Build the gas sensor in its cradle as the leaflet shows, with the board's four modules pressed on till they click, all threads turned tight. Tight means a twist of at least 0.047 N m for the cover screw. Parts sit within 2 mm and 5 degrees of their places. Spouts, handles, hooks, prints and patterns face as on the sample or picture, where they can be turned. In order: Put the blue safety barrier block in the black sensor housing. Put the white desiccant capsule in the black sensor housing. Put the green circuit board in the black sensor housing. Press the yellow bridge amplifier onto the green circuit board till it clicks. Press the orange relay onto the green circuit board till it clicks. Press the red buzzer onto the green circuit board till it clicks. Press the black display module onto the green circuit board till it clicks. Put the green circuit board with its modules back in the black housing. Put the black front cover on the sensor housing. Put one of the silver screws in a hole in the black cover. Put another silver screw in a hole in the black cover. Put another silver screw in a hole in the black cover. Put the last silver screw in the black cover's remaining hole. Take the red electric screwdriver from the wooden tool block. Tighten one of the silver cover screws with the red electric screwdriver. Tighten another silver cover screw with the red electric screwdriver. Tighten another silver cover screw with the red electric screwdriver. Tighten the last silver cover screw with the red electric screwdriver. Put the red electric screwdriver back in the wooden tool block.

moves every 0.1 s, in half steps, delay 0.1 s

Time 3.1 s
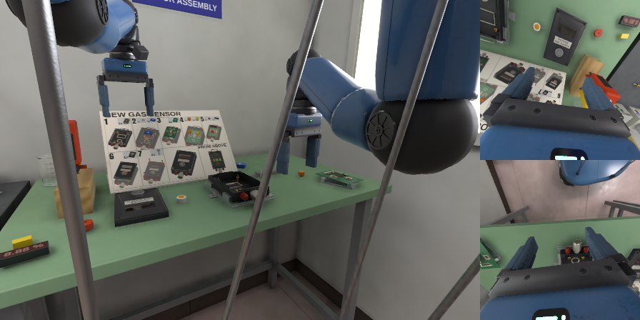C514 R535543393500600500420500440094e548509318 L429514410500600500420500440094e445475334

hold
B501496500
B505487500
B510474500
B515462500
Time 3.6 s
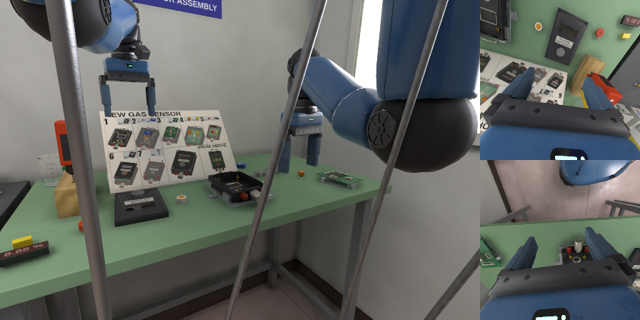C514 R537542397500600501420501440094e551509323 L431513413500600501420501440094e448475339

B519452500
B521446499
B522443499
B521445500
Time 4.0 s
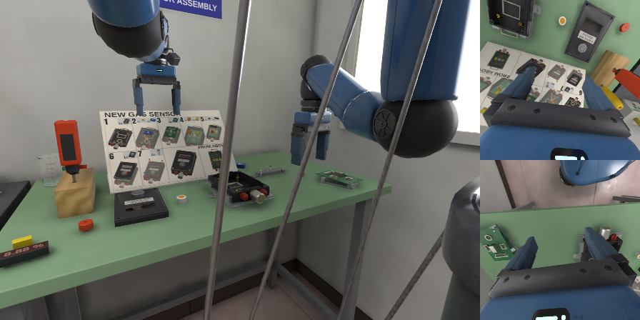C514 R553543423500600500420500440094e565509344 L448514439500600500420500440094e461475360

B519450500
B516456500
B513466500
B509477500
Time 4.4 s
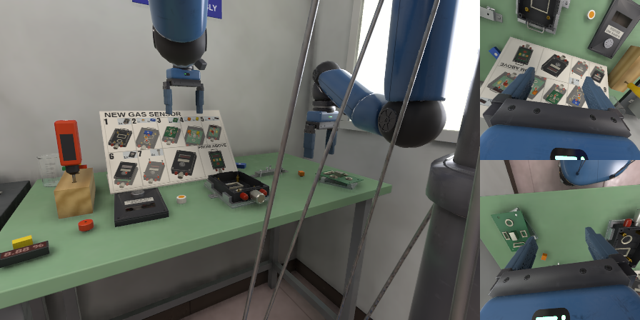C514 R563543437500600500420500440094e576509362 L457514454500600500420500440094e473474378

B504490499
hold
hold
hold
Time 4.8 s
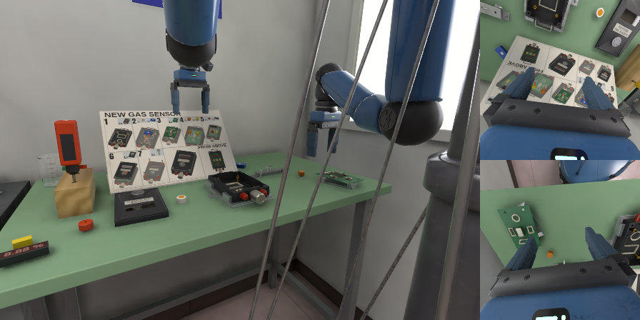C514 R564543439500600500420500440094e577509364 L458514456500600500420500441094e474474380

hold
hold
hold
hold
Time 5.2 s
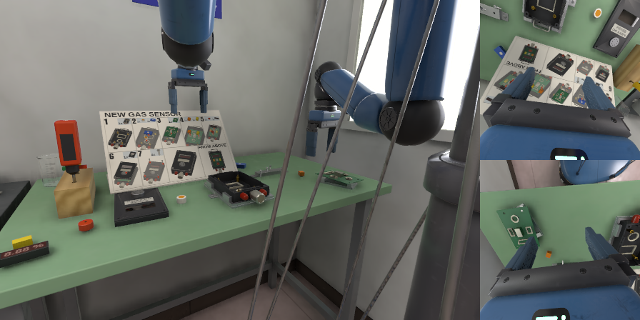C514 R564543440500600500420500440094e577509364 L459514457500600500420500441094e474475380

hold
hold
R483502512503496501460 L498498496
R466508533503490503460
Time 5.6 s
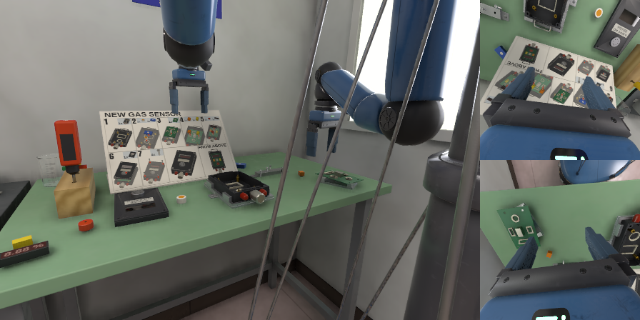C514 R563543440499600501420500440094e577510365 L458513456500600500420500441094e474474380

R450512555507484506460
R435518571508478507500
R425518578508476507460
R422518579509476509500
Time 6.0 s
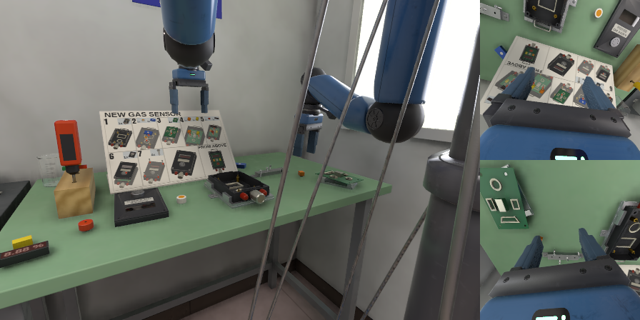C514 R549547455495600505430500428057e575510378 L459514456500600500420500441094e474474380

R421518577509476511500
R421516577509476511500
R421516577509476511500
R422518579508476512500
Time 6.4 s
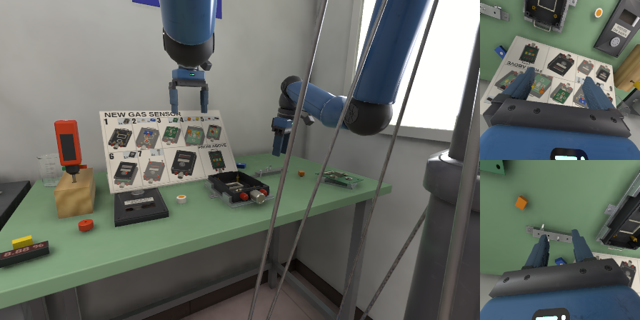C514 R529551474484598510447500415045e568508393 L458514456500600500420500441094e474474380

R422518579508476512500
R422518579508474512500
R419518578508474512500
R423518577506476513500
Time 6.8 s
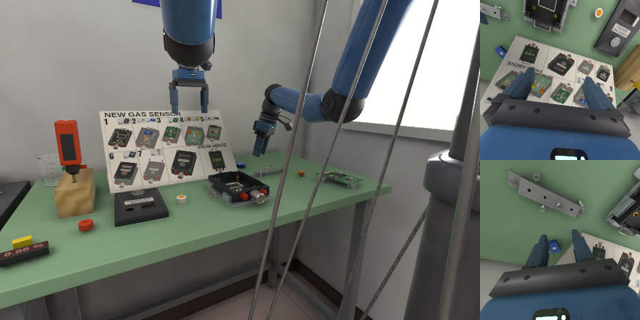C514 R514555489475596510462500408045e560501409 L458514456500600500420500441094e474475380

R428522570505478511500
R439526560504482509500
R461532540503488507500
R484536518
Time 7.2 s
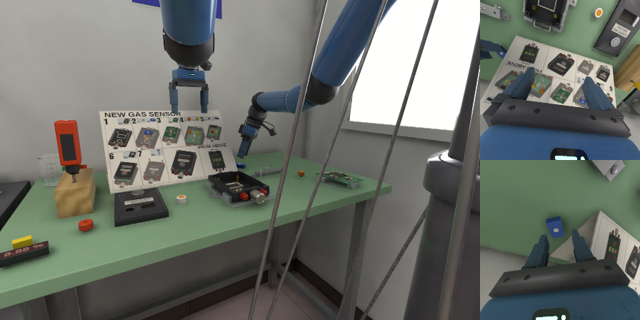C514 R500562502467594508475500403045e552490425 L458514456500600500420500441094e474475380

R497524503
R500506500
hold
hold
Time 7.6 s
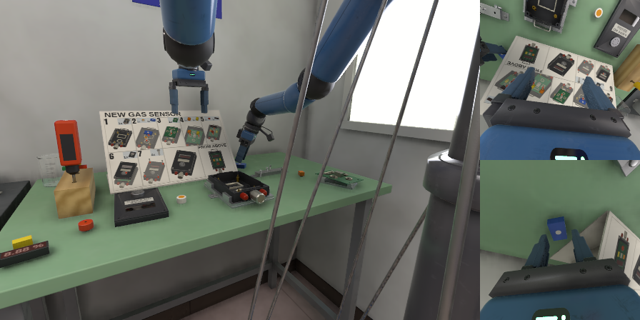C514 R500564502467594509475500403045e552489427 L459514456500600500420500441094e474474380

hold
R502500499500498500500
hold
R500498500500500500500
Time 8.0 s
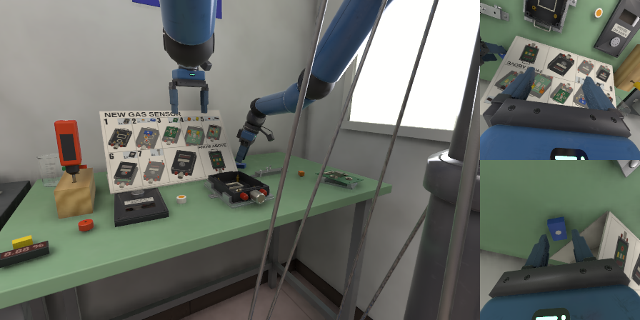C514 R500564502467594509476500403045e552489426 L458514456500600500420500441094e474474380

hold
hold
R501512502
R502524504
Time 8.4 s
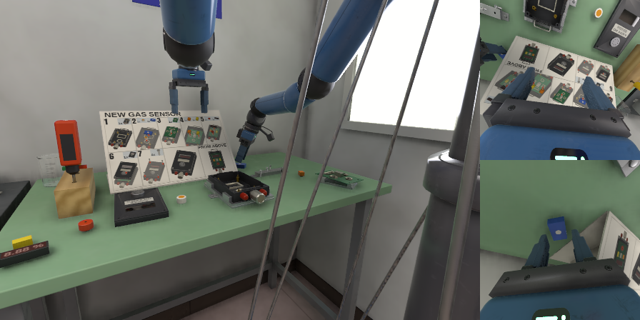C514 R500566502467594509475500403045e551488427 L458514456500600500420500441094e474474380

R502526504
R501518502500502500500
R500508500
hold
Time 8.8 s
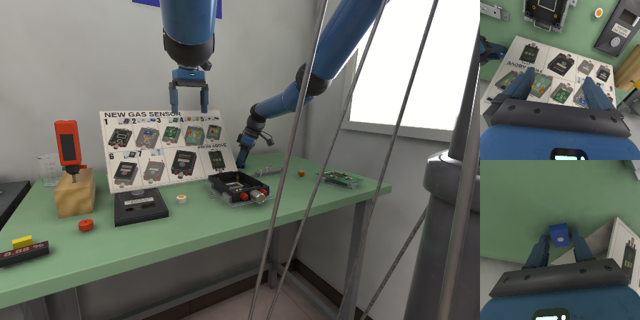C514 R500570503467594509475500403045e551487429 L458514456500600500420500441094e474474380

R501500497
R501500497500500500460
R500500500500500500460
R500500500500500500460
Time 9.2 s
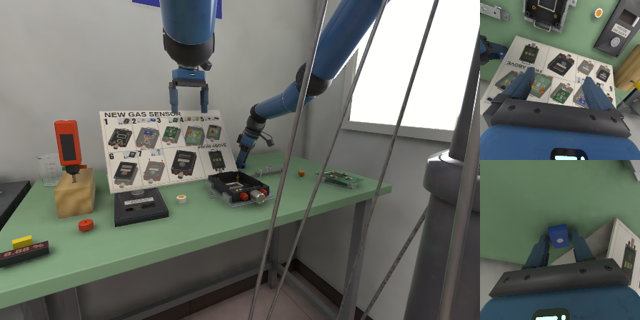C514 R500570503467594509475500403045e551487429 L458514456500600500420500441094e474474380

hold
R500498500500500500467
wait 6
R501498502
hold
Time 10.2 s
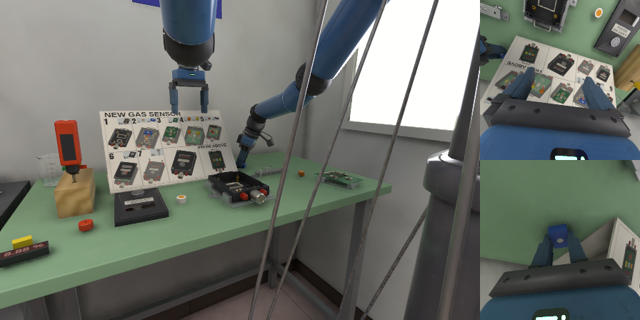C514 R500570503467594509475500403031e550486430 L458514456500600500420500441094e474474380

hold
hold
R501478497 L489508485
R504458494500498500500 L476520467
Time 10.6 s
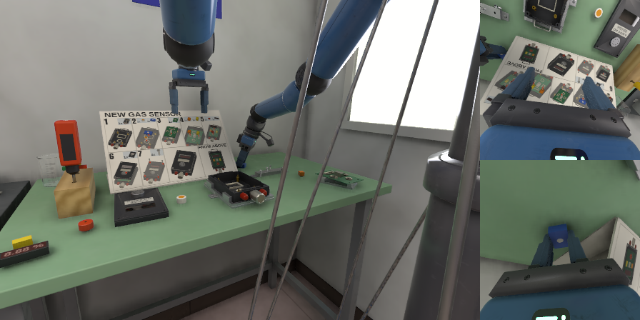C514 R500568503467594509475500403031e551487429 L458514455500600500420500441094e474476379

R519452478500492500500 L461532447
R533454457500484500500 L450542433
R540466429500474500500 L447548425
R539478408498468501500 L445548422
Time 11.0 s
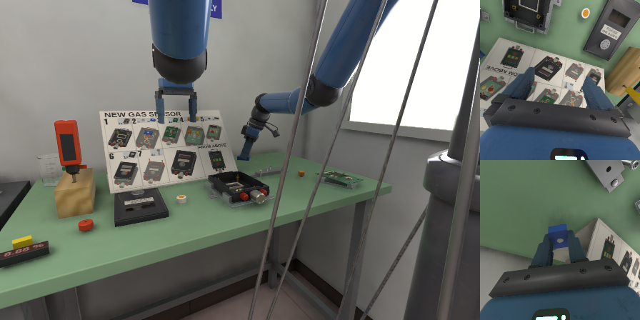C514 R506558494466594505486501401031e557497417 L448523442500600500420500441094e471486368

R526484396498466501500 L443548423
R508486391500466500500 L444548424
R490486390500466500500 L445548426
R477486392498466501500 L447544432
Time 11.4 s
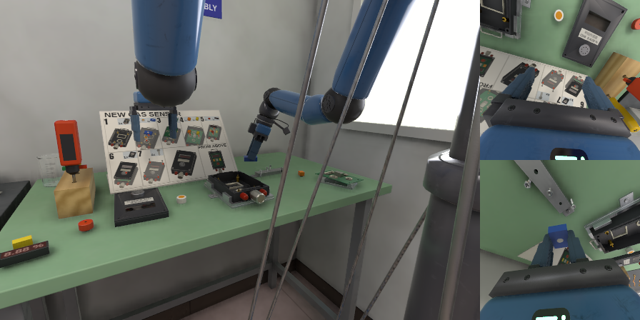C514 R509555471466594497511501401031e563505401 L435534425500600500420500441094e468495354

R467490392497466499500 L459534448
R459494395497466499500 L474524466
R455498400498466501500 L488512483
R454506407498466501500
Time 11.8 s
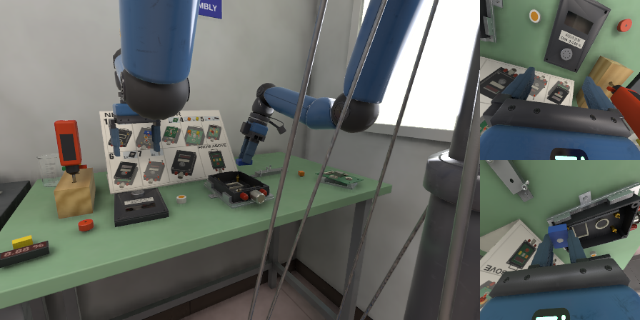C514 R501553448468594488536500407031e565508390 L429540416500600500420500441094e467498348

R461524428498474501500
R472540451501482502500
R486548473500490500500
R496542491
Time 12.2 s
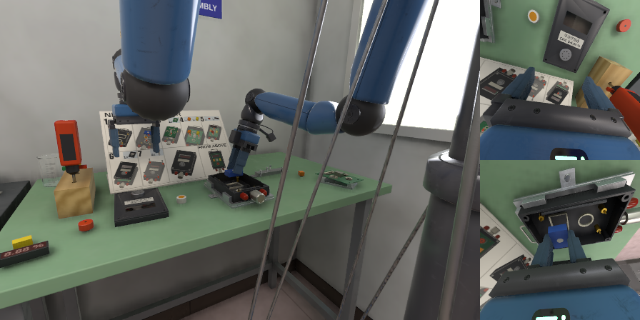C514 R495561436471594483550500413031e565508386 L429540416500600500420500441094e467498348

R499524498
hold
hold
hold
hold
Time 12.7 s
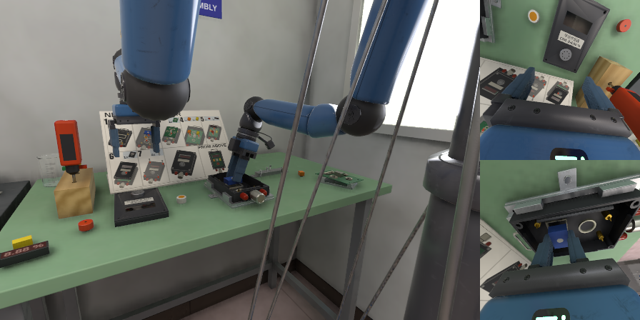C514 R495564436471594483550500413031e565508386 L429540416500600500420500441094e467498348

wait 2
R501502502
R499506503
R499508503501502502500
R500510500
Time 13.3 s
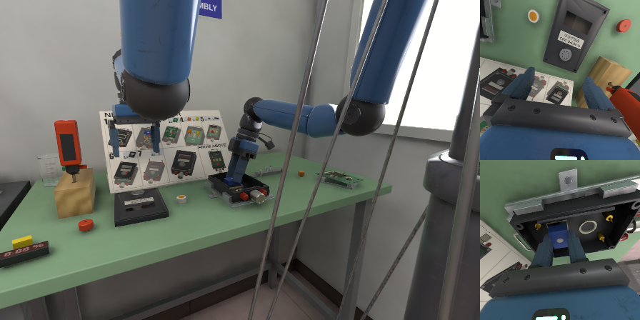C514 R494565437470594483549500413031e565508386 L429540416500600500420500441094e467498348

R502512499
R500508500500500500510
R500504500499500498508
hold
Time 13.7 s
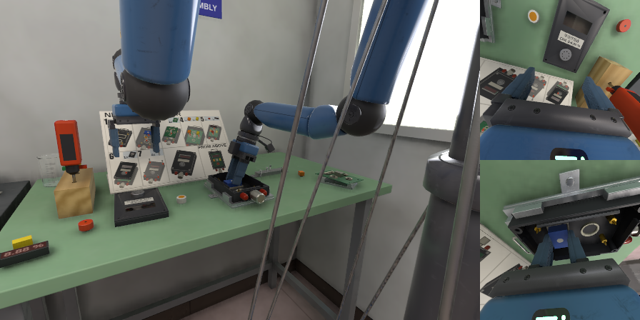C514 R494567437470594484549500413031e565508386 L429540416500600500420500441094e467498348

hold
hold
hold
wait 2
R502482499 L515510495500500500460
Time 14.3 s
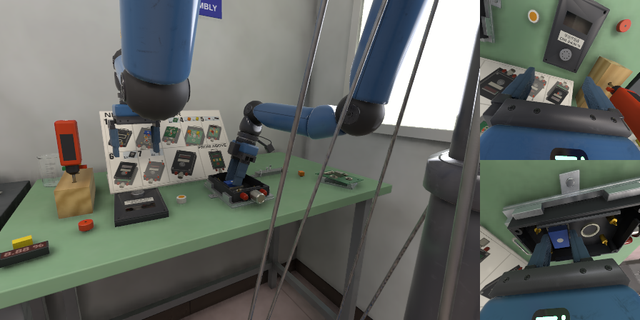C514 R494567437470594483549500413039e565508386 L429540416500600500420500441094e467498348

R503462501 L533522491500500500460
R510448502 L556534488500500500460
R521444504501500497500 L574544484
R547460507504498494500 L584550482500500500460
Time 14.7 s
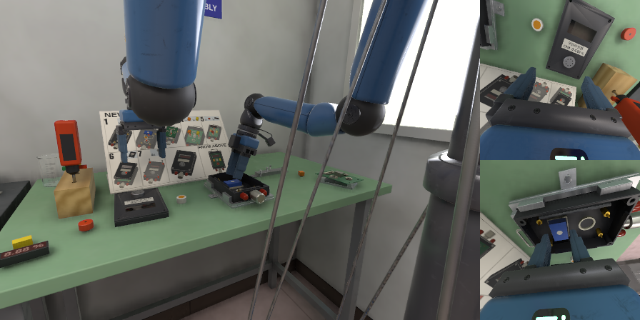C514 R496558437471594484549500413039e565509386 L438546414500600500420500440075e474502343

R574482513505498491500 L586552481500500500471
R591496516506498489500 L578558483
R598500517508496488500 L564558486
R600500518508496488500 L540552491
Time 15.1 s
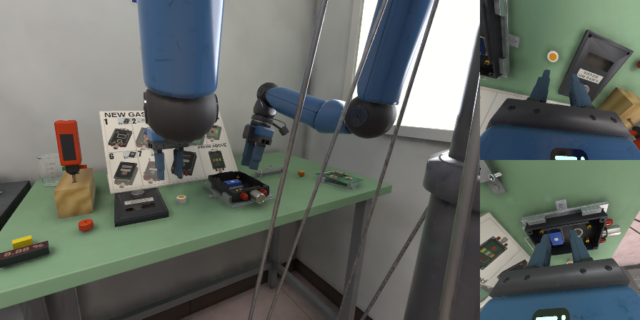C514 R513555440477597487550500414039e571510381 L456558411500600500420499440039e481506334

R600500518507498486500 L517542494
R599502519507498486500 L504522498
R600502518507496486500 L500506500
R601500520507496486500
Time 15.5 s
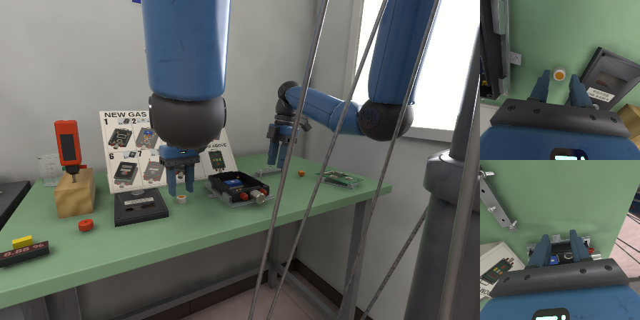C514 R535555445487599492552500415039e575510376 L460566410500600500420500440039e482507333

R600500518508498488500
R596502518508498488500
R587500518508496488500
R567500513507498490500
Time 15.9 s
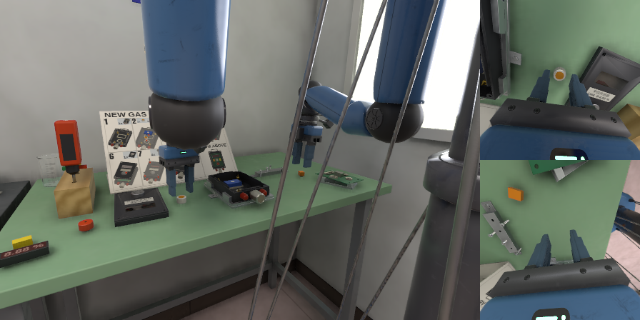C514 R558555449496600498554500416039e576510373 L460565410500600500420500440039e482507333

R545500508504500494500
R522500505502498495500
hold
L500500500
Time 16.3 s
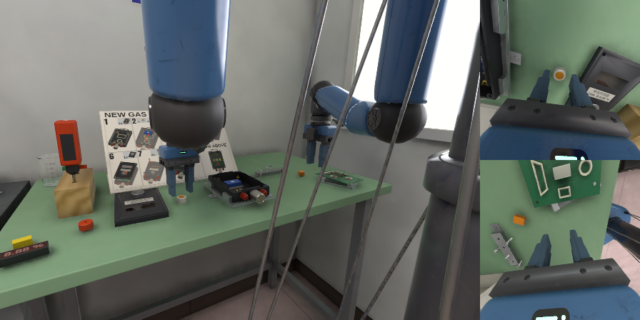C514 R565555450500600500555500416039e576510372 L460565410500600500420500440039e482507333

R500500500
L500502500
L500512500
L500522500
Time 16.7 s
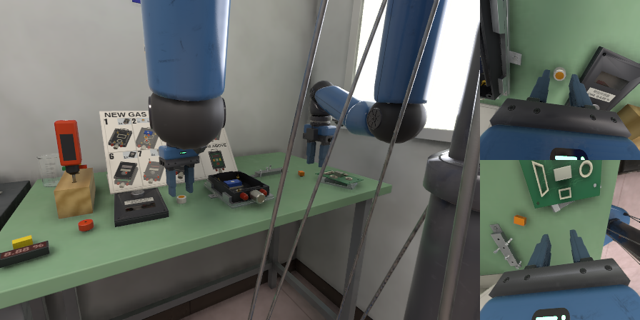C514 R565555450500600500555500417039e576510372 L460567410500600500420500440039e482507333

L500522500502498499500
L501516502
L502510499500500500500
hold
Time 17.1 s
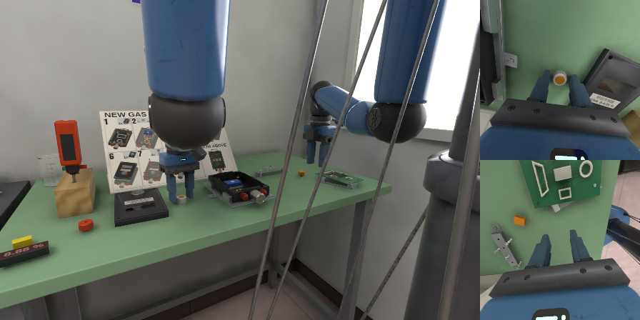C514 R564555450500600500555500417039e576510372 L460571410500600500420500440039e482507333

hold
L500500500500500500461
hold
hold
hold
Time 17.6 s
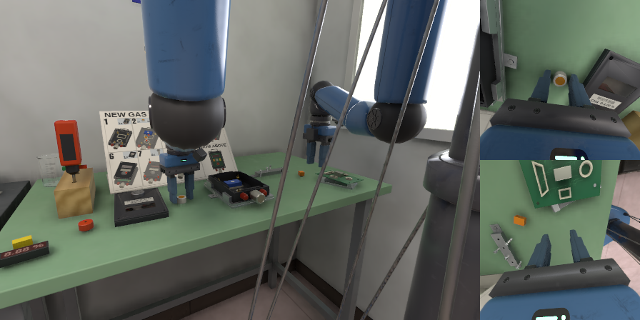C514 R565555450500600500555500417039e576510372 L460571410500600500420500440025e482507333

hold
hold
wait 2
L503482501
L508462503
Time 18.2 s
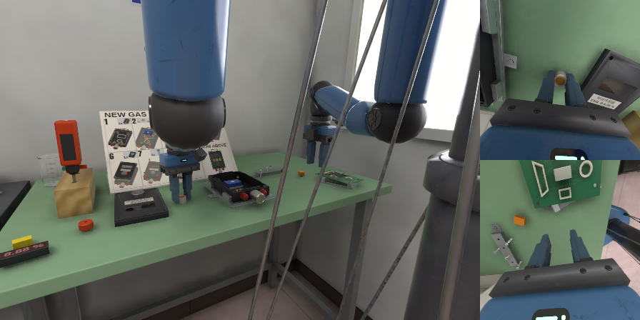C514 R564555450500600500555500417039e576510372 L460569410500600500420500440024e482507333

L528452509500502500500
L553450516500506500500
L572454524500508500500
L585460528500506500500
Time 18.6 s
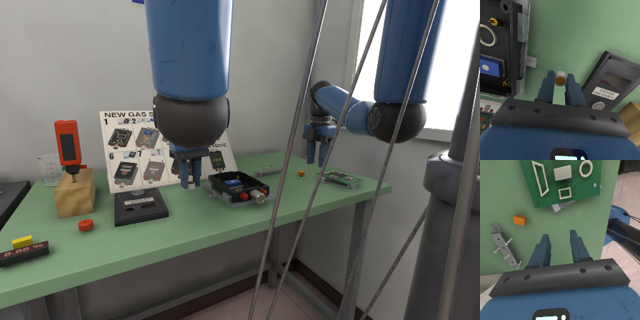C514 R564555450500600500555500417039e576510372 L470559413500600500418500443024e485506335

L590472530500506500500
L593484531499508498500
L591494531499508498500
L585506528500508500500
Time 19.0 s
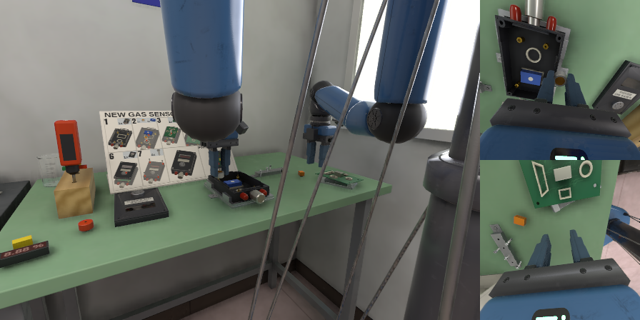C514 R565555450500600500555500417039e576510372 L491555420500600500415500447024e490504341

L569526522502506499500
L546542514501504497500
L523544507
L505538502
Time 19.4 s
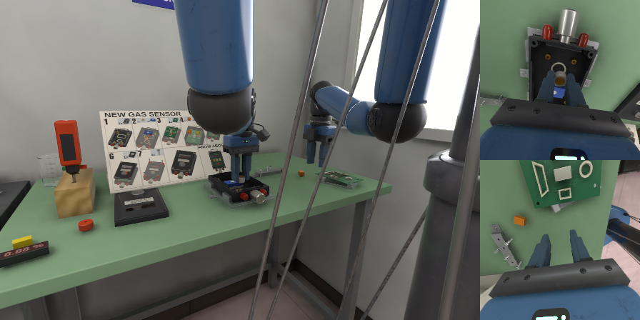C514 R565555450500600500555500417039e576510372 L502563424500600500413500450024e493503345

L499522498
hold
hold
hold
hold
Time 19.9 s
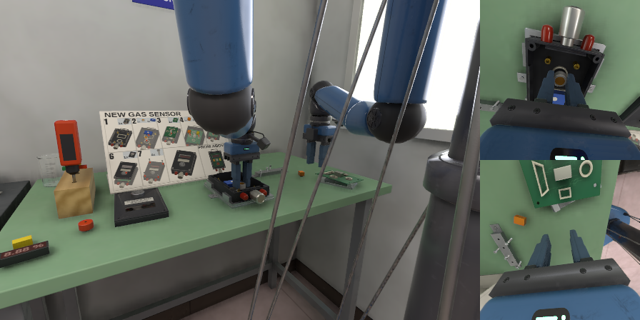C514 R565555450500600500555500417039e576510372 L502565424500600500413501450024e493503344

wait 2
L500502500
L500506500
L503510501
L503510501
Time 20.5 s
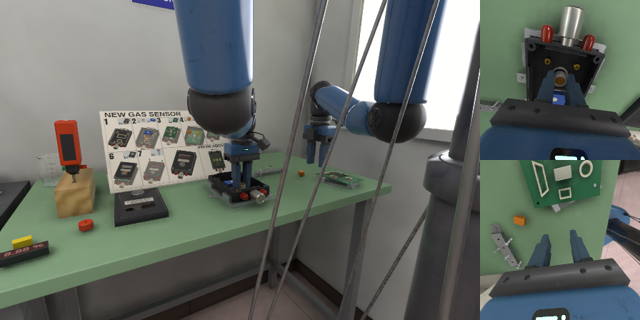C514 R564555450500600500555500417039e576510372 L502566424500600500413501450024e493503344

L500510500
L500508500500500500510
L500504500500500500508
hold
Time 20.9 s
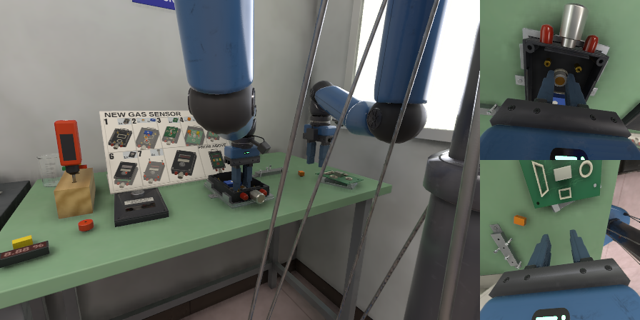C514 R565555450500600500555500417039e576510372 L502568424500600500413500450024e493503345

hold
hold
hold
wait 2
R519498507 L500482500
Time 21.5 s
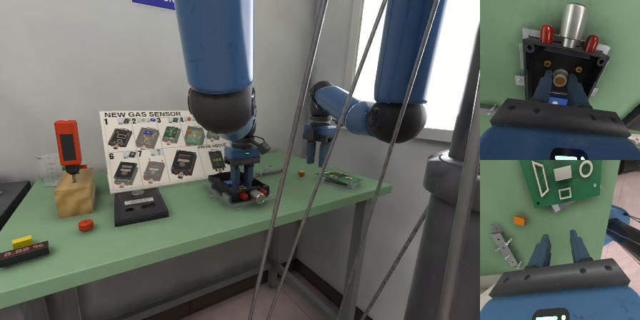C514 R565555450500600500555500417039e576510372 L502568424500600500413500450032e493503345

R540498515 L499464498
R564498521 L493448494
R580500527 L483444486500498500500
R583506528500502500500 L465460470500494500500
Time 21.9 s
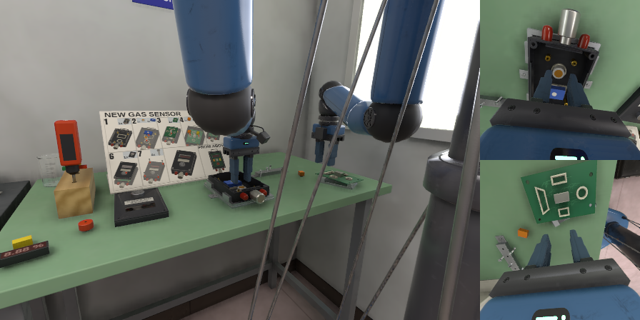C514 R577555455499600500555500417039e576510376 L500558423501600501413501450032e492504343

R571514525 L445482455498492501500
R544524515 L429494444498490501500
R520530506 L423498441500488500500
R507520501 L422498439500488500500
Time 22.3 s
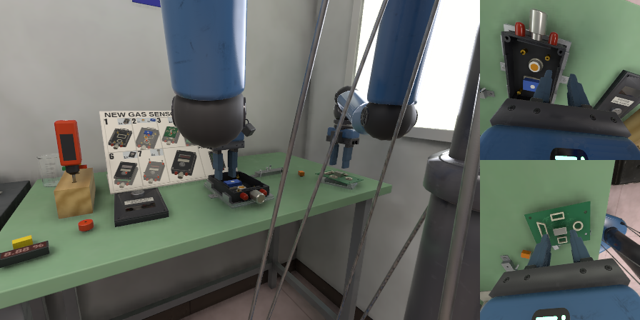C514 R588560459499600500554500416039e577510380 L486555411501600501418501443032e488507332

L421498437499488503500
L424498438499488503500
L425500440498488501500
L429500444498488501500
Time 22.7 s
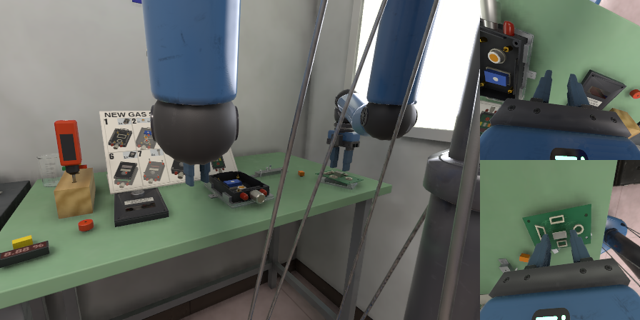C514 R588560459500600500554500416039e577510380 L469555397500600500423500436032e487509321

L433500449498490501500
L449498459499492503500
L466498474501494502500
R500500500 L483500488
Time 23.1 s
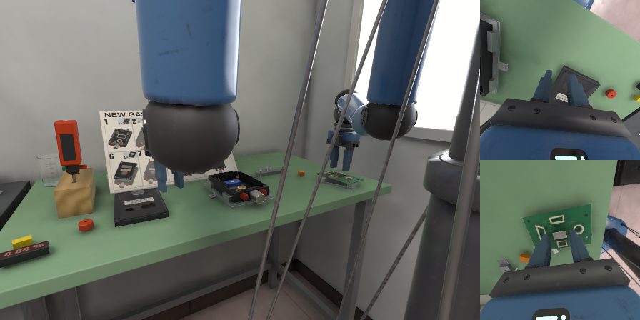C514 R588560459500600500554500416039e577510380 L457555388500600500428500431032e487510315

hold
hold
hold
hold
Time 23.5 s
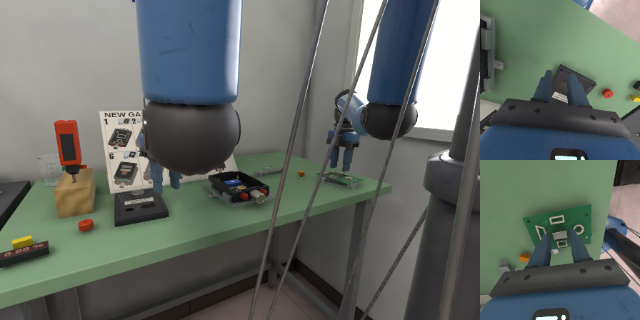C514 R588560459500600500554500416039e577510380 L457555388500600500427500431032e487510315

hold
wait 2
R500512500500498500500
R500522500
R500524500
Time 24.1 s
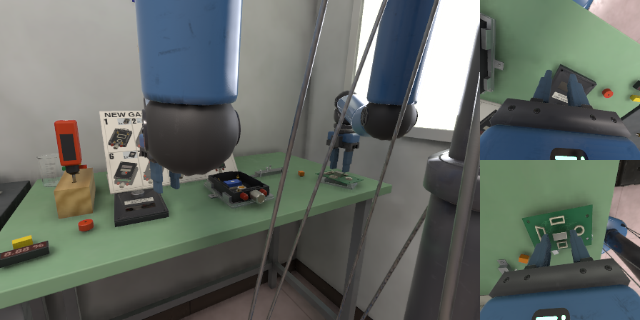C514 R588564459500600500555500417039e577510380 L457555388500600500427500431032e487510315

R501518502
R500510500
hold
hold
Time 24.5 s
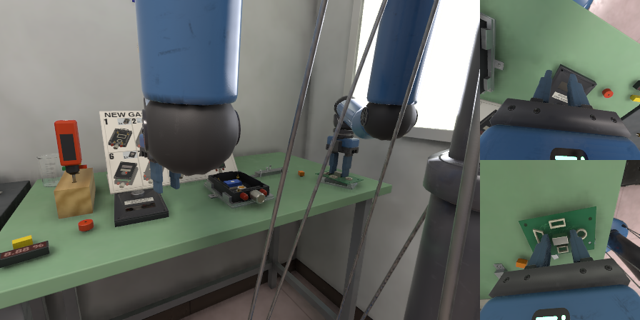C514 R588566459500600500555500417039e577510380 L457555388500600500427500431032e487510315

R500498500500500500461
hold
hold
hold
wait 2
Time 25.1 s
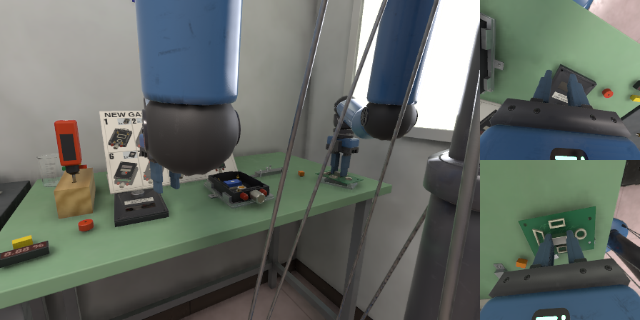C514 R588565459500600500555500417027e577510380 L457555388500600500427500431032e487510315

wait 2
R499482498
R492464497
R472460491
R451466483
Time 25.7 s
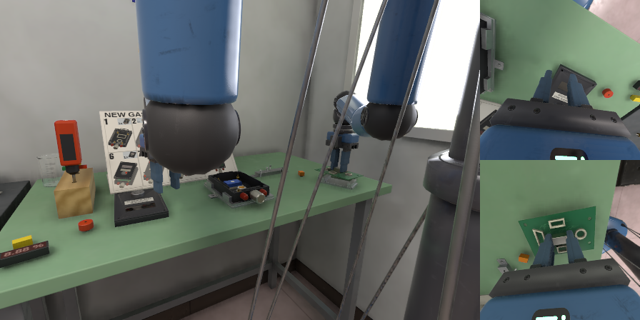C514 R586560458500600500555500417027e576510379 L457555388500600500427500431032e487510315

R426478476500502500500
R411490472
R405494470
R404494471499502503500
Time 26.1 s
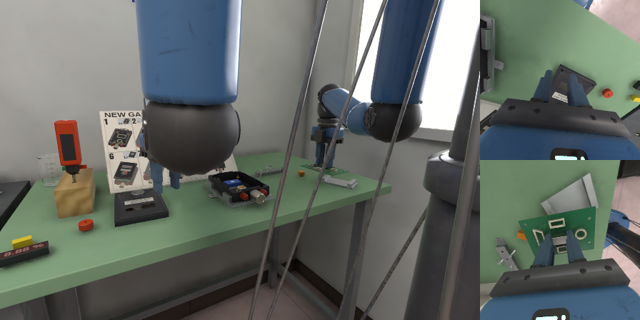C514 R565556452500600500554500416027e576510374 L457555388500600500428500431032e487510315

R403494469
R403494469500502500500
R404494471500502500500
R404494471499502503500
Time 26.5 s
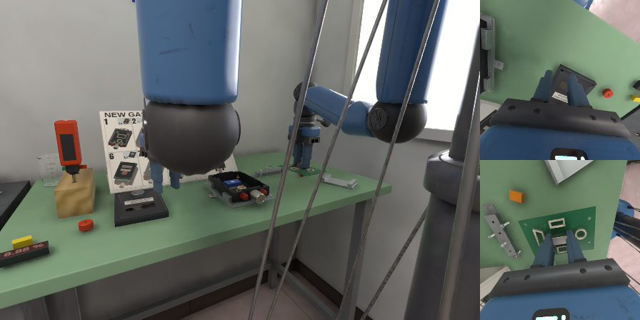C514 R546555446501600500553500415027e576510373 L457555388500600500427500431032e487510315

R401494470499502503500
R401496470
R404496471500502500500
R404496471501504502500
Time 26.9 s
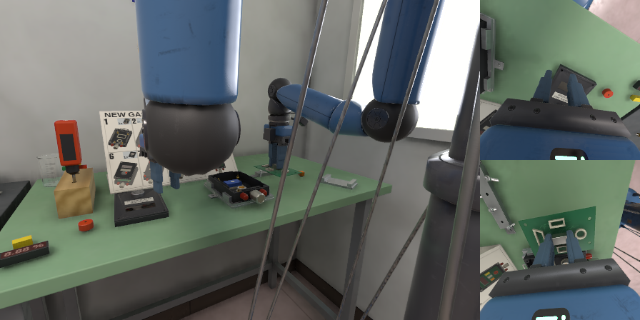C514 R525554439501600500552500414027e573510377 L457555388500600500427500431032e487510315

R403498469
R404498471498502501500
R414504475498502501500
R430514481
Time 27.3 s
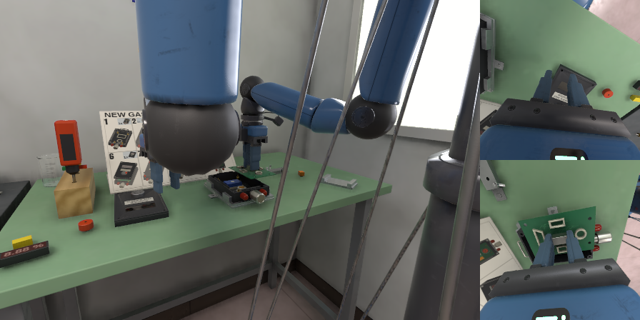C514 R504554432501600500550500413027e565509382 L457555388500600500428500431032e487510315

R456526489
R480530494
R495520498
hold
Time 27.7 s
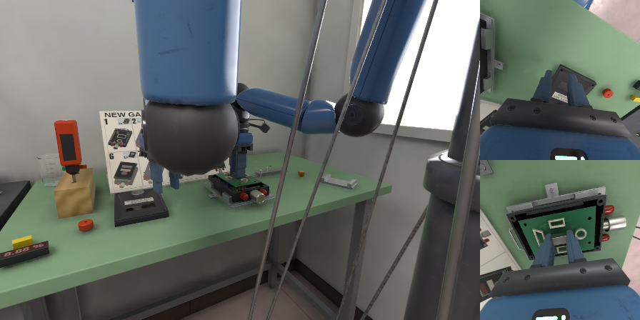C514 R498559430500600500550500413027e563508383 L457555388500600500427500431032e487510315

hold
hold
hold
hold
hold
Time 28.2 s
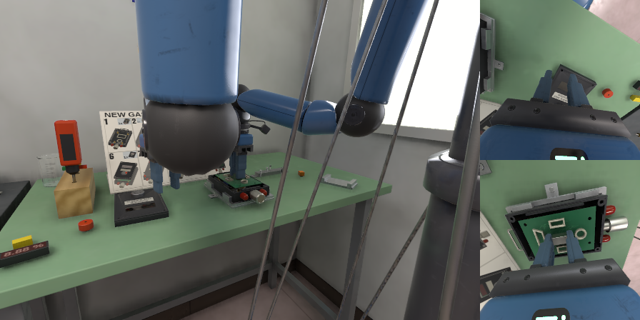C514 R498560430500600500550500413027e563508383 L457555388500600500428500431032e487510315

R500500500500502500500
R496500502
R496502502
R497508499
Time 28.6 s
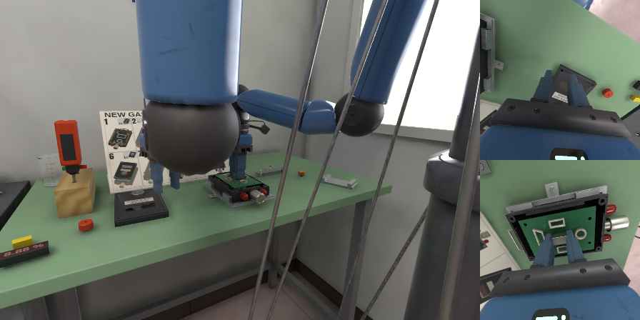C514 R498560431500600500549500413027e562508384 L457555388500600500427500431032e487510315

R499510498
R502510499
R502510499
R500510500500500500510
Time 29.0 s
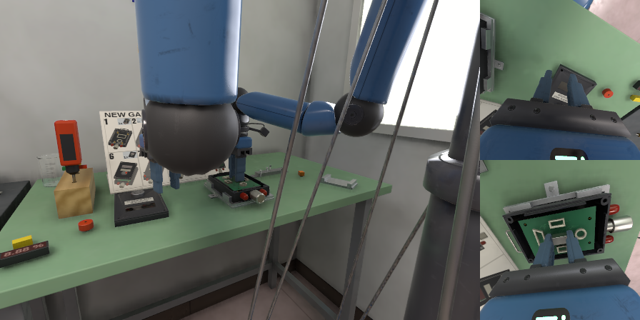C514 R498562430500600500549500413027e562508384 L457555388500600500427500431032e487510315

R500506500500500500508
hold
hold
R500500500
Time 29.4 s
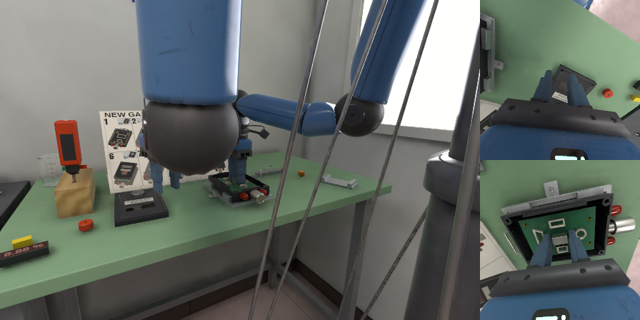C514 R498563430500600500549500413035e562508384 L457555388500600500427500431032e487510315

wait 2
R500482500 L485500491500500500508
R503464501500502500500 L465500481
R515456509500504500500 L444502468
R533458516500506500500 L428504458
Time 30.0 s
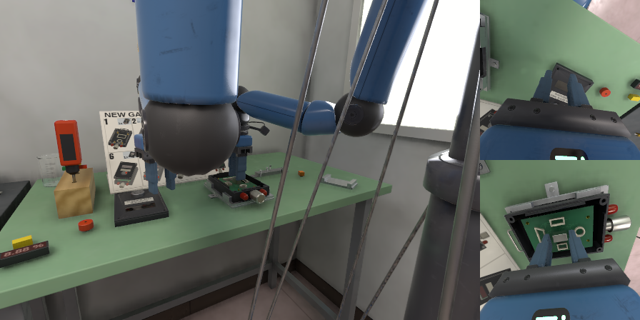C514 R498558431500600500548500413035e563508384 L451555385500600500427500431040e487510314

R557474529500510500500 L420506453
R575492541500514500500 L414504451
R586502545500516500500 L414504451
R589502546500518500500 L414504451
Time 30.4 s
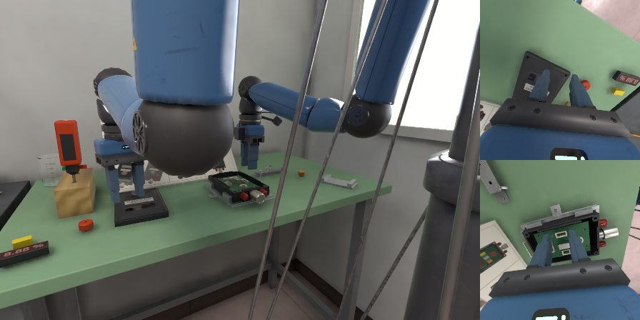C514 R512554438499600500541500409035e568509382 L433556375500600501428501431040e484510315

R589502546501518497500 L413504449
R587502546501516497500 L412504450498498501500
R587502546502516499500 L412506450
R587502546502518499500 L412506452
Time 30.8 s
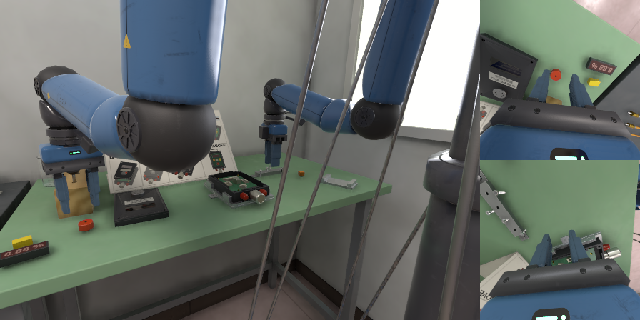C514 R534554450499600500527500404035e572510381 L412557362500600500428500431040e478509317

R589502547499518498500 L423512456
R588502548499516498500 L438520464
R584502545502516499500 L461528478
R577502540502516499500 L482530490
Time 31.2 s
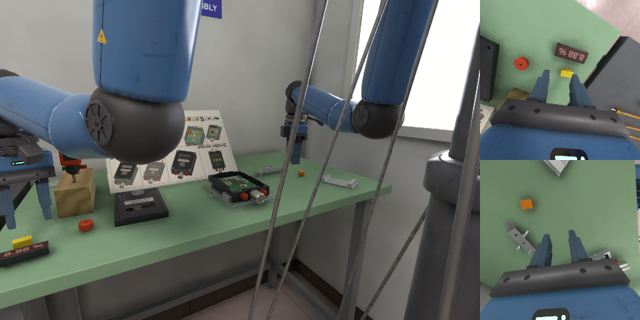C514 R550554459499600499516500401035e573509384 L399561355500600500428500430040e470507319

R560500532501512497500 L497520497
R539500522501506497500
R518500511 L500500500
R506500504500502500500
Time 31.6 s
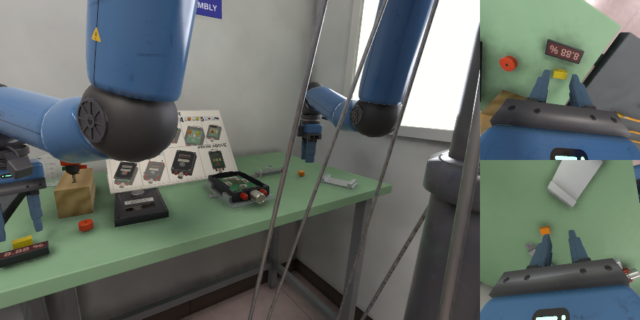C514 R562555465500600500508500400035e574509387 L398564354500600500428500431040e470507319

hold
hold
hold
hold
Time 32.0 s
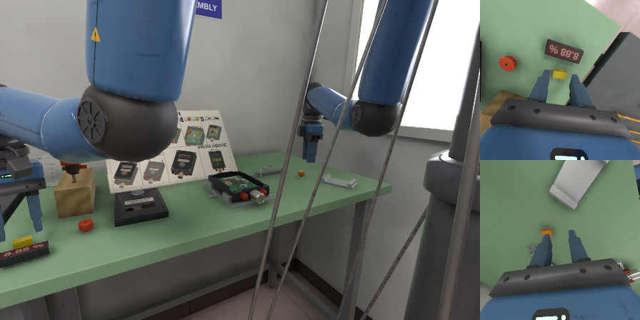C514 R562555465500600500507500400035e574509387 L398565354500600500428500430040e470507319

L500512500
L500526500
L500526500
L500520500
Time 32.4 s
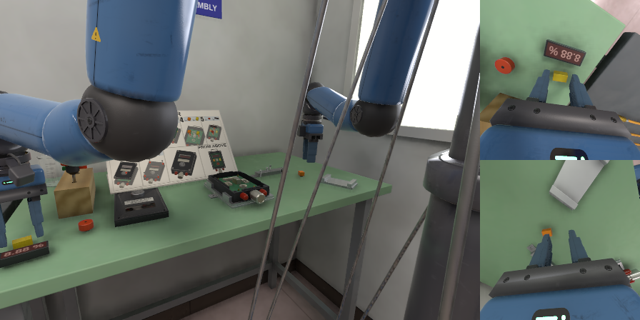C514 R562555465500600500507500400035e574509387 L398569354500600500428500430040e470507319

hold
L502502499
L502500499500502500460
L500500500
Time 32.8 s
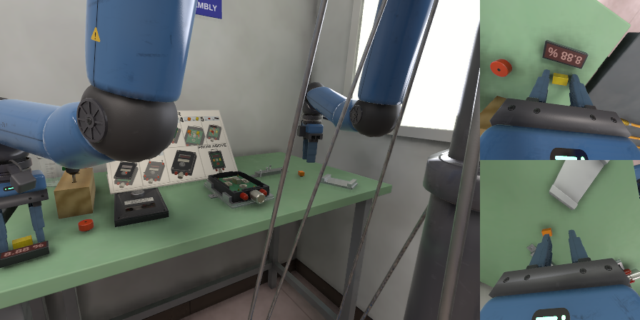C514 R562555465500600500507500400035e574509387 L398570354500600500428500431040e470507319

hold
hold
hold
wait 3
L500480500
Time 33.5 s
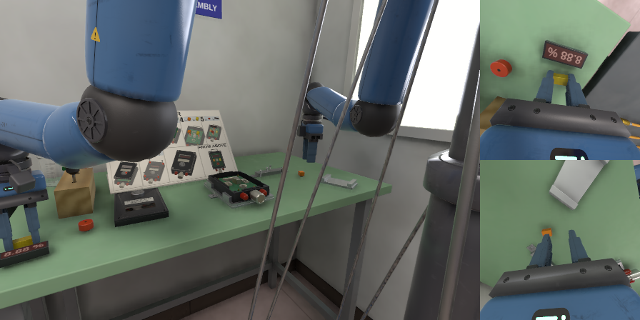C514 R562555465500600500507500400035e574509387 L398570354500600500428500431027e470507319

L503460501500498500500
L518452511500494500500
L538454525499488498500
L559470544499480498500
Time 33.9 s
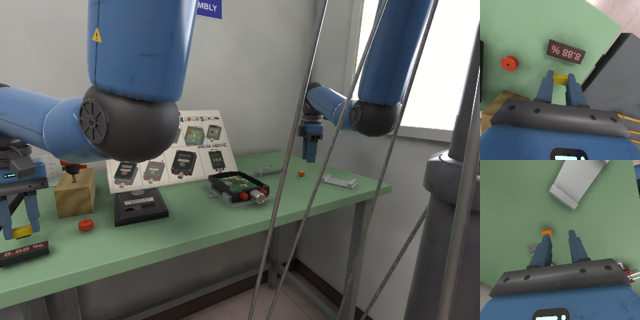C514 R562555465500600500507500400035e574509387 L400562356500600500430500429027e472508319

L576486558502472499500
L584494561502470499500
L585494562502470499500
L585494562502470499500
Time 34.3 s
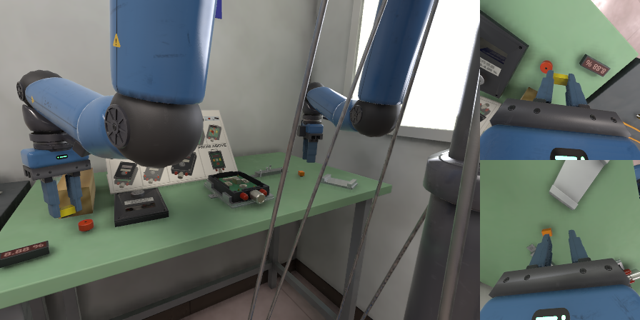C514 R562555465500600500507500400035e574509387 L417559368500600500446500416027e480509318

L586494564500470500500
L586494564499470498500
L584494565501468497500
L584494565502468499500
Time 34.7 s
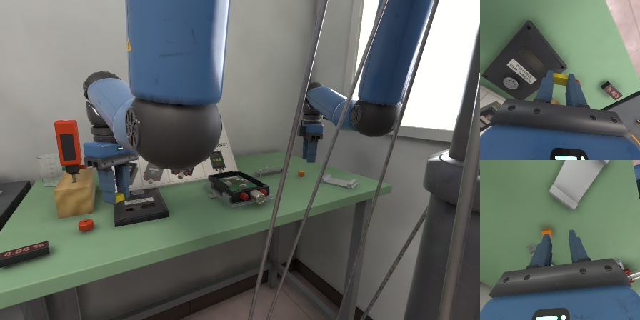C514 R562555465500600500507500400035e574509387 L436557382500600499467499406027e483509319

L586494564502470499500
L586494564502470499500
L584494565502470499500
L584494565501470497500
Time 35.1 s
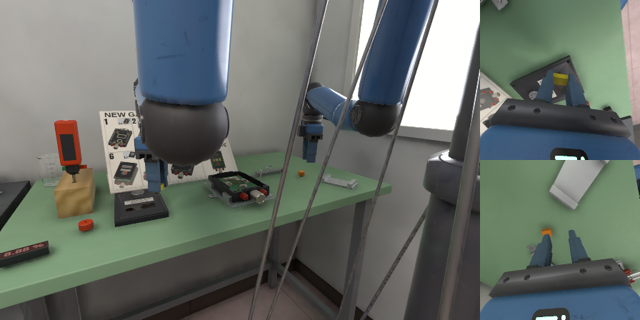C514 R562555465500600500507500400035e574509387 L455556396499600500490500401027e484509324

L586494564501470497500
L586492564502470499500
L586492564500470500500
L586494564500468500500
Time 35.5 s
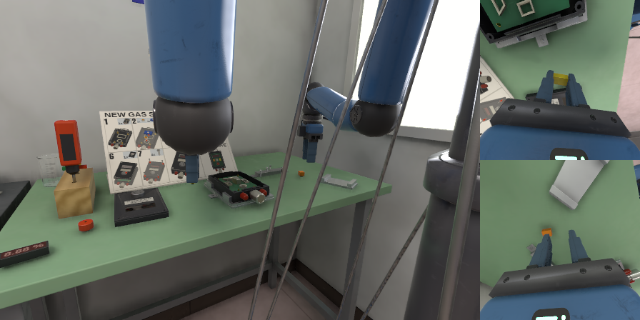C514 R562555465500600500507500400035e574509387 L473555411500600500513500401027e486507334

L584494565502468499500
L584494565502470499500
L583496563501470497500
L576504556501474497500
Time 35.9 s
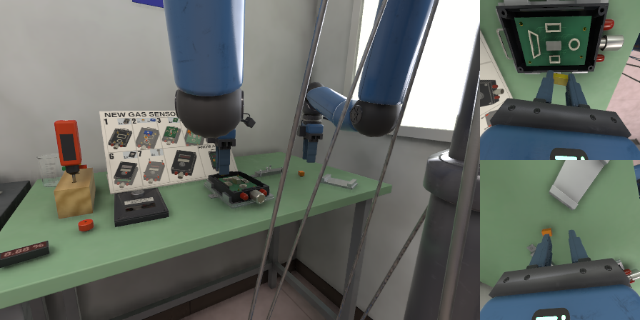C514 R562555465500600500507500400035e574509387 L495554427500600500539500408027e491502347

L563514546502478499500
L539526528502486499500
L517532512500494500500
L503522503
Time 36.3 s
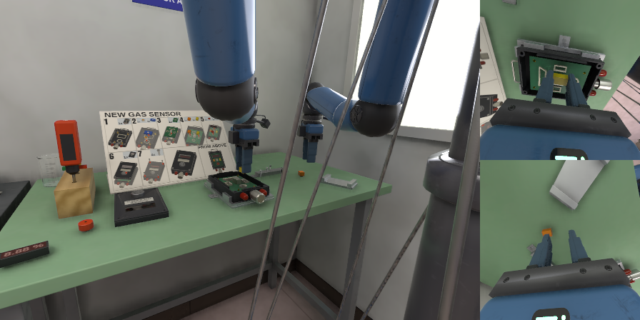C514 R562555465500600500507500400035e574509387 L504558434500600500549500413027e495498355

hold
hold
hold
hold
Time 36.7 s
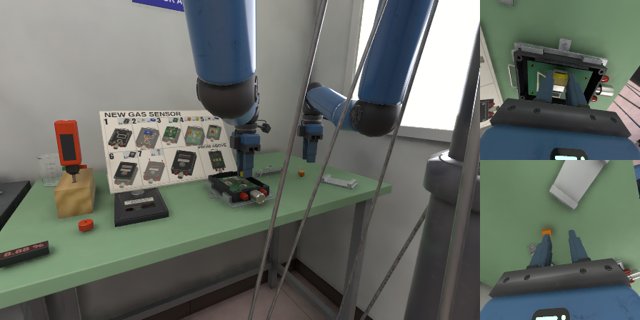C514 R562555465500600500507500400035e574509387 L504560434500600500549500413027e495498355

hold
hold
L500506500500498500500
L502514499
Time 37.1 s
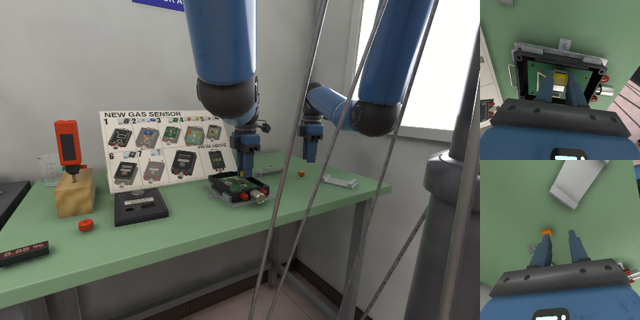C514 R562555465500600500507500400035e574509387 L504560434500600500549500413027e495498355

L502518499
L502516499
L500516500
L499524498
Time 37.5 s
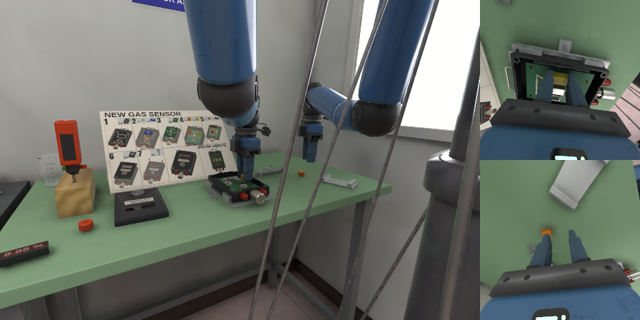C514 R562555465500600500507500400035e574509387 L504562434500600500550500413027e495497355

L499530498
L499536498
L499538498
hold
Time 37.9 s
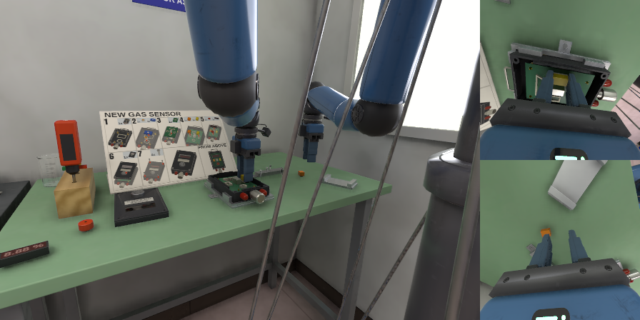C514 R562554464500600500507500400035e574509387 L504563434500600501550501413028e495497355

hold
hold
L499520498
L499512498
L499504498
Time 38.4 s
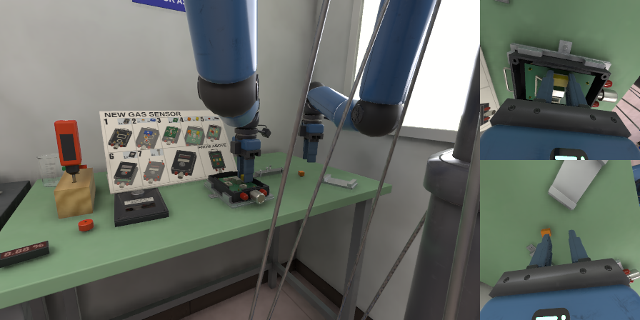C514 R562555465500600500507500400035e574509387 L504564434500600500550500413027e495498355

L497496499500500500510
L498494501500500500508
R499498498
hold
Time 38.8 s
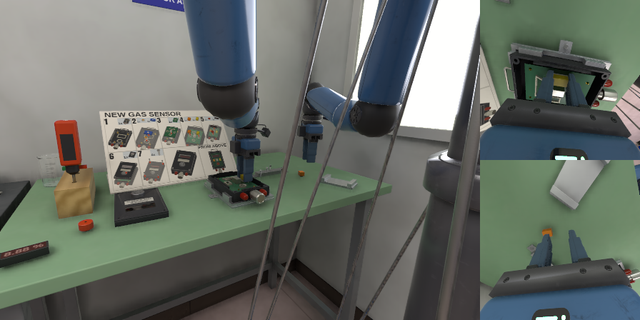C514 R562555466500600500507500400035e574509387 L504563434500600500550500413036e495498355

R498500501500500500503 L501496497
R495506513 L500482500
R491514528 L497464499
R487528539500498500500 L487454491500506500500
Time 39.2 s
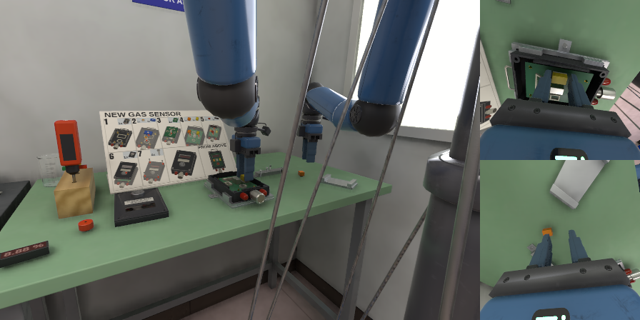C514 R561556467500600500507500400038e573508390 L504560434500600500550500413035e494498354

R487538543 L470458478500514500500
R491538528 L447476460500522500500
R494530511 L430492446500530500500
R496516502 L422502439498536501500
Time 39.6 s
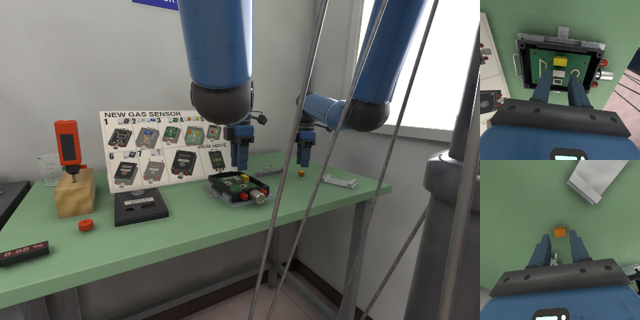C514 R559564475500600499508499400038e572507396 L495553428500600501538501407035e490502346

R499504498 L417504439498536501500
L417504439498536501500
L417504439498536501500
L418504440500536500500
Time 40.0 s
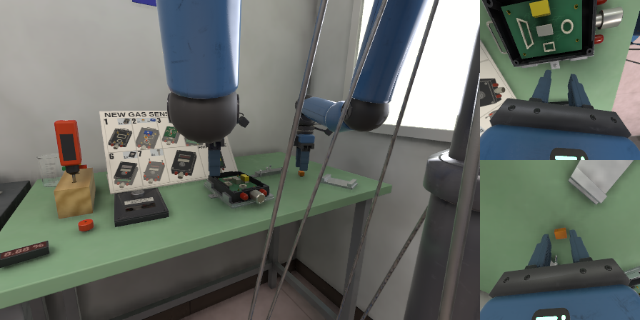C514 R559565475500600500508500400038e572507396 L477553414500600500511500401035e486507334

L418504440500536500500
L417504439498538501500
L417504439499538503500
L422504443499534503500
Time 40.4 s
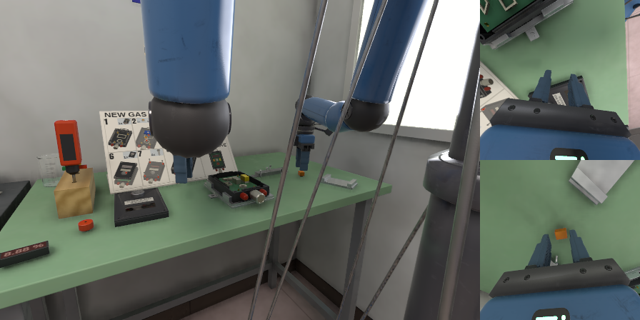C514 R559565475500600500508500400038e572507396 L459554400501600500483500402035e484509324

L429502449498532501500
L444502459498526501500
L464502473501516502500
L483500486501508502500
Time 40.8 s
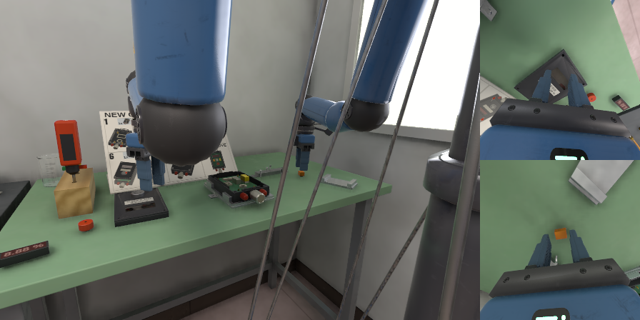C514 R559565475500600500508500400038e572507396 L445555389500600500461500408035e483509320

hold
hold
L501500502
R500502500
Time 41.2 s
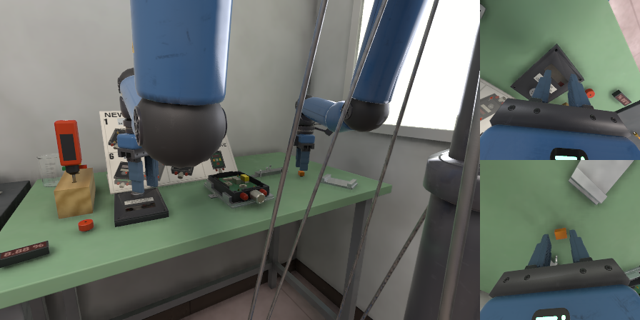C514 R559565475500600500508500400038e572507396 L444555389500600500460500408035e483509320

R502512499499500498500
R503522497
R501524497
R501520497
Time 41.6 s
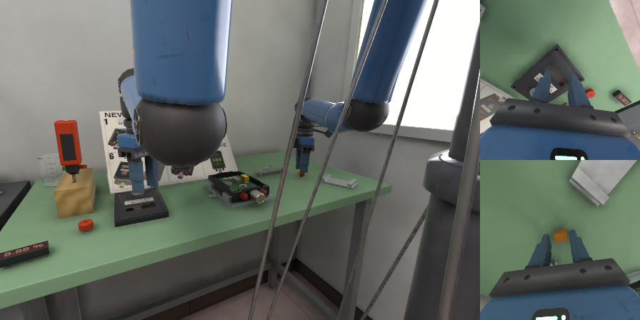C514 R559568474501600500508499400038e572507396 L444555389500600500460500408035e483509320

R500510500
hold
hold
R500498500500500500462
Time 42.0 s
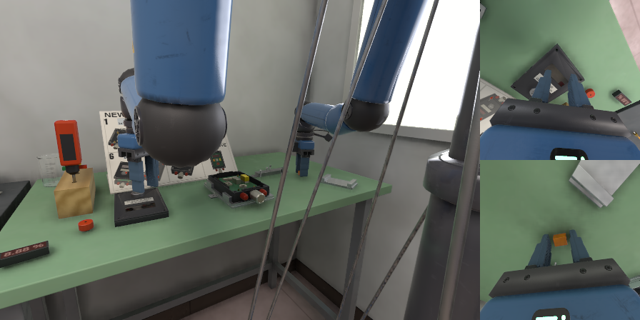C514 R559570474501600500508500400038e572507396 L444555389500600500460500408035e483509320

hold
hold
hold
hold
hold
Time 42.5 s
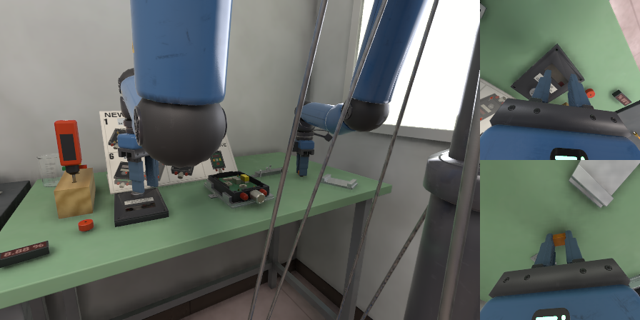C514 R559570474501600500508500400023e572507396 L444555389500600500460500408035e483509320

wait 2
R498482496
R493464494
R474460481500496500500
R452464467500490500500
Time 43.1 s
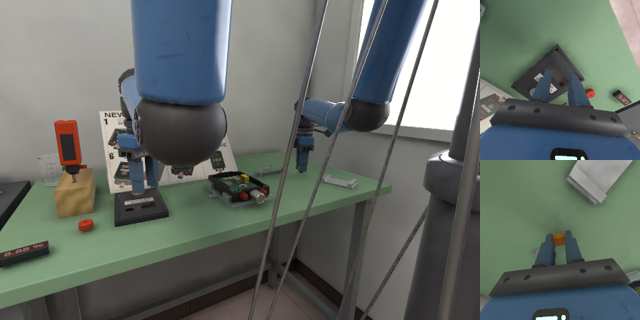C514 R556564473500600500509500400023e572508394 L444555389500600500460500408035e483509320

R435470453500488500500
R423478447500486500500
R420482444498484501500
R420482444498484501500
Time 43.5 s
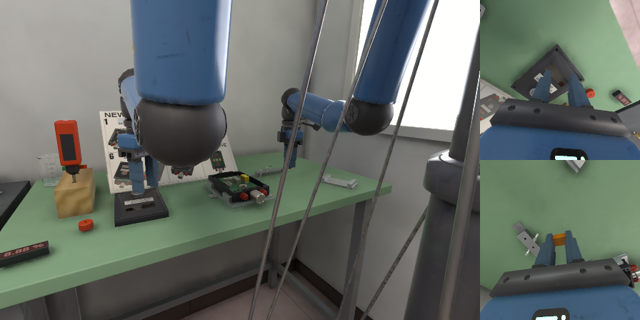C514 R538558460501600500522500402023e570509388 L444555389500600500460500408035e483509320

R420484444498486501500 L500500500
R417484443498486501500
R418482445501486502500
R418482445501486502500
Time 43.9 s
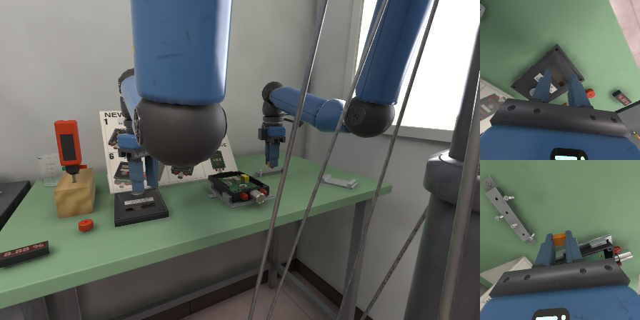C514 R520554447501600501532500405023e568509384 L444555389500600500460500408035e483509320

R417484443498484501500
R417488443498484501500
R417494443498486501500
R420500444498486501500
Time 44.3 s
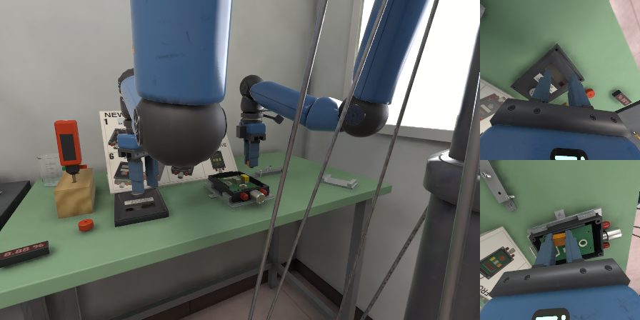C514 R505552436501600500542500409023e564509384 L444555389500600500460500408035e483509320

R428512453499486503500
R443524462501490502500
R465532476500494500500
R484532490
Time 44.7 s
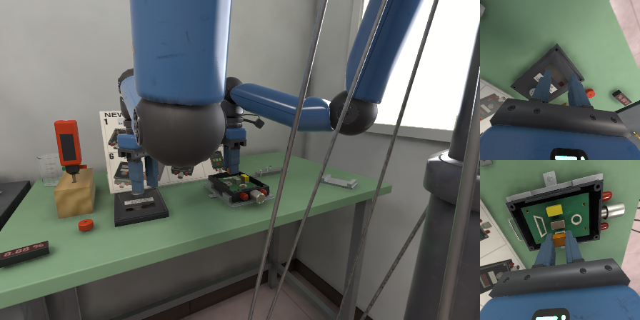C514 R492557427501600500549500413023e559508384 L444555389500600500460500408035e483509320

R497520497
hold
hold
hold
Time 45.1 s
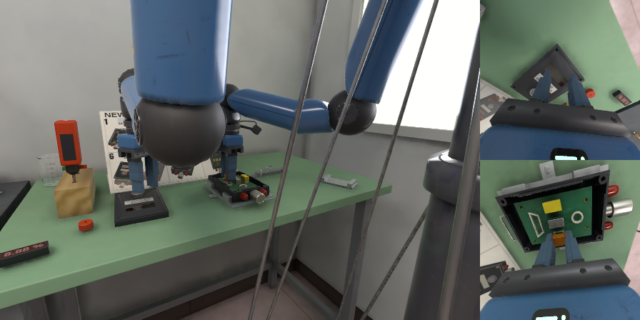C514 R492560427501600500549500413023e559508384 L444555389500600500460500408035e483509320

R500500500
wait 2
R499500503
R499502503
R500508500
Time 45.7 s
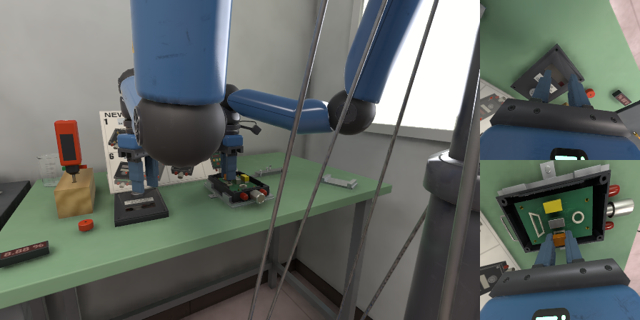C514 R491560427501600500549500413023e558508385 L444555389500600500460500408035e483509320

R500512500
R500514500
R500516500
R501518497
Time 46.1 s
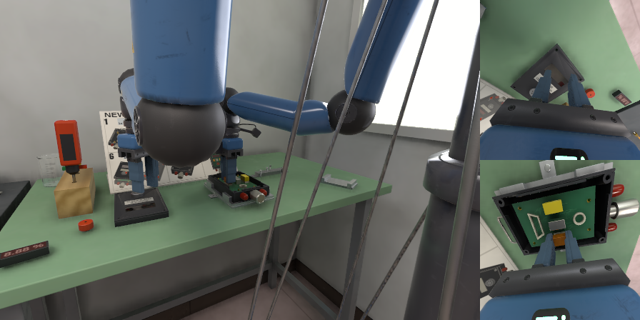C514 R491562427501600500549500413023e559508385 L444555389500600500460500408035e483509320

R501522497500498500500
R501530497
R502536499
R502536499497500499500
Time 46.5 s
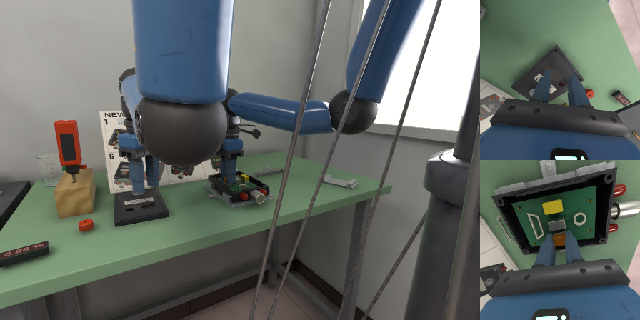C514 R491563427500600501550501413024e559507385 L444554388499600500460500408035e483509320

hold
hold
hold
R502528499
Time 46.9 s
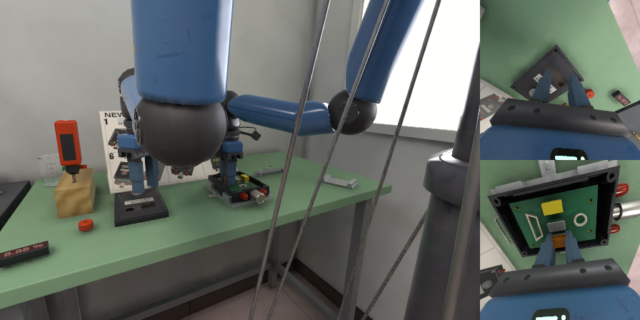C514 R491564427500600500550500413023e559508385 L444555388500600500460500408035e483509320

R502532499
R502536499
R504540498
hold
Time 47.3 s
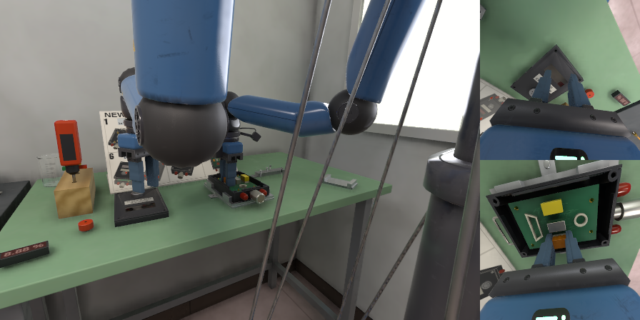C514 R491565427500600500550500413023e558508385 L444554388500600500460500408035e483509320

hold
R503522501
R503510501
R503498501
R503486501500500500510
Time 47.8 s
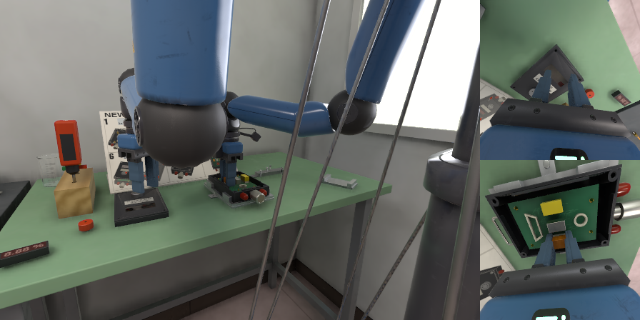C514 R491565427500600500550500413023e559508384 L444555389500600500460500408035e483509320

R501484502500500500508
R500492500
hold
R500498500
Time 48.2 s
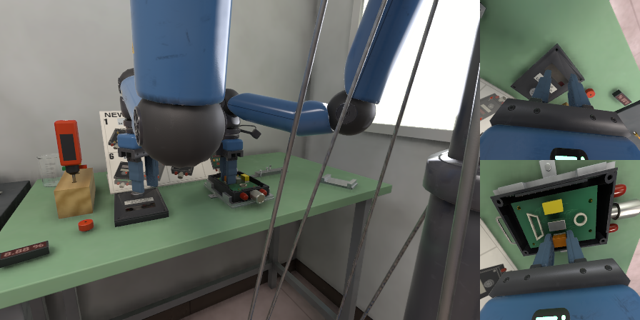C514 R491563427500600500549500413031e559508385 L444555389500600500460500408035e483509320

R500490500
R500480500
R502476499
R500478500
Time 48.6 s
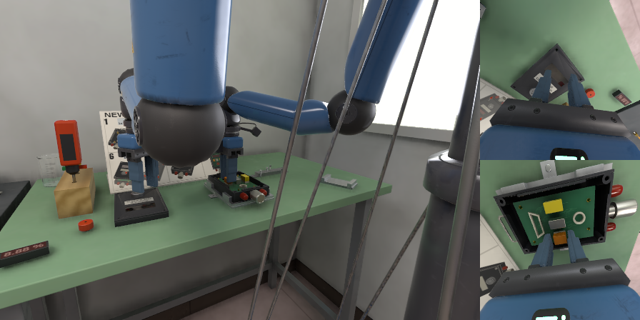C514 R491560427500600500549500413031e559508385 L444555389500600500460500408035e483509320

R502488499
R500496500
hold
R500500500500500500469
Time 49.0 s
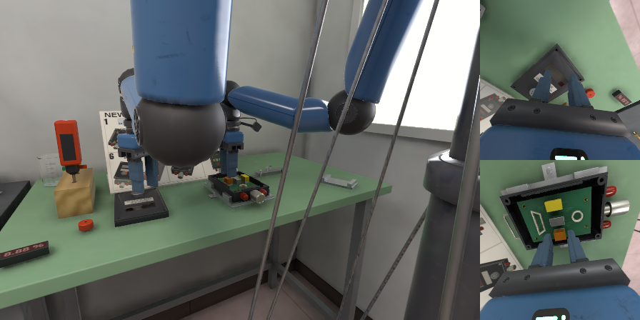C514 R491557427500600500550500413031e558508385 L444555389500600500460500408035e483509320

hold
hold
hold
hold
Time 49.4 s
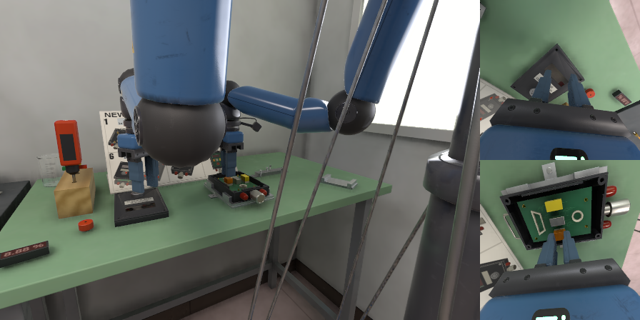C514 R492557427500600500550500413002e559508385 L444555389500600500460500408035e483509320

hold
hold
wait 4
R500506500
R500512500
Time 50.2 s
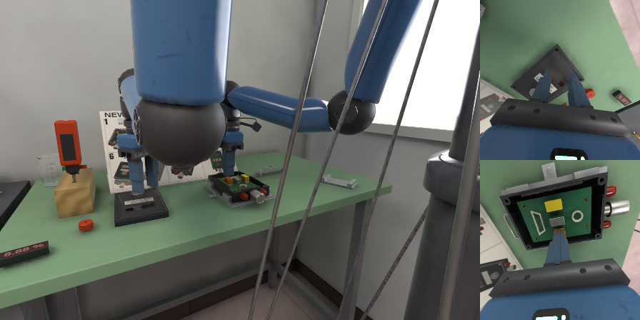C514 R492558427500600500550500413000e559508385 L444555389500600500460500408035e483509320

R500514500
R499516498
R501516497
R501522497
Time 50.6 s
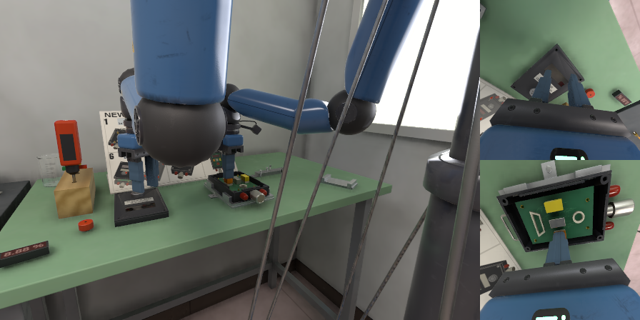C514 R491560427500600500549500413000e559508385 L444555389500600500460500408035e483509320

R501530497
R501534497
R501536497
hold
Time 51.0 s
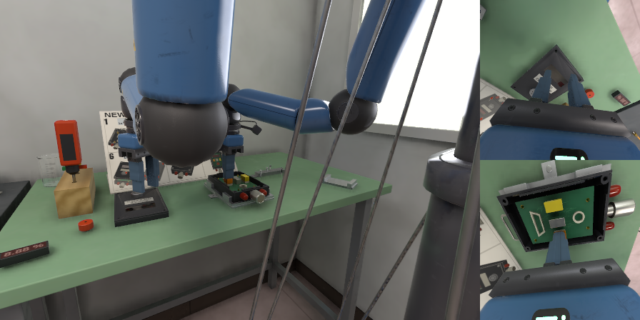C514 R491560427500600501549501413000e558507385 L444554388499600500460500408035e483509320

hold
hold
R501526497
R502518499
R502510499
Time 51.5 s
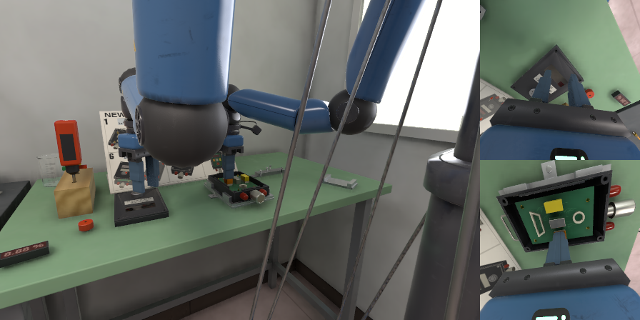C514 R491560427500600501549500413000e558508385 L444555388500600500460500408035e483509320

R500502500
hold
R500498500 L497500499500500500506
R502482499 L487502491
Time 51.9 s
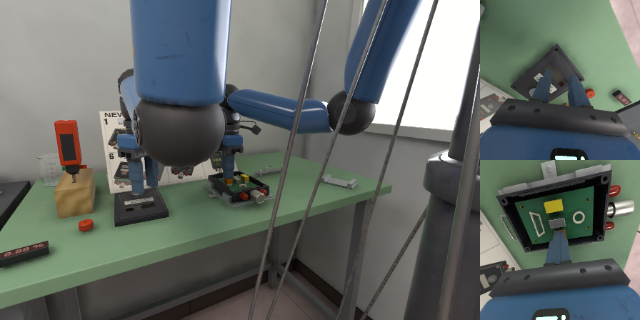C514 R491560427501600500550500413000e559508385 L444555389500600500460500408035e483509320

R508466503 L469504481
R527466512 L448506468
R550476519 L435510459
R574488528 L426510452
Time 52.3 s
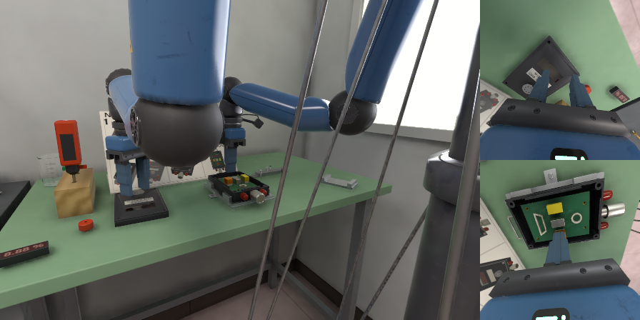C514 R496554429500600500550500413000e562508384 L435556384500600500460500408041e482509319

R590498534 L423512451
R596502538499502498500 L430518457498498501500
R594504539 L443526466
R594504539 L467532480500500500500
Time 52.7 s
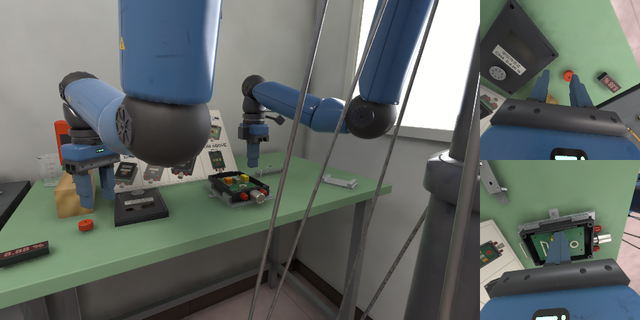C514 R515553437500600499549499413000e570510380 L420559374500600500461500408041e478509320

R594504539 L485532491
R594504539500500500500 L497518497
R596504538
R596504538
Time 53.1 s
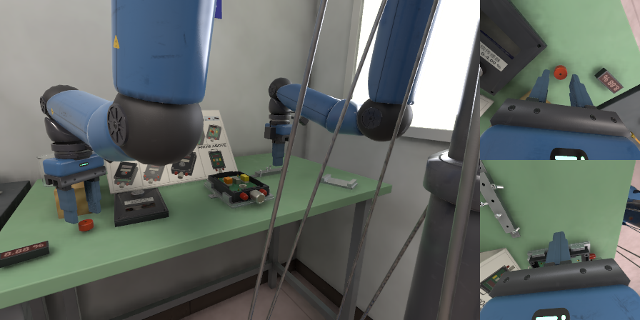C514 R536554445500600499549499413000e574510377 L416565371501600500461500408041e477509320

R596504538 L500500500
R592502538
R582502535
R564502526
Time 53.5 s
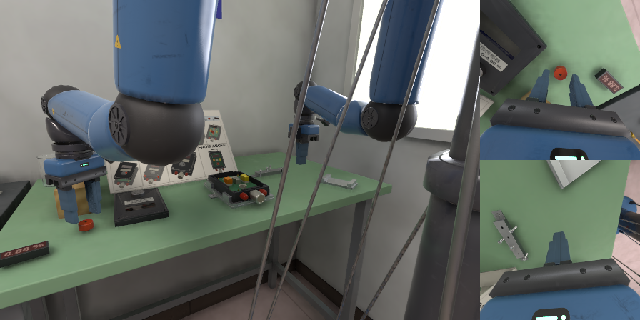C514 R556554454500600499549499413000e575510378 L416565371500600500461500408041e477509320

R543502518499500498500
R522500510
R506500504
hold
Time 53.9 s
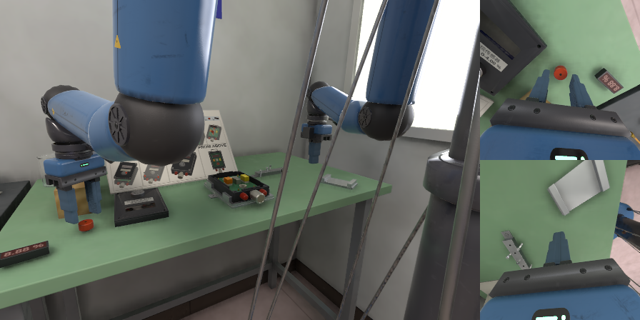C514 R564555457500600498549498413000e575510380 L417565372500600500461500408041e477509320

hold
L502512499
L505524498
L505524498
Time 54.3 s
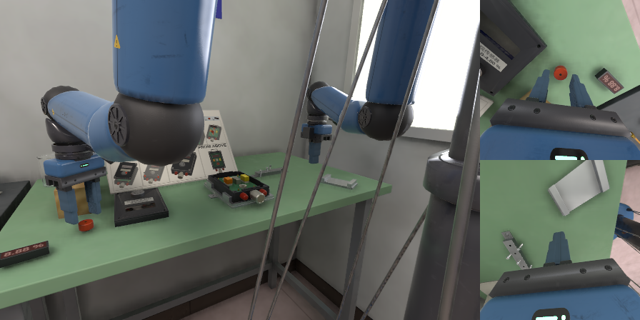C514 R564555457501600498549498413000e575510380 L417567371500600500461500408041e478509320

L502520499
L499512498
hold
hold
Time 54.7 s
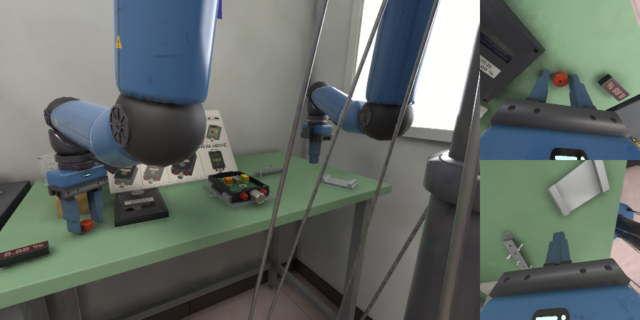C514 R564555457501600499549498413000e575510380 L417570371500600500461500408041e478509319

L502498499501500502460
hold
hold
hold
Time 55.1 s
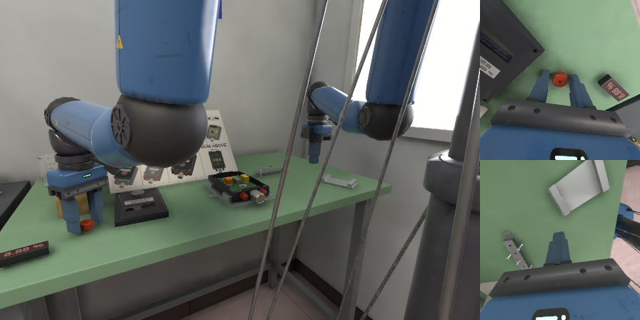C514 R564555457501600498549498413000e575510380 L417570371500600500461500408041e478509319

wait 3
L500500500
hold
hold
L503480501
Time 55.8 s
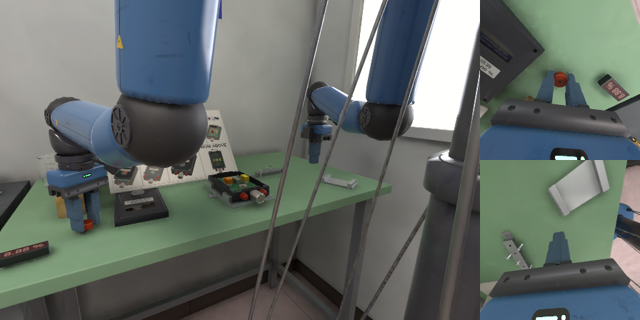C514 R564555457501600499549498413000e575510380 L417570371500600500461500408025e478509319

L510462507499502498500
L531456519500506500500
L553458531500510500500
L574468543500512500500
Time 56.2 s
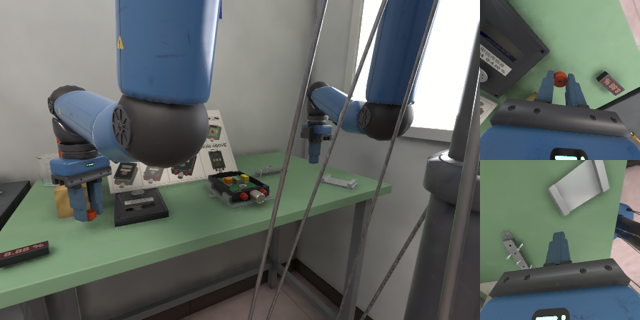C514 R564555457501600498549498413000e575510380 L422562374500600500458500409025e480509319

L587482551500514500500
L591488551499516498500
L592490553499516498500
L590490554502516499500
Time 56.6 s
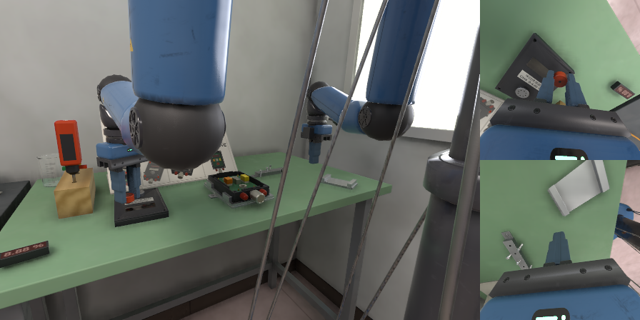C514 R564555457501600498549498413000e575510380 L441558385499600499448499415025e484509319

L591488556502516499500
L591488556501516497500
L592490553499516498500
L592490553500516500500
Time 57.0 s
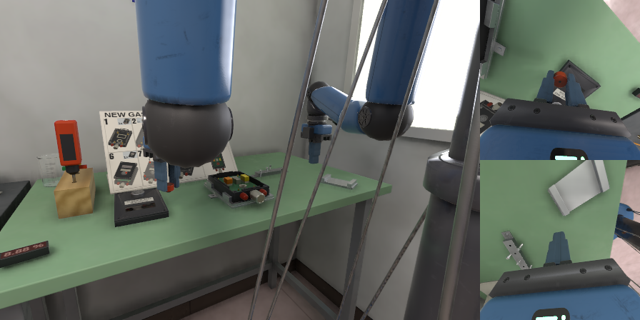C514 R564555457501600499549498413000e575510380 L461556397499600500438499422025e485509323

L591490556502516499500
L591490556501516497500
L593488555499516498500
L593490555500516500500
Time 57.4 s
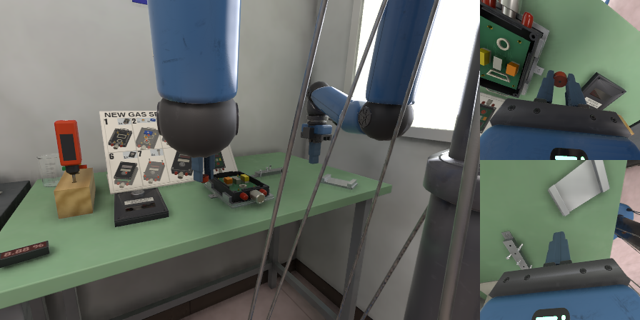C514 R564555457501600499549498413000e575510380 L484553411499600499428499431025e488507332

L590494554502516499500
L578506546501514497500
L559520535501510497500
L534530522502506499500
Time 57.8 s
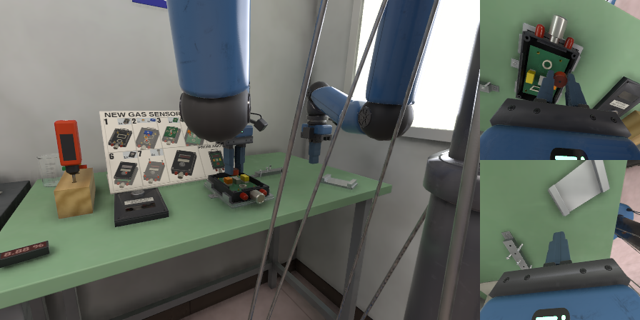C514 R564555457501600498549498413000e575510380 L501555421500600499421499439025e493504342

L512534508
L503522501
hold
L500500500
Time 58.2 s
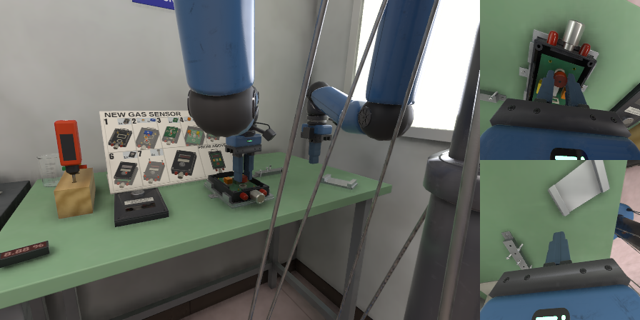C514 R564555457501600498549498413000e575510380 L503560422500600500420500440025e493504343

hold
hold
hold
hold
L500506500
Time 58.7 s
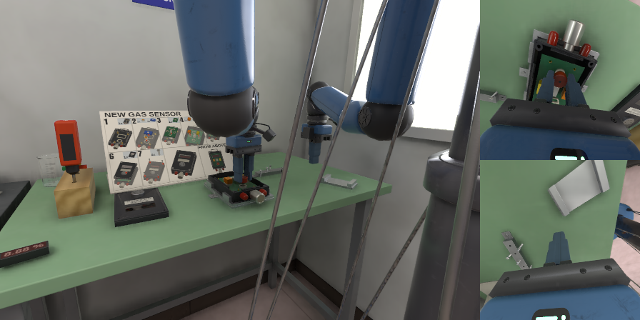C514 R564555457501600498549498413000e575510380 L503560422500600500420500440025e493504343

L502514499
L502516499
L501516497
L499516498
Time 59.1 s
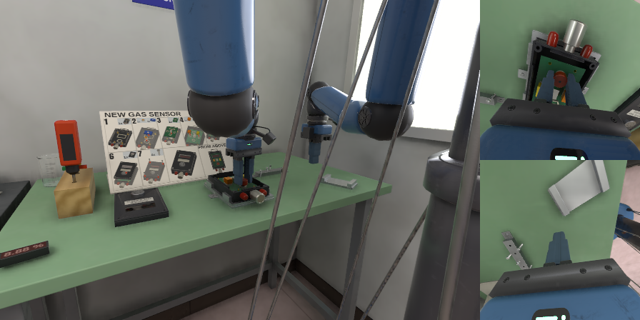C514 R564555457501600499549498413000e575510380 L503562422500600500420500440025e493504342

L499524498
L499530498
L501536497
L500536496
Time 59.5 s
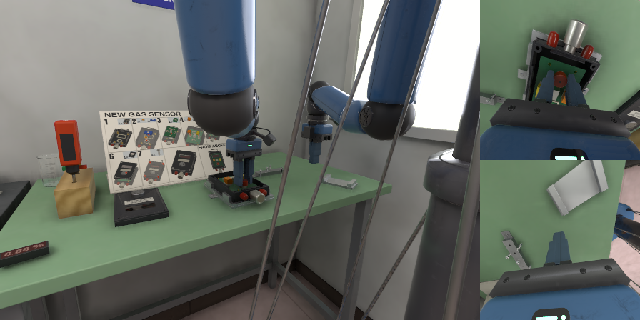C514 R564554456500600499549499413000e575510380 L503563422499600501420500439026e493503343

L499534498
hold
hold
L499524498
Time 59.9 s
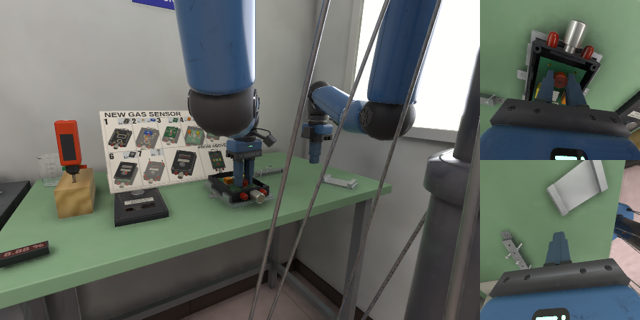C514 R564554456500600499549499413000e575510380 L503563422499600501420500439026e493504343

L499516498
L499508498
L500500500497500499510
L500500500497500499509
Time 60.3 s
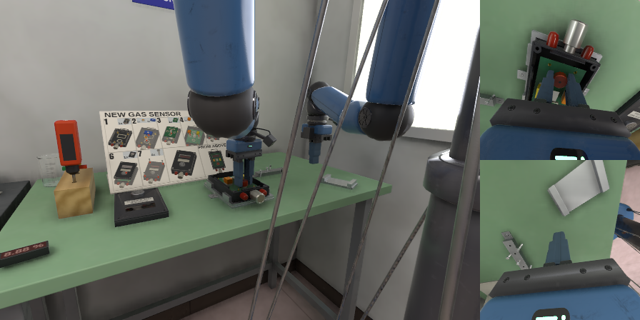C514 R564555457501600498549498413000e575510380 L503563422500600500420500439026e493504343

L500500500500502500500
hold
L500498500500500500500
hold
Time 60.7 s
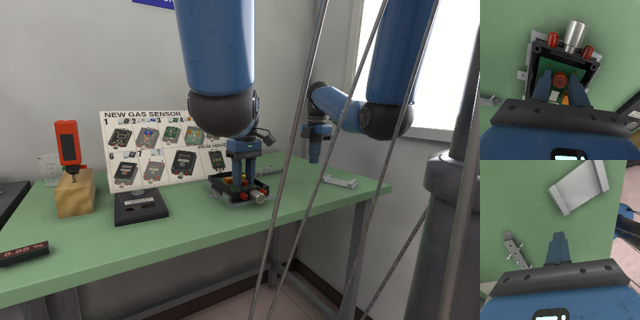C514 R564555457501600499549498413000e575510380 L503563422500600500420500440035e493504343

L500496500500500500540
L499480498500500500540
L497462497500500500540
L483456488500500500540
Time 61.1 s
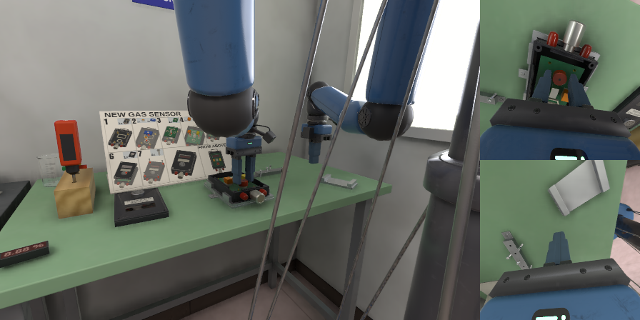C514 R564555457501600498549498413000e575510380 L502558422500600500420500440042e493504342

L466460474500500500537
L443478456
L425496442
L418506434
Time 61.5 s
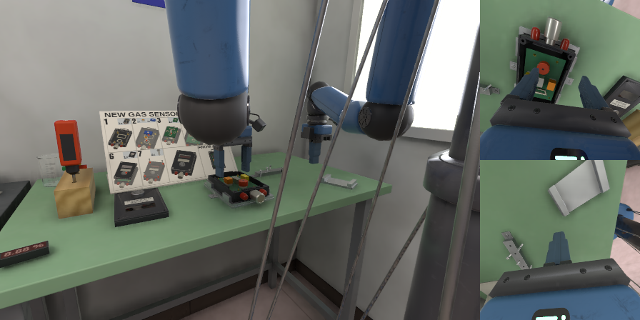C514 R564555457500600498549498413000e575510380 L491553413500600500420500440079e490507334

L415506433
L415506433
L415506433
L416506435498498501500
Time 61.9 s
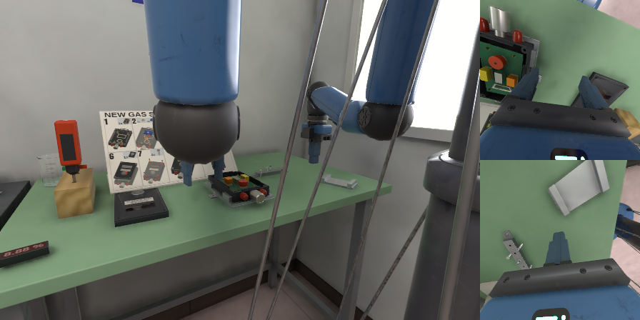C514 R564555457500600498549498413000e575510380 L472554398500600500420500440079e487509320

L414506436
L413506434
L415506433
L414506436
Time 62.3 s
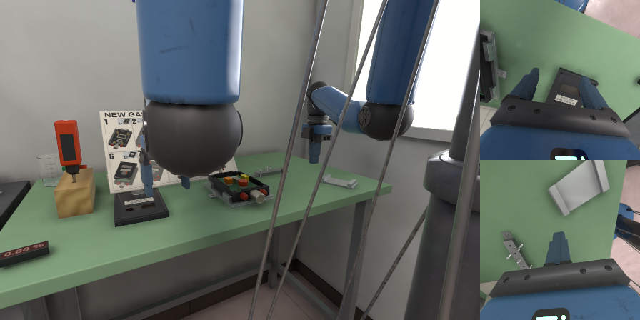C514 R564555457500600498549498413000e575510380 L453555383501600500421500439079e488510312

L414506436
L413506434498500501500
L413506434
L414506436
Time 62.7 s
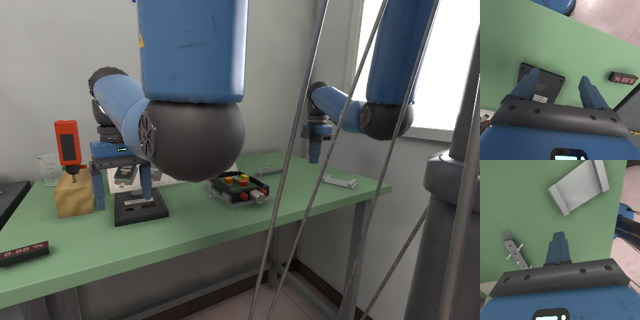C514 R564555457500600498549498413000e575510380 L435557368501600499421500439079e488510311

L414504436
L411504435
L412506437
L421512441
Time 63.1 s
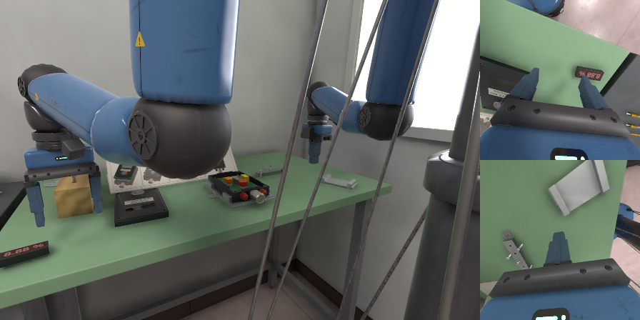C514 R564555457500600498549498413000e575510380 L416558353501600499421500439079e483510313

L433520449
L457528469
L479534488
L492522497
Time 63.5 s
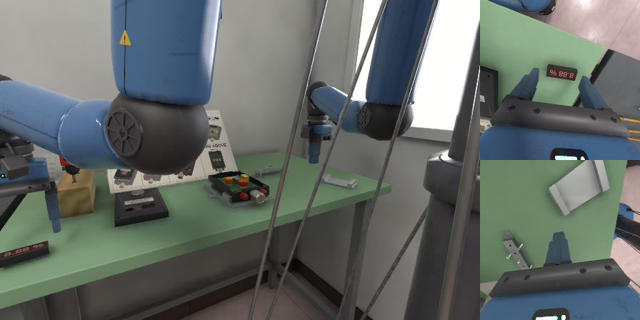C514 R564555457501600499549498413000e575510380 L406564346501600499421500439079e479509314

L497506499
hold
hold
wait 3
L500512500500498500500
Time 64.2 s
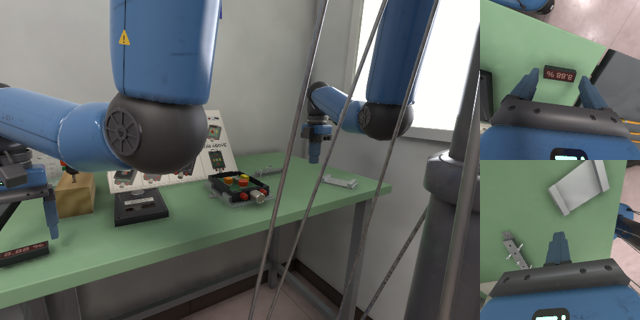C514 R564555457501600499549498413000e575510380 L406565346500600499421500439079e479509314

L500526500502498499500
L500526500
L500520500
hold
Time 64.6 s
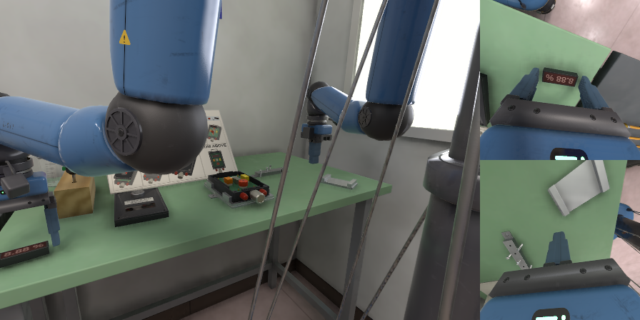C514 R564555457501600498549498413000e575510380 L406569346501600500421500438079e479509314

hold
L500500500501500502460
L502500499501500502460
L502498499500500500460
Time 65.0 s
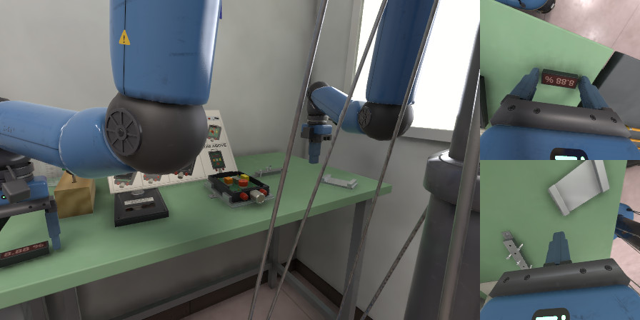C514 R564555457501600498549498413000e575510380 L406570346500600500421500438079e479509314

hold
L498500501
L498500501500500500460
L500500500500500500490
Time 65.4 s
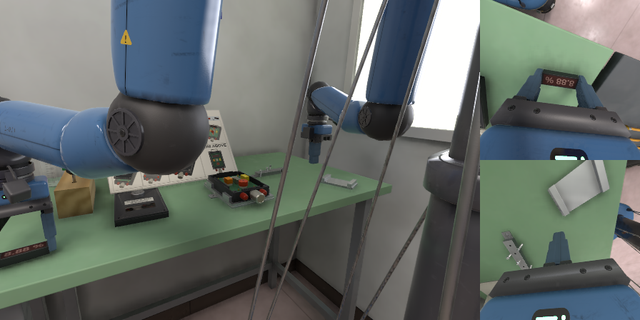C514 R564555457501600499549498413000e575510380 L406570346500600500421500438065e479509314

L500500500500500500490
L500500500500500500490
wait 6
L503480503
L509462509
L528460529
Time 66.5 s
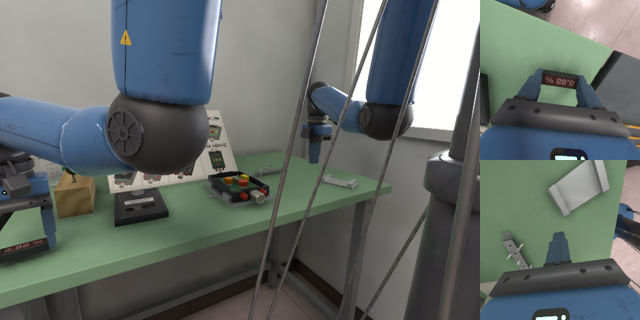C514 R564555457501600498549498413000e575510380 L407566347500600500421500438065e480509314

L549468550500502500500
L565478567500504500500
L573486575
L575490578501504497500
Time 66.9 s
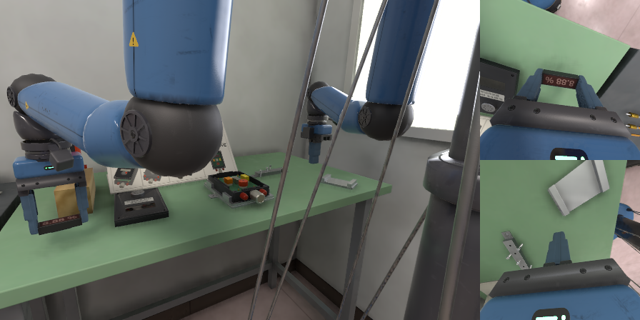C514 R564555457501600499549498413000e575510380 L420560360499600499420499440065e484510313

L575490578501504497500
L576490580502504499500
L576490580502504499500
L575490578502504499500
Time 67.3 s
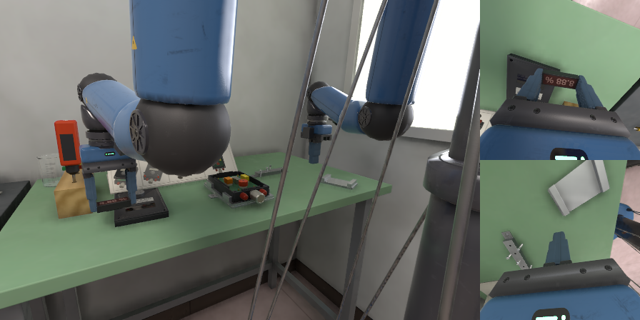C514 R564555457501600499549498413000e575510380 L436558378500600500418499442065e485510315

L576488580499504498500
L576488580499504498500
L576490580502504499500
L576490580502504499500
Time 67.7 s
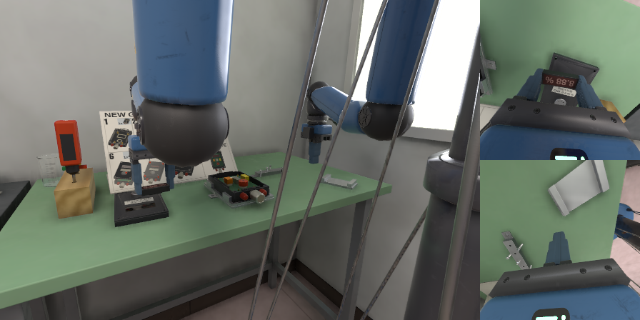C514 R564555457501600499549498413000e575510380 L453556395499600499417499445065e484509323

L576488580
L576488580501504497500
L574488581
L574488581500504500500
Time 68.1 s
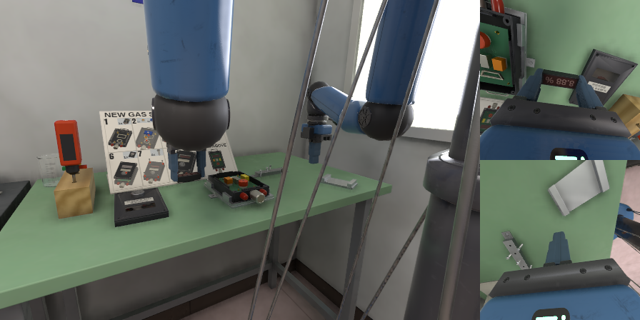C514 R564555457501600499549498413000e575510380 L469554413500600499415500447065e484506336

L576490580500504500500
L576494580502504499500
L574498576502504499500
L565508567
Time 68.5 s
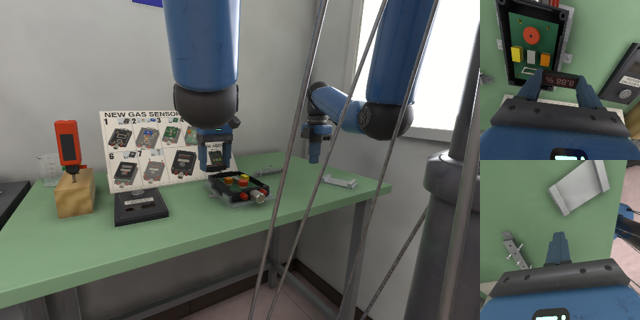C514 R564555457501600499549498413000e575510380 L486552431500600499414499450065e488500352

L551520554502502499500
L530530533
L510536513
L501524502
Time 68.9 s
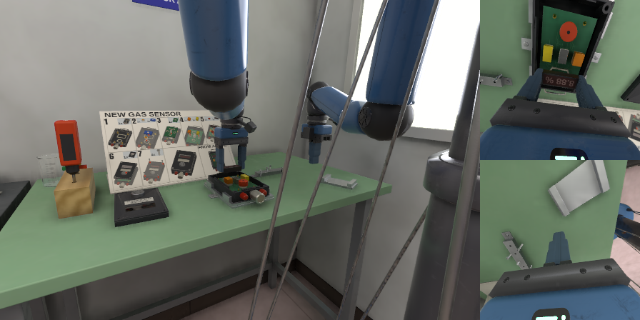C514 R564555457501600498549498413000e575510380 L493559439500600500413500451065e491495359

hold
hold
hold
hold
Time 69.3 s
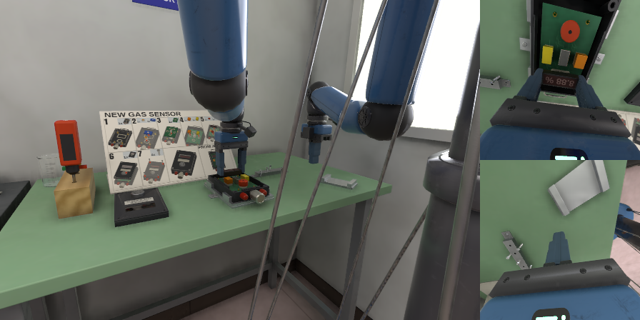C514 R564555457501600499549498413000e575510380 L493560439500600500413500450065e491495359

hold
hold
L500508500
L500514500
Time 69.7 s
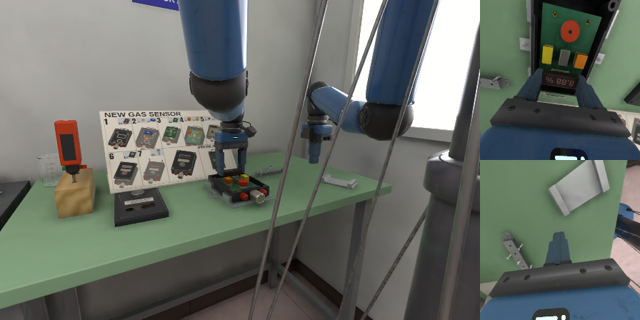C514 R564555457501600498549498413000e575510380 L493560439500600500413500450065e491495359

L500516500
L499518498
L499518498
L499524498
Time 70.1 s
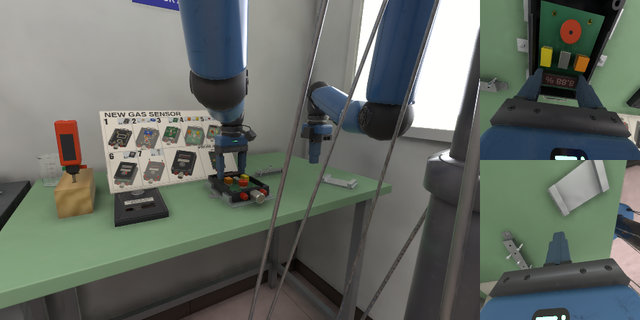C514 R564555457500600499549499413000e575510380 L493562439500600500413500450065e491495360

L499532498
L499538498
L499538498
hold
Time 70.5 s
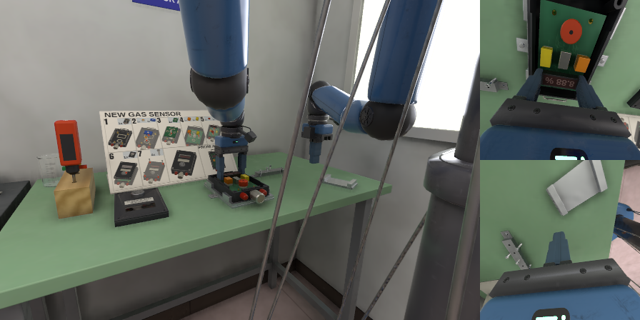C514 R564554456500600499549499413000e575510380 L493563439500600501413500450065e491495360

hold
hold
L499522498
L499512498
L499504498
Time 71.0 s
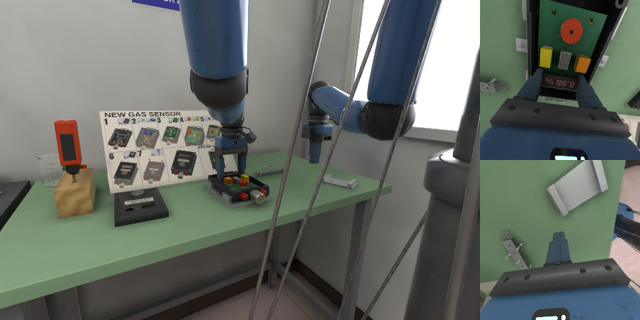C514 R564555456500600499549499413000e575510380 L493564439500600501413500450065e491495360

L500496500497500499510
L500494500497500499508
hold
hold
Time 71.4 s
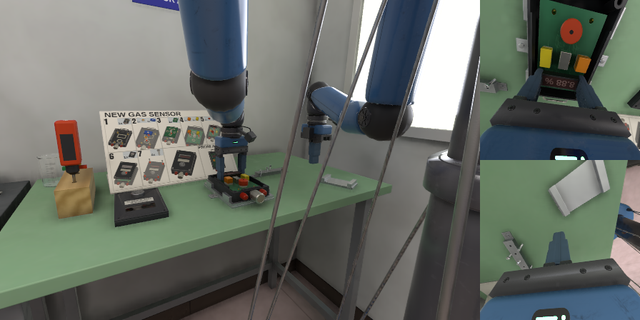C514 R564555457501600498549498413000e575510380 L493563439500600499413500450065e491495360

hold
hold
L500496500500500500474
L500480500
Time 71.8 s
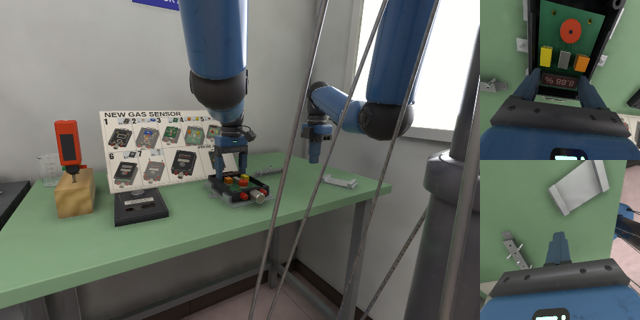C514 R564555457501600499549498413000e575510380 L493563439500600499413500450066e491495360

L502460495
L508452479500488500500
L517458459500474500500
L525476438500460500500
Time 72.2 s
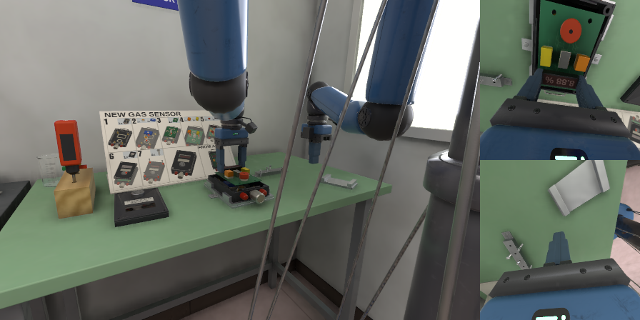C514 R564555457501600498549498413000e575510380 L494554436500600500417500445065e491498355

L529494419500448500500
L530504410500444500500
L524504408499442498500
L515504406497442499500
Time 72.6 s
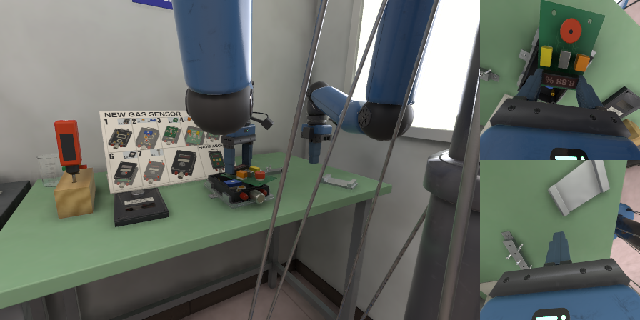C514 R564555457500600498549498413000e575510380 L501553418500600501444500417065e492506337

L506504405497442499500
L486504410500442500500
L466504419500442500500
L442504439499442498500
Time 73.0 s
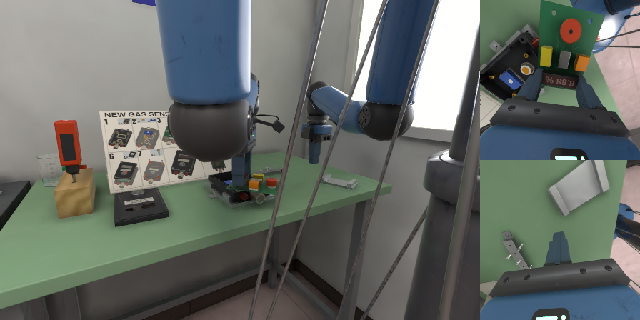C514 R564555457500600498549498413000e575510380 L500554398500600501485501401065e490510317

L424504462499442498500
L412504485498442501500
L407504503499442503500
L406502516499442503500
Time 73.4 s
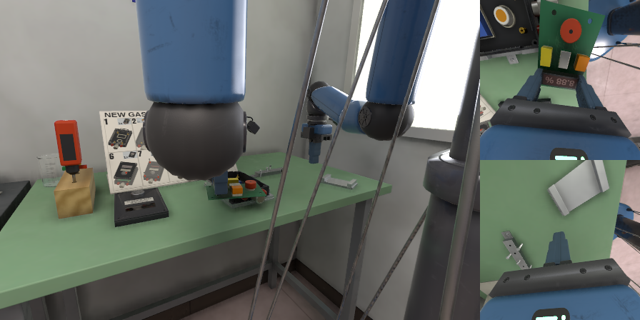C514 R564555457500600499549498413000e575510380 L480555391501600500535500406065e489510313

L405502523500442500500
L406502529500442500500
L407502533501442502500
L409502537501442502500
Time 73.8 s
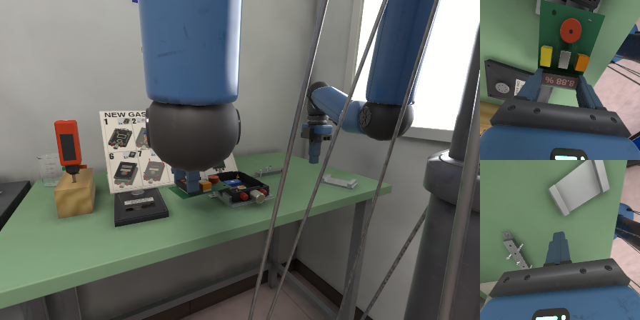C514 R564555457500600499549498413000e575510380 L460555396501600501573500431065e485509322

L411502540501442502500
L411502542501442502500
L411502542500444500500
L420506541500448500500
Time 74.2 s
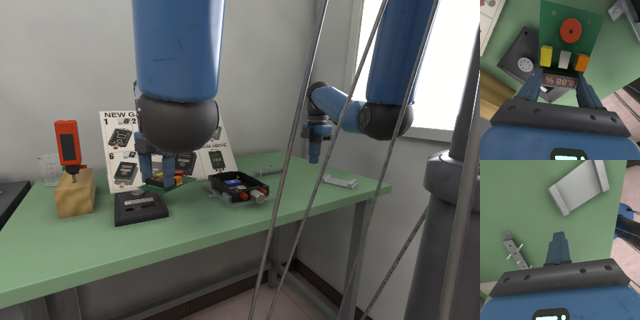C514 R564555457500600499549498413000e575510380 L442556404501600501593500465065e476506334

L432514535501456502500
L457526522501470502500
L481532511501486502500
L495522502
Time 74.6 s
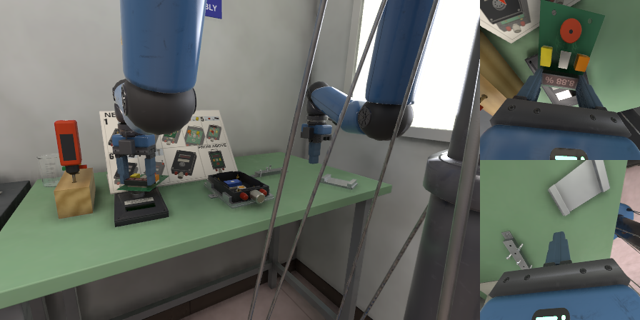C514 R564555457501600498549498413000e575510380 L430561410500600500600500493065e470502341

L500506500
hold
hold
hold
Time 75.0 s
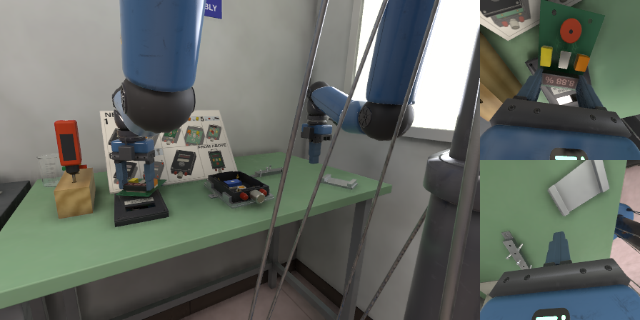C514 R564555457500600499549498413000e575510380 L429563410500600501600500493065e470502341

hold
hold
L502512499500498500500
L502522499499498498500
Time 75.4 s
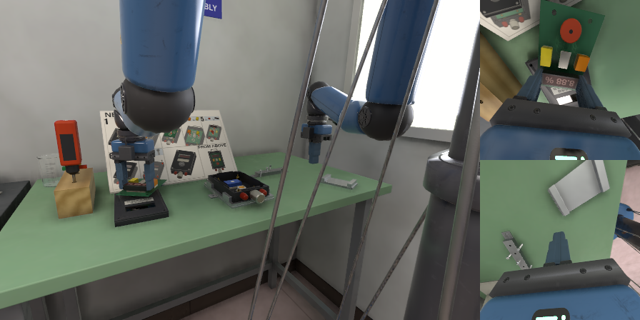C514 R564555457500600499549498413000e575510380 L429563410500600501600501493065e470502341

L501530497
L501536497
L501538497
hold
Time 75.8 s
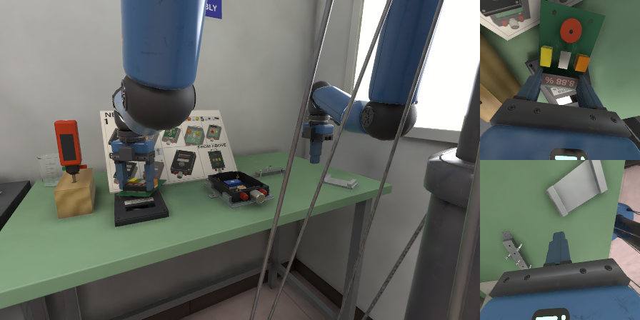C514 R565555456500600499549499413000e575510380 L429563411499600502600501494065e470502342

hold
hold
L502532495497500499500
hold
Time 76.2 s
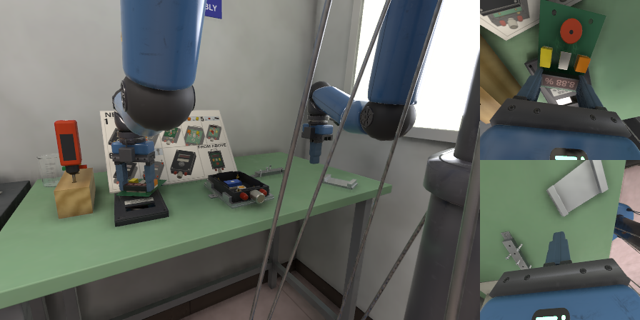C514 R565555456500600499549499413000e575510380 L429564411499600501600501494065e470502342

L495504504499500498500
hold
hold
L501504497
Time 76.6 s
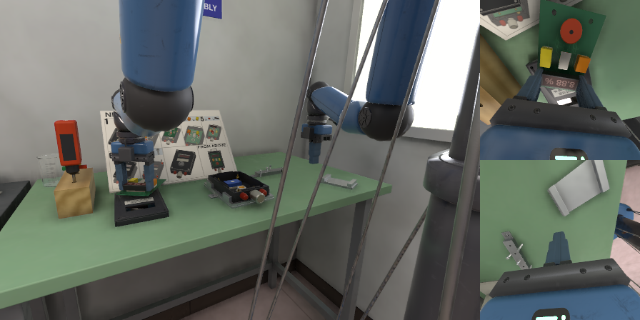C514 R564555457501600498549498413000e575510380 L429564411500600501600500494065e470502342

hold
L500498500
R500500500
hold
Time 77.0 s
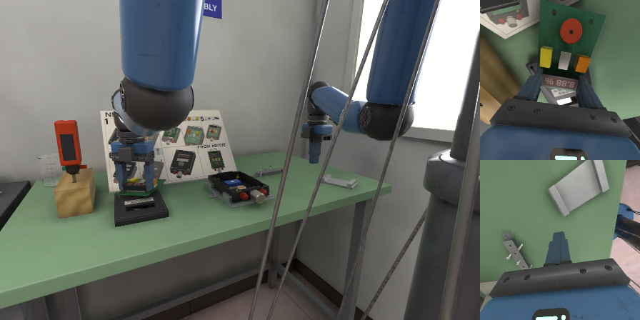C514 R564555457500600499549498413000e575510380 L429563411500600501600500494065e470502342

L500500500
hold
hold
L502500499500500500510
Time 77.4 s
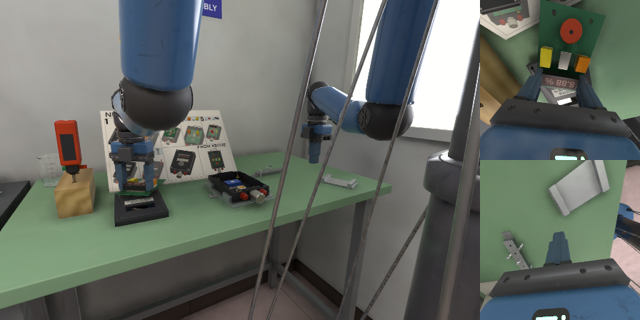C514 R564555457501600498549498413000e575510380 L429563411500600501600500494065e470502342

L500500500500500500508
hold
hold
L501502497
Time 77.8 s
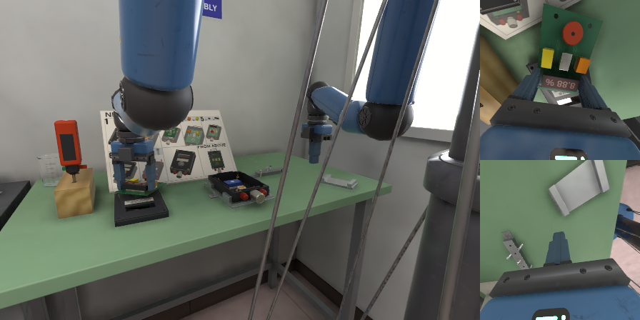C514 R564555457501600498549498413000e575510380 L429564411500600501600500494074e470502342

L506510493
L507512490498500501500
L506502493
L503494497
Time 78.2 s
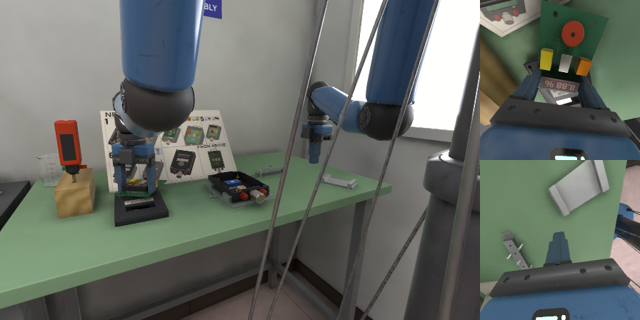C514 R564555457501600499549498413000e575510380 L430565410500600500600500494073e470502341

hold
hold
hold
hold
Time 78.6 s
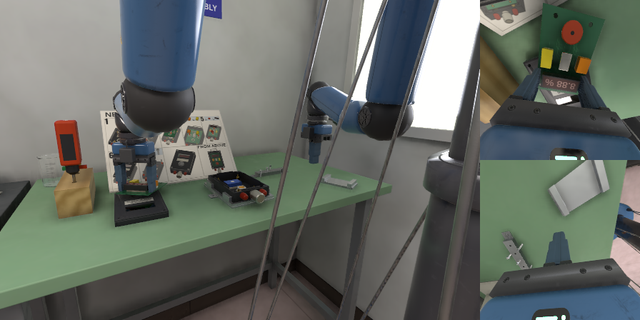C514 R564555457501600498549498413000e575510380 L430564410500600500600500494073e470502341

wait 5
L499500498
hold
hold
L499484498500500500474
L500472500
L500488500
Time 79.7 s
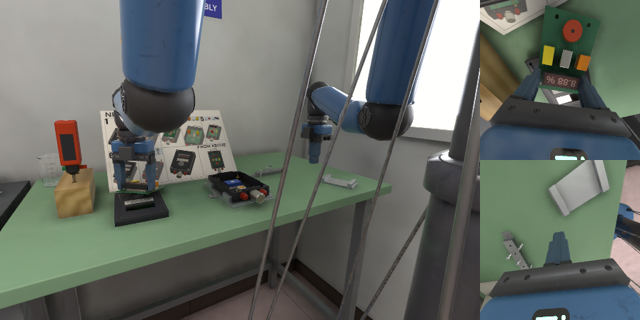C514 R564555457501600498549498413000e575510380 L429561410500600500600500494073e470502341

L500510500
L500512500
hold
hold
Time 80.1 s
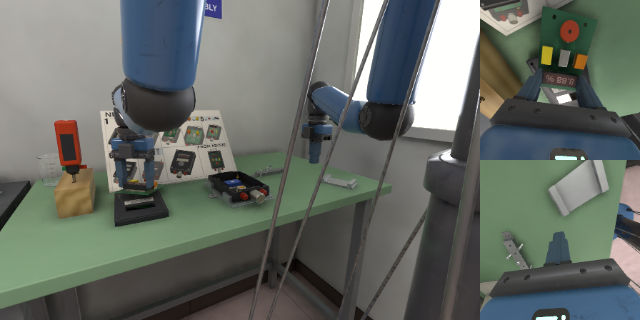C514 R564555457500600499549499413000e575510380 L429561410500600501600500494065e470502341

hold
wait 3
L501526497
L501542497
L502550495496500500500
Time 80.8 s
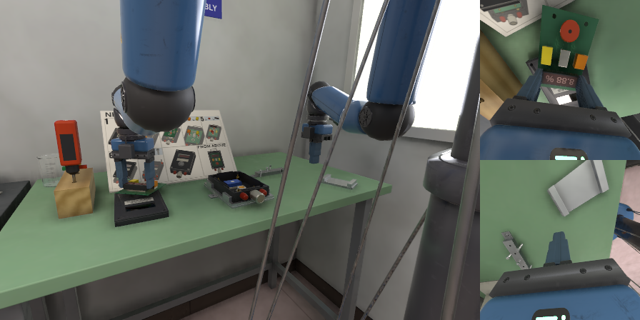C514 R565554456500600499549499413000e575510380 L429563410499600502600501494066e470502341

L503550497
L503546497
hold
hold
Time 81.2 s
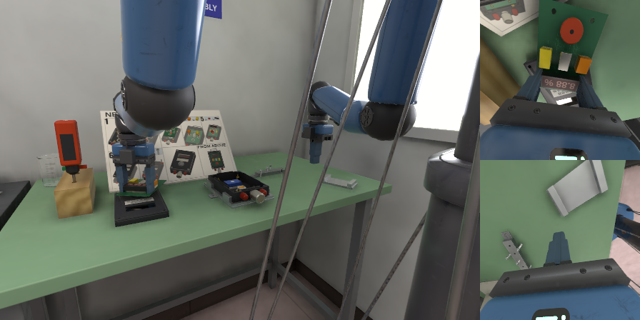C514 R565555456500600499549499413000e575510380 L429565410500600500600500494065e470502342

hold
L497504503
hold
L495504504500500500500
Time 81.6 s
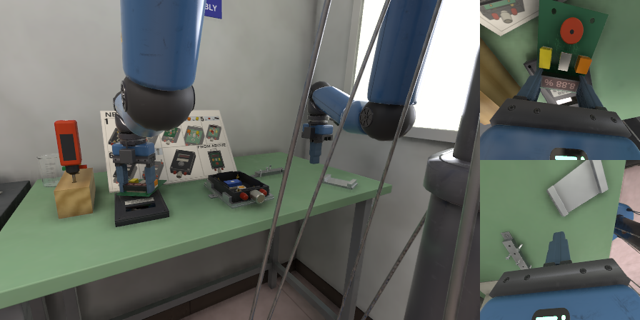C514 R564555457501600499549498413000e575510380 L429565411500600500600500494065e470502342

hold
hold
hold
L500498500
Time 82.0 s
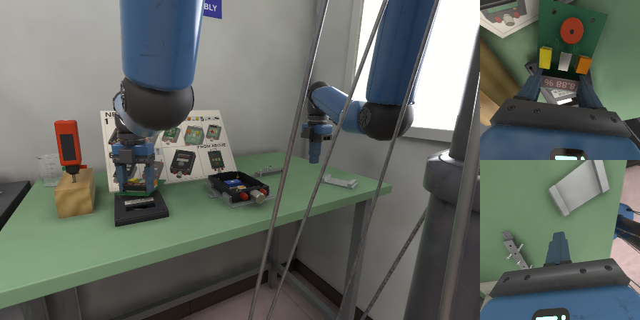C514 R565555457500600499549499413000e575510380 L429565411500600500600500494065e470502342

hold
hold
hold
hold
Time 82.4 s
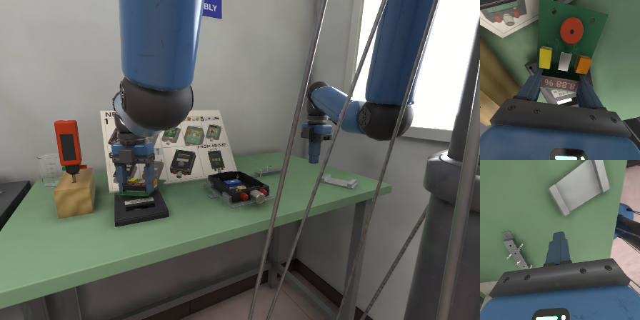C514 R564555457501600498549498413000e575510380 L429565411500600499600500494065e470502342

hold
L500500500500500500510
L498500501500500500508
hold
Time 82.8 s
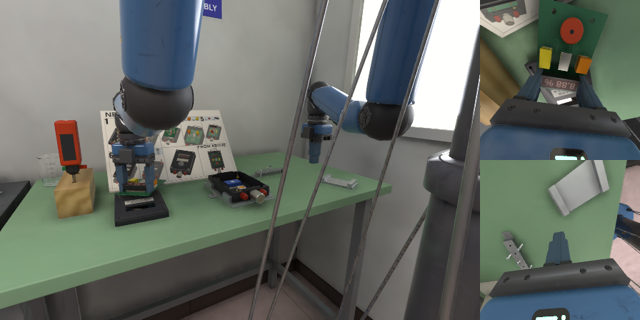C514 R564555457501600499549498413000e575510380 L429565411500600499600500494065e470501343

hold
hold
hold
L503502497
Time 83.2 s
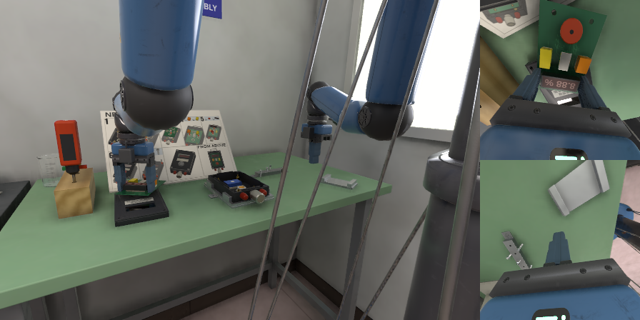C514 R564555457501600498549498413000e575510380 L429565411500600499600500494073e470501343

L506506493
L505502491
L504490494
L501486497
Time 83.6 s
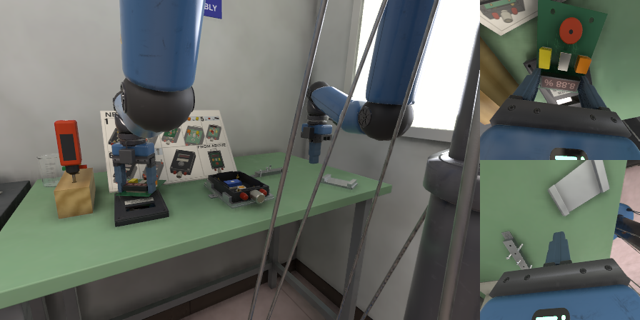C514 R564555457501600498549498413000e575510380 L430563410500600500600500494073e470502341

hold
L499498498
hold
hold
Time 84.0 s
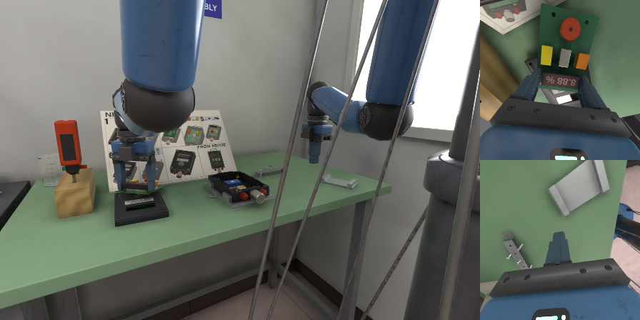C514 R564555457501600498549498413000e575510380 L429563410500600499600500494073e470502341

hold
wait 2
L501486502500500500474
L502476504
L502492504
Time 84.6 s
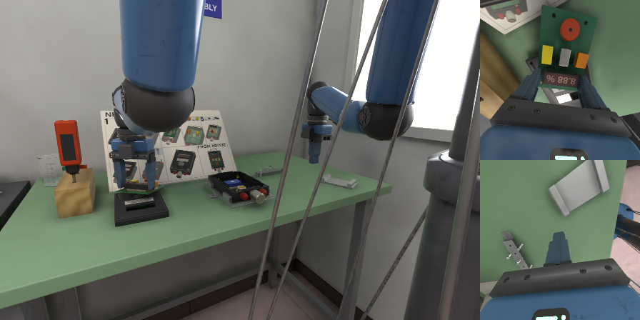C514 R564555457501600498549498413000e575510380 L430560410500600500600500494073e470502341

L501516502
L500516500
hold
hold
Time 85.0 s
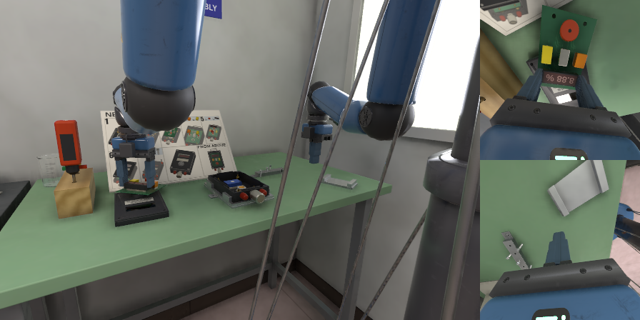C514 R565555457500600499549499413000e575510380 L430561411500600500600500494065e470502342

hold
hold
hold
hold
L500530496
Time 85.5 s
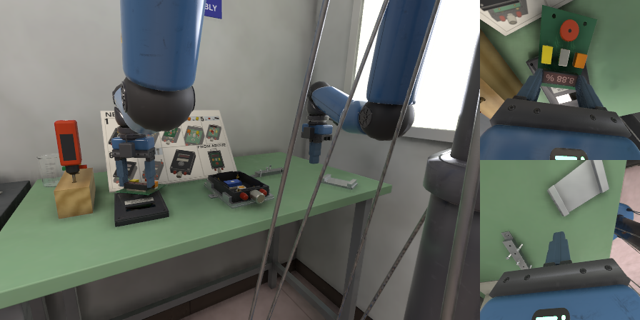C514 R565555457500600499549499413000e575510380 L430561411500600501600500494065e470502342

L501546493
L500552491
L503552492
L502546495
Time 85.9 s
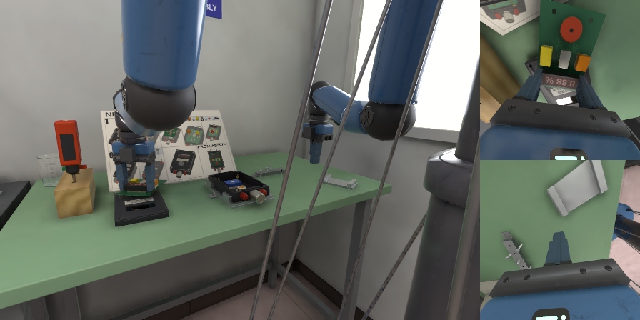C514 R565555456500600499549499413000e575510380 L429565410499600501600501494066e470502342

hold
hold
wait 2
L495504504500500500500
hold
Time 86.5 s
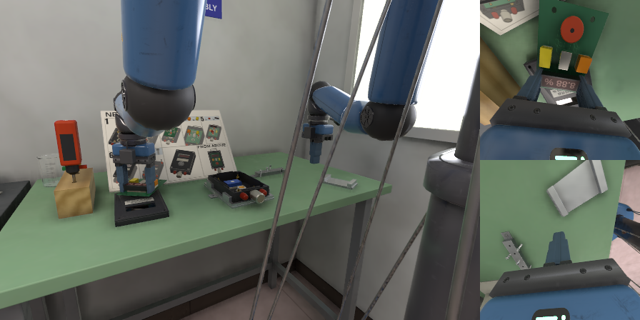C514 R565555456500600499549499413000e575510380 L429565410499600500600501494065e470502342

hold
hold
L501504497500500500500
hold
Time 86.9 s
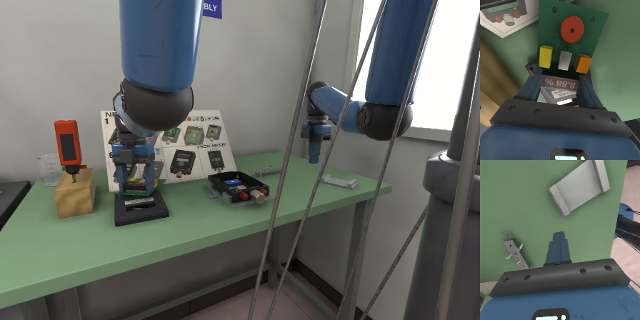C514 R564555457500600499549498413000e575510380 L429565411500600500600500494065e470502342

L500500500
hold
hold
hold
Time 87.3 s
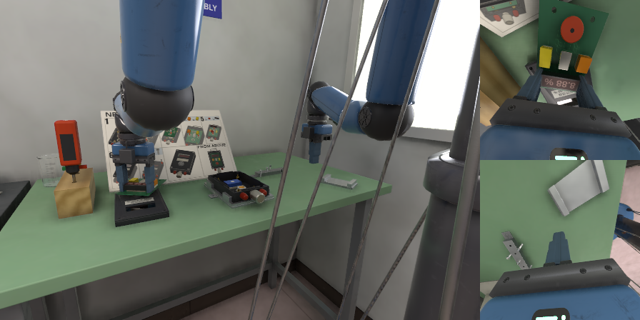C514 R564555457501600498549498413000e575510380 L429565411500600500600500494065e470502342

L500500500501500502510
L500500500501500502508
hold
L500500500
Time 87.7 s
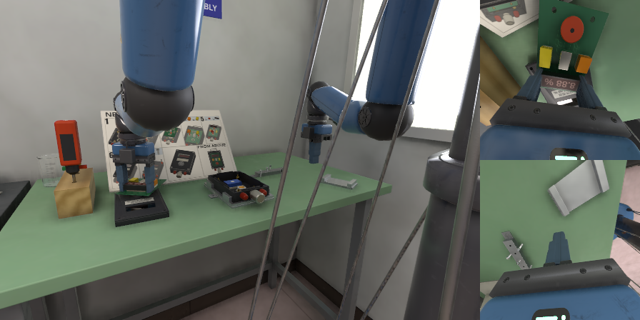C514 R564555457501600499549498413000e575510380 L429565411499600501600501494075e470502342

hold
L503504497499500498500
L505508491
L507500490497500499500
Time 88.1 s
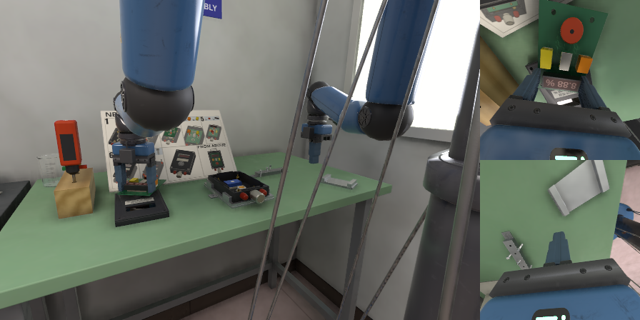C514 R564555457501600498549498413000e575510380 L429565411500600500600500494073e470502342

L506488493
L502486499
L500492500
hold
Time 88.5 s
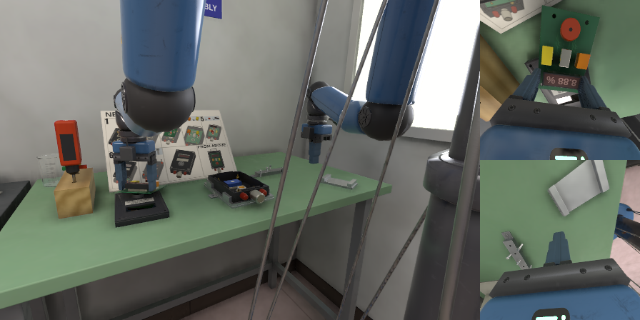C514 R564555457501600498549498413000e575510380 L430563410500600499600500494073e470502342

hold
hold
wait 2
L499488498502500499474
L499478498
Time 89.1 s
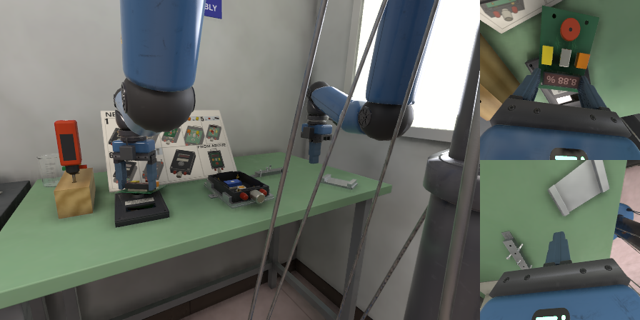C514 R564555457501600498549498413000e575510380 L430562410500600499600500494073e470502341

L501494497
L501516497
L501516497
L501516497
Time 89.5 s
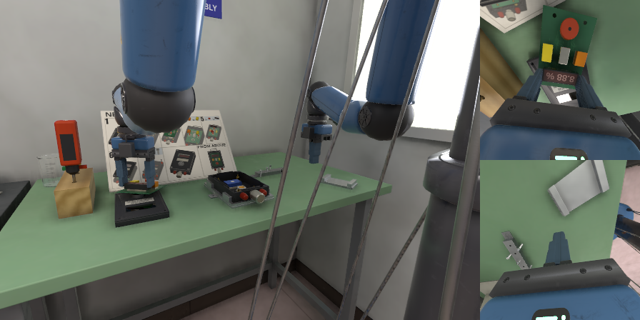C514 R565555457500600499549499413000e575510380 L430561410500600501600500494065e470502341

hold
hold
hold
hold
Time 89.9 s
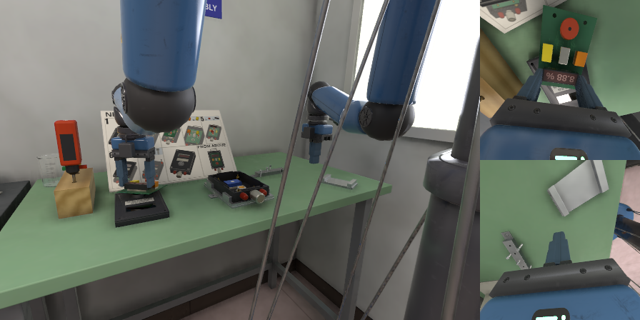C514 R565555457500600499549499413000e575510380 L430561410500600501600500494065e470502341

hold
L502534495
L502550495496500500500
L502556490494500501500
L502550495
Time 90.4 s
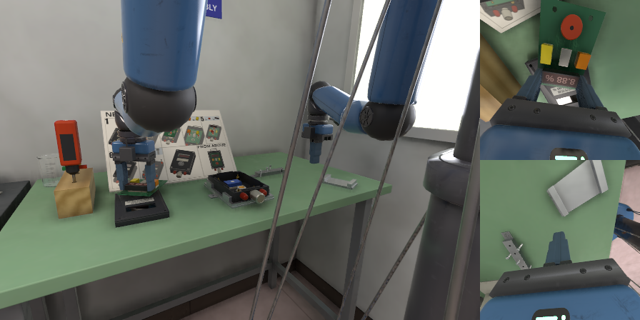C514 R565554456500600499549499413000e575510380 L430564410499600501600501494066e470502341

L502546495
L502538495
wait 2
L495504504500500500500
hold
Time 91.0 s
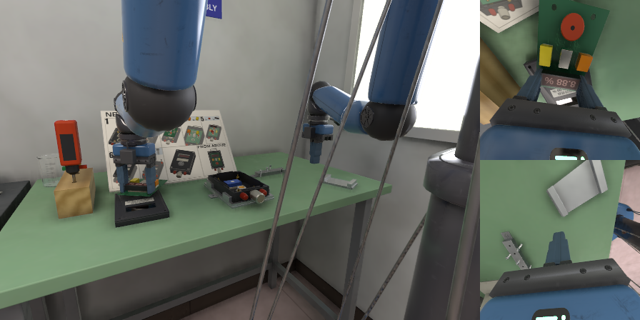C514 R565555456500600499549499413000e575510380 L430565410499600500600501494065e470502341

hold
hold
L501504497500500500500
hold
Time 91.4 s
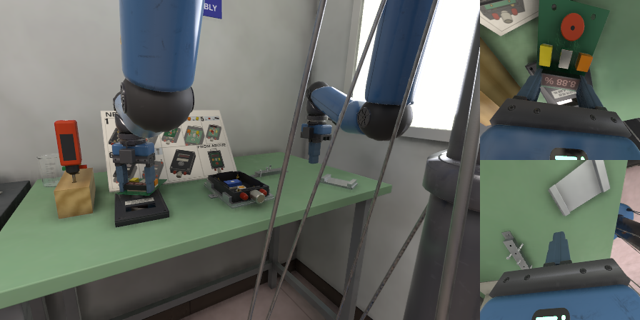C514 R564555457501600498549498413000e575510380 L429565411499600500600501494065e470502342

L500498500500500500500
hold
hold
L500500500
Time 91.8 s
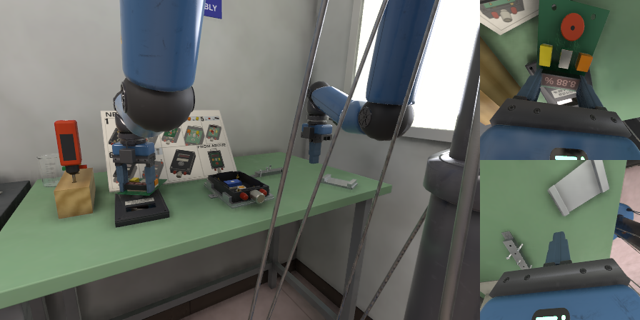C514 R564555457501600498549498413000e575510380 L429565411500600500600500494065e470502342

hold
hold
L500500500500500500510
L500500500500500500508
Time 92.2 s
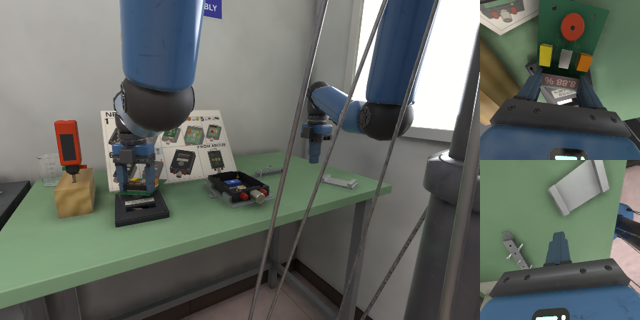C514 R564555457501600499549498413000e575510380 L429565411500600500600500494065e470502342

hold
hold
L500500500
hold
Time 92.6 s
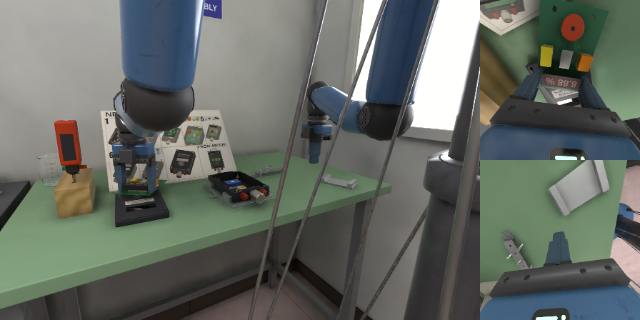C514 R564555457501600498549498413000e575510380 L429565411500600500600500494073e470502342

L503504497
L505508491497500499500
L506502489
L505492491
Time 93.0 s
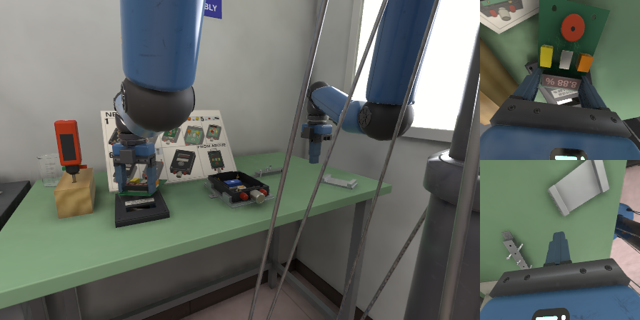C514 R564555457500600499549498413000e575510380 L430565410500600499600500494073e470502341

L501486497
hold
hold
L500498500
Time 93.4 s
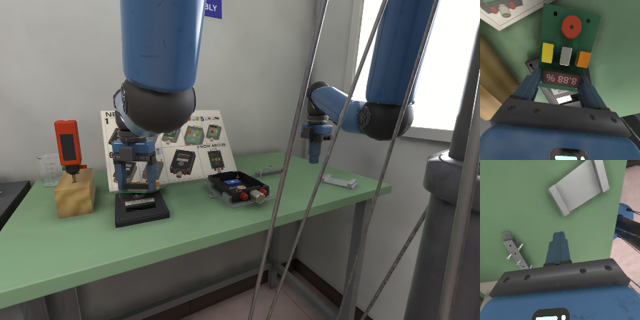C514 R564555457501600498549498413000e575510380 L430563409500600499600500494073e471502341

hold
hold
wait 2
L500500500496500502500
L501498502492500501500
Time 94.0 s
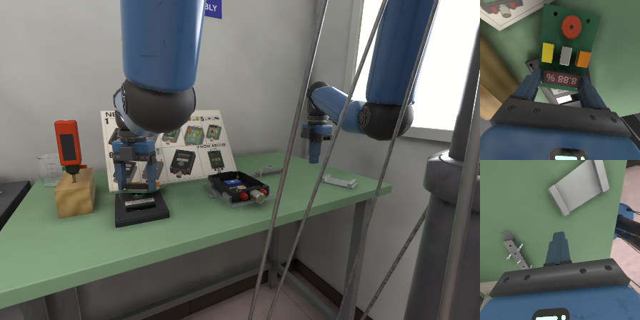C514 R564555457501600499549498413000e575510380 L430563409500600499600500494073e471502341

L502498504487500499500
L502498504484500498500
L502496504484498498500
L502496504485498500500
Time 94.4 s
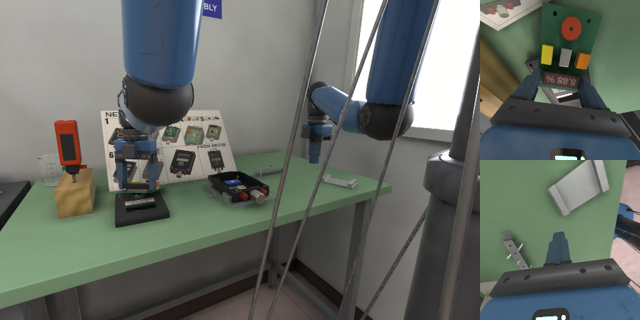C514 R564555457501600499549498413000e575510380 L430563410500599488600499494073e468499348

L502496504487500499500
L501496502491500500500
L501498502496500500500
L502500499
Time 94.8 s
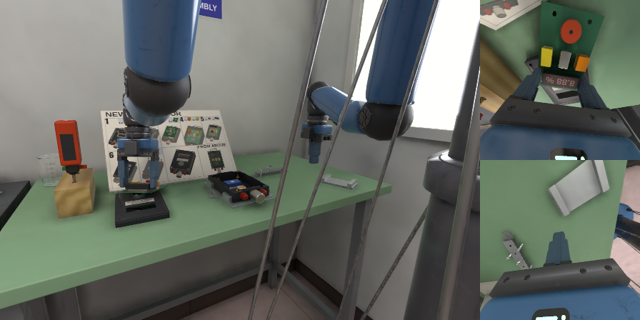C514 R564555457501600498549498413000e575510380 L430562411501598480600498495073e467496352

hold
L499500498500500500460
L500500500500500500460
L500500500500500500460
hold
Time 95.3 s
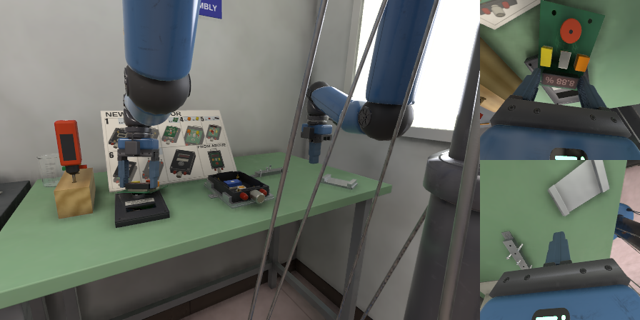C514 R564555457501600498549498413000e575510380 L431562411501598479600498494072e467496352

L500498500500500500460
L500498500500500500490
L500500500500500500490
L500500500500500500490
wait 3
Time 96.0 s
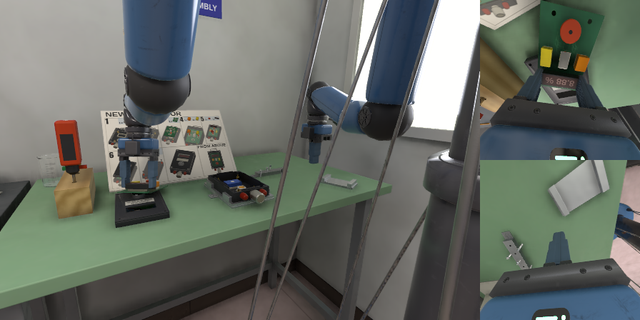C514 R564555457501600498549498413000e575510380 L431562411501598479600498494065e467496352

hold
L500480500
L502458499
L506438499501504502500
L515428500500510500500
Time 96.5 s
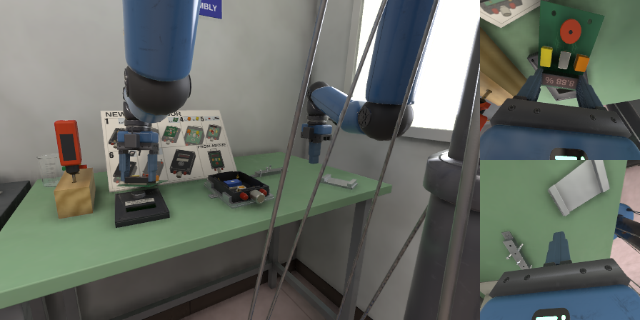C514 R564555457501600498549498413000e575510380 L431554411500598480600499493065e468497351

L537444499502524499500
L557468496502538499500
L573488491502548499500
L578500489504554498500
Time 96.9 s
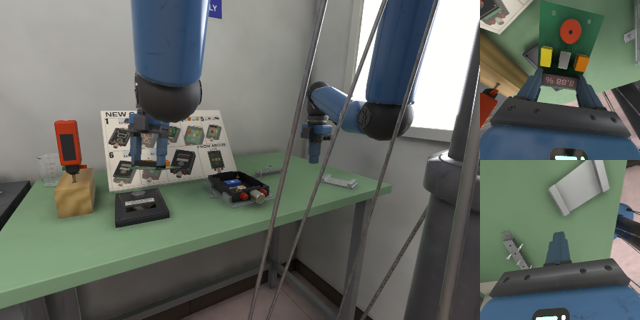C514 R564555457501600498549498413000e575510380 L442545410495598482594499467065e474501347

L580506482505556498500
L579506475505554496500
L576504470503554497500
L576504470503554497500
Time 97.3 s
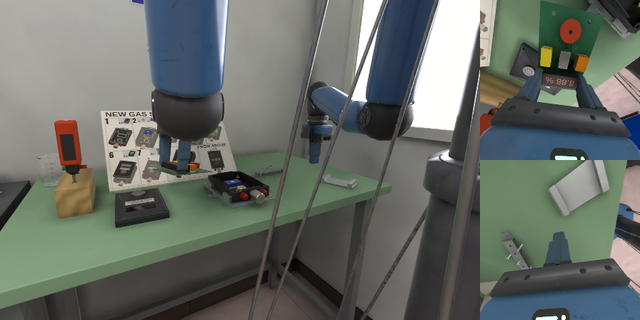C514 R564555457501600498549498413000e575510380 L460547405490599489572499431065e483506336

L577506472503554497500
L578506474502554495500
L580504477502554495500
L580504482502554495500
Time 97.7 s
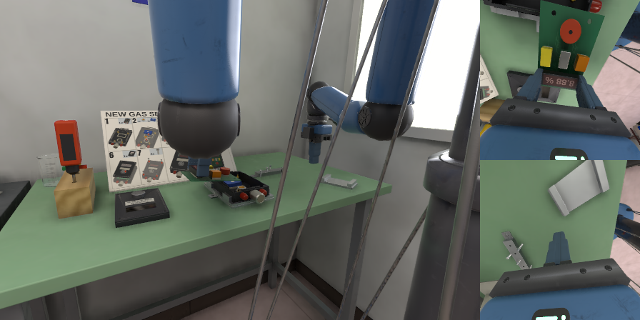C514 R564555457501600498549498413000e575510380 L477548400489599495538499407065e488509325

L581504490502554495500
L580504501500554496500
L572504518499554494500
L563504537499554494500
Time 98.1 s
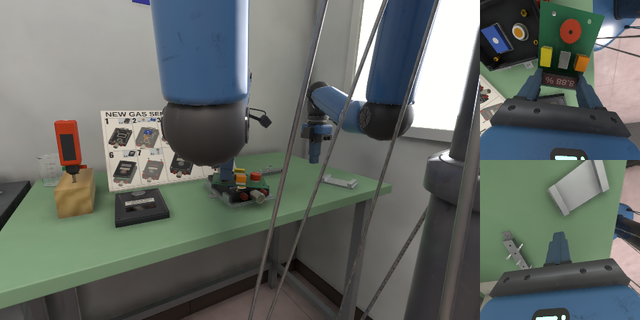C514 R564555457501600499549498413000e575510380 L495549400492600500496499400065e491509323

L547504556499554494500
L528504571499554494500
L507504578499554494500
L492504580500554496500
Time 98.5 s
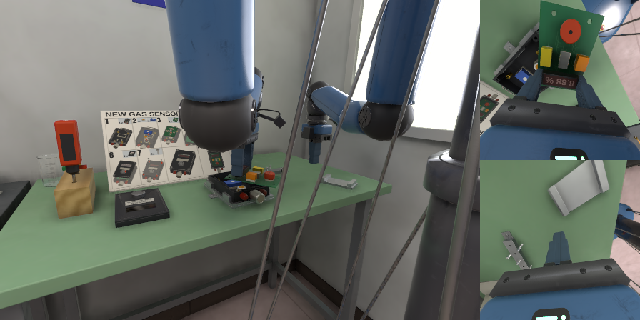C514 R564555457501600499549498413000e575510380 L501550415496600501456499410065e493506336

L483502578498556496500
L475504577498554496500
L474510573498552496500
L472518565498548496500
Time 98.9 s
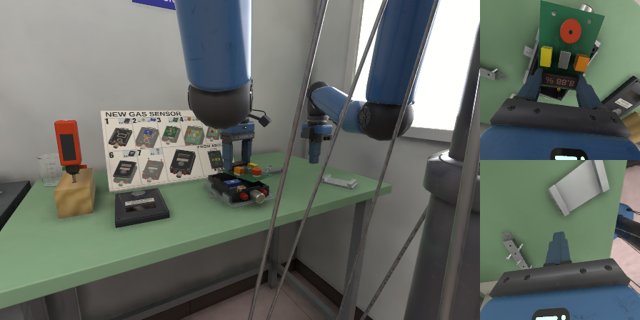C514 R564555457501600499549498413000e575510380 L496552432500600500423500436065e492499352

L481526546499534498500
L489528525500520500500
L495518509
hold
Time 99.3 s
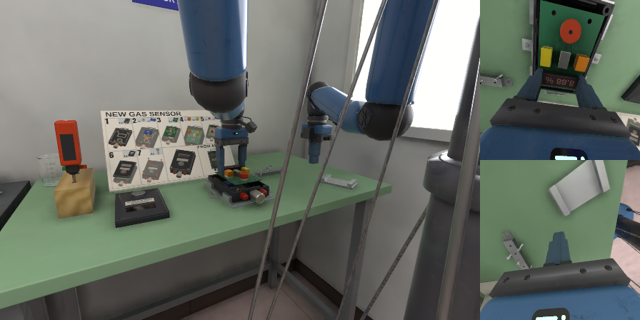C514 R564555457501600498549498413000e575510380 L493557439500600500413500451065e491495359

hold
hold
hold
hold
hold
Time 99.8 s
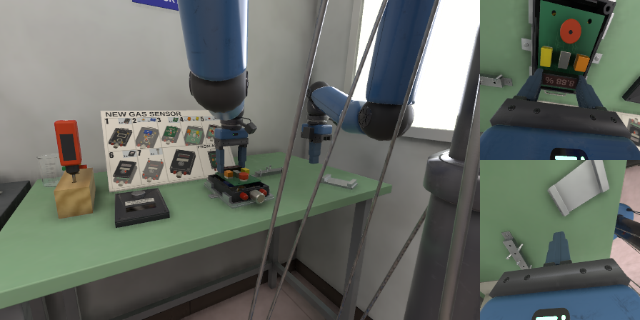C514 R564555457501600498549498413000e575510380 L493557439500600500413500450065e491496359

L500502500
L500506500
L500508500500502500500
L498510501
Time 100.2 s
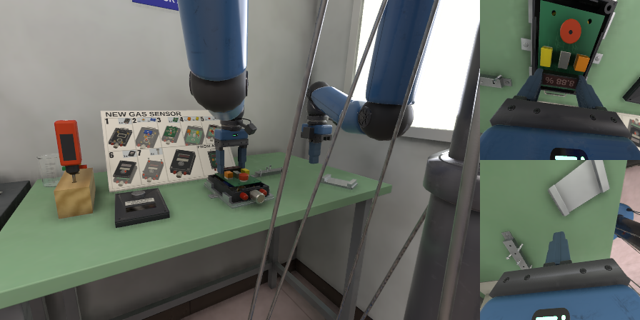C514 R564555457501600499549498413000e575510380 L493558439500600500413500451065e491495359

L498510501
L500510500
L502510499
L502510499
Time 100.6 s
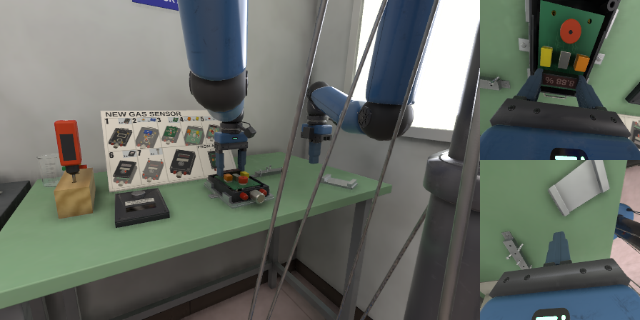C514 R564555457501600498549498413000e575510380 L493561439500600500413500451065e491495359

L500510500
L500506500
L500502500
hold
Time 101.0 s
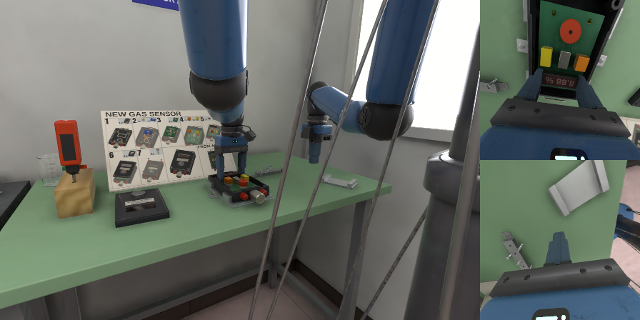C514 R564555457501600498549498413000e575510380 L493563439500600500413500451065e491495360

hold
L500500500500500500510
L500500500500500500508
hold
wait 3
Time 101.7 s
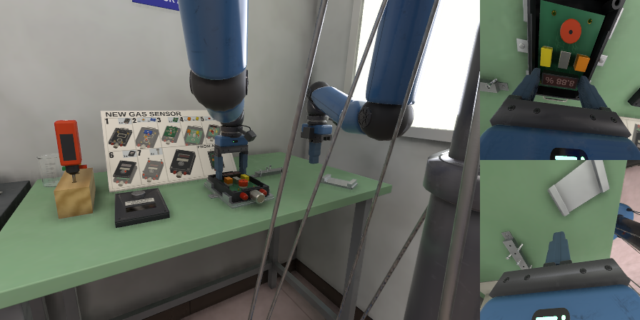C514 R564555457501600498549498413000e575510380 L493563439500600500413500451073e491495360

hold
hold
L499478498
L498458495500498500500
L495454478500486500500
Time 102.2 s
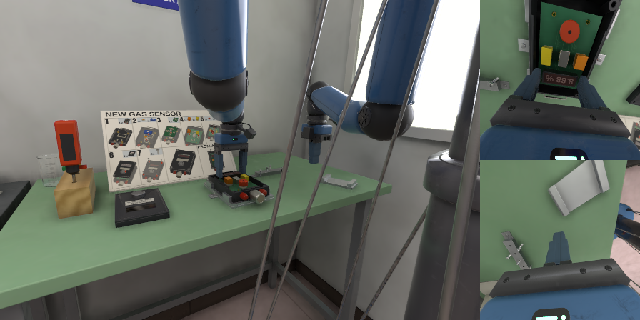C514 R564555457501600498549498413000e575510380 L493558438500600500413500451073e491496359

L490460458500474500474
L484476435500460500500
L477494416500448500500
L474504409499442498500
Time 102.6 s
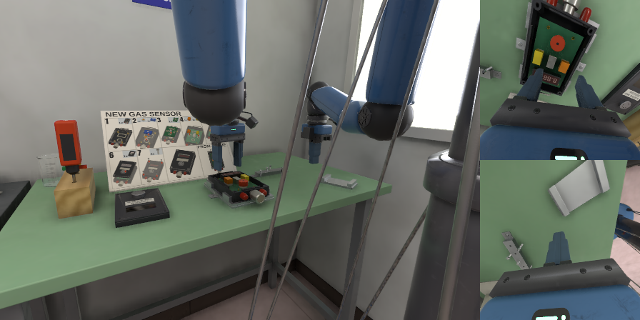C514 R564555457500600498549498413000e575510380 L490553425500600500431500428050e489503345

L471504408499440498500
L470504408498442501500
L469504411498442501500
L465504413500442500500
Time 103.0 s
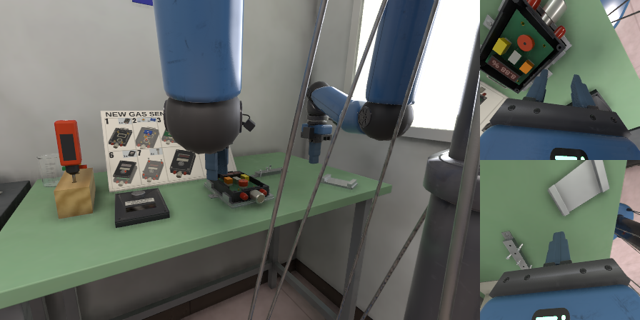C514 R564555457500600498549498413000e575510380 L483553405501600500470501405047e488508326

L461504412500442500500
L457504414498442501500
L450504419498442501500
L442504430498442501500
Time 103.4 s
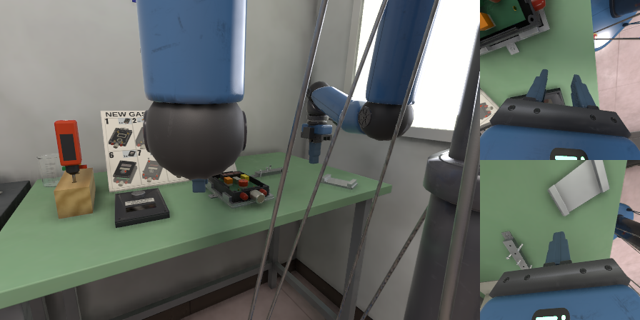C514 R564555457500600498549498413000e575510380 L474554386501600501514501401047e489510309

L433504440498442501500
L422502463498444501500
L414502490501444502500
L416504523501442502500
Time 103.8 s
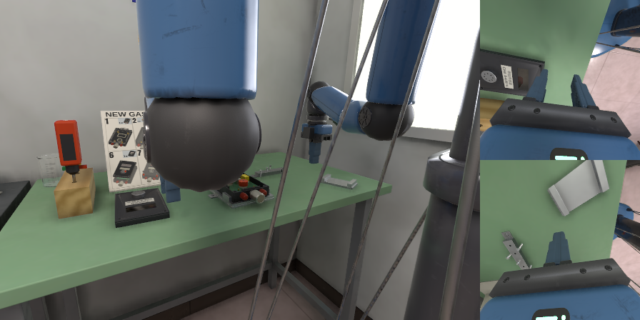C514 R564555457500600499549499413000e575510380 L457555377501600501556500417047e491510306

L420504547498442501500
L428502565498442501500
L438502576499442503500
L444502580501442502500
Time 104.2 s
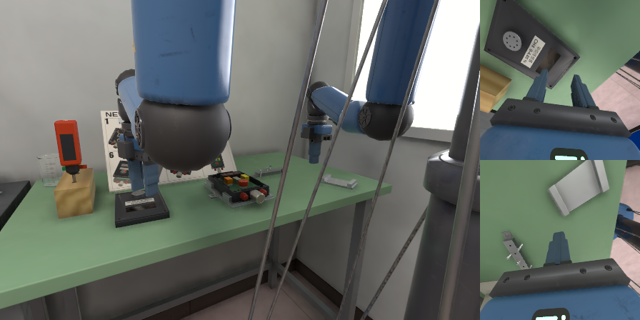C514 R564555457501600499549498413000e575510380 L441556390500600500586500450047e482509322

L450502579500444500500
L459506575500448500500
L467514568501454502500
L479526545501470502500
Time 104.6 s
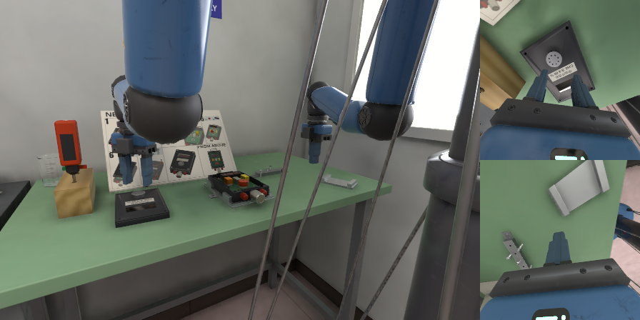C514 R564555457501600499549498413000e575510380 L432558406500600499599500487047e472504338

L491534519503486501500
L498522505
L500506500
L501500497500500500500
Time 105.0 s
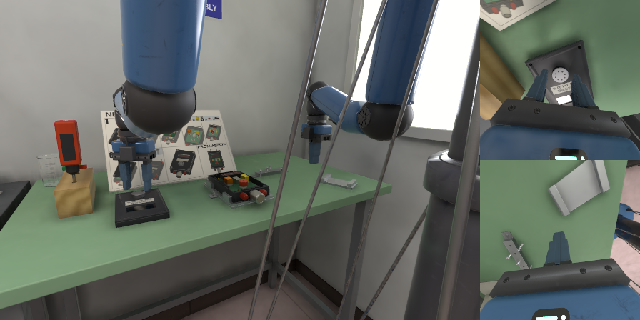C514 R564555457501600498549498413000e575510380 L430563409500600500600500493047e471503340

hold
hold
hold
hold
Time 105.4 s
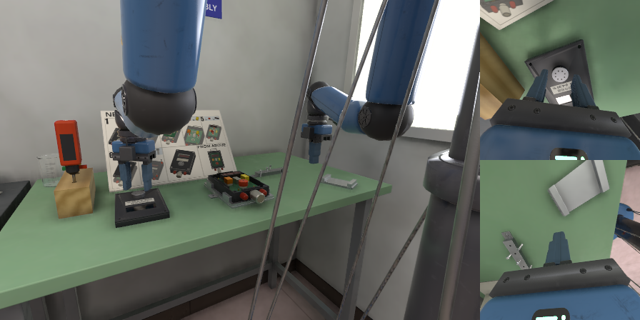C514 R564555457501600498549498413000e575510380 L430563409500600500600500494047e471503340

L500498500
hold
hold
L500512500
L501522502
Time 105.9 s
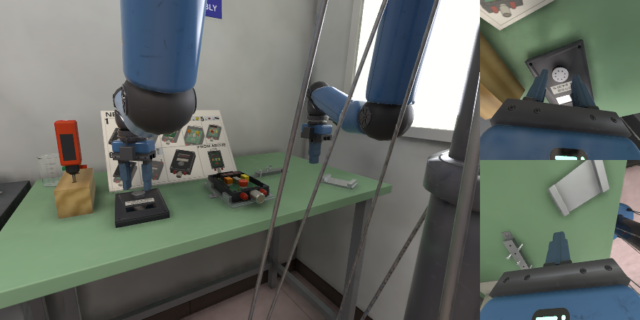C514 R564555457501600499549498413000e575510380 L430563409500600500600500494047e471503340

L501522502
L500518500
L500510500
hold
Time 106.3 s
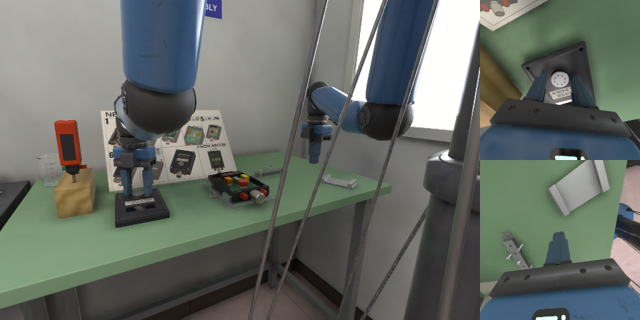C514 R564555457501600498549498413000e575510380 L430568409500600500600500494047e471503341

hold
L500500500500500500460
L500500500500500500460
L500498500500500500460
hold
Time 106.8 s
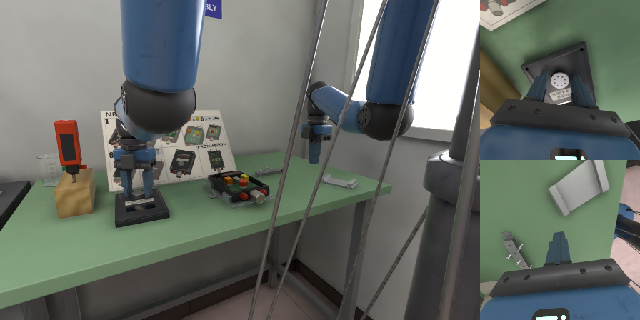C514 R564555457501600498549498413000e575510380 L430568409500600500600500494037e471503341

L500500500500500500463
hold
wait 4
L500480496500502500500
L503462488500508500500
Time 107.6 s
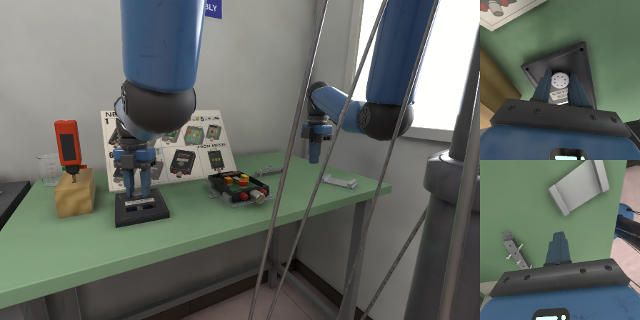C514 R564555457501600498549498413000e575510380 L430567409500600500600500493033e471503340

L507460466500524500500
L510468445500540500500
L514478430500550500500
L520486423498556501500
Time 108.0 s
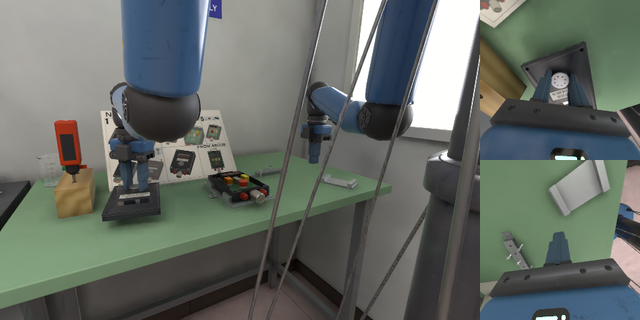C514 R564555457501600498549498413000e575510380 L432559398500600501594501466033e476506331

L522490422498556501500
L525490425497556499500
L532492426497558499500
L539492430500558500500
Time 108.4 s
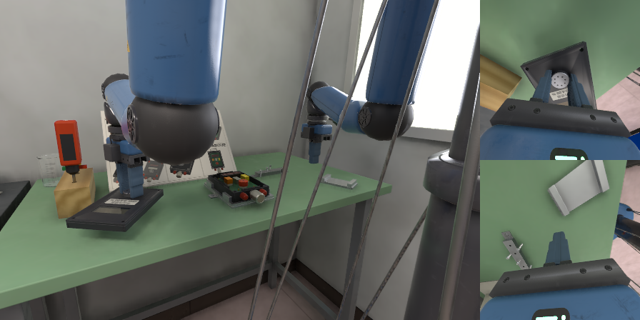C514 R564555457501600498549498413000e575510380 L437557384500600500574501433033e484510316

L546492437500558500500
L555490447497556499500
L566490466497556499500
L572492485500558500500
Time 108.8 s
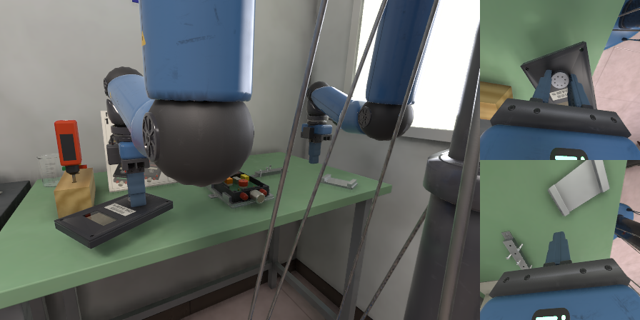C514 R564555457501600499549498413000e575510380 L449555371500600500539500408033e493510304

L574492508500558500500
L573490526500556500500
L570490539499556498500
L565490547499556498500
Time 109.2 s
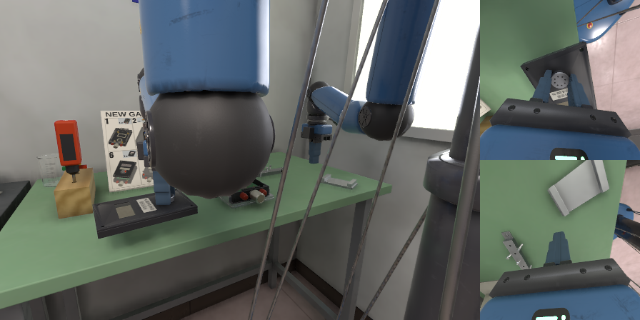C514 R564555457501600499549498413000e575510380 L465554373499600500495500400033e492509300

L560490554500558500500
L557490558500558500500
L556492560500556500500
L553490564500556500500
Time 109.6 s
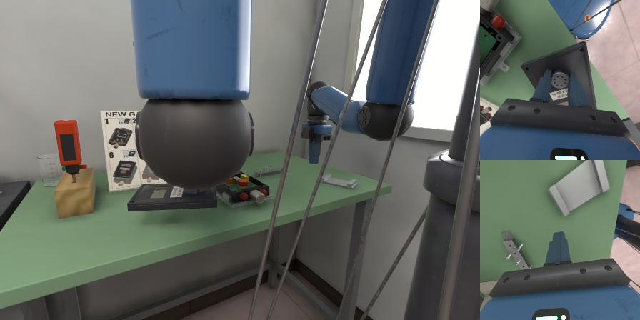C514 R564555457501600499549498413000e575510380 L478552385500600500452500412033e489510309

L551490565500556500500
L548490564500556500500
L547490565502558499500
L547490565502558499500
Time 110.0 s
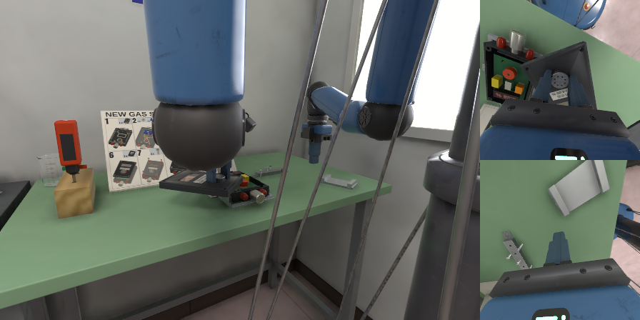C514 R564555457501600499549498413000e575510380 L490550401500600500416500446033e489509323

L546490567500556500500
L543492566500556500500
L541498561500552500500
L535506554502544499500
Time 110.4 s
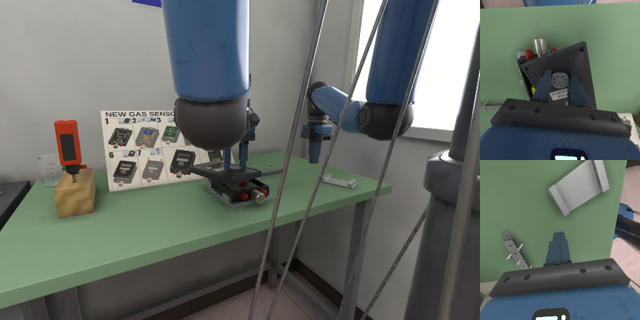C514 R564555457501600499549498413000e575510380 L499549414500600500402500481033e492505338

L521520537502530499500
L510530517502516499500
L503520503
hold
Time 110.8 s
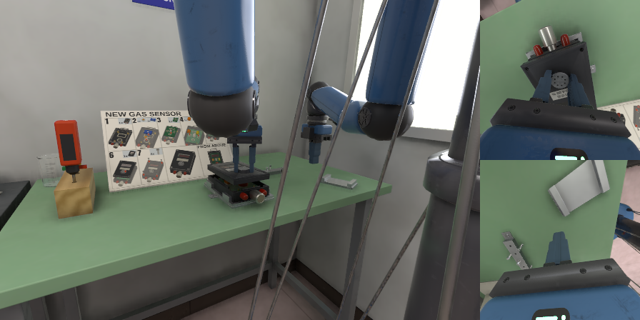C514 R564555457501600498549498413000e575510380 L503554421501600500400501501033e493504342

hold
hold
hold
hold
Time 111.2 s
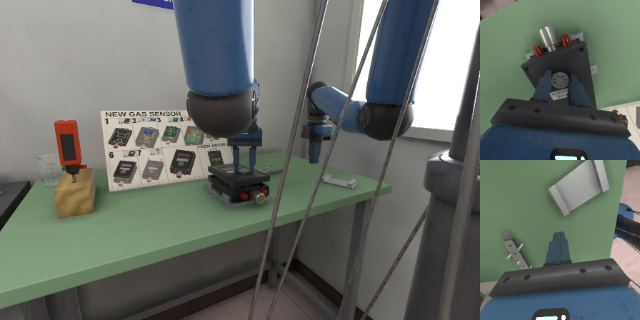C514 R564555457501600498549498413000e575510380 L503554421501600500400501500033e493504342

hold
L500502500
L498506501
L498508501
L499508503
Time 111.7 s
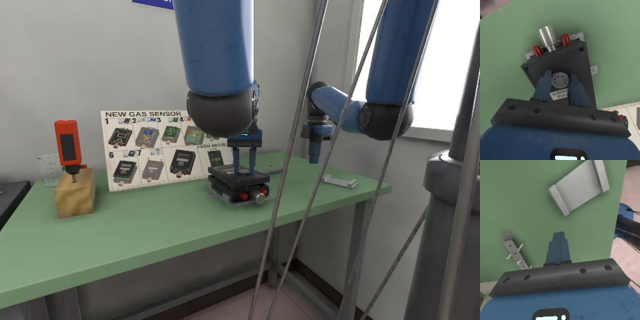C514 R564555457501600498549498413000e575510380 L503555421501600500400501500033e493504342

L500510500
L500510500
L500508500500500500510
L500504500500500500507
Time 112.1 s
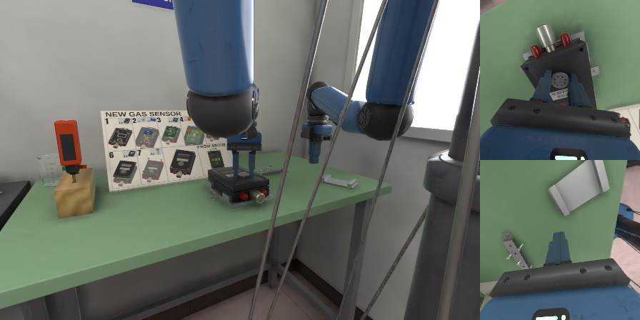C514 R564555457501600498549498413000e575510380 L503558421501600500400501500033e493504342

hold
L500502500500500500500
hold
hold
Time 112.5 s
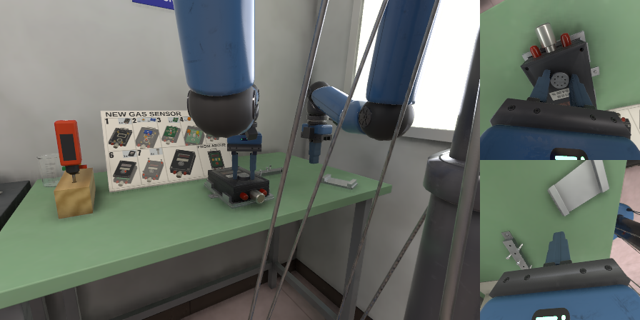C514 R564555457501600498549498413000e575510380 L503558421500600500400500500041e493504342

hold
hold
R482500504500500500522 L499478498
R463500510 L496458500
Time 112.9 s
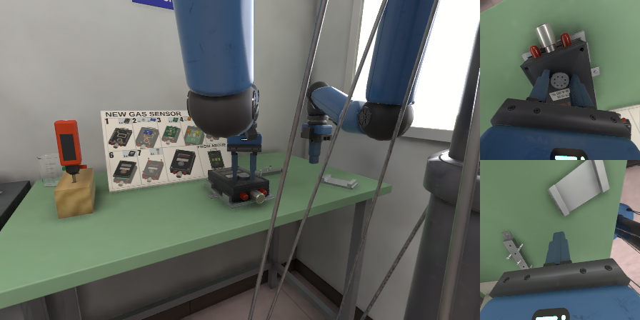C514 R564555457501600498549498413000e575510380 L503558421500600500400500500040e493504342

R440500518 L476446504500496500500
R421502525503500501500 L452444506500492500500
R407502527 L425452510500490500500
R402502527 L406464511498488501500
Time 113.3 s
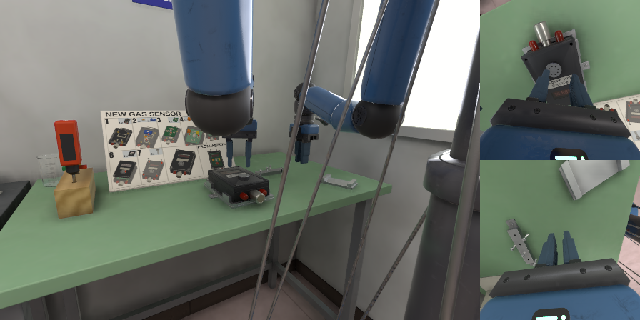C514 R547555462501600499549499413022e571509387 L493545423500600501400500495040e490503344

R402502527 L398468513498486501500
R405504528 L398470513500486500500
R415510525 L398470513500486500500
R432516520503500501500 L398468513501486502500
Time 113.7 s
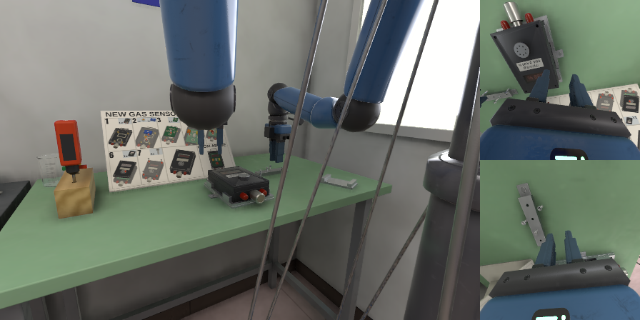C514 R528556467501600499549499413022e563506398 L473539425501600500401501486040e483501349

R459526512 L399468510501486502500
R482530504 L401468509498486501500
R496520500 L401466509498486501500
L399466510501486502500
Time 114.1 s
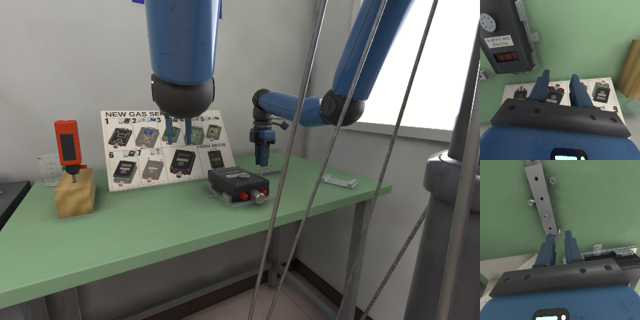C514 R520562469501600500549500413022e560505400 L451532427501600500403501475040e473496356

L398468507501484502500
R500498500 L398468502501486502500
L398468498500486500500
L399468495500486500500
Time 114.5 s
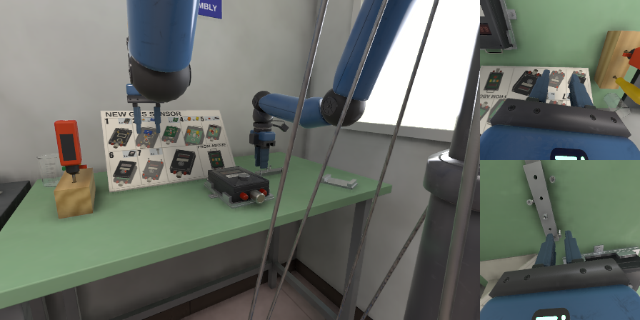C514 R520562469500600501549500413022e560505400 L428525428500600500406500465040e461489361

L405470493501486502500
L411472492501486502500
L431476494500490500500
L452484495500494500500
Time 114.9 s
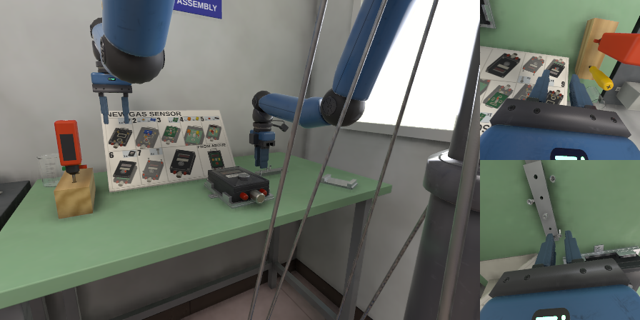C514 R520562469500600501549500413022e560505400 L406518426501600500411501455040e450481364

L477492497
hold
hold
hold
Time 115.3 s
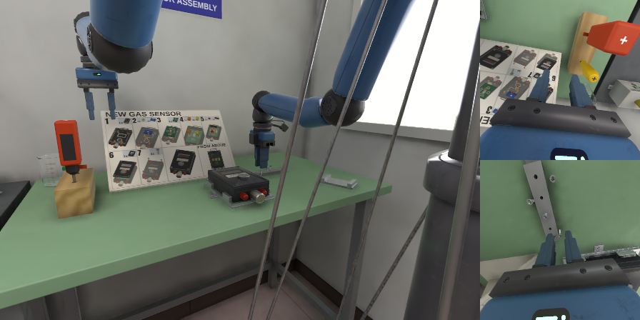C514 R520562469500600501549500413022e560505400 L403517426501600500411501454040e449480364

hold
hold
R498510501498500501500
R498518501
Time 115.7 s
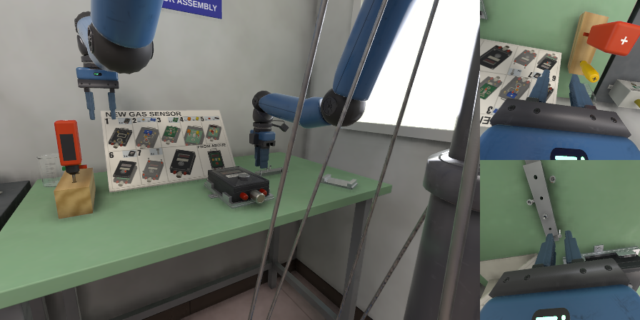C514 R520562469500600500549500413022e560505400 L403517426500600500411500454040e449480364

R500518500
R500516500
R500510500
hold
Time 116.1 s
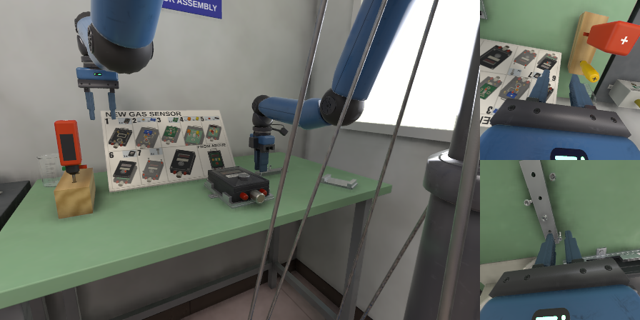C514 R520566469500600500549500413022e560505401 L403517426500600500411500454040e449480364

hold
R502498499500500500478
hold
R500500500
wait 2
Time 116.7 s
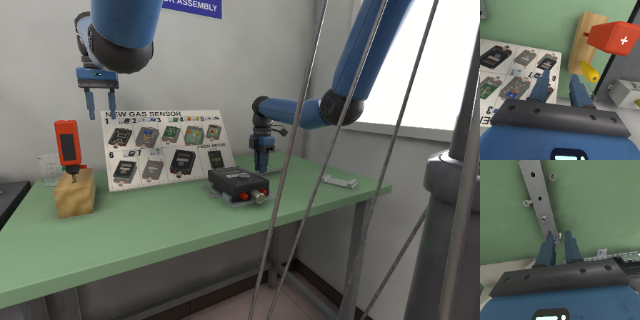C514 R520567469500600500549500413016e560505401 L403517426500600500411500454040e449480364

hold
hold
hold
R502478499
R498456496
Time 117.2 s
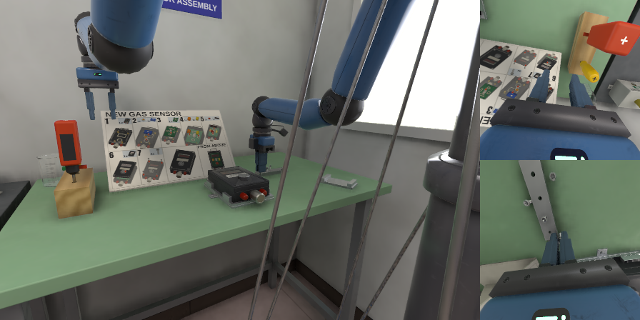C514 R520566469500600500549500413008e560505400 L403517426500600500411500454040e449480364

R482440489
R463432477
R442438463
R423452451
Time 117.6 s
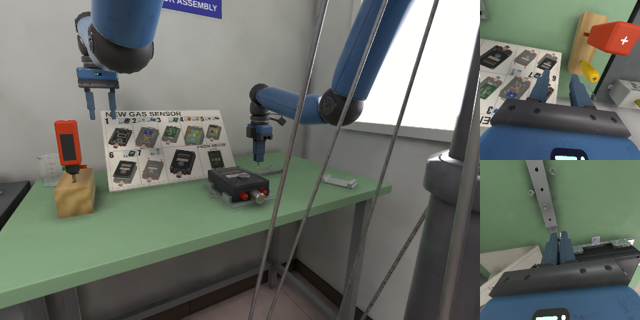C514 R512551464500600500549500413008e558504400 L403517426500600500411500454040e449480364

R412466445
R411480444
R411488444
R411492444
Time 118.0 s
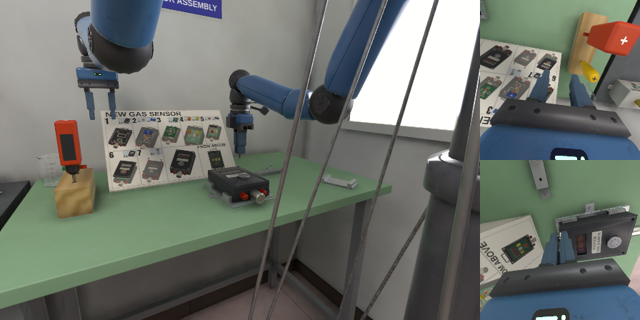C514 R495546453500600500549500413008e550503398 L403517426500600500411500454040e449480364

R418500449
R432510456499498503500
R456522471
R481530487500500500500
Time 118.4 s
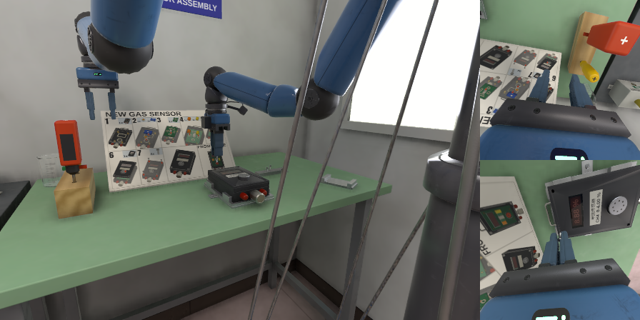C514 R478547443500600500550500413008e543501397 L403517426500600500411500454040e449480364

R494520496
R500506500
hold
hold
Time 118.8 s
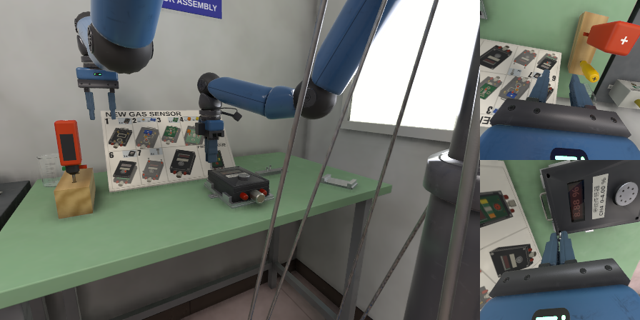C514 R477551442500600500549500413008e543500397 L403517426500600500411500454040e449480364

hold
hold
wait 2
R500504500
R500508500
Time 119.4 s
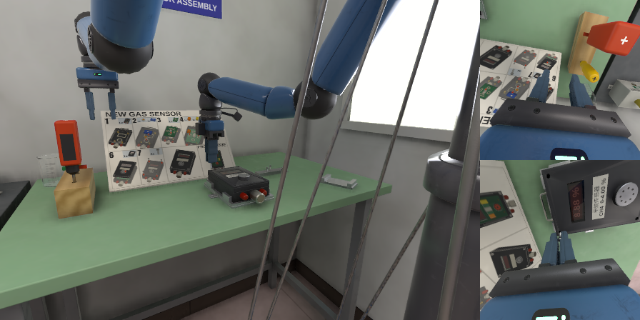C514 R477552442500600500549500413008e543501397 L403517426500600500411500454040e449480364

R500510500
R500510500
R500512500
R500512500
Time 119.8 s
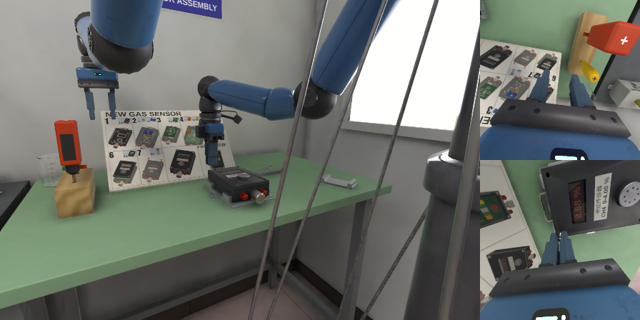C514 R477554442500600500549500413008e543501397 L403517426500600500411500454040e449480364

R500510500
R502510499
R502510499
R500510500
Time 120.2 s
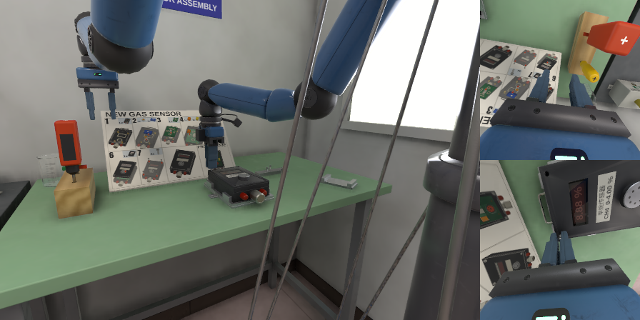C514 R477557442500600500549500413008e543501397 L403517426500600500411500454040e449480364

R500510500500500500510
R500506500500500500508
hold
hold
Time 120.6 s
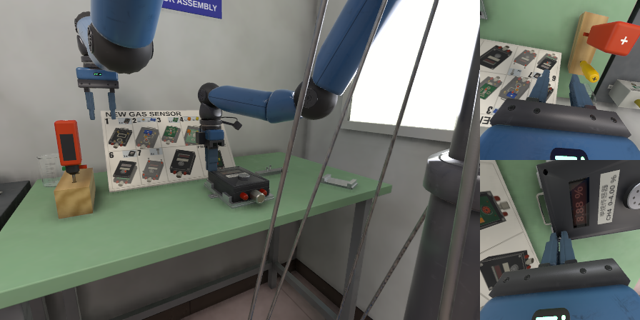C514 R477558442500600500549500413012e543501397 L403517426500600500411500454040e449480364

hold
R500500500
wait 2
R502480499500500500506
R505462502
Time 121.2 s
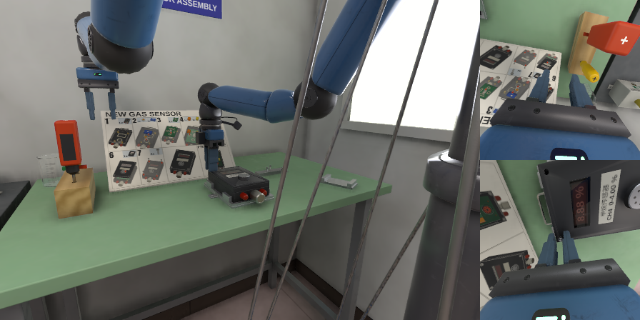C514 R477558442500600500549500413016e543501397 L403517426500600500411500454040e449480364

R523460512
R544470524
R567488536
R582502546
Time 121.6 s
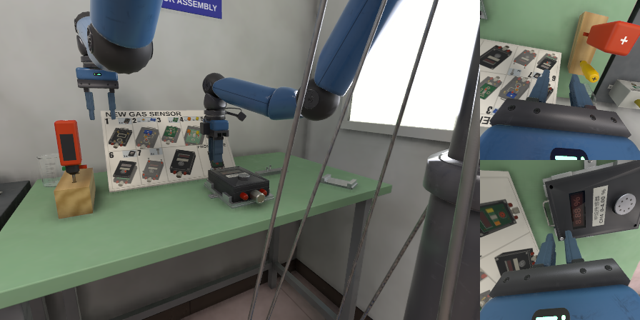C514 R484550446500600500549500413022e547502397 L403517426500600500411500454040e449480364

R590508549
R591510551
R591510551
R590510549
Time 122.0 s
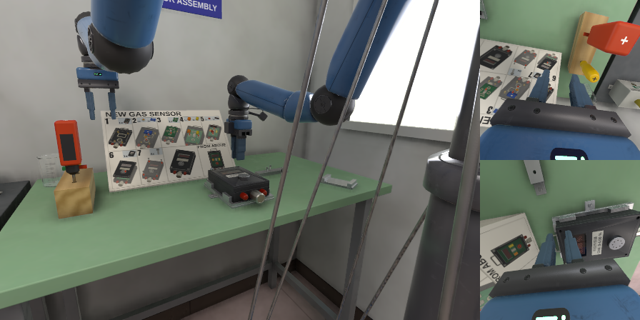C514 R503552457500600499549500413022e556505398 L403517426500600500411500454040e449480364

R590510549
R591508551
R591508551
R590512549
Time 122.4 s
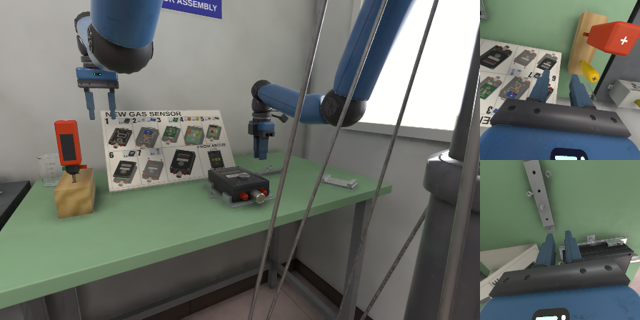C514 R523554469500600499549500413022e562505400 L403517426500600500411500454040e449480364

R581516544
R567522538502500499500
R542530525
R518532511
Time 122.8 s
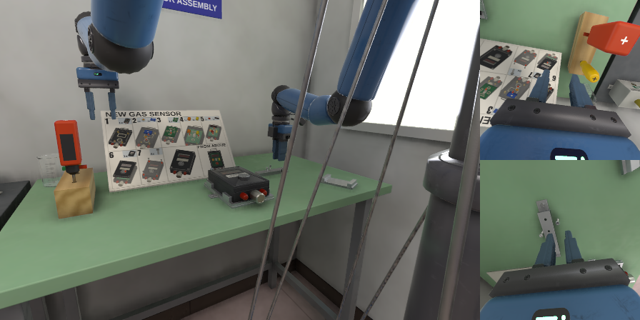C514 R541560478500600500549500413022e566505403 L403517426500600500411500454040e449480364

R505520502
R500506500
hold
hold
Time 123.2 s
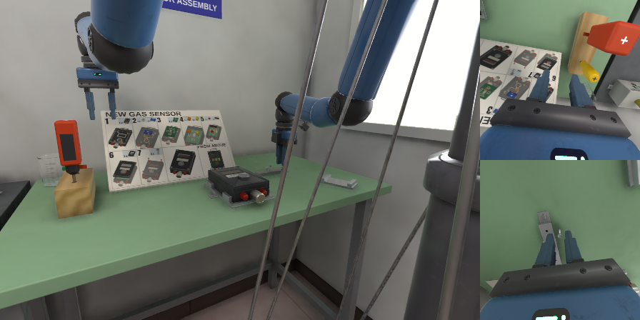C514 R541562479500600500549500413022e566505403 L403517426500600500411500454040e449480364

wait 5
R499500498
hold
hold
hold
R500508500
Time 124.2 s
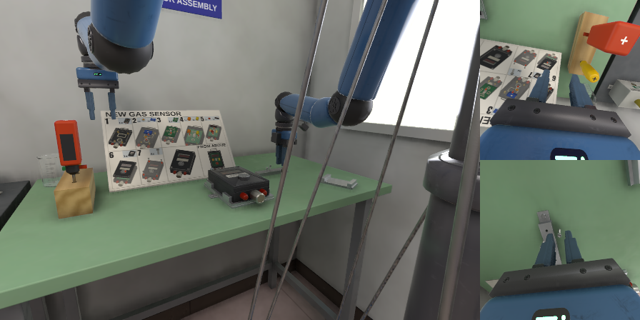C514 R541562479500600500549500413022e566505403 L403517426500600500411500454040e449480364

R500518500500502500500
R500518500
R500514500
R500508500
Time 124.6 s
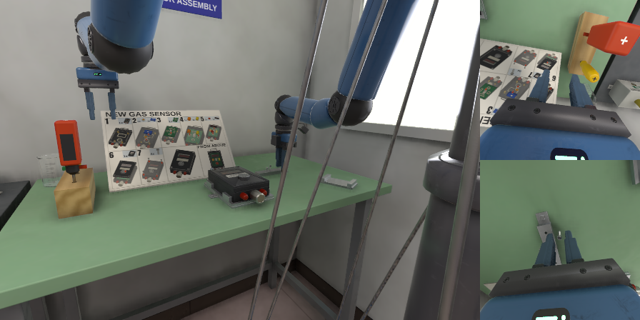C514 R541566479500600500548500413022e566505403 L403517426500600500411500454040e449480364

hold
hold
R500500500500500500478
hold
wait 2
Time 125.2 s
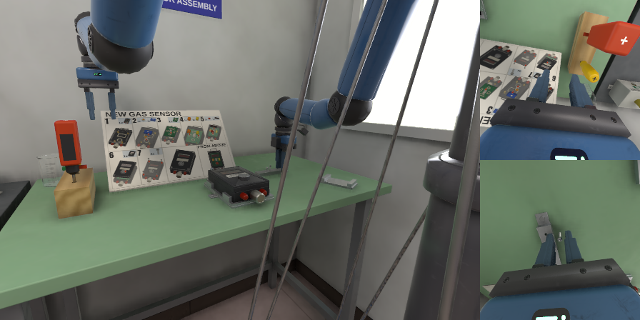C514 R541567479500600500548500413019e566505403 L403517426500600500411500454040e449480364

hold
hold
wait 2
R502478499
R498458496
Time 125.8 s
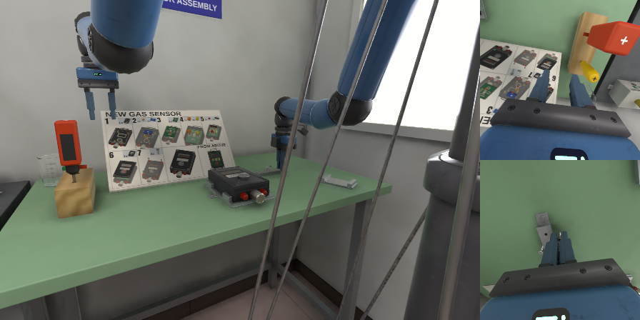C514 R541565479500600500548500413008e566505403 L403517426500600500411500454040e449480364

R482446490
R465442481
R441454465
R420470453
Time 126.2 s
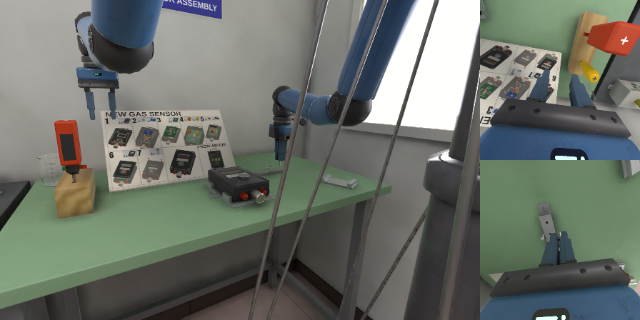C514 R536554476500600500548500413008e564505401 L403517426500600500411500454040e449480364

R411476448500498500500
R411476448
R411478448
R412478450
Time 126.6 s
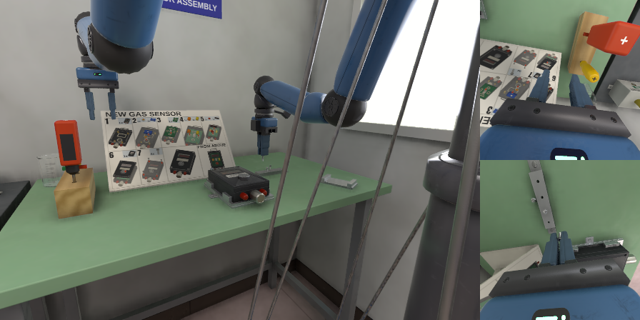C514 R516549464501600501549500413008e559505398 L403517426500600500411500454040e449480364

R422486454
R435498463
R459516477
R482528489499498503500
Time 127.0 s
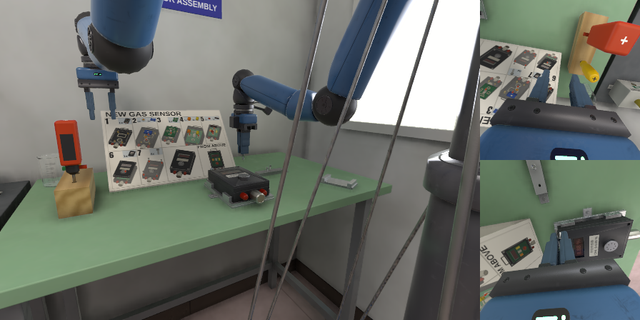C514 R500547455501600501549500413008e553504397 L403517426500600500411500454040e449480364

R494520496
R500506500500500500500
hold
hold
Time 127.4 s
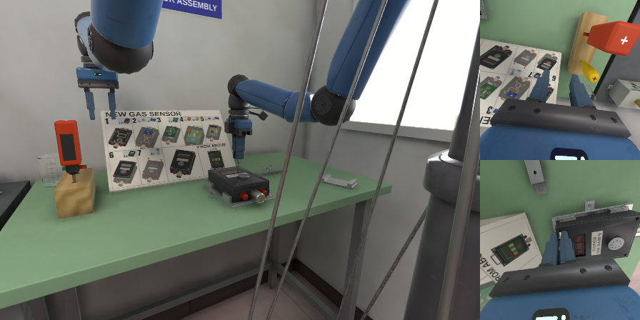C514 R499551454500600500550500413008e554504397 L403517426500600500411500454040e449480364

hold
hold
hold
R500500500
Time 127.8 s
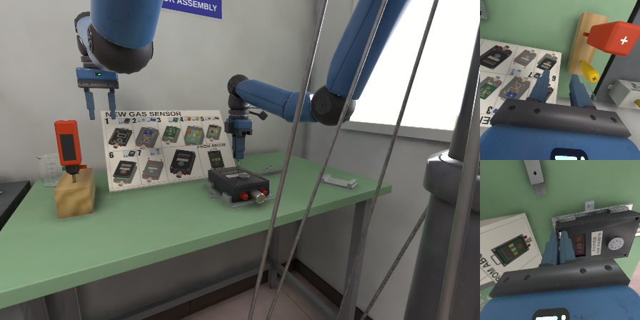C514 R499551454500600500550500413008e554504397 L403517426500600500411500454040e449480364

R500504500
R499508498
R499512498
R500512500
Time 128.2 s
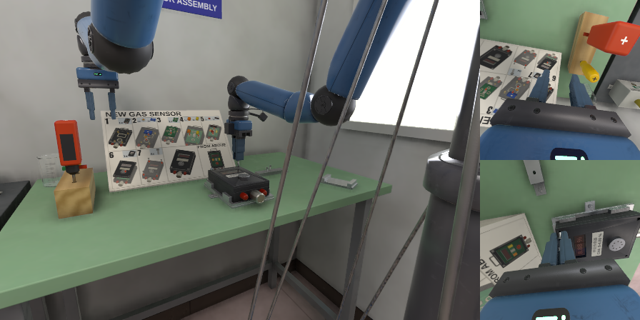C514 R499553454500600500550500413008e554504397 L403517426500600500411500454040e449480364

R500510500
R500510500
R500510500
R502510499
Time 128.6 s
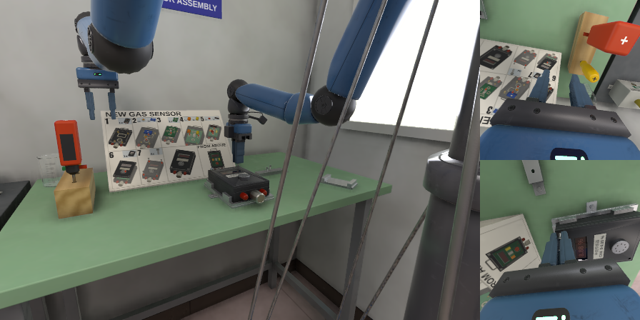C514 R498555454500600500550500413008e554504397 L403517426500600500411500454040e449480364

R502510499
R500512500
R500512500
R500508500500500500510
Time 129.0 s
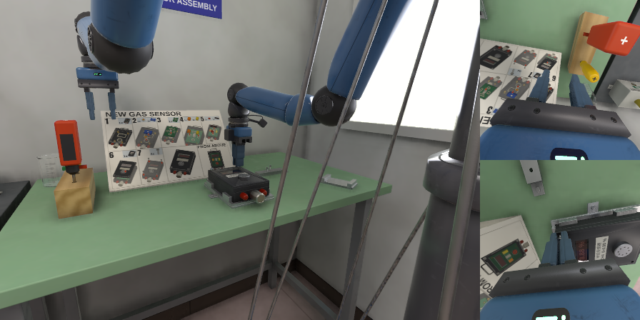C514 R499558454500600500550500413009e554504397 L403517426500600500411500454040e449480364

R500502500500500500507
R500500500
hold
hold
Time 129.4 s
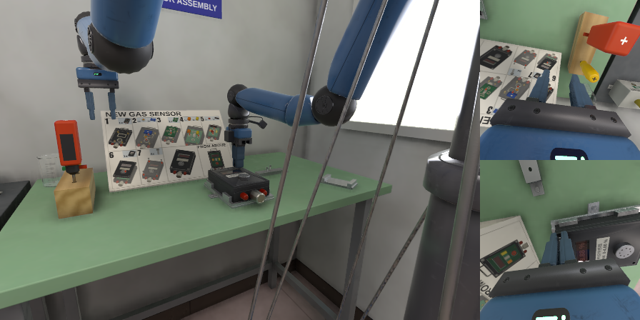C514 R499558454500600500550500413016e554504397 L403517426500600500411500454040e449480364

hold
hold
hold
R502482499500500500506
R503464503
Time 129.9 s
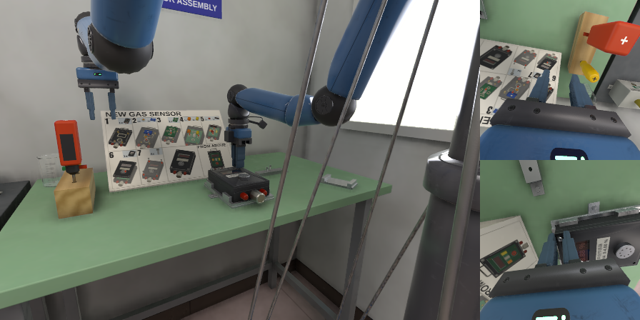C514 R499557454500600500550500413016e554504397 L403517426500600500411500454040e449480364

R513460514
R527468525
R546486543
R559504559
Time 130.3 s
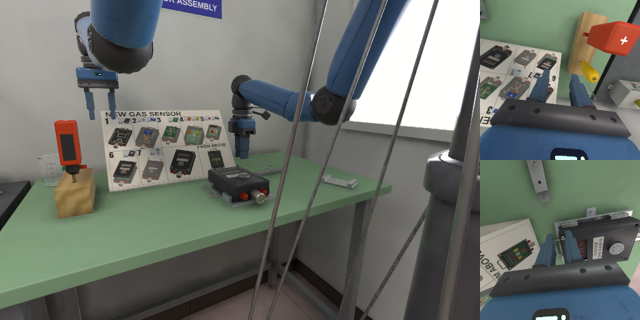C514 R504550460500600500550500413022e555504399 L403517426500600500411500454040e449480364

R567512566
R570514567
R570514567500502500500
R568516564
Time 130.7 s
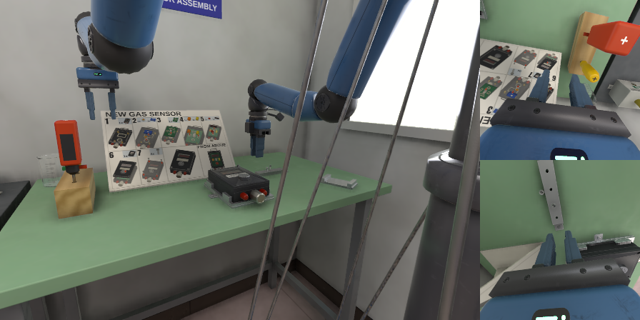C514 R520554475500600499549499413022e558502406 L403517426500600500411500454040e449480364

R561522558
R549528546
R531532530
R512532512
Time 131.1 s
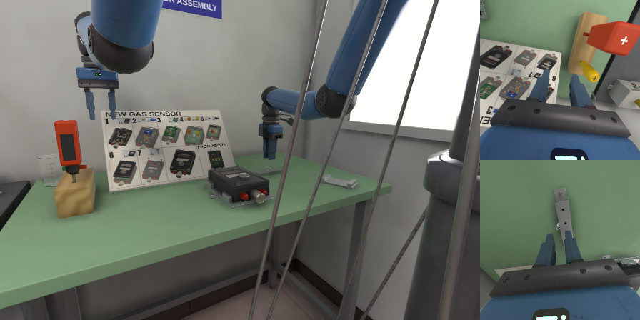C514 R530560485500600499549499413022e560500411 L403517426500600500411500454040e449480364

R503518503
R500504500
hold
hold
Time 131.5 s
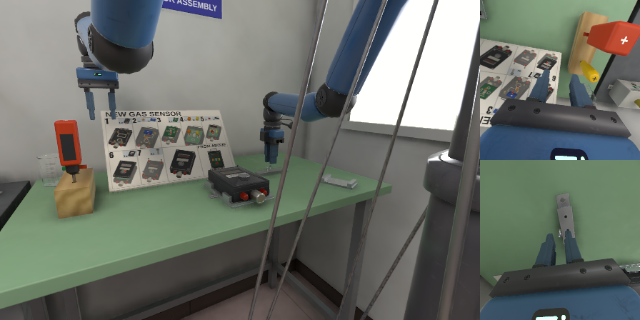C514 R531562486500600500549500413022e561500412 L403517426500600500411500454040e449480364

hold
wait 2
R500508500
R500518500
R501520502
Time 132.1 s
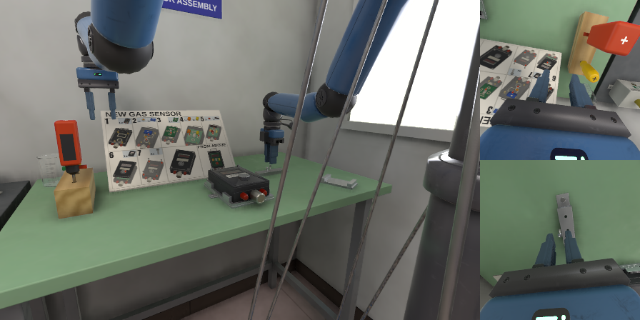C514 R531564486500600500549500413022e560500412 L403517426500600500411500454040e449480364

R501516502
hold
hold
R499500498503500501478
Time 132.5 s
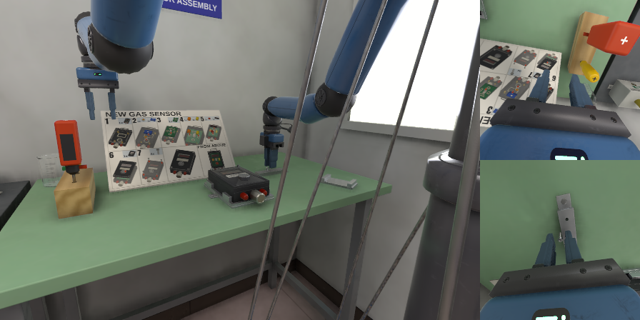C514 R531566486500600500549500413022e560500412 L403517426500600500411500454040e449480364

hold
R502500499500500500500
hold
R500498500
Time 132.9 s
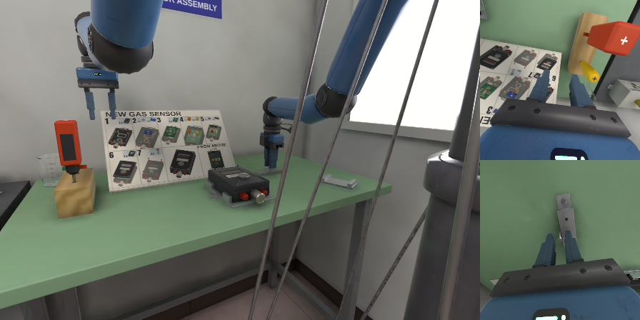C514 R531567486500600500549501413009e561500412 L403517426500600500411500454040e449480364

hold
hold
hold
R500478500
R499458498
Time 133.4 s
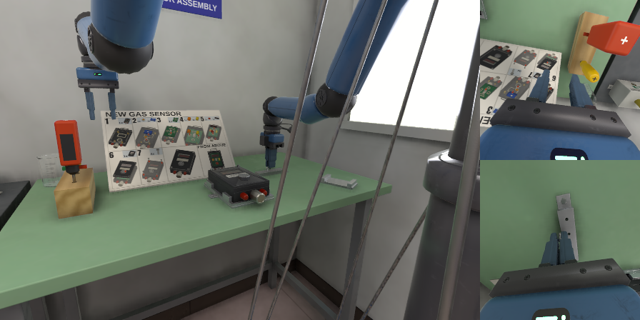C514 R531566486500600500549500413008e561500412 L403517426500600500411500454040e449480364

R493444484
R486440465
R474452437
R463470413
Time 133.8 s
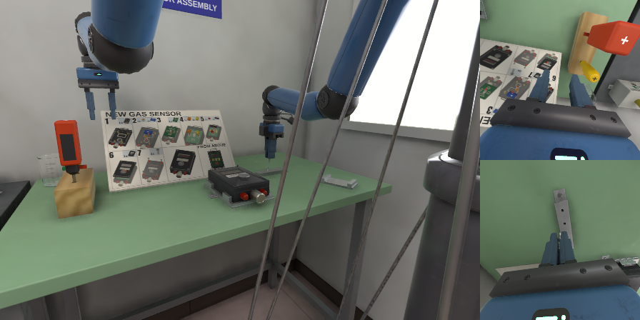C514 R528554481500600501549501413008e561503406 L403517426500600500411500454040e449480364

R458480403
R457484401
R457484401
R457484401
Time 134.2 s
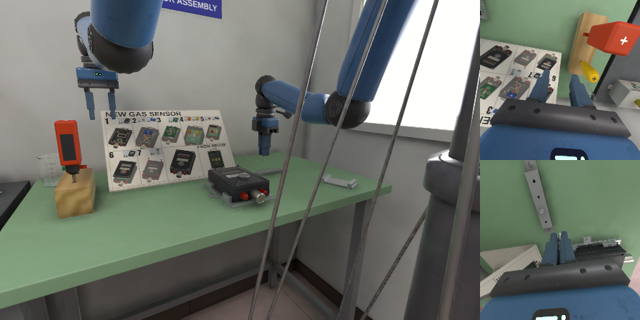C514 R519549460500600501549501413008e563507392 L403517426500600500411500454040e449480364

R456484402
R457486401
R457486401
R455488400
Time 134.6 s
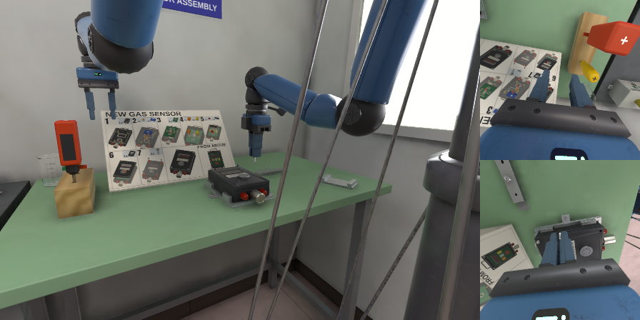C514 R510546438500600501549501413008e566509383 L403517426500600500411500454040e449480364

R455494400
R457500401
R462510410
R466518425
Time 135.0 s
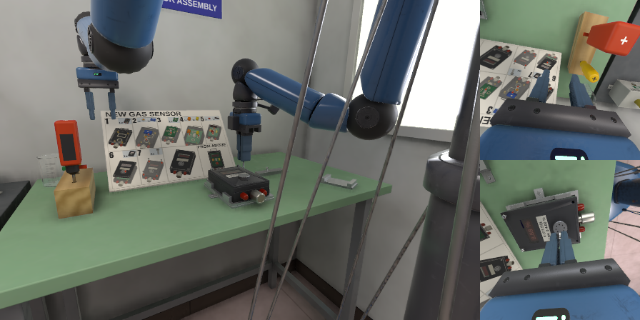C514 R501544416500600501549501413008e568509378 L403517426500600500411500454040e449480364

R479528453
R489534476
R496524491
R499508498
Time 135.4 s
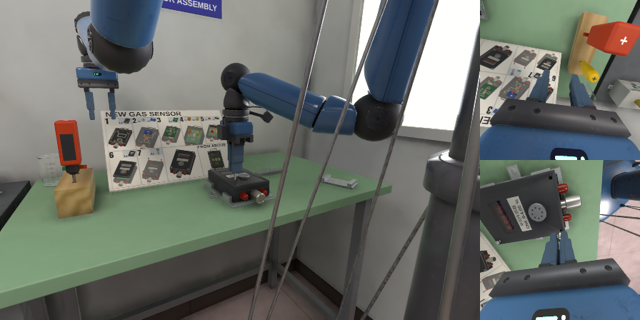C514 R497551407500600500549500413008e569510377 L403517426500600500411500454040e449480364

hold
hold
hold
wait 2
R502500499
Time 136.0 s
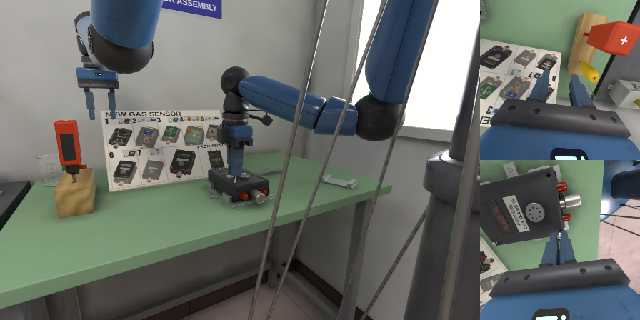C514 R497551407500600500549500413008e569510377 L403517426500600500411500454040e449480364

R502502499
R502504499
R502508499
R502510499
R500510500
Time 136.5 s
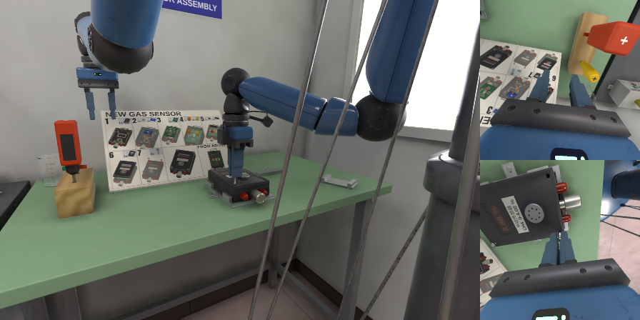C514 R497553407500600500549500413008e569510376 L403517426500600500411500454040e449480364

R500510500
R502510499
R502512499
R500512500
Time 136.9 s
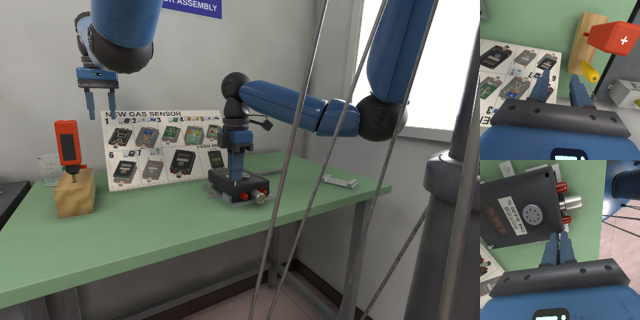C514 R497555407500600500549500413008e570510376 L403517426500600500411500454040e449480364

R500510500
R500510500
R500510500
R500508500500500500510
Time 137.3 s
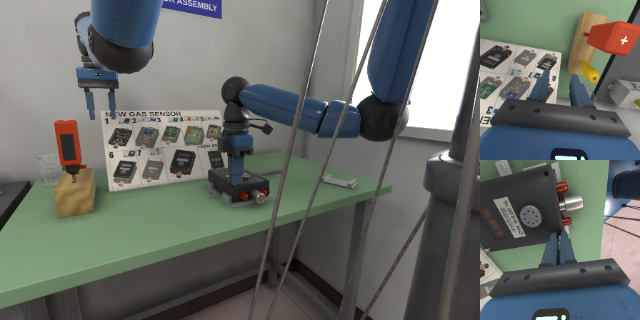C514 R497557407500600500549500413008e570510376 L403517426500600500411500454040e449480364

R502504499500500500508
hold
hold
hold
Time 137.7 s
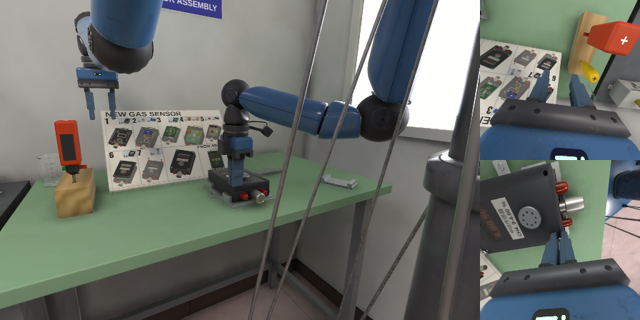C514 R497558407500600500549500413015e570510376 L403517426500600500411500454040e449480364

hold
hold
hold
R498478501500500500506
R501458506
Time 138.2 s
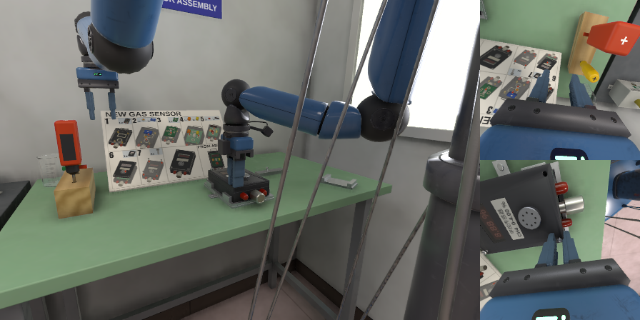C514 R497555407500600500549500413016e570510376 L403517426500600500411500454040e449480364

R511458524
R521468547
R531482574
R539496592
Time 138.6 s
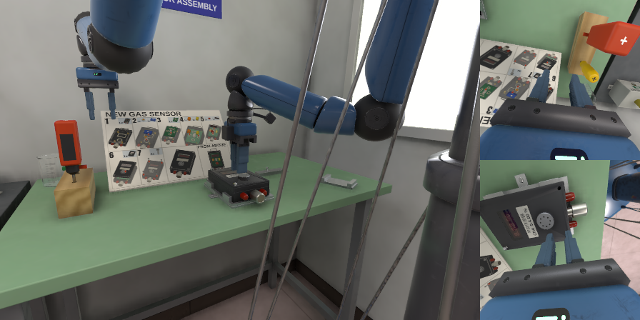C514 R502549420500600500549500413022e569510378 L403517426500600500411500454040e449480364

R542504597
R543508599
R541510600
R541510600
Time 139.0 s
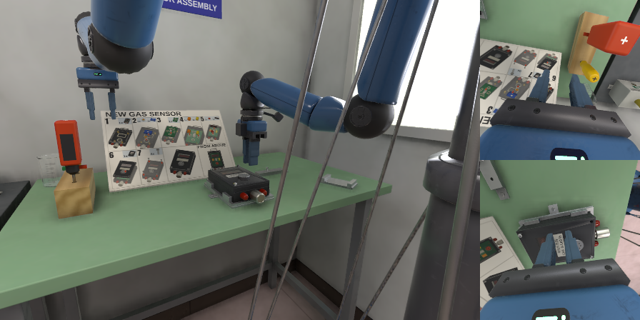C514 R510551439500600500549500413022e566509384 L403517426500600500411500454040e449480364

R543512599
R543514599
R543514599
R540514598
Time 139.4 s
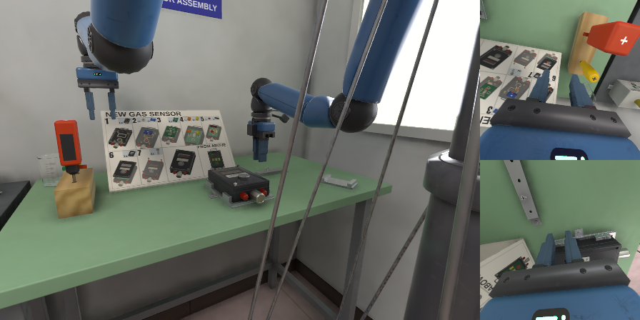C514 R519554461500600500549500413022e562507395 L403517426500600500411500454040e449480364

R538518590
R533524577
R520532550
R508536523
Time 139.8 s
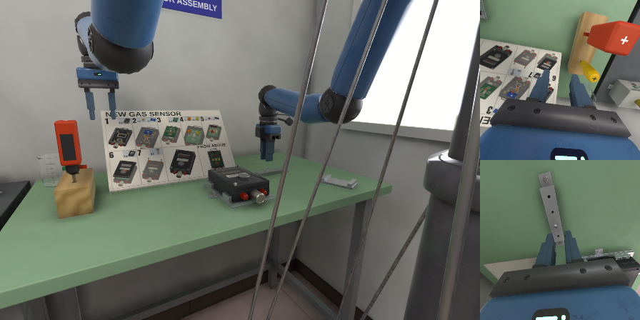C514 R526559478500600500549500413022e561503405 L403517426500600500411500454040e449480364

R502524505
hold
hold
hold
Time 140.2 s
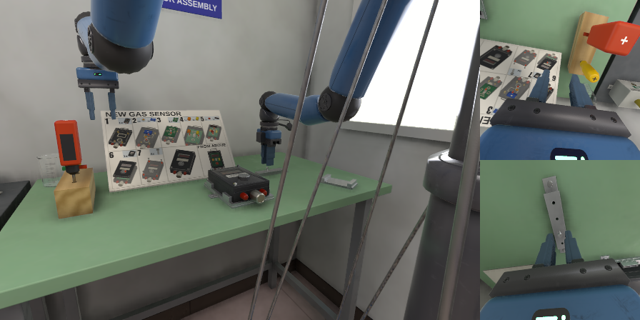C514 R527562478500600500549500413022e561503406 L403517426500600500411500454040e449480364

hold
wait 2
R500510500
R501518502
R501520502
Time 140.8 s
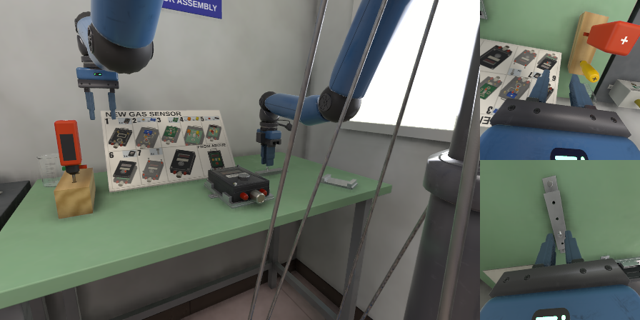C514 R527564479500600500549500413022e561503406 L403517426500600500411500454040e449480364

R500516500
hold
R500502500
R502500499500500500478
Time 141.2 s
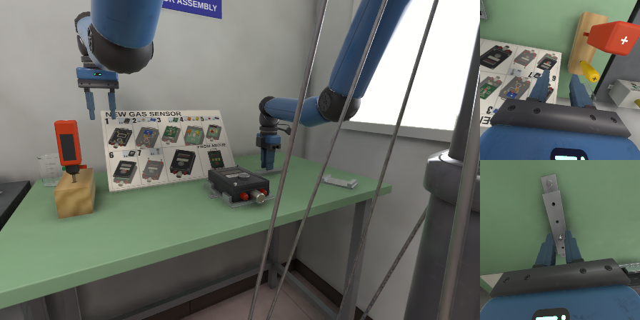C514 R527567479500600500549500413022e561503406 L403517426500600500411500454040e449480364

hold
hold
hold
hold
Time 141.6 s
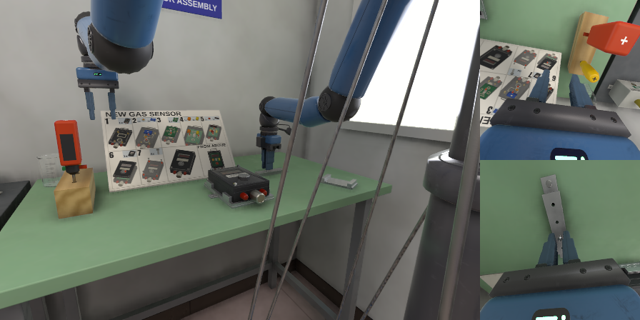C514 R527567479500600500549500413008e561503406 L403517426500600500411500454040e449480364

hold
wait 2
R500484500
R499468498
R497456493
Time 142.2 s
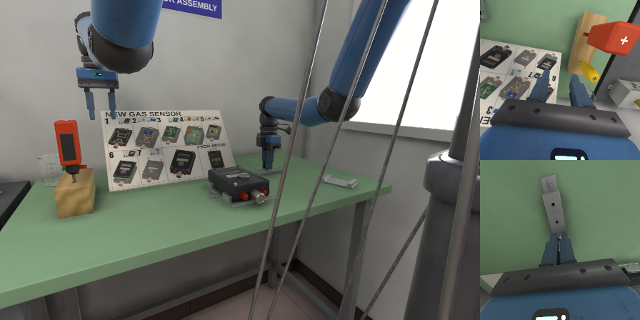C514 R527564479500600500549500413008e561503406 L403517426500600500411500454040e449480364

R496450486
R495460480
R495478478
R496490486
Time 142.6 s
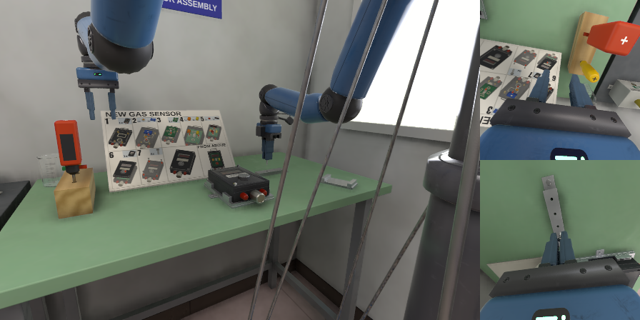C514 R526555475500600500549500413008e561504403 L403517426500600500411500454040e449480364

hold
R500500500498498501500
hold
R500500500500500500500
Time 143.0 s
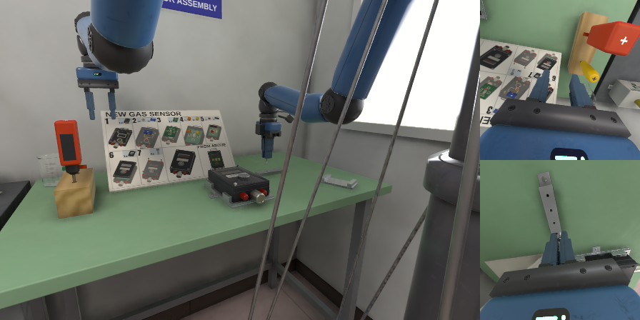C514 R525555474500600500550500413008e561504403 L403517426500600500411500454040e449480364

R500498500 L500498500
R502488499e500490500 L499488498e500490500
R500474500e500476500 L499474498e500476500
R500468500e500466500 L500466500e500466500
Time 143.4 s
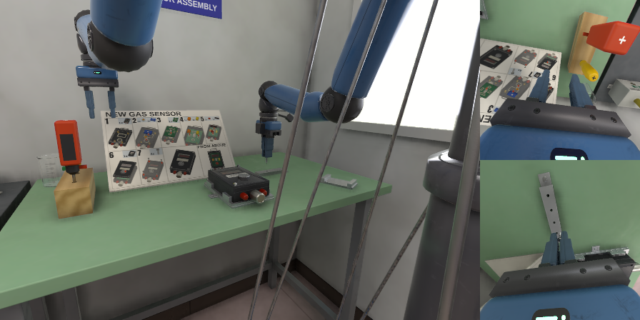C514 R525552474500600500549500413008e561501403 L403514426500600500411500454040e449477364

R501472497e500470500 L502470499e503470501
R501484497e500482500 L502484499e502484499
R500494500
hold
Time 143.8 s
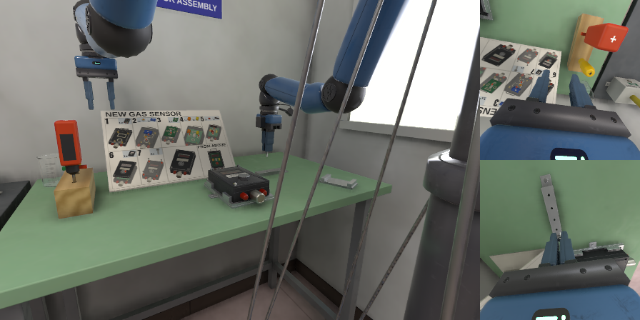C514 R525548474500600500549500413008e561497403 L403510426500600500411500454040e449473364

hold
hold
hold
B496503500
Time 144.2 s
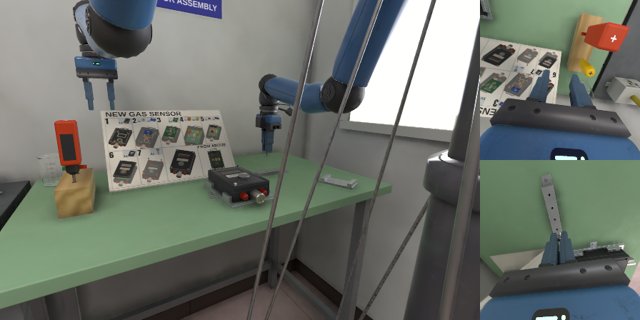C514 R525548474500600500549500413008e561497403 L403511426500600500411500454040e449473364

B485509500
B473516501
B465521501
B463522501
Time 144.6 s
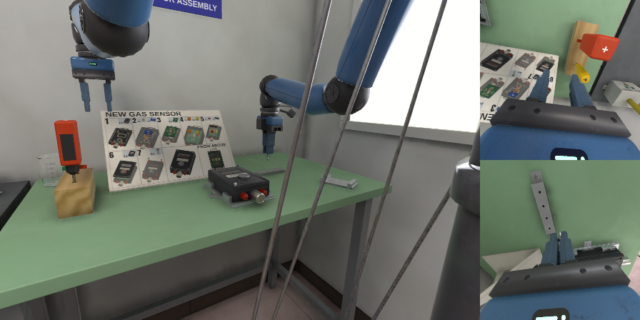C514 R526548461500600499550499413008e562497392 L404511413500600500411500453040e450473352

B467520501
B478513501
L499504513498500501500 B492505500
hold
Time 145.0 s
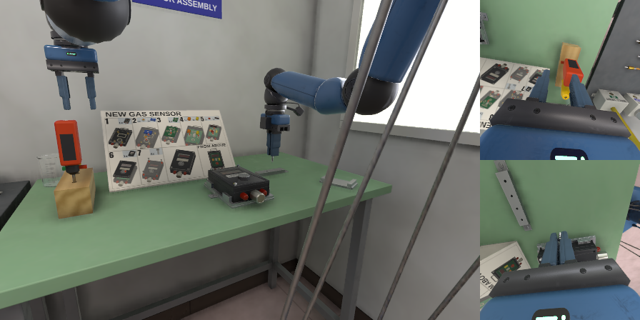C514 R527547448500600501550501413008e563497379 L405509399500600501412500453040e451473340

hold
hold
hold
hold
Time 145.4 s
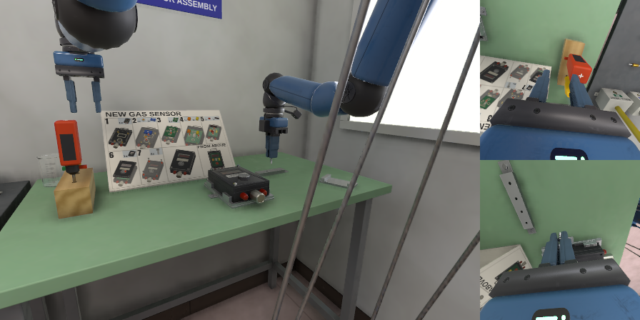C514 R527549453500600499550499413008e563497381 L405511405500600499412500453040e451473341

R501492488
hold
hold
hold
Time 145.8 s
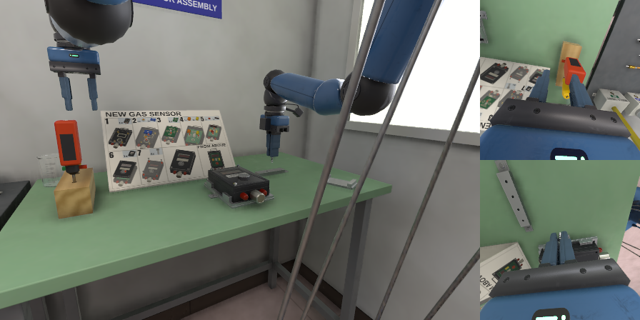C514 R527548450500600500550500413008e563497380 L405510402500600500412500453040e451473340

R494500487 B500500500
R490496463
R485492437
R479490419
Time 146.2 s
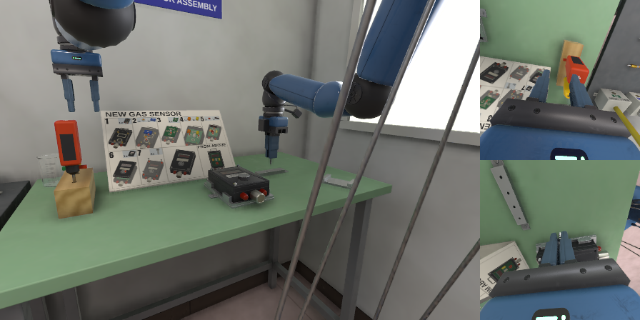C514 R525547444500600500550500413008e564499375 L405510403500600500412500453040e451473341

R477492414
R476496417
R478504427
R483514442
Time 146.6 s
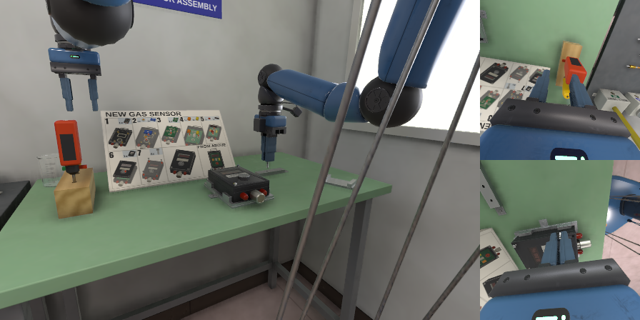C514 R520547425500600500550500413008e568502363 L405510402500600500412500453040e451473340

R490524463
R496528482
R499518494
hold
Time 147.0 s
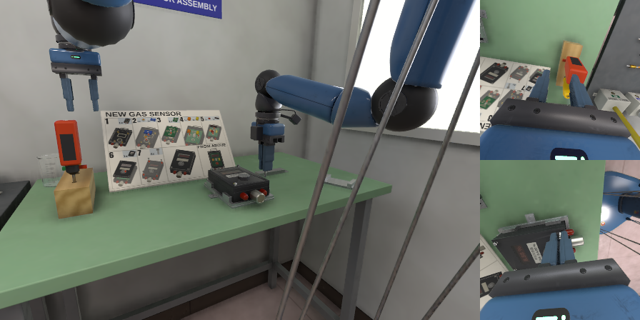C514 R518551420500600500550500413008e570502360 L405510402500600500412500453040e451473341

hold
hold
hold
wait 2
R501500497
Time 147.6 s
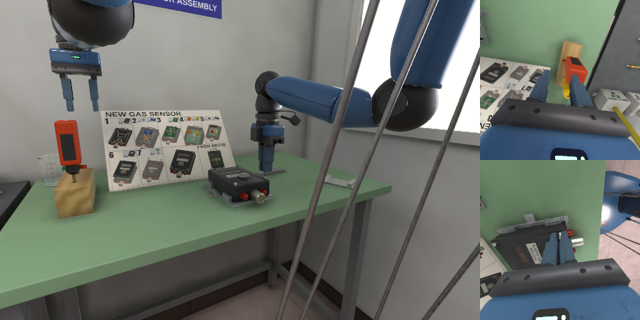C514 R518552420500600500550500413008e570502360 L405510402500600500412500453040e451473340

R500502496
R500504496
R501508497
R502510499
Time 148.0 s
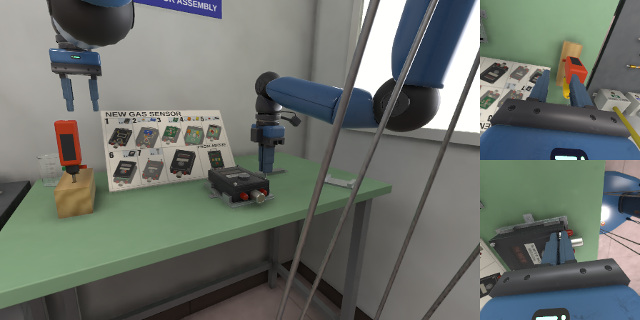C514 R519553420500600500550500413008e570503359 L405510402500600500412500453040e451473340

R500510500
R500510500
R500510500
R500510500
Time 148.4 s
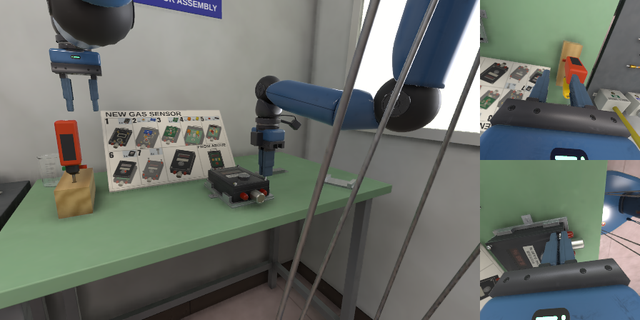C514 R519555420500600500550500413008e571503359 L405510402500600500412500453040e451473340

R500510500
R500510500
R502510499500500500510
R502508499500500500508
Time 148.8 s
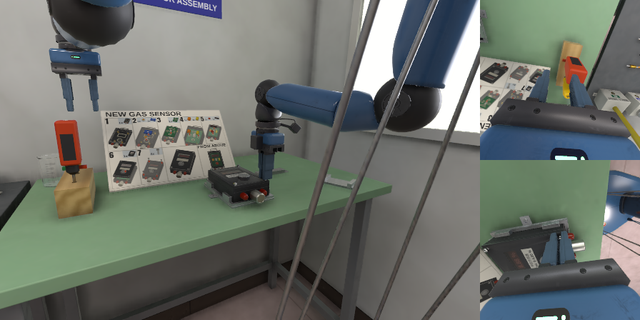C514 R519558420500600500550500413008e571503359 L405510402500600500412500453040e451473340

hold
hold
hold
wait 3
R500480500 L489500496506500504527
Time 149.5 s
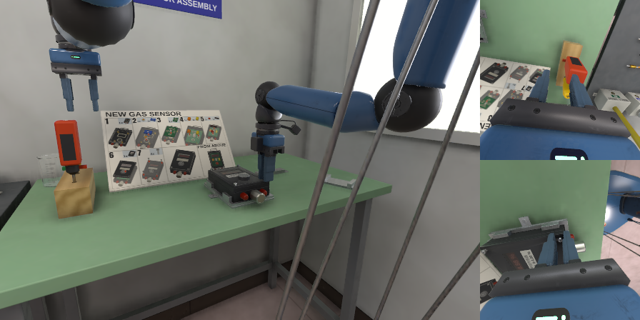C514 R519558420500600500550500413016e571503359 L405510402500600500412500453040e451473340

R505460502 L476502491514500507500
R524458505 L466504487519500509500
R548468509 L460506485522500510500
R575486515 L468510488518500510500
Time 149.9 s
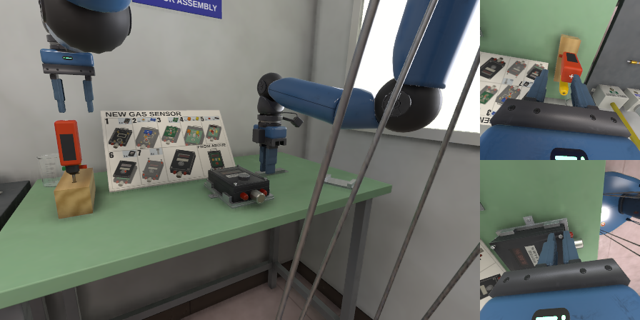C514 R522551421500600500550500413016e572503358 L399511400495599511412500453060e451478334

R595502521 L481514491512500508500
R605510523 L492508497
R605510523
R603508524
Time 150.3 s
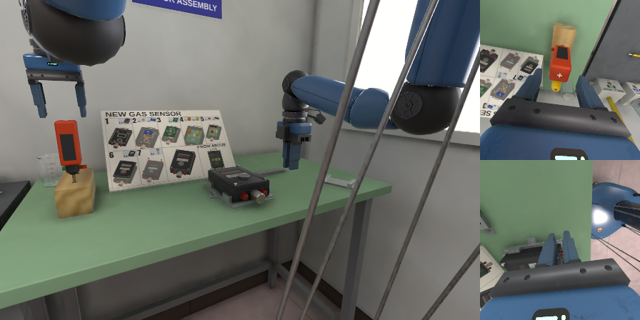C514 R543551425499600499550500413016e577503353 L395513399490598518412500453067e451480331

R605508523
R605510523
R603510524501500497500
R600508523 L500500500
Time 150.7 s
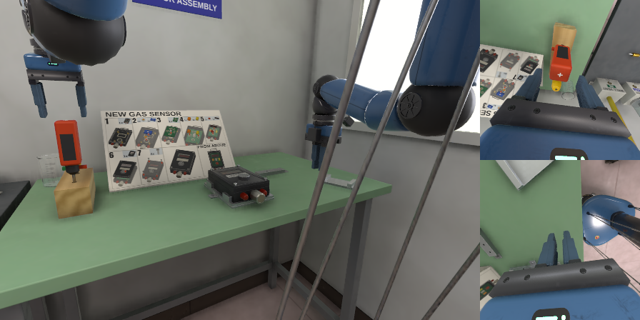C514 R566553430499600499550500413016e578503352 L395513399490598518412500453067e451480331

R593508522
R572506518
R550504513
R525502506
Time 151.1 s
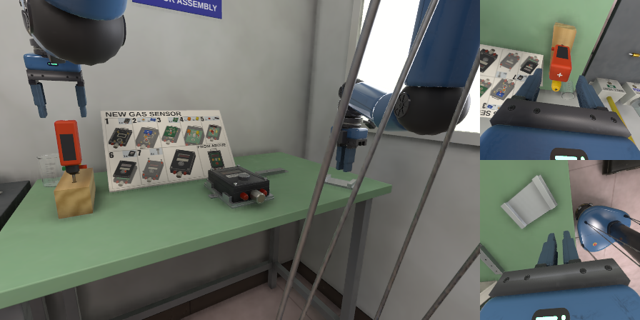C514 R584555435499600500550500413016e578503356 L395513399490598518412500453067e451480331

hold
hold
hold
L502520499
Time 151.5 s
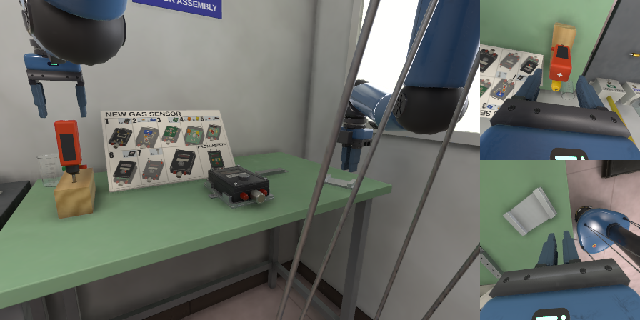C514 R586555435500600500550500413016e578503356 L395513399490598518412500453067e451480331

L502542499
L499556498500502500500
L499560498
L499562498
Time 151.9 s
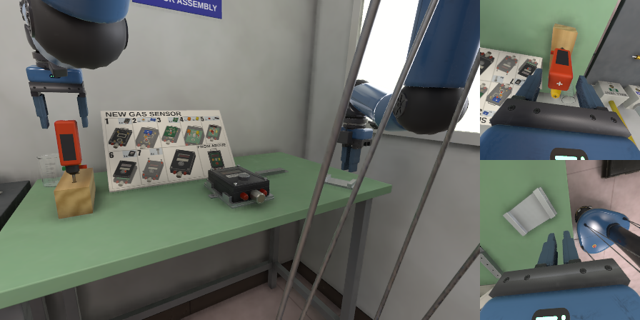C514 R586555435500600500550500413016e578503356 L395523399491598518411500454067e453482329

L500556500
L500540500
L502524499
L502512499
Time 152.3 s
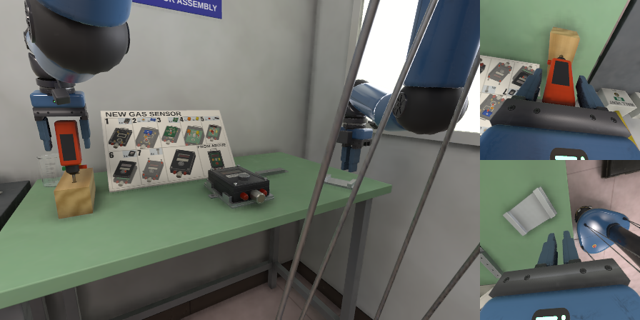C514 R585555435500600500550500413016e578503356 L395534399491598518411500454067e454483328

hold
hold
L500498500500500500460
L500500500500500500460
L500500500500500500460
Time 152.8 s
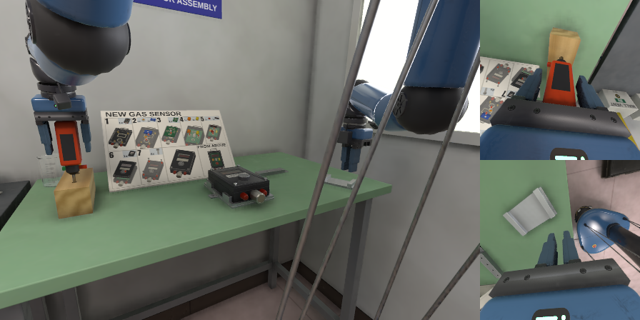C514 R585555435500600500550500413016e578503356 L395535399490598518411500454053e454483328

L500500500500500500460
L499498498500500500460
L499498498500500500490
L500498500500500500490
L500498500500500500490
hold
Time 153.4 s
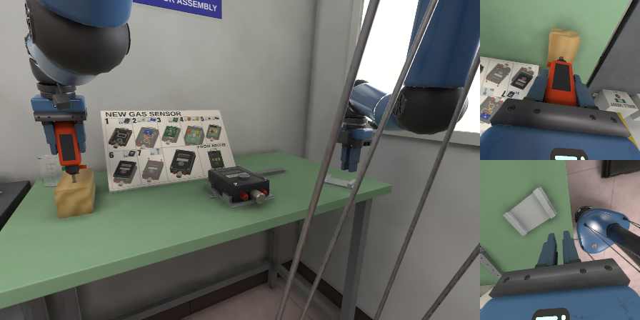C514 R585555435500600500550500413016e578503356 L395535399491598518411500454046e454483328

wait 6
L502496499
hold
hold
hold
L502478499
L501456497
L500432500
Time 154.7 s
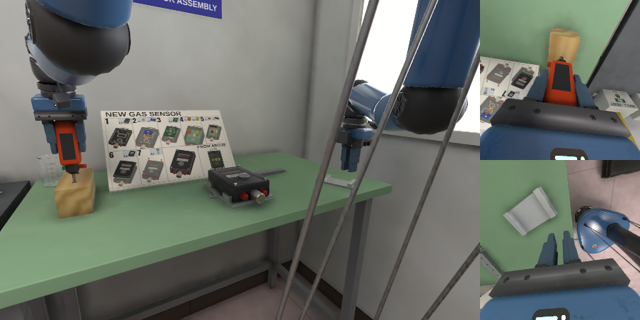C514 R585555435500600500550500413016e578503356 L395532399491598518411500454046e454483329

L502418499
L509424505
L520446511500504500500
L546472523500508500500
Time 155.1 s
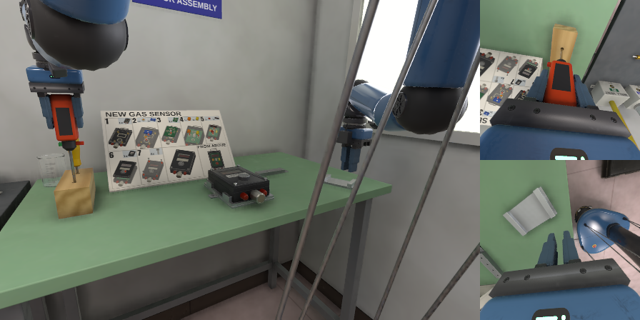C514 R585555435500600500550500413016e578503356 L396517399491598518411500454046e453481331

L568490535502512499500
L582498542500514500500
L590500545500514500500
L594498548500516500500
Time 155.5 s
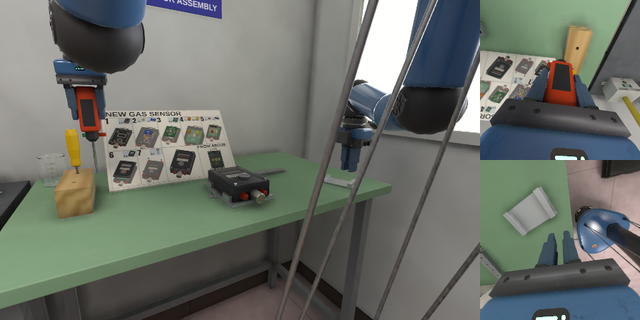C514 R585555435500600500550500413016e578503356 L411515407492598519407500463046e460483334

L594498548502516499500
L593500546502516499500
L593500546500516500500
L593500546500516500500
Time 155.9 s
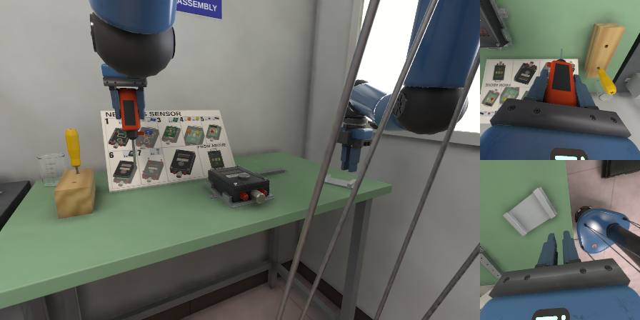C514 R585555435500600500550500413016e578503356 L432515418495598520403500475046e468483338

L593498546502514499500
L591498547502514499500
L592498548500516500500
L593498546499516498500
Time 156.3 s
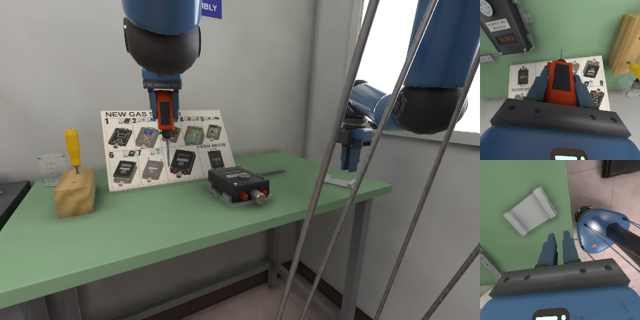C514 R585555435500600500550500413016e578503356 L452516429497598521401500486046e476481344

L590498545502516499500
L580498541502514499500
L568498533500512500500
L547500522500508500500
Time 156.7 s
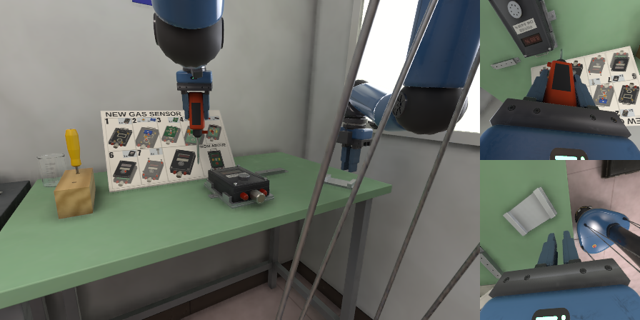C514 R586555435500600500550500413016e578503356 L471516439500598521400500497046e483477350

L527504512
L513506505502502499500
L506506504
L503504501
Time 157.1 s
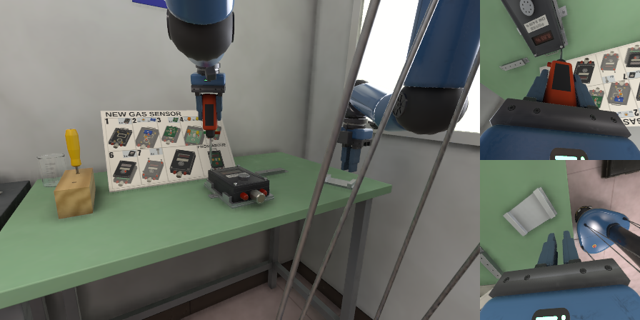C514 R586555435500600500550500413016e578503356 L477518442500598521400500500046e485476351

hold
hold
hold
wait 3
L499500498
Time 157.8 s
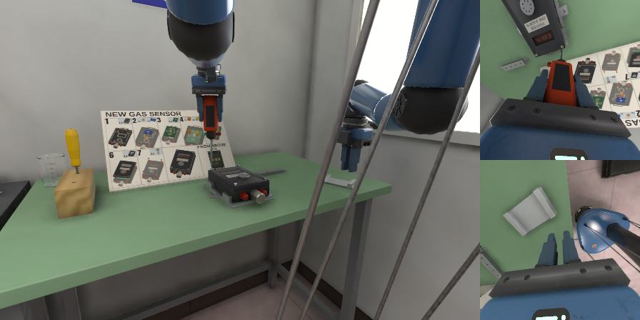C514 R585555435500600500550500413016e578503356 L477518442501598521400501500046e485476351

L498504496
L500508496
L501508497
L502506499
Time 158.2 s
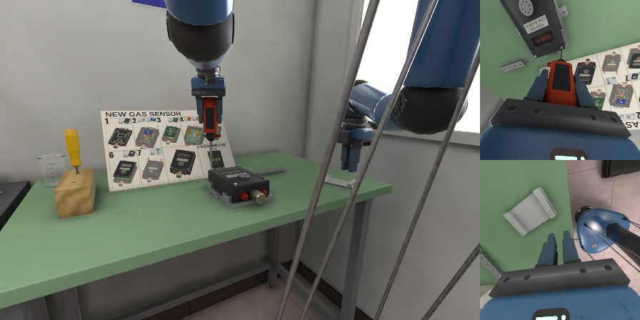C514 R585555435500600500550500413016e578503356 L477520442501598521400501500046e485476350

L500504500
L500504500
L499504498
L499510498
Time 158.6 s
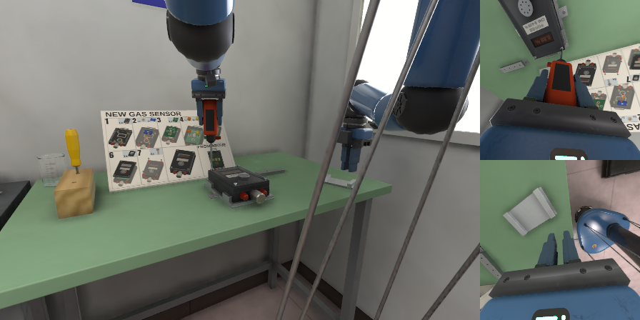C514 R586555435500600500550500413016e578503356 L477521441501598521400501500046e485476350

L500516500
R500500500 L500520500
L500522500
L498524501
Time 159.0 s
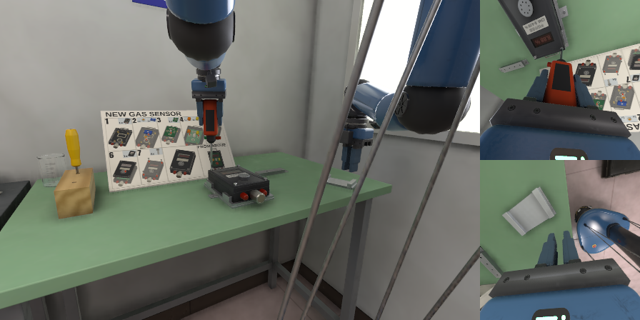C514 R586555435500600500550500413016e578503356 L477521441500598522400500500046e485476351

hold
hold
hold
hold
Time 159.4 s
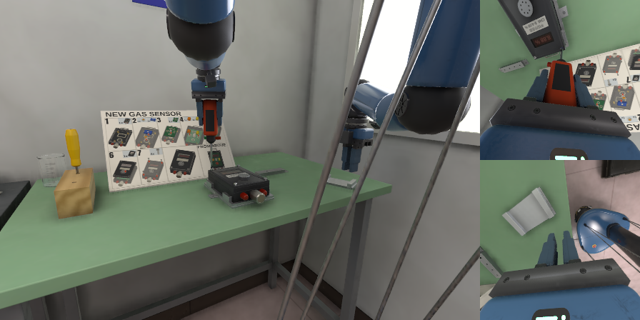C514 R586555435500600500550500413016e578503356 L477521441501598522400501500046e485476351

L500524500
hold
hold
hold
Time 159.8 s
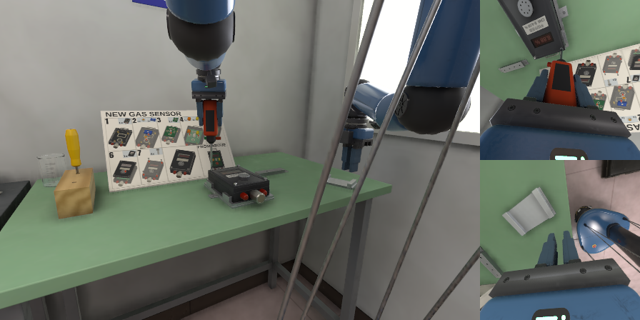C514 R586555435500600500550500413016e578503356 L477522441500598522400500500046e485476351

hold
hold
hold
hold
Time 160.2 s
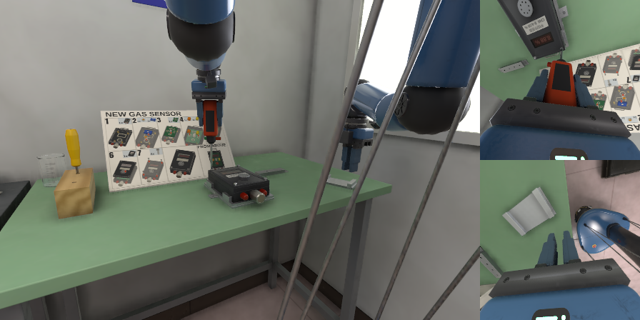C514 R586555435500600500550500413016e578503356 L477522441500598522400500500046e485476351

L500522500
hold
L498522501
hold
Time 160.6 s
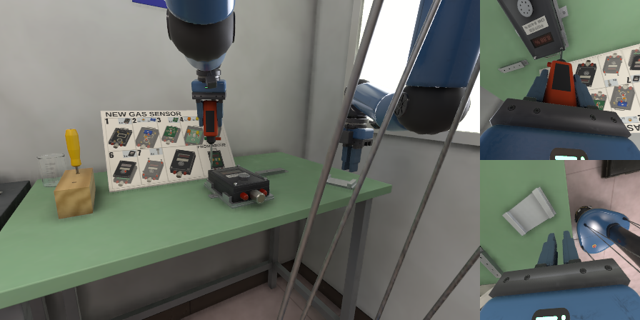C514 R586554435500600500550500413016e578503356 L477522441501598522400501500046e485476351

hold
L500522500
hold
hold
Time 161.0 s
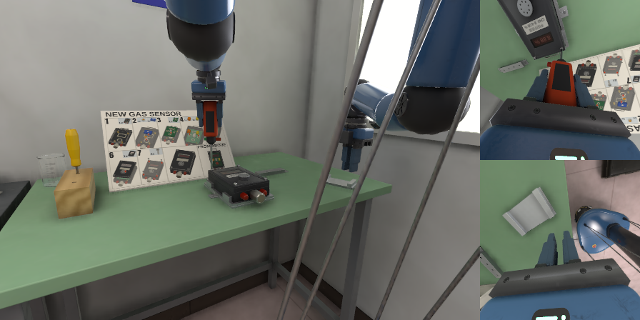C514 R586555435500600500550500413016e578503356 L477522441500598522400501499046e485476350

hold
hold
hold
hold
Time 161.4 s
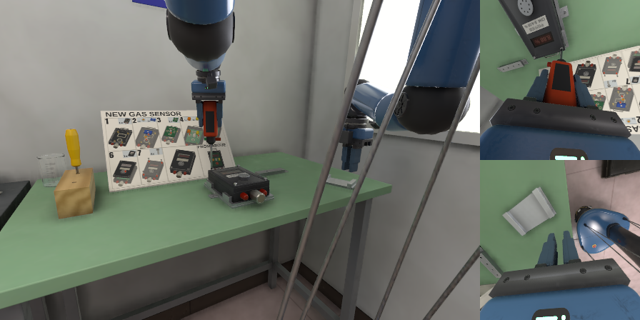C514 R586555435500600500550500413016e578503356 L477522442501598522400501498046e485476351

hold
hold
hold
hold
L500512500498500501500
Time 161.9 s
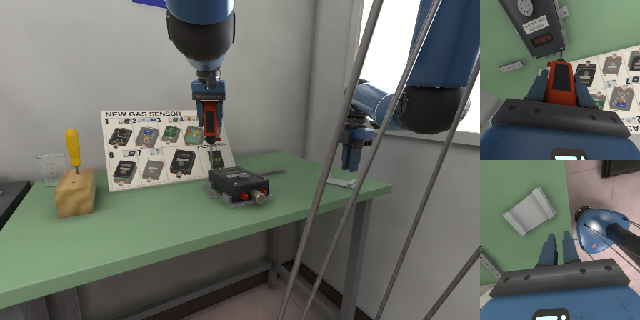C514 R586555435500600500550500413016e578503356 L477522441500598522400501498046e485476350

L500504500498496501500
L498496501500496500500
L499490498
L499482498
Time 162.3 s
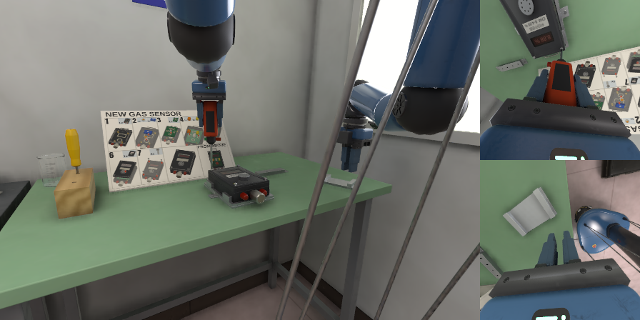C514 R586555435500600500550500413016e578503356 L477522442500598521400501496046e485477350

L501474497500500500500
L509472485
L517476470
L531486447500502500500
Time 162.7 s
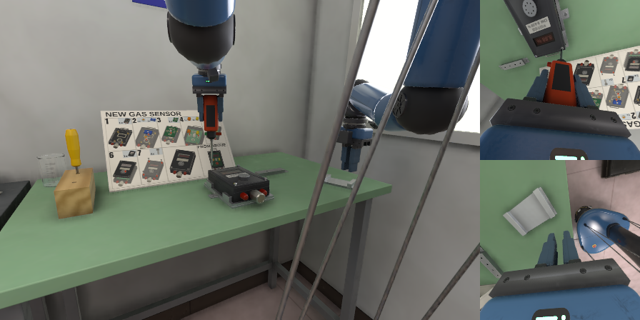C514 R586555435500600500550500413016e578503356 L480516437500598521400501496046e486478348

L542494424498504501500
L551498409498506501500
L552498406500506500500
L551500413500504500500
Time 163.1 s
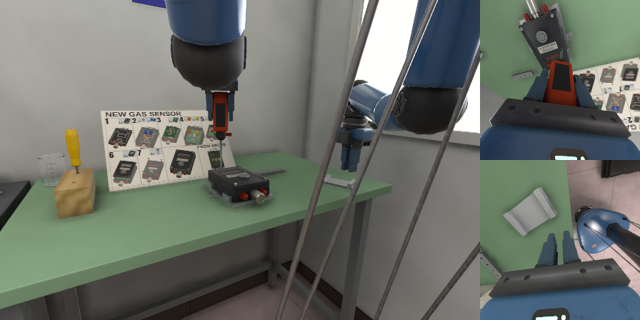C514 R586555435500600500550500413016e578503356 L489516420500598521400500500046e490490334

L545500425498504501500
L531502447
L516506468
L510510482
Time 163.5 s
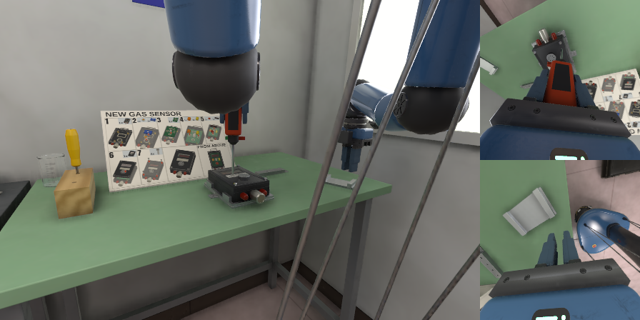C514 R586555435500600500550500413016e578503356 L496517408500598521400500502046e493495324

L507510490
L503504497500502500500
hold
hold
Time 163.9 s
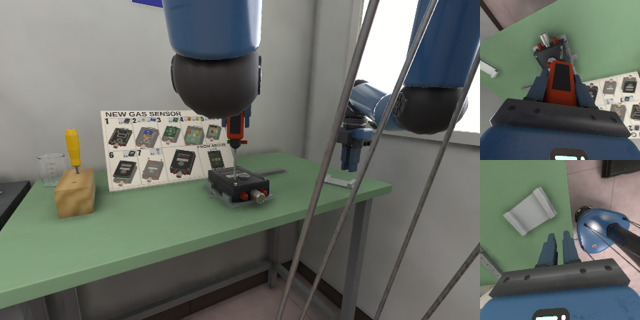C514 R586555435500600500550500413016e578503356 L497518407500598520400500503046e493495323

hold
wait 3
L502502499
L503506501
L502508499
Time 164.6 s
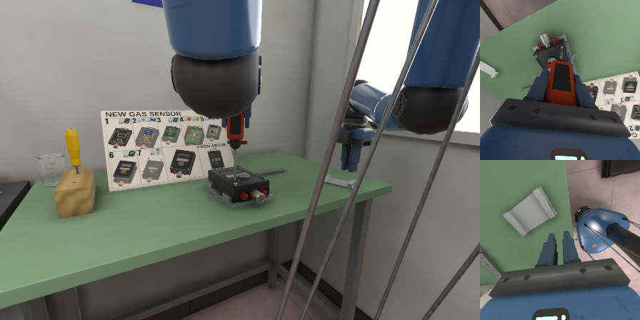C514 R586555435500600500550500413016e578503356 L497519407500598520400500503046e493496323

L502506499
L500506500
L500504500
L499504498
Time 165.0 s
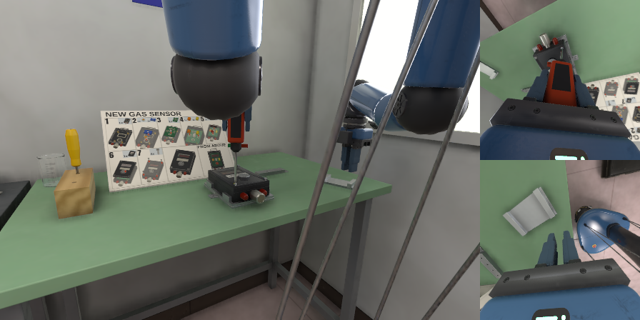C514 R586555435500600500550500413016e578503356 L497521407500598520400500503046e493496322

L500506500
L500510500
L500518500
L500522500
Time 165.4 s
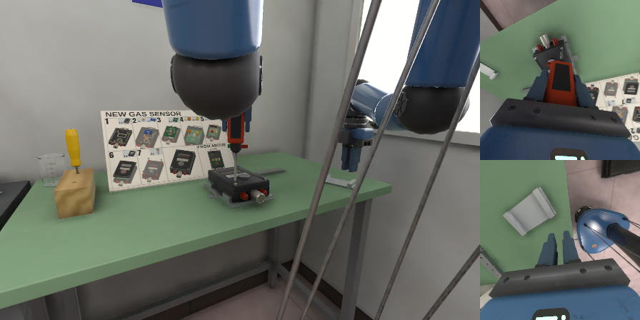C514 R586555435500600500550500413016e578503356 L497521407500598521400500503046e493496322

L500524500
hold
L499524503
hold
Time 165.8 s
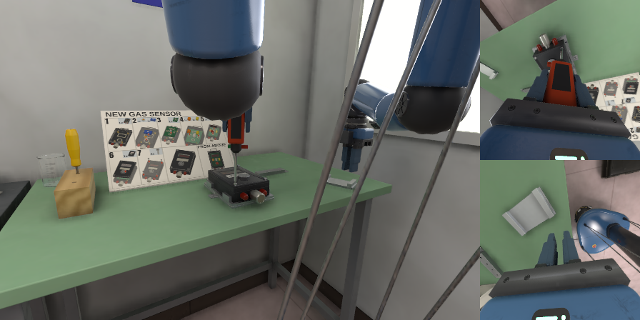C514 R586555435500600500550500413016e578503356 L497521407500598521400499503046e493496322

hold
L498526501499500498500
hold
hold
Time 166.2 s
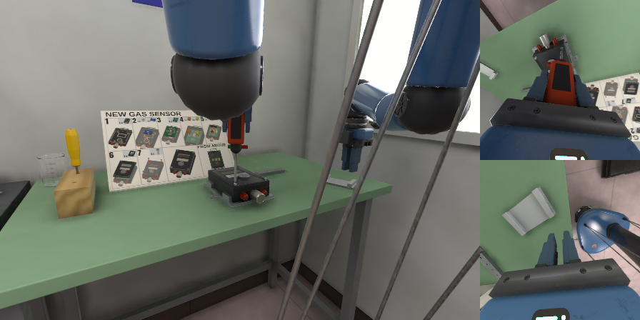C514 R586555435500600500550500413016e578503356 L497521407500598521400500502046e493496322

hold
hold
hold
L501524502
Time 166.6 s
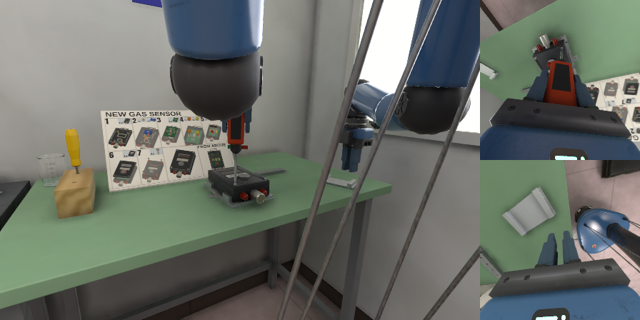C514 R586555435500600500550500413016e578503356 L497522407500598521400500502046e493496322

hold
hold
hold
L499524503
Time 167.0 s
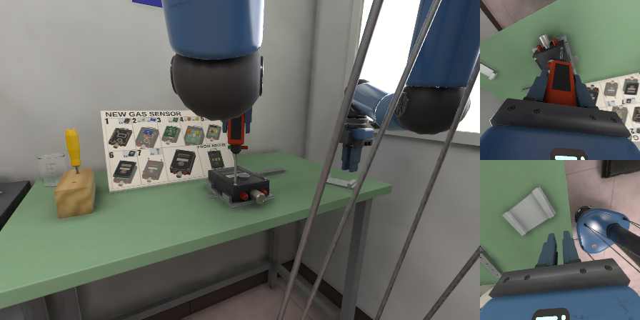C514 R586555435500600500550500413016e578503356 L497522407500598521400499502046e493496322

hold
hold
hold
hold
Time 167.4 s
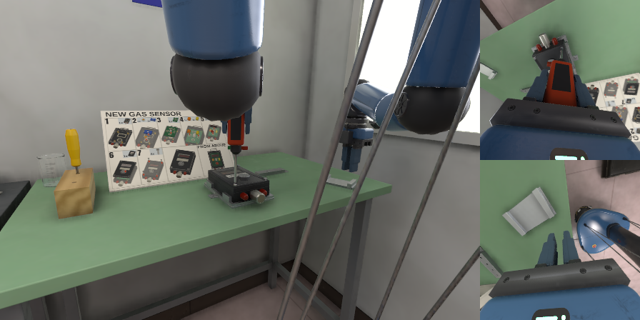C514 R586555435500600500550500413016e578503356 L497522407500598521400499501046e493496322

L500522500
hold
L500522500
hold
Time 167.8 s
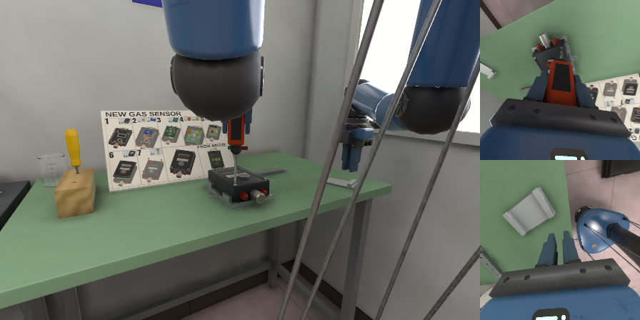C514 R586554435500600500550500413016e578503356 L497522407500598522400499501046e493496322

hold
L500514500497498499500
L500504500497494499500
L499498498
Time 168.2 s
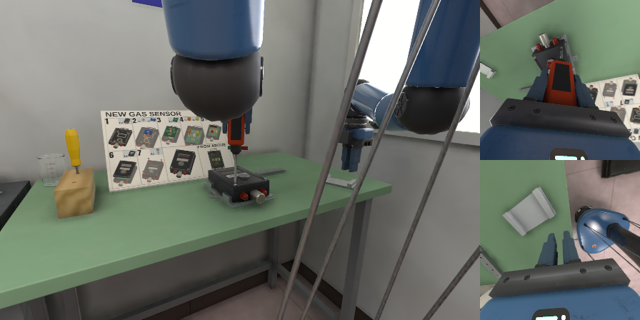C514 R586555435500600500550500413016e578503356 L497522407499598521400499499046e493496322

L499490498
L501482497
L504476498
L513476505
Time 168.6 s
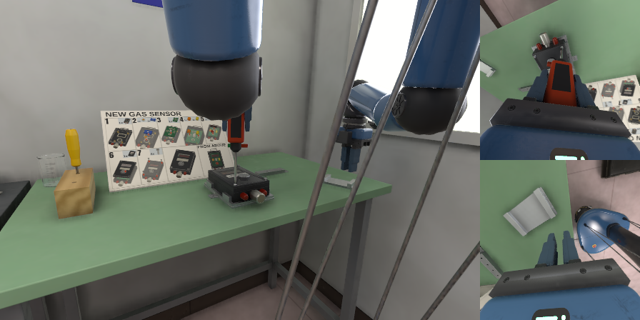C514 R586555435500600500550500413016e578503356 L498519407500598520400500498046e494496323

L526478514
L550486528499502498500
L570494539499504498500
L573496540
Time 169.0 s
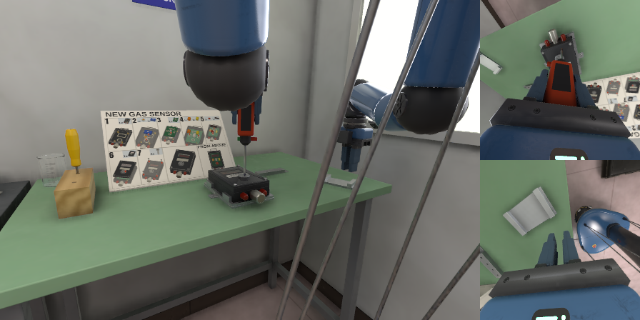C514 R585555435500600500550500413016e578503356 L509517414500598519400500500046e497492329

L566496534502504499500
L545500521
L525504511
L513506505
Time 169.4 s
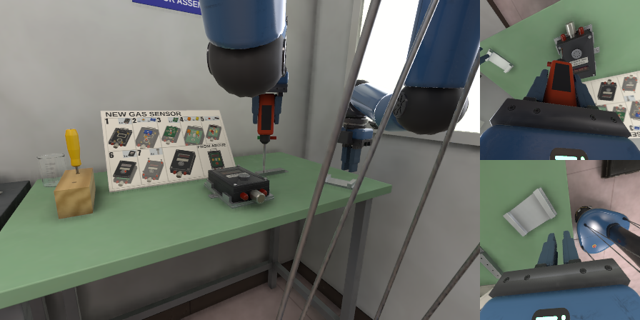C514 R586555435500600500550500413016e578503356 L518517419501598520400501502046e502489334

L506506504
L503504501
hold
hold
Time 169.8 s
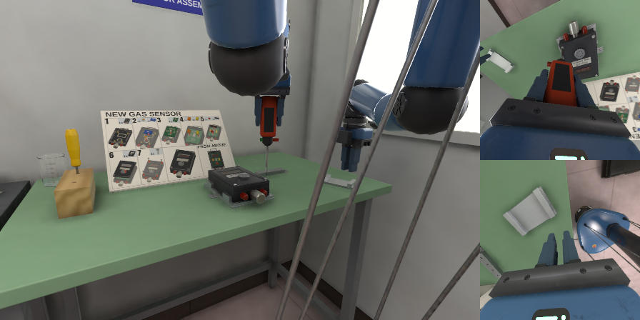C514 R586555435500600500550500413016e578503356 L519519419501598520400501501046e502489334

hold
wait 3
L500498500
hold
L500498500
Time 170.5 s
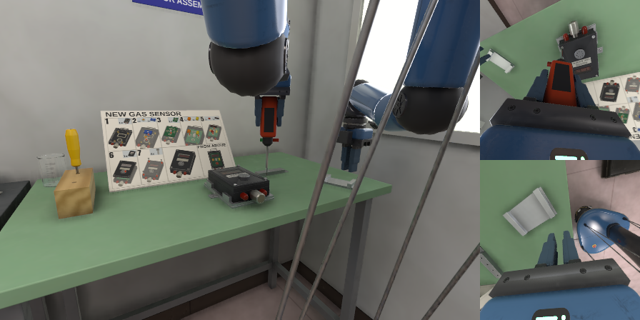C514 R586555435500600500550500413016e578503356 L519519419501598520400501502046e502489334

hold
L500498500
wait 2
L500500500
L498504501503500501500
L498506501
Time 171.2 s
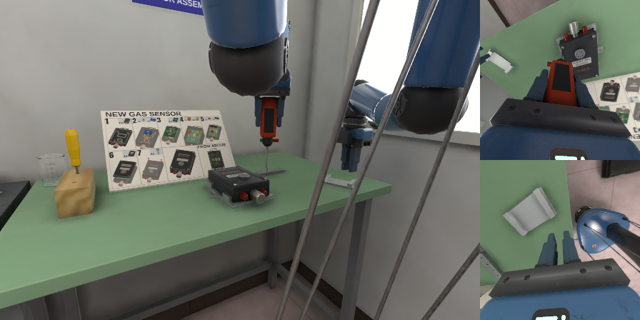C514 R586555435500600500550500413016e578503356 L519519420501598521400501501046e502489334

L500506500
L500504500
L499504498
L501504497
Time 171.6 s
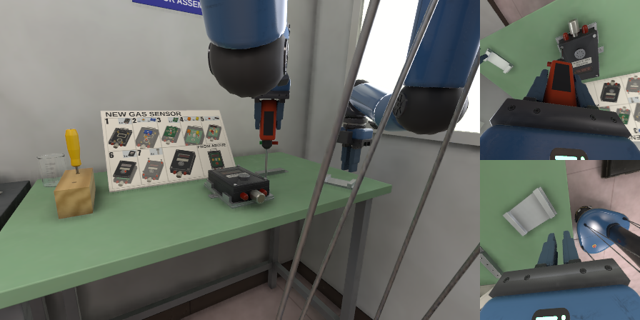C514 R586555435500600500550500413016e578503356 L519521420501598521400500502046e502489333

L502504499
L500510500
L500518500
L500522500
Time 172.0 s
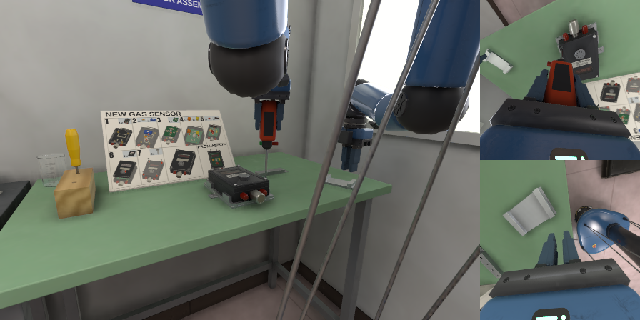C514 R586555435500600500550500413016e578503356 L519521420500598521400500501046e502489333

L500524500
hold
hold
hold
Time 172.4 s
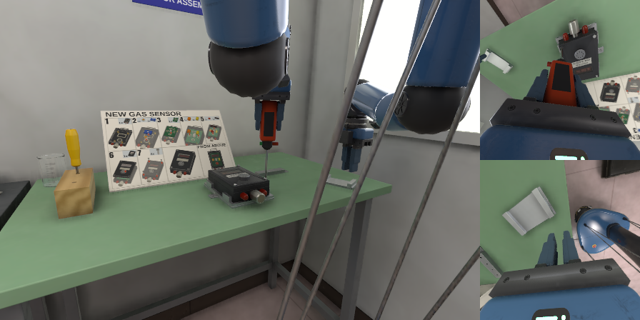C514 R586555435500600500550500413016e578503356 L519521419500598522400500501046e502489333

L498526501
hold
hold
hold
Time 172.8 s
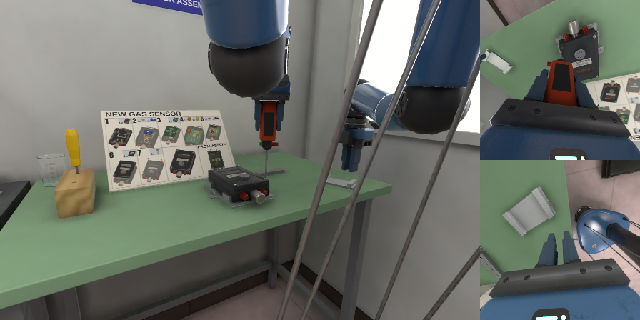C514 R586555435500600500550500413016e578503356 L519522419500598522400500501046e502489333

hold
hold
hold
L500524500
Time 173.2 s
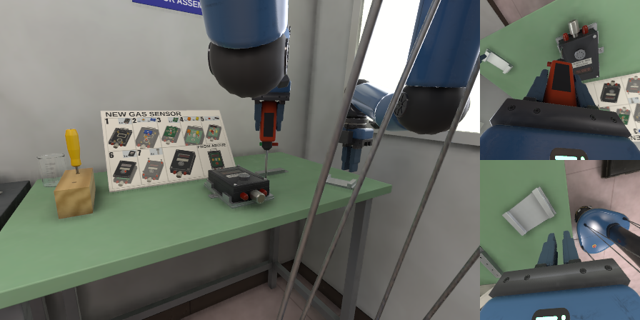C514 R586555435500600500550500413016e578503356 L519522420500598522400500501046e502489333

hold
hold
hold
L498524501
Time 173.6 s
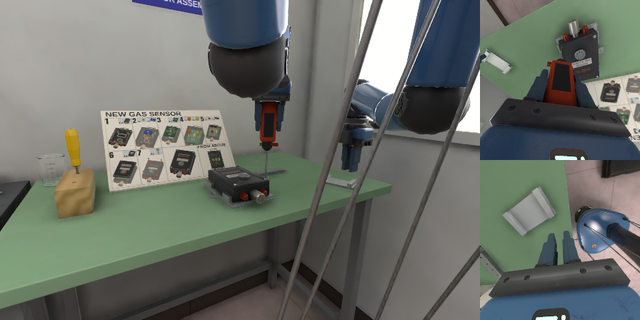C514 R586554435500600500550500413016e578503356 L519522419500598522400500501046e502489333

hold
hold
hold
L500524500
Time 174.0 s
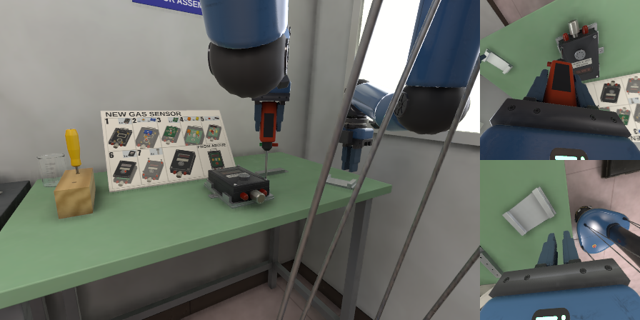C514 R586555435500600500550500413016e578503356 L519522420500598522400500501046e502490333

L500522500500502500500
hold
hold
hold
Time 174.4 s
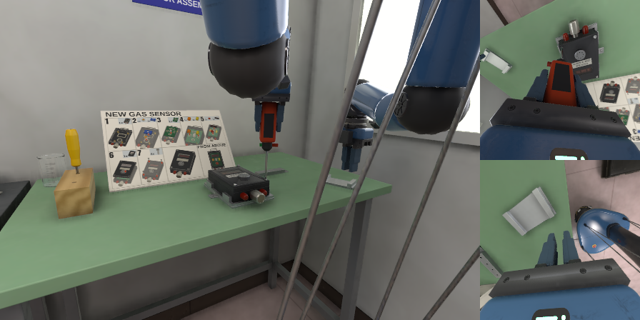C514 R586554435500600500550500413016e578503356 L519522420500598522400500500046e502490333

hold
hold
hold
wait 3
L498514501499498498500
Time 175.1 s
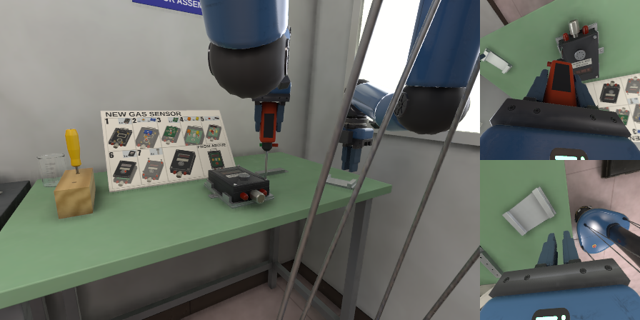C514 R586554435500600500550500413016e578503356 L519522420500598522400500501046e502490333

L498504501499494498500
L500498500
L500490500500498500500
L502482499
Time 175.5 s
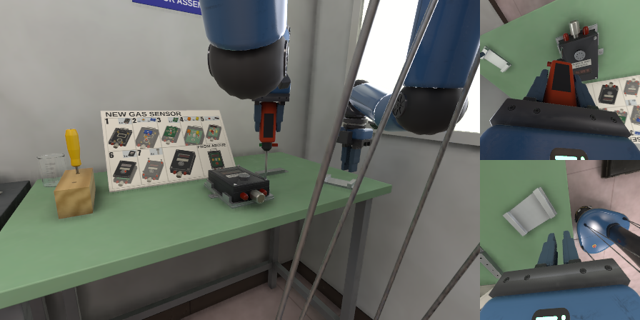C514 R586555435500600500550500413016e578503356 L519522420500598521400501498046e502490333

L500476500
L493476510
L485476529500502500500
L470486555
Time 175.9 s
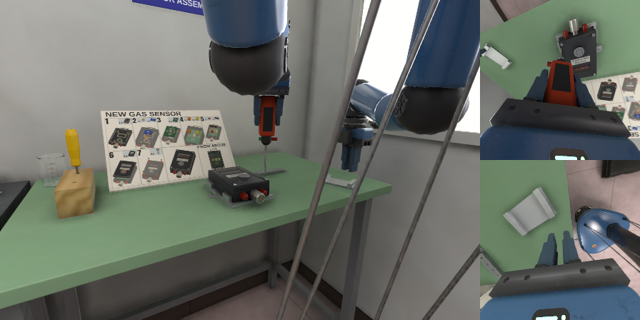C514 R586554435500600500550500413016e578503356 L517517422500598522400500498046e502487336

L457494579500502500500
L450498588500504500500
L449496591
L453496585502502499500
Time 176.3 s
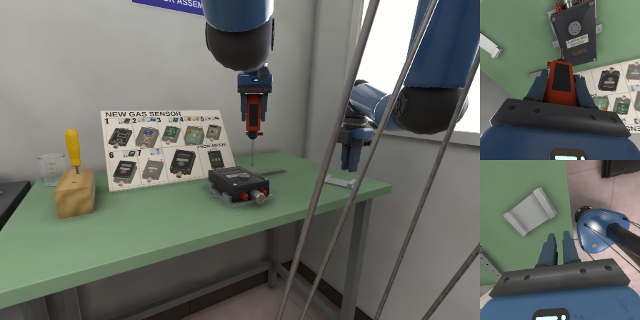C514 R586555435500600500550500413016e578503356 L507517441501598521400501500046e498476351

L459496574502502499500
L470498551
L483502530503502501500
L491506515
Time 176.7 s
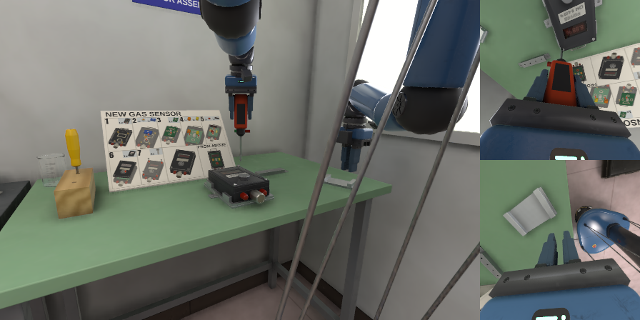C514 R586555435500600500550500413016e578503356 L500517453501598521400501502046e495464361

L497506508
L499502503500500500500
hold
hold
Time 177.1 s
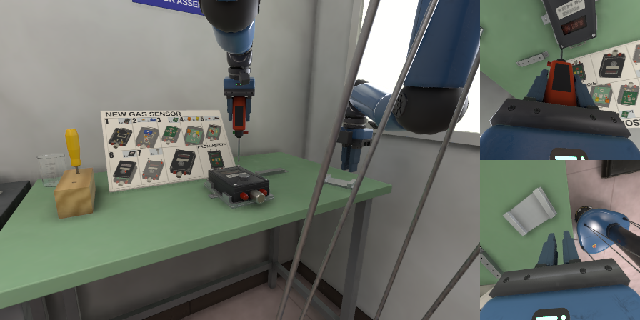C514 R586555435500600500550500413016e578503356 L499519454501598521400501502046e495463362

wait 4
L500500500
L499504503
L499506503
L500506500
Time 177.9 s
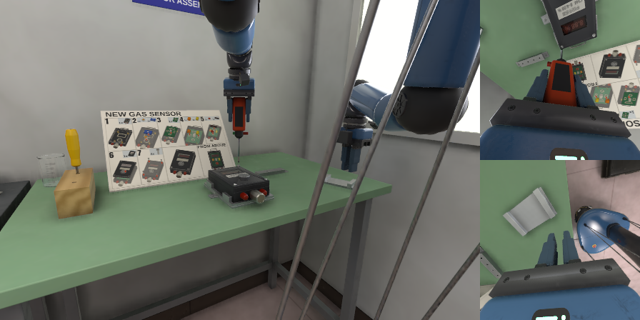C514 R586555435500600500550500413016e578503356 L499520455501598521400501502046e495462362

L501504497
L501504497
L500504500
L500504500
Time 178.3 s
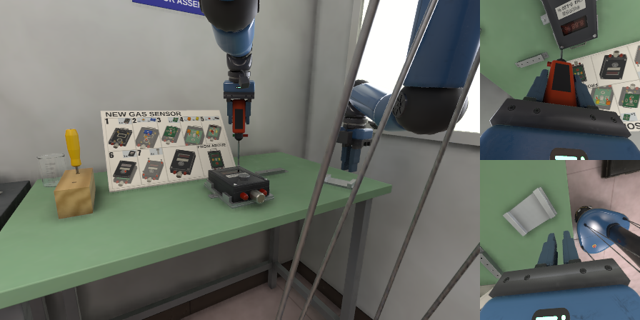C514 R586555435500600500550500413016e578503356 L499521455501598521400501502046e495462362

L500510500
L500516500
L500520500
L500524500
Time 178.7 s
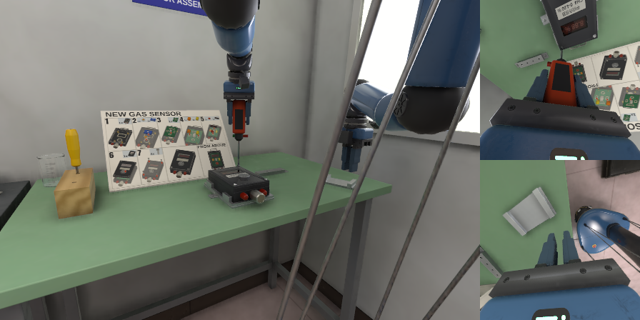C514 R586554435500600500550500413016e578503356 L499521455501598521400500502046e495461363

hold
hold
hold
L498524501
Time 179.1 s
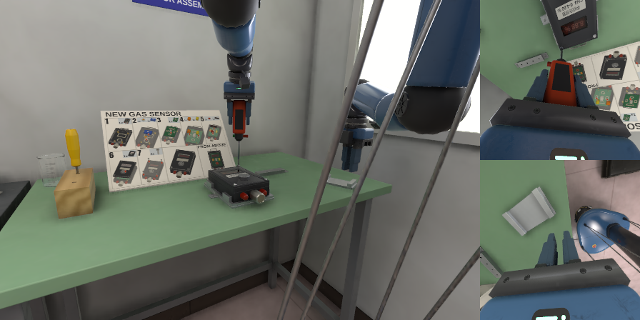C514 R586555435500600500550500413016e578503356 L499521455500598521400500502046e495461363

hold
hold
L500524500
hold
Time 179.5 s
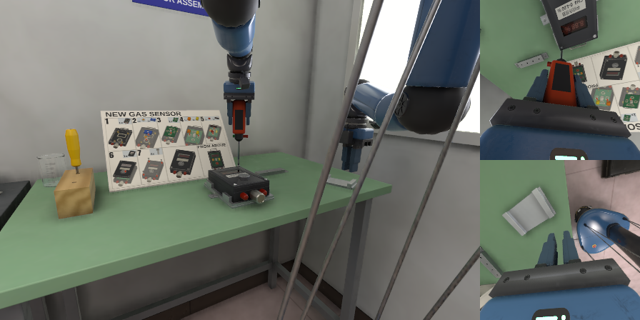C514 R586555435500600500550500413016e578503356 L499522455501598521400500502046e495461363

hold
hold
L498524501
hold
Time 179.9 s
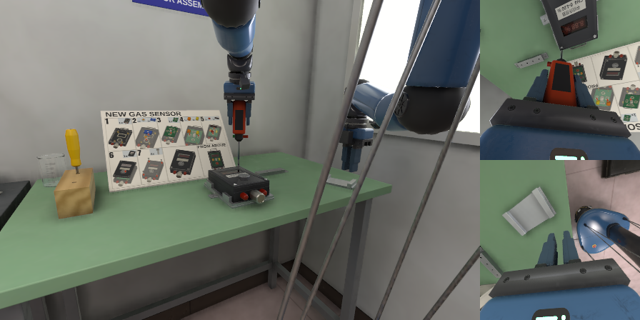C514 R586554435500600500550500413016e578503356 L499522455500598521400500502046e495461363

hold
hold
hold
L500524500
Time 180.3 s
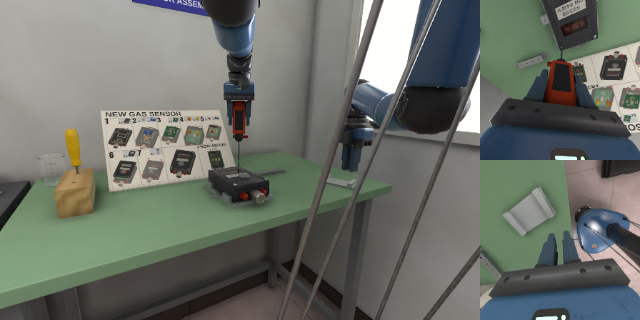C514 R586554435500600500550500413016e578503356 L499522455501598521400500502046e495460363

hold
hold
hold
hold
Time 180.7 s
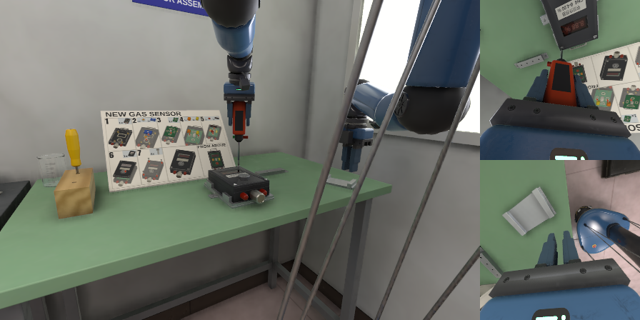C514 R586554435500600500550500413016e578503356 L499522455500598521400500501046e495461363

hold
hold
hold
hold
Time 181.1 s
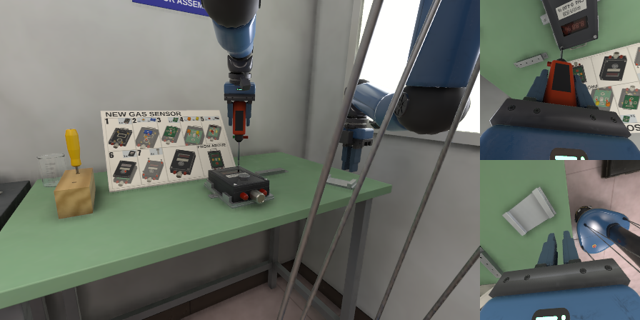C514 R586554435500600500550500413016e578503356 L499522455500598521400500500046e495461363

hold
hold
hold
hold
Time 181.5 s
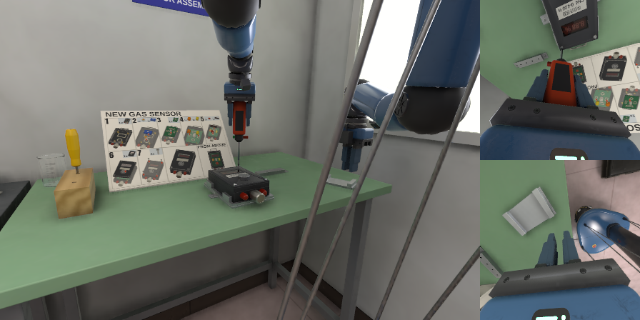C514 R586554435500600500550500413016e578503356 L499522455500598521400500500046e495461363

hold
L498514501499498498500
L497504499500494500500
L499498498
L500490500
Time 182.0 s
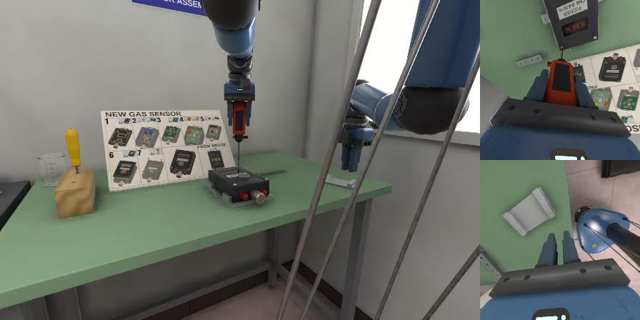C514 R586555435500600500550500413016e578503356 L499522455500598521400500498046e495462362

L500482500
L498474496502500499500
L489474490
L474476486500498500500
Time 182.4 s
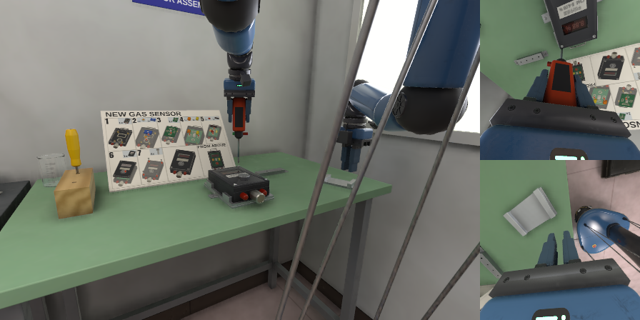C514 R586555435500600500550500413016e578503356 L498518454500598522400501498046e495463361

L451484474500496500500
L429494464500494500500
L414498455500494500500
L411496453500494500500
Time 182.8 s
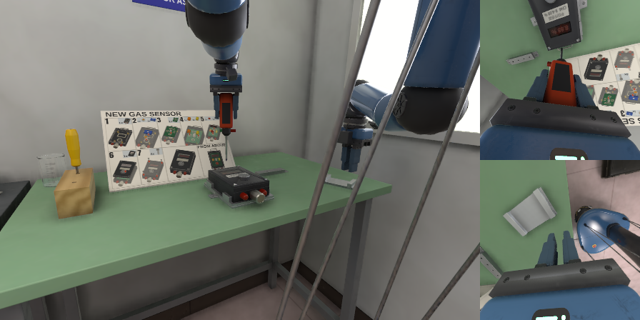C514 R586555435500600500550500413016e578503356 L484516447499598522400501494046e488472355

L409496449500492500500
L410496451500492500500
L411496453500494500500
L411498453498494501500
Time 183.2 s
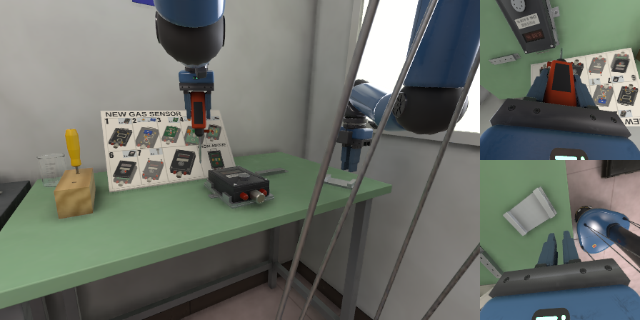C514 R586555435500600500550500413016e578503356 L464516436499597522401501489046e479479347

L410498451498492501500
L411496453501492502500
L411496453501494502500
L410496451500494500500
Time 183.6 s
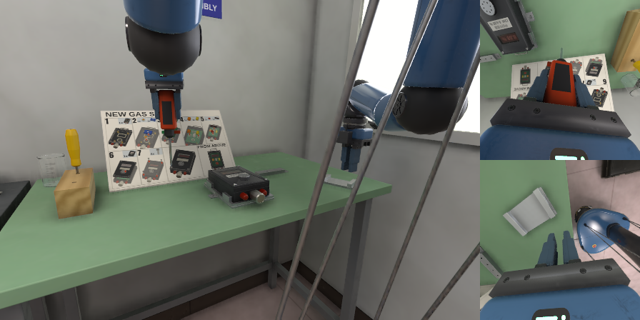C514 R586555435500600500550500413016e578503356 L444515425497598522401501484046e472482341

L410496451500494500500
L411496453500492500500
L411496453500492500500
L411496453500494500500
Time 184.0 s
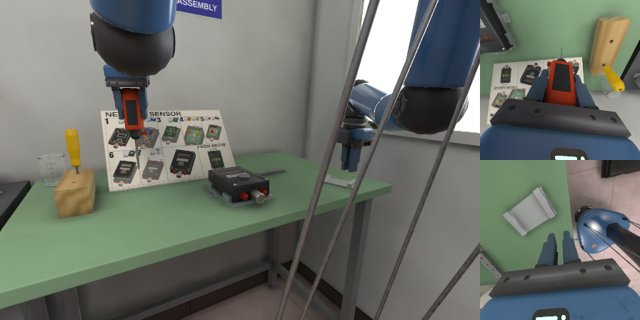C514 R586555435500600500550500413016e578503356 L423515414496598522402501478046e463483336

L411496453501494502500
L412494450501492502500
L415494453500492500500
L422496458500494500500
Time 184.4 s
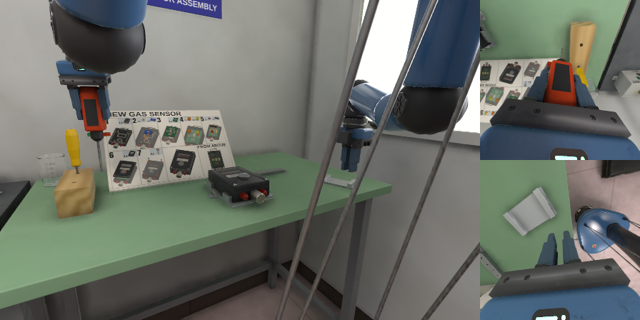C514 R585555435500600500550500413016e578503356 L404515404495597522404501473046e455482332

L442504469
L465510481501498502500
L485506491
hold
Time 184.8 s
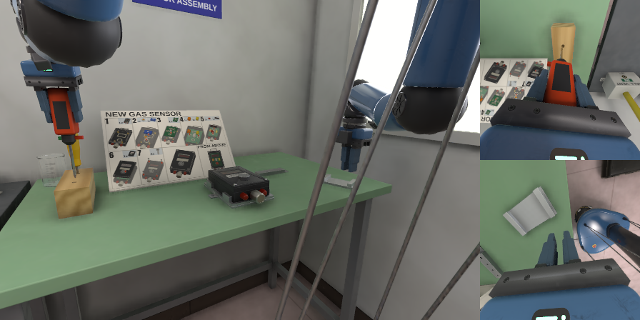C514 R585555435500600500550500413016e578503356 L395517399494597522404501471046e451481330

hold
hold
hold
hold
hold
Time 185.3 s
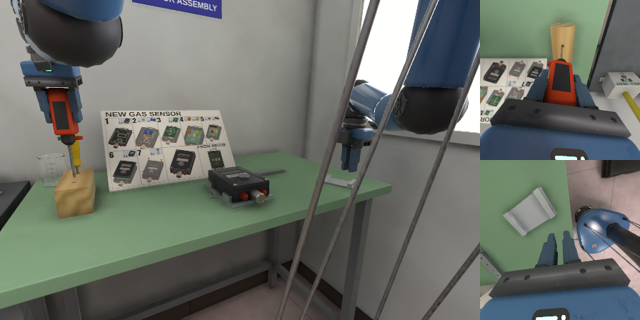C514 R586555435500600500550500413016e578503356 L395516399494597522404501471046e451481330

L499508498
L499518498
L501522497
L501524497
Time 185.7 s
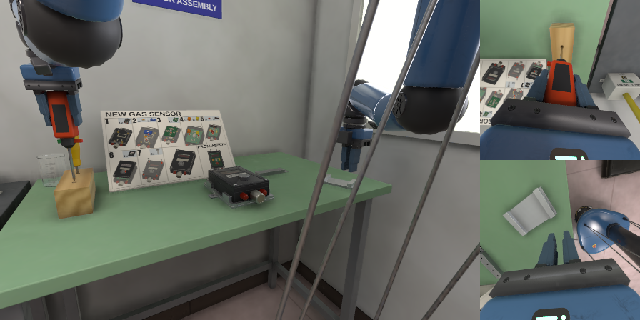C514 R586555435500600500550500413016e578503356 L395519399494597522404501471046e451482329

L501532497
L502540499
L500544500
L500544500
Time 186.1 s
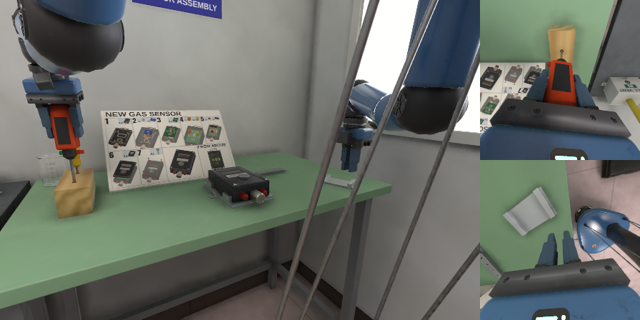C514 R585555435500600500550500413016e578503356 L395528399494597522404501471046e452483328

L502534499
L502522499500500500521
hold
L502500499
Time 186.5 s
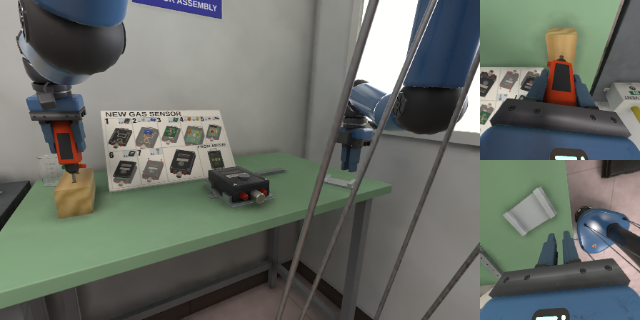C514 R585555435500600500550500413016e578503356 L395535399494597522404501471046e453483328

hold
hold
L499500498
hold
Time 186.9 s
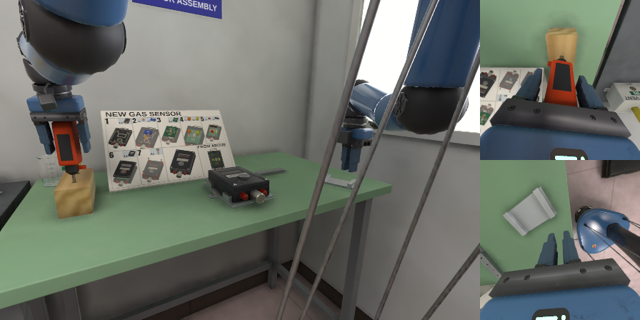C514 R586555435500600500550500413016e578503356 L395535399494597522404501471067e453483328

hold
hold
R500500500500500500540 L502480499
R500500500500500500540 L502458499
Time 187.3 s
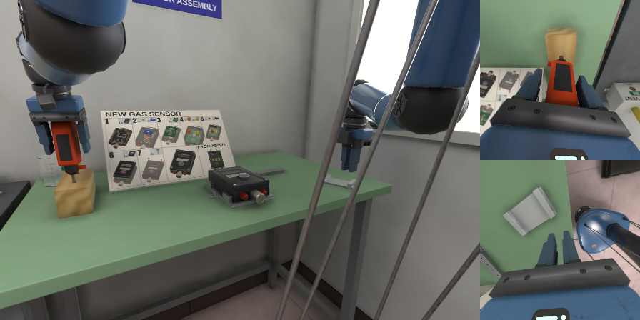C514 R585555435500600500550500413016e578503356 L395533399494597522404501471067e453483328

R500498500500500500540 L500434500
R500498500500500500540 L500418500
R500500500500500500540 L500416500
R500500500500500500533 L502428499
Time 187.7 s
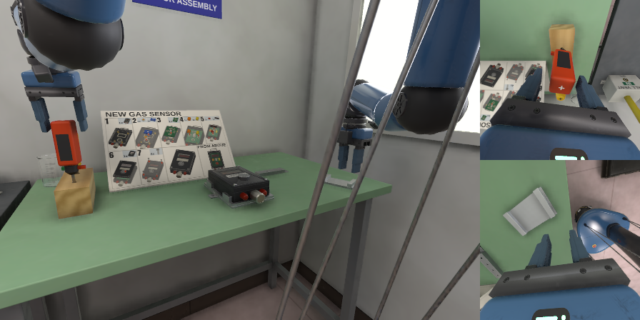C514 R585555435500600500550500413056e578503356 L395515399494597522404501471067e451481329

L510454489
L522474475
L538488457
L546492446
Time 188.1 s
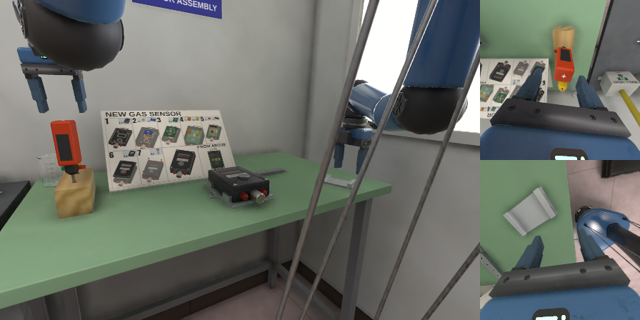C514 R585555435500600500550500413070e578503356 L400510393494597522404501471067e453484327

L541496451
L528498465
L514500483
R500500500
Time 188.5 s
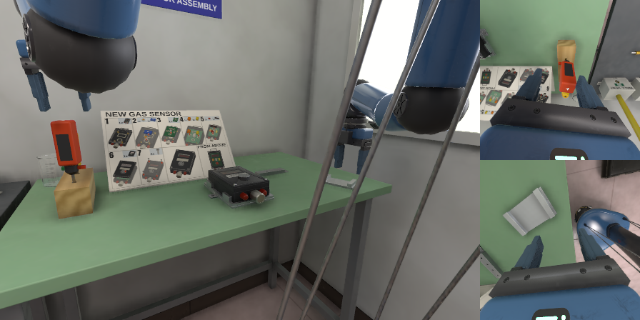C514 R586555435500600500550500413070e578503356 L406509385494597522404501471067e458489321

hold
hold
hold
hold
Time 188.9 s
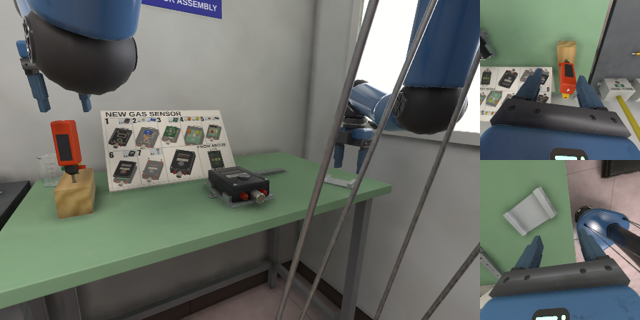C514 R585555435500600500550500413070e578503356 L406509386494597522404501471067e458489321

hold
hold
hold
hold
hold
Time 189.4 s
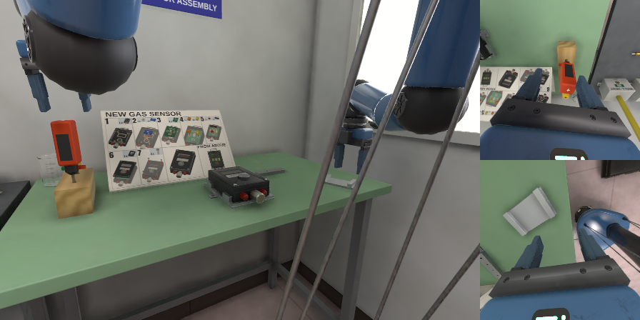C514 R586555435500600500550500413070e578503356 L406509386494597522404501471067e458489321

hold
hold
hold
hold
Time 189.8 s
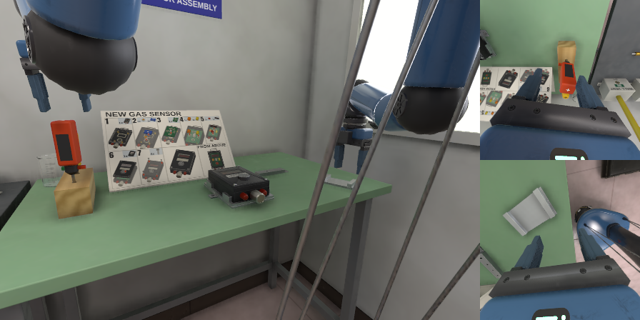C514 R586555435500600500550500413070e578503356 L406509386494597522404501471067e458489321

hold
hold
hold
hold
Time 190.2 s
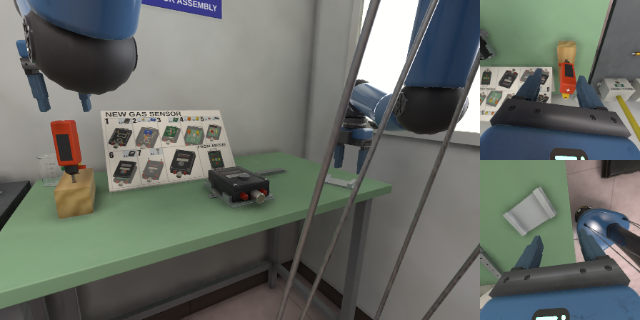C514 R586555435500600500550500413070e578503356 L406509386494597522404501471067e458489321

done
